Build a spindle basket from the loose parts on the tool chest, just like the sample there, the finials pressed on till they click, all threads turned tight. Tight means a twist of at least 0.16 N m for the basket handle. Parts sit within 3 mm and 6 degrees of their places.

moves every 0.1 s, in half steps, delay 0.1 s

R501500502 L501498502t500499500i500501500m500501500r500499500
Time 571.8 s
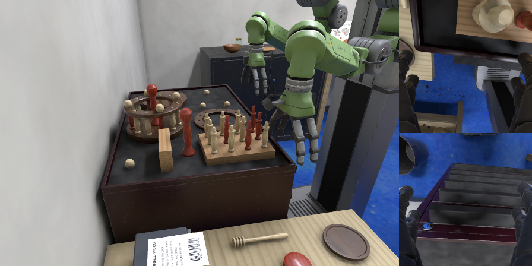C528 R559584517500600500526500403126t518426647i518574647m482574647r482426647e623546551 L559584393500600500474500597126t518574647i518426647m482426647r482574647e621537436

R497496492499498503500t500506500i500494500m500494500r500506500 L504492495499516503500t500494500i500506500m500506500r500494500
R488490477499496506500t500512500i500489500m500489500r500511500 L508484486497540507500t500488500i500512500m500512500r500488500
R480486461498494508500t500511500i500489500m500489500r500511500 L511476476494564509500t500489500i500511500m500511500r500488500
R473482446499494513500t500509499i500490499m500490499r500510499 L511470469489580509500t500491500i500511500m500511500r500489500
R469480439497492514500t500506500i500489500m500489500r500511500 L514466465486588509500t500494500i500511500m500511500r500489500
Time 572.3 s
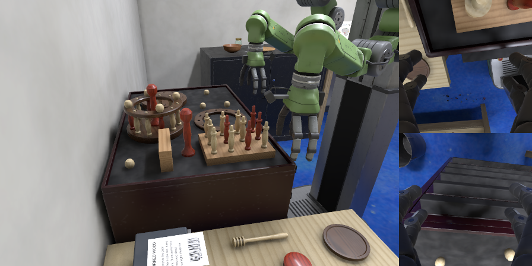C528 R555582510496600500529501404108t518438647i518562647m482562647r482438647e620546549 L560580389495600498509503600107t518562647i518438647m482438647r482561647e622538436

R466478439495492515500t500505500i500489500m500489500r500511500e479504482 L514464465485590507500t500495500i500511500m500511500r500489500e504520488
R467480440495492515500t500505500i500488500m500488500r500512500 L514466465483590506500t500495500i500511500m500511500r500489500
R468478438495492515500t500507500i500489500m500489500r500511500 L514464465480590506500t500493500i500511500m500511500r500489500
R466476439494492516500t500508500i500489500m500489500r500511500 L513464468479588504500t500492500i500511500m500511500r500489500
R466478439492492514500t500508500i500488500m500488500r500512500 L513468468475588502500t500491500i500512500m500512500r500488500
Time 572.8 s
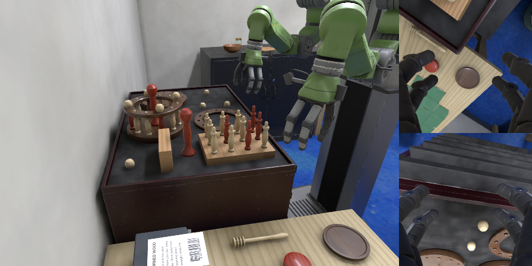C528 R545577493483598496536502407081t518448647i518545647m482545647r482455647e611546541 L563571379483598491579519559081t518552647i518455647m482455647r482545647e624543433

R466480439492492514500t500509500i500488500m500488500r500512500 L513466468472588501500t500491500i500512500m500512500r500488500
R467480440491492515500t500509500i500488500m500488500r500512500e484504482 L513466468470586498500t500491500i500512500m500512500r500488500e503504486
R467478440491492515500t500509500i500488500m500488500r500512500e494496490 L513466468469586496500t500492500i500512500m500512500r500488500e503500486
R467478440491492515500t500511500i500488500m500488500r500512500 L515464467465586494500t500490500i500513500m500513500r500487500
R467480440491492513500t500512500i500487500m500487500r500513500 L513466468464584492500t500488500i500513500m500513500r500487500
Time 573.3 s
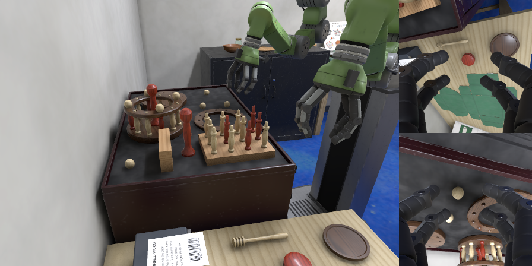C528 R536571476471595488542502409050t518462647i518528647m482528647r482472647e605546533 L566562370473595483595523478049t518538647i518473647m482473647r482527647e625545429

R467480445491492513500t500512500i500494500m500494500r500506500 L511466469463582490500t500488500i500506500m500506500r500494500
R474484455491494513500t500512500i500494500m500494500r500506500e488500484 L510472475466570491500t500487500i500505500m500505500r500495500e500504486
R482488469492496510500t500509500i500498500m500498500r500502500 L509478480473554491500t500496499i500503499m500503499r500497499
R490492485t500506498i500487496m500487496r500513496 L508484490482534495500t500493497i500514495m500514495r500487495
R498496497497498502500t500502500i500499500m500499500r500501500 Lt500496500i500501500m500501500r500499500
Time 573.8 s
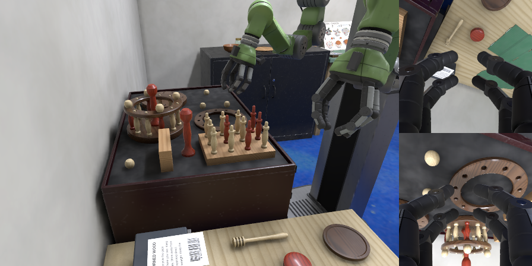C528 R528567463463591481547501412021t518480647i518517647m482517647r482483647e599544526 L568555362467591475564501423023t518522646i518483647m482483647r482516646e625547425

R501498502t500504499i500495498m500495498r500505498 L502496503t500497501
Rt500511497i500489495m500489495r500511495 Lt500498501
Rt500500501i500503501m500503501r500497501 Lt500496499i500505498m500505498r500495498
Rt500498501 Lt500498500i500499500m500499500r500501500
Rt500496502m500509503r500491503
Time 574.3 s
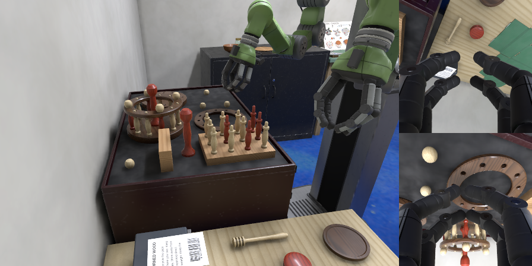C528 R528567463463591480547500412008t518486646i518510644m482510645r482490645e599544525 L568555362467591474561500421013t518516646i518487646m482487646r482513646e625547425

R503498505 L503496505
Ri500502500
hold
hold
hold
R501494502 L501494502
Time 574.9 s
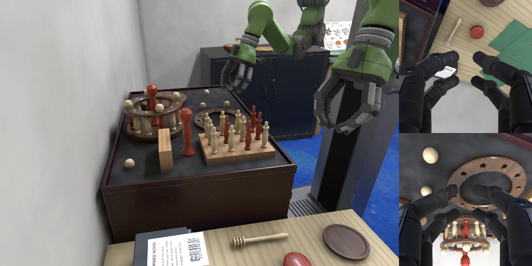C528 R528567463463591480547500412017t518484647i518516646m482516646r482484646e599544526 L568555362467591474562500421016t518516647i518484646m482484646r482516646e625547425

R502478503e499480498 L502478503e499482498
R502462503e499464498 L502462503e499464498
R502452503e499456498 L502450503e499454498
R502454503e499456498 L504452502e499456498
R502460503e500458500 L502460503e500460500
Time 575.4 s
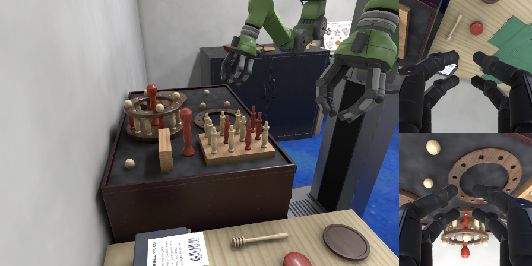C528 R528559463463591480547500412017t518484647i518516646m482516646r482484646e599538525 L568546362467591474562500421016t518516647i518484646m482484646r482516646e625541425

R501478502e500474500 L501478502e501476502
L501492502
hold
hold
hold
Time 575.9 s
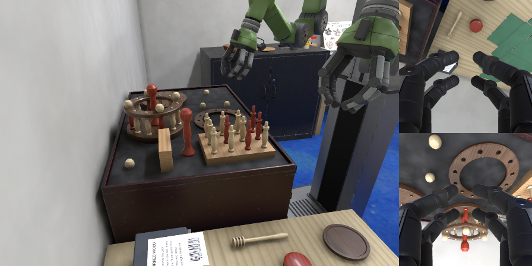C528 R528555463463591480547500412017t518484647i518516646m482516646r482484646e599532526 L568543362467591474562500421016t518516647i518484646m482484646r482516646e625535425

hold
B501503499
B505511497
R501498502 B510521494
B515531492
B519540490
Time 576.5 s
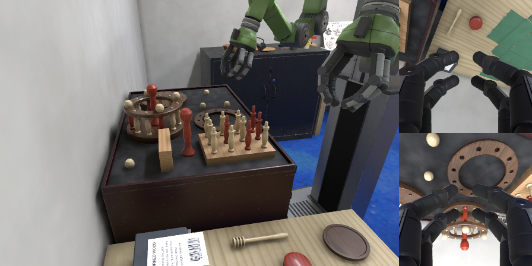C528 R527554461463591480546499411017t518484647i518516646m482516646r482484646e599532521 L567542359466590474561500421016t518516647i518484646m482484646r482516646e624535420

B523548487
B526553486
B527555485
B526555485
B525553485
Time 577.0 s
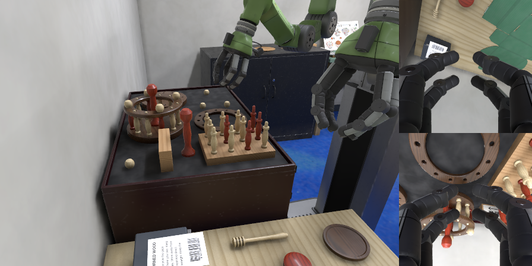C528 R519555437462591482542500409017t518484647i518516646m482516646r482484646e593532496 L553543334465591476557500418016t518516647i518484646m482484646r482516646e614535394

B524549487
B521543489
B517535491
B512526493
B508516495
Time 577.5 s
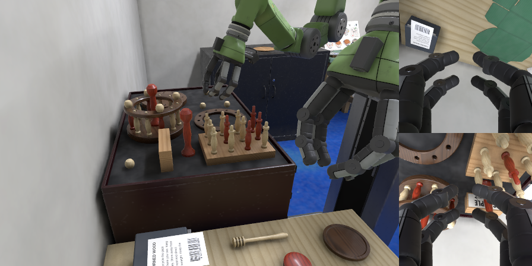C528 R510555417461591484538500408017t518484647i518516646m482516646r482484646e588533473 L540543312464591478553500415016t518516647i518484646m482484646r482516646e604535370

hold
hold
hold
hold
hold
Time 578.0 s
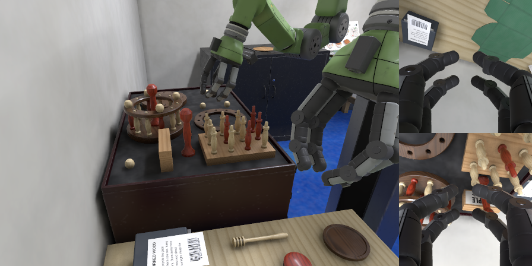C528 R509555415461591484537500407017t518484647i518516646m482516646r482484646e587533469 L538542310464591478552500415016t518516647i518484646m482484646r482516646e602535366

hold
hold
L502498503
hold
hold
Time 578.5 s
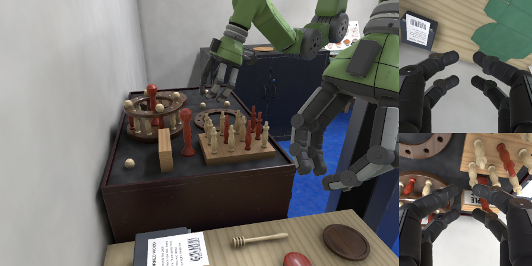C528 R509555414461591484537500407017t518484647i518516646m482516646r482484646e587532469 L538543308464591478553500415016t518516647i518484646m482484646r482516646e601535365

R487508491
R472518475
R467520471
R473516477
R486508490
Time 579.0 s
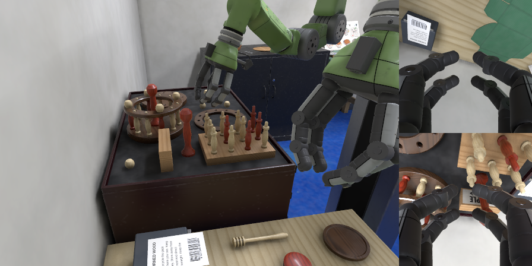C528 R504558410461591485537500407017t518484647i518516646m482516646r482484646e583532465 L538543309464591478552500415016t518516647i518484646m482484646r482516646e601535366

hold
R503496505
hold
R501500502
R500504496
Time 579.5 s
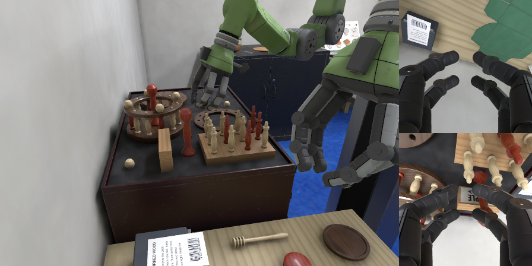C528 R502559409461591484537500407017t518484647i518516646m482516646r482484646e581532464 L538543309464591478552500415016t518516647i518484646m482484646r482516646e602535366

R499508491
R500512493
R502514499
R502518503
R503520505t500503500i500498500m500498500r500502500
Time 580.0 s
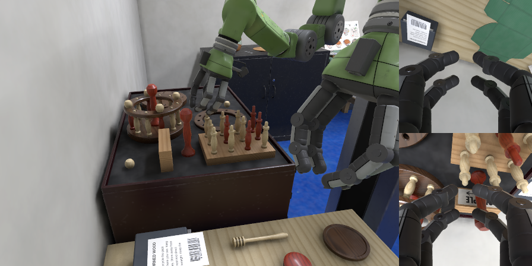C528 R502562407461591484537500407017t518484647i518516646m482516646r482484646e581533464 L538543309464591478552500415016t518516647i518484646m482484646r482516646e601535366

R502512503t500505500i500496500m500495500r500505500
R501504502t500505500i500496500
Rt500505500i500496500m500495500r500505500
Rt500505500i500496500m500495500r500505500
Rt500505500i500496500m500495500r500505500
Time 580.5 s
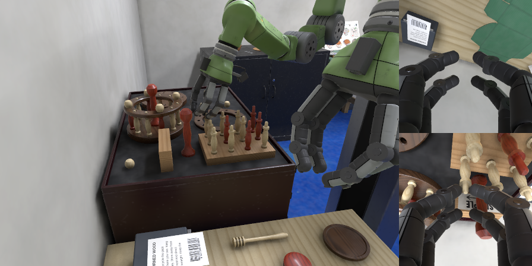C528 R502565407461591484537500407007t518489647i518513646m482512647r482488647e582534464 L538543309464591478552500415016t518516647i518484646m482484646r482516646e601535366

R502496503t500500499i500501500m500495500r500505500
R502486503t500502499i500498499m500497500r500503500
R502470503t500505498i500493497m500496498r500504498
R504456502t500509497i500488495m500491495r500509495
R500452507
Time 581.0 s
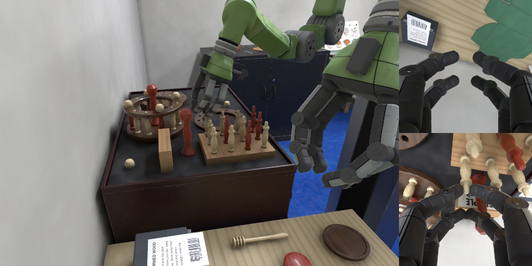C528 R502562407461591484537500407005t518491647i518512647m482507647r482493647e581533464 L538543309464591478552500415016t518516647i518484646m482484646r482516646e601535366

R490468537i500488496
R478488571
R471498592
R467500601
R467500604 L502498503
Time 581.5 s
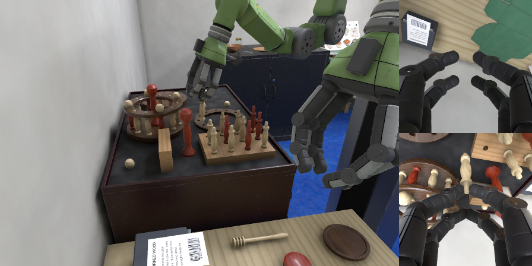C528 R498555419461591484537500407003t518492647i518511647m482506646r482494646e580532469 L538543309464591478552500415016t518516647i518484646m482484646r482516646e601535366

R468502603e496502538
R467500601e495498537
R467500601e491498534
R468502603e489496535 Le498502501
R467502604
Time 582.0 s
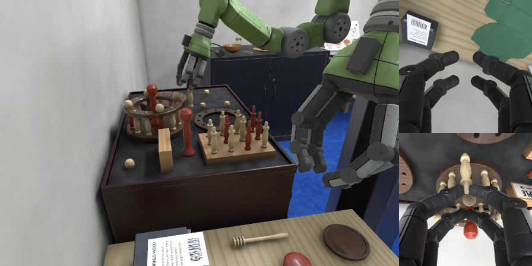C528 R488556446461591484538499407003t518492647i518511647m482506646r482494646e579532479 L538543309464591478552500415016t518516647i518484646m482484646r482516646e602535366

R467500604
R467500604
R467500601
R467500601501500502500
R468500603
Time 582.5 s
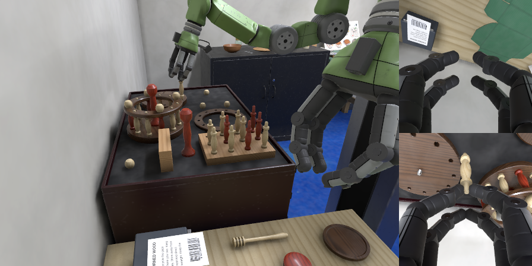C528 R479556474461591484538499407003t518492647i518511647m482506646r482494646e574531489 L538543309464591478552500415016t518516647i518484646m482484646r482516646e602535366

R468498603
R467500601
R469502598
R477510579
R485516555
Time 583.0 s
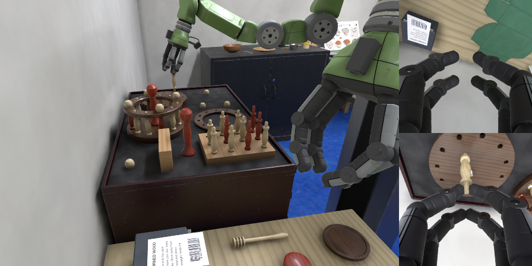C528 R470557501461591484538500407003t518492647i518511647m482506646r482494646e566527499 L538543309464591478552500415016t518516647i518484646m482484646r482516646e602535366

R494512528
hold
hold
hold
hold
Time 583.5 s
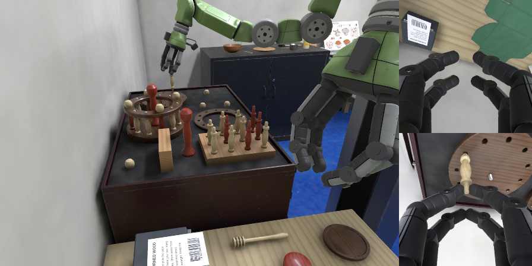C528 R467559508461591484538500407003t518492647i518511647m482506646r482494646e564527502 L538543309464591478552500415016t518516647i518484646m482484646r482516646e602535366

hold
R502498499
R502498499
hold
hold
R500502500
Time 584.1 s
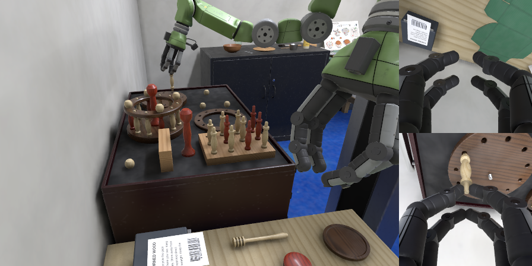C528 R467559508461591484538500407003t518492647i518511647m482506646r482494646e564527502 L538543309464591478552500415016t518516647i518484646m482484646r482516646e602535366

R498506501
R498506501
R500504500
R503506501
R503510501
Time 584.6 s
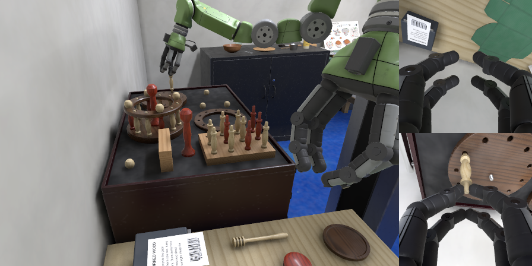C528 R467561508461591484537500407003t518492647i518511647m482506646r482494646e563527502 L538543309464591478552500415016t518516647i518484646m482484646r482516646e602535366

R503514501
R501516502t500505498i500491497m500494498r500506498
R501512502t500502499i500497499m500498499r500502499
Rt500499500i500501500m500501500r500499500
Rt500499500m500501500r500499500
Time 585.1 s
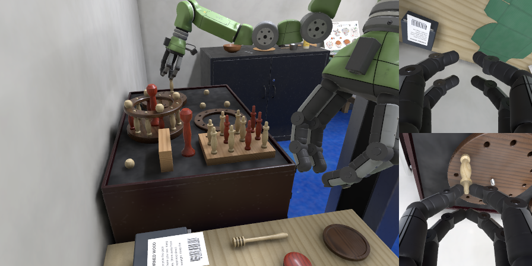C528 R466564508461591484537500407004t518491647i518512647m482507646r482493646e564529502 L538543309464591478552500415016t518516647i518484646m482484646r482516646e602535366

Rt500498500i500502500m500502500r500498500
Rt500498500i500502500m500502500r500498500
R503498501t500494500i500505500m500506500r500494500
Rm500507500r500493500
Ri500501499
hold
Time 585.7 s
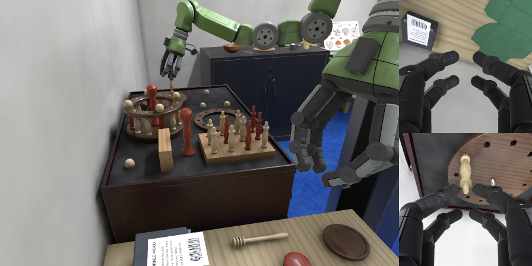C528 R467564508461591484537500407016t518485647i518517647m482513646r482487646e564529502 L538543309464591478552500415016t518516647i518484646m482484646r482516646e602535366

R503496501m500502501r500498501
R503478501
R505458497t500499499
R518460469
R531476437
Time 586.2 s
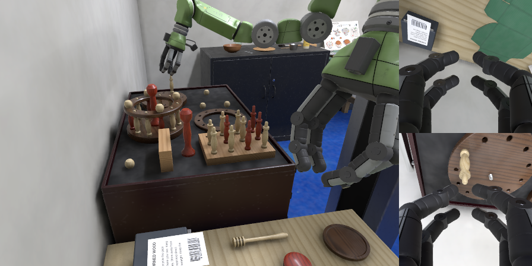C528 R467559507460590484537500407016t518484647i518516646m482516647r482484647e564527502 L538543309464591478552500415016t518516647i518484646m482484646r482516646e602535366

R542490417
R545496407
R546502404
R546502404
R547502406
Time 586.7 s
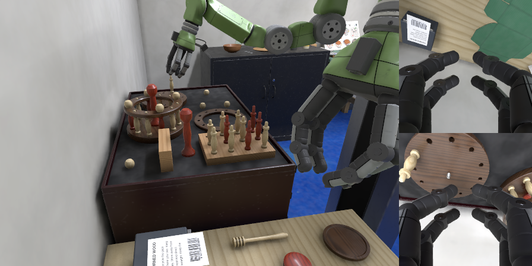C528 R478557484460590485537501407017t518483646i518516646m482516647r482484647e572532493 L538543309464591478552500415016t518516647i518484646m482484646r482516646e602535366

R545502407
R545504407
R547502406
R548500408
R546500409
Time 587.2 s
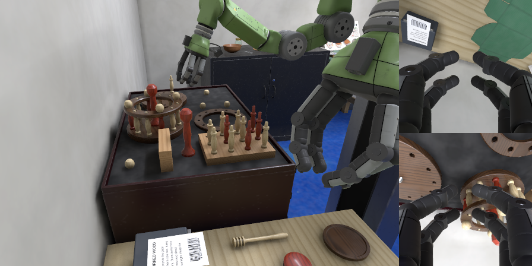C528 R490558458460590485537501407017t518483646i518516646m482516647r482484647e581536484 L538543309464591478552500415016t518516647i518484646m482484646r482516646e602535366

R545502407
R545504407
R545502407
R546500409
R548500408
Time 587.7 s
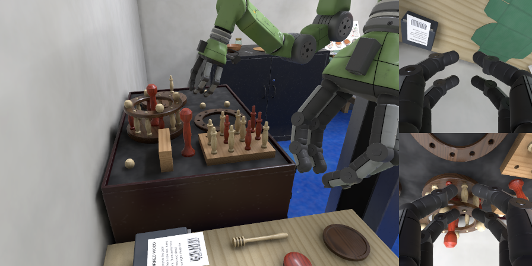C528 R502559433460591485537501407017t518483646i518516646m482516647r482484647e586537477 L538543309464591478552500415016t518516647i518484646m482484646r482516646e602535366

R546502409
R543500418
R535500433
R523500454
R514498477
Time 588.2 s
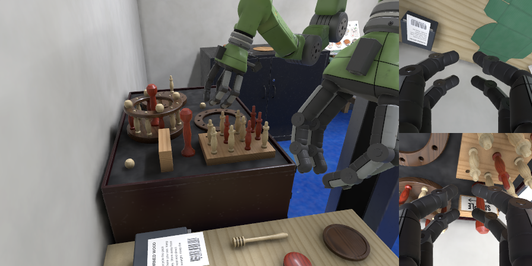C528 R512559411461591485537501407017t518483646i518516646m482516647r482484647e588537468 L538543309464591478552500415016t518516647i518484646m482484646r482516646e602535366

R507498493
hold
hold
hold
hold
hold
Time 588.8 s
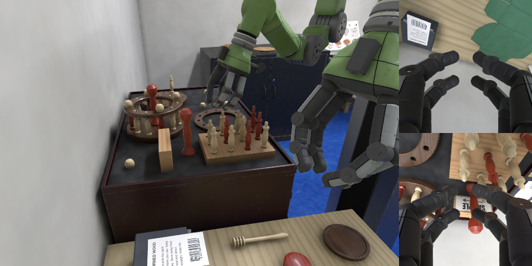C528 R513559409461591484537500407017t518483646i518516646m482516647r482484647e588537466 L538543309464591478552500415016t518516647i518484646m482484646r482516646e602535366

hold
hold
R502498506
hold
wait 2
R503510501
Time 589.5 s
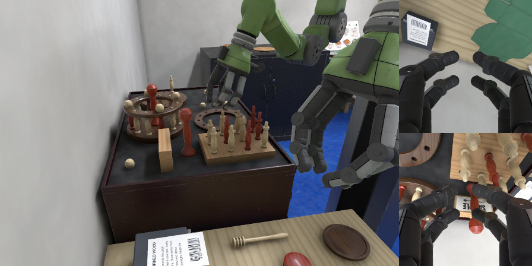C528 R513559409461591484538500407017t518483646i518516646m482516647r482484647e588537467 L538543309464591478552500415016t518516647i518484646m482484646r482516646e602535366

R501522502
R501526502
R501520502t500502501i500498501m500496500r500503500
R502512503t500504501i500496501m500494500r500506500
R502504503t500505500i500495500
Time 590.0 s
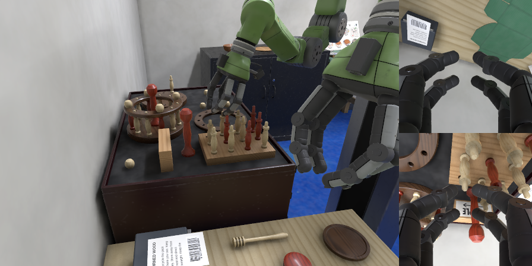C528 R513564409461591484537500407016t518484646i518516647m482515647r482484647e589539467 L538543309464591478552500415016t518516647i518484646m482484646r482516646e602535366

Rt500506500i500494500m500494500r500506500
Rt500506500i500494500m500494500r500506500
Rt500505500i500494500m500494500r500506500
Rt500503498i500495497m500496498r500504498
R501486502t500506497i500490495m500493496r500507496
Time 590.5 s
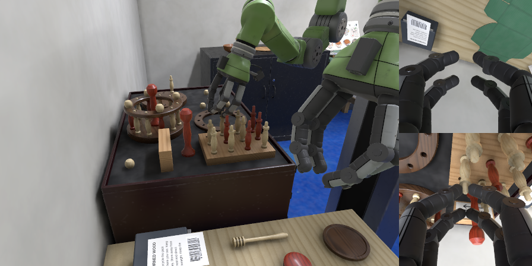C528 R513565409461591484537500407005t518490648i518511648m482507647r482493647e589540467 L538543309464591478552500415016t518516647i518484646m482484646r482516646e602535366

R501470502t500507496i500488494m500491495r500509495
R502454503t500508496i500488495m500490495r500510495
R501452509m500491496r500509496
R488468534t500508497
R477490564
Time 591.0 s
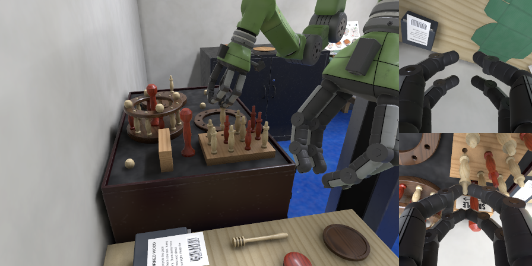C528 R513557409461590484538500407003t518491646i518510647m482506646r482494646e587536466 L538543309464591478552500415016t518516647i518484646m482484646r482516646e602535366

R468500584
R463500595
R462500597
R464502596
R463500595
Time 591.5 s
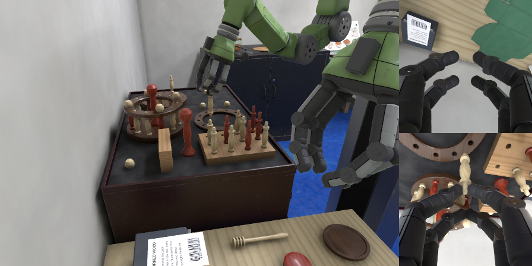C528 R504556430461591484538500407003t518491647i518510647m482506646r482494646e586537475 L538543309464591478552500415016t518516647i518484646m482484646r482516646e602535366

R463500595
R464500596
R464502596e487494527
R464502596e483492530
R463500595e478492528
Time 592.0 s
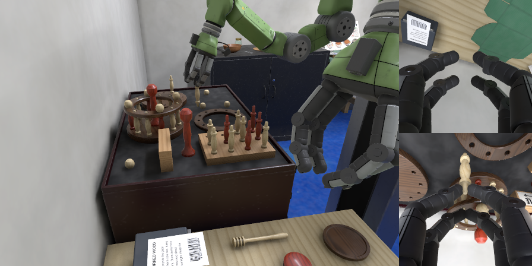C528 R494556455461591484538500407003t518491647i518510647m482506646r482494646e583537483 L538543309464591478552500415016t518516647i518484646m482484646r482516646e602535366

R464500596e475490528
R462500597
R463500595
R463500595
R463500595
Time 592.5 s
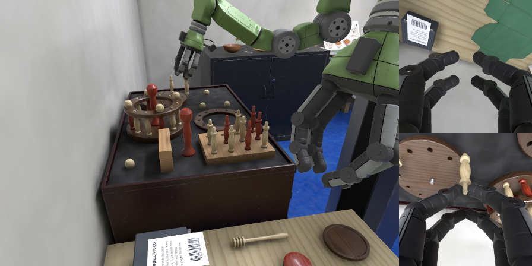C528 R483557481461591484538500407003t518491647i518510647m482506646r482494646e577535491 L538543309464591478552500415016t518516647i518484646m482484646r482516646e602535366

R465502591
R474510571
R483516548
R494510525
R500502507
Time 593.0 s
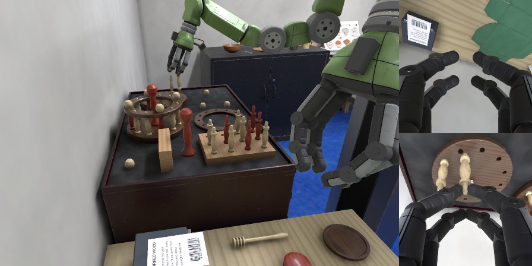C528 R475559501461591484538499407003t518491647i518510647m482506646r482494646e570532499 L538543309464591478552500415016t518516647i518484646m482484646r482516646e602535366

hold
hold
hold
hold
R503504501
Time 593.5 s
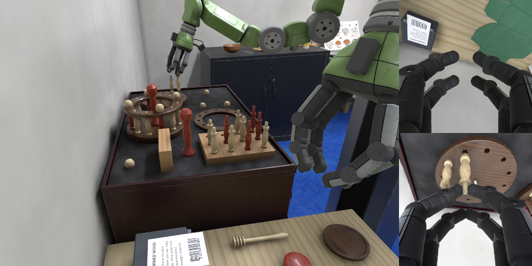C528 R475560502461591484538500407003t518491647i518510647m482506646r482494646e569532499 L538543309464591478552500415016t518516647i518484646m482484646r482516646e602535366

R503506501
R503506501
R503504501
R503506501
R503510501
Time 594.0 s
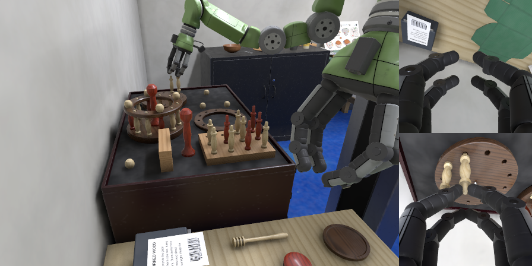C528 R475561502461591484538500407003t518491647i518510647m482506646r482494646e570533499 L538543309464591478552500415016t518516647i518484646m482484646r482516646e602535366

R503514501
R503516501t500506498i500491497m500493497r500507497
R503512501t500502499i500497499m500498499r500502499
Rt500499500i500501500m500501500r500499500
Rt500499500i500501500m500501500r500499500
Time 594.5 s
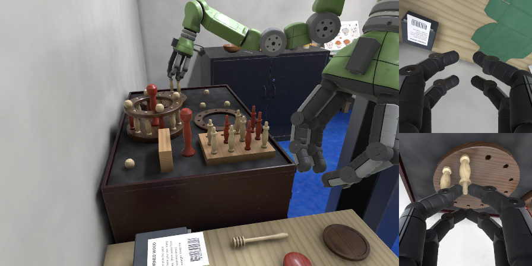C528 R475565502461591484537500407005t518490647i518511647m482507646r482493646e571534499 L538543309464591478552500415016t518516647i518484646m482484646r482516646e602535366

Rt500498500i500502500m500502500r500498500
Rt500498500i500502500m500502500r500498500
Rt500495500i500505500m500507500r500493500
Ri500504499m500507500r500493500
Rm500506500
hold
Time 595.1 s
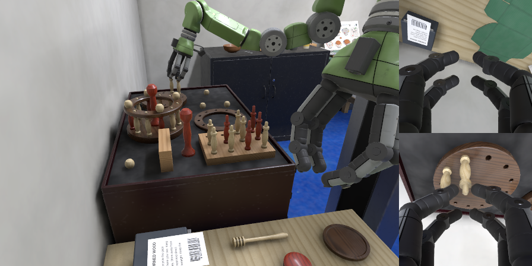C528 R475565502461591484537500407015t518484647i518515647m482513646r482486646e571535499 L538543309464591478552500415016t518516647i518484646m482484646r482516646e602535366

R503494501
R501476502
R502458496m500501500r500499500
R514458470
R527466438
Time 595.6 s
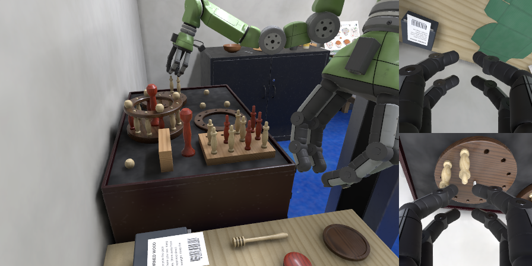C528 R475559501460590484537500407016t518484647i518516646m482516646r482484646e570533499 L538543309464591478552500415016t518516647i518484646m482484646r482516646e602535366

R536476415
R540482406
R540486403
R539486404
R537486405
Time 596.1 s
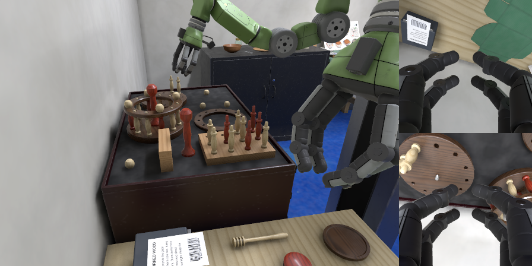C528 R484554478460590485537501407016t518484647i518516646m482516646r482484646e576534491 L538543309464591478552500415016t518516647i518484646m482484646r482516646e602535366

R539488404
R540492406
R542494405
R540498403
R539500404
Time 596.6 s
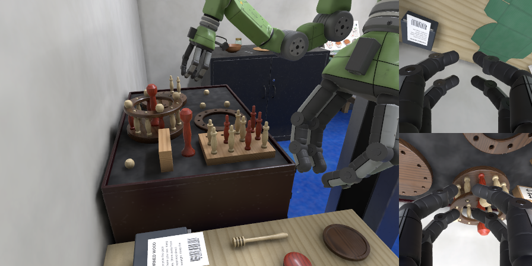C528 R494551452460590485537501407016t518484647i518516646m482516646r482484646e581535482 L538543309464591478552500415016t518516647i518484646m482484646r482516646e602535366

R539504404
R540506406
R540510406
R540512406
R538512407
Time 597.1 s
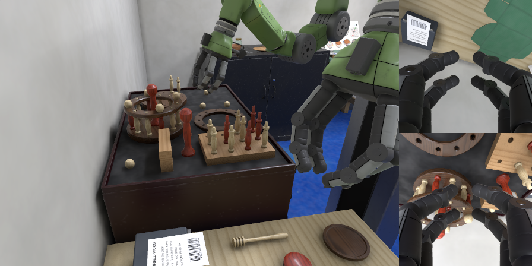C528 R504554425461591485537501407016t518484647i518516646m482516646r482484646e584536473 L538543309464591478552500415016t518516647i518484646m482484646r482516646e602535366

R539512409
R538512410
R536512418
R528508440
R519504462
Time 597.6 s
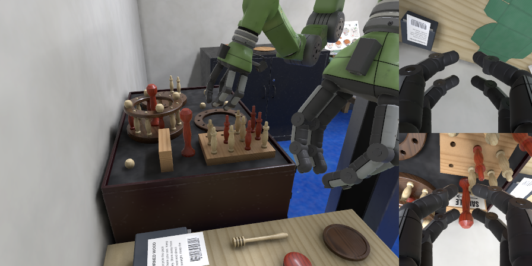C528 R514557401461591485537501407017t518484647i518516646m482516646r482484646e585536462 L538543309464591478552500415016t518516647i518484646m482484646r482516646e602535366

R509500485
hold
R500498504
hold
hold
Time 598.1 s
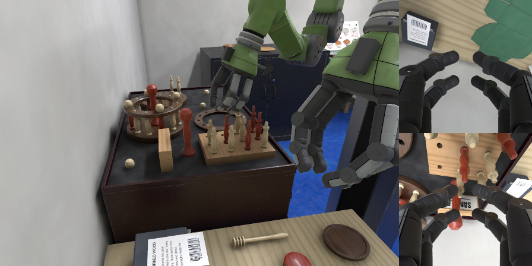C528 R515558398461591484537500407017t518484647i518516646m482516646r482484646e585536459 L538543309464591478552500415016t518516647i518484646m482484646r482516646e602535366

hold
R502510503
R502520503
R502524503
R502520503t500504499i500498500m500498500r500502500
R502514503t500506499i500496500m500496500r500504500
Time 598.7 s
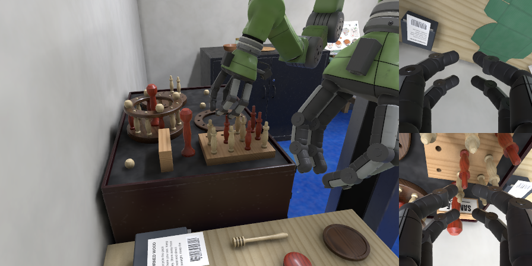C528 R515561398461591484537500407017t518484647i518516646m482516646r482484646e586538460 L538543309464591478552500415016t518516647i518484646m482484646r482516646e602535366

Ri500496500m500496500
R501500502t500505500i500496500m500496500r500504500
Rt500504500i500496500m500496500r500504500
R502500503t500504500i500495500m500496500r500504500
R502498503t500499500i500501500m500496500r500504500
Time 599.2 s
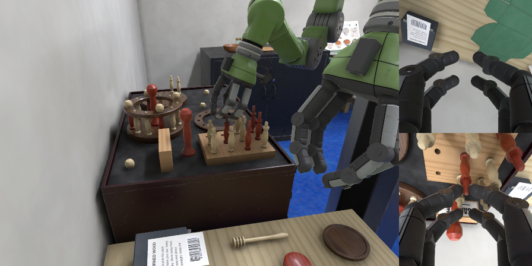C528 R515563398461591484537500407006t518491647i518512647m482511646r482489646e586539460 L538543309464591478552500415016t518516647i518484646m482484646r482516646e602535366

R502486503i500501499m500495500r500505500
R502470503m500495500
R501454502t500504499i500494499m500498499r500502499
R500452507t500507497i500489497m500493496r500507496
R487466532t500508497i500488496m500492495r500509495
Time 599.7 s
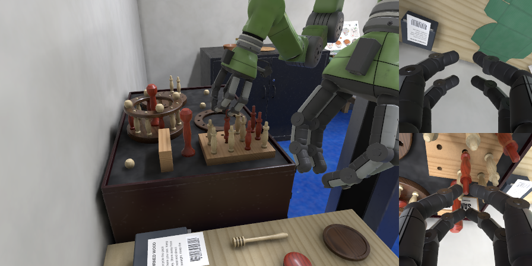C528 R515558398461591484538500407006t518490647i518512646m482507647r482493647e585536459 L538543309464591478552500415016t518516647i518484646m482484646r482516646e602535366

R470488561t500508497m500492496
R460500582
R455500593
R454500596
R453500594
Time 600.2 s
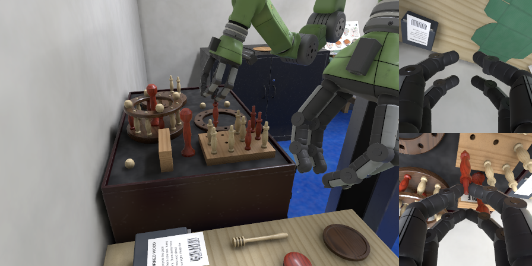C528 R507554414461591484538500407003t518492647i518511647m482506646r482494645e583536466 L538543309464591478552500415016t518516647i518484646m482484646r482516646e602535366

R455500593
R455500593
R455500593
R453500594
R454500596
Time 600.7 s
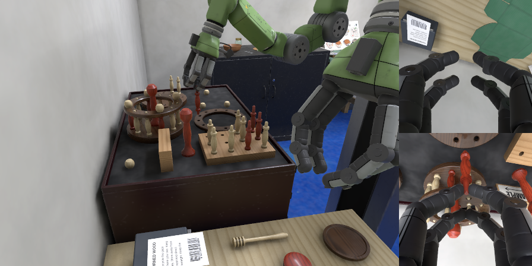C528 R494554438461591484538500407003t518492646i518511647m482506646r482494645e579537476 L538543309464591478552500415016t518516647i518484646m482484646r482516646e602535366

R454500596
R453500594
R453500594
R455500593
R455500593
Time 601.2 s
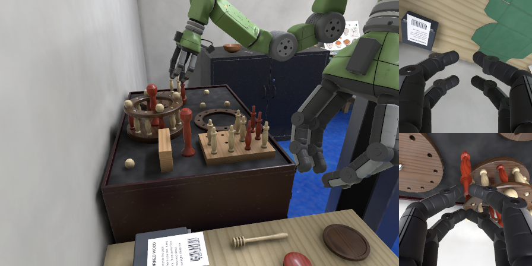C528 R481555463461591484538500407002t518492646i518511647m482506646r482494645e572535484 L538543309464591478552500415016t518516647i518484646m482484646r482516646e602535366

R456500594
R456500594
R455500593
R455498593
R455500593t500506497i500489495
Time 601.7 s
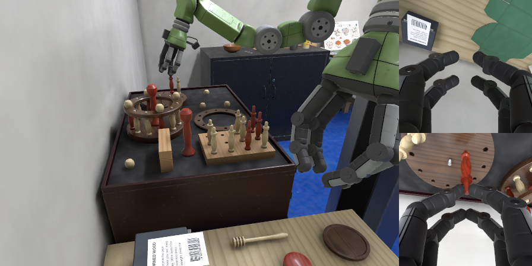C528 R468555488461591484538500407002t518492646i518511647m482506646r482494645e562531494 L538543309464591478552500415016t518516647i518484646m482484646r482516646e602535366

R457500589
R467508571
R478514547
R491512523
hold
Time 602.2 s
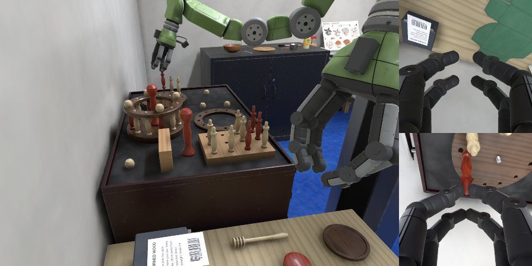C528 R457557508461591484538499407002t518492646i518510646m482506646r482494645e554525503 L538543309464591478552500415016t518516647i518484646m482484646r482516646e602535366

R503498501
hold
hold
hold
hold
R503498498
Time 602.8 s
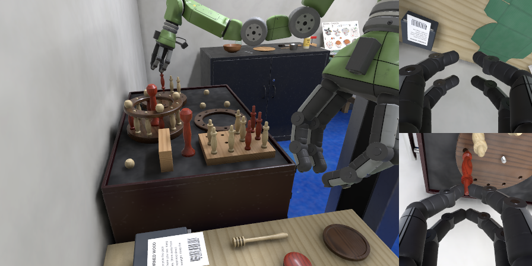C528 R457558509461591484537500407001t518493646i518510646m482506646r482494645e554525504 L538543309464591478552500415016t518516647i518484646m482484646r482516646e602535366

R503498498
hold
hold
R500500504501500502500
R500500507
R500502504501500502500
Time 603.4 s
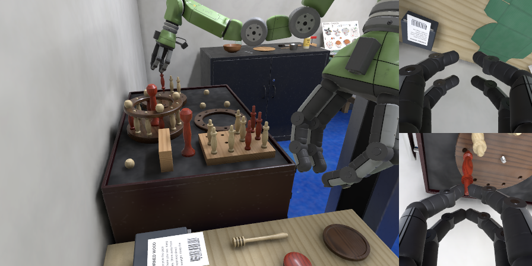C528 R457558509460590484537500407001t518493646i518509646m482506646r482494645e554525504 L538543309464591478552500415016t518516647i518484646m482484646r482516646e602535366

hold
R503502501
R503502501
R503506501
R503506501
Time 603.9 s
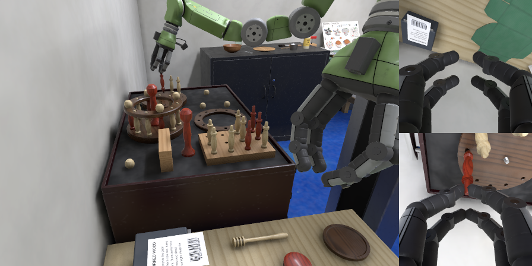C528 R457559509460590485537501407000t518493646i518509646m482506646r482494645e554526504 L538543309464591478552500415016t518516647i518484646m482484646r482516646e602535366

R503504501
hold
hold
hold
R504510500
R503518498t500504499i500493498m500494498r500506498
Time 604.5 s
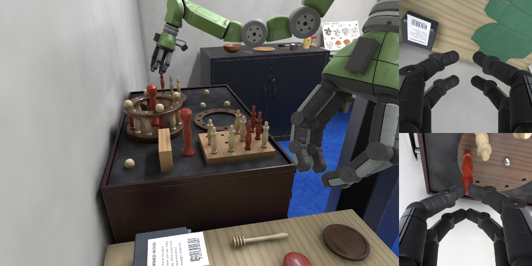C528 R457560509460590485537501407000t518493646i518509646m482506646r482494645e554527504 L538543309464591478552500415016t518516647i518484646m482484646r482516646e602535366

R503514498t500501499i500498499m500498499r500502499
Rt500499500i500501500m500501500r500499500
Rt500499500m500501500r500499500
Rt500498500i500502500m500502500r500498500
Rt500498500i500502500m500502500r500498500
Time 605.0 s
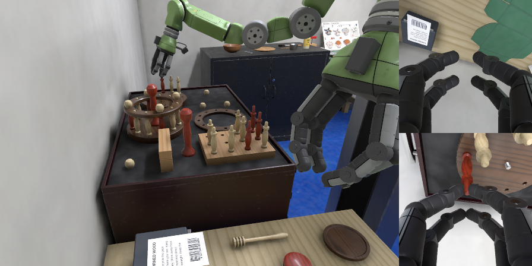C528 R457563509460590485538501407004t518491646i518511646m482508646r482493646e555528503 L538543309464591478552500415016t518516647i518484646m482484646r482516646e602535366

Rt500494500i500506500m500506500r500494500
Rm500507500r500493500
Ri500503500
Rt500498500
R503494501m500502501r500498501
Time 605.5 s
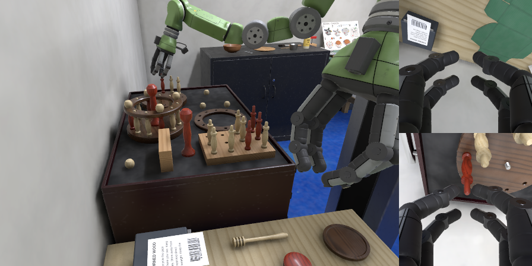C528 R457563509460590485537501407015t518485646i518516646m482515646r482486646e555528503 L538543309464591478552500415016t518516647i518484646m482484646r482516646e602535366

R503476501
R505460497t500499500
R522462472r500499500
R541476445
R554490425
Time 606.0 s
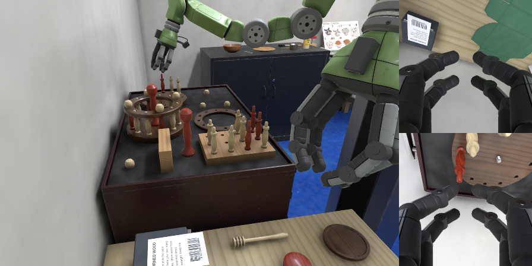C528 R460556505460590485537501407017t518484646i518516646m482516647r482484647e555527502 L538543309464591478552500415016t518516647i518484646m482484646r482516646e602535366

R560498415
R562502411
R560504412
R561504414
R561504414
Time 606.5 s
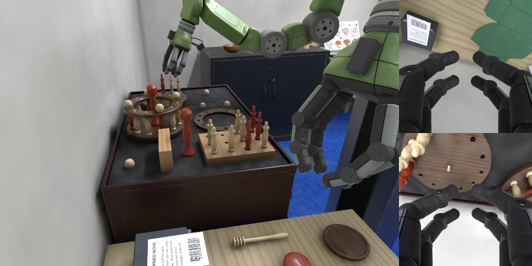C528 R475556483459590485537502407017t518483646i518516646m482516647r482483647e568535492 L538543309464591478552500415016t518516647i518484646m482484646r482516646e602535366

R561504414
R561504414
R561504414498500497500
R561502416
R561504416
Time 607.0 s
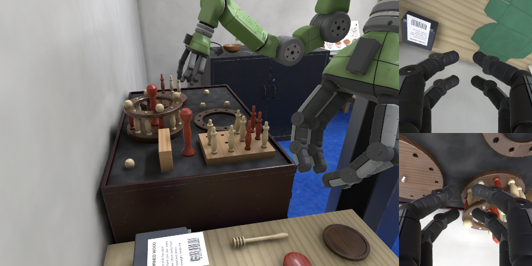C528 R491557459460590485537501407017t518483646i518516646m482516647r482483647e579540484 L538543309464591478552500415016t518516647i518484646m482484646r482516646e602535366

R561504416
R561502416
R561502416
R561502416
R560502415
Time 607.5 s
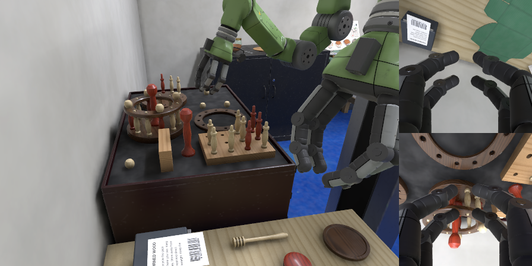C528 R507558436460590485537501407017t518483646i518516646m482516647r482483647e588543478 L538543309464591478552500415016t518516647i518484646m482484646r482516646e602535366

R561504416
R559502418497498499500e516496476
R552502429e511494476
R543502442e508496479
R530500462e504500483
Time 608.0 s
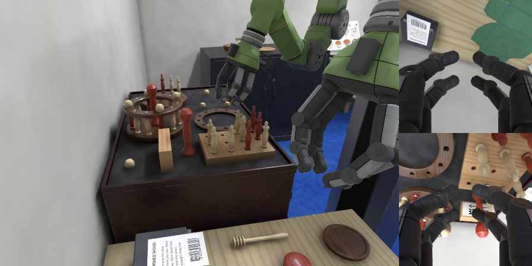C528 R521559415460590484537500407017t518483646i518516646m482516647r482483647e593543471 L538543309464591478552500415016t518516647i518484646m482484646r482516646e602535366

R516498480e501498490
R508500495499500498500
hold
hold
hold
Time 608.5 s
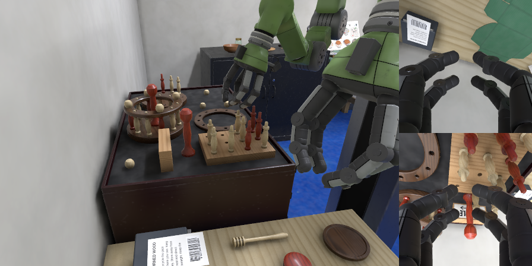C528 R524559410461591484537500407017t518483646i518516646m482516647r482483647e593542469 L538543309464591478552500415016t518516647i518484646m482484646r482516646e602535366

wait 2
R502500503
hold
R500498504
hold
R502498503
R502502503
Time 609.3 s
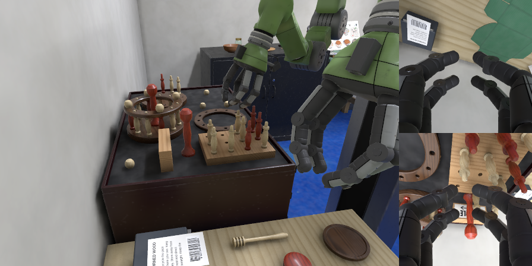C528 R524559411461591484537500407017t518483646i518516646m482516647r482483647e593542469 L538543309464591478552500415016t518516647i518484646m482484646r482516646e602535366

R502510503
R502520503
R502524503
R502522503t500502501i500498501m500497500r500503500
R502512503t500504501i500496501m500494500r500505500
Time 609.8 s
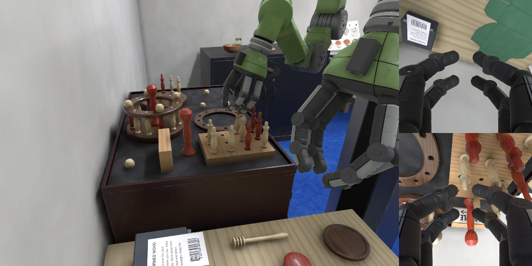C528 R524564411461591484537500407017t518483646i518516646m482516647r482483647e594544470 L538543309464591478552500415016t518516647i518484646m482484646r482516646e602535366

R502504503t500505500i500495500r500505500
Rt500506500i500494500m500494500r500505500
Rt500506500i500494500m500494500r500505500
Rt500506500i500494500m500494500r500505500
R501496502t500500499i500499499r500505500
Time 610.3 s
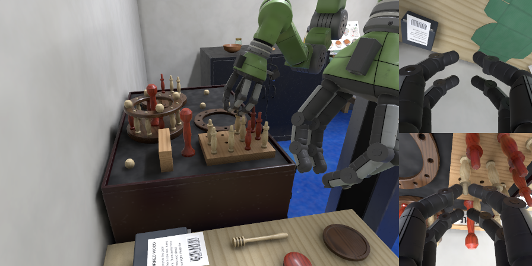C528 R524565411461591484537500407005t518490648i518511648m482508647r482491647e595545471 L538543309464591478552500415016t518516647i518484646m482484646r482516646e602535366

R501486502t500504498i500494498m500497499r500502499
R502470503t500508496i500489495m500493496r500507496
R502456503t500510496i500487494m500490494r500509495
R498452508
R477464531500502500500m500491496
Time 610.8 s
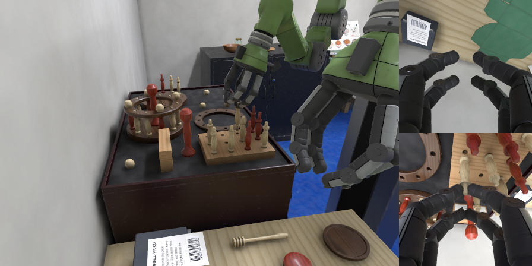C528 R524558411461591484538500407003t518491647i518510647m482505646r482493646e594543470 L538543309464591478552500415016t518516647i518484646m482484646r482516646e602535366

R455480559
R439486579500504500500
R433486588500506500500
R434488589
R434488587501504502500
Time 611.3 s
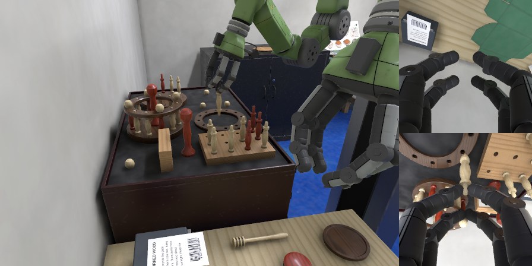C528 R510553429461591485535499406003t518491647i518510647m482505646r482493646e588540473 L538543309464591478552500415016t518516647i518484646m482484646r482516646e602535366

R434486587501506502500
R434488587501506502500
R433490588501506502500
R433494588
R434498589500506500500
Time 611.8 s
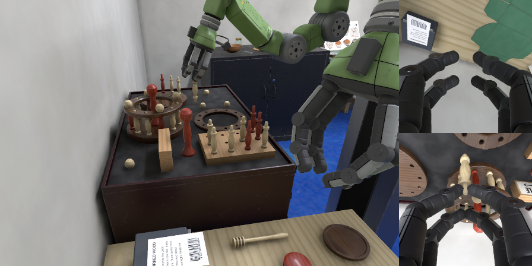C528 R491550451460591487531500405003t518491647i518510647m482505646r482493646e579537479 L538543309464591478552500415016t518516647i518484646m482484646r482516646e602535366

R434502589
R433504588501506502500
R433506588e458480531 Le497502499
R434508587499504503500
R434510587499506503500
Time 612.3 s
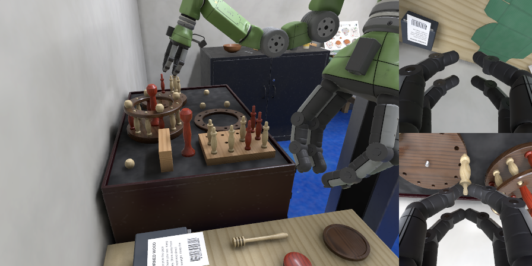C528 R473552475460591488527499404003t518491647i518510647m482505646r482493646e566533486 L538543309464591478552500415016t518516647i518484646m482484646r482516646e602535366

R434514587501506502500
R433514585501506502500
R433514585
R437514583499504503500
R451518564499504503500
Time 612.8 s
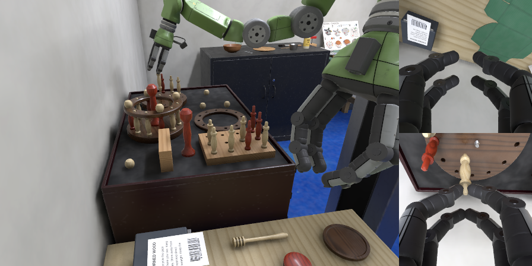C528 R454556498460591490523499403003t518491647i518510647m482505646r482493646e554526496 L538543309464591478552500415016t518516647i518484646m482484646r482516646e602535366

R467522542501504502500
R487514520
hold
R503498498
hold
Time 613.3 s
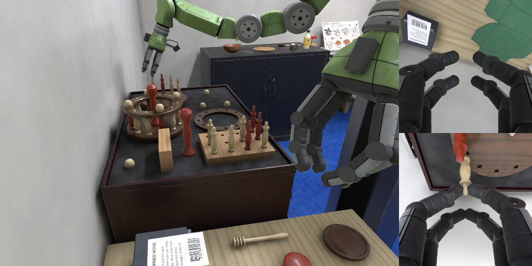C528 R448560506459591491521499402003t518491647i518510647m482505646r482493646e548522501 L538543309464591478552500415016t518516647i518484646m482484646r482516646e602535366

hold
hold
R502500499
R501500497
hold
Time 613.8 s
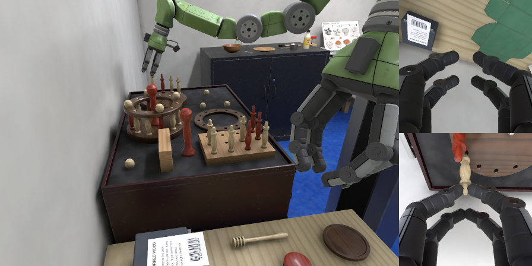C528 R448560506459591491521500402003t518491647i518510647m482505646r482493646e548522501 L538543309464591478552500415016t518516647i518484646m482484646r482516646e602535366

hold
hold
R504502500
R506504501
R506504501
R503504501
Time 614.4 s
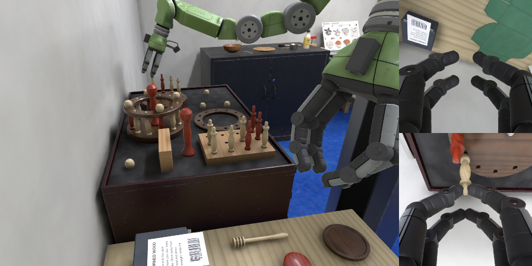C528 R448560505459591491521500402003t518491647i518510647m482505646r482493646e548523501 L538543309464591478552500415016t518516647i518484646m482484646r482516646e602535366

R503506501
R503510501
R504516500
R504518500t500507497i500491496m500493497r500506497
R503510501t500502499i500497499m500498499r500502499
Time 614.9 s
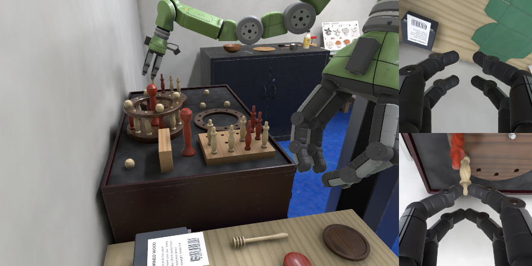C528 R448563505459591491521500402003t518491647i518510647m482505646r482493646e549524500 L538543309464591478552500415016t518516647i518484646m482484646r482516646e602535366

Rt500499500i500501500m500501500r500499500
Rt500498500i500501500r500499500
Rt500498500i500502500m500502500r500498500
Rt500498500i500502500m500502500r500498500
Rt500495500i500505500m500507500r500494500
Rm500508500
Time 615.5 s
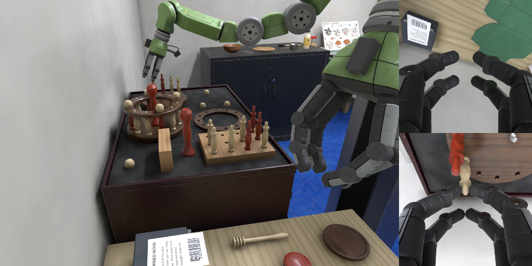C528 R448565505459591491521500402009t518488647i518513647m482507646r482491646e549524500 L538543309464591478552500415016t518516647i518484646m482484646r482516646e602535366

Ri500502499m500507500r500495500
hold
R503494501
R503476501
R507460496i500501500m500501500r500499500
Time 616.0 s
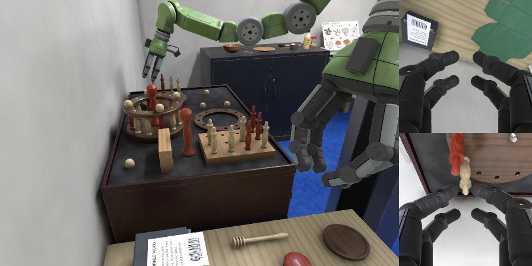C528 R448564505459591491521500402016t518484647i518516646m482515646r482485646e549524500 L538543309464591478552500415016t518516647i518484646m482484646r482516646e602535366

R525462472
R544476446500498500500
R557488426500496500500
R563496417500496500500
R566502413500496500500
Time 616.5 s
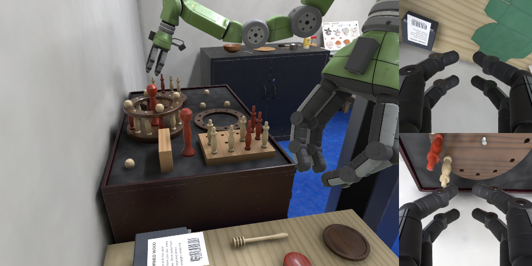C528 R456557495458590490522500402017t518484647i518516646m482516646r482484646e554527496 L538543309464591478552500415016t518516647i518484646m482484646r482516646e602535366

R564502414499494498500
R565504416
R565504416499496498500
R564502414500496500500
R564500414500494500500
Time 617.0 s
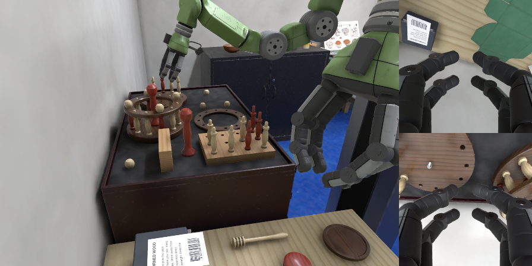C528 R473558473459590489526500403017t518484647i518516646m482516646r482484646e567536486 L538543309464591478552500415016t518516647i518484646m482484646r482516646e602535366

R565502416
R565504416499496498500
R565502416499496498500
R563502417499494498500
R563502417
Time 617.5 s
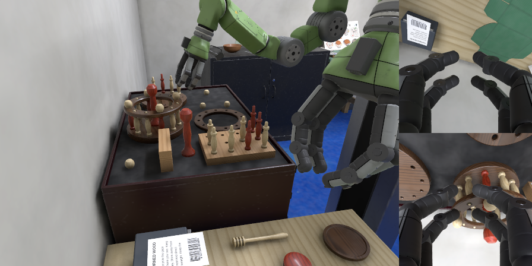C528 R489558449459590488529500404017t518484647i518516646m482516646r482484646e578540479 L538543309464591478552500415016t518516647i518484646m482484646r482516646e602535366

R563500417499496498500
R565500419499494498500
R565502419
R565502419500496500500
R563500417500496500500
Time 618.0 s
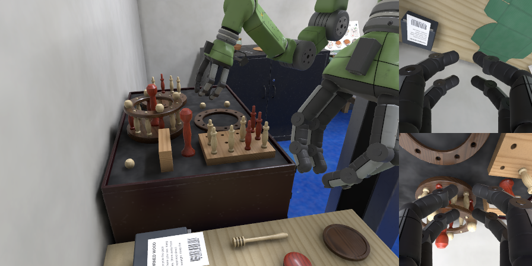C528 R506559427460590486533500406017t518484647i518516646m482516646r482484646e586542472 L538543309464591478552500415016t518516647i518484646m482484646r482516646e602535366

R563500417499494498500
R563500420
R554502432498496501500
R544500446498496501500
R529498467
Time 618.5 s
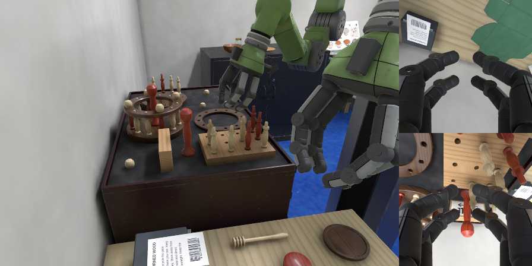C528 R522559405460590485536501407017t518484647i518517646m482516646r482484646e591542465 L538543309464591478552500415016t518516647i518484646m482484646r482516646e602535366

R517500482499498498500
R508500495
R503498501
hold
hold
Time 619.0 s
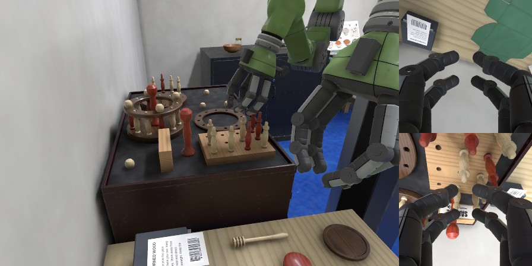C528 R526559399461591484538500407017t518484647i518517646m482516646r482484646e591542462 L538543309464591478552500415016t518516647i518484646m482484646r482516646e602535366

hold
hold
R502498503
R503498505
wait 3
R499508503
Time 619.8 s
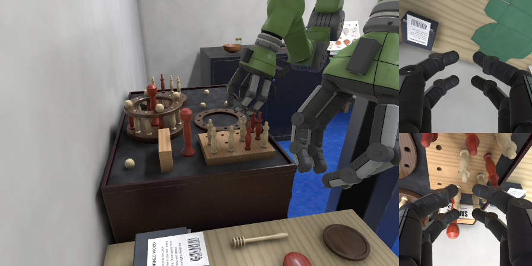C528 R526559400461591484538500407017t518484647i518517646m482516646r482484646e592542463 L538543309464591478552500415016t518516647i518484646m482484646r482516646e602535366

R498520504
R500524504
R502522503t500504499i500498500m500498500r500502500
R502512503t500506499i500495500m500496500r500504500
R502506503m500496500
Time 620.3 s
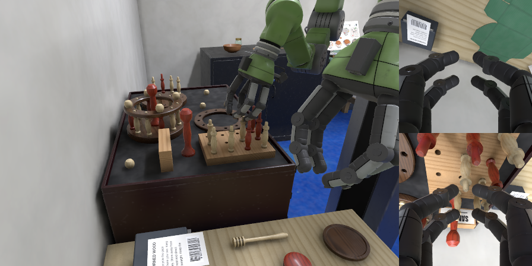C528 R526564400461591484537500407014t518486647i518516646m482516646r482485646e592544464 L538543309464591478552500415016t518516647i518484646m482484646r482516646e602535366

Rt500505500i500495500m500496500r500504500
Rt500504500i500495500m500496500r500504500
R501498502t500499500i500499500m500496500r500504500
R501496502m500495500r500504500
R501484502i500500499m500495500r500504500
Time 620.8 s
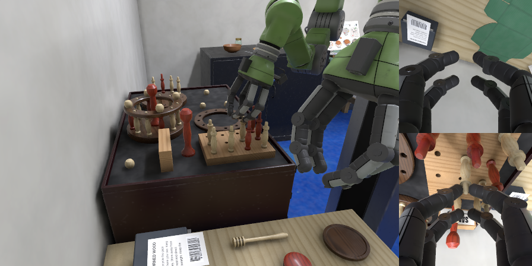C528 R526565400461591484538500407006t518489647i518512647m482509646r482490646e592544464 L538543309464591478552500415016t518516647i518484646m482484646r482516646e602535366

R502470503m500495500r500504500
R504458502i500498500m500499500r500501500
R500452507t500504499i500493498m500495498r500505498
R480466529t500508497i500488496m500490495r500510495
R456488554
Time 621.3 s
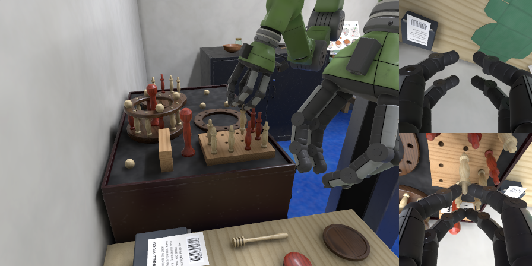C528 R525556401461590484538500407005t518489646i518510646m482506647r482493646e591541462 L538543309464591478552500415016t518516647i518484646m482484646r482516646e602535366

R440500574
R434502582
R432502583
R434500582
R434498582
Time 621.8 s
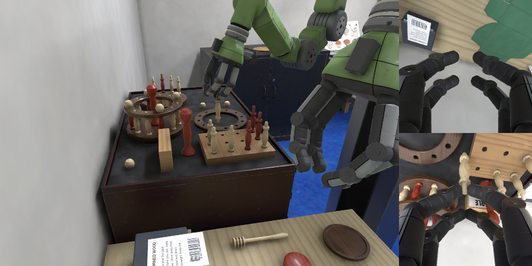C528 R508556420461591484538499407003t518490646i518509646m482505646r482494646e585541469 L538543309464591478552500415016t518516647i518484646m482484646r482516646e602535366

R434500582
R434500582
R432500583
R432500583
R432498583
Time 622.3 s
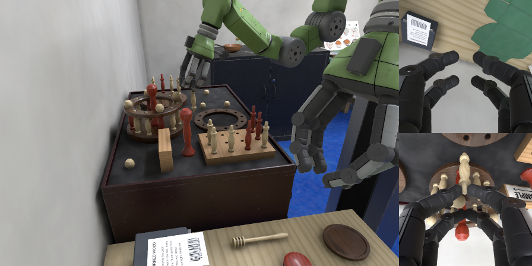C528 R490556442461591484538499407003t518490646i518509646m482505646r482494646e577540476 L538543309464591478552500415016t518516647i518484646m482484646r482516646e602535366

R434500582
R434498582
R434500582
R434500582
R434500582
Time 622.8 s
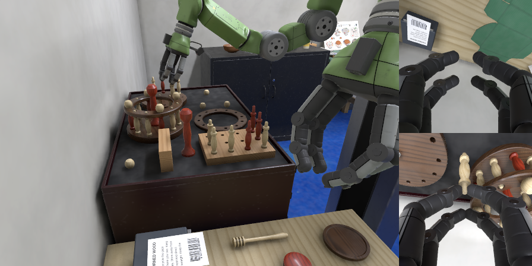C528 R471557464461591484538499407003t518490646i518509646m482505646r482494646e565535483 L538543309464591478552500415016t518516647i518484646m482484646r482516646e602535366

R434498582
R434498582
R434498582
R434500580
R437500576
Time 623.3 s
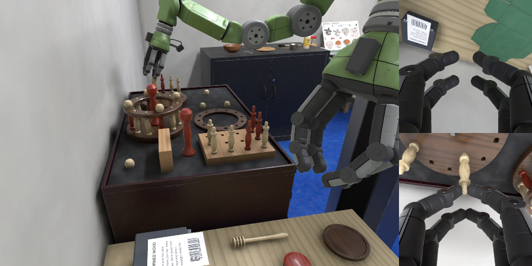C528 R453557485462591483538499407003t518490646i518509646m482505646r482494646e551526492 L538543309464591478552500415016t518516647i518484646m482484646r482516646e602535366

R450508563
R466514543
R485512521
hold
hold
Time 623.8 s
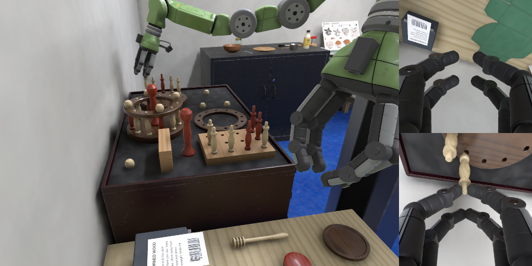C528 R442560498461591483538499407003t518490646i518509646m482505646r482494646e542517499 L538543309464591478552500415016t518516647i518484646m482484646r482516646e602535366

hold
hold
hold
R502500499
hold
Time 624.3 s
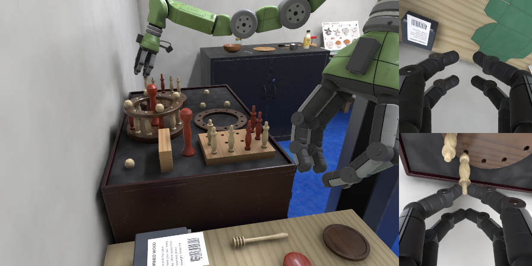C528 R442559497461591484538500407003t518490646i518509646m482505646r482494646e543518499 L538543309464591478552500415016t518516647i518484646m482484646r482516646e602535366

R503498498
hold
hold
hold
R502502499
R502506499
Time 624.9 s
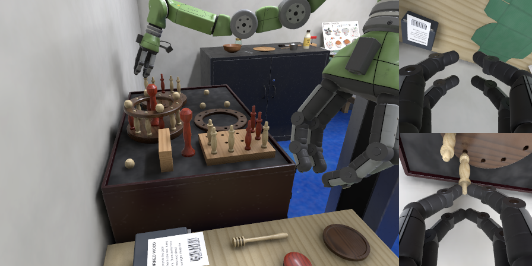C528 R442559497461591484538500407003t518490646i518509646m482505646r482494646e543518499 L538543309464591478552500415016t518516647i518484646m482484646r482516646e602535366

R503506498
R504506500
R503506501
R503510501
R503514501
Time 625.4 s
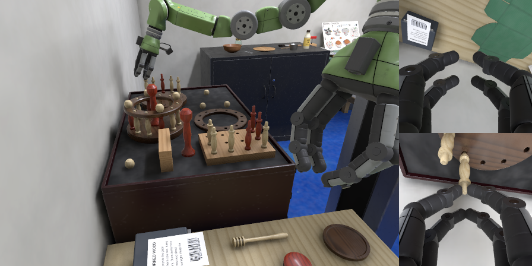C528 R442561497461591484538500407003t518490646i518509646m482505646r482494646e543519499 L538543309464591478552500415016t518516647i518484646m482484646r482516646e602535366

R506518501t500505498i500493497m500493497r500507497
Rt500502499i500498499m500498499r500502499
R503502501t500499500i500501500m500501500r500499500
Ri500501500m500501500r500499500
Rt500498500i500502500m500502500r500498500
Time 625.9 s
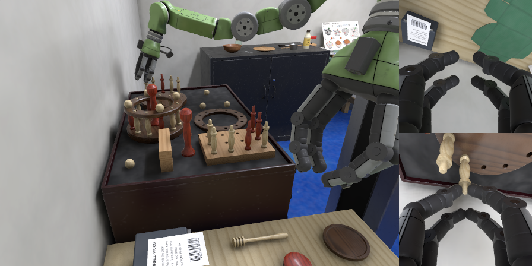C528 R443565497461591484538500407006t518489646i518511647m482507647r482492646e543520499 L538543309464591478552500415016t518516647i518484646m482484646r482516646e602535366

Rt500497500i500502500m500502500r500498500
Rt500495500i500505500m500506500r500494500
Rt500497500i500504500m500508500r500494500
Rr500494500
hold
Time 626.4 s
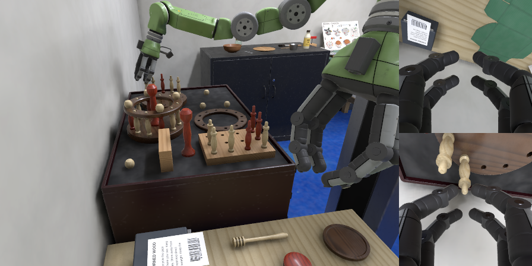C528 R442565497461591484538500407015t518484646i518515647m482513646r482487646e543520499 L538543309464591478552500415016t518516647i518484646m482484646r482516646e602535366

R503494501
R503476501
R507458496t500499500i500501500m500501500
R526458474
R547468447
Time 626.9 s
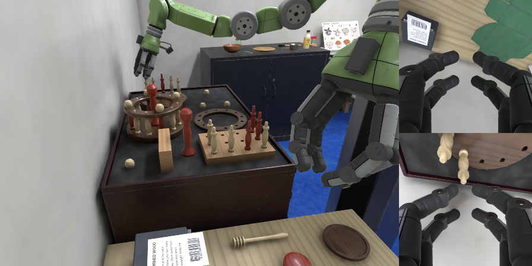C528 R443559496460590484537500407016t518484646i518516647m482516647r482484646e543519499 L538543309464591478552500415016t518516647i518484646m482484646r482516646e602535366

R561478428
R566484418
R570488416
R570488416
R568490417
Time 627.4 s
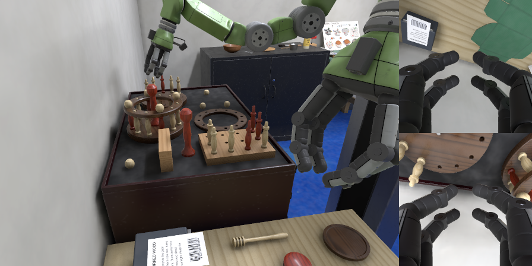C528 R459554476460590484537500407017t518483646i518517647m482516647r482484646e554528490 L538543309464591478552500415016t518516647i518484646m482484646r482516646e602535366

R568490417
R568490417
R570490416
R570494416
R570496416
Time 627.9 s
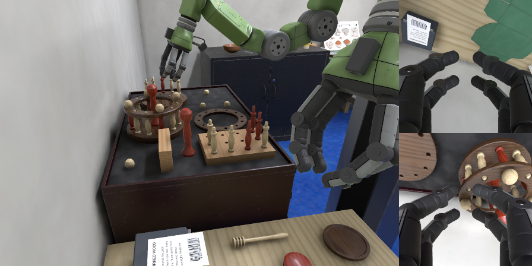C528 R477551453460590484537500407017t518483646i518517647m482517647r482484646e565534480 L538543309464591478552500415016t518516647i518484646m482484646r482516646e602535366

R570500416
R568502417
R567504419
R569506418
R569508418
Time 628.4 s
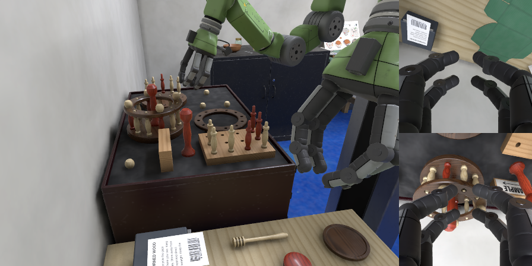C528 R495552430460590484537500407017t518483646i518517647m482517647r482484646e575538472 L538543309464591478552500415016t518516647i518484646m482484646r482516646e602535366

R569510418
R567512419
R567512419
R567510419
R567510419
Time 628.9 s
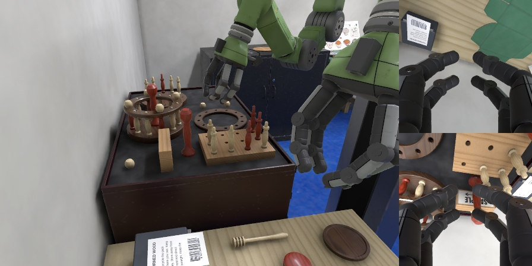C528 R513555407460590484537500407017t518483646i518517647m482517647r482484646e584540463 L538543309464591478552500415016t518516647i518484646m482484646r482516646e602535366

R565510423
R560508431
R546506449
R528504470
R511502488
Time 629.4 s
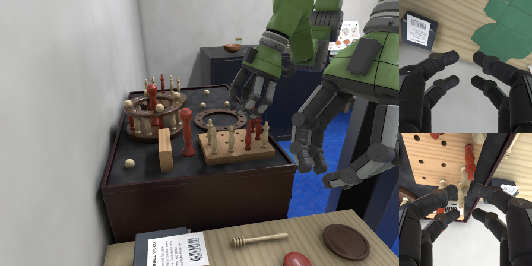C528 R527557389460591484537500407017t518483646i518517647m482517647r482484646e589540455 L538543309464591478552500415016t518516647i518484646m482484646r482516646e602535366

R504498500
hold
R502498503
hold
hold
R502498503
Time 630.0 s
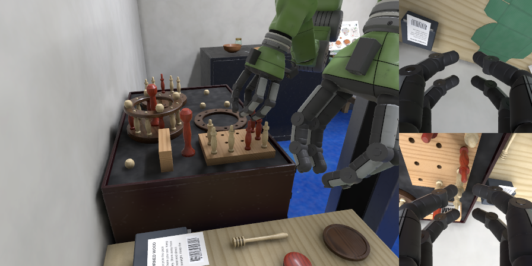C528 R528558388461591484538500407017t518483646i518517647m482517647r482484646e589540454 L538543309464591478552500415016t518516647i518484646m482484646r482516646e602535366

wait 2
R502508506
R500520507
R500524504
R501520502t500502500i500497500m500497500r500502500
R501512502t500505500i500495500m500495500r500504500
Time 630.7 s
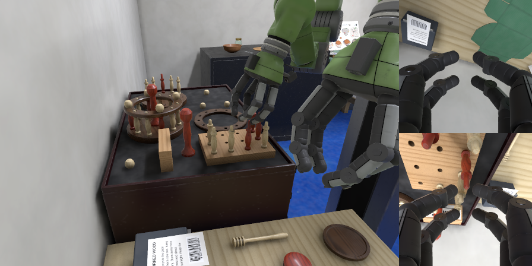C528 R528561389461591484538500407017t518483646i518517647m482517647r482484646e590542455 L538543309464591478552500415016t518516647i518484646m482484646r482516646e602535366

R502506503i500495500
Rt500505500i500495500m500495500r500504500
Rt500505500i500495500m500495500r500504500
Rt500505500i500495500m500495500r500504500
R502496503t500499500i500499500m500495500r500504501
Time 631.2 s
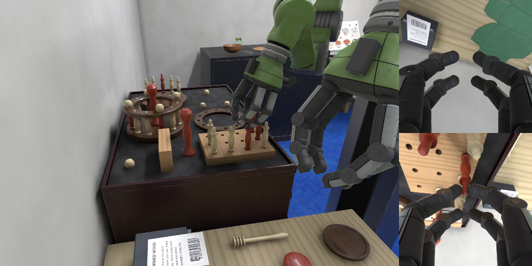C528 R528563389461591484538500407006t518489647i518511647m482510647r482489646e590542456 L538543309464591478552500415016t518516647i518484646m482484646r482516646e602535366

R501484502m500495500r500504500
R501470502t500499499r500505500
R502456503t500507498i500493497m500496498r500504498
R498452508t500510497i500487495m500491495r500509495
R481468533i500487495
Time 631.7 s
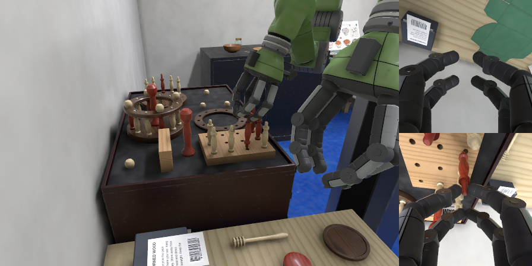C528 R528558389461591484538500407005t518489647i518510647m482506647r482493647e589540455 L538543309464591478552500415016t518516647i518484646m482484646r482516646e602535366

R460488563
R447498584
R439500591
R439502593
R439500591
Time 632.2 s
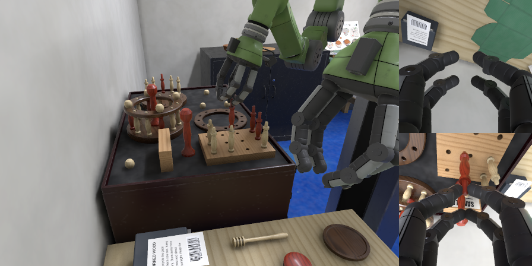C528 R517554405461591483538499407003t518490647i518510647m482505646r482493646e586540462 L538543309464591478552500415016t518516647i518484646m482484646r482516646e602535366

R441500590
R441500590
R440500588
R437500587
R434500587
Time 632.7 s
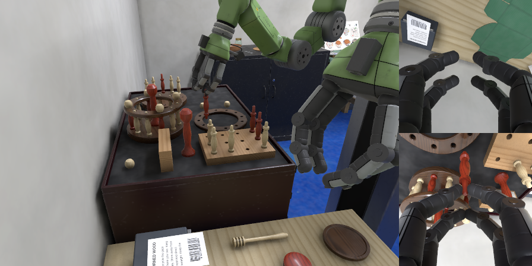C528 R500554428461591483538499407003t518490647i518510647m482505646r482493646e580541471 L538543309464591478552500415016t518516647i518484646m482484646r482516646e602535366

R433500588
R430498584
R428500581
R426500578
R426500578
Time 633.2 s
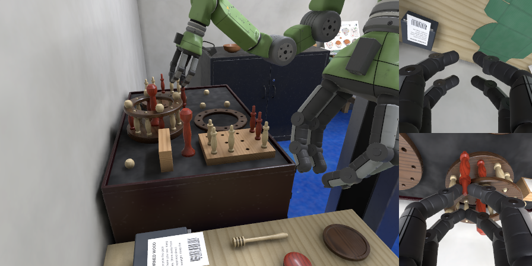C528 R481555451461591484538499407003t518490647i518510647m482505646r482493646e569538479 L538543309464591478552500415016t518516647i518484646m482484646r482516646e602535366

R423498577
R422498575
R421500574
R423500573
R423498573
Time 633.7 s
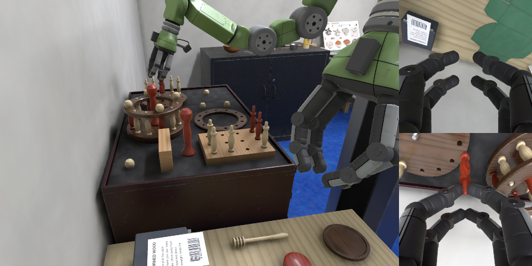C528 R460555471462591484538499407003t518490647i518510647m482505646r482493646e554530487 L538543309464591478552500415016t518516647i518484646m482484646r482516646e602535366

R426500570
R441508556
R461514539
R483510518
hold
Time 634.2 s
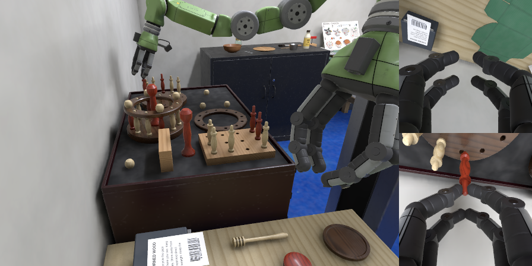C528 R442557487462591484538499407003t518490647i518509647m482505646r482493646e542518494 L538543309464591478552500415016t518516647i518484646m482484646r482516646e602535366

hold
hold
R503500501
hold
hold
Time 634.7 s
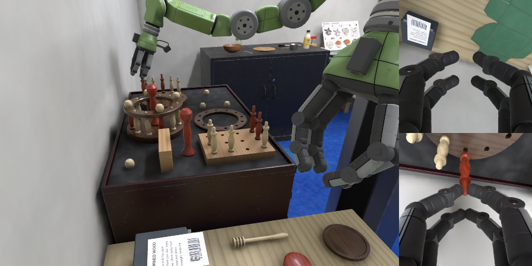C528 R442558488461591484538500407003t518490647i518509647m482505646r482493646e542518494 L538543309464591478552500415016t518516647i518484646m482484646r482516646e602535366

R503500501
R503500501
hold
hold
R503502498
R505504497
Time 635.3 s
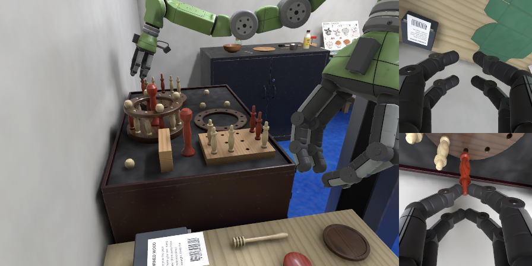C528 R441558488461591484538500407003t518490647i518509647m482505646r482493646e542518494 L538543309464591478552500415016t518516647i518484646m482484646r482516646e602535366

R503504498
R503502501
R503506501
R503510501
R504514500
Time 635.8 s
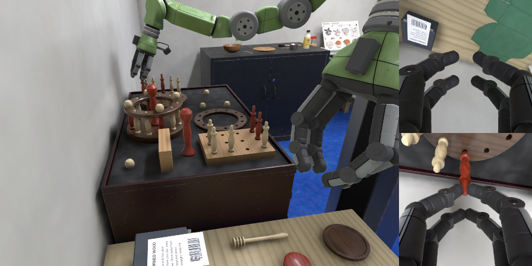C528 R441560487461591484538500407003t518490647i518509647m482505646r482493646e542519494 L538543309464591478552500415016t518516647i518484646m482484646r482516646e602535366

R504516500t500507497i500492497m500494497r500506497
R503512501t500502499i500497499m500498499r500502499
Rt500499500i500501500m500501500r500499500
Rt500498500i500501500m500501500r500499500
Rt500498500i500502500m500502500r500498500
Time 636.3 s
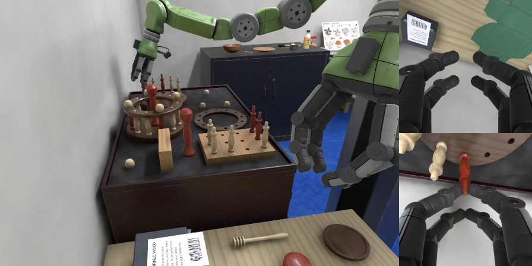C528 R442563487461591484538500407006t518489647i518511648m482506646r482492646e542520494 L538543309464591478552500415016t518516647i518484646m482484646r482516646e602535366

Rt500498500i500502500m500502500r500498500
Rt500495500i500505500m500507500r500494500
Ri500504499m500508500r500494500
Rt500498499
hold
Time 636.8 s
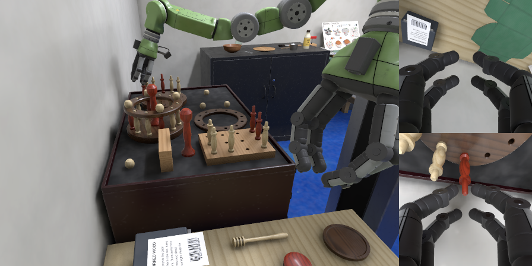C528 R442563487461591484538500407015t518484647i518515647m482513646r482486646e542520494 L538543309464591478552500415016t518516647i518484646m482484646r482516646e602535366

R504494502
R504476502m500501500r500499500
R508458497t500499500m500501500r500499500
R527456476500502500500
R553468452500506500500
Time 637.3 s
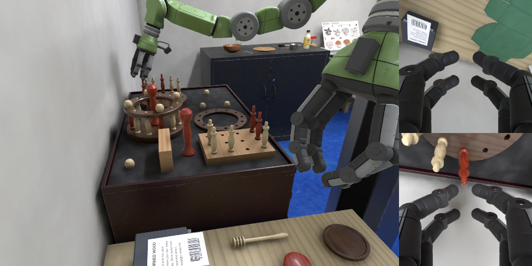C528 R443557486460590484537500407016t518484646i518516647m482516646r482484646e542519494 L538543309464591478552500415016t518516647i518484646m482484646r482516646e602535366

R570480434500508500500
R576488426500508500500
R578492425499508498500
R579492426501506497500
R577492427501506497500
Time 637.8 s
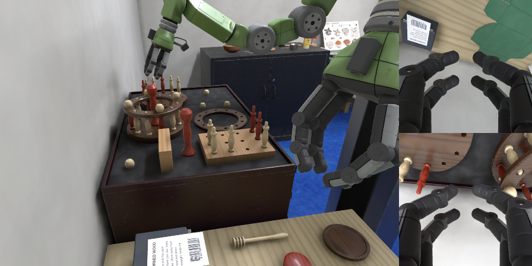C528 R461553468459590487531500405017t518483646i518516647m482516646r482484646e554530486 L538543309464591478552500415016t518516647i518484646m482484646r482516646e602535366

R578492425499508498500
R579494426499508498500
R579494426499508498500
R580496425501508497500
R579500424501508497500
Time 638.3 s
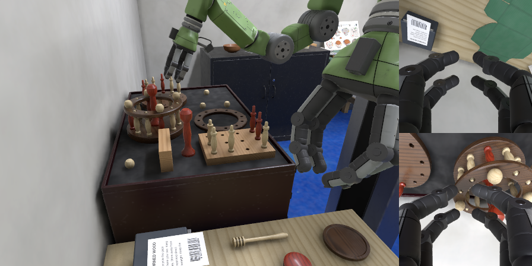C528 R481551448458590489524500403017t518483646i518516647m482516646r482484646e567537477 L538543309464591478552500415016t518516647i518484646m482484646r482516646e602535366

R578502425499508498500
R577504427499508498500
R577508427499508498500e543502475 Le499502498
R577508427500508500500
R578512429500506500500
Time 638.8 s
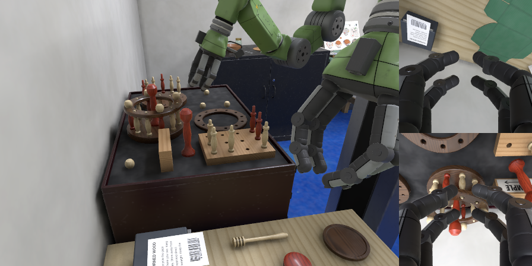C528 R501552428458590493516500401017t518483646i518516647m482516646r482484646e579539469 L538543309464591478552500415016t518516647i518484646m482484646r482516646e602535366

R578514429499506498500
R577514427499508498500
R577514427499508498500
R575514428500508500500
R575512428500506500500
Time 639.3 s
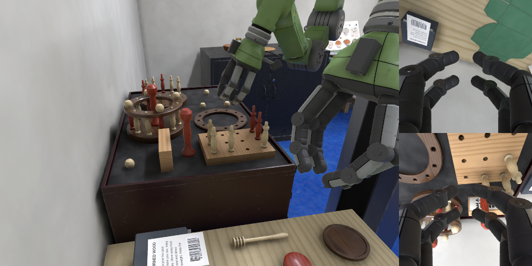C528 R522556408457590496509500400017t518483646i518516647m482516646r482484646e589541462 L538543309464591478552500415016t518516647i518484646m482484646r482516646e602535366

R573512432499506498500
R567512438499506498500
R550508456
R531504474500502500500
R515502490
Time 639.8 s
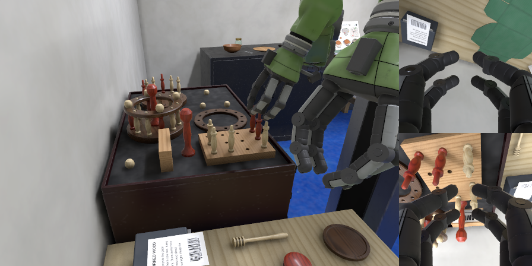C528 R538559392457590499504500400017t518483646i518516647m482516646r482484646e595540454 L538543309464591478552500415016t518516647i518484646m482484646r482516646e602535366

hold
R502498503497500499500
hold
hold
hold
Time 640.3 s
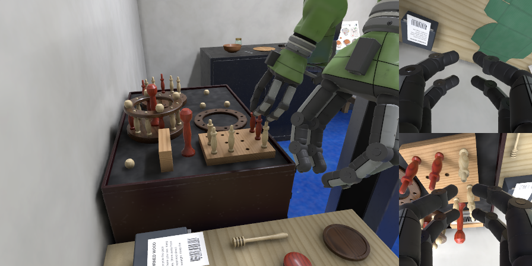C528 R539559391457590498503500400017t518483646i518516647m482516646r482484646e595540453 L538543309464591478552500415016t518516647i518484646m482484646r482516646e602535366

hold
hold
R502496503
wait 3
R500510504
R502522506
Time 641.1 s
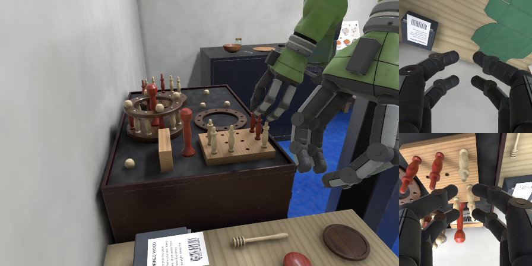C528 R539559391457590498503500400017t518483646i518516647m482516646r482484646e595540453 L538543309464591478552500415016t518516647i518484646m482484646r482516646e602535366

R502526506
R502520503t500502500i500497500m500498500r500502500
R501512502t500504500i500495500m500496500r500504500
R501506502m500496500
Rt500504500i500495500m500496500r500504500
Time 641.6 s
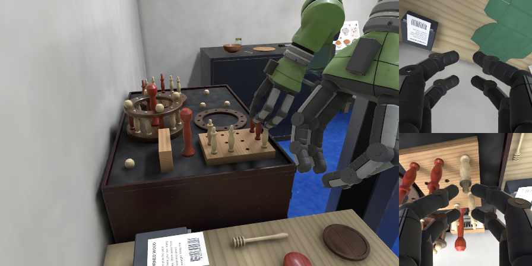C528 R539564392457590498503500400013t518485646i518514647m482515646r482486646e596543455 L538543309464591478552500415016t518516647i518484646m482484646r482516646e602535366

Rt500504500i500495500m500495500r500504500
Rt500504500i500495500r500504500
R502496503t500499500i500500499m500495500r500504500
R502484503i500500499m500495500r500504500
R502470503r500504500
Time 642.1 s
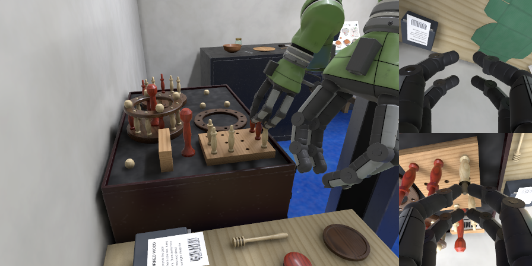C528 R539565392457590498503500400006t518489647i518510647m482508646r482491646e596543455 L538543309464591478552500415016t518516647i518484646m482484646r482516646e602535366

R504456502t500504499i500495499m500498499r500502499
R499450506t500507497i500490496m500493496r500507496
R475452528t500508497i500489495m500491495r500509495
R449460551
R434464568i500490496
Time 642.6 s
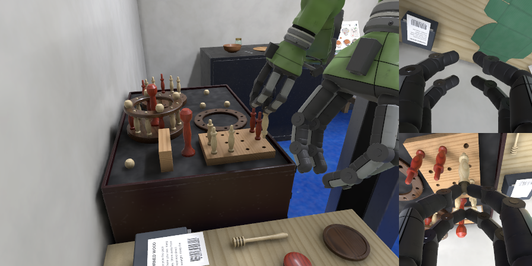C528 R537554394457590498504499400004t518489646i518509646m482506646r482494646e594538454 L538543309464591478552500415016t518516647i518484646m482484646r482516646e602535366

R426460573
R424458574
R426460573
R428460574
R427460575
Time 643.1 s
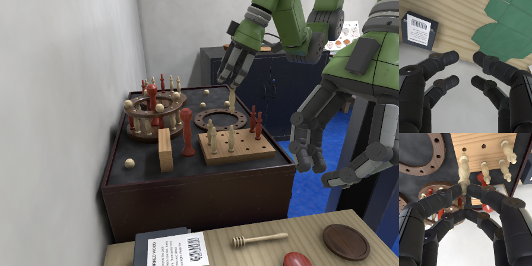C528 R517544412458591498504499400003t518489646i518509646m482505646r482494646e585533460 L538543309464591478552500415016t518516647i518484646m482484646r482516646e602535366

R425464576
R422472575
R422480578
R422492578
R422504578
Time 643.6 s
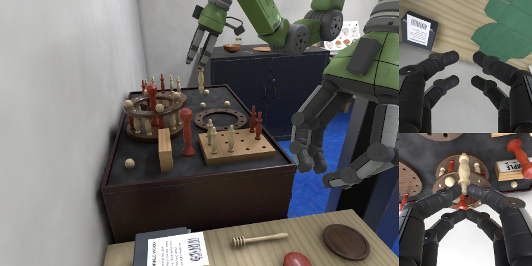C528 R496536432458591498504499400003t518489646i518509646m482505646r482494646e573528465 L538543309464591478552500415016t518516647i518484646m482484646r482516646e602535366

R423512577e458496531 Le499502498
R425522576
R427532575
R427538575
R427540572
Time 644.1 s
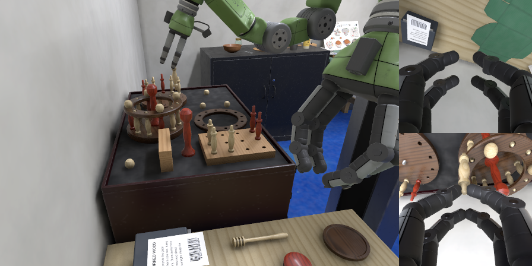C528 R475541452458591498504500400003t518489646i518509646m482505646r482494646e561527474 L538543309464591478552500415016t518516647i518484646m482484646r482516646e602535366

R427540572
R427540572
R427540572
R430542568
R446540553
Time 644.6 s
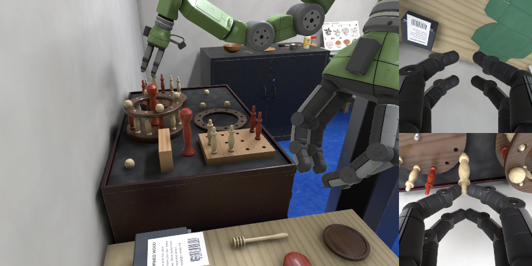C528 R454552471459591498504500400003t518489646i518509646m482505646r482494646e551526482 L538543309464591478552500415016t518516647i518484646m482484646r482516646e602535366

R466536536
R485522517
R498508504
hold
hold
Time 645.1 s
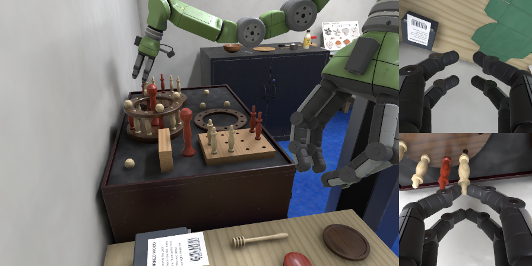C528 R445559480458591498503499400003t518489646i518509646m482505646r482494646e546524486 L538543309464591478552500415016t518516647i518484646m482484646r482516646e602535366

hold
hold
R503500501
hold
hold
R503498501
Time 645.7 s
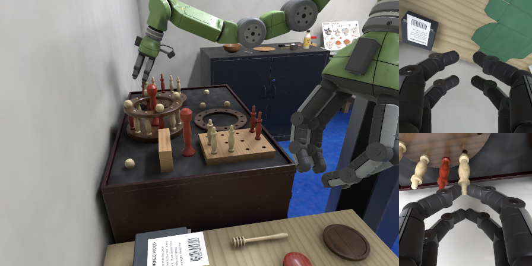C528 R445559480457590498503499400003t518489646i518509646m482505646r482494646e546524486 L538543309464591478552500415016t518516647i518484646m482484646r482516646e602535366

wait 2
R502504499
R502508499
R502508499
R503504501
R503504501
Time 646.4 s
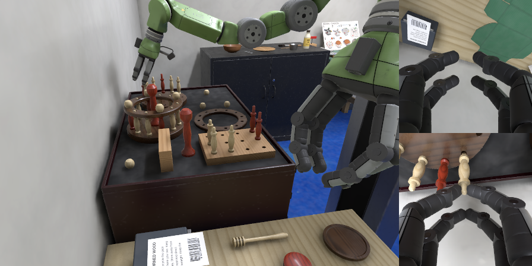C528 R445561479458591498503499400003t518489646i518509646m482505646r482494646e546524486 L538543309464591478552500415016t518516647i518484646m482484646r482516646e602535366

R502508503
R504516502
R504518502t500505498i500492497m500494497r500506497
Rt500502499i500497499m500498499r500502499
R503502501t500499500i500501500m500501500r500499500
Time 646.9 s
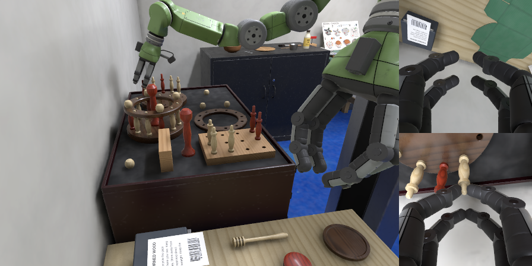C528 R445564479458591498503499400004t518489646i518509646m482506646r482494646e547526486 L538543309464591478552500415016t518516647i518484646m482484646r482516646e602535366

Rt500499500i500501500m500501500r500499500
Rt500498500i500502500m500502500r500498500
Rt500498500i500502500m500502500r500498500
Rt500496500i500504500m500504500r500496500
Rt500497500i500504500m500507500r500494500
Rt500499500i500504500
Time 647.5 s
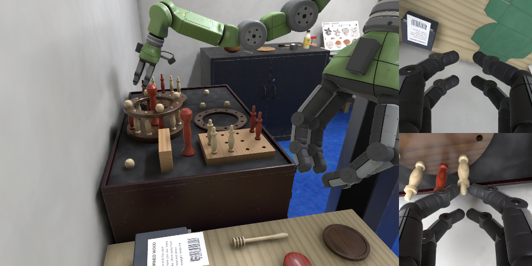C528 R445565479457590498503500400011t518485646i518512647m482509646r482490646e547526486 L538543309464591478552500415016t518516647i518484646m482484646r482516646e602535366

Rm500505501r500496501
R504496502
R504478502
R506458498t500499500i500501500m500501500r500498500
R530458481500496500500r500499500
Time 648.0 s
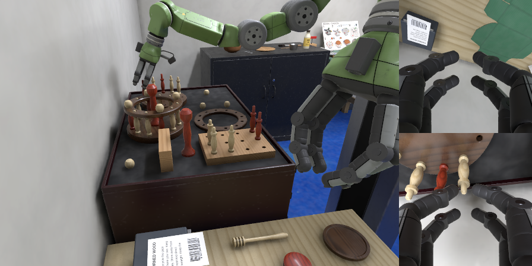C528 R445563479458590498503499400015t518484646i518516647m482515647r482485647e547526486 L538543309464591478552500415016t518516647i518484646m482484646r482516646e602535366

R560474460500494500500r500499500
R579488445500492500500
R586496438502490499500
R588500437501490497500
R588500437499490498500
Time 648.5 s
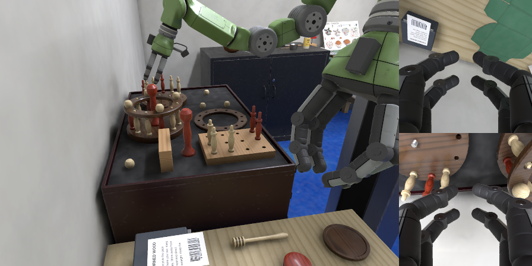C528 R460557468457590496509500400017t518483646i518517647m482516647r482484647e557532482 L538543309464591478552500415016t518516647i518484646m482484646r482516646e602535366

R588502437499490498500
R588502437501490497500
R588502437501490497500
R588502437499490498500
R589500439500490500500
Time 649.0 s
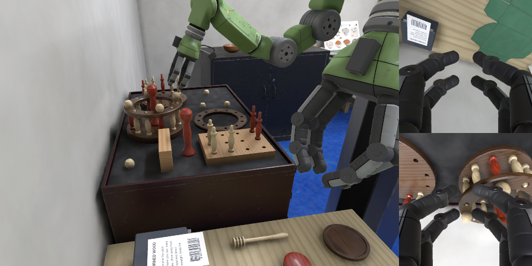C528 R483557451458590492518500402017t518483646i518517647m482516647r482484647e572540477 L538543309464591478552500415016t518516647i518484646m482484646r482516646e602535366

R589500439500490500500
R588500437499490498500
R588502437501490497500
R589502439501490497500
R589500439499490498500
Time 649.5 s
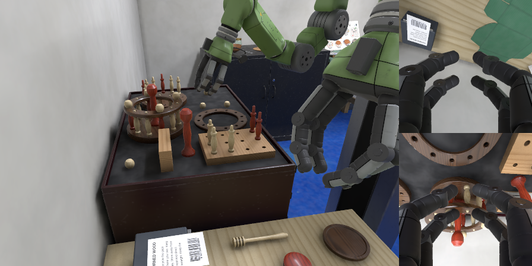C528 R506557434458590489527500404017t518483646i518517647m482516647r482484647e586545474 L538543309464591478552500415016t518516647i518484646m482484646r482516646e602535366

R589500439499490498500
R586500438500490500500
R579500445500490500500
R568500454499492498500
R546500468
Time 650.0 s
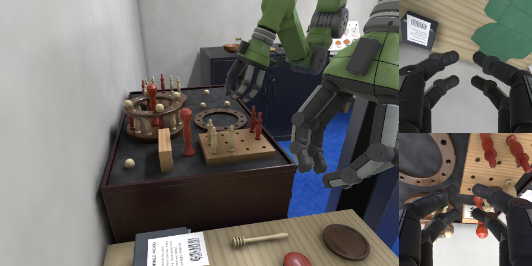C528 R529558417459590485535501406017t518483646i518517647m482516647r482484647e597546473 L538543309464591478552500415016t518516647i518484646m482484646r482516646e601535366

R525500484499496498500
R511500495
hold
hold
hold
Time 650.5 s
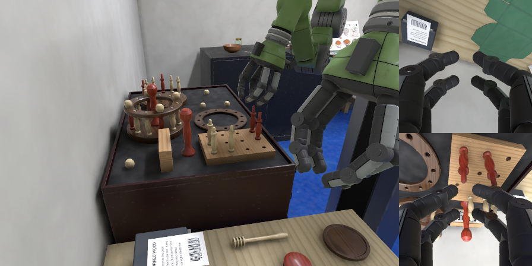C528 R535558412461590484538500407017t518483646i518517647m482516647r482484647e599546472 L538543309464591478552500415016t518516647i518484646m482484646r482516646e601535366

hold
hold
R500496504
hold
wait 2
R502510503
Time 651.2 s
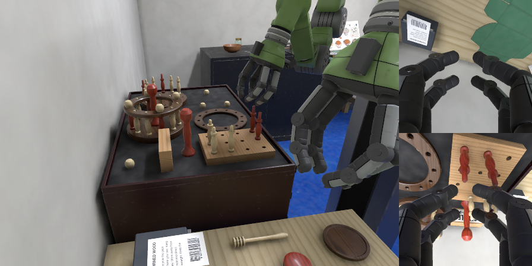C528 R535558413461591484538500407017t518483646i518517647m482516647r482484647e598546472 L538543309464591478552500415016t518516647i518484646m482484646r482516646e601535366

R502522503
R502524503
R502522503t500502500i500497500m500497500r500503500
R502514503t500504500i500495500m500495500r500505500
R501506502t500504500i500495500m500495500
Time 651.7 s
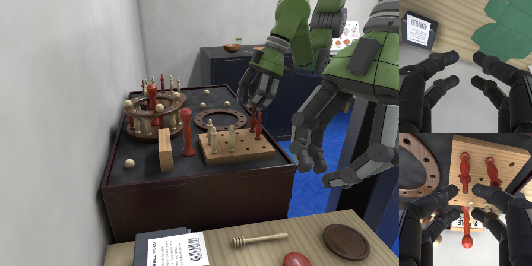C528 R535563413461591484538500407015t518485646i518515647m482515647r482485647e600549473 L538543309464591478552500415016t518516647i518484646m482484646r482516646e601535366

Rt500504500i500495500m500495500r500505500
Rt500504500i500495500m500495500r500505500
R502498503t500504500i500495500m500495500r500505500
R502496503t500499500i500499500m500494500r500505500
R502484503t500502499i500496498m500497499r500502499
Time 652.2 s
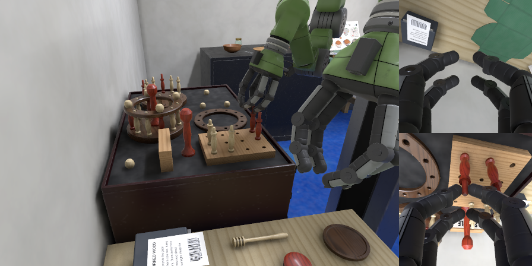C528 R535563413461591484538500407005t518489647i518510648m482507647r482492647e600549474 L538543309464591478552500415016t518516647i518484646m482484646r482516646e601535366

R502470503t500506498i500491496m500493497r500506497
R502458503t500509497i500489495m500491495r500509495
R500454507t500508497
R480468532i500488496m500491496r500509496
R459488562i500488495
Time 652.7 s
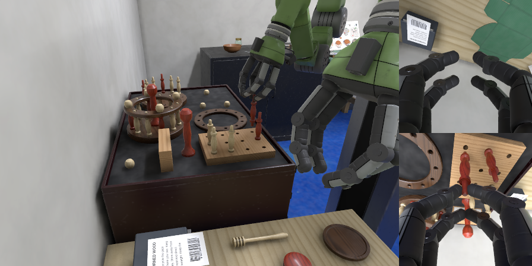C528 R535554414461590484538500407003t518490647i518509647m482505646r482494646e598545472 L538543309464591478552500415016t518516647i518484646m482484646r482516646e601535366

R444498583
R439500591
R437502595
R439502593
R439500591
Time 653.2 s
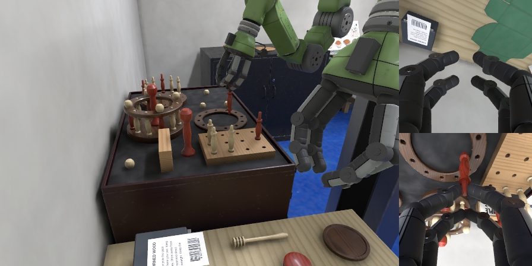C528 R519554436461591483538499407003t518490647i518509647m482505646r482494646e595546478 L538543309464591478552500415016t518516647i518484646m482484646r482516646e601535366

R439500591
R437500592
R439500593
R439500593
R439500593
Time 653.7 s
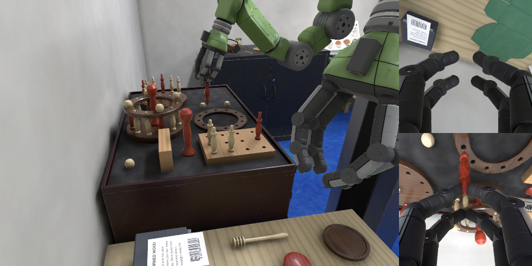C528 R502555460461591483538499408003t518490647i518509647m482505646r482494646e587545484 L538543309464591478552500415016t518516647i518484646m482484646r482516646e602535366

R437500592
R439500591
R439500591
R441502587
R453510572
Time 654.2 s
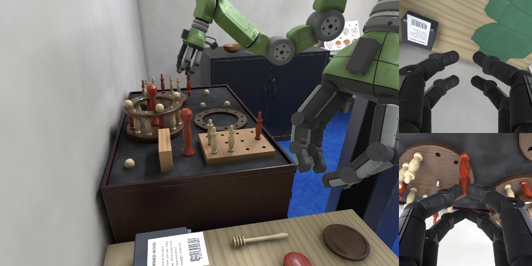C528 R485555484461591483538499408003t518490647i518509647m482505646r482494646e575541492 L538543309464591478552500415016t518516647i518484646m482484646r482516646e602535366

R470516550501502502500
R487512525
R497502507
hold
hold
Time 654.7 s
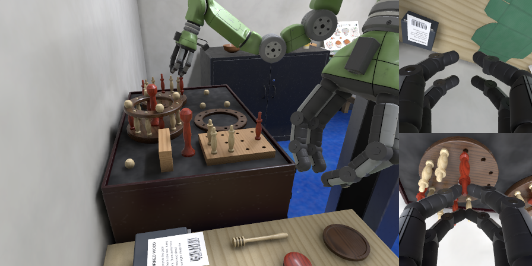C528 R478558494461591484537500407003t518490647i518509647m482505646r482494646e570540496 L538543309464591478552500415016t518516647i518484646m482484646r482516646e602535366

hold
hold
hold
R502500499
hold
hold
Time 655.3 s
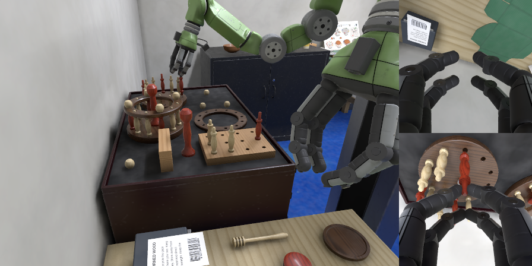C528 R478558493461591484537500407003t518490647i518509647m482505646r482494646e570540496 L538543309464591478552500415016t518516647i518484646m482484646r482516646e602535366

hold
R503502501
R504504500
R504504500
R504504502
R504508502
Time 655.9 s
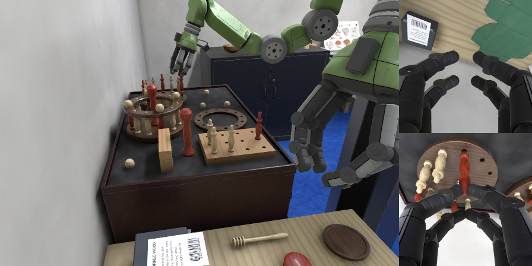C528 R479559493461590484537500407003t518490647i518509647m482505646r482494646e570540496 L538543309464591478552500415016t518516647i518484646m482484646r482516646e602535366

R503510501t500508497i500489496
R503514501
R503518501t500506497i500492497m500494497r500507497
R503512501t500502499i500497499m500498499r500502499
Rt500499500i500500499m500501500r500499500
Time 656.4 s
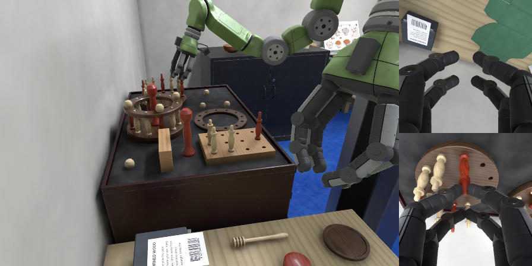C528 R479563493461591484537500407004t518490647i518509647m482506646r482494646e571542496 L538543309464591478552500415016t518516647i518484646m482484646r482516646e602535366

Rt500499500i500501500m500501500
Rt500498500i500502500m500502500r500498500
Rt500498500i500502500m500502500r500498500
Rt500495500i500506500m500507500r500494500
Rt500496500i500505499m500508500r500493500
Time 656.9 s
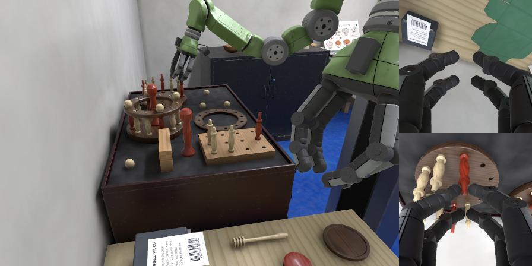C528 R479563493461591484537500407009t518487647i518512647m482508646r482491646e572542496 L538543309464591478552500415016t518516647i518484646m482484646r482516646e602535366

hold
Ri500501500
R501496502
R501478502t500501500
R505460497t500500499r500499501
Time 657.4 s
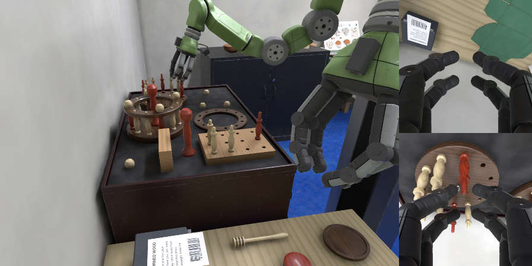C528 R479562493461591484537500407017t518483647i518516647m482516646r482485646e572542496 L538543309464591478552500415016t518516647i518484646m482484646r482516646e602535366

R515462467
R526476433m500501500
R534490412t500500501
R538498403t500500501
R540502399
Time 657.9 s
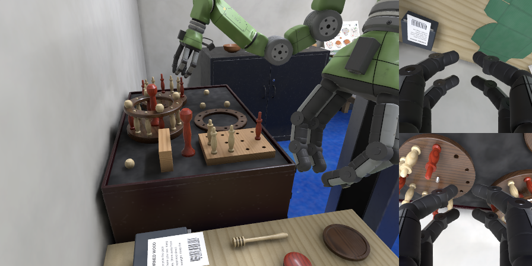C528 R484556478460590484537500407017t518483647i518516647m482516646r482483647e573541491 L538543309464591478552500415016t518516647i518484646m482484646r482516646e602535366

R538502400
R537504401
R537504401
R538502400
R539502402
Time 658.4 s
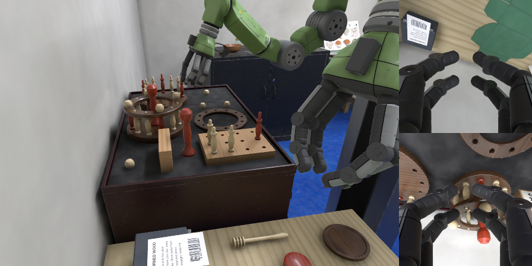C528 R494557451460590485537500407017t518483647i518516647m482517646r482483647e579544481 L538543309464591478552500415016t518516647i518484646m482484646r482516646e602535366

R539502402
R538502400
R538502400
R538504403
R538502403
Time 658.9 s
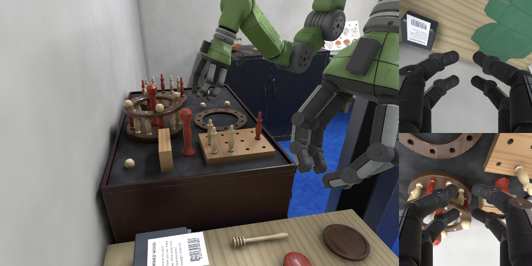C528 R504558423460591485537500407017t518483647i518516647m482517646r482483647e582544470 L538543309464591478553500415016t518516647i518484646m482484646r482516646e602535366

R538502403
R538502403
R539502402
R536500411
R531500426
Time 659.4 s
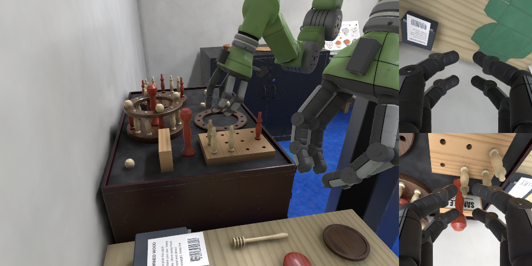C528 R513559396461591485537501407017t518484647i518516647m482517646r482483647e582541457 L538543309464591478552500415016t518516647i518484646m482484646r482516646e602535366

R521500451
R511498476
R506498494
hold
hold
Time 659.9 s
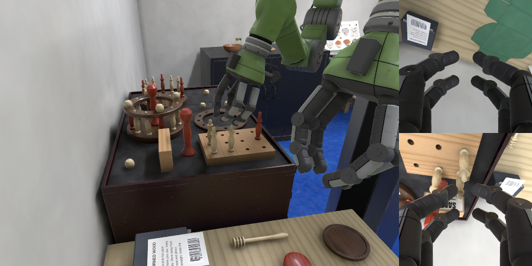C528 R517559386461591484537500407017t518484647i518516647m482517646r482483647e583538451 L538543309464591478552500415016t518516647i518484646m482484646r482516646e602535366

hold
hold
hold
hold
hold
hold
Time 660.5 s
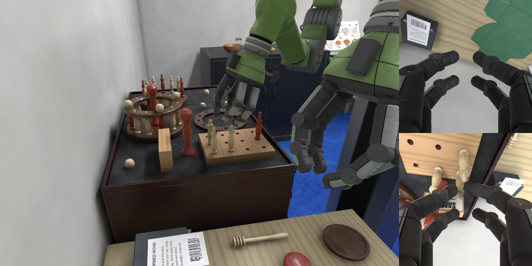C528 R517559386461591484537500407017t518484647i518516647m482517646r482483647e583539451 L538543309464591478552500415016t518516647i518484646m482484646r482516646e602535366

R502508506
R500520507
R500524504
R502522503t500504500i500496500m500498500r500504500
R502512503t500506500i500494500m500495500r500506500
R502506503r500506499
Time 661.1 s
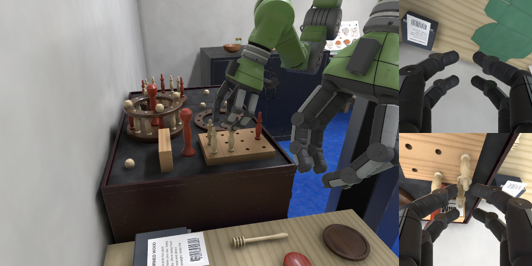C528 R517564387461591484537500407015t518484647i518516647m482516646r482484647e584541452 L538543309464591478552500415016t518516647i518484646m482484646r482516646e602535366

Rt500506499i500494499m500495500r500506499
Rt500506500i500494500m500495500r500506500
Rt500501499i500499499m500495500
R502496503t500500499i500499499m500495500r500505500
R502484503m500495500
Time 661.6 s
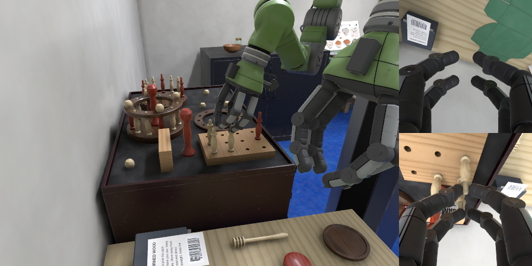C528 R517565387461591484537500407005t518490647i518511648m482509647r482493647e584541453 L538543309464591478552500415016t518516647i518484646m482484646r482516646e602535366

R501470502t500506499i500492498m500496498r500505498
R501456502t500509497i500487495m500492495r500509495
R500452507t500509497i500487495m500491495r500510495
R489468535500498500500
R476488567500496500500
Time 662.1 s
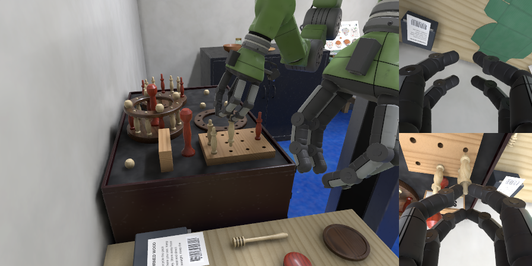C528 R517557387461590484537500407003t518491647i518510647m482507646r482495646e583538451 L538543309464591478552500415016t518516647i518484646m482484646r482516646e602535366

R467498590500496500500
R462500597500496500500
R462502597500496500500
R462500597500496500500
R462500597502494499500
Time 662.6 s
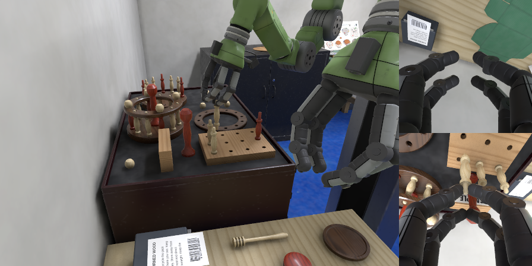C528 R508556409461590482541499409003t518491647i518510647m482507646r482495646e581541463 L538543309464591478552500415016t518516647i518484646m482484646r482516646e602535366

R462500597503494501500
R463502599501496502500
R462500600500496500500
R462500600500496500500
R463500599502496499500
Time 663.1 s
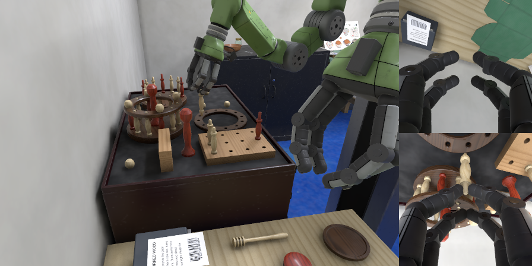C528 R497556435462590480546499411003t518491647i518510647m482507646r482495646e579543475 L538543309464591478552500415016t518516647i518484646m482484646r482516646e602535366

R463502599503496501500
R462500597501496502500
R462500597500496500500
R463500599500496500500
R463502599501494502500
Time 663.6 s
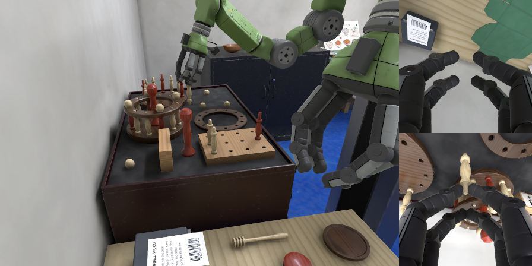C528 R487556461463591479550499413003t518491647i518510647m482507646r482495646e573542485 L538543309464591478552500415016t518516647i518484646m482484646r482516646e602535366

R463502595
R472508575500498500500
R483516551500498500500
R493512526
hold
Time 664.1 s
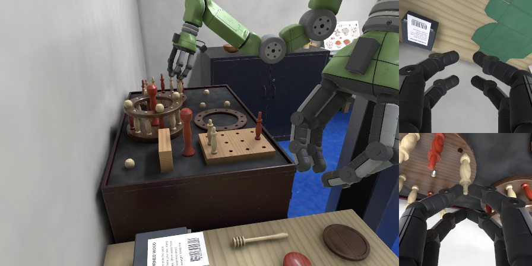C528 R478559482464591477553499415003t518491647i518510647m482507646r482495646e568540493 L538543309464591478552500415016t518516647i518484646m482484646r482516646e602535366

R503498501
hold
hold
hold
R502504503
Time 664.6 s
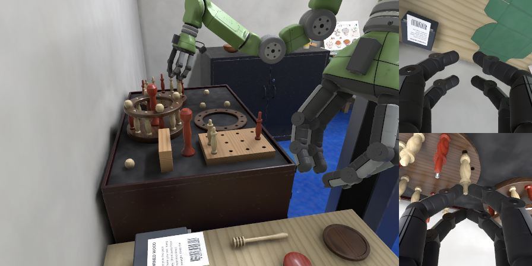C528 R478559483464590477553500415003t518491647i518510647m482507646r482495646e568540494 L538543309464591478552500415016t518516647i518484646m482484646r482516646e602535366

R502506503
R503506501
R503504501
R503506501
R501510502
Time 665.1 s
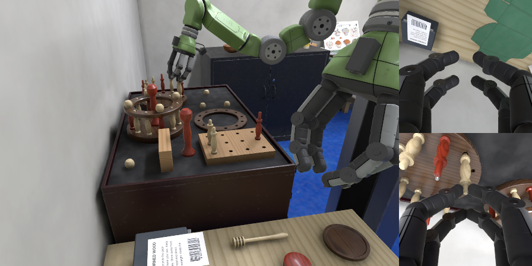C528 R478561483464590477553500415003t518491647i518510647m482507646r482495646e568541494 L538543309464591478552500415016t518516647i518484646m482484646r482516646e602535366

R503516501
R503518501t500506497i500491496m500494497r500507497
Rt500502499i500497499m500498499r500502499
Rt500499500i500501500m500501500r500499500
Rt500499500i500501500m500501500
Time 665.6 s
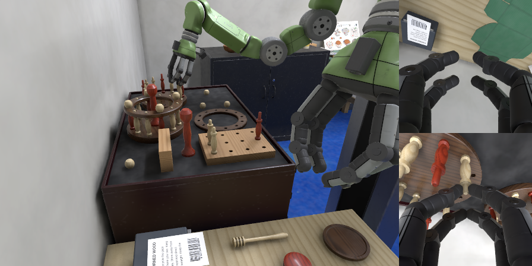C528 R478565483464590477553500415005t518490647i518511647m482508646r482494646e570542494 L538543309464591478552500415016t518516647i518484646m482484646r482516646e602535366

Rt500498500i500502500m500502500r500498500
Rt500498500i500502500m500502500r500498500
Rt500495500i500505500m500505500r500493500
Ri500504499m500506500r500491500
hold
Ri500501499
R501496502
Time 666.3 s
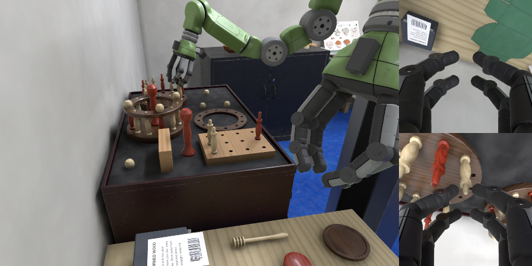C528 R478565483464590477553500415016t518484647i518516647m482514646r482486646e570542494 L538543309464591478552500415016t518516647i518484646m482484646r482516646e602535366

R501478502
R505460497t500499499m500501500r500499500
R520462471500504500500
R532476439500508500500
R543490418500510500500
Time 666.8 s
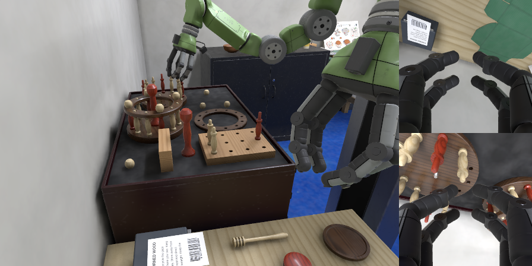C528 R479559481464590478552500415017t518484646i518516646m482516646r482484647e569540493 L538543309464591478552500415016t518516647i518484646m482484646r482516646e602535366

R546496409500510500500
R549502405500510500500
R546502404499510498500
R542502405499512498500
R539502404500512500500
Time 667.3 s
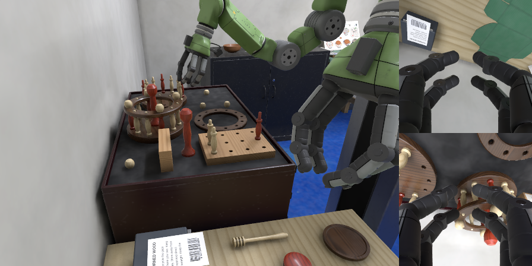C528 R491558457461590482543500410017t518483646i518517646m482516646r482483647e577544483 L538543309464591478552500415016t518516647i518484646m482484646r482516646e602535366

R535502402500510500500
R531500400499510498500
R527500400497512499500
R522500401498512501500
R519502400500510500500
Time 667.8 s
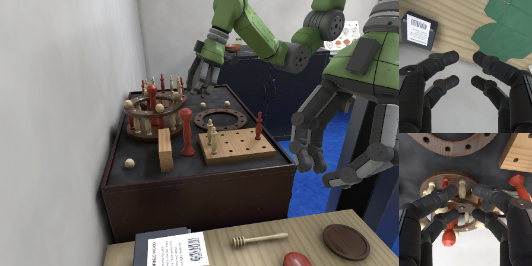C528 R499558430460591486533500406017t518483646i518517646m482516646r482483647e580544471 L538543309464591478552500415016t518516647i518484646m482484646r482516646e601535366

R517500399498510501500
R516502402497510499500
R515500408498510501500
R513500430498508501500
R508498457
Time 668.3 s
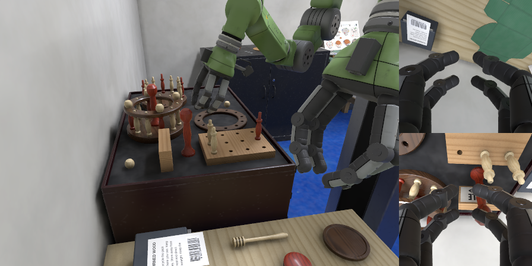C528 R503559403459591491523500403017t518483646i518517646m482516646r482483647e578539456 L538543309464591478552500415016t518516647i518484646m482484646r482516646e602535366

R505498482
hold
hold
R500498504
R501500502
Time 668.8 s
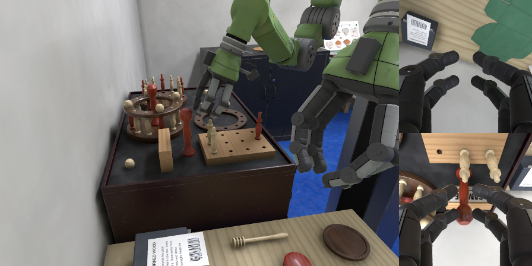C528 R504559397458590491521500402017t518483646i518517646m482516646r482483647e577538453 L538543309464591478552500415016t518516647i518484646m482484646r482516646e602535366

R499510503
R499520503
R500524504
R502520503t500502500i500498500m500498500r500503500
R502512503500502500500t500504500i500496500m500496500r500505500
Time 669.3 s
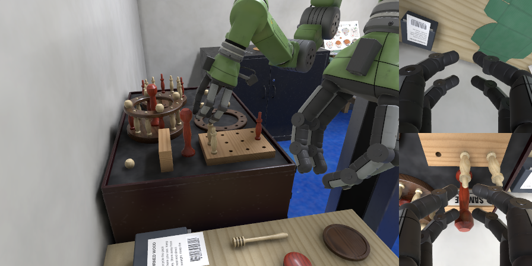C528 R503563397458590491521500402017t518483646i518517646m482516646r482483647e578539453 L538543309464591478552500415016t518516647i518484646m482484646r482516646e602535366

R502506503i500496500
Rt500504500i500496500m500496500r500505500
Rt500504500i500496500m500496500r500505500
Rt500504500i500496500m500496500r500505500
R501496502t500504500i500495500m500496500r500505500
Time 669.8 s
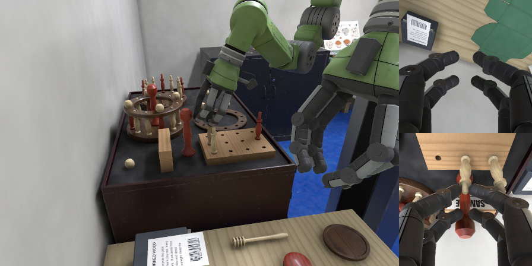C528 R503565397458590491520500402007t518489646i518512646m482511646r482490647e578540454 L538543309464591478552500415016t518516647i518484646m482484646r482516646e602535366

R502484503t500499500i500501500m500496500r500505500
R502470503i500500499m500496500
R502456503t500503499i500495498m500498499r500503499
R501450509t500507498i500490497m500493497r500507496
R494468539500498500500t500509497i500487495m500491495r500510494
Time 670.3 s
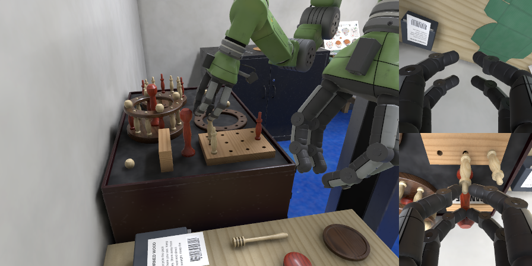C528 R503559397458590491521500402006t518489647i518511647m482508647r482494647e577538453 L538543309464591478552500415016t518516647i518484646m482484646r482516646e602535366

R486488575500494500500
R482500602500494500500r500509496
R478500611500494500500
R475502610500494500500
R473502607502494499500
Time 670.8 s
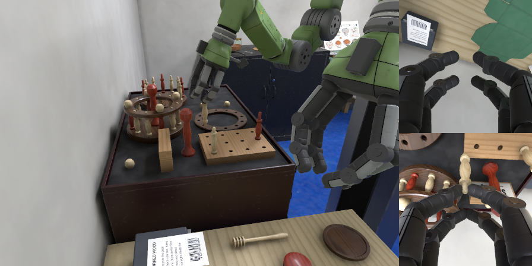C528 R499556416459590489525500403003t518491647i518510647m482507646r482495646e577541463 L538543309464591478552500415016t518516647i518484646m482484646r482516646e602535366

R469502605502494499500
R465502605500494500500
R459502604500494500500
R456500602500494500500
R450500600501494502500
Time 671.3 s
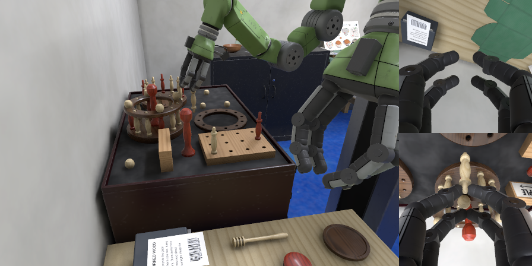C528 R490556444460590486531499405003t518491647i518510647m482507646r482495646e575543476 L538543309464591478552500415016t518516647i518484646m482484646r482516646e602535366

R446500598501496502500
R447500595502496499500
R447502593502494499500
R459510573
R474516549499498503500
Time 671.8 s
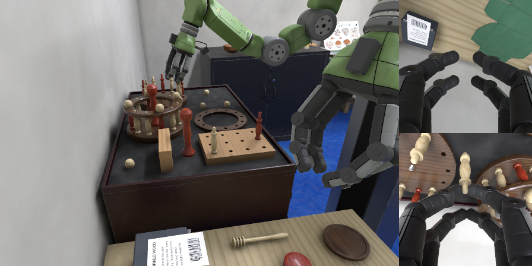C528 R476557469461591484536500407003t518491647i518510647m482507646r482495646e566540486 L538543309464591478552500415016t518516647i518484646m482484646r482516646e602535366

R489512524
R498502508
hold
hold
hold
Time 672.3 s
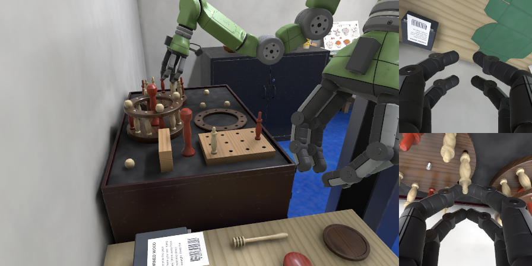C528 R472559476460590484537500407003t518491647i518510647m482507646r482495646e565540489 L538543309464591478552500415016t518516647i518484646m482484646r482516646e602535366

hold
R500504500
R500508500
R500506500
R503504501
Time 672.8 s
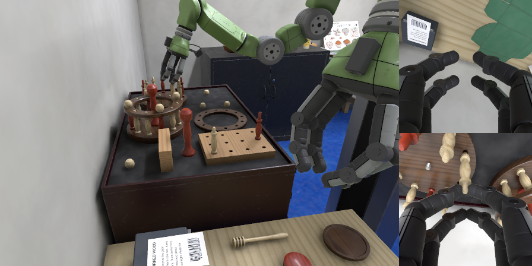C528 R471560476460590484537500407003t518491647i518510647m482507646r482495646e565540489 L538543309464591478552500415016t518516647i518484646m482484646r482516646e602535366

R503506501
R503510501
R503514501
R503518501t500506498i500492497m500494498r500507497
Rt500502499i500497499m500498499r500502499
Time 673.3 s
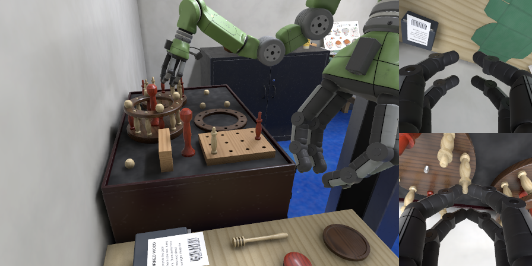C528 R471563475460590484537500407003t518491647i518510647m482507646r482495646e565541489 L538543309464591478552500415016t518516647i518484646m482484646r482516646e602535366

Rt500499500i500501500m500501500r500499500
Rt500499500i500501500m500501500r500499500
Rt500498500i500502500m500502500r500498500
Rt500498500i500502500m500502500r500498500
R501500502t500495500i500505500m500506500r500493500
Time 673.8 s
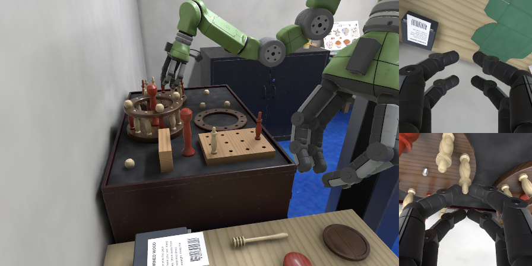C528 R472565475460590484537500407008t518488647i518512647m482509646r482493646e566542489 L538543309464591478552500415016t518516647i518484646m482484646r482516646e602535366

Ri500504500r500492500
Rm500505500r500493500
hold
R504496502
R504478502
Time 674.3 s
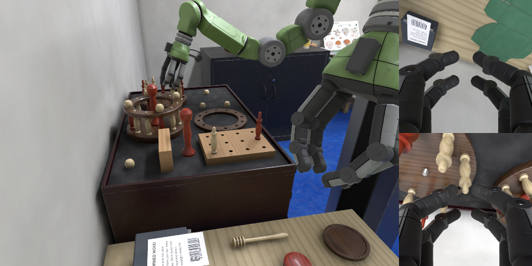C528 R471565475460590484537500407016t518484647i518516647m482515646r482485646e566542489 L538543309464591478552500415016t518516647i518484646m482484646r482516646e602535366

R505458497m500501501r500499501
R512458471
R524472440m500501500r500499500
R533484418
R538490410
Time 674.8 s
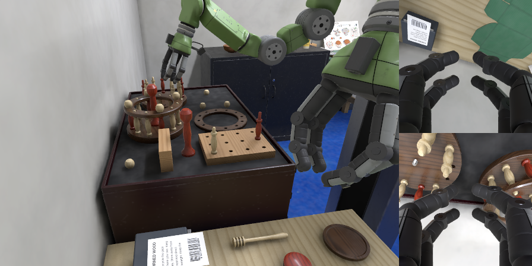C528 R475557467460590484537500407016t518484647i518516647m482516647r482484647e565540486 L538543309464591478552500415016t518516647i518484646m482484646r482516646e602535366

R538492407
R538496407
R538496407
R538494407
R538494407
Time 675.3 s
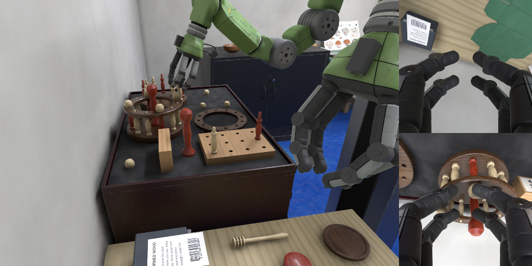C528 R484556441460590484537500407016t518484647i518516647m482517646r482483647e570541476 L538543309464591478552500415016t518516647i518484646m482484646r482516646e602535366

R536494408
R536496408
R539496409
R539494409
R538494410
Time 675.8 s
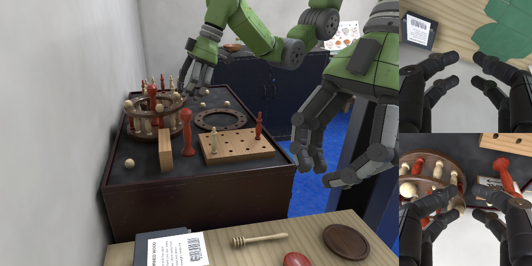C528 R494555416460590484537500407016t518484647i518516647m482517646r482483647e573539464 L538543309464591478552500415016t518516647i518484646m482484646r482516646e602535366

R536492408
R536494408
R538498410
R536506415
R526522443
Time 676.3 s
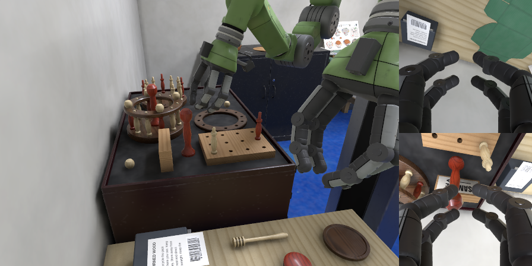C528 R503554391460591485537500407016t518484647i518516647m482517646r482483647e574535451 L538543309464591478552500415016t518516647i518484646m482484646r482516646e602535366

R513532475
R505524497
hold
hold
R502498503500498500500
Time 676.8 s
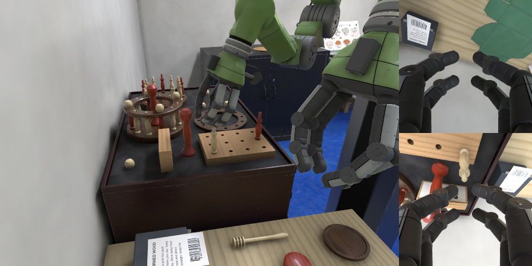C528 R506559385460590484537500407016t518484647i518516647m482517646r482483647e576535448 L538543309464591478552500415016t518516647i518484646m482484646r482516646e602535366

hold
hold
R502510503
R500520504
R500524504
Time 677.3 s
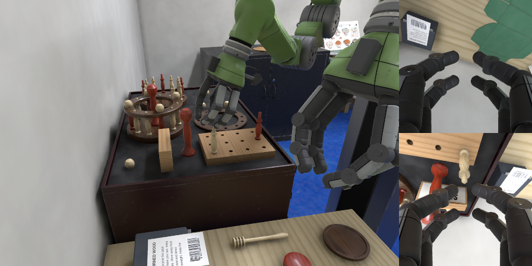C528 R506561385461591484538500407016t518484647i518516647m482517646r482483647e576536448 L538543309464591478552500415016t518516647i518484646m482484646r482516646e602535366

R502520503t500504500i500496500m500498500r500503500
R502514503t500506500i500494500m500496500r500505500
Rm500496500
Rt500506499i500494499m500495500r500505500
Rt500506499i500494499m500495500r500505500
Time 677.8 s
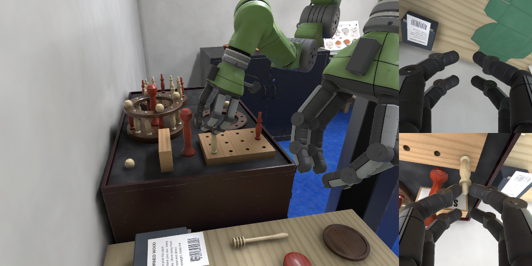C528 R505565385461591484538500407006t518489647i518511647m482513646r482488647e577537449 L538543309464591478552500415016t518516647i518484646m482484646r482516646e602535366

Rt500501499i500499499m500495500r500505500
R502496503m500495500r500505500
R502484503m500495500r500505500
R502470503t500502499i500497499m500499499r500502499
R503456501t500506498i500492497m500494497r500506497
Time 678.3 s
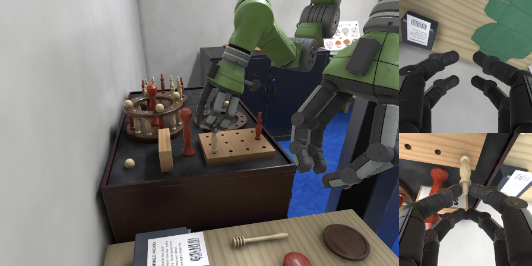C528 R505563385460590484538500407006t518490646i518511647m482507647r482493647e577537449 L538543309464591478552500415016t518516647i518484646m482484646r482516646e602535366

R503452508t500508497i500488496m500491495r500509495
R498468542
R494488580
R493500604
R491500612
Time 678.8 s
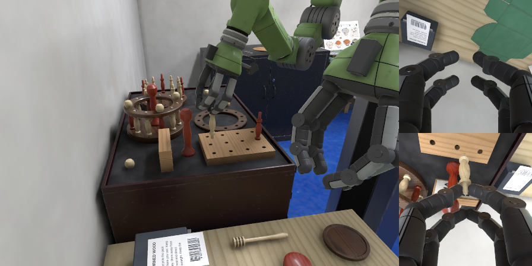C528 R505555395460590484538500407003t518491646i518510647m482506646r482495646e576537452 L538543309464591478552500415016t518516647i518484646m482484646r482516646e602535366

R492500614
R491502612
R485502611
R477502609
R466502607
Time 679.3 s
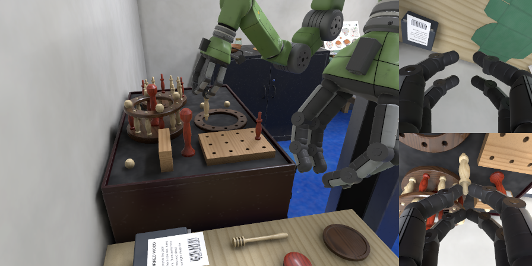C528 R501556425460590483538499407003t518491646i518510647m482506646r482495646e579543468 L538543309464591478552500415016t518516647i518484646m482484646r482516646e602535366

R455502604
R442502596
R433502588
R423500577
R416500570
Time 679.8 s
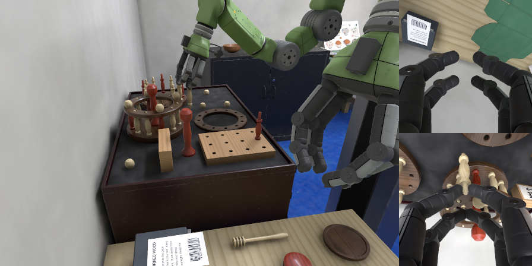C528 R486557450461591483538499407003t518491646i518510647m482506646r482495646e574543478 L538543309464591478552500415016t518516647i518484646m482484646r482516646e602535366

R411500566
R410500564
R409498562
R413498560
R433508547
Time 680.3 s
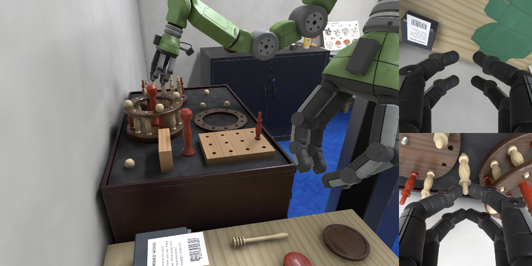C528 R462557467462591484538500407003t518491646i518510647m482506646r482495646e557535484 L538543309464591478552500415016t518516647i518484646m482484646r482516646e602535366

R454516532
R479512516
hold
hold
hold
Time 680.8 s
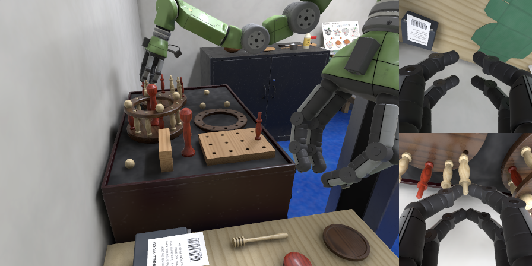C528 R453560473461591484538500407003t518491646i518510647m482506646r482495646e550530488 L538543309464591478552500415016t518516647i518484646m482484646r482516646e602535366

hold
hold
R500498500
R500498500
hold
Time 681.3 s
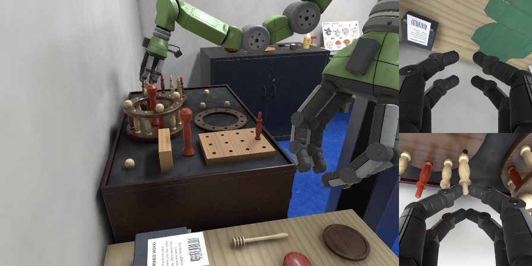C528 R453560473461590484538500407003t518491646i518510647m482506646r482495646e550530487 L538543309464591478552500415016t518516647i518484646m482484646r482516646e602535366

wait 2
R506502501497500499500
R506506501
R506506501
R503504501
R503506501
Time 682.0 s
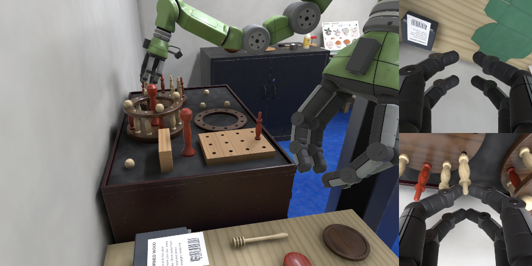C528 R454561472461590483538499407003t518491646i518510647m482506646r482495646e551530488 L538543309464591478552500415016t518516647i518484646m482484646r482516646e602535366

R503510501
R503514501
R502516503t500505498i500492496m500494497r500506497
R502512503t500502499i500497499m500498499r500502499
Rt500499500i500501500m500501500r500499500
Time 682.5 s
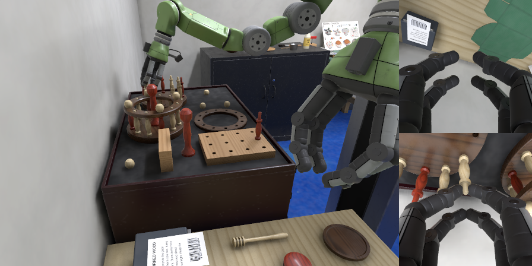C528 R453564472461590483538499407003t518491646i518510647m482507646r482495646e551531488 L538543309464591478552500415016t518516647i518484646m482484646r482516646e602535366

Rt500499500i500501500m500501500r500499500
Rt500498500i500502500m500502500r500498500
Rt500498500i500502500m500502500r500498500
Rt500495500i500505500m500506500r500493500
Rt500496500i500504500m500506500r500493500
Rm500505501r500494501
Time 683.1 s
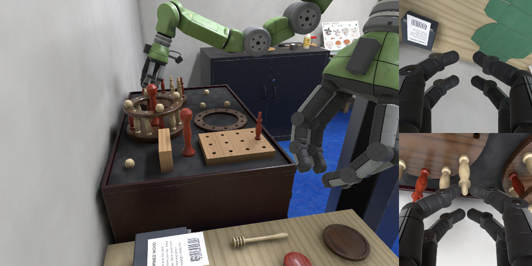C528 R453565472461590483538499407011t518487647i518514647m482510646r482491646e552532488 L538543309464591478552500415016t518516647i518484646m482484646r482516646e602535366

Rm500503501
R501494502r500498500
R501476502m500501500
R508458497m500501500r500498500
R529460479m500501500
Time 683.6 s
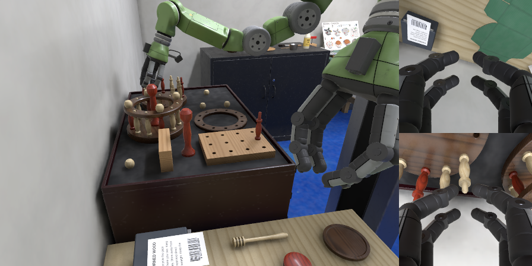C528 R453563472461590483538499407016t518484647i518516647m482515647r482485646e551531488 L538543309464591478552500415016t518516647i518484646m482484646r482516646e602535366

R556474457r500499500
R572488442
R580496432
R582500431
R583502433
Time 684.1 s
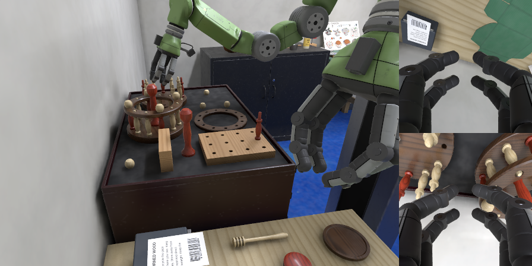C528 R467557461460590483538499407016t518484647i518516647m482516647r482483646e560536482 L538543309464591478552500415016t518516647i518484646m482484646r482516646e602535366

R583502433
R583502433
R583500433
R583500433
R583500433
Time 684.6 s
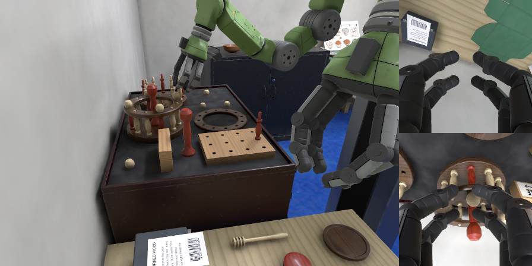C528 R489557443460590483538499407016t518484647i518516647m482516647r482483646e574543476 L538543309464591478552500415016t518516647i518484646m482484646r482516646e602535366

R582500431
R581500434502500499500
R581500434
R581500434
R581500434
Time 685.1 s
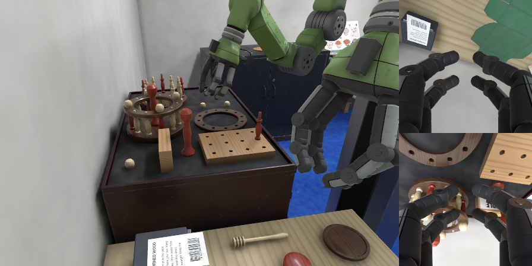C528 R510557424460590484537500407016t518484647i518516647m482516647r482483646e586546471 L538543309464591478552500415016t518516647i518484646m482484646r482516646e602535366

R581500434e533496484
R581502437
R574500441
R563500450
R542498469
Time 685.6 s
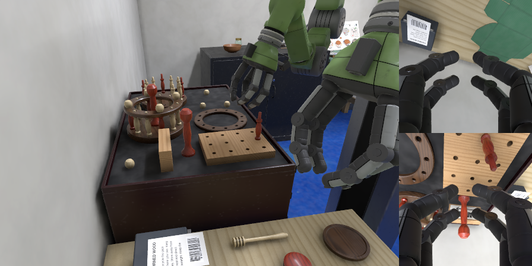C528 R531558406460590484537500407016t518484647i518516647m482516647r482483646e594546466 L538543309464591478552500415016t518516647i518484646m482484646r482516646e602535366

R524500485
R510500496
hold
hold
hold
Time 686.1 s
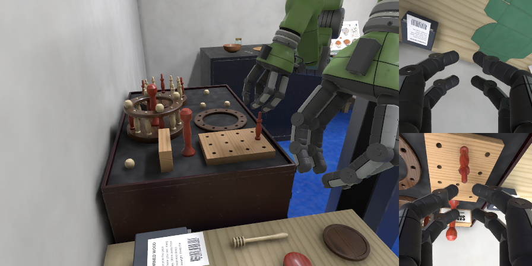C528 R537558401461591484537500407016t518484647i518516647m482516647r482483646e596546464 L538543309464591478552500415016t518516647i518484646m482484646r482516646e602535366

hold
R504496502
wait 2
R502500503
hold
R502500503
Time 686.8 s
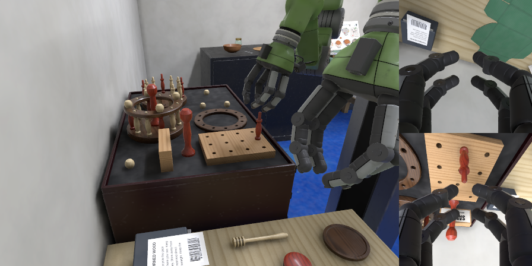C528 R537558401461591484538500407016t518484647i518516647m482516647r482483646e596546464 L538543309464591478552500415016t518516647i518484646m482484646r482516646e602535366

R500510504
R500520504
R500522504
R502520503t500503500i500496500m500497500r500502500
R501514502t500505500i500494500m500495500r500505500
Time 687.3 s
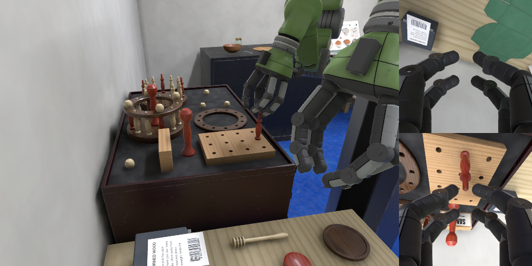C528 R537562402461591484538500407016t518484647i518516647m482516647r482483646e597547466 L538543309464591478552500415016t518516647i518484646m482484646r482516646e602535366

R501506502t500505500i500494500m500495500
Rt500505500i500494499m500495500r500505500
Rt500505500i500494499m500495500r500505500
Rt500500499i500499499m500495500r500505500
R502496503t500499499m500494500r500505500
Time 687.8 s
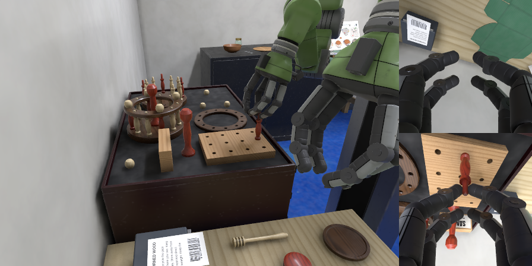C528 R537563402461591484538500407005t518490647i518511647m482509647r482490647e597548466 L538543309464591478552500415016t518516647i518484646m482484646r482516646e602535366

R502484503i500499499r500505500
R502470503t500506499i500493498m500496498r500504498
R503458501t500510497i500489496m500491495r500508495
R499454506i500489496r500508495
R477468527500502500500i500488495r500508496
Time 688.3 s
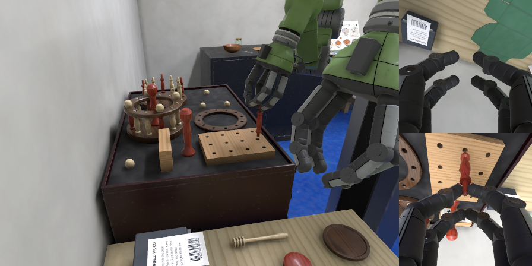C528 R537557402461590484538500407003t518491647i518510647m482505646r482493646e596546465 L538543309464591478552500415016t518516647i518484646m482484646r482516646e602535366

R451488550500504500500m500492496
R435498565500504500500
R427500572500506500500
R426500573501506502500
R427500572501506502500
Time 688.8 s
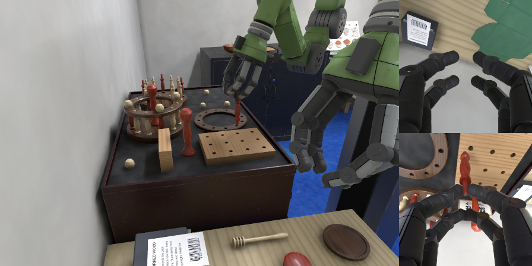C528 R522554416461591485534499406003t518491647i518510647m482505646r482493646e591544468 L538543309464591478552500415016t518516647i518484646m482484646r482516646e602535366

R430500573501506502500
R429500571500506500500
R427500572
R427500575501504502500
R427500575501506502500
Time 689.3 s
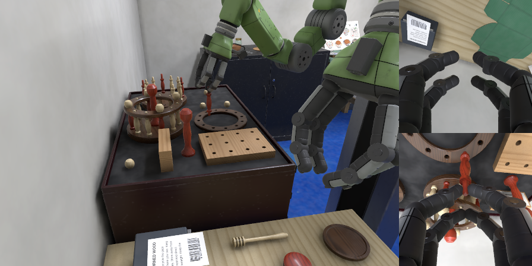C528 R502555435460591487530500405003t518491647i518510647m482505646r482493646e582544473 L538543309464591478552500415016t518516647i518484646m482484646r482516646e602535366

R428500574501506502500
R427500572499506503500
R427500572499506503500
R427500572500506500500
R427498572500506500500
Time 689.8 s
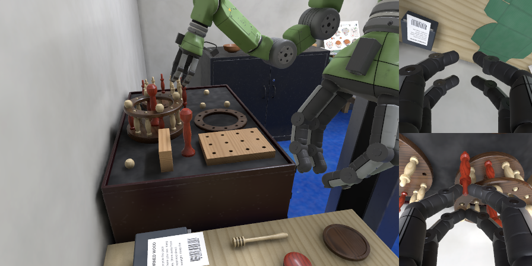C528 R482555454459591489525500403003t518491647i518510647m482505646r482493646e571541478 L538543309464591478552500415016t518516647i518484646m482484646r482516646e602535366

R427498572499506503500
R432502569499506503500
R447510555
R465516539501502502500
R486512519
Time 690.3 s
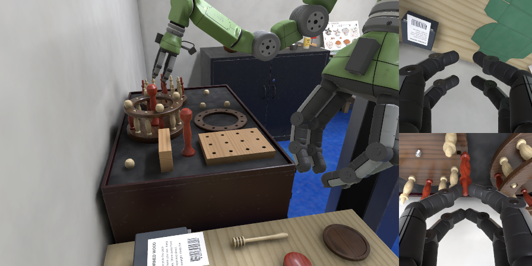C528 R464557471459591490521499402003t518491647i518510647m482505646r482493646e559535484 L538543309464591478552500415016t518516647i518484646m482484646r482516646e602535366

hold
hold
R503498501
hold
R501500502
R501504502
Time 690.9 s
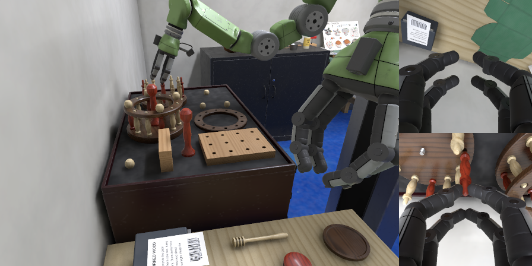C528 R463558472459591491521500402003t518491647i518510647m482505646r482493646e558535485 L538543309464591478552500415016t518516647i518484646m482484646r482516646e602535366

R501506502
R501504502
R501504502
R503508501
R504512502
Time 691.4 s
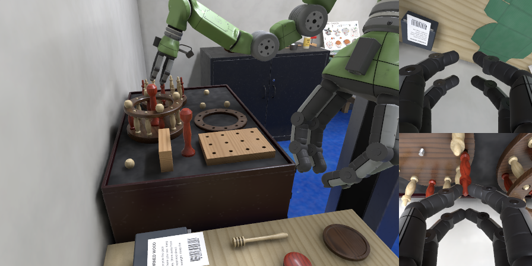C528 R462560472459591491521500402003t518491647i518510647m482505646r482493646e558536485 L538543309464591478552500415016t518516647i518484646m482484646r482516646e602535366

R504516502
R504516502t500504498i500494498m500496498r500504498
Rt500501500i500499500m500499500r500501500
Rt500499500i500501500m500501500r500499500
Rt500498500i500502500m500502500r500498500
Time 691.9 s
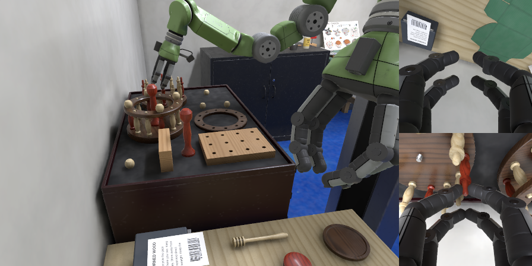C528 R463563472459591491521500402004t518490647i518510647m482506646r482493646e559537485 L538543309464591478552500415016t518516647i518484646m482484646r482516646e602535366

Rt500498500i500502500m500502500r500498500
Rt500497500i500503500m500503500r500497500
Rt500495500i500504500m500508500r500494500
R501498502i500503499r500494500
Rm500506500
hold
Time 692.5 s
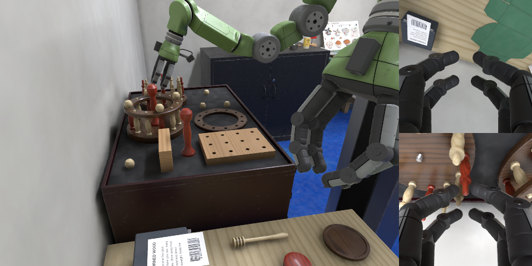C528 R463563472459591491521500402015t518484647i518515647m482513646r482487646e559537485 L538543309464591478552500415016t518516647i518484646m482484646r482516646e602535366

R503486501
R503466501
R515460498501496497500t500495499i500506500m500506500r500494500
R534474490504488491500t500489499i500511500m500511500r500488500
R555492482508478486500t500489500i500512500m500512500r500487500
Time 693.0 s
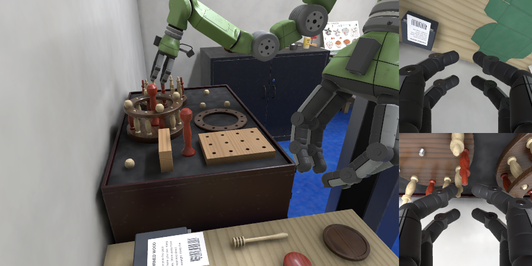C528 R464558472459591491522500402019t518482647i518517646m482517646r482484646e558535485 L538543309464591478552500415016t518516647i518484646m482484646r482516646e602535366

R568504476512472481500
R576516473512470478500
R577526472512470478500
R577538472511470476500t500499500
R577550472511470476500
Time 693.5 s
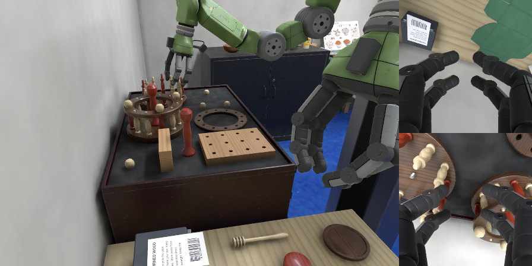C528 R481560466476597492545504411041t518472647i518529646m482529646r482471646e564535482 L538543309464591478552500415016t518516647i518484646m482484646r482516646e602535366

R577558472511470476500
R577566472512470478500
R566560477510474482500
R547548484506482487500
R526530493502490492500
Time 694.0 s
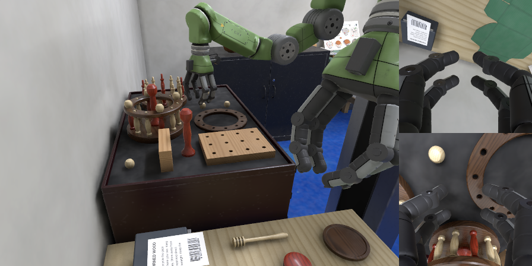C528 R501575458496600499567502426042t518471647i518529646m482529646r482471646e574539480 L538543309464591478552500415016t518516647i518484646m482484646r482516646e602535366

R512514500
hold
R501498502500500500500
hold
R503506501
R503522501
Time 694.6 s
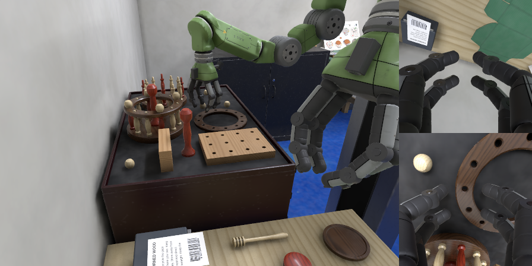C528 R504579457500600500570500429042t518471647i518529646m482529646r482471646e575540479 L538543309464591478552500415016t518516647i518484646m482484646r482516646e602535366

R503534501
R501536502
R501526502
R502512503
hold
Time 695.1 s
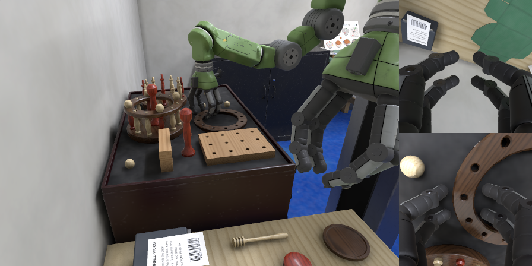C528 R504587457500600500570500429042t518471647i518529646m482529646r482471646e576543479 L538543309464591478552500415016t518516647i518484646m482484646r482516646e602535366

R504504502
Rt500503500i500498500m500498500r500502500
Rt500505500i500496500m500496500r500504500
hold
R502504503t500505500i500496501m500496501r500504501
Rt500505500i500496501m500496501r500504501
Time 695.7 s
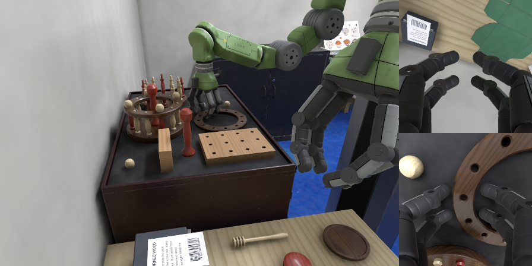C528 R504587457499600500570500429037t518473647i518526646m482526646r482474646e576543479 L538543309464591478552500415016t518516647i518484646m482484646r482516646e602535366

Rt500505500i500496500m500496500r500504500
Rt500505500i500495500m500494500r500506500
Rt500500499i500495500m500494500r500506500
Rt500499500i500495500m500499500r500505500
Rt500504499i500496499m500495499r500505499
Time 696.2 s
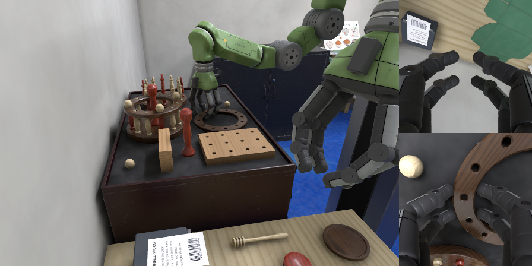C528 R504587457499600499570500429028t518478647i518522647m482523647r482478647e576543479 L538543309464591478552500415016t518516647i518484646m482484646r482516646e602535366

Rt500511497i500487495m500485495r500514495
Rt500517494i500478491m500476490r500523490
R502502503t500518493i500475489m500473489r500526489
R502488503i500476490
R500470504m500475490
R491442515500502500500
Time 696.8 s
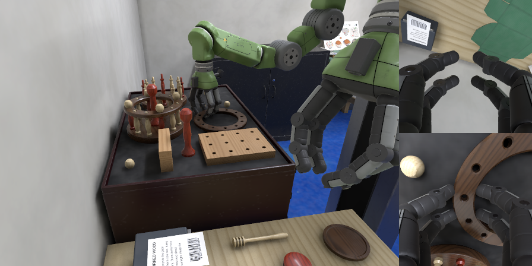C528 R504586457500600500570500429024t519480646i518520646m482521646r482480646e576543479 L538543309464591478552500415016t518516647i518484646m482484646r482516646e602535366

R482422528500506500500
R471410537499510498500
R464410544499512498500
R457414551500514500500
R454422558500514500500
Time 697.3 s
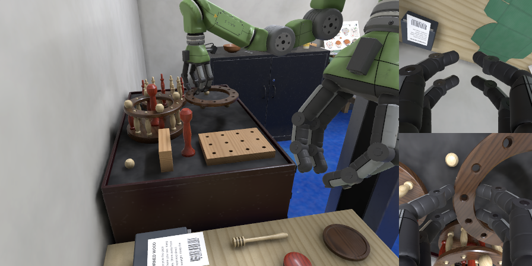C528 R497565465500600499565500424024t519480646i518520646m482521646r482480646e569531481 L538543309464591478552500415016t518516647i518484646m482484646r482516646e602535366

R446438565499516498500
R440454574499520498500
R434474580500524500500
R431490582500524500500
R431504582498524501500
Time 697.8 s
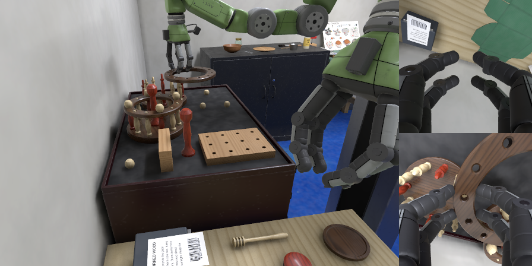C528 R481553484501600499550499413024t519480646i518520646m482521646r482480646e554517487 L538543309464591478552500415016t518516647i518484646m482484646r482516646e602535366

R431512582499524503500
R434516582499524503500
R436514578499522503500
R448516564499518503500
R462516545500514504500
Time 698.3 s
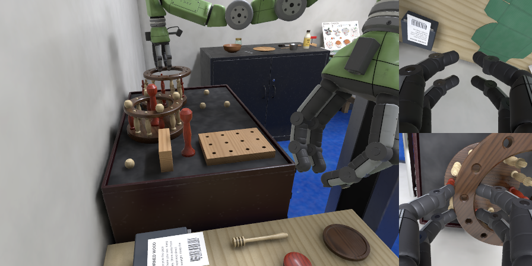C528 R462556505502600498531497405024t519481646i518520646m482521646r482480646e538510498 L538543309464591478552500415016t518516647i518484646m482484646r482516646e602535366

R481510522
hold
hold
hold
R504500500
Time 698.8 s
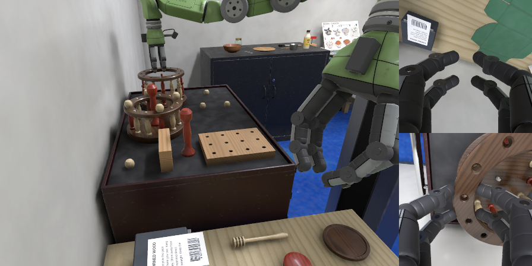C528 R458558509501600498527498404024t519481646i518520646m482521646r482480646e534505501 L538543309464591478552500415016t518516647i518484646m482484646r482516646e602535366

hold
R506500501
R506500498
hold
hold
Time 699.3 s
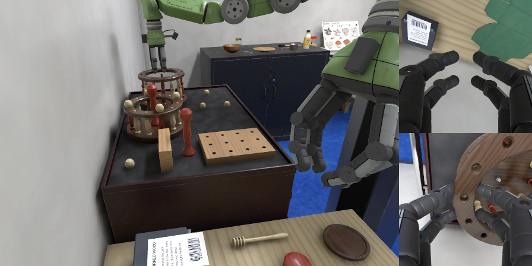C528 R458559509500600498527498404024t519481646i518520646m482521646r482480646e535506501 L538543309464591478552500415016t518516647i518484646m482484646r482516646e602535366

hold
R506500501
R506506501498498501500
R504508502
R503508501
R504510500
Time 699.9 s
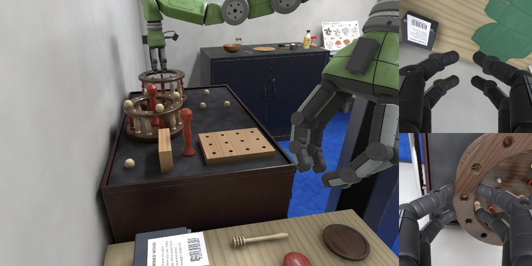C528 R458560509500600498528498404024t519481646i518520646m482521646r482480646e535507501 L538543309464591478552500415016t518516647i518484646m482484646r482516646e602535366

R504512500
hold
R504500500
hold
hold
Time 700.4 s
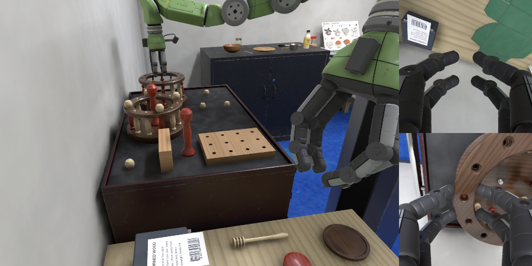C528 R458563509500600498528498404024t519481646i518520646m482521646r482480646e535507501 L538543309464591478552500415016t518516647i518484646m482484646r482516646e602535366

hold
hold
R506496501
hold
R504496500
R504496500
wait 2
R504506500
R504514500t500517493r501524491
R506516501
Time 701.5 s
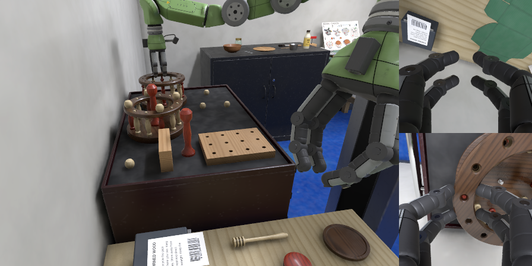C528 R458564509500600498528498404024t519481646i518520646m482521646r482480646e535507501 L538543309464591478552500415016t518516647i518484646m482484646r482516646e602535366

R506514501
R504508500
R504504500
hold
hold
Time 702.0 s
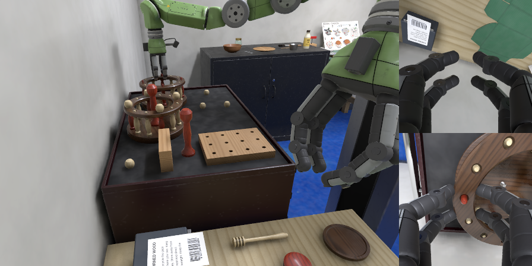C528 R458567509500600498528498404023t519481646i518520646m482521646r482480646e535509501 L538543309464591478552500415016t518516647i518484646m482484646r482516646e602535366

Rt500513495i501481493m501481494r501519493
Rt500504498i500493498m500493498r500507498
Rt500499500i500501500m500501500r500499500
Rt500499500i500501500r500499500
Rt500498500i500501500m500501500r500498500
Rt500498500i500502500m500502500r500498500
Rt500494500i500505500m500505500r500494500
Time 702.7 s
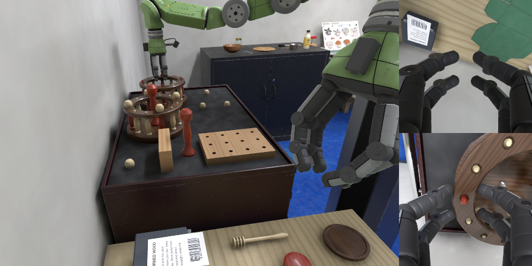C528 R459567509500600498528498404029t519478646i518523646m482524647r482478647e536509501 L538543309464591478552500415016t518516647i518484646m482484646r482516646e602535366

Rt500494500i500506500m500506500r500493500
Rm500504500r500495500
hold
hold
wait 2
R503490501
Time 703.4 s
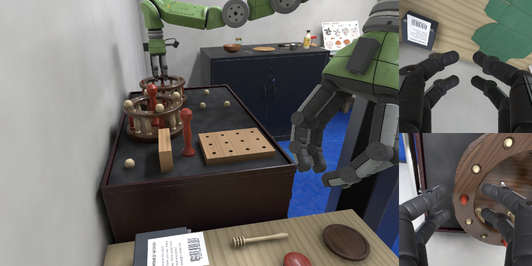C528 R459567509500600498528498404041t519472646i518529647m482529647r482471647e535509501 L538543309464591478552500415016t518516647i518484646m482484646r482516646e602535366

R503482501
R504470500
R507456500
R509434499
R517420496t500502501i500497500m500497500r500503500
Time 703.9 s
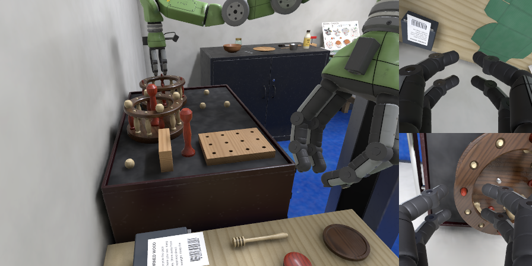C528 R459559509500600498528498404041t519472646i518529647m482529647r482471647e535507501 L538543309464591478552500415016t518516647i518484646m482484646r482516646e602535366

R541442483503502505500t500501500m500497499r500503499
R570476468505506511500t500507498i500489497m500488497r500512497
R587502459504508514500t500501500i500499500m500499500r500501500
R596510453502510515500t500506499i500492498m500492498r500508498
R604518451501510516500t500499501i500503501m500503501r500497501
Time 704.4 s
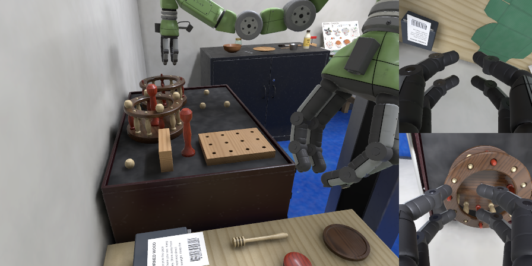C528 R473550502489599501523503403031t519476646i518522645m482523645r482478646e547519497 L538543309464591478552500415016t518516647i518484646m482484646r482516646e602535366

R605522450501510516500i500502501m500502501
R605524452498510515500
R603522454495510515500r500498501
R600522453495510515500
R600524453495510518500
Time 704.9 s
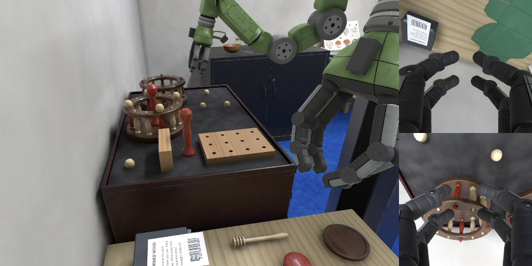C528 R500555489472596502513505401032t519475646i518524646m482524646r482476646e576540490 L538543309464591478552500415016t518516647i518484646m482484646r482516646e602535366

R602524452492510517500
R603524454490510518500
R582542465491506513500
R541578483494502506500
R511592495
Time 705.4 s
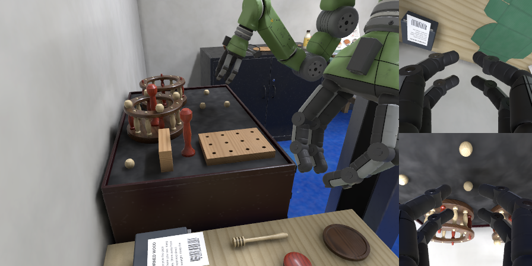C528 R523563477457590498505501400033t519475646i518524646m482524646r482475647e604557489 L538543309464591478552500415016t518516647i518484646m482484646r482516646e602535366

R500576500
R501548502
hold
R504502502
hold
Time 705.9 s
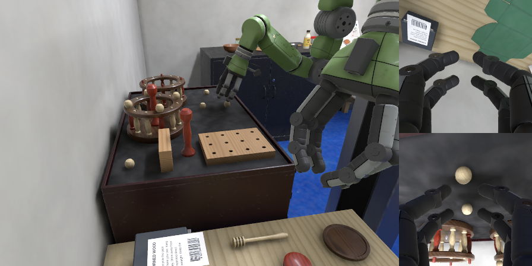C528 R523578477457590498505500400033t519475646i518524646m482524646r482475647e614561491 L538543309464591478552500415016t518516647i518484646m482484646r482516646e602535366

hold
hold
hold
R498500504
R498500504
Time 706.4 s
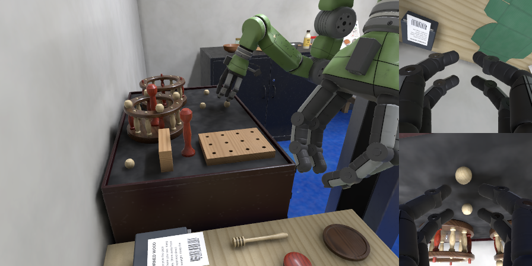C528 R523578477457590498505500400033t519475646i518524646m482524646r482475647e614561491 L538543309464591478552500415016t518516647i518484646m482484646r482516646e602535366

hold
hold
R506514501
R506528501
R504532502
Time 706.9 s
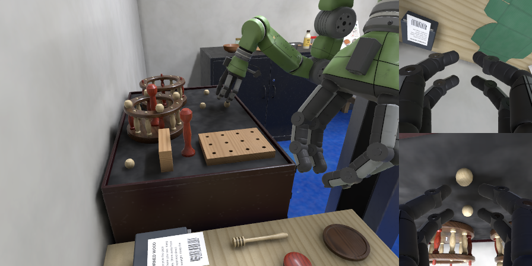C528 R523580477458591498505500400033t519475646i518524646m482524646r482475647e614561491 L538543309464591478552500415016t518516647i518484646m482484646r482516646e602535366

R504526502t500502500i500498500m500498500r500503500
R504516502t500504500i500495500m500495500r500505500
R504508502t500504500r500505500
R501502502t500504500i500496500m500496500r500504500
R501500502t500502500i500497499m500497499r500504499
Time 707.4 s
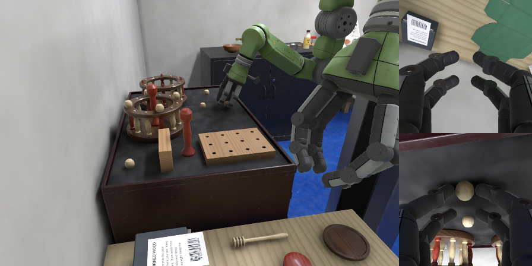C528 R523585478457590498505500400025t519479646i518520646m482520646r482480647e618562492 L538543309464591478552500415016t518516647i518484646m482484646r482516646e602535366

Rt500505498i500492497m500492497r500509497
R503496501t500509497i500487495m500487495r500513495
R503484501t500507498i500490497m500491497r500509497
R501468502t500507498m500495499
R502440503i500490497
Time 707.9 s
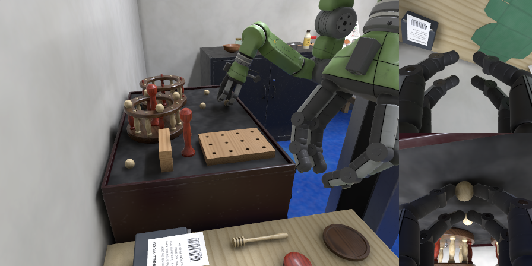C528 R523583477457590498505500400019t519482646i518517645m482508642r482492643e617562492 L538543309464591478552500415016t518516647i518484646m482484646r482516646e602535366

R498416504
R477410512502502499500i500492498m500501501r500499501
R452418526501504497500t500505498i500493498m500502501r500498501
R426440537501506497500t500504499i500494499m500503502r500497502
R410464545502506499500t500503500i500495499m500504502r500496502
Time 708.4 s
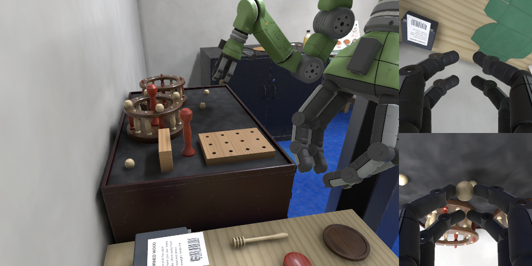C528 R516562481458591499503500400019t519482646i518517646m482509644r482491643e602558489 L538543309464591478552500415016t518516647i518484646m482484646r482516646e602535366

R405476548502506499500i500496499m500504501r500496501
R405476551503506501500t500502499i500497499m500504501r500496501
R405474551503508501500i500498499m500504501r500497501
R406474550501508502500t500501500r500497501
R406474550499508503500i500498500
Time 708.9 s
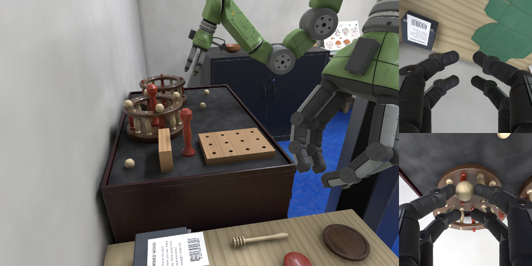C528 R490556494460592503497502400021t519481646i518518646m482515646r482486645e576550491 L538543309464591478552500415016t518516647i518484646m482484646r482516646e602535366

R406474550499508503500t500502499i500496499m500499500r500501500
R405474548499508503500i500497499m500499500r500501500
R407478547499508506500i500497499
R416490544499506506500t500502500
R431504537499506506500t500503500i500496499m500499500r500501500
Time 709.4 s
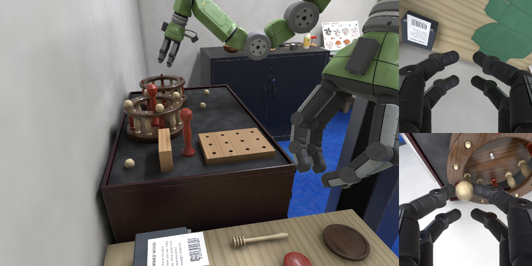C528 R465550507460591505490501401020t519481646i518518646m482515646r482486646e556537497 L538543309464591478552500415016t518516647i518484646m482484646r482516646e602535366

R459526521t500504500i500495499
R488542508i500496499
R502532499t500502499i500497499m500501500r500499500
R503512498
Ri500498499m500502500
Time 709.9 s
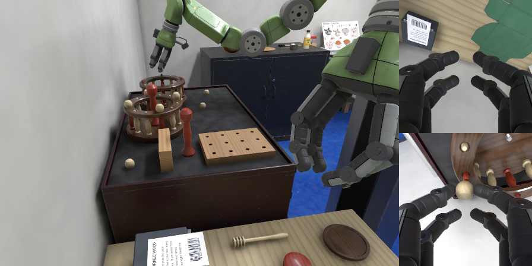C528 R457557511458591505488500401020t519481647i518518647m482514646r482486646e552534499 L538543309464591478552500415016t518516647i518484646m482484646r482516646e602535366

Rr500499500
Rt500501500i500498500
Rr500499501
R504498500
hold
Rm500501501
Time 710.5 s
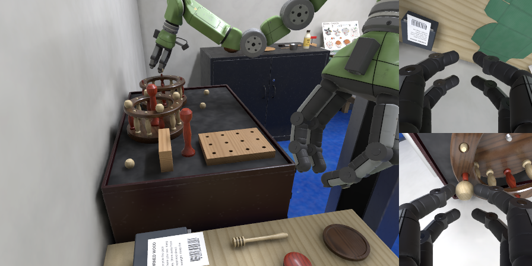C528 R457557510458591505488500401021t519481647i518518647m482516646r482484646e552535499 L538543309464591478552500415016t518516647i518484646m482484646r482516646e602535366

hold
hold
R503502501r500499500
R502504499
R502508499
R503510501
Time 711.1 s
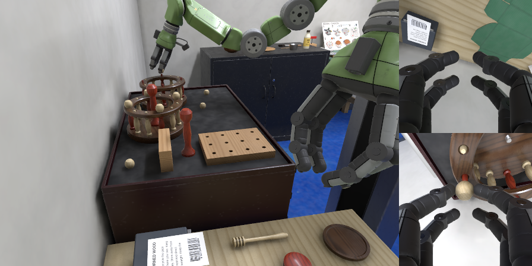C528 R457558510458591505488500401021t519481647i518518647m482517647r482484647e553535499 L538543309464591478552500415016t518516647i518484646m482484646r482516646e602535366

R503512501
R503508501i500499500
R503504501t500501500
Rt500499500i500501500m500501500
Rt500498500i500501500m500502500r500498500
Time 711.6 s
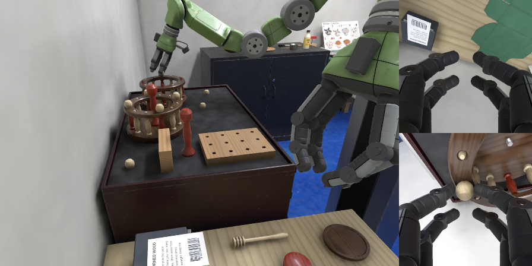C528 R457560510458591505488500401021t519481647i518518647m482517647r482483647e553536498 L538543309464591478552500415016t518516647i518484646m482484646r482516646e602535366

Rt500497500i500502500m500503500r500497500
Rt500497500i500503500m500503500r500496500
Ri500504500m500505500r500495500
hold
R503500501
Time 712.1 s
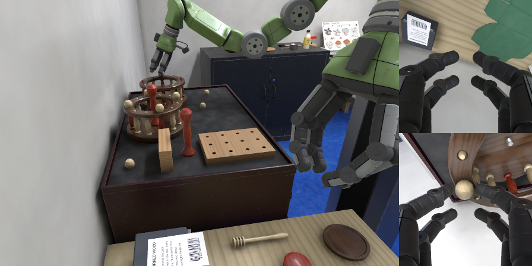C528 R457560510458591505488500401028t519477647i518521647m482521647r482480647e553536498 L538543309464591478552500415016t518516647i518484646m482484646r482516646e602535366

Rm500501500
hold
hold
R503496501
R503490501
R501482502
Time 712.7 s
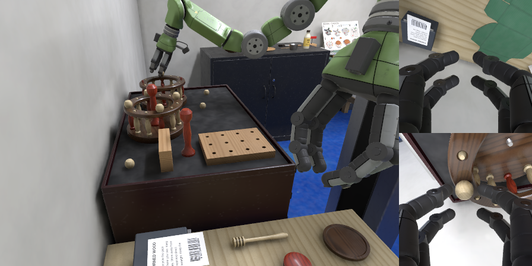C528 R457560510458591505488500401030t519477647i518523647m482523647r482477647e553536498 L538543309464591478552500415016t518516647i518484646m482484646r482516646e602535366

R501472502
R508468502500502500500t500499500i500501500m500501500r500498500
R537476505500506500500
R566492508499512498500
R585510510499516498500
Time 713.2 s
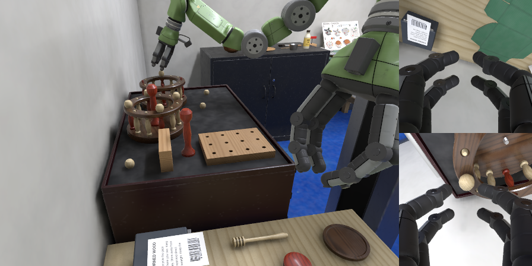C528 R462554511458590506485500401032t519476647i518524647m482524647r482476647e554536499 L538543309464591478552500415016t518516647i518484646m482484646r482516646e602535366

R593524512500518500500
R593538512500516500500
R590548511499516498500
R585556510501516497500
R580560511501518497500
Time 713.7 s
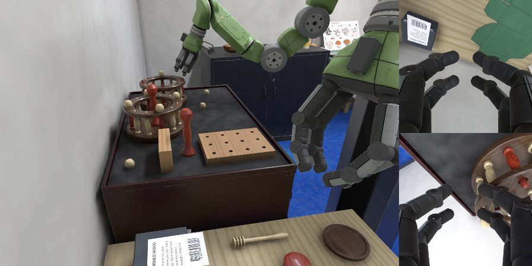C528 R485563514459590512470499405032t519476647i518524647m482524647r482475647e572549497 L538543309464591478552500415016t518516647i518484646m482484646r482516646e602535366

R577560510499516498500
R572558509499514498500
R556546507501512497500
R538530507502508499500
R518516503
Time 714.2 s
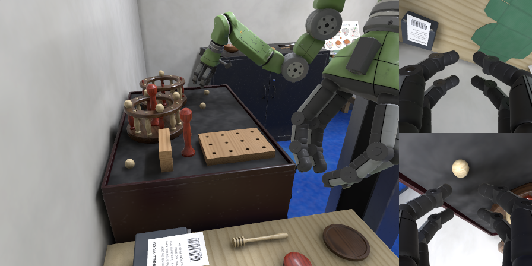C528 R503577516462591517458500409032t519476647i518524647m482524647r482475647e592558495 L538543309464591478552500415016t518516647i518484646m482484646r482516646e602535366

hold
hold
R501498502
hold
hold
hold
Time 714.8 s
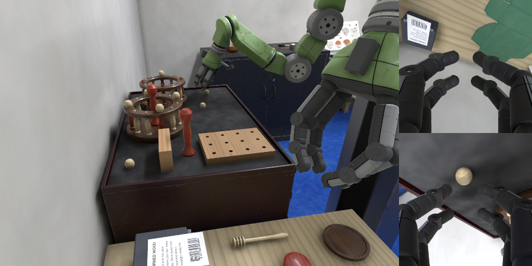C528 R504578516462591518458500409032t519476647i518524647m482524647r482475647e595559494 L538543309464591478552500415016t518516647i518484646m482484646r482516646e602535366

R504498502
hold
hold
hold
R502512499
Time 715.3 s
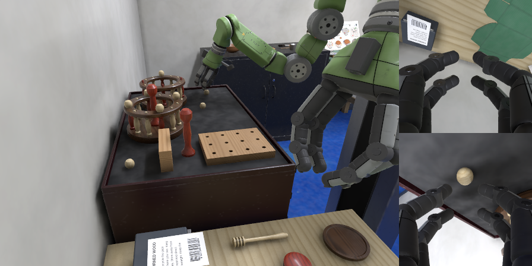C528 R504578516462591518458500409032t519476647i518524647m482524647r482475647e595559494 L538543309464591478552500415016t518516647i518484646m482484646r482516646e602535366

R502526499
R501530502
R501526502t500504500i500495500m500497500r500503500
R503516501t500506500i500494500m500494500r500506500
R503506501i500495500
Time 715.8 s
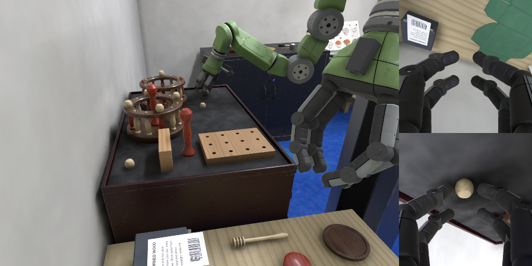C528 R504584516462591518458500409028t519478647i518522647m482523647r482477647e597560494 L538543309464591478552500415016t518516647i518484646m482484646r482516646e602535366

Rt500503499i500495498m500497499r500503499
Ri500498499m500498500r500502500
Rt499501499m500499500
R501496502
R501484502
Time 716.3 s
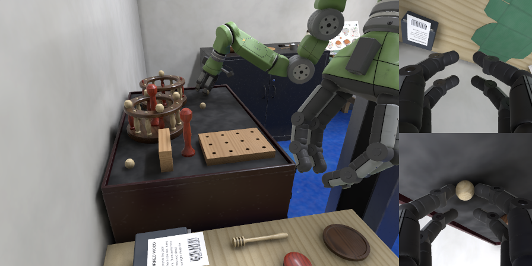C528 R504585516462591518458500409022t518481647i518519647m482518647r482481647e597560494 L538543309464591478552500415016t518516647i518484646m482484646r482516646e602535366

R498468501
R485450495498502501500t500502500i500498500
R468436487500504500500i500498499
R452428481500504500500
R442428475500504500500i500497499
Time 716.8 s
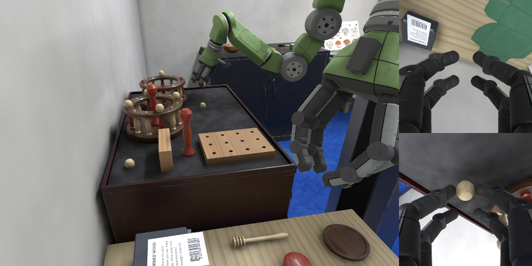C528 R499573514462590519456500410021t518482647i518519647m482518647r482482647e590557494 L538543309464591478552500415016t518516647i518484646m482484646r482516646e602535366

R432434472500506500500
R427444468500506500500
R422454467500506500500t501502499
R419466466498508501500
R415476464498508501500i500497499
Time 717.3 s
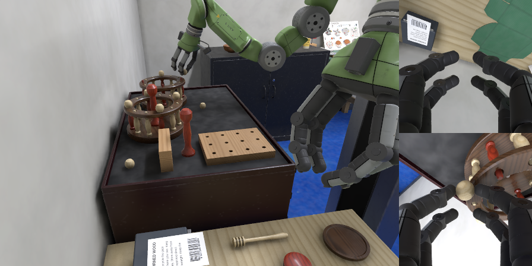C528 R479558506463591521451500413021t518482647i518519647m482518647r482482647e568546492 L538543309464591478552500415016t518516647i518484646m482484646r482516646e602535366

R413484463498508501500
R413490463501510502500
R413492463499508503500i500496500
R413494463499508503500
R416496465499508503500
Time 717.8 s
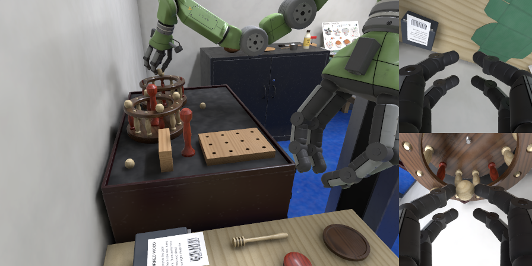C528 R455555496466591524444501417021t519482647i518519647m482518647r482482647e549531487 L538543309464591478552500415016t518516647i518484646m482484646r482516646e602535366

R434504471i500496499
R457510480498502504500
R480510491t499503499
Ri500496498
R504502502499500503500
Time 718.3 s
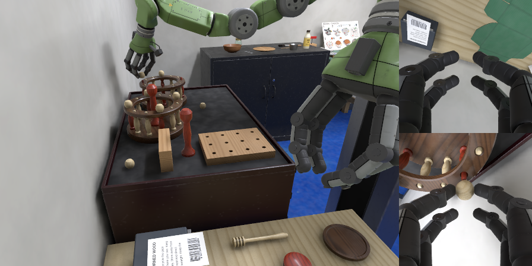C528 R442556490467591525440500420021t518481647i518518647m482518647r482482647e538516483 L538543309464591478552500415016t518516647i518484646m482484646r482516646e602535366

hold
hold
hold
hold
R504502502 L485504514500502500500t500506500i500494500m500494500r500506500
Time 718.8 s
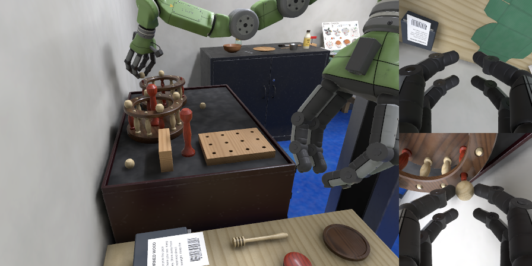C528 R442557490466591525440500420021t518481647i518518647m482518647r482482647e539517483 L538543309464591478552500415016t518516647i518484646m482484646r482516646e602535366

R507506503t501504500 L469512529500506500500t500508500i500492500m500492500r500509500
R504510502 L449520547500508500500
R504510502t501504499i500497499 L433526559500510500500i500496500m500496500r500504500
R503510501 L428528565500512500500
R503510501t500502499i500498499m500502500r500499500 L426530566498514501500
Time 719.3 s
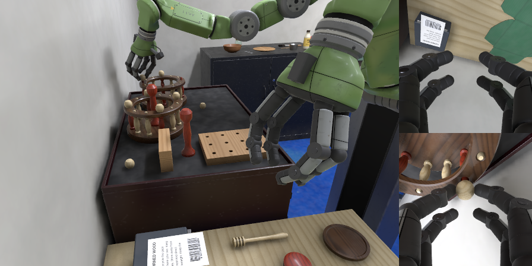C528 R442559490466591525440500420020t519482647i518519647m482518647r482482647e539518483 L525548320463591480547500412032t518524647i518476647m482476647r482524647e598537369

Rt500497499i500502499m500505500r500495500 L426530566499514503500
R504500502t500496499i500502499 L426530566501512502500
Rt499496499i500503499 L428528565501512502500
Ri500503500 L428528565499512503500
Ri500502501 L426530566499514503500
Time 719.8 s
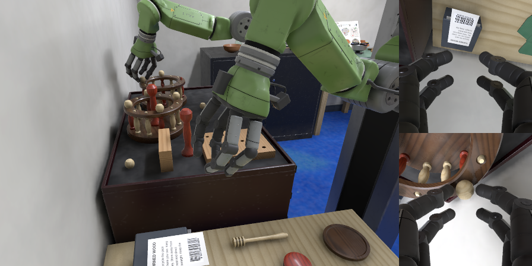C528 R442560490466591525440499420027t518478646i518521646m482523647r482477647e540519483 L504556337461591485536500407032t518524647i518476647m482476647r482524647e590539374

Rt500499501 L425530564500514500500
L425530564500512500500
L428530565501512502500
L428530565499512503500
L426528563499512503500
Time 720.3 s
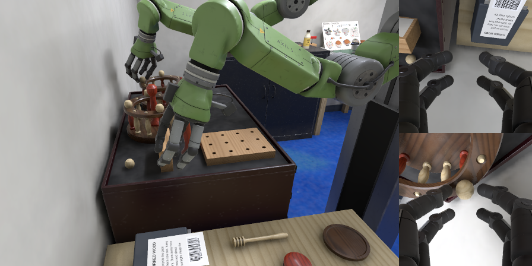C528 R442560490466591525440499420030t518477647i518523647m482523647r482477647e540519483 L484565355460591490525500403032t518524647i518476647m482476647r482524647e580537379

R504490502 L426528563501512502500
R503482501 L425528564501514502500
R503472501 L425528564499514503500
R509466504 L428528562499512503500
R529462524500496500500 L437526557501510502500
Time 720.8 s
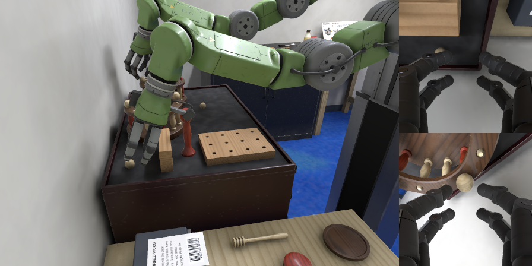C528 R442556490466591525440499420030t518477647i518523647m482523647r482477647e539518483 L463574372459591494513499401032t518524647i518476647m482476647r482524647e566530385

R554466548500490500500 L447520548501510502500
R572474565500486500500 L468510532
R582482573501486497500 L486502516
R586486576501486497500 L499500506499502503500
R585486574501486497500
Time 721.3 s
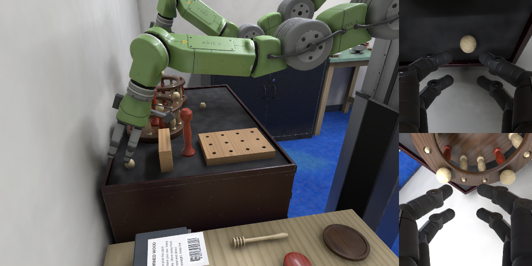C528 R458549505463590521449499414030t518477647i518523647m482523647r482477647e548529490 L452578381459591496508499400032t518524647i518476647m482476647r482524647e556520388

R583488575501486497500 L503500498501500502500
R580488575501486497500
R582490576501486497500e540526541
R583488575501484497500e540522541
R583488575502484499500
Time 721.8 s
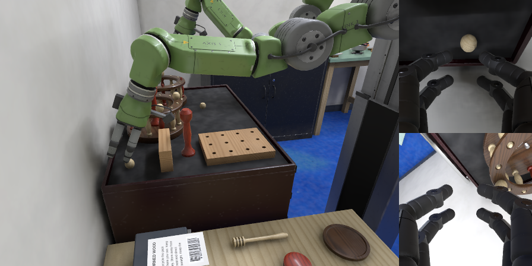C528 R479546525460590516461499408030t518477647i518523647m482523647r482477647e561539501 L452578381458591497507500400032t518524647i518476647m482476647r482524647e556520388

R583488575500486500500
R579490573499486498500e549492533 Le496498500
R571488564501488497500
R552490545501492497500
R533496526502494499500
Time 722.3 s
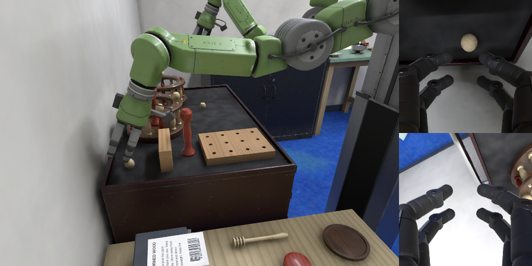C528 R499543543458590511473499404030t518477647i518523647m482523647r482477647e574540510 L452578381458591497507500400032t518524647i518476647m482476647r482524647e556520388

R514498510
R506498501
hold
hold
hold
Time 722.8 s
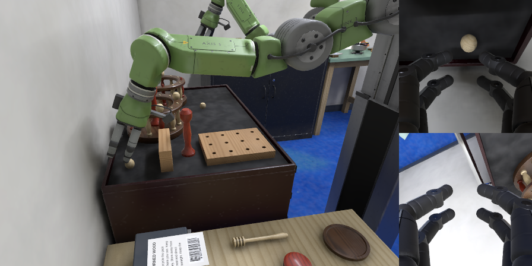C528 R501543545459590510475500403030t518477647i518523647m482523647r482477647e576540512 L452578381458591497507500400032t518524647i518476647m482476647r482524647e556520388

hold
L505498497
R503498498
L505498497
hold
hold
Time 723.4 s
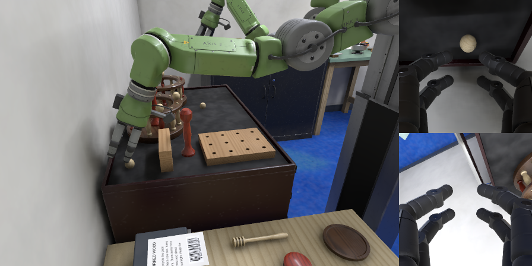C528 R502543545459590510475500403030t518477647i518523647m482523647r482477647e576540512 L452578381458591497507500400032t518524647i518476647m482476647r482524647e556520388

hold
L502510496
L503524493
L503530493
L502524496t500497500i500503500m500503500r500497500
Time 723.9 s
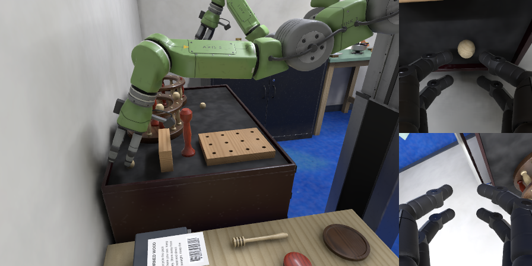C528 R502543545459590510475500403030t518477647i518523647m482523647r482477647e576540512 L452582380458591497507500400032t518524647i518476647m482476647r482524647e556520388

L503514498t500495500i500505500m500505500r500495500
Lt500495500
L504500500t500499500i500502500m500502500r500498500
Lt500495499i500507498m500507498r500493498
Lt500499500i500502500m500502500r500498500
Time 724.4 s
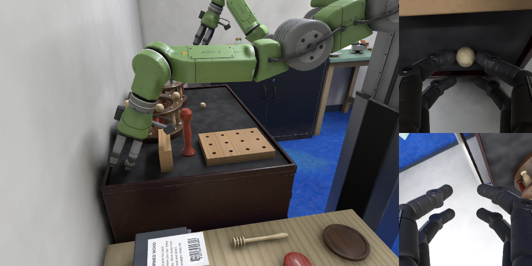C528 R502543545459590510475500403030t518477647i518523647m482523647r482477647e576540512 L452585380458591497507500400023t518520647i518480647m482480647r482520646e556520388

L503494498t500495498i500506498m500506498r500494498
L503482498t500492497i500511496m500509497r500491497
L504466500
L506440510
L507418526500502500500t500495498i500509497m500501500r500499500
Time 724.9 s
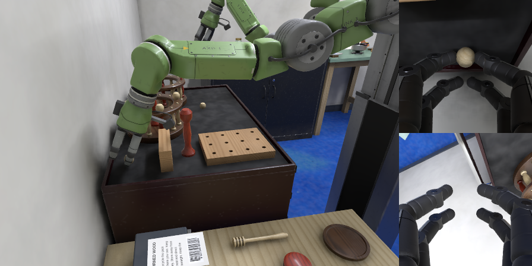C528 R502543545459590510475500403030t518477647i518523647m482523647r482477647e576540512 L452580380458591497507500400019t518517646i518482646m482491643r482509643e556520388

L511416550500506500500t500496499i500506498m500497501r500503501
R503498498 L511424573500508500500t500497500i500505499m500495502r500505502
L512430587502508499500t500498500i500504499m500495502r500505502
L513432591501508497500i500503500m500495502r500505502
L513434591499510498500t500498499i500502499m500496501r500504501
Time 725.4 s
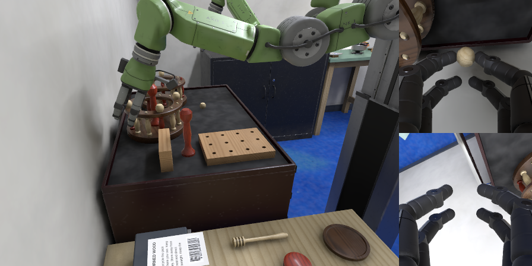C528 R502543545459590510475500403030t518477647i518523647m482523647r482477647e576540512 L454560397457590499502500400020t518518647i518482646m482487645r482513645e557519394

L513436591500510500500t500499500i500502500
L515444595502510499500i500502500m500498501r500502501
L516452599502510499500i500501500
L516466604500510500500m500499500r500501500
L515480606500510500500m500499500r500501500
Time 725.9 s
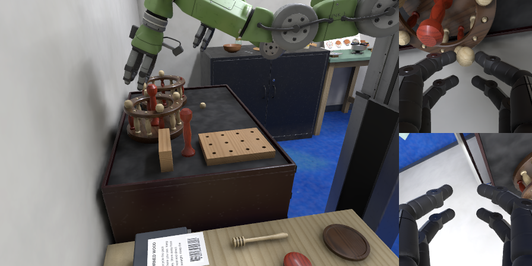C528 R502543545459590510475500403030t518477647i518523647m482523647r482477647e576540512 L457545423457590503493500400021t518518647i518481647m482483646r482517646e556513406

L515498606502510499500t500499499
L515508606502512499500
L517522605500512500500
L517528601501510502500i500503499m500501500r500499500
L517534601501510502500t500497499i500506498m500503499r500497499
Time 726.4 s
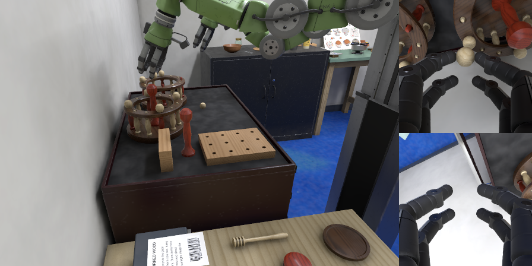C528 R502543545459590510475500403030t518477647i518523647m482523647r482477647e576540512 L461547453459591506483499401021t518518646i518481647m482483646r482517646e557508420

L516534596501510502500t500496499i500507498m500505499r500495499
L513532577500508500500
L510530553502506499500
L507518526503504501500t500497499i500504499m500499500r500501500
Li500503499r500502500
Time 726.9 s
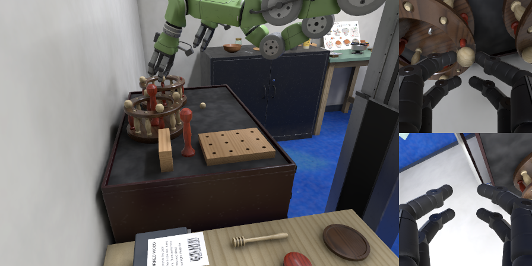C528 R502543545459590510475500403030t518477647i518523647m482523647r482477647e576540511 L463557473460591509476499403020t518518646i518482646m482487645r482513645e557502431

Lt500498500m500497501r500503501
Lt500499500i500502500m500497501r500503501
hold
Li500501499
L503500498m500499500r500501500
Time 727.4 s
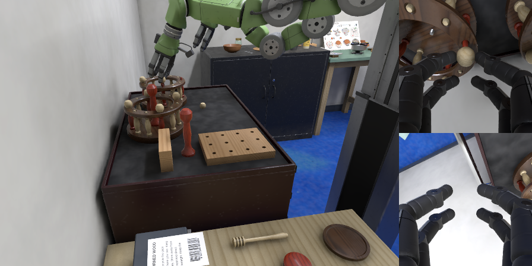C528 R502543545459590510475500403030t518477647i518523647m482523647r482477647e576540511 L463557473459591510476500403021t518518647i518482647m482484646r482516646e558503431

L503502498i500501499m500499500r500501500
L505504497
L505508497t500499500m500499500
L505510497
L505506497i500502500
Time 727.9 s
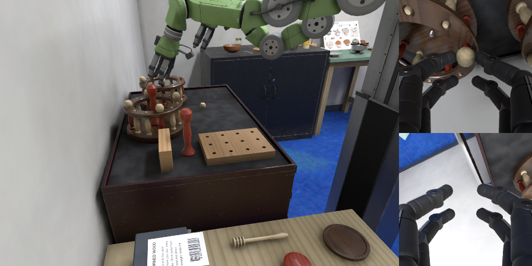C528 R502543545459590510475500403030t518477647i518523647m482523647r482477647e576540511 L463559474459591510476500403021t518518647i518481646m482483646r482517646e558503431

L505504497
hold
hold
hold
hold
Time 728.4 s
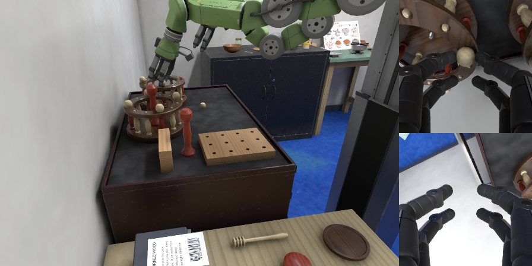C528 R502543545459590510475500403030t518477647i518523647m482523647r482477647e576540511 L463560474459591510476500403021t518518647i518481647m482483646r482517646e558503431

hold
L504496495
hold
hold
Lr500501500
hold
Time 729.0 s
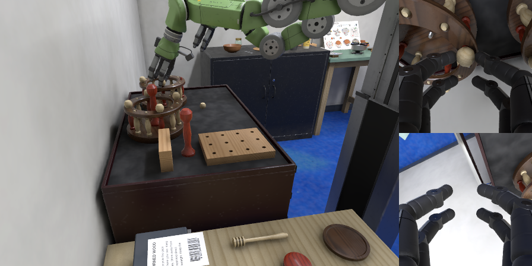C528 R502543545459590510475500403030t518477647i518523647m482523647r482477647e576540511 L463560473459591510476500403021t518518647i518481647m482482646r482517646e558503431

hold
L505500497
Li500501499
L505500497t500499500i500501500
L505500497t500501500i500499500
Lt500502500i500499500m500498500r500502500
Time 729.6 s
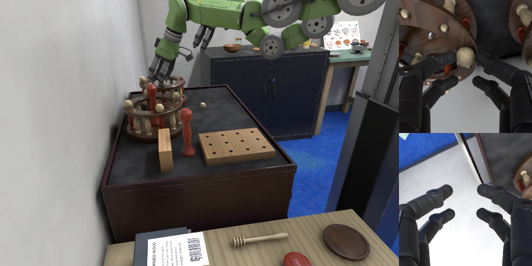C528 R502543545459590510475500403030t518477647i518523647m482523647r482477647e576540511 L463560473459591510476500403021t518518647i518481647m482482646r482518646e558503431

Lt500503500i500498500m500497500r500503500
Lt500503500i500497500m500496500r500503500
Lt500503500i500497500r500503500
Lm500497500
hold
Lr500501500
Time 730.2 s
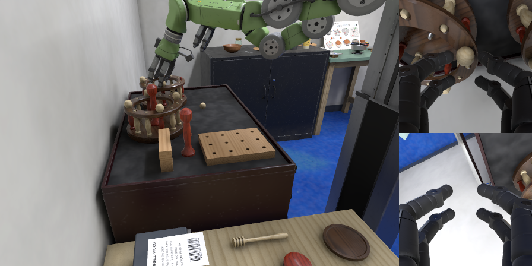C528 R502543545459590510475500403030t518477647i518523647m482523647r482477647e576540511 L463560473459591510476500403030t518523647i518477647m482478646r482522646e558503431

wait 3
L505490497
L505480497
L505470497
L511468498t500501499i500498499m500498500r500502500
L539482501500508500500i500498499e521546496
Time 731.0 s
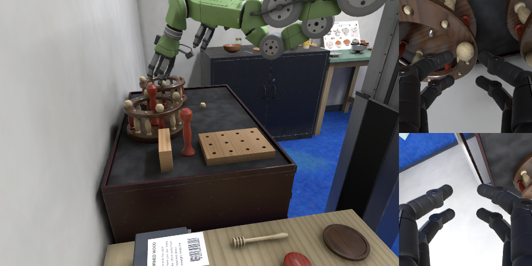C528 R502543545459590510475500403030t518477647i518523647m482523647r482477647e576540511 L463557473459591510476500403030t518523647i518477647m482477646r482523646e558503431

L569502504500518500500i500499500e545584488
L592520503500524500500e557598485
R503494498500500500500 L601528507500526500500
L604540507499526498500
L597544507499526498500
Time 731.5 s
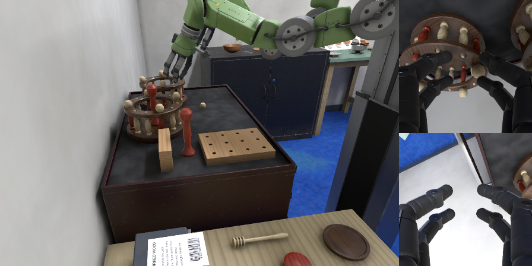C528 R502543545459591510475500403030t518477647i518523647m482523647r482477647e576540512 L481558475460590517461500408032t518524646i518476646m482475646r482524646e570523427

L583560507499524498500
L564574504499518498500
L540572503
L517556501502504499500
R503498498 L506530498
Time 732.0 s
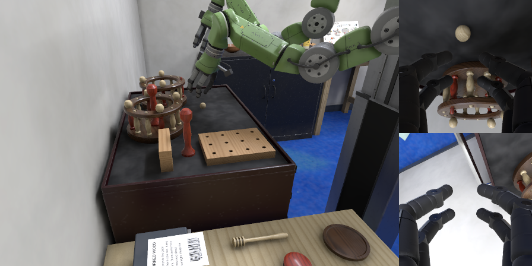C528 R502543545459591510475500403030t518477647i518523647m482523647r482477647e576540512 L500574477464591522446499416032t518524646i518476646m482475646r482524646e584539422

L503510498500500500500
hold
L503498498
hold
hold
hold
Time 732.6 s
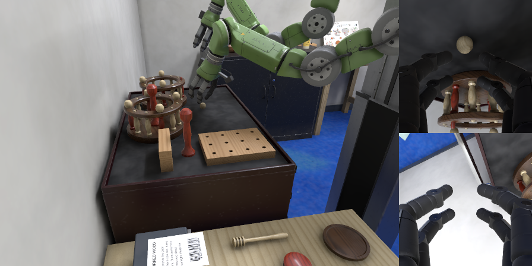C528 R502543545459591510475500403030t518477647i518523647m482523647r482477647e576540512 L500578477465591523445500416032t518524646i518476646m482475646r482524646e585540421

L500498500
hold
hold
hold
L503512498
L504524500
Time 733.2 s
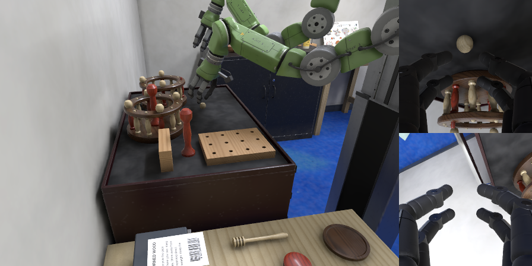C528 R502543545459591510475500403030t518477647i518523647m482523647r482477647e576540512 L500578477464591523445500416032t518524646i518476646m482475646r482524646e585540422

L503528501
L502524499t500498500i500503500m500502500r500498500
L503516498t500496500i500505500m500504500r500496500
L503506498m500504500r500496500
Lt500496500i500504500m500504500r500496500
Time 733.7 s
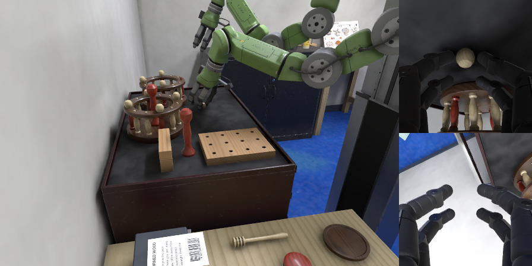C528 R502543545459591510475500403030t518477647i518523647m482523647r482477647e576540512 L500585477465591523445500416027t518521646i518479646m482478646r482522646e586541421

Lt500499500i500502500m500501500r500499500
Lt500496499i500507498m500506498r500494498
L502496499t500494498i500510497m500509497r500491497
L502484499t500497499i500506498m500505499r500495499
L500466500t500496499m500502500r500498500
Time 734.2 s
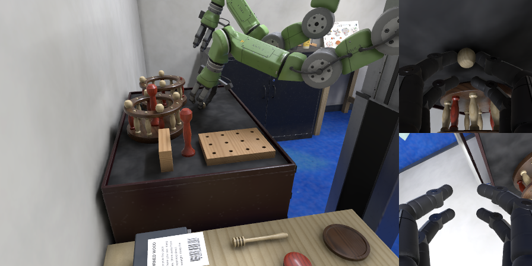C528 R502543545459591510475500403030t518477647i518523647m482523647r482477647e576540512 L500584477465591523445500416019t518519646i518483646m482485644r482514644e586541421

L491442508
L480420520t500495499i500505499m500501500r500499500
L462412534500502500500i500506499
L451418545
L440430555500502500500t500496499i500506498
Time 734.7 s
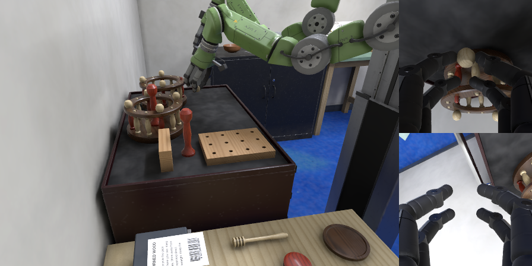C528 R502543545459591510475500403030t518477647i518523647m482523647r482477647e576540512 L493567483465591523445500417020t518518646i518482647m482487645r482513645e579533426

L436444560500502500500t500497499m500499500
L445464551i500505498r500501500
L460482535501502502500
L484494515t500497499i500503499m500499501r500502501
hold
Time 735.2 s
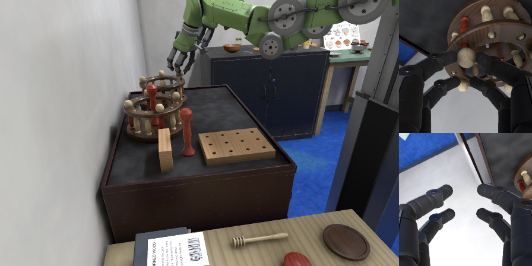C528 R501543545459591510475500403030t518477647i518523647m482523647r482477647e576540512 L479557496466591523443500418020t518518646i518483646m482486645r482514645e565509437

Li500504499
hold
Li500504499
L503502501t500498499i500503499m500499500r500501500
L504504500
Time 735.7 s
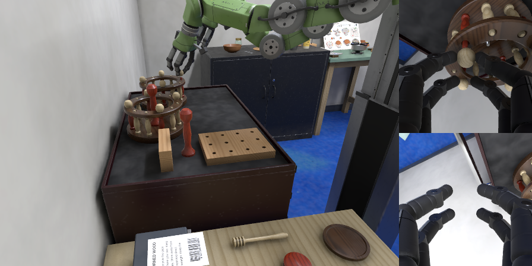C528 R502543545459591510475500403030t518477647i518523647m482523647r482477647e576540512 L479557496465591524443500418020t518518646i518482646m482485646r482515645e564508437

L506508498
L505510497t500496499i500505499m500501500r500499500
L505508497t500495499i500507498m500504499r500496499
L504506495t500496499i500506498m500503499r500497499
L503506498t500499500i500502500m500500499r500500499
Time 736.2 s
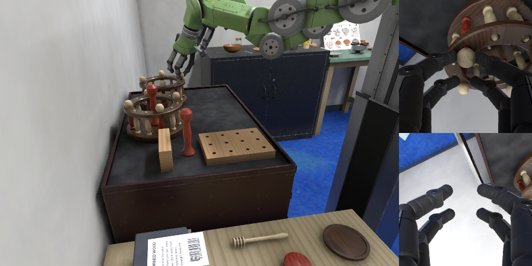C528 R502543545459591510475500403030t518477647i518523647m482523647r482477647e576540512 L479560496465591524443500418020t518518646i518483646m482486645r482514645e565509437

L503502498t500501500i500499500m500497501r500503501
Lt500502500i500498500m500496501r500504501
Lt500502500i500498500m500496501r500504501
Lt500503499i500497499m500496500r500504500
Lt500502500i500497500m500495501r500505501
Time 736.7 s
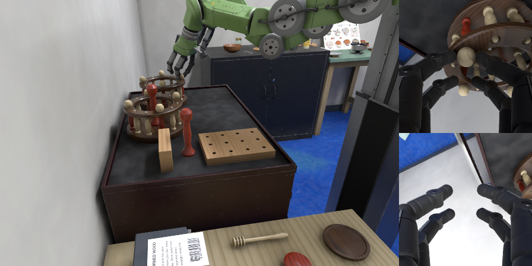C528 R502543545459591510475500403030t518477647i518523647m482523647r482477647e576540512 L479560496465591524443500418024t518521647i518480647m482483646r482517646e565509437

Li500497500r500505501
Lm500497501
Lt500501500m500498500
Lm500498500
L503490498r500501500
L503482498
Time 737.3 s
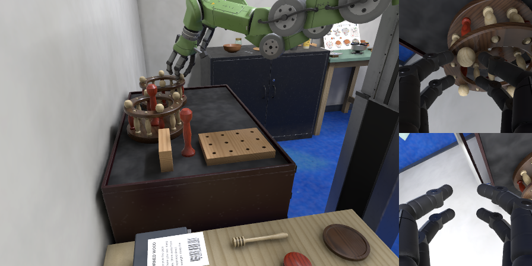C528 R502543545459591510475500403030t518477647i518523647m482523647r482477647e576540512 L479560496465591524443500418030t518523646i518477646m482478646r482522646e565509437

L503470498
L505466497t500498500i500503500m500503500r500497500
L505472497t500495500i500505500m500505500r500495500
L502484496
L501488497t500495500i500505500m500505500r500495500
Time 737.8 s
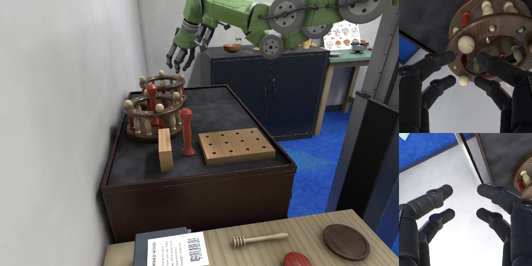C528 R502543545459591510475500403030t518477647i518523647m482523647r482477647e576540512 L479554496465591524443500418023t518520646i518480647m482480647r482520647e565508437

L501492497t500495500i500505500m500505500r500495500
L502494499t500495500i500505500m500505500r500495500
Lt500495500i500505500m500505500r500495500
L503498498t500495500i500505500m500505500r500495500
L503500498t500495500i500505500m500505500r500495500
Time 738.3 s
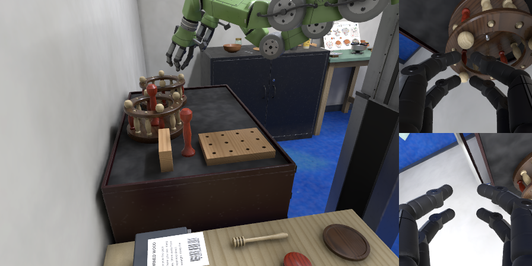C528 R502543545459591510475500403030t518477647i518523647m482523647r482477647e576540512 L479553496465591524443500418009t518512646i518487647m482487647r482513647e564506438

Lt500495500i500505500m500505500r500495500
Lt500495500i500505500m500505500r500495500
Lt500496500i500505500m500505500r500495500
Lt500497499i500505498m500505498r500495498
Lt500493497i500511495m500511495r500489495
Lt500495498i500507497m500506497r500494497
L505498497r500494498
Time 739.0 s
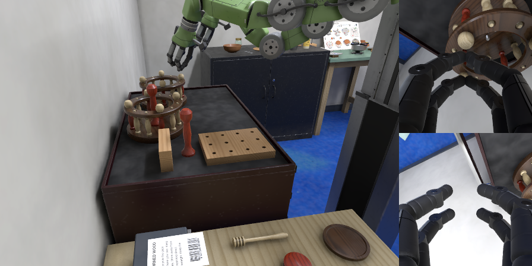C528 R502543545459591510475500403030t518477647i518523647m482523647r482477647e576540512 L479553497465591524443500418000t518506647i518494647m482494646r482506646e564506438

hold
L505498497t500497498i500506498r500495498
Lm500505498
hold
Li500505498
L502500496
L502506496
L505514497
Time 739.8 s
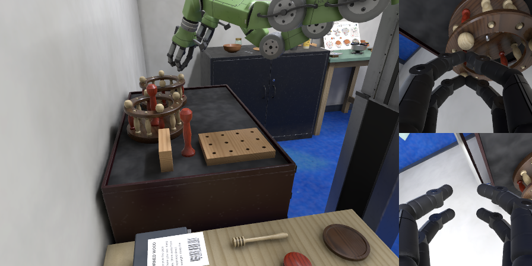C528 R502543545459591510475500403030t518477647i518523647m482523647r482477647e576540512 L479553496465591524443500418000t518506646i518494647m482494647r482506647e564506438

L505518497m500504498r500496498
L503522498
L502526496i500504498
L506530494t500497499
Lt500488494i500516492m500517491r500483491
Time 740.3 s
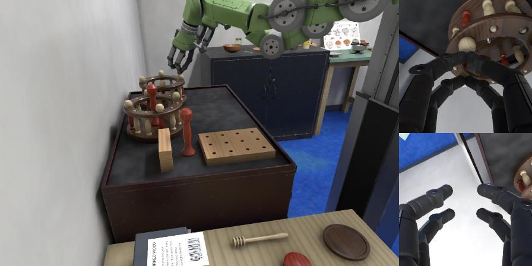C528 R502543545459591510475500403030t518477647i518523647m482523647r482477647e576540512 L479556497464590524443500418000t518507646i518495646m482493646r482506647e564507438

L502520496t500479488i500528483m500529481r500471481
L502506496t500475484i500534477m500534476r500466476
L502492496t500475485
L502480496m500533478
L503476498
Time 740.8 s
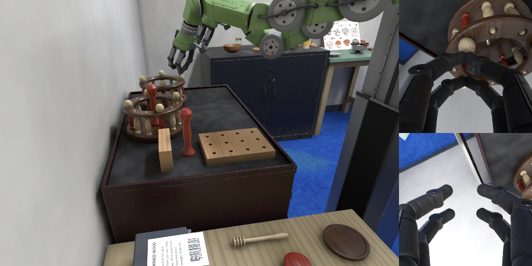C528 R501543545459591510475500403030t518477647i518523647m482523647r482477647e576540512 L479556496466591523443500418000t518505645i518495645m482495645r482505645e564507438

L507484496i500534478m500534478r500466477
hold
hold
Li500534477
hold
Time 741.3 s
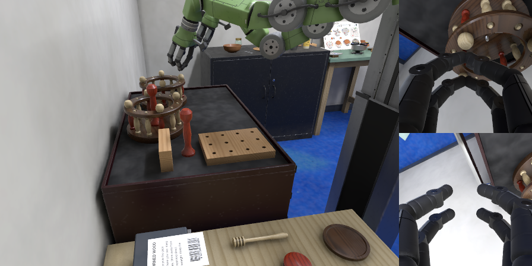C528 R502543545459591510475500403030t518477647i518523647m482523647r482477647e576540512 L479553496465591524443500418000t518504645i518495646m482495646r482505646e564507438

Lt500479488i500530480m500530480r500470480
L502498499t500486492i500521487m500521487r500479487
Lt500493496i500512494m500511494r500488494
Lt500500499i500502499m500501499r500498499
Li500501499r500498499
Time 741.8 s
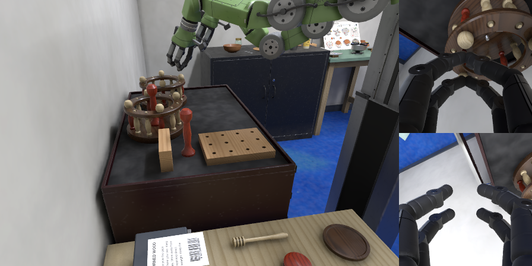C528 R502543545459591510475500403030t518477647i518523647m482523647r482477647e576540512 L478553496465591524443500418000t518505646i518495645m482495646r482505646e564506438

Lt500499499
L500498493i500502499r500498498
L485496472500502500500
L467494448500506500500
L452496424500508500500r500497499
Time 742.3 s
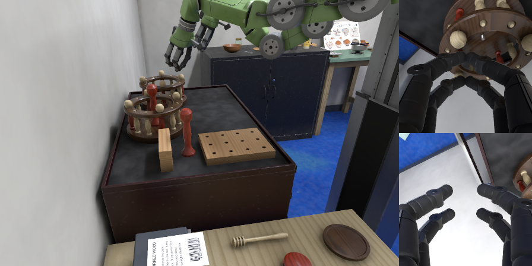C528 R502543545459591510475500403030t518477647i518523647m482523647r482477647e576540512 L476553493465591524442500418000t518507646i518494646m482494646r482507645e563506437

L445500414501508502500
L452504424501506502500t500503501i500497501m500497501r500504501
L466506443500504500500t500501501i500499502m500499501r500501501
L486516471500502500500r500500501
L499522491t500498500i500501500m500501500
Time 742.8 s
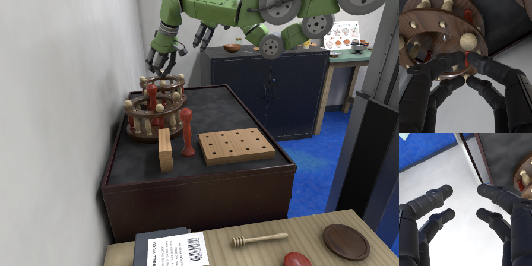C528 R501543545459591510475500403030t518477647i518523647m482523647r482477647e576540512 L463555475467591526438500422001t518509646i518492647m482492647r482509646e555501427

L506524498t500501500m500499500r500501500
L507528496t500492495i500513493m500513493r500488493
L506528494t500483490i500525485m500526484r500475484
L505524492t501476485i500534477m500533477r500467477
L505512492t501477487i500533478m500531479r500469479
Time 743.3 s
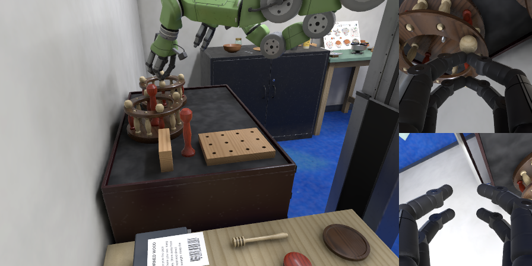C528 R502543545459590510475500403030t518477647i518523647m482523647r482477647e576540512 L463557476466590527438499422000t517506644i518495644m482495645r482506644e554500427

L505496492i500532479r500469480
L504484495
L505474497i500532479m500531479
L508478497r500469480
Li500532479
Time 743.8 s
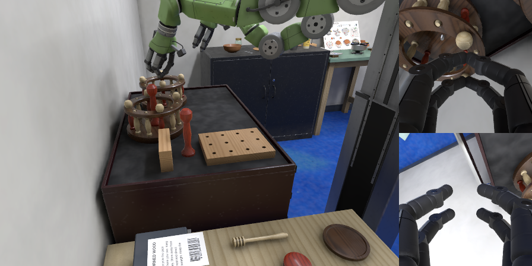C528 R501543545459591510475500403030t518477647i518523647m482523647r482477647e576540512 L463554475467591526438500422000t518506645i518496645m482496644r482505644e555501427

hold
Lt500478487
hold
Lt500481489i500528481m500528482r500472482
R491500489t500506500i500495500m500495500r500506500 L512492481500496500500t500488494i500520489m500519490r500481490
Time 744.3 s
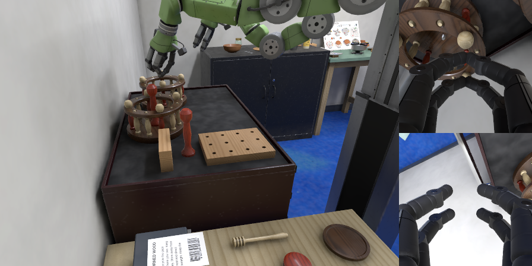C528 R502543545459591510475500403030t518477647i518523647m482523647r482477647e576540512 L463553475467591526438500422000t518506645i518496645m482496644r482505644e555501427

R474504474500498500500e485496491 L527480450500490500500t500495497i500510495m500509495r500491495e522562474
R454508458500496500500t500506500i500495500m500495500r500506500e474494486 L541480419500484500500t500502500i500501500m500499500r500501500e530584462
R436510444501494502500t500506500i500495500m500495500r500506500 L548486403500482500500i500499500
R423512435501494502500t500506500i500495500m500495500r500506500 L548494396500480500500
R418514434501494502500t500506500i500495500m500495500r500506500 L548496396499478498500i500501499
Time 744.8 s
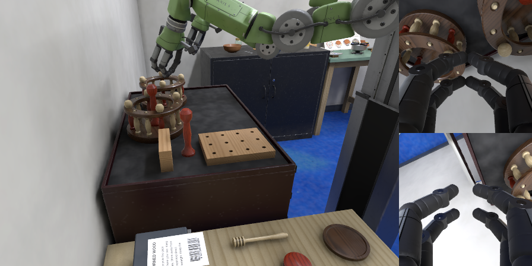C528 R490546536459591509478500402015t518485647i518516647m482516647r482484647e571539509 L471550458463590522448499415000t518509645i518495645m482493645r482507645e562517419

R419514435499492503500t500506500i500495500m500495500r500506500 L549496398501478497500t501490495i500514493m500514493r500487493
R420514437499492503500t500506500i500495500m500495500r500506500 L547494399501478497500t501482489i500525483m500526483r500475484
R423512438499494503500t500506500i500495500m500495500r500506500 L549494398499478498500t500481489i500527482m500527482r500473483
R423512435499494503500i500495500m500494500r500505500 L549494398499478498500t500488494i500517490m500517490r500483491
R432514441501494502500i500495500m500494500 L549496398499478498500t500496498i500507497m500507497r500493497
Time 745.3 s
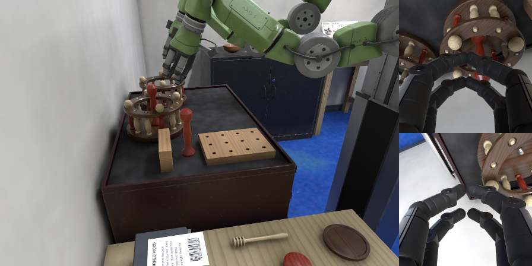C528 R467550519459591506484500401000t518495647i518509647m482509647r482493647e558535503 L483548431459590515466500406000t518507644i518497644m482496644r482506643e573529407

R447514453501494502500t500504498i500495498m500496498r500505498 L548496396499478498500t500503500i500497501m500497501r500502501
R467510471t500506497i500492496m500493496r500509496 L548496396499478498500t500503500r500502501e529520463
R487504487t500504498i500495498m500496498r500506497 L549494398499478498500e529516463
Rt500504498i500494498m500494498r500507497 L549494398499478498500t500495498i500506497m500505497r500495497e529510467
L550494400499478498500t500485493i500520489m500519489r500481489e528508466
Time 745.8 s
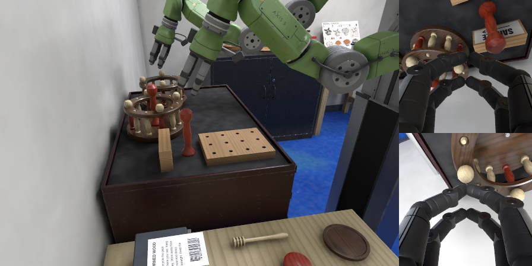C528 R456553510459591505488500401000t518496647i518508647m482507647r482495647e551531499 L495547404457590507485500401000t518510644i518494645m482493645r482508645e583536397

L549496398499478498500t500478488i500530480m500530480r500471480
Rm500495497r500506497 L546496397499478498500t500485493i500521487m500521488r500479488
Rt500503498 L546494397499478498500t500492497i500512494m500511495r500489495
Ri500495497 L548496396499478498500t500500499i500502500m500501500r500499500
Rm500495498 L547494399499478498500t500503501i500497502m500497502r500503502
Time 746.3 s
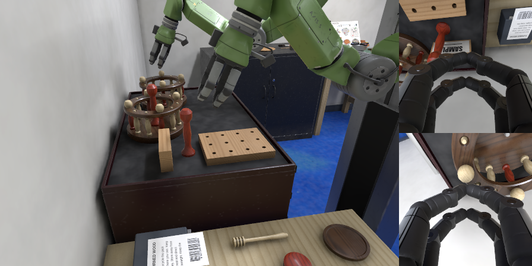C528 R457553511458591505488500401000t518495647i518508647m482507646r482495647e552531499 L507546377457590498505500400000t518507644i518496644m482495643r482506643e592538388

Ri500495498r500505498 L548494401499478498500m500497501r500503501
Rm500495498 L548494401500478500500i500498500
Ri500495498 L547496399500478500500t500491496i500513493m500512494r500488494
L547494399499478498500t500481490i500526484m500526485r500474485e508500471
L547494399499478498500t500478487i500529479m500529480r500471480e505500471
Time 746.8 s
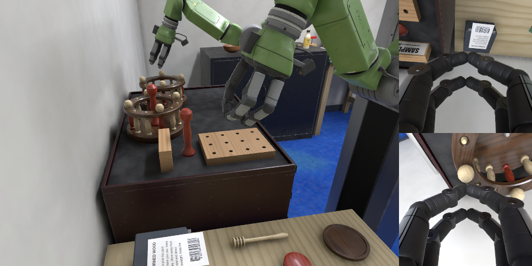C528 R457553511458591505488500401000t518495646i518508647m482508646r482495647e552531499 L519545350459590490525501403000t518508644i518497644m482495643r482506643e599538381

Ri500496498r500504498 L547494402498478501500t500485492i500520487m500521487r500480488e506498468
Rt500503499m500496498 L547494402497478499500t500493496i500511494m500511494r500489495e506496468
L547494402499478498500t500500499i500501500m500501500r500499500e502494466
L547494402500478500500t500503501i500497502m500497502r500504502e500494460
L541496415498482501500i500497501m500497501
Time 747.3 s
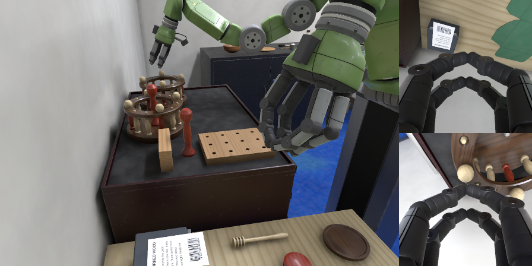C528 R457553511458591505488500401000t518495647i518508646m482508646r482495646e551531499 L531544323462591482543501410000t518509644i518496644m482494644r482507644e601537372

L530494439497486499500
Rt500502498 L520494461497490499500t500491496i500512494m500512494r500487494
L514498477t500481490i500525484m500526484r500474484
L510498489500498500500t500478487i500529479m500529480r500470480
L505496497500498500500t500486492i500520487m500520488r500479488
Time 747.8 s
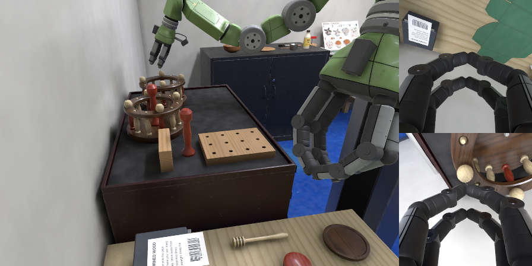C528 R457553510458591505488500401000t518495646i518508646m482508646r482495646e551532499 L537543309464591478552500414000t518507643i518497643m482496643r482506643e601536366

Lt500493497i500511495m500511495r500489495
Lt500501500i500501500m500501500r500499500
Lt500503501i500497502m500496502r500503502
Lt500503500i500497501r500503501
Lt500501500
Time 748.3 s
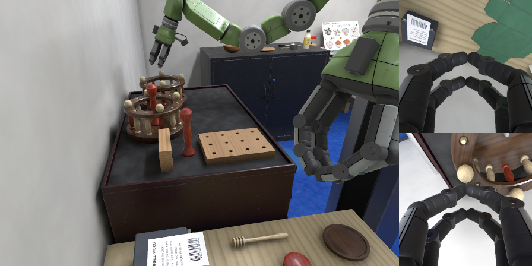C528 R457553510458591505488500401000t518495646i518507646m482508646r482495646e551532499 L537543309464591478552500415000t518510644i518495645m482493644r482508645e601535365

R502498503r500503498 L502500503t500491496i500512494m500512494r500488494
Rm500497498 Lt500481490i500525484m500526484r500474484
L502498503t500479488i500529480m500529480r500471480
Lt500486493i500520487m500520488r500480488
Lt500493497i500511494m500511495r500489495
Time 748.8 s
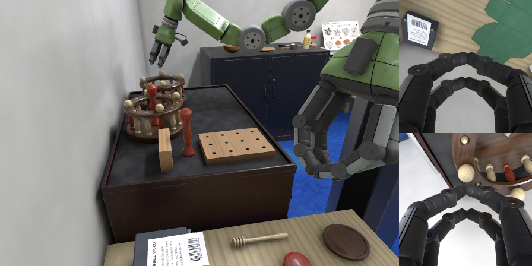C528 R457553511458591505488500401000t518495646i518507646m482508646r482495646e551532499 L537543310464591478552500415000t518507643i518497643m482496643r482505642e601536366

Ri500497499 Lt500501500i500501500m500501500r500499500
Lt500504501i500497502m500496502r500504502
hold
R502502499 Li500498501
R503506498 Lt500491497i500512494m500513494r500487494
R505512497 Lt500481491i500525484m500526485r500474485
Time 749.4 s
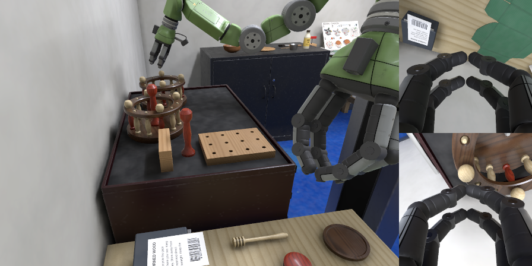C528 R456554511458591505488500401000t518495646i518508646m482508645r482495646e551532499 L537543309464591478552500415001t518511644i518494645m482492645r482509645e601535366

R503518498 Lt500478488i500529479m500529480r500471480
R503522501 Lt500486492i500520487m500520487r500480488
R503524501 Lt500493496i500511494m500511494r500489494
R503528501t500511495i500484492m500484493r500516492 Lt500501500i500501500m500501500r500499500
R503528501t500520489i500471483m500471483r500528482 Lt500504502i500497502m500497502r500504502
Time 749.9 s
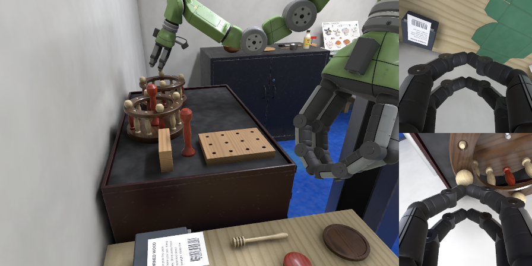C528 R457556510457590505488500401000t518495645i518508646m482508645r482495646e552533499 L538543309464591478552500415000t518507643i518496644m482495643r482506643e601535366

R502518503t501525485i500465477m500466477r500534476 Lt500503501m500497501
R500504504m500467478
R500492504t501523486r500533477 Lt500491496i500512494m500512494r500487494
R501480502r500533477 Lt500481490i500525483m500525484r500474484
R504474502t500523486 Lt500478488i500529479m500529480r500471480
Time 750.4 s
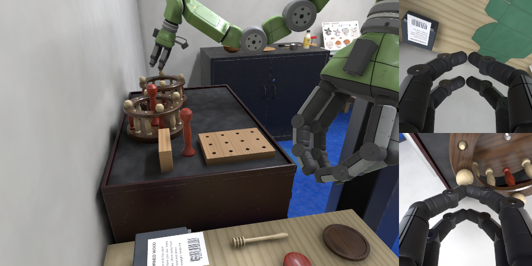C528 R457556510459591505488500401000t518497645i518506645m482506645r482496645e552533499 L537543309464591478552500415000t518509644i518496645m482494644r482507644e601536366

R507482500i500466478m500467478r500534477 Lt500486493i500520487m500520488r500480488
L507498500t500493497i500511494m500511495r500489495
Lt500501500i500501500m500501500r500499500
Lt500504501i500497502m500496502r500504502
Rt501524486 Li500497501
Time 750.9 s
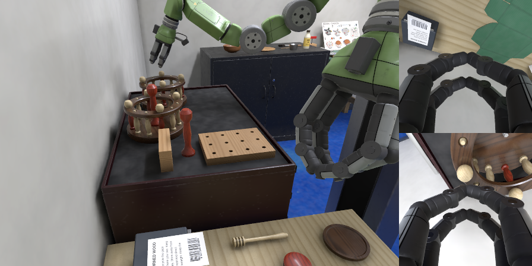C528 R457553510458591505488500401000t518497645i518506645m482506645r482497645e551532499 L538543309464591478552500415000t518508644i518496644m482495643r482506643e602536366

Rt501520488i500470481m500470482r500530480 Lm500498501
R501500502t500514492i500478488m500479488r500521487 Lt500491496i500512493m500512494r500487494
Rt500507496i500488495m500489495r500512494 Lt500481491i500526484m500526485r500474485
Rt500500499i500498499m500498499r500502499 Lt500478488i500529480m500529480r500471480
Rt500500499m500499499r500502499 Lt500486493i500520488m500520488r500480488
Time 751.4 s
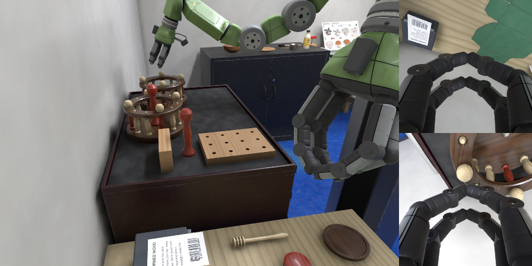C528 R457553510458591505488500401000t518496646i518507646m482506645r482496646e551532499 L537543310464591478552500415000t518507643i518497643m482495643r482506643e602535366

Ri500498499 Lt500493496i500511494m500511494r500489494
Rt500501499 Lt500501500i500501500m500501500r500499500
Lt500504501i500497502m500496502r500503502
Li500497502r500503501
hold
Rt500502499 Lt500491496i500512494m500512494r500488494
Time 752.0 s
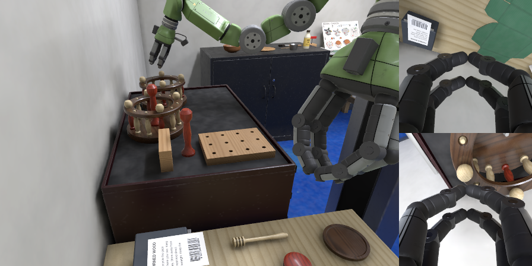C528 R457553510458591505488500401000t518494645i518508646m482508645r482495646e551532499 L537543310464591478552500415001t518511644i518494645m482492644r482509645e602535366

R502498499 Lt500481491i500525484m500526485r500474485
R487496480500496500500m500497499 Lt500478488i500529479m500529480r500471481
R468494454500490500500 Lt500484492i500522486m500522487r500478487
R452494428500486500500i500497499 Lt500492496i500513493m500513493r500487493
R444498415498486501500 Lt500499499i500503499m500503499r500497499
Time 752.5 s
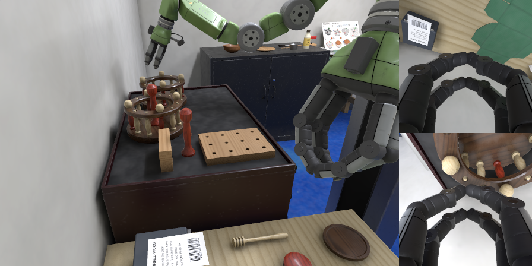C528 R452553504458591503492500400000t518494645i518508646m482508646r482495646e549529497 L538543310464591478552500415000t518507643i518497643m482496643r482506643e602535366

R449504423499486503500 Lt500504501i500497502m500496502r500504502
R462508441499488503500t500503499
R481514467 Li500498501
R495520489 Lt500493497i500509495m500510495r500490495
R503524501 Lt500483491i500523485m500523486r500476486
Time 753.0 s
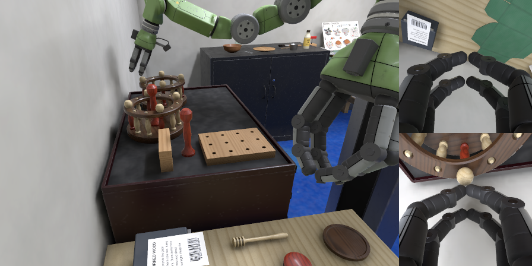C528 R441556488458591499501500400000t518495645i518508646m482508646r482495646e542521490 L537543309464591478552500415000t518511644i518494645m482492645r482509645e602536366

R504524502t500505499i500493498m500493498r500506497 Lt500478488i500529479m500530480r500470480
R506528501t500514494i500480490m500479490r500520489 Lt500484492i500522486m500522487r500478487
Rt501523487i500468480m500468480r500531479 Lt500492496i500513493m500513493r500488493
R501514502t501524485i500465477m500467477r500534476 Lt500499499i500503499m500503499r500497499
R502500503m500467478 Lt500504501i500496502m500496502r500504502
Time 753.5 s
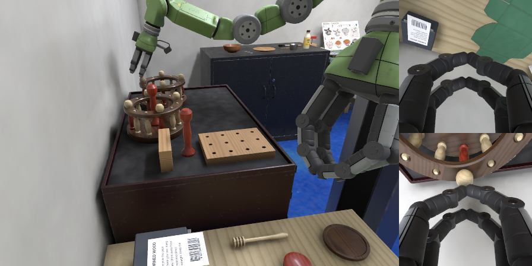C528 R441556488456590499501500400000t517497645i518507645m482506645r482496645e542522490 L538543309464591478552500415000t518507643i518497643m482495643r482506643e601535366

R502488503t501523486
R502476503
R506476501t500521488i500469481m500470481r500531480 Lt500493497i500510495m500510495r500490495
Rt500524486i500466478m500467478r500534477 Lt500483492i500524486m500524487r500477487
R506496501 Lt500478488i500530479m500530480r500470480
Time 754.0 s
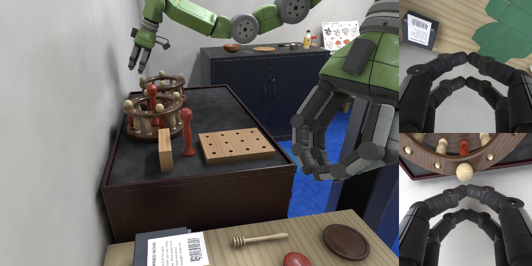C528 R441553488457590499501499400000t518497645i518507645m482506645r482496645e541521490 L537543310464591478552500415000t518508643i518496644m482495643r482507643e602536366

Lt500484492i500522486m500522487r500478487
Lt500492496i500513493m500512493r500487493
Ri500465477 Lt500499500i500503499m500503499r500497499
Rt501518489i500471483m500473484r500528482 Lt500504501i500497502m500496502r500503502
Rt501511493i500480489m500482490r500519489 Lr500503502
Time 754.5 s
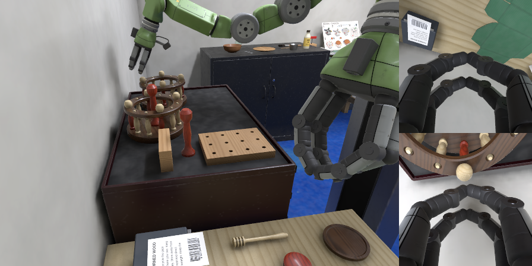C528 R441553488457590499501499400000t518498645i518507646m482506645r482496646e541520490 L537543309464591478552500415000t518508644i518496644m482495643r482507643e602535366

Rt500504497i500490496m500492496r500509495 Li500498501r500502501
Rt500500499i500497499m500498499r500502499 Lt500491496i500512494m500512494r500488494
Rt500500499i500498499m500498499 Lt500481490i500525483m500526484r500475484
Rm500498499 Lt500478488i500529479m500529480r500471480
Lt500485492i500521486m500521487r500479487
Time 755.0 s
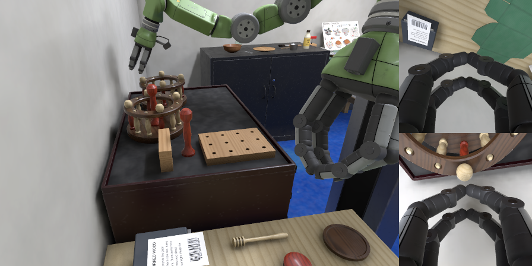C528 R441553488457590499501500400000t518494646i518508646m482508646r482495646e541521490 L538543309464591478552500415000t518507643i518497643m482496643r482506643e602535366

Rr500503498 Lt500493496i500512494m500511494r500488494
Lt500500499i500502500m500502500r500498500
Lt500504501i500496502m500496502r500504502
hold
Rr500503499
Lt500492497i500511494m500511495r500489495
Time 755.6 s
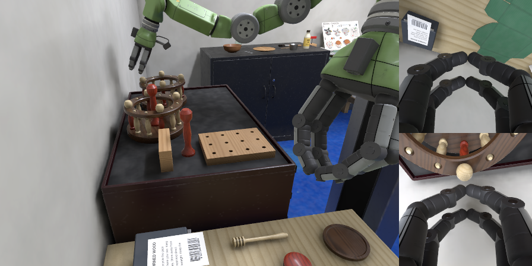C528 R441553488457590499501499400000t518494645i518508646m482508646r482495646e541521490 L538543309464591478552500415001t518511644i518494645m482492644r482509644e602535366

Lt500482492i500525485m500525486r500475486
Rm500497499 Lt500478488i500529479m500530480r500470480
Ri500497499 Lt500485492i500521487m500521487r500479487
Lt500493497i500512494m500512494r500488494
Lt500500499i500502499m500502499r500498499
Lt500504501i500497501m500496501r500504501
Li500497501r500503501
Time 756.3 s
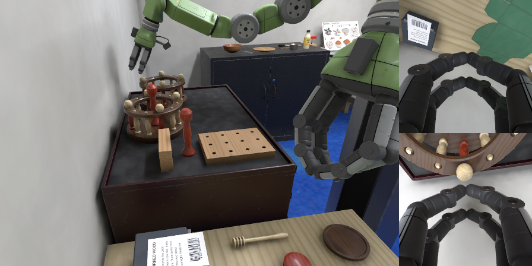C528 R441553488457590499501499400000t518494645i518508646m482508646r482495646e541521490 L537543309464591478552500415000t518508644i518496644m482495643r482506643e602535366

Li500498501
Rt500503499 Lt500492497i500511495m500511495r500489495
Lt500482491i500524485m500525486r500476486
Lt500478488i500529480m500530481r500471481
R509494492501498497500t500501499i500498499m500498499r500503499 Lt500485492i500521487m500521487r500479488
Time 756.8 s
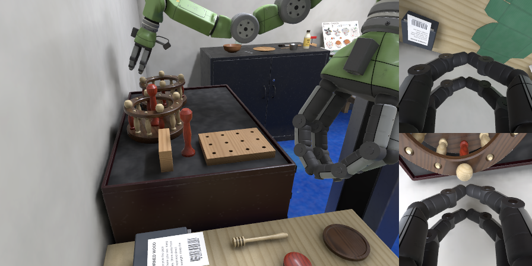C528 R441553488457590499501499400000t518495646i518508646m482508646r482495646e541521490 L537543309464591478552500415000t518507643i518497643m482496643r482506643e602535366

R520484468501496494500t500494500i500504500m500504500r500495500 Lt500493496i500512494m500511494r500488494
R535476443503492493500t500485501i500513501m500513501r500485501 Lt500500499i500502500m500501500r500498500
R547476421504490491500t500482501i500517501m500517501r500481501 Lt500504501i500497502m500496502r500503502
R553480407503488486500i500513501m500513501 Li500497502
R554482402503486486500
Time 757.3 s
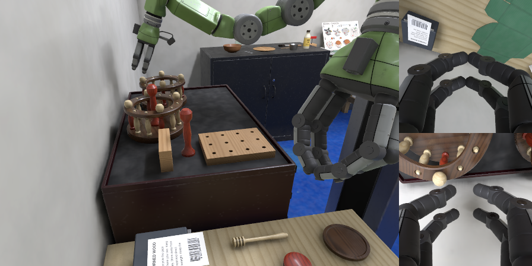C528 R449549475463593498508501400026t518479646i518520647m482521646r482480647e543521485 L537543310464591478552500415000t518510644i518495645m482493644r482508644e602536366

R554484402503486486500t500499500i500502500m500502500r500498500 Lt500492497i500509495m500510495r500490495
R555488404503486486500 Lt500482492i500523486m500523487r500477487
R553490405502488485500 Lt500478488i500529479m500530480r500471480
R555492404502488485500t500501500m500499500 Lt500485491i500523485m500522486r500478486
R555494404503486486500i500499500 Lt500492496i500514492m500513493r500487493
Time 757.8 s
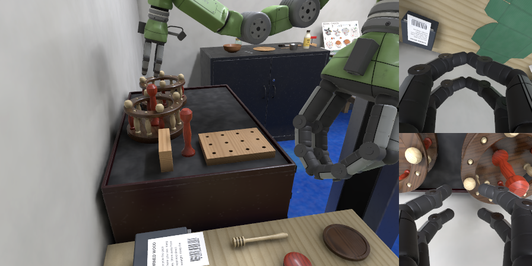C528 R463546448475597497520502402032t518476646i518524647m482524647r482476647e545519472 L537543309464591478552500415000t518506643i518496644m482496643r482505643e602536366

R555500404503486486500r500501500 Lt500500499i500504499m500503499r500497499
R555504404503486486500m500499500 Lt500504502i500497502m500496502r500504502
R553508405501486487500 Lt500503501
R554510406501488487500
R554512406503488486500 Lt500493497i500510495m500510495r500490495
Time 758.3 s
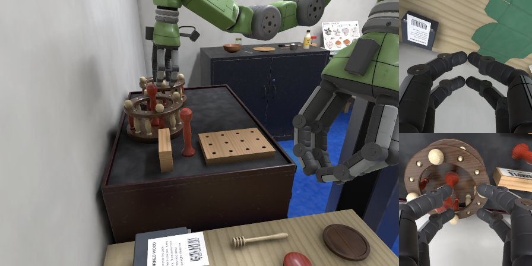C528 R477547422487599498532502405031t518477646i518523647m482523647r482477647e548514458 L538543309464591478552500415000t518510645i518494645m482492645r482509644e602536366

R553512407501486487500 Lt500483491i500523485m500524486r500476486
R554514409501488487500 Lt500478488i500530479m500530480r500470481
R548512420501490490500 Lt500484492i500522486m500522487r500478487
R535506443500492493500 Lt500492496i500513493m500513493r500487494
R521502470500494496500 Lt500499499i500503499m500503499r500497499
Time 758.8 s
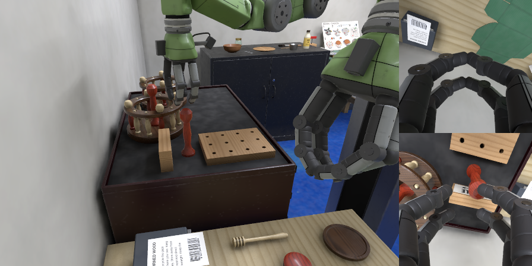C528 R490551397498600500542501409031t518477646i518523647m482523647r482477647e551507444 L537543309464591478552500415000t518507643i518497644m482495643r482505643e602536366

R511500491 Lt500504501i500497502m500496502r500504502
Li500497501m500497501
hold
Lt500493497i500509495m500510495r500490495
R504498502 Lt500483492i500523486m500523487r500477487
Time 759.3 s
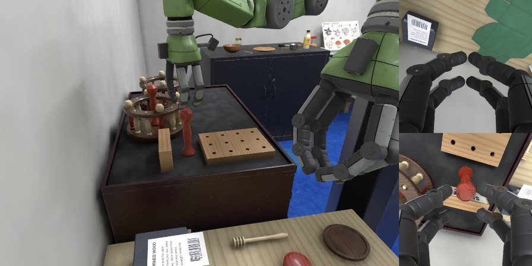C528 R491551395500600500544500410031t518477646i518523647m482523647r482477647e551505442 L537543309464591478552500415001t518510644i518494645m482492644r482509645e602535366

Lt500478487i500529479m500530480r500470480
R507496503 Lt500484491i500522486m500522486r500478486
Lt500492496i500513493m500512493r500487493
Lt500499500i500503499m500503499r500497499
Lt500504501i500497502m500496502r500503502
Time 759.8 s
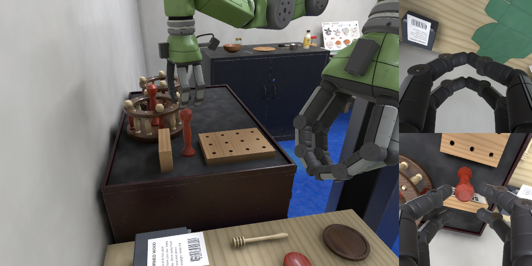C528 R492551394500600500544500410031t518477646i518523647m482523647r482477647e552505442 L538543309464591478552500415000t518507643i518496643m482495643r482506643e602535366

Li500497502r500503502
Lr500502501
Lt500496499i500505498m500506498r500494498
Lt500485494i500520489m500520489r500480489
Lt500477488i500531479m500531480r500469480
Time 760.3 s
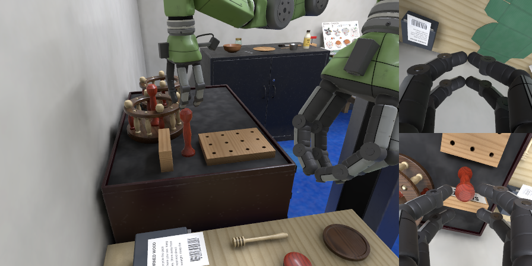C528 R492551395500600500544500410031t518477646i518523647m482523647r482477647e552505442 L537543309464591478552500415000t518509644i518496644m482494644r482507644e602536366

Lt500481490i500526482m500526483r500474483
Lt500489494i500518489m500517490r500483490
Lt500496498i500508496m500507496r500493496
Lt500503501i500498501m500497501r500503501
Lt500503501i500497501m500497501r500503501
hold
Lt500499499i500502499m500503499r500497499
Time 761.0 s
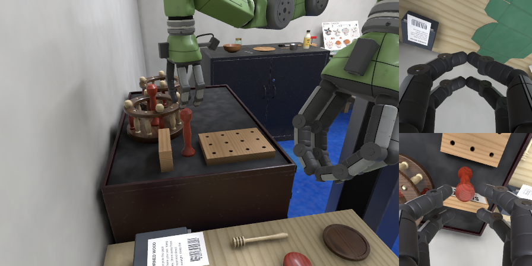C528 R492551395500600500544500410031t518477646i518523647m482523647r482477647e552505442 L537543309464591478552500415000t518509644i518494645m482493644r482508644e602535366

Lt500488494i500517490m500517491r500483491
Lt500479488i500529481m500529482r500471482
hold
Lt500488494i500518490m500518490r500481490
Lt500496498i500508496m500508496r500491496
Lt500503501i500498501m500498501r500501501
Lt500504501i500497502m500497502r500503501
hold
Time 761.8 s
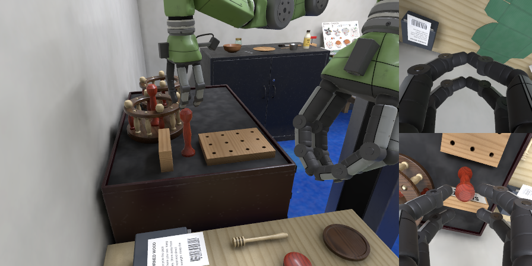C528 R492551395500600500544500410031t518477646i518523647m482523647r482477647e552505442 L537543309464591478552500415000t518508644i518496644m482495643r482507644e602535366

Lt500498499i500503499m500502499r500498499
R503510505 Lt500487495i500517491m500517491r500483492
R503528505 Lt500478489i500529481m500528481r500471482
R503538505 Lt500480488i500528480m500528481r500472481
R503534505 Lt500488493i500519488m500519489r500481489
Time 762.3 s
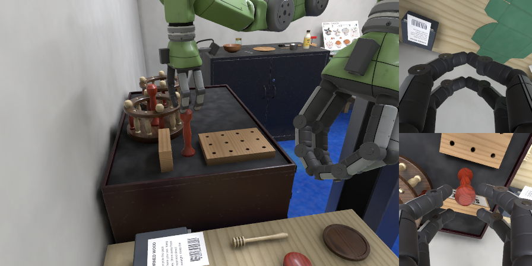C528 R492555395500600500544500410031t518477646i518523647m482523647r482477647e552507442 L538543309464591478552500415000t518506643i518496644m482496643r482505643e602535366

R504524502 Lt500495498i500510495m500509496r500491496
R504510502 Lt500502501i500500501m500499501r500501501
R504502502 Lt500504501i500497501m500497501r500504501
Lm500497501r500503501
R503498505 Lt500500499i500500499m500500499r500500499
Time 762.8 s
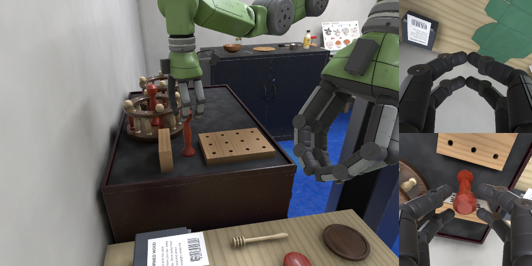C528 R492560395500600500544500410031t518477646i518523647m482523647r482477647e552509443 L537543309464591478552500415000t518510644i518494645m482493644r482508644e602535366

Rt500501500i500498500m500499500r500502500 Lt500489495i500515492m500515492r500485492
Rt500505500i500494500m500495500r500505500 Lt500479489i500528482m500528483r500472483
Rr500505500 Lt500480489i500528481m500528482r500472482
Rt500505500i500494500m500495500r500506500 Lt500487494i500519489m500518490r500482490
Rt500505500i500494500m500495500r500506500 Lt500495497i500509495m500509496r500491496
Rt500504500i500494500m500495500r500506500 Lt500502501i500499501m500499501r500501501
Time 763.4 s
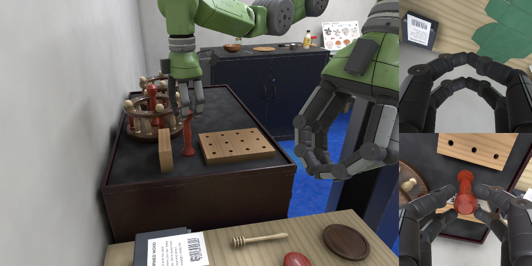C528 R492560395500600500544500410020t518482646i518517647m482518647r482482647e552510443 L537543309464591478552500415000t518507643i518497643m482496643r482506642e602535366

Rt500504500i500494500m500495500r500506500 Lt500504501i500497502m500496502r500504502
Rt500504500i500494500m500495500r500506500 Lm500497501
Rt500505500i500499499m500499500r500501499 Lt500501500i500500499m500499500r500501500
Rt500504498i500492496m500493497r500508496 Lt500489495i500515491m500515492r500485492
Rt500509496i500483492m500484493r500517492 Lt500479489i500527482m500528483r500472483
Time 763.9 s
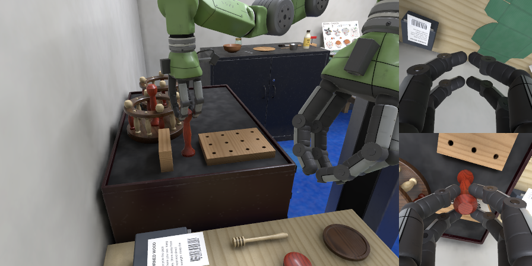C528 R492560395500600500544500410009t518487647i518512648m482514647r482487648e552509443 L537543309464591478552500415001t518511644i518494645m482492644r482509644e602535366

Rt500512494i500479490m500480490r500521490 Lt500479489i500527482m500528482r500472482
Lt500487494i500518490m500518490r500482490
R502486503 Lt500495497i500509496m500509496r500491496
R503472505i500482491m500484492 Lt500502500i500499501m500499501r500501501
R500450519r500520491 Lt500504501i500497502m500496502r500504502
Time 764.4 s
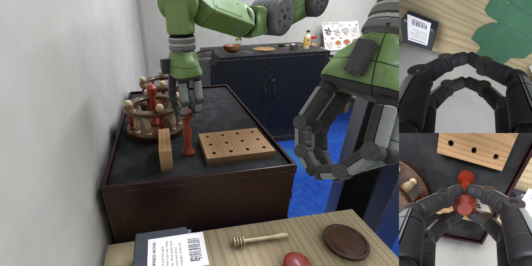C528 R492559395500600500544500410001t519491645i518508645m482509645r482490646e552509443 L537543309464591478552500415000t518507644i518497643m482495643r482506643e602535366

R493432538500502500500t499510495i500481490m500483492r500520490 Li500497502
R486418556500504500500t499511494i500480489m500482491r500521489 Lt500499500i500499501m500499500r500501500
R483416570502506499500 Lt500489495i500515492m500515492r500485492
R483418577501506497500e486444535 Lt500479489i500527482m500528482r500472483e496502498
R482420580501504497500 Lt500480488i500528480m500528481r500472482
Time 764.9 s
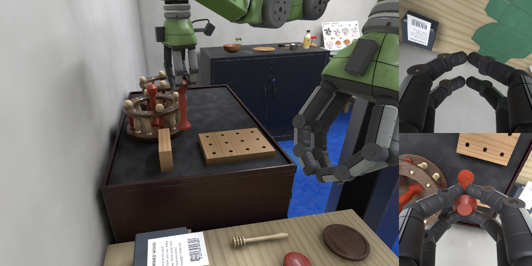C528 R489542405499600500541500409000t519491645i518507645m482509645r482490646e550504447 L537543309464591478552500415000t518508644i518496644m482494643r482507643e602535366

R479428587502504499500 Lt500488494i500519489m500518490r500482490
R478440592502506499500 Lt500495497i500509495m500509496r500491496
R477450598500508500500 Lt500502501i500499501m500499501r500501501
R474462604500508500500 Lt500504501i500497502m500496502r500504502
R471478608502508499500 Li500497501m500497501
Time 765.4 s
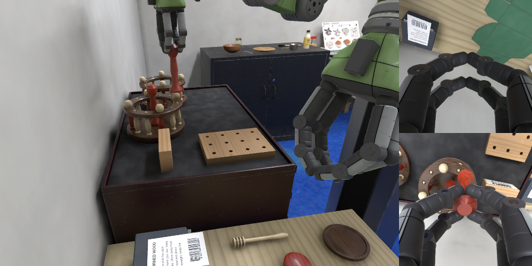C528 R483525427499600499537499407000t519491645i518507645m482509645r482490645e548491459 L538543309464591478552500415000t518508643i518496644m482495643r482507643e601536366

R471488608502508499500 Lt500501500i500499500m500499500r500501500
R471498608502508499500 Lt500489495i500515492m500515492r500485492
R473504607500506500500 Lt500479489i500528482m500528482r500472483
R473506607500506500500 Lt500479489i500528481m500528482r500472482
R471506608501508502500 Lt500487494i500518489m500518490r500482490
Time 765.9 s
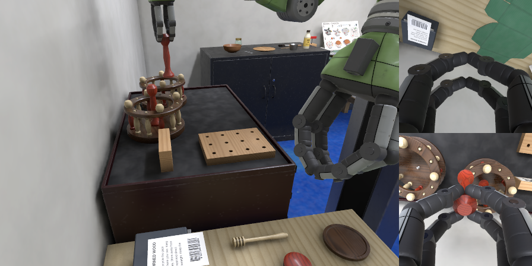C528 R474522455500600499530499405000t519491645i518507645m482509645r482490645e544488474 L537543309464591478552500415000t518507643i518497643m482495643r482506643e601536366

R471506608501508502500 Lt500495497i500509495m500509496r500491496
R473510607500508500500 Lt500502501i500499501m500499501r500501501
R474528597500508500500 Lt500504501i500497502m500496502r500504502
R476550586501506502500 Lm500497501
R486574561501504502500 Lt500501500i500499500m500499500r500501500
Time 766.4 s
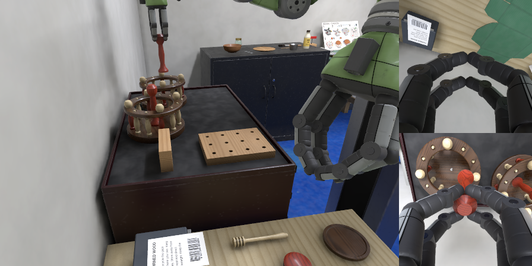C528 R466526483500600499523499403000t519491645i518507645m482509645r482490645e539489487 L538543309464591478552500415000t518509644i518495645m482493644r482508644e601536366

R494592532 Lt500489495i500515491m500515492r500485492
R500588512 Lt500479489i500528482m500528483r500472483
R506566501 Lt500479489i500527481m500528482r500472482
R505536497 Lt500487493i500518489m500518489r500482490
Lt500495497i500509496m500509496r500491496
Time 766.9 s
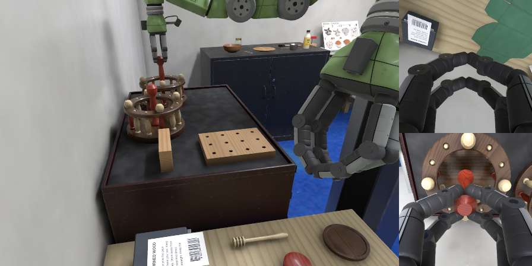C528 R463547492500600499521499402000t519491645i518507645m482509645r482490645e538505492 L537543310464591478552500415000t518507643i518497643m482496643r482506642e601536366

Lt500502500i500499501m500499501r500501501
R504498502 Lt500504501i500496502m500496502r500504502
hold
Lt500499499i500501499m500501499r500499499
Lt500488495i500516491m500516491r500484491
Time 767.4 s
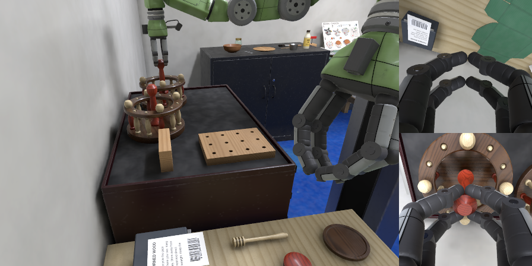C528 R464549492500600499521499402000t519491645i518507645m482509645r482490645e539506492 L537543309464591478552500415001t518511644i518494645m482492644r482509644e601536366

Lt500479489i500529481m500529482r500471482
Li500526483m500526483r500474484
Lt500489495i500517491m500516491r500484492
Lt500497498i500507497m500507497r500493497
Lt500504501i500497502m500497502r500503502
Li500497502m500496502r500504502
Li500497501
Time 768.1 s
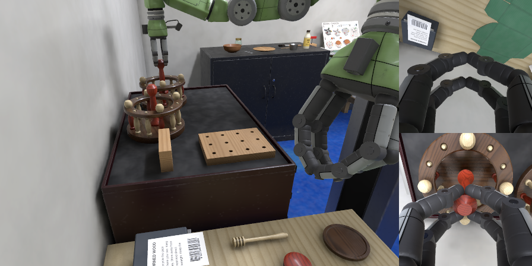C528 R464549492500600499521499402000t519491645i518507645m482509645r482490645e539506492 L537543309464591478552500415000t518509643i518496644m482494643r482507643e601536366

Lt500495499i500507497m500507497r500493497
R503504501 Lt500485493i500521487m500521488r500479488
R502510499501500502500 Lt500478488i500530479m500531480r500469480
R502510499 Lt500483491i500524484m500524485r500475485
R504508500 Lt500491495i500515492m500515492r500485492
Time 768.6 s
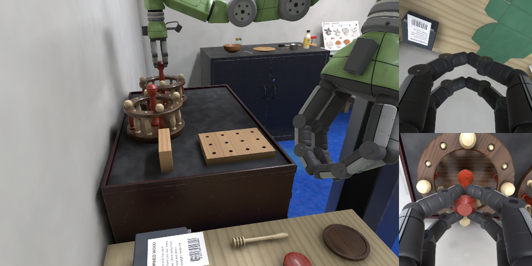C528 R463551491499600500522500402000t519491645i518507645m482509645r482490645e539507491 L537543309464591478552500415000t518507643i518497643m482496643r482506643e601536366

R506510501 Lt500498499i500505498m500505498r500495498
R504512502 Lt500504501i500497502m500497502r500503502
R504508502 Li500496502
Li500497501m500498501r500502501
Lt500495498i500507497m500507497r500493497
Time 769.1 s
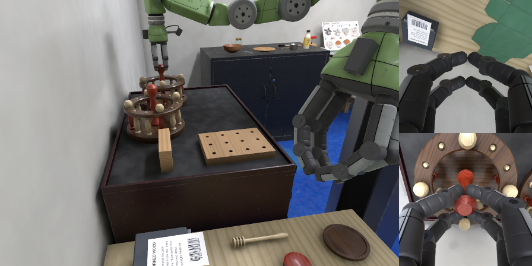C528 R463553491499600500522500402000t519491645i518507645m482509645r482490645e539509491 L537543309464591478552500415001t518510644i518494645m482493645r482508645e601536366

R503498501 Lt500484493i500521488m500521488r500479489
Lt500477488i500531479m500530479r500470480
Lt500483491i500524484m500524485r500476485
Lt500491495i500515491m500514492r500486492
R504498502500504500500t499513493i500476487m500478488r500525486 Lt500498499i500505498m500504498r500496498
R504502502500518500500t499516492i500473484m500475486r500528484 Lt500504501i500498501m500497501r500503501
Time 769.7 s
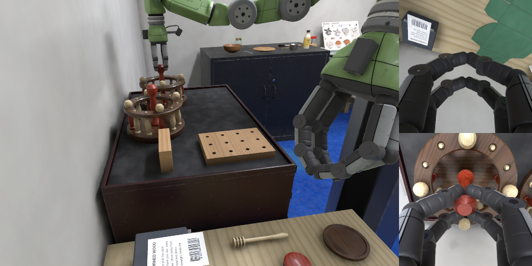C528 R463553491499600500521500402000t519491645i518507645m482509645r482490645e539509491 L537543309464591478552500415000t518506643i518496644m482495643r482506643e601536366

R503504501500536500500t499516491m500474485r500529483 Li500497501m500497501r500503501
R503504501500564500500 Li500498501
R504502502500588500500 Lt500495498i500507497m500507497r500493497
R504502502498598501500 Lt500485493i500521488m500521489r500479489
R504502502498598501500 Lt500478487i500530478m500530480r500470480
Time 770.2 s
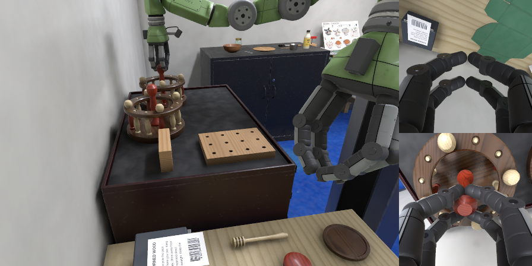C528 R463554491499600501477500403000t519492644i518507645m482508644r482491645e539511491 L538543309464591478552500415000t518509644i518495645m482493644r482508644e601536366

R504502502497598499500 Lt500483491i500524484m500524485r500476485
R504502502499600498500 Lt500490495i500515491m500515492r500485492
R506502501500600500500 Lt500497499i500505498m500505498r500495498
R506502501498600501500 Lt500503501i500497502m500497502r500504502
R506502501498600501500 Lt500503501m500497501
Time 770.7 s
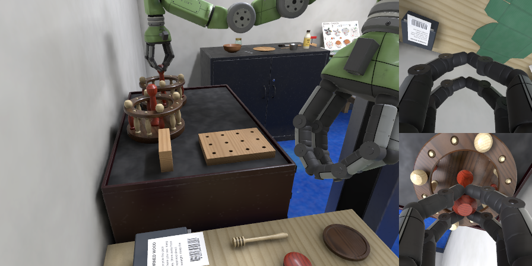C528 R463554491499600501409500459000t519492644i518507645m482508644r482491645e538513491 L537543309464591478552500415000t518507643i518496644m482495643r482506643e601536366

R506502501497600499500 Li500498501
R506502501497598499500 Lt500495498i500507497m500507497r500493497
R506502501500594500500t499511494i500480489m500481490r500521489 Lt500485493i500521488m500521489r500479489
R506502501500582500500t500503499i500494498m500494498r500506498 Lt500478488i500530479m500530480r500470480
R506502501498562501500t500499500i500501500m500501500r500499500 Lt500483490i500524483m500524484r500475484
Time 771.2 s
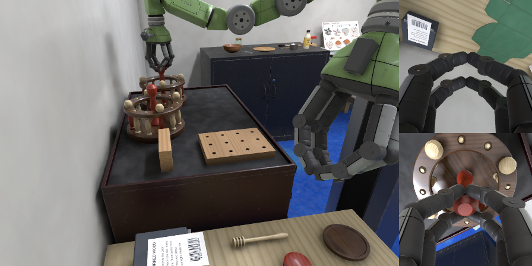C528 R463554492499600501412499547000t519492644i518507645m482508644r482491645e538514491 L537543309464591478552500415000t518508644i518496644m482495643r482507644e601536366

R504502500498534501500t500499500i500501500m500501500r500499500 Lt500490495i500515491m500514492r500485492
Rt500498500i500501500m500501500r500499500 Lt500498498i500505497m500504497r500495497
Rt499498500i500502500m500502500r500498500 Lt500504501i500497501m500496501r500503501
Rt499494500i500507500m500506500r500494500 Lt500504501i500497501m500496501r500503501
Rt499491501i500509500m500508501r500492501
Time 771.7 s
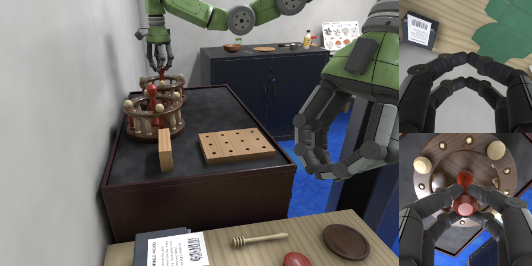C528 R463554491499600500429499571005t520489645i518510646m482511645r482488645e538514491 L538543310464591478552500415000t518508644i518495644m482494643r482507643e601536366

Rt499490502i500510501m500508502r500492501 Lt500493497i500510495m500509496r500491496
Rt500496502i500506501m500506502r500496501 Lt500483491i500523486m500523487r500477487
R504496502500500500500t500500501i500502501m500502501r500499501 Lt500478488i500529480m500530481r500470481
Ri500499500m500499500 Lt500485492i500521487m500521487r500479487
R504494502500492500500t500496500i500504500m500504500r500496500 Lt500493496i500512494m500512494r500488494
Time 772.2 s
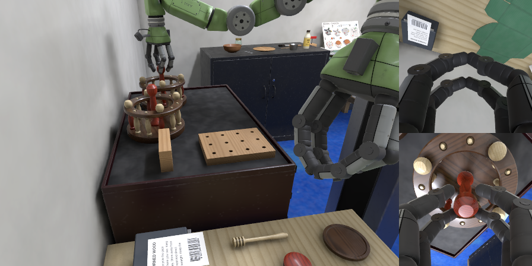C528 R463554491499600500429499570024t519480647i518520646m482520647r482480647e538514491 L537543309464591478552500415000t518507643i518497643m482496642r482506643e601536366

R504488502500478500500i500504500m500504500 Lt500500499i500502500m500502500r500498500
R504486502500454500500 Lt500504501i500497502m500496502r500503502
R506490501500426500500 Lr500503501
R506496501500406500500
R506498501502398499500 Lt500492497i500511495m500511495r500489495
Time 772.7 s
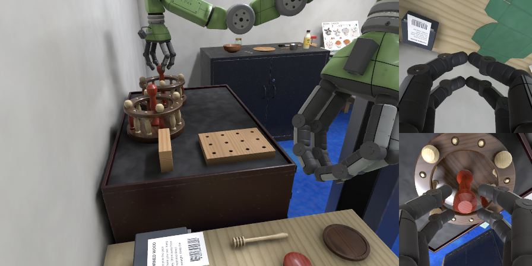C528 R463552492499600500410499543032t519476647i518524646m482524647r482476647e538513491 L537543309464591478552500415000t518510644i518495645m482493644r482508644e601536366

R504498502502396499500 Lt500482491i500524485m500525486r500476486
R503498501500396500500 Lt500478488i500529479m500530480r500471480
R503500501500396500500 Lt500485492i500521486m500521487r500479487
R504498502500396500500 Lt500492496i500512493m500512494r500488494
R506498501500396500500 Lt500500499i500502499m500502499r500498499
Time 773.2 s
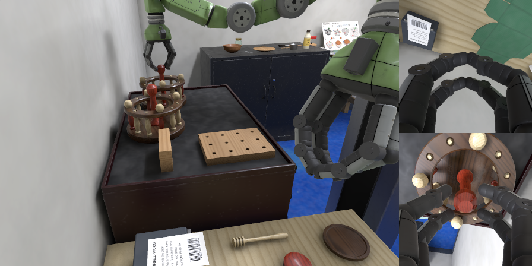C528 R463553492499600500413499451032t519476647i518524646m482524647r482476647e538512491 L537543309464591478552500415000t518507643i518497643m482496643r482506643e601536366

R504498502503396501500 Lt500504502i500497502m500496502r500503502
R503498501503396501500 Lt500503501i500497501r500503501
R504498500500396500500 Lr500502501
R506498501500398500500 Lt500492496i500511494m500511494r500489495
R504498502502398499500 Lt500482491i500524485m500525485r500476486
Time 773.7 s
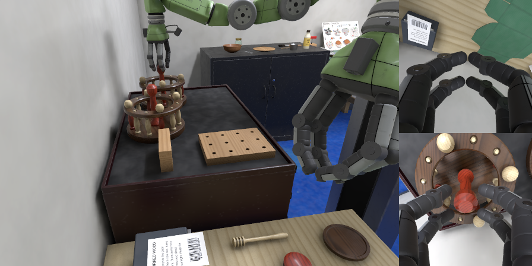C528 R463552492499600500490500400032t519476647i518524646m482524647r482476647e539510491 L537543309464591478552500415001t518511644i518494645m482492645r482509644e601536366

R503498501502396499500 Lt500478488i500529480m500529480r500471481
R503498501500396500500 Lt500485492i500521487m500521487r500479487
R503498501500396500500 Lt500493496i500512494m500512494r500488494
R504498502501396502500 Lt500500499i500502500m500502500r500498500
R503498501501396502500 Lt500504501i500497502m500496502r500504502
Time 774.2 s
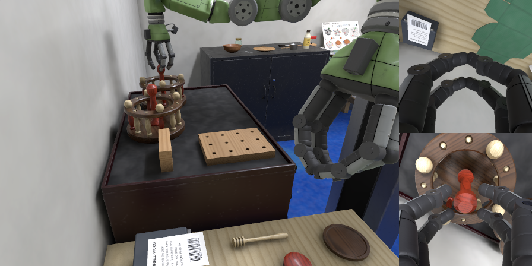C528 R463552492500600500576500435032t519476647i518524646m482524647r482476647e539506491 L537543309464591478552500415000t518507643i518497643m482496643r482506643e601536366

R504500502502398499500
R503498501502398499500
R503498501500396500500 Lt500492497i500511495m500511495r500489495
R504498502500396500500 Lt500482492i500524485m500525486r500475486
R504498502500398500500 Lt500478488i500529479m500529480r500470480
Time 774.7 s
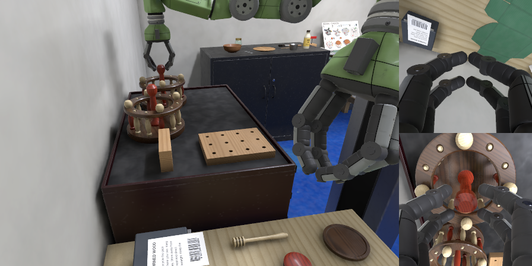C528 R463552492500600500597500525032t519476647i518524646m482524647r482476647e540502491 L537543309464591478552500415000t518509644i518496644m482494644r482508644e601536366

R504498502501396502500t500504500i500496500m500496500r500504500 Lt500485492i500521486m500521487r500478487
R504498500501396502500t500506499i500492498m500492498r500508498 Lt500493496i500512493m500512493r500488493
R504498500500396500500t500501500i500499500m500498500r500501500e497492499 Lt500500499i500502499m500502499r500498499
R503498501500396500500t500504499i500495499m500494499r500505499e496500500 Lt500504501i500497501m500496501r500504501
R504498502500404500500t500509497i500488496m500487496r500512496 Lr500503501
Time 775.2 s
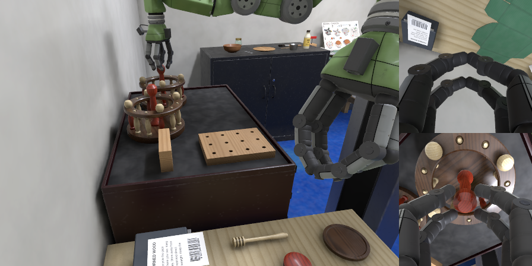C528 R463552491499600500535500594023t519480646i518519646m482519646r482481646e541498491 L538543309464591478552500415000t518508643i518496644m482495643r482506643e601536366

R503498501500418500500t500503501i500497501m500497501r500503501e497496499 Li500498501m500498501r500502501
R503498501500442500500t500502502i500499502m500498502r500501502 Lt500492497i500511495m500511495r500489495
R503500501500472500500t500499500i500499500m500499500r500501500e494506499 Lt500482491i500524485m500524486r500475486
R503498501500492500500t500512495i500482493m500482492r500517493 Lt500478488i500529480m500529481r500470481
Rt500520490i500472486m500472485r500528486 Lt500485492i500521486m500521487r500479487
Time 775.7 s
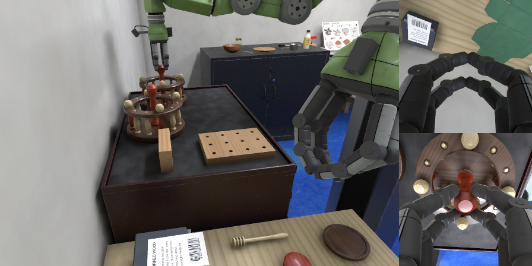C528 R463552492499600500473500596014t519485647i518515646m482513646r482486646e541499491 L537543309464591478552500415000t518508643i518497644m482495643r482506643e601536365

Rt500514495i500480491m500480491r500519492 Lt500492496i500512494m500512494r500489494
Lt500500499i500502500m500502500r500498500
R503498501501506502500t499511495i500481491m500482491r500519491 Lt500504501i500497502m500497502r500504502
R503500501500520500500t499510495i500482491m500483491r500517491 Li500497501m500497501
R503502501500544500500t499511494i500481490m500481490r500519490
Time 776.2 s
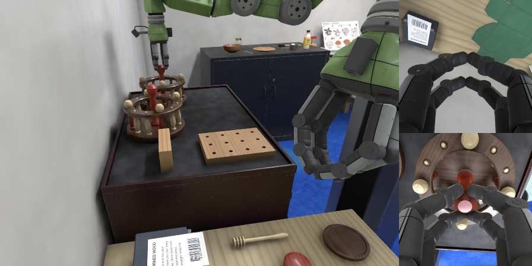C528 R463553492499600500474500597003t520491645i518510645m482508644r482491644e541499491 L537543310464591478552500415000t518509644i518496644m482494644r482507644e601536365

R503504501498576501500t499510495i500482491m500483491r500517491 Lt500492497i500509495m500510495r500490495
R503504501498598501500t499511494i500481490m500481490r500519490 Lt500482492i500523486m500523487r500477487
R503504501500608500500t499513493i500478488m500478488r500521489 Lt500478488i500529480m500529481r500470481
R503504501500610500500t499515492i500475486m500476486r500524487 Lt500485492i500522486m500522487r500478487
R503502501500610500500t499516491i500474485m500474485r500526485 Lt500492496i500513493m500513493r500487493
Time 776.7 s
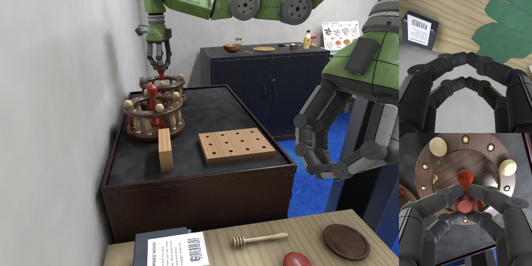C528 R463553492499600500543500590003t520491644i518510645m482508644r482491644e540503491 L538543309464591478552500415000t518506643i518496643m482496643r482506643e601536365

R504502502498610501500 Lt500499499i500504499m500503499r500497499
R502504503498610501500 Lt500504501i500497502m500496502r500503502
R502504503500610500500 Lr500503502
R502502503500608500500 Lr500502501
R502502503500608500500 Lt500493497i500510495m500510495r500490495
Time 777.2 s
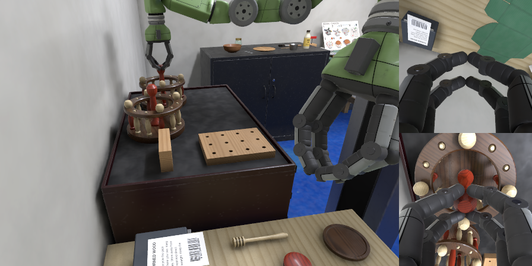C528 R463553491499600500599501512002t520492644i518510644m482507644r482491644e539507491 L538543309464591478552500415000t518510644i518494645m482493644r482508645e601536365

R502502503500610500500 Lt500483492i500523486m500523486r500477486
R504502502500610500500 Lt500478488i500530479m500530480r500470480
R504502502498608501500 Lt500484491i500522485m500522486r500478486
R505502504498610501500 Lt500492496i500513493m500513494r500487494
R505502504500610500500 Lt500499499i500504498m500503499r500497499
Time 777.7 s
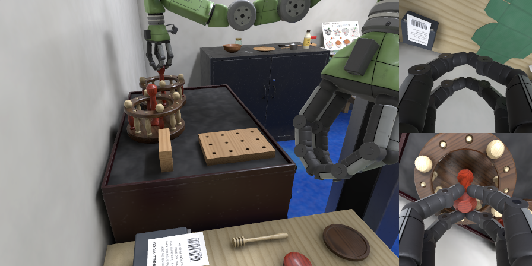C528 R463553491499600500563501422002t520492644i518510644m482507644r482491644e539511491 L537543309464591478552500415000t518506643i518497644m482496642r482506643e601536365

R505502504500610500500 Lt500504501i500497502m500496502r500504502
R505502504500608500500
R505502504498608501500 Li500498501
R505502504498610501500 Lt500493497i500510495m500510495r500490495
R505502504499610498500 Lt500483492i500523486m500523487r500476487
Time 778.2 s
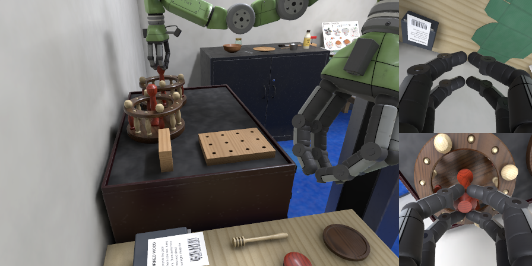C528 R463553491499600500468500405002t520492644i518510644m482507644r482491644e538513491 L537543309464591478552500415000t518510644i518494645m482492644r482509645e601536365

R506502501499608498500 Lt500478488i500529479m500530480r500470480
R506502501500610500500 Lt500484492i500522486m500522487r500478487
R506502501500610500500 Lt500492496i500513493m500513493r500487493
R506502501498608501500 Lt500499499i500503498m500503499r500497499
R506502501498608501500 Lt500504501i500497502m500496502r500504502
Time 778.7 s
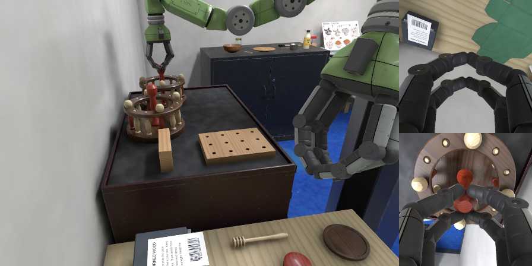C528 R463553492499600501403499477002t520492643i518510644m482507644r482491644e537514491 L537543309464591478552500415000t518507643i518496644m482496643r482506643e601536365

R506502501497602499500t499514493i500476487m500476486r500524487 Li500497501r500503501
R506502501497584499500t499506497i500486493m500487493r500514493
R506502501500558500500t499495502i500501500m500503500r500498500 Lt500493497i500510495m500510495r500490495
R504502500500528500500t499489503i500509502m500511502r500490502 Lt500483492i500523486m500523486r500477487
Rt499489503i500510503m500512503r500489503 Lt500478488i500530480m500530480r500470481
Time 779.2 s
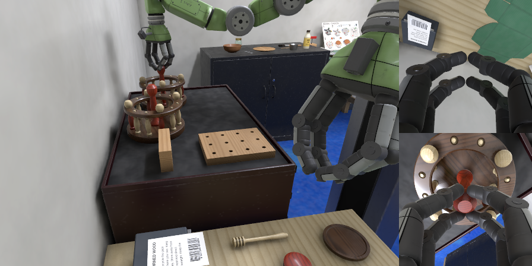C528 R463553492499600500417499555004t520490644i518510645m482508644r482491644e537515491 L537543310464591478552500415000t518509644i518495644m482494644r482508644e601536365

Rt498491502i500510502m500512502r500489503 Lt500484492i500522486m500522487r500478487
Rt499498500i500505501m500506501r500495501 Lt500492496i500513493m500513494r500487494
R504498502i500501500m500501500r500499500 Lt500499499i500503499m500503499r500497499
Ri500499500m500498500r500502500 Lt500504501i500497502m500497502r500504502
Rt500501500 Lm500497501
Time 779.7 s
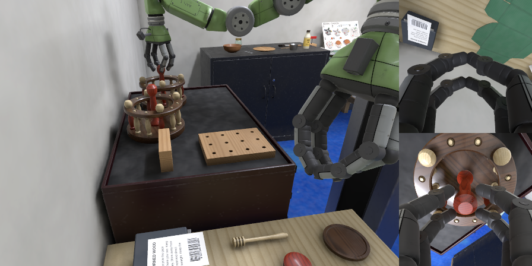C528 R463554492499600500419499558025t518480647i518521647m482521647r482479647e537515491 L537543309464591478552500415000t518507644i518496644m482495643r482506643e601536365

Rr500501500
Lt500492496i500511494m500511494r500489494
R506496501500492500500t500495500i500504500m500505500r500495500 Lt500482491i500524485m500524486r500475486
R506494501500478500500 Lt500478487i500529479m500529480r500471480
R504494502500452500500 Lt500486492i500520487m500520488r500480488
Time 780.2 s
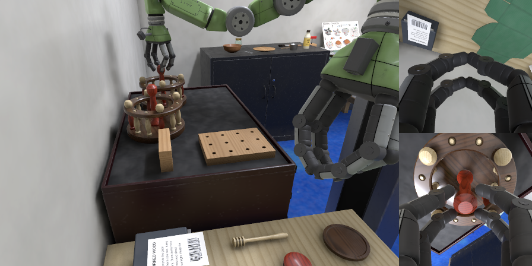C528 R463553492499600500416499554027t518478647i518521647m482521647r482479647e537515491 L537543309464591478552500415000t518507643i518497643m482495643r482506643e601536365

R503496501500420500500 Lt500493497i500511494m500511495r500489495
R504498500500400500500 Lt500501500i500501500m500501500r500499500
R506498501500394500500 Lt500504502i500497502m500496502r500504502
R504498502502392499500 Lt500503501
R504498502503392501500
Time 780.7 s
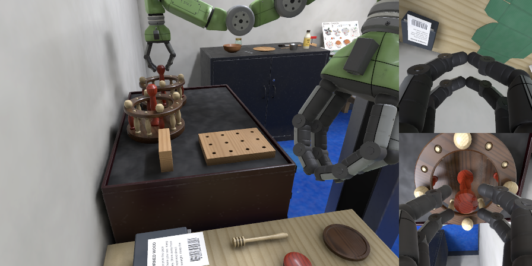C528 R463553492499600500403499477032t518476647i518524647m482524647r482476647e537514491 L537543309464591478552500415000t518510644i518495645m482493644r482508644e601536365

R504498500500392500500 Lt500491496i500512494m500513494r500487494
R504498500500394500500 Lt500481491i500525484m500526485r500474485
R504496502500394500500 Lt500478488i500529479m500529480r500471480
R504498502502392499500 Lt500486493i500521487m500520488r500480488
R504498502502392499500 Lt500494496i500511494m500511494r500489494
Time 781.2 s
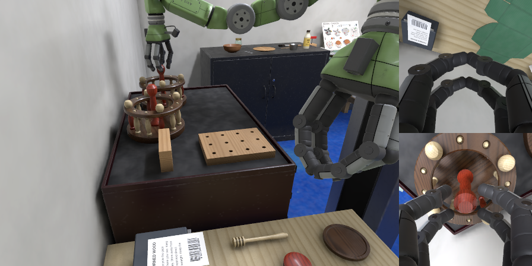C528 R463553492499600500466500406032t518476647i518524647m482524647r482476647e538513491 L537543309464591478552500415000t518506643i518497644m482496643r482506643e601536365

R503498501500394500500 Lt500501500i500501500m500501500r500499500
R504498500500394500500 Lt500504501i500497502m500496502r500504502
R504498502501394502500 Li500497501
R504498502501392502500
R504500502502392499500 Lt500491496i500512493m500512494r500487494
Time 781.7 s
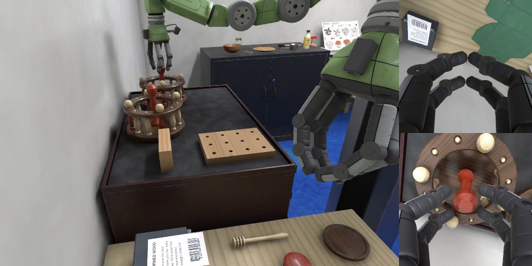C528 R463553492499600500560501420032t518476647i518524647m482524647r482476647e539510491 L537543309464591478552500415001t518511644i518494645m482492645r482509645e601536365

R504498500502394499500 Lt500481490i500525484m500526484r500474484
R504498500500394500500 Lt500478488i500529480m500529480r500470480
R504498502500394500500 Lt500486493i500520488m500520488r500480488
R504498502500392500500 Lt500493497i500511495m500511495r500489495
R503498501501392502500 Lt500501500i500501500m500501500r500499500
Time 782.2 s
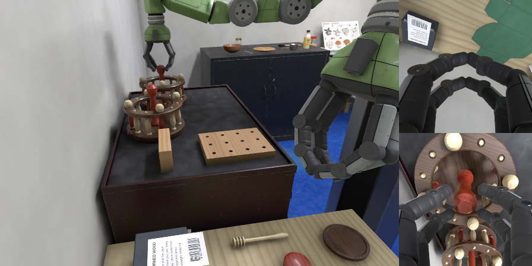C528 R463553492500600500600500507032t518476647i518524647m482524647r482476647e539507491 L537543309464591478552500415000t518507643i518497643m482495643r482506643e601536365

R503498501500394500500 Lt500504501i500497502m500497502r500504502
R504498502500394500500t500502500i500499499m500499499r500502499 Lm500497501
R504498502501392502500t500506498i500490497m500490497r500510497
R503500501501392502500t500502500i500497500m500497500r500503500 Lt500491496i500512494m500512494r500487494
R503498501500394500500t500503499i500495499m500495499r500505499e497486499 Lt500481491i500525484m500526485r500474485
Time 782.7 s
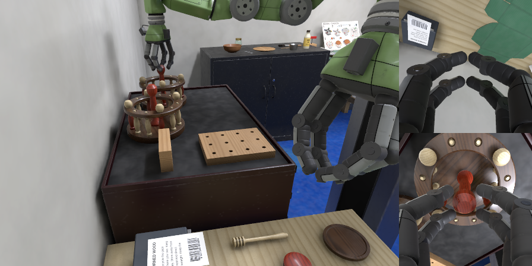C528 R463553492499600500548500588024t518479646i518519645m482519645r482481646e541503491 L537543309464591478552500415000t518510644i518494645m482492644r482509645e601536365

R503498501502402499500t500509497i500489496m500489496r500512496 Lt500478488i500529479m500529480r500471480
R503498501500418500500t500503501i500497501m500497501r500503501 Lt500486492i500520487m500520487r500479487
R503498501500444500500t500501502i500499502m500499502r500501502 Lt500493496i500511494m500511494r500489494
R504498502500474500500t500500502i500506502m500506502r500495502 Lt500501500i500501500m500501500r500499500
Rt500504501m500505501 Lt500504502i500497502m500496502r500504502
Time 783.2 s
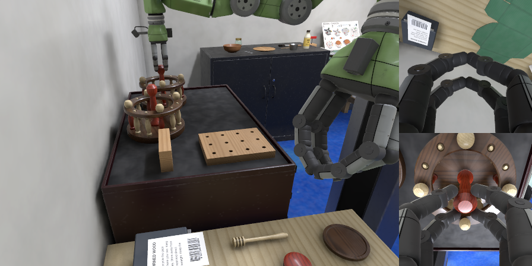C528 R463553492500600500479500598016t518483646i518515646m482515646r482485647e541499491 L537543309464591478552500415000t518507643i518496644m482495643r482506643e601536365

Rt500505500r500497500 Lt500503501r500503501
Rt500505500
Rt500506497i500491497m500491497r500509497 Lt500490495i500514492m500514493r500486493
R504500502500506500500t500513493i500479492m500478491r500521491 Lt500480490i500526483m500527484r500473484
R504502502500520500500t500520488i500470485m500469484r500530484 Lt500480489i500527481m500528482r500472483
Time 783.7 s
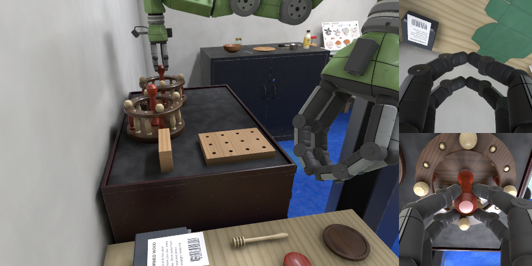C528 R463553491500600500478500598010t518489646i518515645m482515645r482487645e541499491 L537543309464591478552500415000t518508643i518497644m482495643r482506643e601536365

R504502502501544502500t500518490i500476488m500477488r500523488 Lt500488494i500518490m500518490r500482490
R504500502498576501500t499512495i500485494m500487495r500513495 Lt500495498i500508496m500508496r500492496
R504500502498598501500t499512494i500484493m500486494r500514494 Lt500503501i500498501m500498501r500502501
R504500502500606500500t499514493i500481491m500483492r500517492 Lt500504501i500497501m500497501r500504501
R504500502500608500500t499517491i500478488m500481490r500520489 Lm500497501r500503501
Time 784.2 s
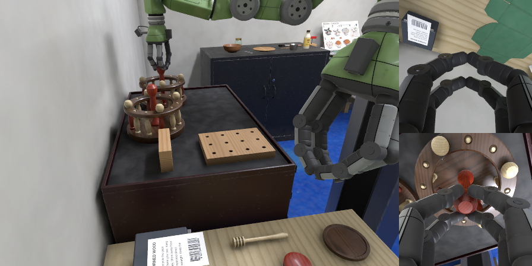C528 R463553491499600500538500592003t519491645i518510644m482509644r482491643e541502491 L538543309464591478552500415000t518509644i518495644m482494644r482507644e601536365

R504500502498608501500t499518490i500477487m500479489r500522488 Lt500499499i500501499m500501499r500499499
R504500502498608501500 Lt500488494i500516491m500516491r500483492
R504500502500608500500 Lt500479489i500528482m500528482r500471483
R504500502500608500500 Li500527482r500473483
R504500502498608501500 Lt500488494i500517490m500518490r500483490
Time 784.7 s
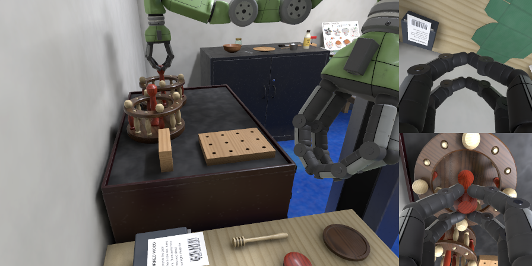C528 R463553491499600500598501518003t520492645i518510644m482509643r482491643e540507491 L537543309464591478552500415000t518507643i518497643m482495643r482505642e601536365

R504500502498608501500 Lt500496498i500508497m500508497r500493497
R504500502500608500500 Lt500503501i500498502m500498502r500503502
R504500502500608500500 Lt500504501i500497502m500497502r500504502
R504500502498608501500 Li500497501
R504500502498608501500 Lt500498500i500502499m500502499r500499499
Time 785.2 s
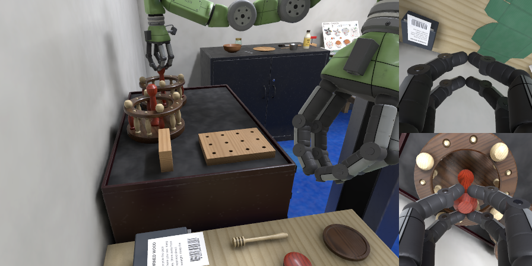C528 R463553491499600500568501427003t520492645i518510644m482509643r482491643e539510491 L537543309464591478552500415000t518510644i518495645m482493645r482508644e601536365

R504500502500608500500 Lt500487495i500517491m500516491r500484492
R504500502500608500500 Lt500478489i500529481m500528481r500471482
R504500502498608501500 Lm500527482
R506500501498608501500i501477487m501480489r501521488 Lt500488493i500518489m500517490r500483490
R506500501498608501500t498517491i501476487m501480489r501521488 Lt500495497i500509495m500508496r500492496
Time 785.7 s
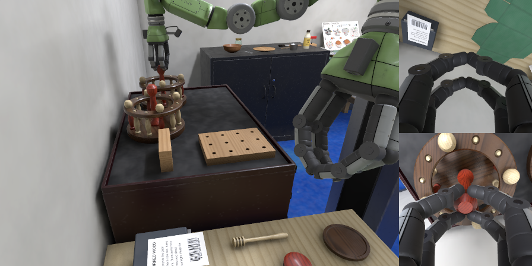C528 R463554492499600500475500403003t520492644i518510644m482509644r482491643e538513491 L537543309464591478552500415000t518507644i518497644m482496643r482505643e601536365

R504500502500606500500i501476487m501480489r501521489 Lt500502500i500499500m500498501r500502501
R506500501500608500500i501476487m501480489r501521489 Lt500503501i500497502m500496502r500504502
R506500501500608500500i501476487m501480489r501521489 Li500498501
R503500501498608501500i501476487m501480489r501521489 Lt500499499i500502499m500501499r500499499
R503500501498608501500i501476487m501480489r501521489 Lt500488494i500517490m500517491r500484491
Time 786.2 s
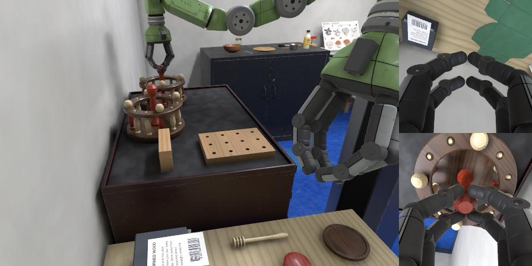C528 R463554492499600500405500468003t519492644i518510644m482509644r482492643e538514491 L537543309464591478552500415000t518510644i518494645m482492644r482509645e601536365

R506500501498608501500i501476487m501480490r501521489 Lt500479489i500528481m500529482r500471482
R503500501500600500500t499510495i501485493m501488494r501513494 Lt500480489
R503500501500582500500t500502499i500497499m500498499r500502499 Lt500488494i500518490m500517491r500483491
R503500501498558501500t500499500i500501500m500501500r500499500 Lt500496498i500508496m500507497r500492497
R504500502498528501500t500499500i500501500m500501500r500498500 Lt500503501i500498502m500498502r500502502
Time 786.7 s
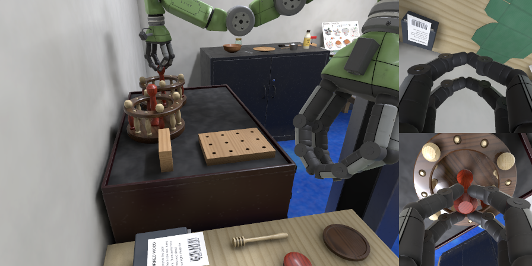C528 R463554492499600501415499552004t520491645i518511644m482510644r482491644e537515491 L538543309464591478552500415000t518507643i518496643m482496643r482506643e601536365

Rt500498500i500502500m500502500r500498500 Lt500504501i500497502m500496502r500504502
R503500501t499498500i500502500m500502500r500497500 Lm500497501r500503501
R503500501500500500500t499497500i500503500m500503500r500497500 Lt500498500i500503499m500501499r500499499
Ri500503500 Lt500487494i500517490m500516491r500483491
Rm500502500r500498501 Lt500478489i500529481m500529482r500471482
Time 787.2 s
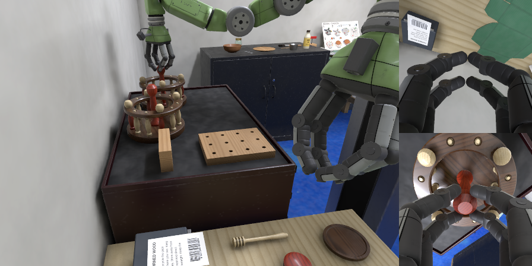C528 R463554492499600500419499558011t519487645i518514644m482513644r482487643e537515491 L537543309464591478552500415000t518509644i518495645m482493644r482508644e601536365

Rm500501500 Lm500526483r500474483
Ri500499500m500499500 Lt500488494i500517490m500516491r500484491
Ri500498500 Lt500496498i500508496m500507497r500493497
Lt500503501i500498501m500497502r500503502
Lt500503501i500498501m500496502r500504502
R506496501500496500500t500495501i500503501m500504501r500496501 Li500498501
R506494501500482500500t500490501i500507501m500508501r500490501 Lt500495497i500507496m500508496r500492496
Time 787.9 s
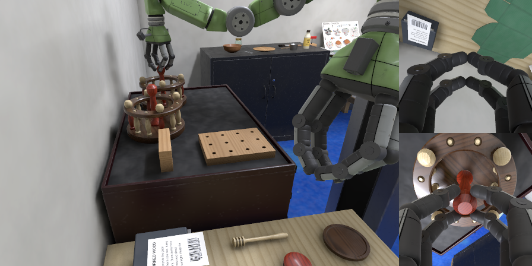C528 R463554492499600500419499558012t519486645i518514644m482513644r482486644e537515491 L537543309464591478552500415000t518509645i518495645m482493644r482508644e601536365

R504494500500460500500i500508502m500509502r500489502 Lt500485491i500521487m500522487r500478487
R503496501500428500500i500507502r500494502 Lt500479487i500529479m500530480r500470480
R504496502500404500500m500504501r500498501 Lt500484491i500523485m500523486r500477486
R504498502500394500500t499499501 Lt500492496i500513493m500513493r500486493
R506498501502392499500 Lt500499500i500504499m500504499r500496499
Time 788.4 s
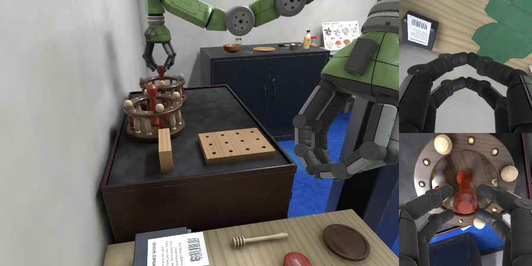C528 R463553492499600500401499513030t519477646i518523647m482522646r482476647e537514491 L537543309464591478552500415000t518507643i518497643m482496642r482506642e601536365

R506498501503394501500 Lt500504502i500496503m500496502r500504502
R504498502500394500500 Li500496502
R503498501500392500500
R503498501500392500500 Lt500494497i500508496m500508496r500492496
R504500500502392499500 Lt500484492i500523487m500522488r500478488
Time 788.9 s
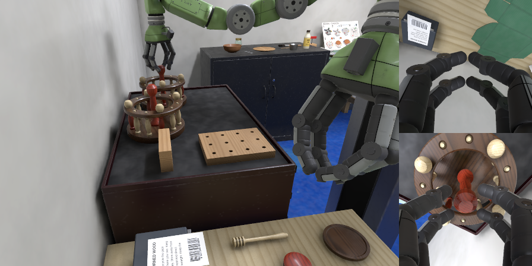C528 R463553492499600500435499424032t518476647i518523647m482523646r482476647e538513492 L537543309464591478552500415002t518511645i518493645m482492644r482509644e601536365

R504498502503392501500 Lt500477487i500531479m500530480r500470480
R504496502500394500500 Lt500483491i500523485m500523486r500477486
R506498501500394500500 Lt500491495i500514492m500513493r500486493
R504498502500392500500 Lt500498499i500504498m500504499r500496499
R503498501500392500500 Lt500503501i500497502m500496502r500503502
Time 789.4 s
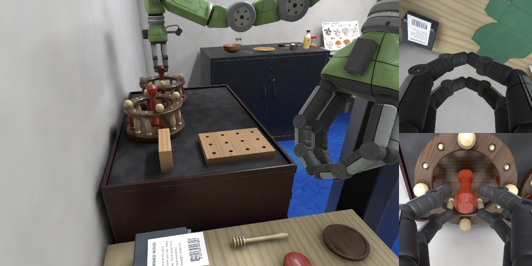C528 R463553492499600500529500404032t518476647i518523647m482523646r482476647e539511492 L537543309464591478552500415000t518507643i518497643m482496643r482506643e601536365

R503498501503394501500 Lt500503501r500503501
R504498500501394502500 Li500498501
R503498501500392500500 Lt500494498i500508496m500508496r500492496
R504498502502392499500 Lt500484492i500522487m500522487r500478488
R504498502501392502500 Lt500478488i500530479m500530480r500470481
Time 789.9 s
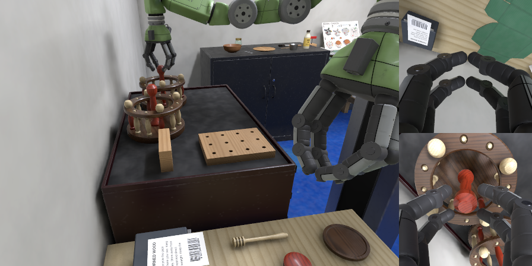C528 R463553492499600500596501472032t518476647i518523647m482523646r482476647e539508491 L537543309464591478552500415000t518509644i518495645m482493644r482508644e601536365

R504498502501394502500 Lt500483491i500523485m500523486r500477486
R504498502500394500500e497490499 Lt500491495i500514492m500514493r500487493
R503498501502392499500t500504500i500497500m500497501r500504500 Lt500498499i500504498m500504498r500497499
R503498501500392500500t500505498i500494498m500495499r500506498 Lt500504501i500497502m500497502r500504502
R503498501500392500500t500501500i500499500m500500501r500501500 Li500497501m500497501
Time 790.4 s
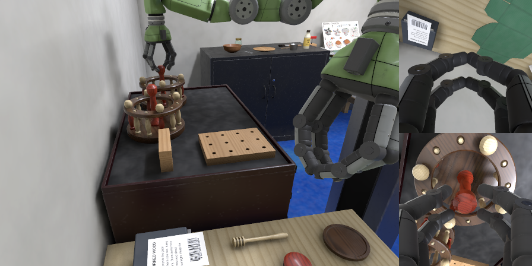C528 R463553492499600500576500565030t518477647i518523647m482523646r482477647e540505491 L538543309464591478552500415000t518508644i518496644m482495643r482506643e601536365

R504500502500394500500t500502499i500497499m500497499r500502499
R504498500500398500500t500508498i500490497m500489497r500510497 Lt500494497i500508496m500508496r500492496
R504498502501412502500t500502500i500498500m500497500r500502500 Lt500483492i500522487m500522488r500478488
R503498501501434502500t500502501i500498501m500497501r500502501 Lt500478487i500530479m500530480r500470480
R503498501500466500500t500501502i500500502m500499502r500500502 Lt500484491i500523485m500523486r500477486
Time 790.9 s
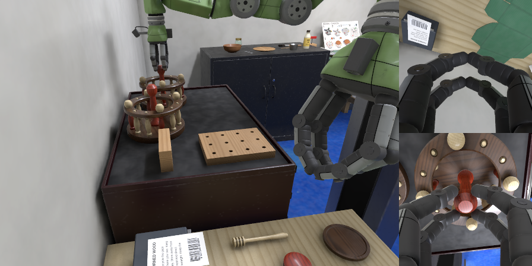C528 R463553492499600500492500600014t518484645i518514644m482514645r482485644e541500491 L537543309464591478552500415000t518508643i518497644m482495643r482506643e601536365

Rt500503501i500497501m500497501r500502501 Lt500491496i500514493m500513493r500486493
Rt500505500i500496500m500495500r500503500 Lt500498499i500504498m500504498r500496498
Rt500505500i500495500m500494500r500504500 Lt500504502i500497502m500496502r500503502
Rt500501500i500495500m500499500r500504501 Lt500503501r500503502
R504500502500504500500t500503499i500498499m500496498r500502499 Li500498501r500502501
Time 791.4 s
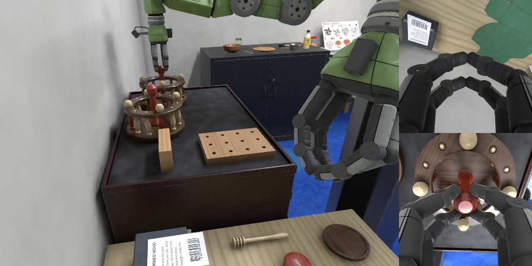C528 R463553492499600500477500597010t518487647i518513647m482513647r482486646e541500491 L537543309464591478552500415000t518509644i518495644m482494643r482507644e601536365

R504502502500518500500t500511495i500486494m500484493r500514494 Lt500494497i500508496m500508496r500492496
R503502501500540500500t500520490i500475486m500472485r500524486 Lt500484492i500522487m500522487r500478487
R503502501500572500500t500523487i500470482m500468481r500529483 Lt500478487i500530479m500530480r500470480
R504500500498596501500t499519489 Lt500484491i500523485m500523486r500477486
R503498501498606501500i500473484m500472483 Lt500491495i500514492m500514493r500486493
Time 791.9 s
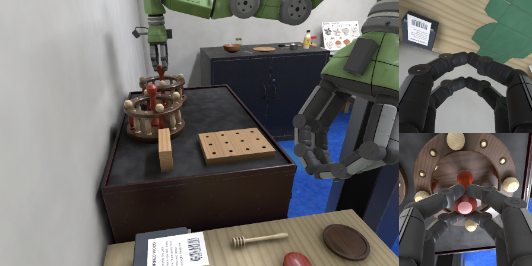C528 R463554492500600500507500600000t519493645i518509645m482508645r482490645e541501491 L537543310464591478552500415000t518507643i518497643m482496643r482506643e601536365

R503498501500608500500t499517491 Lt500498499i500504498m500504498r500496498
R503498501500608500500 Lt500504501i500497502m500496502r500504502
R503498501499608503500 Li500497501
R503498501499608503500
R503498501500608500500 Lt500494498i500508496m500508496r500492496
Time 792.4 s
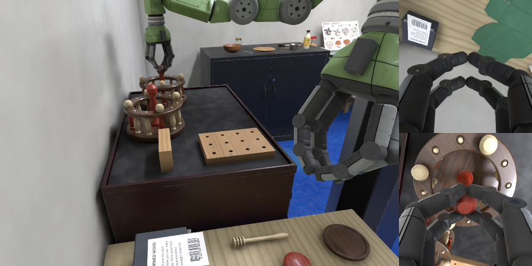C528 R463554492499600500587500549000t520494644i518509645m482508645r482490645e540506491 L537543309464591478552500415000t518510644i518495645m482493644r482509644e601536365

R503498501500608500500 Lt500483492i500522487m500522487r500478487
R503498501498608501500 Lt500478488i500529480m500530480r500470480
R504498502498608501500 Lt500484491i500523485m500523486r500477486
R502498503500608500500 Lt500491495i500514492m500513493r500486493
R502498503500608500500 Lt500498499i500504498m500504499r500496499
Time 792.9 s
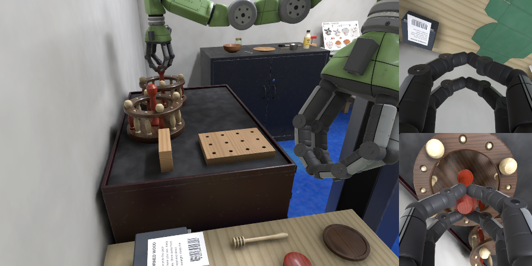C528 R463554491499600500588500453000t520494644i518509645m482508645r482490645e539510491 L537543309464591478552500415000t518507643i518497643m482496642r482506643e601536365

R504498502500608500500 Lt500504501i500497502m500496502r500504502
R504498502498608501500 Li500497502
R504498502499608503500
R504498502500608500500 Lt500494498i500508496m500508496r500492496
R504498502500608500500 Lt500484493i500522487m500522488r500478488
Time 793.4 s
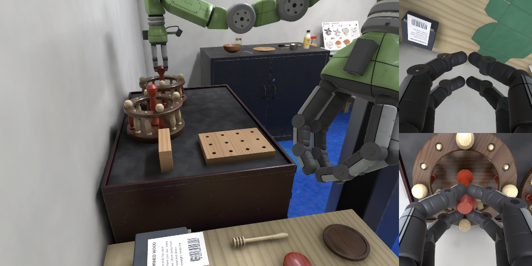C528 R463554491499600500508500400000t520495644i518509645m482508645r482490645e538513491 L537543309464591478552500415001t518511644i518494645m482492644r482509644e601536365

R504498502500608500500 Lt500478488i500530479m500530480r500470480
R506498501500608500500 Lt500484491i500523485m500523486r500477486
R506498501498608501500 Lt500491495i500514492m500513493r500486493
R506498501498608501500 Lt500499499i500504498m500504499r500496499
R506498501500608500500 Lt500504501i500497502m500496502r500503502
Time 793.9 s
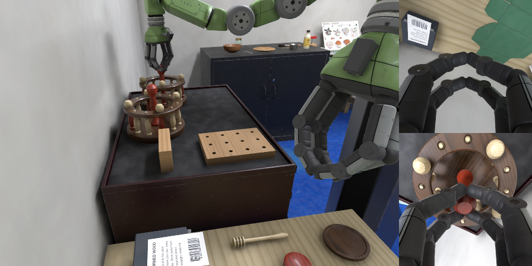C528 R463554492499600500420500440000t520495644i518509645m482508645r482490645e538514491 L537543309464591478552500415000t518507643i518497644m482496643r482506643e601536365

R506498501500608500500 Li500497501r500503501
R504498500498608501500
R504498500498602501500t498514492i500474485m500473484r500526485 Lt500494498i500508496m500508496r500492496
R504498500498584501500t499506496i500484492m500484491r500516492 Lt500484492i500522487m500522487r500478488
R504498500500560500500t499494501i500500499m500501499r500501499 Lt500478488i500529480m500530480r500470481
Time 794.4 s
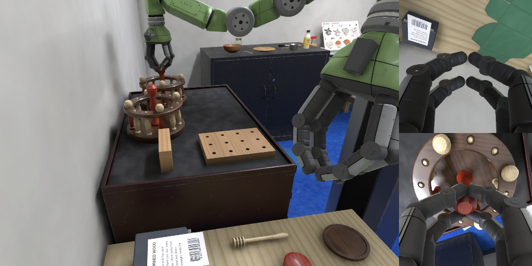C528 R463554492499600500406499533000t520495644i518509645m482508645r482490645e538515491 L537543310464591478552500415000t518510644i518495644m482493644r482508644e601536365

R504498500500532500500t499487503i500510502m500511502r500492502 Lt500484491i500523485m500523485r500477486
Rt499487503i500512502m500512502r500491502 Lt500491496i500514493m500514493r500487493
Rt498489502i500511502m500512502r500490502 Lt500498499i500504498m500504498r500496498
Rt499496501i500505501m500506501r500495501 Lt500504501i500496502m500497502r500504502
Rt499500500i500501500m500501500r500499500 Lm500497502
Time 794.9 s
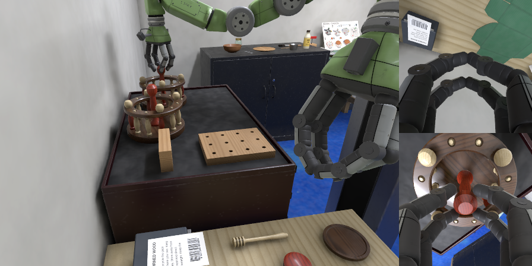C528 R463554492499600501419499558022t519480647i518519647m482519647r482481647e537515491 L537543309464591478552500415000t518508644i518496644m482495643r482506643e601536365

Ri500499500m500498500
Lt500492497i500511495m500511495r500489495
Rr500501500 Lt500482491i500525485m500524485r500476486
Lt500478488i500529479m500529479r500471480
R506498501500490500500t500496500i500504500m500505500r500496500 Lt500486493i500520488m500520488r500480489
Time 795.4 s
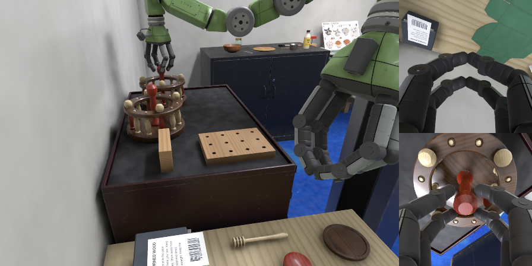C528 R463554492499600501418499558023t518480647i518520647m482519647r482480647e537515491 L537543309464591478552500415000t518507643i518497644m482495643r482506643e601536365

R506496501500476500500 Lt500494497i500510495m500510495r500490496
R504494502500448500500 Lt500501500i500500501m500500501r500500501
R504496502500416500500 Lt500504501i500497501m500496501r500503501
R504498502500398500500 Li500497501m500497501r500503501
R506498501500394500500
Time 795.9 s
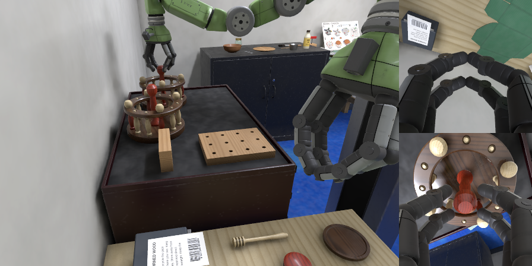C528 R463554492499600500403499523031t518476647i518523647m482524647r482476647e538515491 L537543309464591478552500415000t518509644i518495645m482493644r482507644e601536365

R506498501502394499500 Lt500490496i500514493m500514493r500487493
R504498502502392499500 Lt500480490i500527483m500527484r500473484
R503498501500392500500 Lt500478488i500529480m500529481r500471481
R503496501500392500500 Lt500486493i500519488m500519489r500481489
R506498501500392500500 Lt500494497i500510495m500510495r500490496
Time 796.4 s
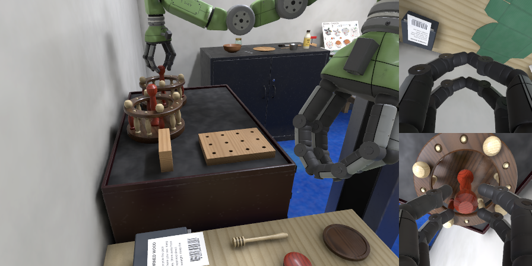C528 R463554492499600500427500432031t518476647i518523647m482524647r482476647e538514492 L537543309464591478552500415000t518507643i518497644m482496643r482506643e601536365

R506500501502394499500 Lt500501500i500501500m500500501r500500501
R504498502503394501500 Lt500504501i500497502m500496502r500504502
R503496501501392502500 Li500497501m500497501r500503501
R503498501500392500500
R504498502502394499500 Lt500490496i500513493m500514493r500486493
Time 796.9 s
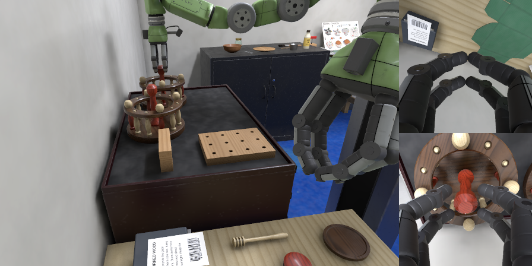C528 R463554492499600500518500402031t518476647i518524647m482524647r482476647e539512491 L537543309464591478552500415000t518510644i518494645m482492645r482509645e601536365

R506500501502394499500 Lt500480490i500527483m500527484r500473484
R504500500500392500500 Lt500478488i500529480m500529481r500471481
R503498501500392500500 Lt500486492i500519488m500519488r500481488
R504498502500394500500 Lt500494497i500510495m500510495r500490495
R504498502500394500500 Lt500501500i500501500m500499500r500500501
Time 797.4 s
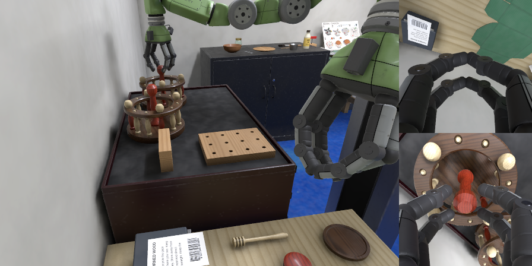C528 R463554492500600500592500461031t518476647i518524647m482524647r482476647e539509491 L537543309464591478552500415000t518507644i518497643m482496643r482506643e601536365

R503498501501392502500 Lt500504501i500497502m500496502r500503502
R503498501501392502500 Li500497501m500497501r500503501
R504498502502394499500t500502500i500499500m500498500r500501500 Lt500501500
R504498502502394499500t500502499i500497499m500496499r500503499 Lt500490496i500513493m500514493r500487493
R503498501500392500500t500508498i500489497m500489497r500511497 Lt500480490i500526483m500527484r500473484
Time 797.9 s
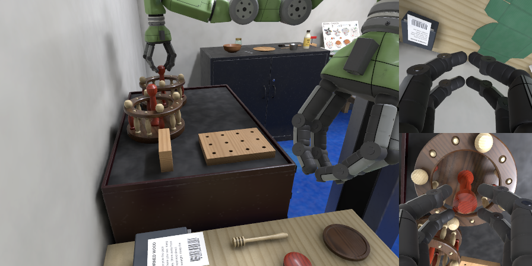C528 R463554492500600500583500556031t518477647i518523647m482524647r482476647e540505491 L537543309464591478552500415001t518511644i518494645m482492644r482509645e601536365

R503498501500392500500t500502500i500497500m500497500r500503500 Lt500479488i500529480m500529481r500471481
R503496501500394500500t500505499i500494498m500493498r500506498 Lt500487493i500519489m500519489r500481489
R504498502500404500500t500510497i500487496m500486495r500513496 Lt500494497i500510495m500510495r500490495
R504500502500420500500t500504501i500497501m500497501r500503501 Lt500501500i500500501m500500501r500500501
R503498501500446500500t500499501i500503502m500505502 Lt500504501i500497502m500496502r500504502
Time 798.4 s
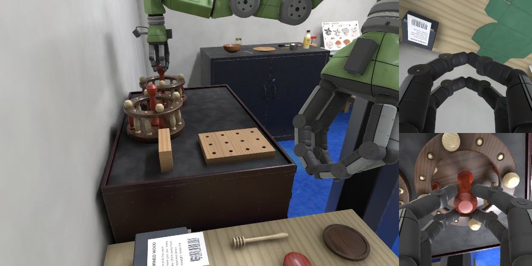C528 R463553492500600500501500600013t518485645i518514644m482513644r482486644e541500491 L537543309464591478552500415000t518507643i518497643m482495643r482506643e601536365

R504498500500476500500t500503499i500495499m500496499r500505499 Li500497501m500497501r500503501
Rt500512494i500481491m500481491r500518491
Rt500519490i500471484m500471484r500527484 Lt500490496i500513493m500514493r500486493
R503498501t500512494i500480490m500484492r500515492 Lt500480490i500527483m500527483r500473484
Rm500490495r500511495 Lt500478488i500529480m500529480r500471481
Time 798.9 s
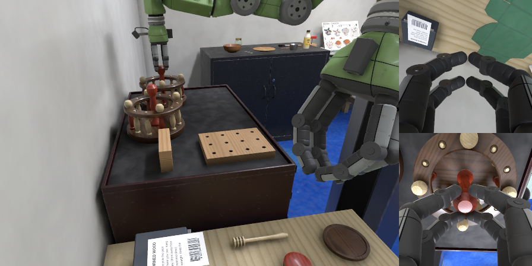C528 R464554492500600500477500597007t519488644i518512645m482506643r482493643e541499491 L537543310464591478552500415000t518509644i518496644m482494644r482507644e601536365

R503498501498510501500t499512495i500479490m500489495r500512495 Lt500486493i500519489m500519489r500480489
R503500501498526501500t499513494i500479489m500488494r500513494 Lt500494497i500510495m500510495r500490495
R503502501500552500500i500478489 Lt500501500i500500501m500500501r500500501
R503502501500582500500t499514493i500478488m500487493r500514493 Lt500504501i500497502m500496502r500504502
R503502501500602500500t499515492i500476487m500485492r500516492 Li500497501m500497501r500503501
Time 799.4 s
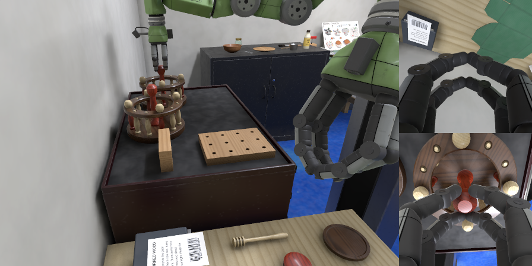C528 R464554492499600500497500600007t519488644i518511644m482506643r482493643e541500492 L538543309464591478552500415000t518508644i518496644m482495643r482506643e601536365

R501502502500608500500t499517491i500474485m500483491r500517491 Lt500501500
R501502502500608500500 Lt500490496i500513493m500514493r500486493
R501502502498608501500i500475486 Lt500480490i500527483m500527484r500473484
R502502503498608501500 Lt500479488i500529480m500529481r500471481
R502502503500608500500 Lt500487493i500519488m500519489r500481489
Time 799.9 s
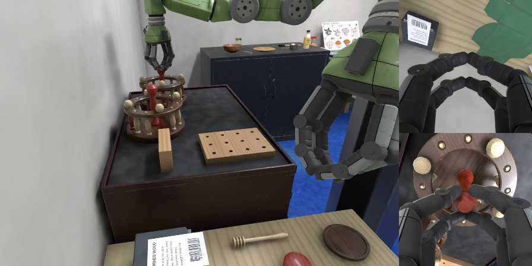C528 R464554492499600500581501559007t519489644i518512644m482506643r482493643e540505491 L538543309464591478552500415000t518507644i518497644m482495643r482506643e601536365

R502502503500608500500 Lt500494497i500510495m500510495r500490495
R502502503500608500500 Lt500501500i500500501m500499500r500500501
R502502503498608501500 Lt500504501i500497502m500496502r500504502
R503502505498608501500 Li500497501m500497501r500503501
R505502504500608500500 Lt500501500
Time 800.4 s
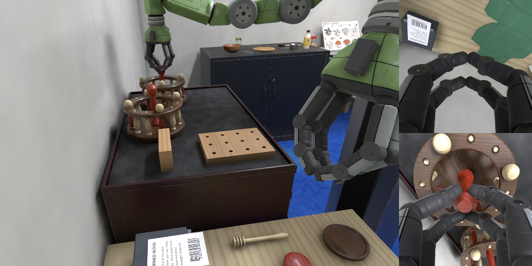C528 R463554491499600500593501464007t519489644i518511644m482506643r482493643e539509491 L538543309464591478552500415000t518509644i518495645m482493644r482507644e601536365

R505502504500608500500 Lt500490496i500513493m500514493r500486493
R505502504498608501500 Lt500480490i500527483m500527484r500473484
R505502504498608501500i501474485m501484492r501517492 Lt500479488i500529480m500529481r500471481
R505502504497608499500 Lt500487493i500520488m500519489r500481489
R507502503497608499500 Lt500494497i500510495m500510495r500490495
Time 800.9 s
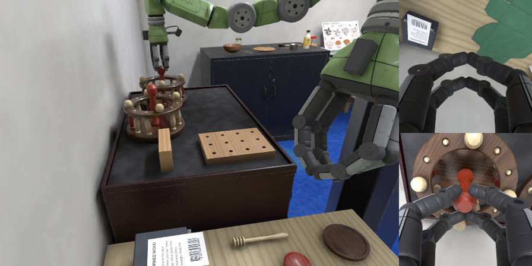C528 R463554492499600500521501402007t519489644i518511644m482506643r482493643e539512491 L537543309464591478552500415000t518507643i518497643m482496643r482506643e601536365

R507502503500608500500 Lt500501500i500501500m500500501r500500501
R506502501500608500500 Lt500504501i500497501m500496501r500503501
R506502501500608500500 Li500497501m500497501r500503501
R506502501497608499500
R506502501497608499500 Lt500490496i500513493m500514493r500486493
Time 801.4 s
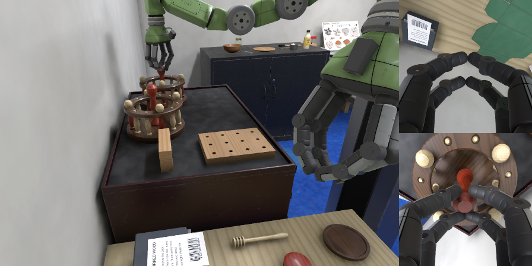C528 R463554492499600501429500430007t519489644i518511644m482506643r482493643e538514491 L537543310464591478552500415000t518511644i518494645m482492644r482508644e601536365

R506502501500608500500 Lt500480490i500526483m500527484r500473484
R506502498500608500500 Lt500478488i500529480m500529481r500471481
R504502500498608501500i501475486m501485493r501515493 Lt500486493i500519489m500519489r500480489
R504502500498596501500t500508497i500487495m500493497r500507497 Lt500494497i500510495m500510495r500490495
R504502500497576499500t500499500i500500501m500500501r500501500 Lt500501500i500500501m500499500r500499500
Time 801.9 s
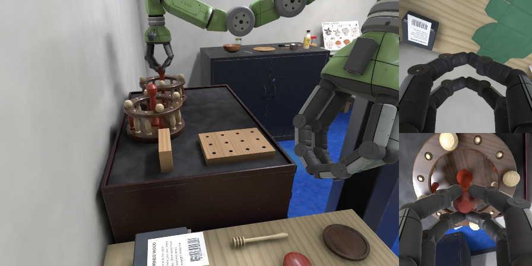C528 R463554492499600501402499522007t519489644i518511644m482506643r482493643e538515492 L537543310464591478552500415000t518507643i518497643m482496643r482506643e601536365

R504502500499548498500i500501500m500501500r500499500 Lt500504501i500497502m500496502r500503502
R503502498500520500500t500499500i500501500m500501500r500498500 Lr500503501
R503502498t500499499i500501499m500502499
Rr500498500 Lt500490496i500513493m500514493r500487493
Rr500497501 Lt500480490i500526483m500527483r500473484
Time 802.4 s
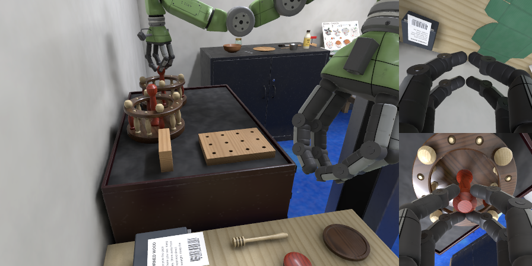C528 R463554492499600501418499557012t519486644i518514645m482508643r482492643e538515492 L538543310464591478552500415001t518511644i518494645m482492645r482509645e601536365

Rt499500500 Lt500479488i500528480m500528481r500472482
Lt500487493i500519489m500519489r500481490
Rm500501501 Lt500495497i500509495m500509495r500491496
Rm500502501 Lt500502501i500499501m500499501r500501501
R503498498500496500500t500497501i500503500m500506502r500494501 Lt500503501i500497502m500497502r500504502
R503496498500482500500t500492502i500508501m500515503r500486502
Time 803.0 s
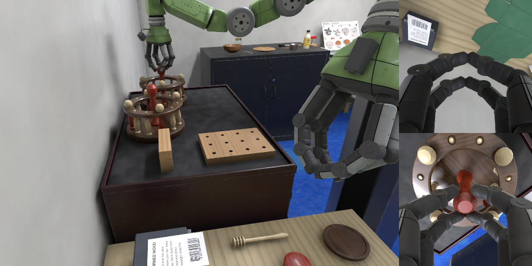C528 R463554492499600501418499557014t519485644i518515645m482508643r482490643e538515492 L538543310464591478552500415000t518509644i518495644m482494644r482507644e601536365

R503494498500462500500t500489502i500510501m500519504r500483503 Lm500499500
R503494501500436500500t500494501i500507501r500490502 Lt500490496i500514493m500514493r500486493
R504496502500414500500t500499501i500503501m500504501r500497501 Lt500481489i500526482m500527483r500473483
R504498502500404500500 Lt500479487i500529479m500529480r500471480
R506498501502402499500 Lt500487493i500519488m500519489r500480489
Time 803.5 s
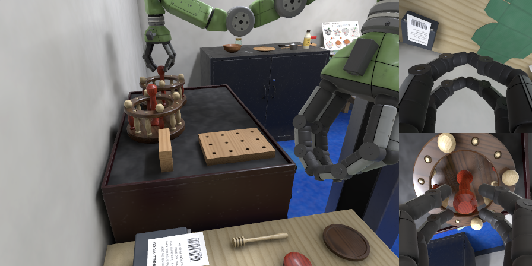C528 R463554492499600500400499507032t519476646i518524646m482526647r482475646e538515491 L537543309464591478552500415000t518507643i518497643m482496643r482506643e601536365

R504498502502402499500 Lt500494497i500510495m500509495r500490495
R504500502500402500500t500503500i500497500m500497500r500503500 Lt500501500i500500501m500499500r500500501
R503498501500404500500t500503499i500496499m500496499r500504499 Lt500504502i500496502m500496502r500503502
R504498500500404500500t500511497i500486496m500485496r500514496 Lt500503501r500503501
R506498501502404499500t500501500i500500501m500499500r500500501
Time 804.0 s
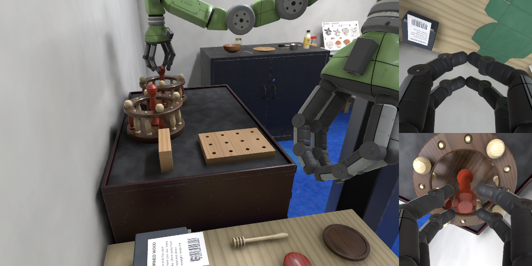C528 R463554492499600500432499426026t519479646i518521646m482522646r482479646e538514492 L537543309464591478552500415000t518510644i518494645m482493644r482508645e601536365

R504498502502406499500t500506498i500493498m500492498r500507498 Lt500490495i500514492m500514493r500486493
R503496501500416500500t500499501i500502502m500502502r500498502 Lt500480490i500527483m500527484r500473484
R504498500500432500500t500502501i500498501m500498501r500502501 Lt500479488i500529480m500529480r500471481
R504498502501462502500t500501502i500499502m500499502r500501502 Lt500487493i500519488m500519488r500481488
Rt500503501i500497501m500497501r500503501 Lt500494497i500510495m500510495r500490495
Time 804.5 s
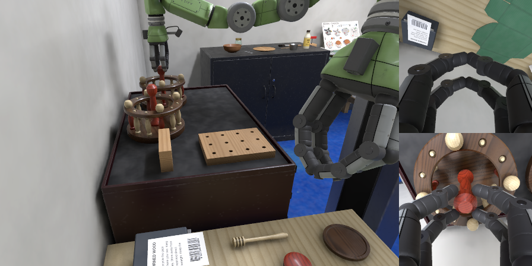C528 R463554492500600500500500400016t519484646i518516646m482516646r482484646e538512491 L537543309464591478552500415000t518507643i518497643m482496643r482505643e601536365

Rt500504500i500495500m500496500r500505500 Lt500501500i500500501m500500501r500500501
Rt500505500i500495500m500495500r500505500 Lt500504502i500497502m500496502r500504502
Rt500503500i500499500m500494500r500506500 Lt500503501i500497501m500497501
R503500501500502500500t500506497i500490496m500491496r500509496 Lr500502500
R504502500499516498500t500514493i500478489m500480489r500520489 Lt500491495i500512493m500513493r500487493
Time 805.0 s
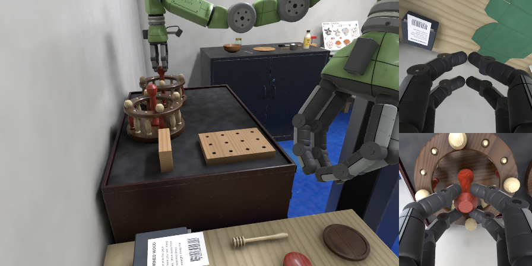C528 R463554492499600501501501400010t519488647i518514647m482512648r482488648e539512491 L537543309464591478552500415001t518511645i518494645m482492645r482509645e601536365

R506502501499534498500t500516492i500476488m500478488r500522488 Lt500481490i500526484m500526484r500474484
R504500502498564501500t499514493i500480490m500480490r500519490 Lt500478488i500529480m500529480r500471481
R504500502499590503500 Lt500486493i500520488m500520488r500480488
R504500502500604500500t498513493i500478488m500478488r500522488 Lt500493497i500511495m500511495r500489495
R506500501499604498500t498514492i500476486m500475486r500525486 Lt500501500i500501500m500501500r500499500
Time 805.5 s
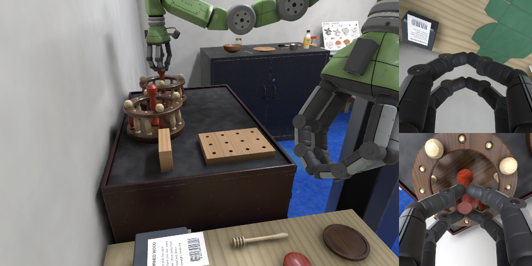C528 R463554492499600500450500413000t520494644i518508645m482509645r482491645e538514491 L538543309464591478552500415000t518507643i518497643m482496643r482506643e601536365

R506498501498588501500t498516491i500473484m500472484r500528484 Lt500504501i500497502m500496502r500504502
R504498502498570501500m500473484
R503500501500556500500
R504500500499550498500 Lt500491496i500512494m500513494r500488494
R506500501497544499500 Lt500481491i500525484m500526485r500474485
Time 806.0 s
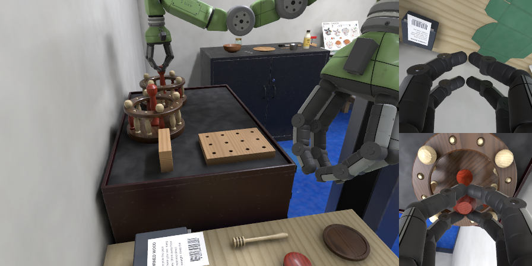C528 R463554492499600501407500464000t520495644i518508645m482508645r482491645e538514491 L537543310464591478552500415000t518511644i518494645m482492644r482509644e601536365

R504502502498536501500 Lt500478488i500529479m500529480r500471481
R504502502498522501500 Lt500486493i500520487m500520488r500479488
Lt500493497i500511494m500511494r500489495
Lt500501500i500501500m500501500r500499500
Lt500504501i500497501m500496501r500504501
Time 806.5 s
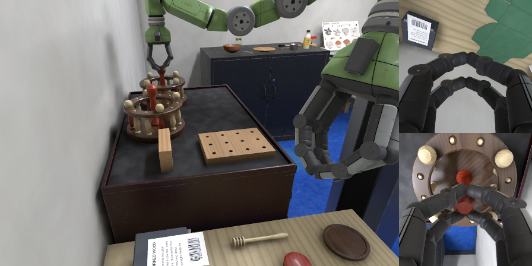C528 R463554492499600501401499484000t520495644i518508645m482508645r482491645e538515491 L538543309464591478552500415000t518507643i518496644m482495643r482506643e601536365

Li500497501m500497501r500503501
Lt500501500i500499500m500499500r500501500
Lt500489495i500515492m500515492r500485493
Lt500480489i500528482m500528483r500473483
Lt500480489i500528481m500528482r500472482
Lt500487494i500518489m500518490r500482490
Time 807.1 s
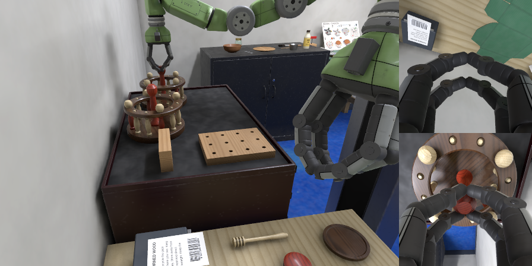C528 R463554492499600501401499484000t520495644i518508645m482508645r482491645e538515491 L538543309464591478552500415000t518507643i518497643m482496642r482506643e601536365

Lt500495498i500509496m500508496r500491496
Lt500502501i500499501m500499501r500501501
Lt500504501i500496502m500496502r500504502
hold
Li500498501
Lt500490496i500514493m500514493r500486493
Lt500480490i500527483m500527484r500473484
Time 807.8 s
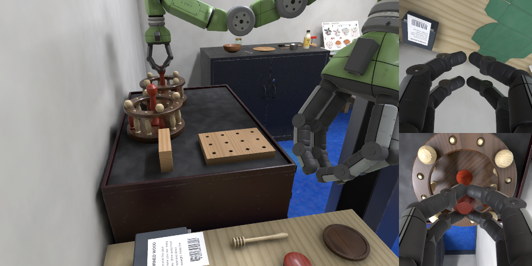C528 R463554492499600501401499484000t520495644i518508645m482508645r482491645e538515491 L538543309464591478552500415001t518511644i518493645m482492644r482509645e601536365

Lt500478488i500529480m500529481r500471481
Lt500486493i500519488m500519489r500480489
Lt500494497i500510495m500509495r500490495
Lt500501500i500501500m500499500r500500501
Lt500504501i500497502m500496502r500503502
Li500497501r500503501
hold
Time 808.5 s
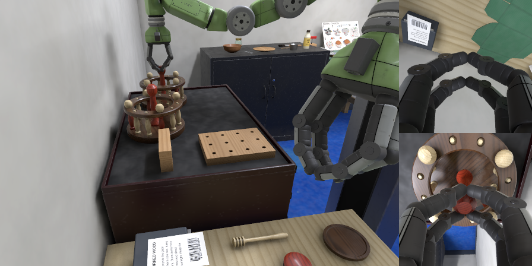C528 R463554492499600501401499484000t520495644i518508645m482508645r482491645e538515491 L538543309464591478552500415000t518509644i518495645m482493644r482507644e601536365

Lt500490496i500514493m500514493r500486493
Lt500480490i500527483m500527483r500473484
Lt500478488i500529480m500529480r500471481
Lt500486493i500519488m500520488r500481489
Lt500494497i500510495m500510495r500491495
Lt500501500i500501500m500501500r500501500
Lt500504501i500497502m500497502r500504502
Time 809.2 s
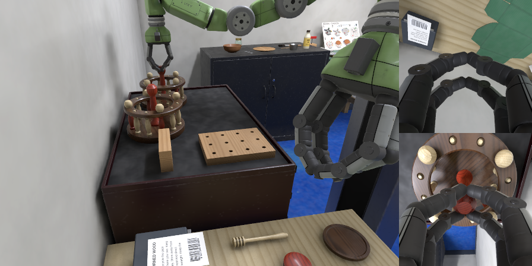C528 R463554492499600501401499484000t520495644i518508645m482508645r482491645e538515491 L538543309464591478552500415000t518507644i518496644m482495643r482506643e601536365

Li500497501m500497501
hold
Lt500494498i500507497m500507497r500492497
Lt500484493i500521488m500521489r500479489
Lt500477487i500530479m500530480r500470480
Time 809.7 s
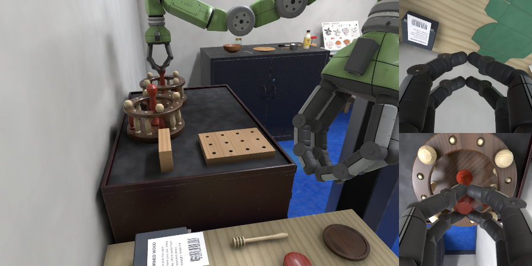C528 R463554492499600501401499484000t520495644i518508645m482508645r482491645e538515491 L538543309464591478552500415000t518508644i518496644m482494644r482507644e601536365

Lt500483490i500524483m500524484r500476484
Lt500490494i500515491m500514491r500485491
Lt500498499i500505498m500505498r500495498
Lt500504501i500497502m500496502r500503502
hold
Rt499511493i500477486m500477486r500525486 Lr500502501
R506500501t499496499i500495495m500495495r500507495 Lt500492496i500511494m500511494r500489494
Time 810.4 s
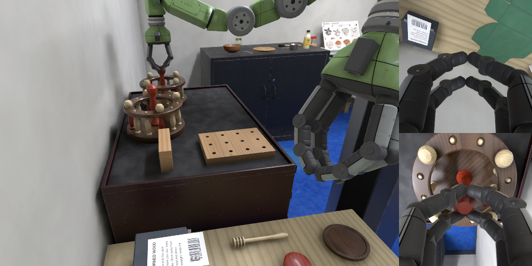C528 R463554492499600501401499484000t520495644i518508645m482508645r482491645e538515491 L538543309464591478552500415000t518510644i518495645m482493644r482508645e601536365

Rt499480503i500519501m500519501r500482501 Lt500482491i500524484m500524485r500476485
Rt499473504i500529502m500529502r500472502 Lt500478488i500529479m500529480r500471480
R504498500500502500500t499472503i500533502m500532502r500469502 Lt500485492i500521486m500521487r500479487
Rt499481501i500518501m500517501r500481501 Lt500493496i500512493m500512494r500488494
Rt499492500i500506500m500506500r500494500 Lt500500499i500502499m500502500r500498500
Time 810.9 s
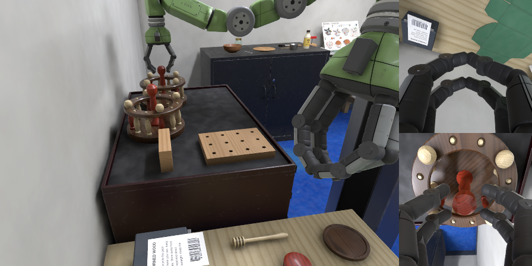C528 R463555492499600500401499485047t519470647i518532646m482533647r482468647e538515491 L537543310464591478552500415000t518507643i518497643m482496642r482506643e601536365

Lt500504501i500497502m500496502r500504502
Ri500499500m500499500
R504496502r500501500 Lt500502501
Lt500492497i500511494m500511495r500489495
R504494502 Lt500482491i500524485m500524486r500475486
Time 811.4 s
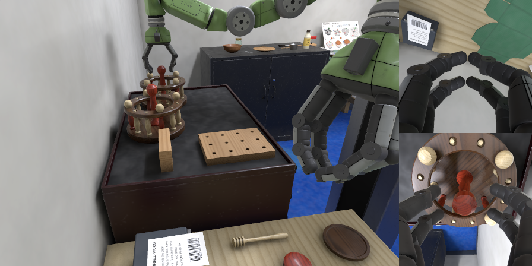C528 R463554492499600500401499485061t518462647i518539646m482539646r482461647e538515491 L537543309464591478552500415001t518511644i518494645m482492644r482509645e601536365

R504490502499500503500 Lt500478487i500529479m500529480r500470480
R504482502500500507500 Lt500485492i500521487m500521487r500479487
R506476501499500510500 Lt500493497i500512494m500512494r500488494
R507468500500500514500 Lt500499500i500502499m500502500r500498499
R516470514500504514500 Lt500504502i500497502m500496502r500504502
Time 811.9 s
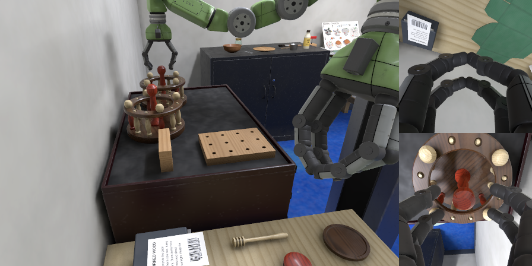C528 R463551492495600500401495485061t518462647i518539646m482538646r482461647e539516492 L537543309464591478552500415000t518507643i518497643m482495643r482506643e601536365

R533478541501510513500 Lt500503501i500497502
R551488565503514512500 Li500498501r500502501
R560494580503518512500 Lt500492496i500511494m500511494r500489494
R564496585503520512500 Lt500482491i500524485m500524486r500475486
R565496584503520512500 Lt500478487i500529479m500529480r500470480
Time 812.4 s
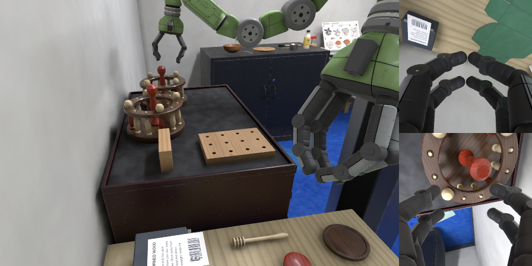C528 R472546503481598503402481494061t518462647i518539646m482538646r482462647e549526497 L537543309464591478552500415000t518509644i518495644m482494643r482507644e601536365

R564496582504520514500 Lt500485492i500521487m500521488r500479488
R562498584506520513500 Lt500493496i500512493m500512494r500488494
R560498583505520511500 Lt500500499i500502500m500502500r500498500
R561498585503522512500 Lt500504501i500497502m500496502r500504502
R561498582503520512500
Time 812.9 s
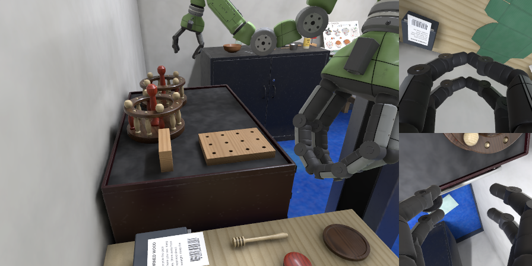C528 R488545526470595511406468511061t518462647i518539646m482538646r482462647e564535504 L538543310464591478552500415000t518508643i518496644m482495643r482506643e601536365

R558498577503518512500
R549498566504516510500 Lt500492497i500511495m500511495r500489495
R533498545503512508500 Lt500482492i500524485m500525486r500475486
R519500523 Lt500478488i500529479m500530480r500470480
R508500509 Lt500485492i500521486m500521487r500479487
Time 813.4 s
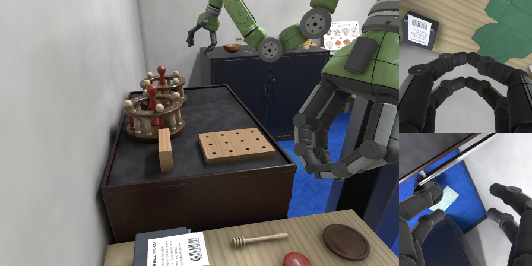C528 R501545544461591518413458524061t518462647i518539646m482538646r482462647e574543510 L538543310464591478552500415000t518508643i518497644m482495643r482506643e601536365

R503500501502502499500 Lt500493496i500512493m500512494r500488494
Lt500500499i500502499m500502499r500498499
Lt500504501i500497501m500496501r500503501
Li500497501m500496501r500503501
Lm500498501
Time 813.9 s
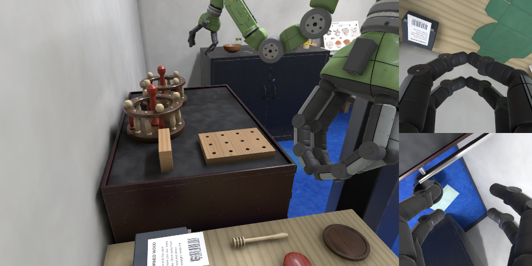C528 R502545545462590519413458525061t518462647i518539646m482538646r482462647e575543510 L537543310464591478552500415000t518509643i518495644m482494644r482507644e601536365

Lt500492497i500511495m500511495r500489495
R500500500 Lt500482491i500524485m500525486r500476486
Lt500478488i500529480m500529481r500470481
Lt500485492i500521487m500521487r500479487
Lt500493496i500512494m500512494r500488494
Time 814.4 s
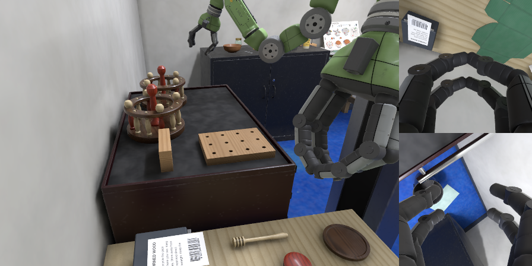C528 R502545545462590519413458525061t518462647i518539646m482538646r482462647e574543510 L537543310464591478552500415000t518507643i518497643m482496643r482506643e601536365

Lt500500499i500502499m500502499r500498499
Lt500504501i500497502m500496502r500503502
Li500497502r500503502
Lr500502501
Lt500491497i500512494m500512494r500488494
Lt500481490i500525483m500526484r500474484
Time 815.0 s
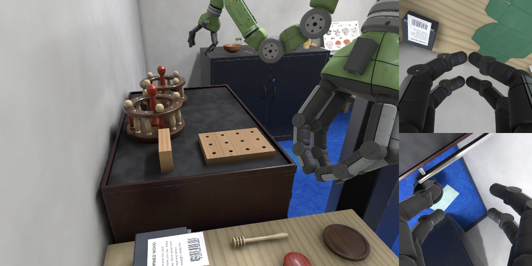C528 R502545545462590519413458525061t518462647i518539646m482538646r482462647e574543510 L537543310464591478552500415001t518511644i518494645m482492645r482509645e601536365

Lt500479488i500528480m500529481r500471481
Lt500487493i500519488m500519489r500481489
Lt500494498i500509496m500509496r500491496
Lt500502501i500499501m500499501r500501501
Lt500503501i500496501m500496501r500503501
Li500497501m500497501r500503501
Lt500499499i500501499m500501499r500499499
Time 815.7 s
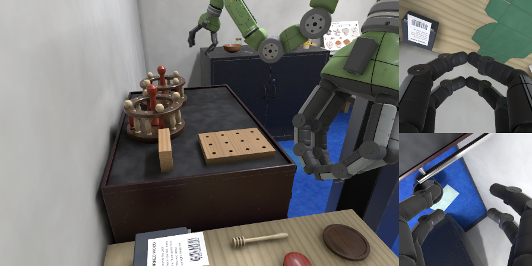C528 R502545545462590519413458525061t518462647i518539646m482538646r482462647e574543510 L537543310464591478552500415000t518509644i518495645m482493644r482508644e601536365

Lt500488494i500516491m500516491r500484491
Lt500479489i500529481m500529482r500472482
Lr500473483
Lt500489494i500518490m500517491r500483491
Lt500496498i500508496m500507497r500492497
Lt500503501i500498502m500497502r500502502
Lt500504501i500497502m500496502r500503502
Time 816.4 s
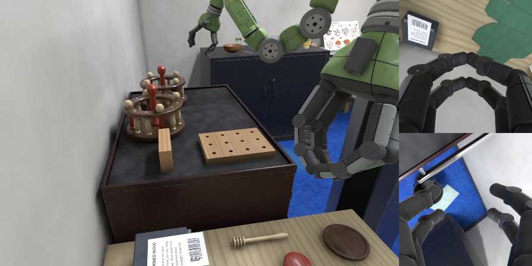C528 R502545545462590519413458525061t518462647i518539646m482538646r482462647e574543510 L537543310464591478552500415000t518507643i518496643m482495643r482506643e601536365

Lr500503501
Lt500494498i500508496m500507496r500493496
Lt500484493i500522487m500521488r500479488
Lt500478488i500530479m500529480r500471480
Li500528480m500527482r500473482
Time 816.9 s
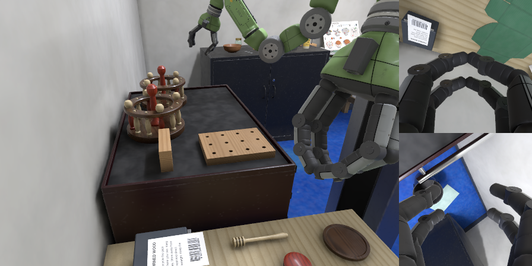C528 R502545545462590519413458525061t518462647i518539646m482538646r482462647e574543510 L537543310464591478552500415000t518507643i518496644m482495643r482506643e601536365

Lt500482488i500527480m500525482r500475482
Lt500483488i500526481r500476483
Li500525481m500524482
Lt500484489i500524482m500523483r500477484
Lt500485489i500523482
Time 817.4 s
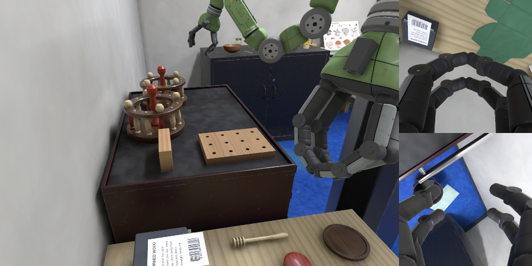C528 R502545545462590519413458525061t518462647i518539646m482538646r482462647e574543510 L537543310464591478552500415000t518507642i518497643m482496642r482506642e601536365

Li500523483m500522484
Lr500478484
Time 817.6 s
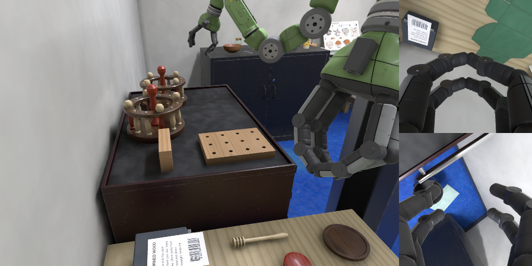C528 R502545545462590519413458525061t518462647i518539646m482538646r482462647e574543510 L537543310464591478552500415000t518507642i518497642m482496641r482505641e601536365

Li500522484
Lt500486491r500478485
Lm500522485
hold
Li500522485
done
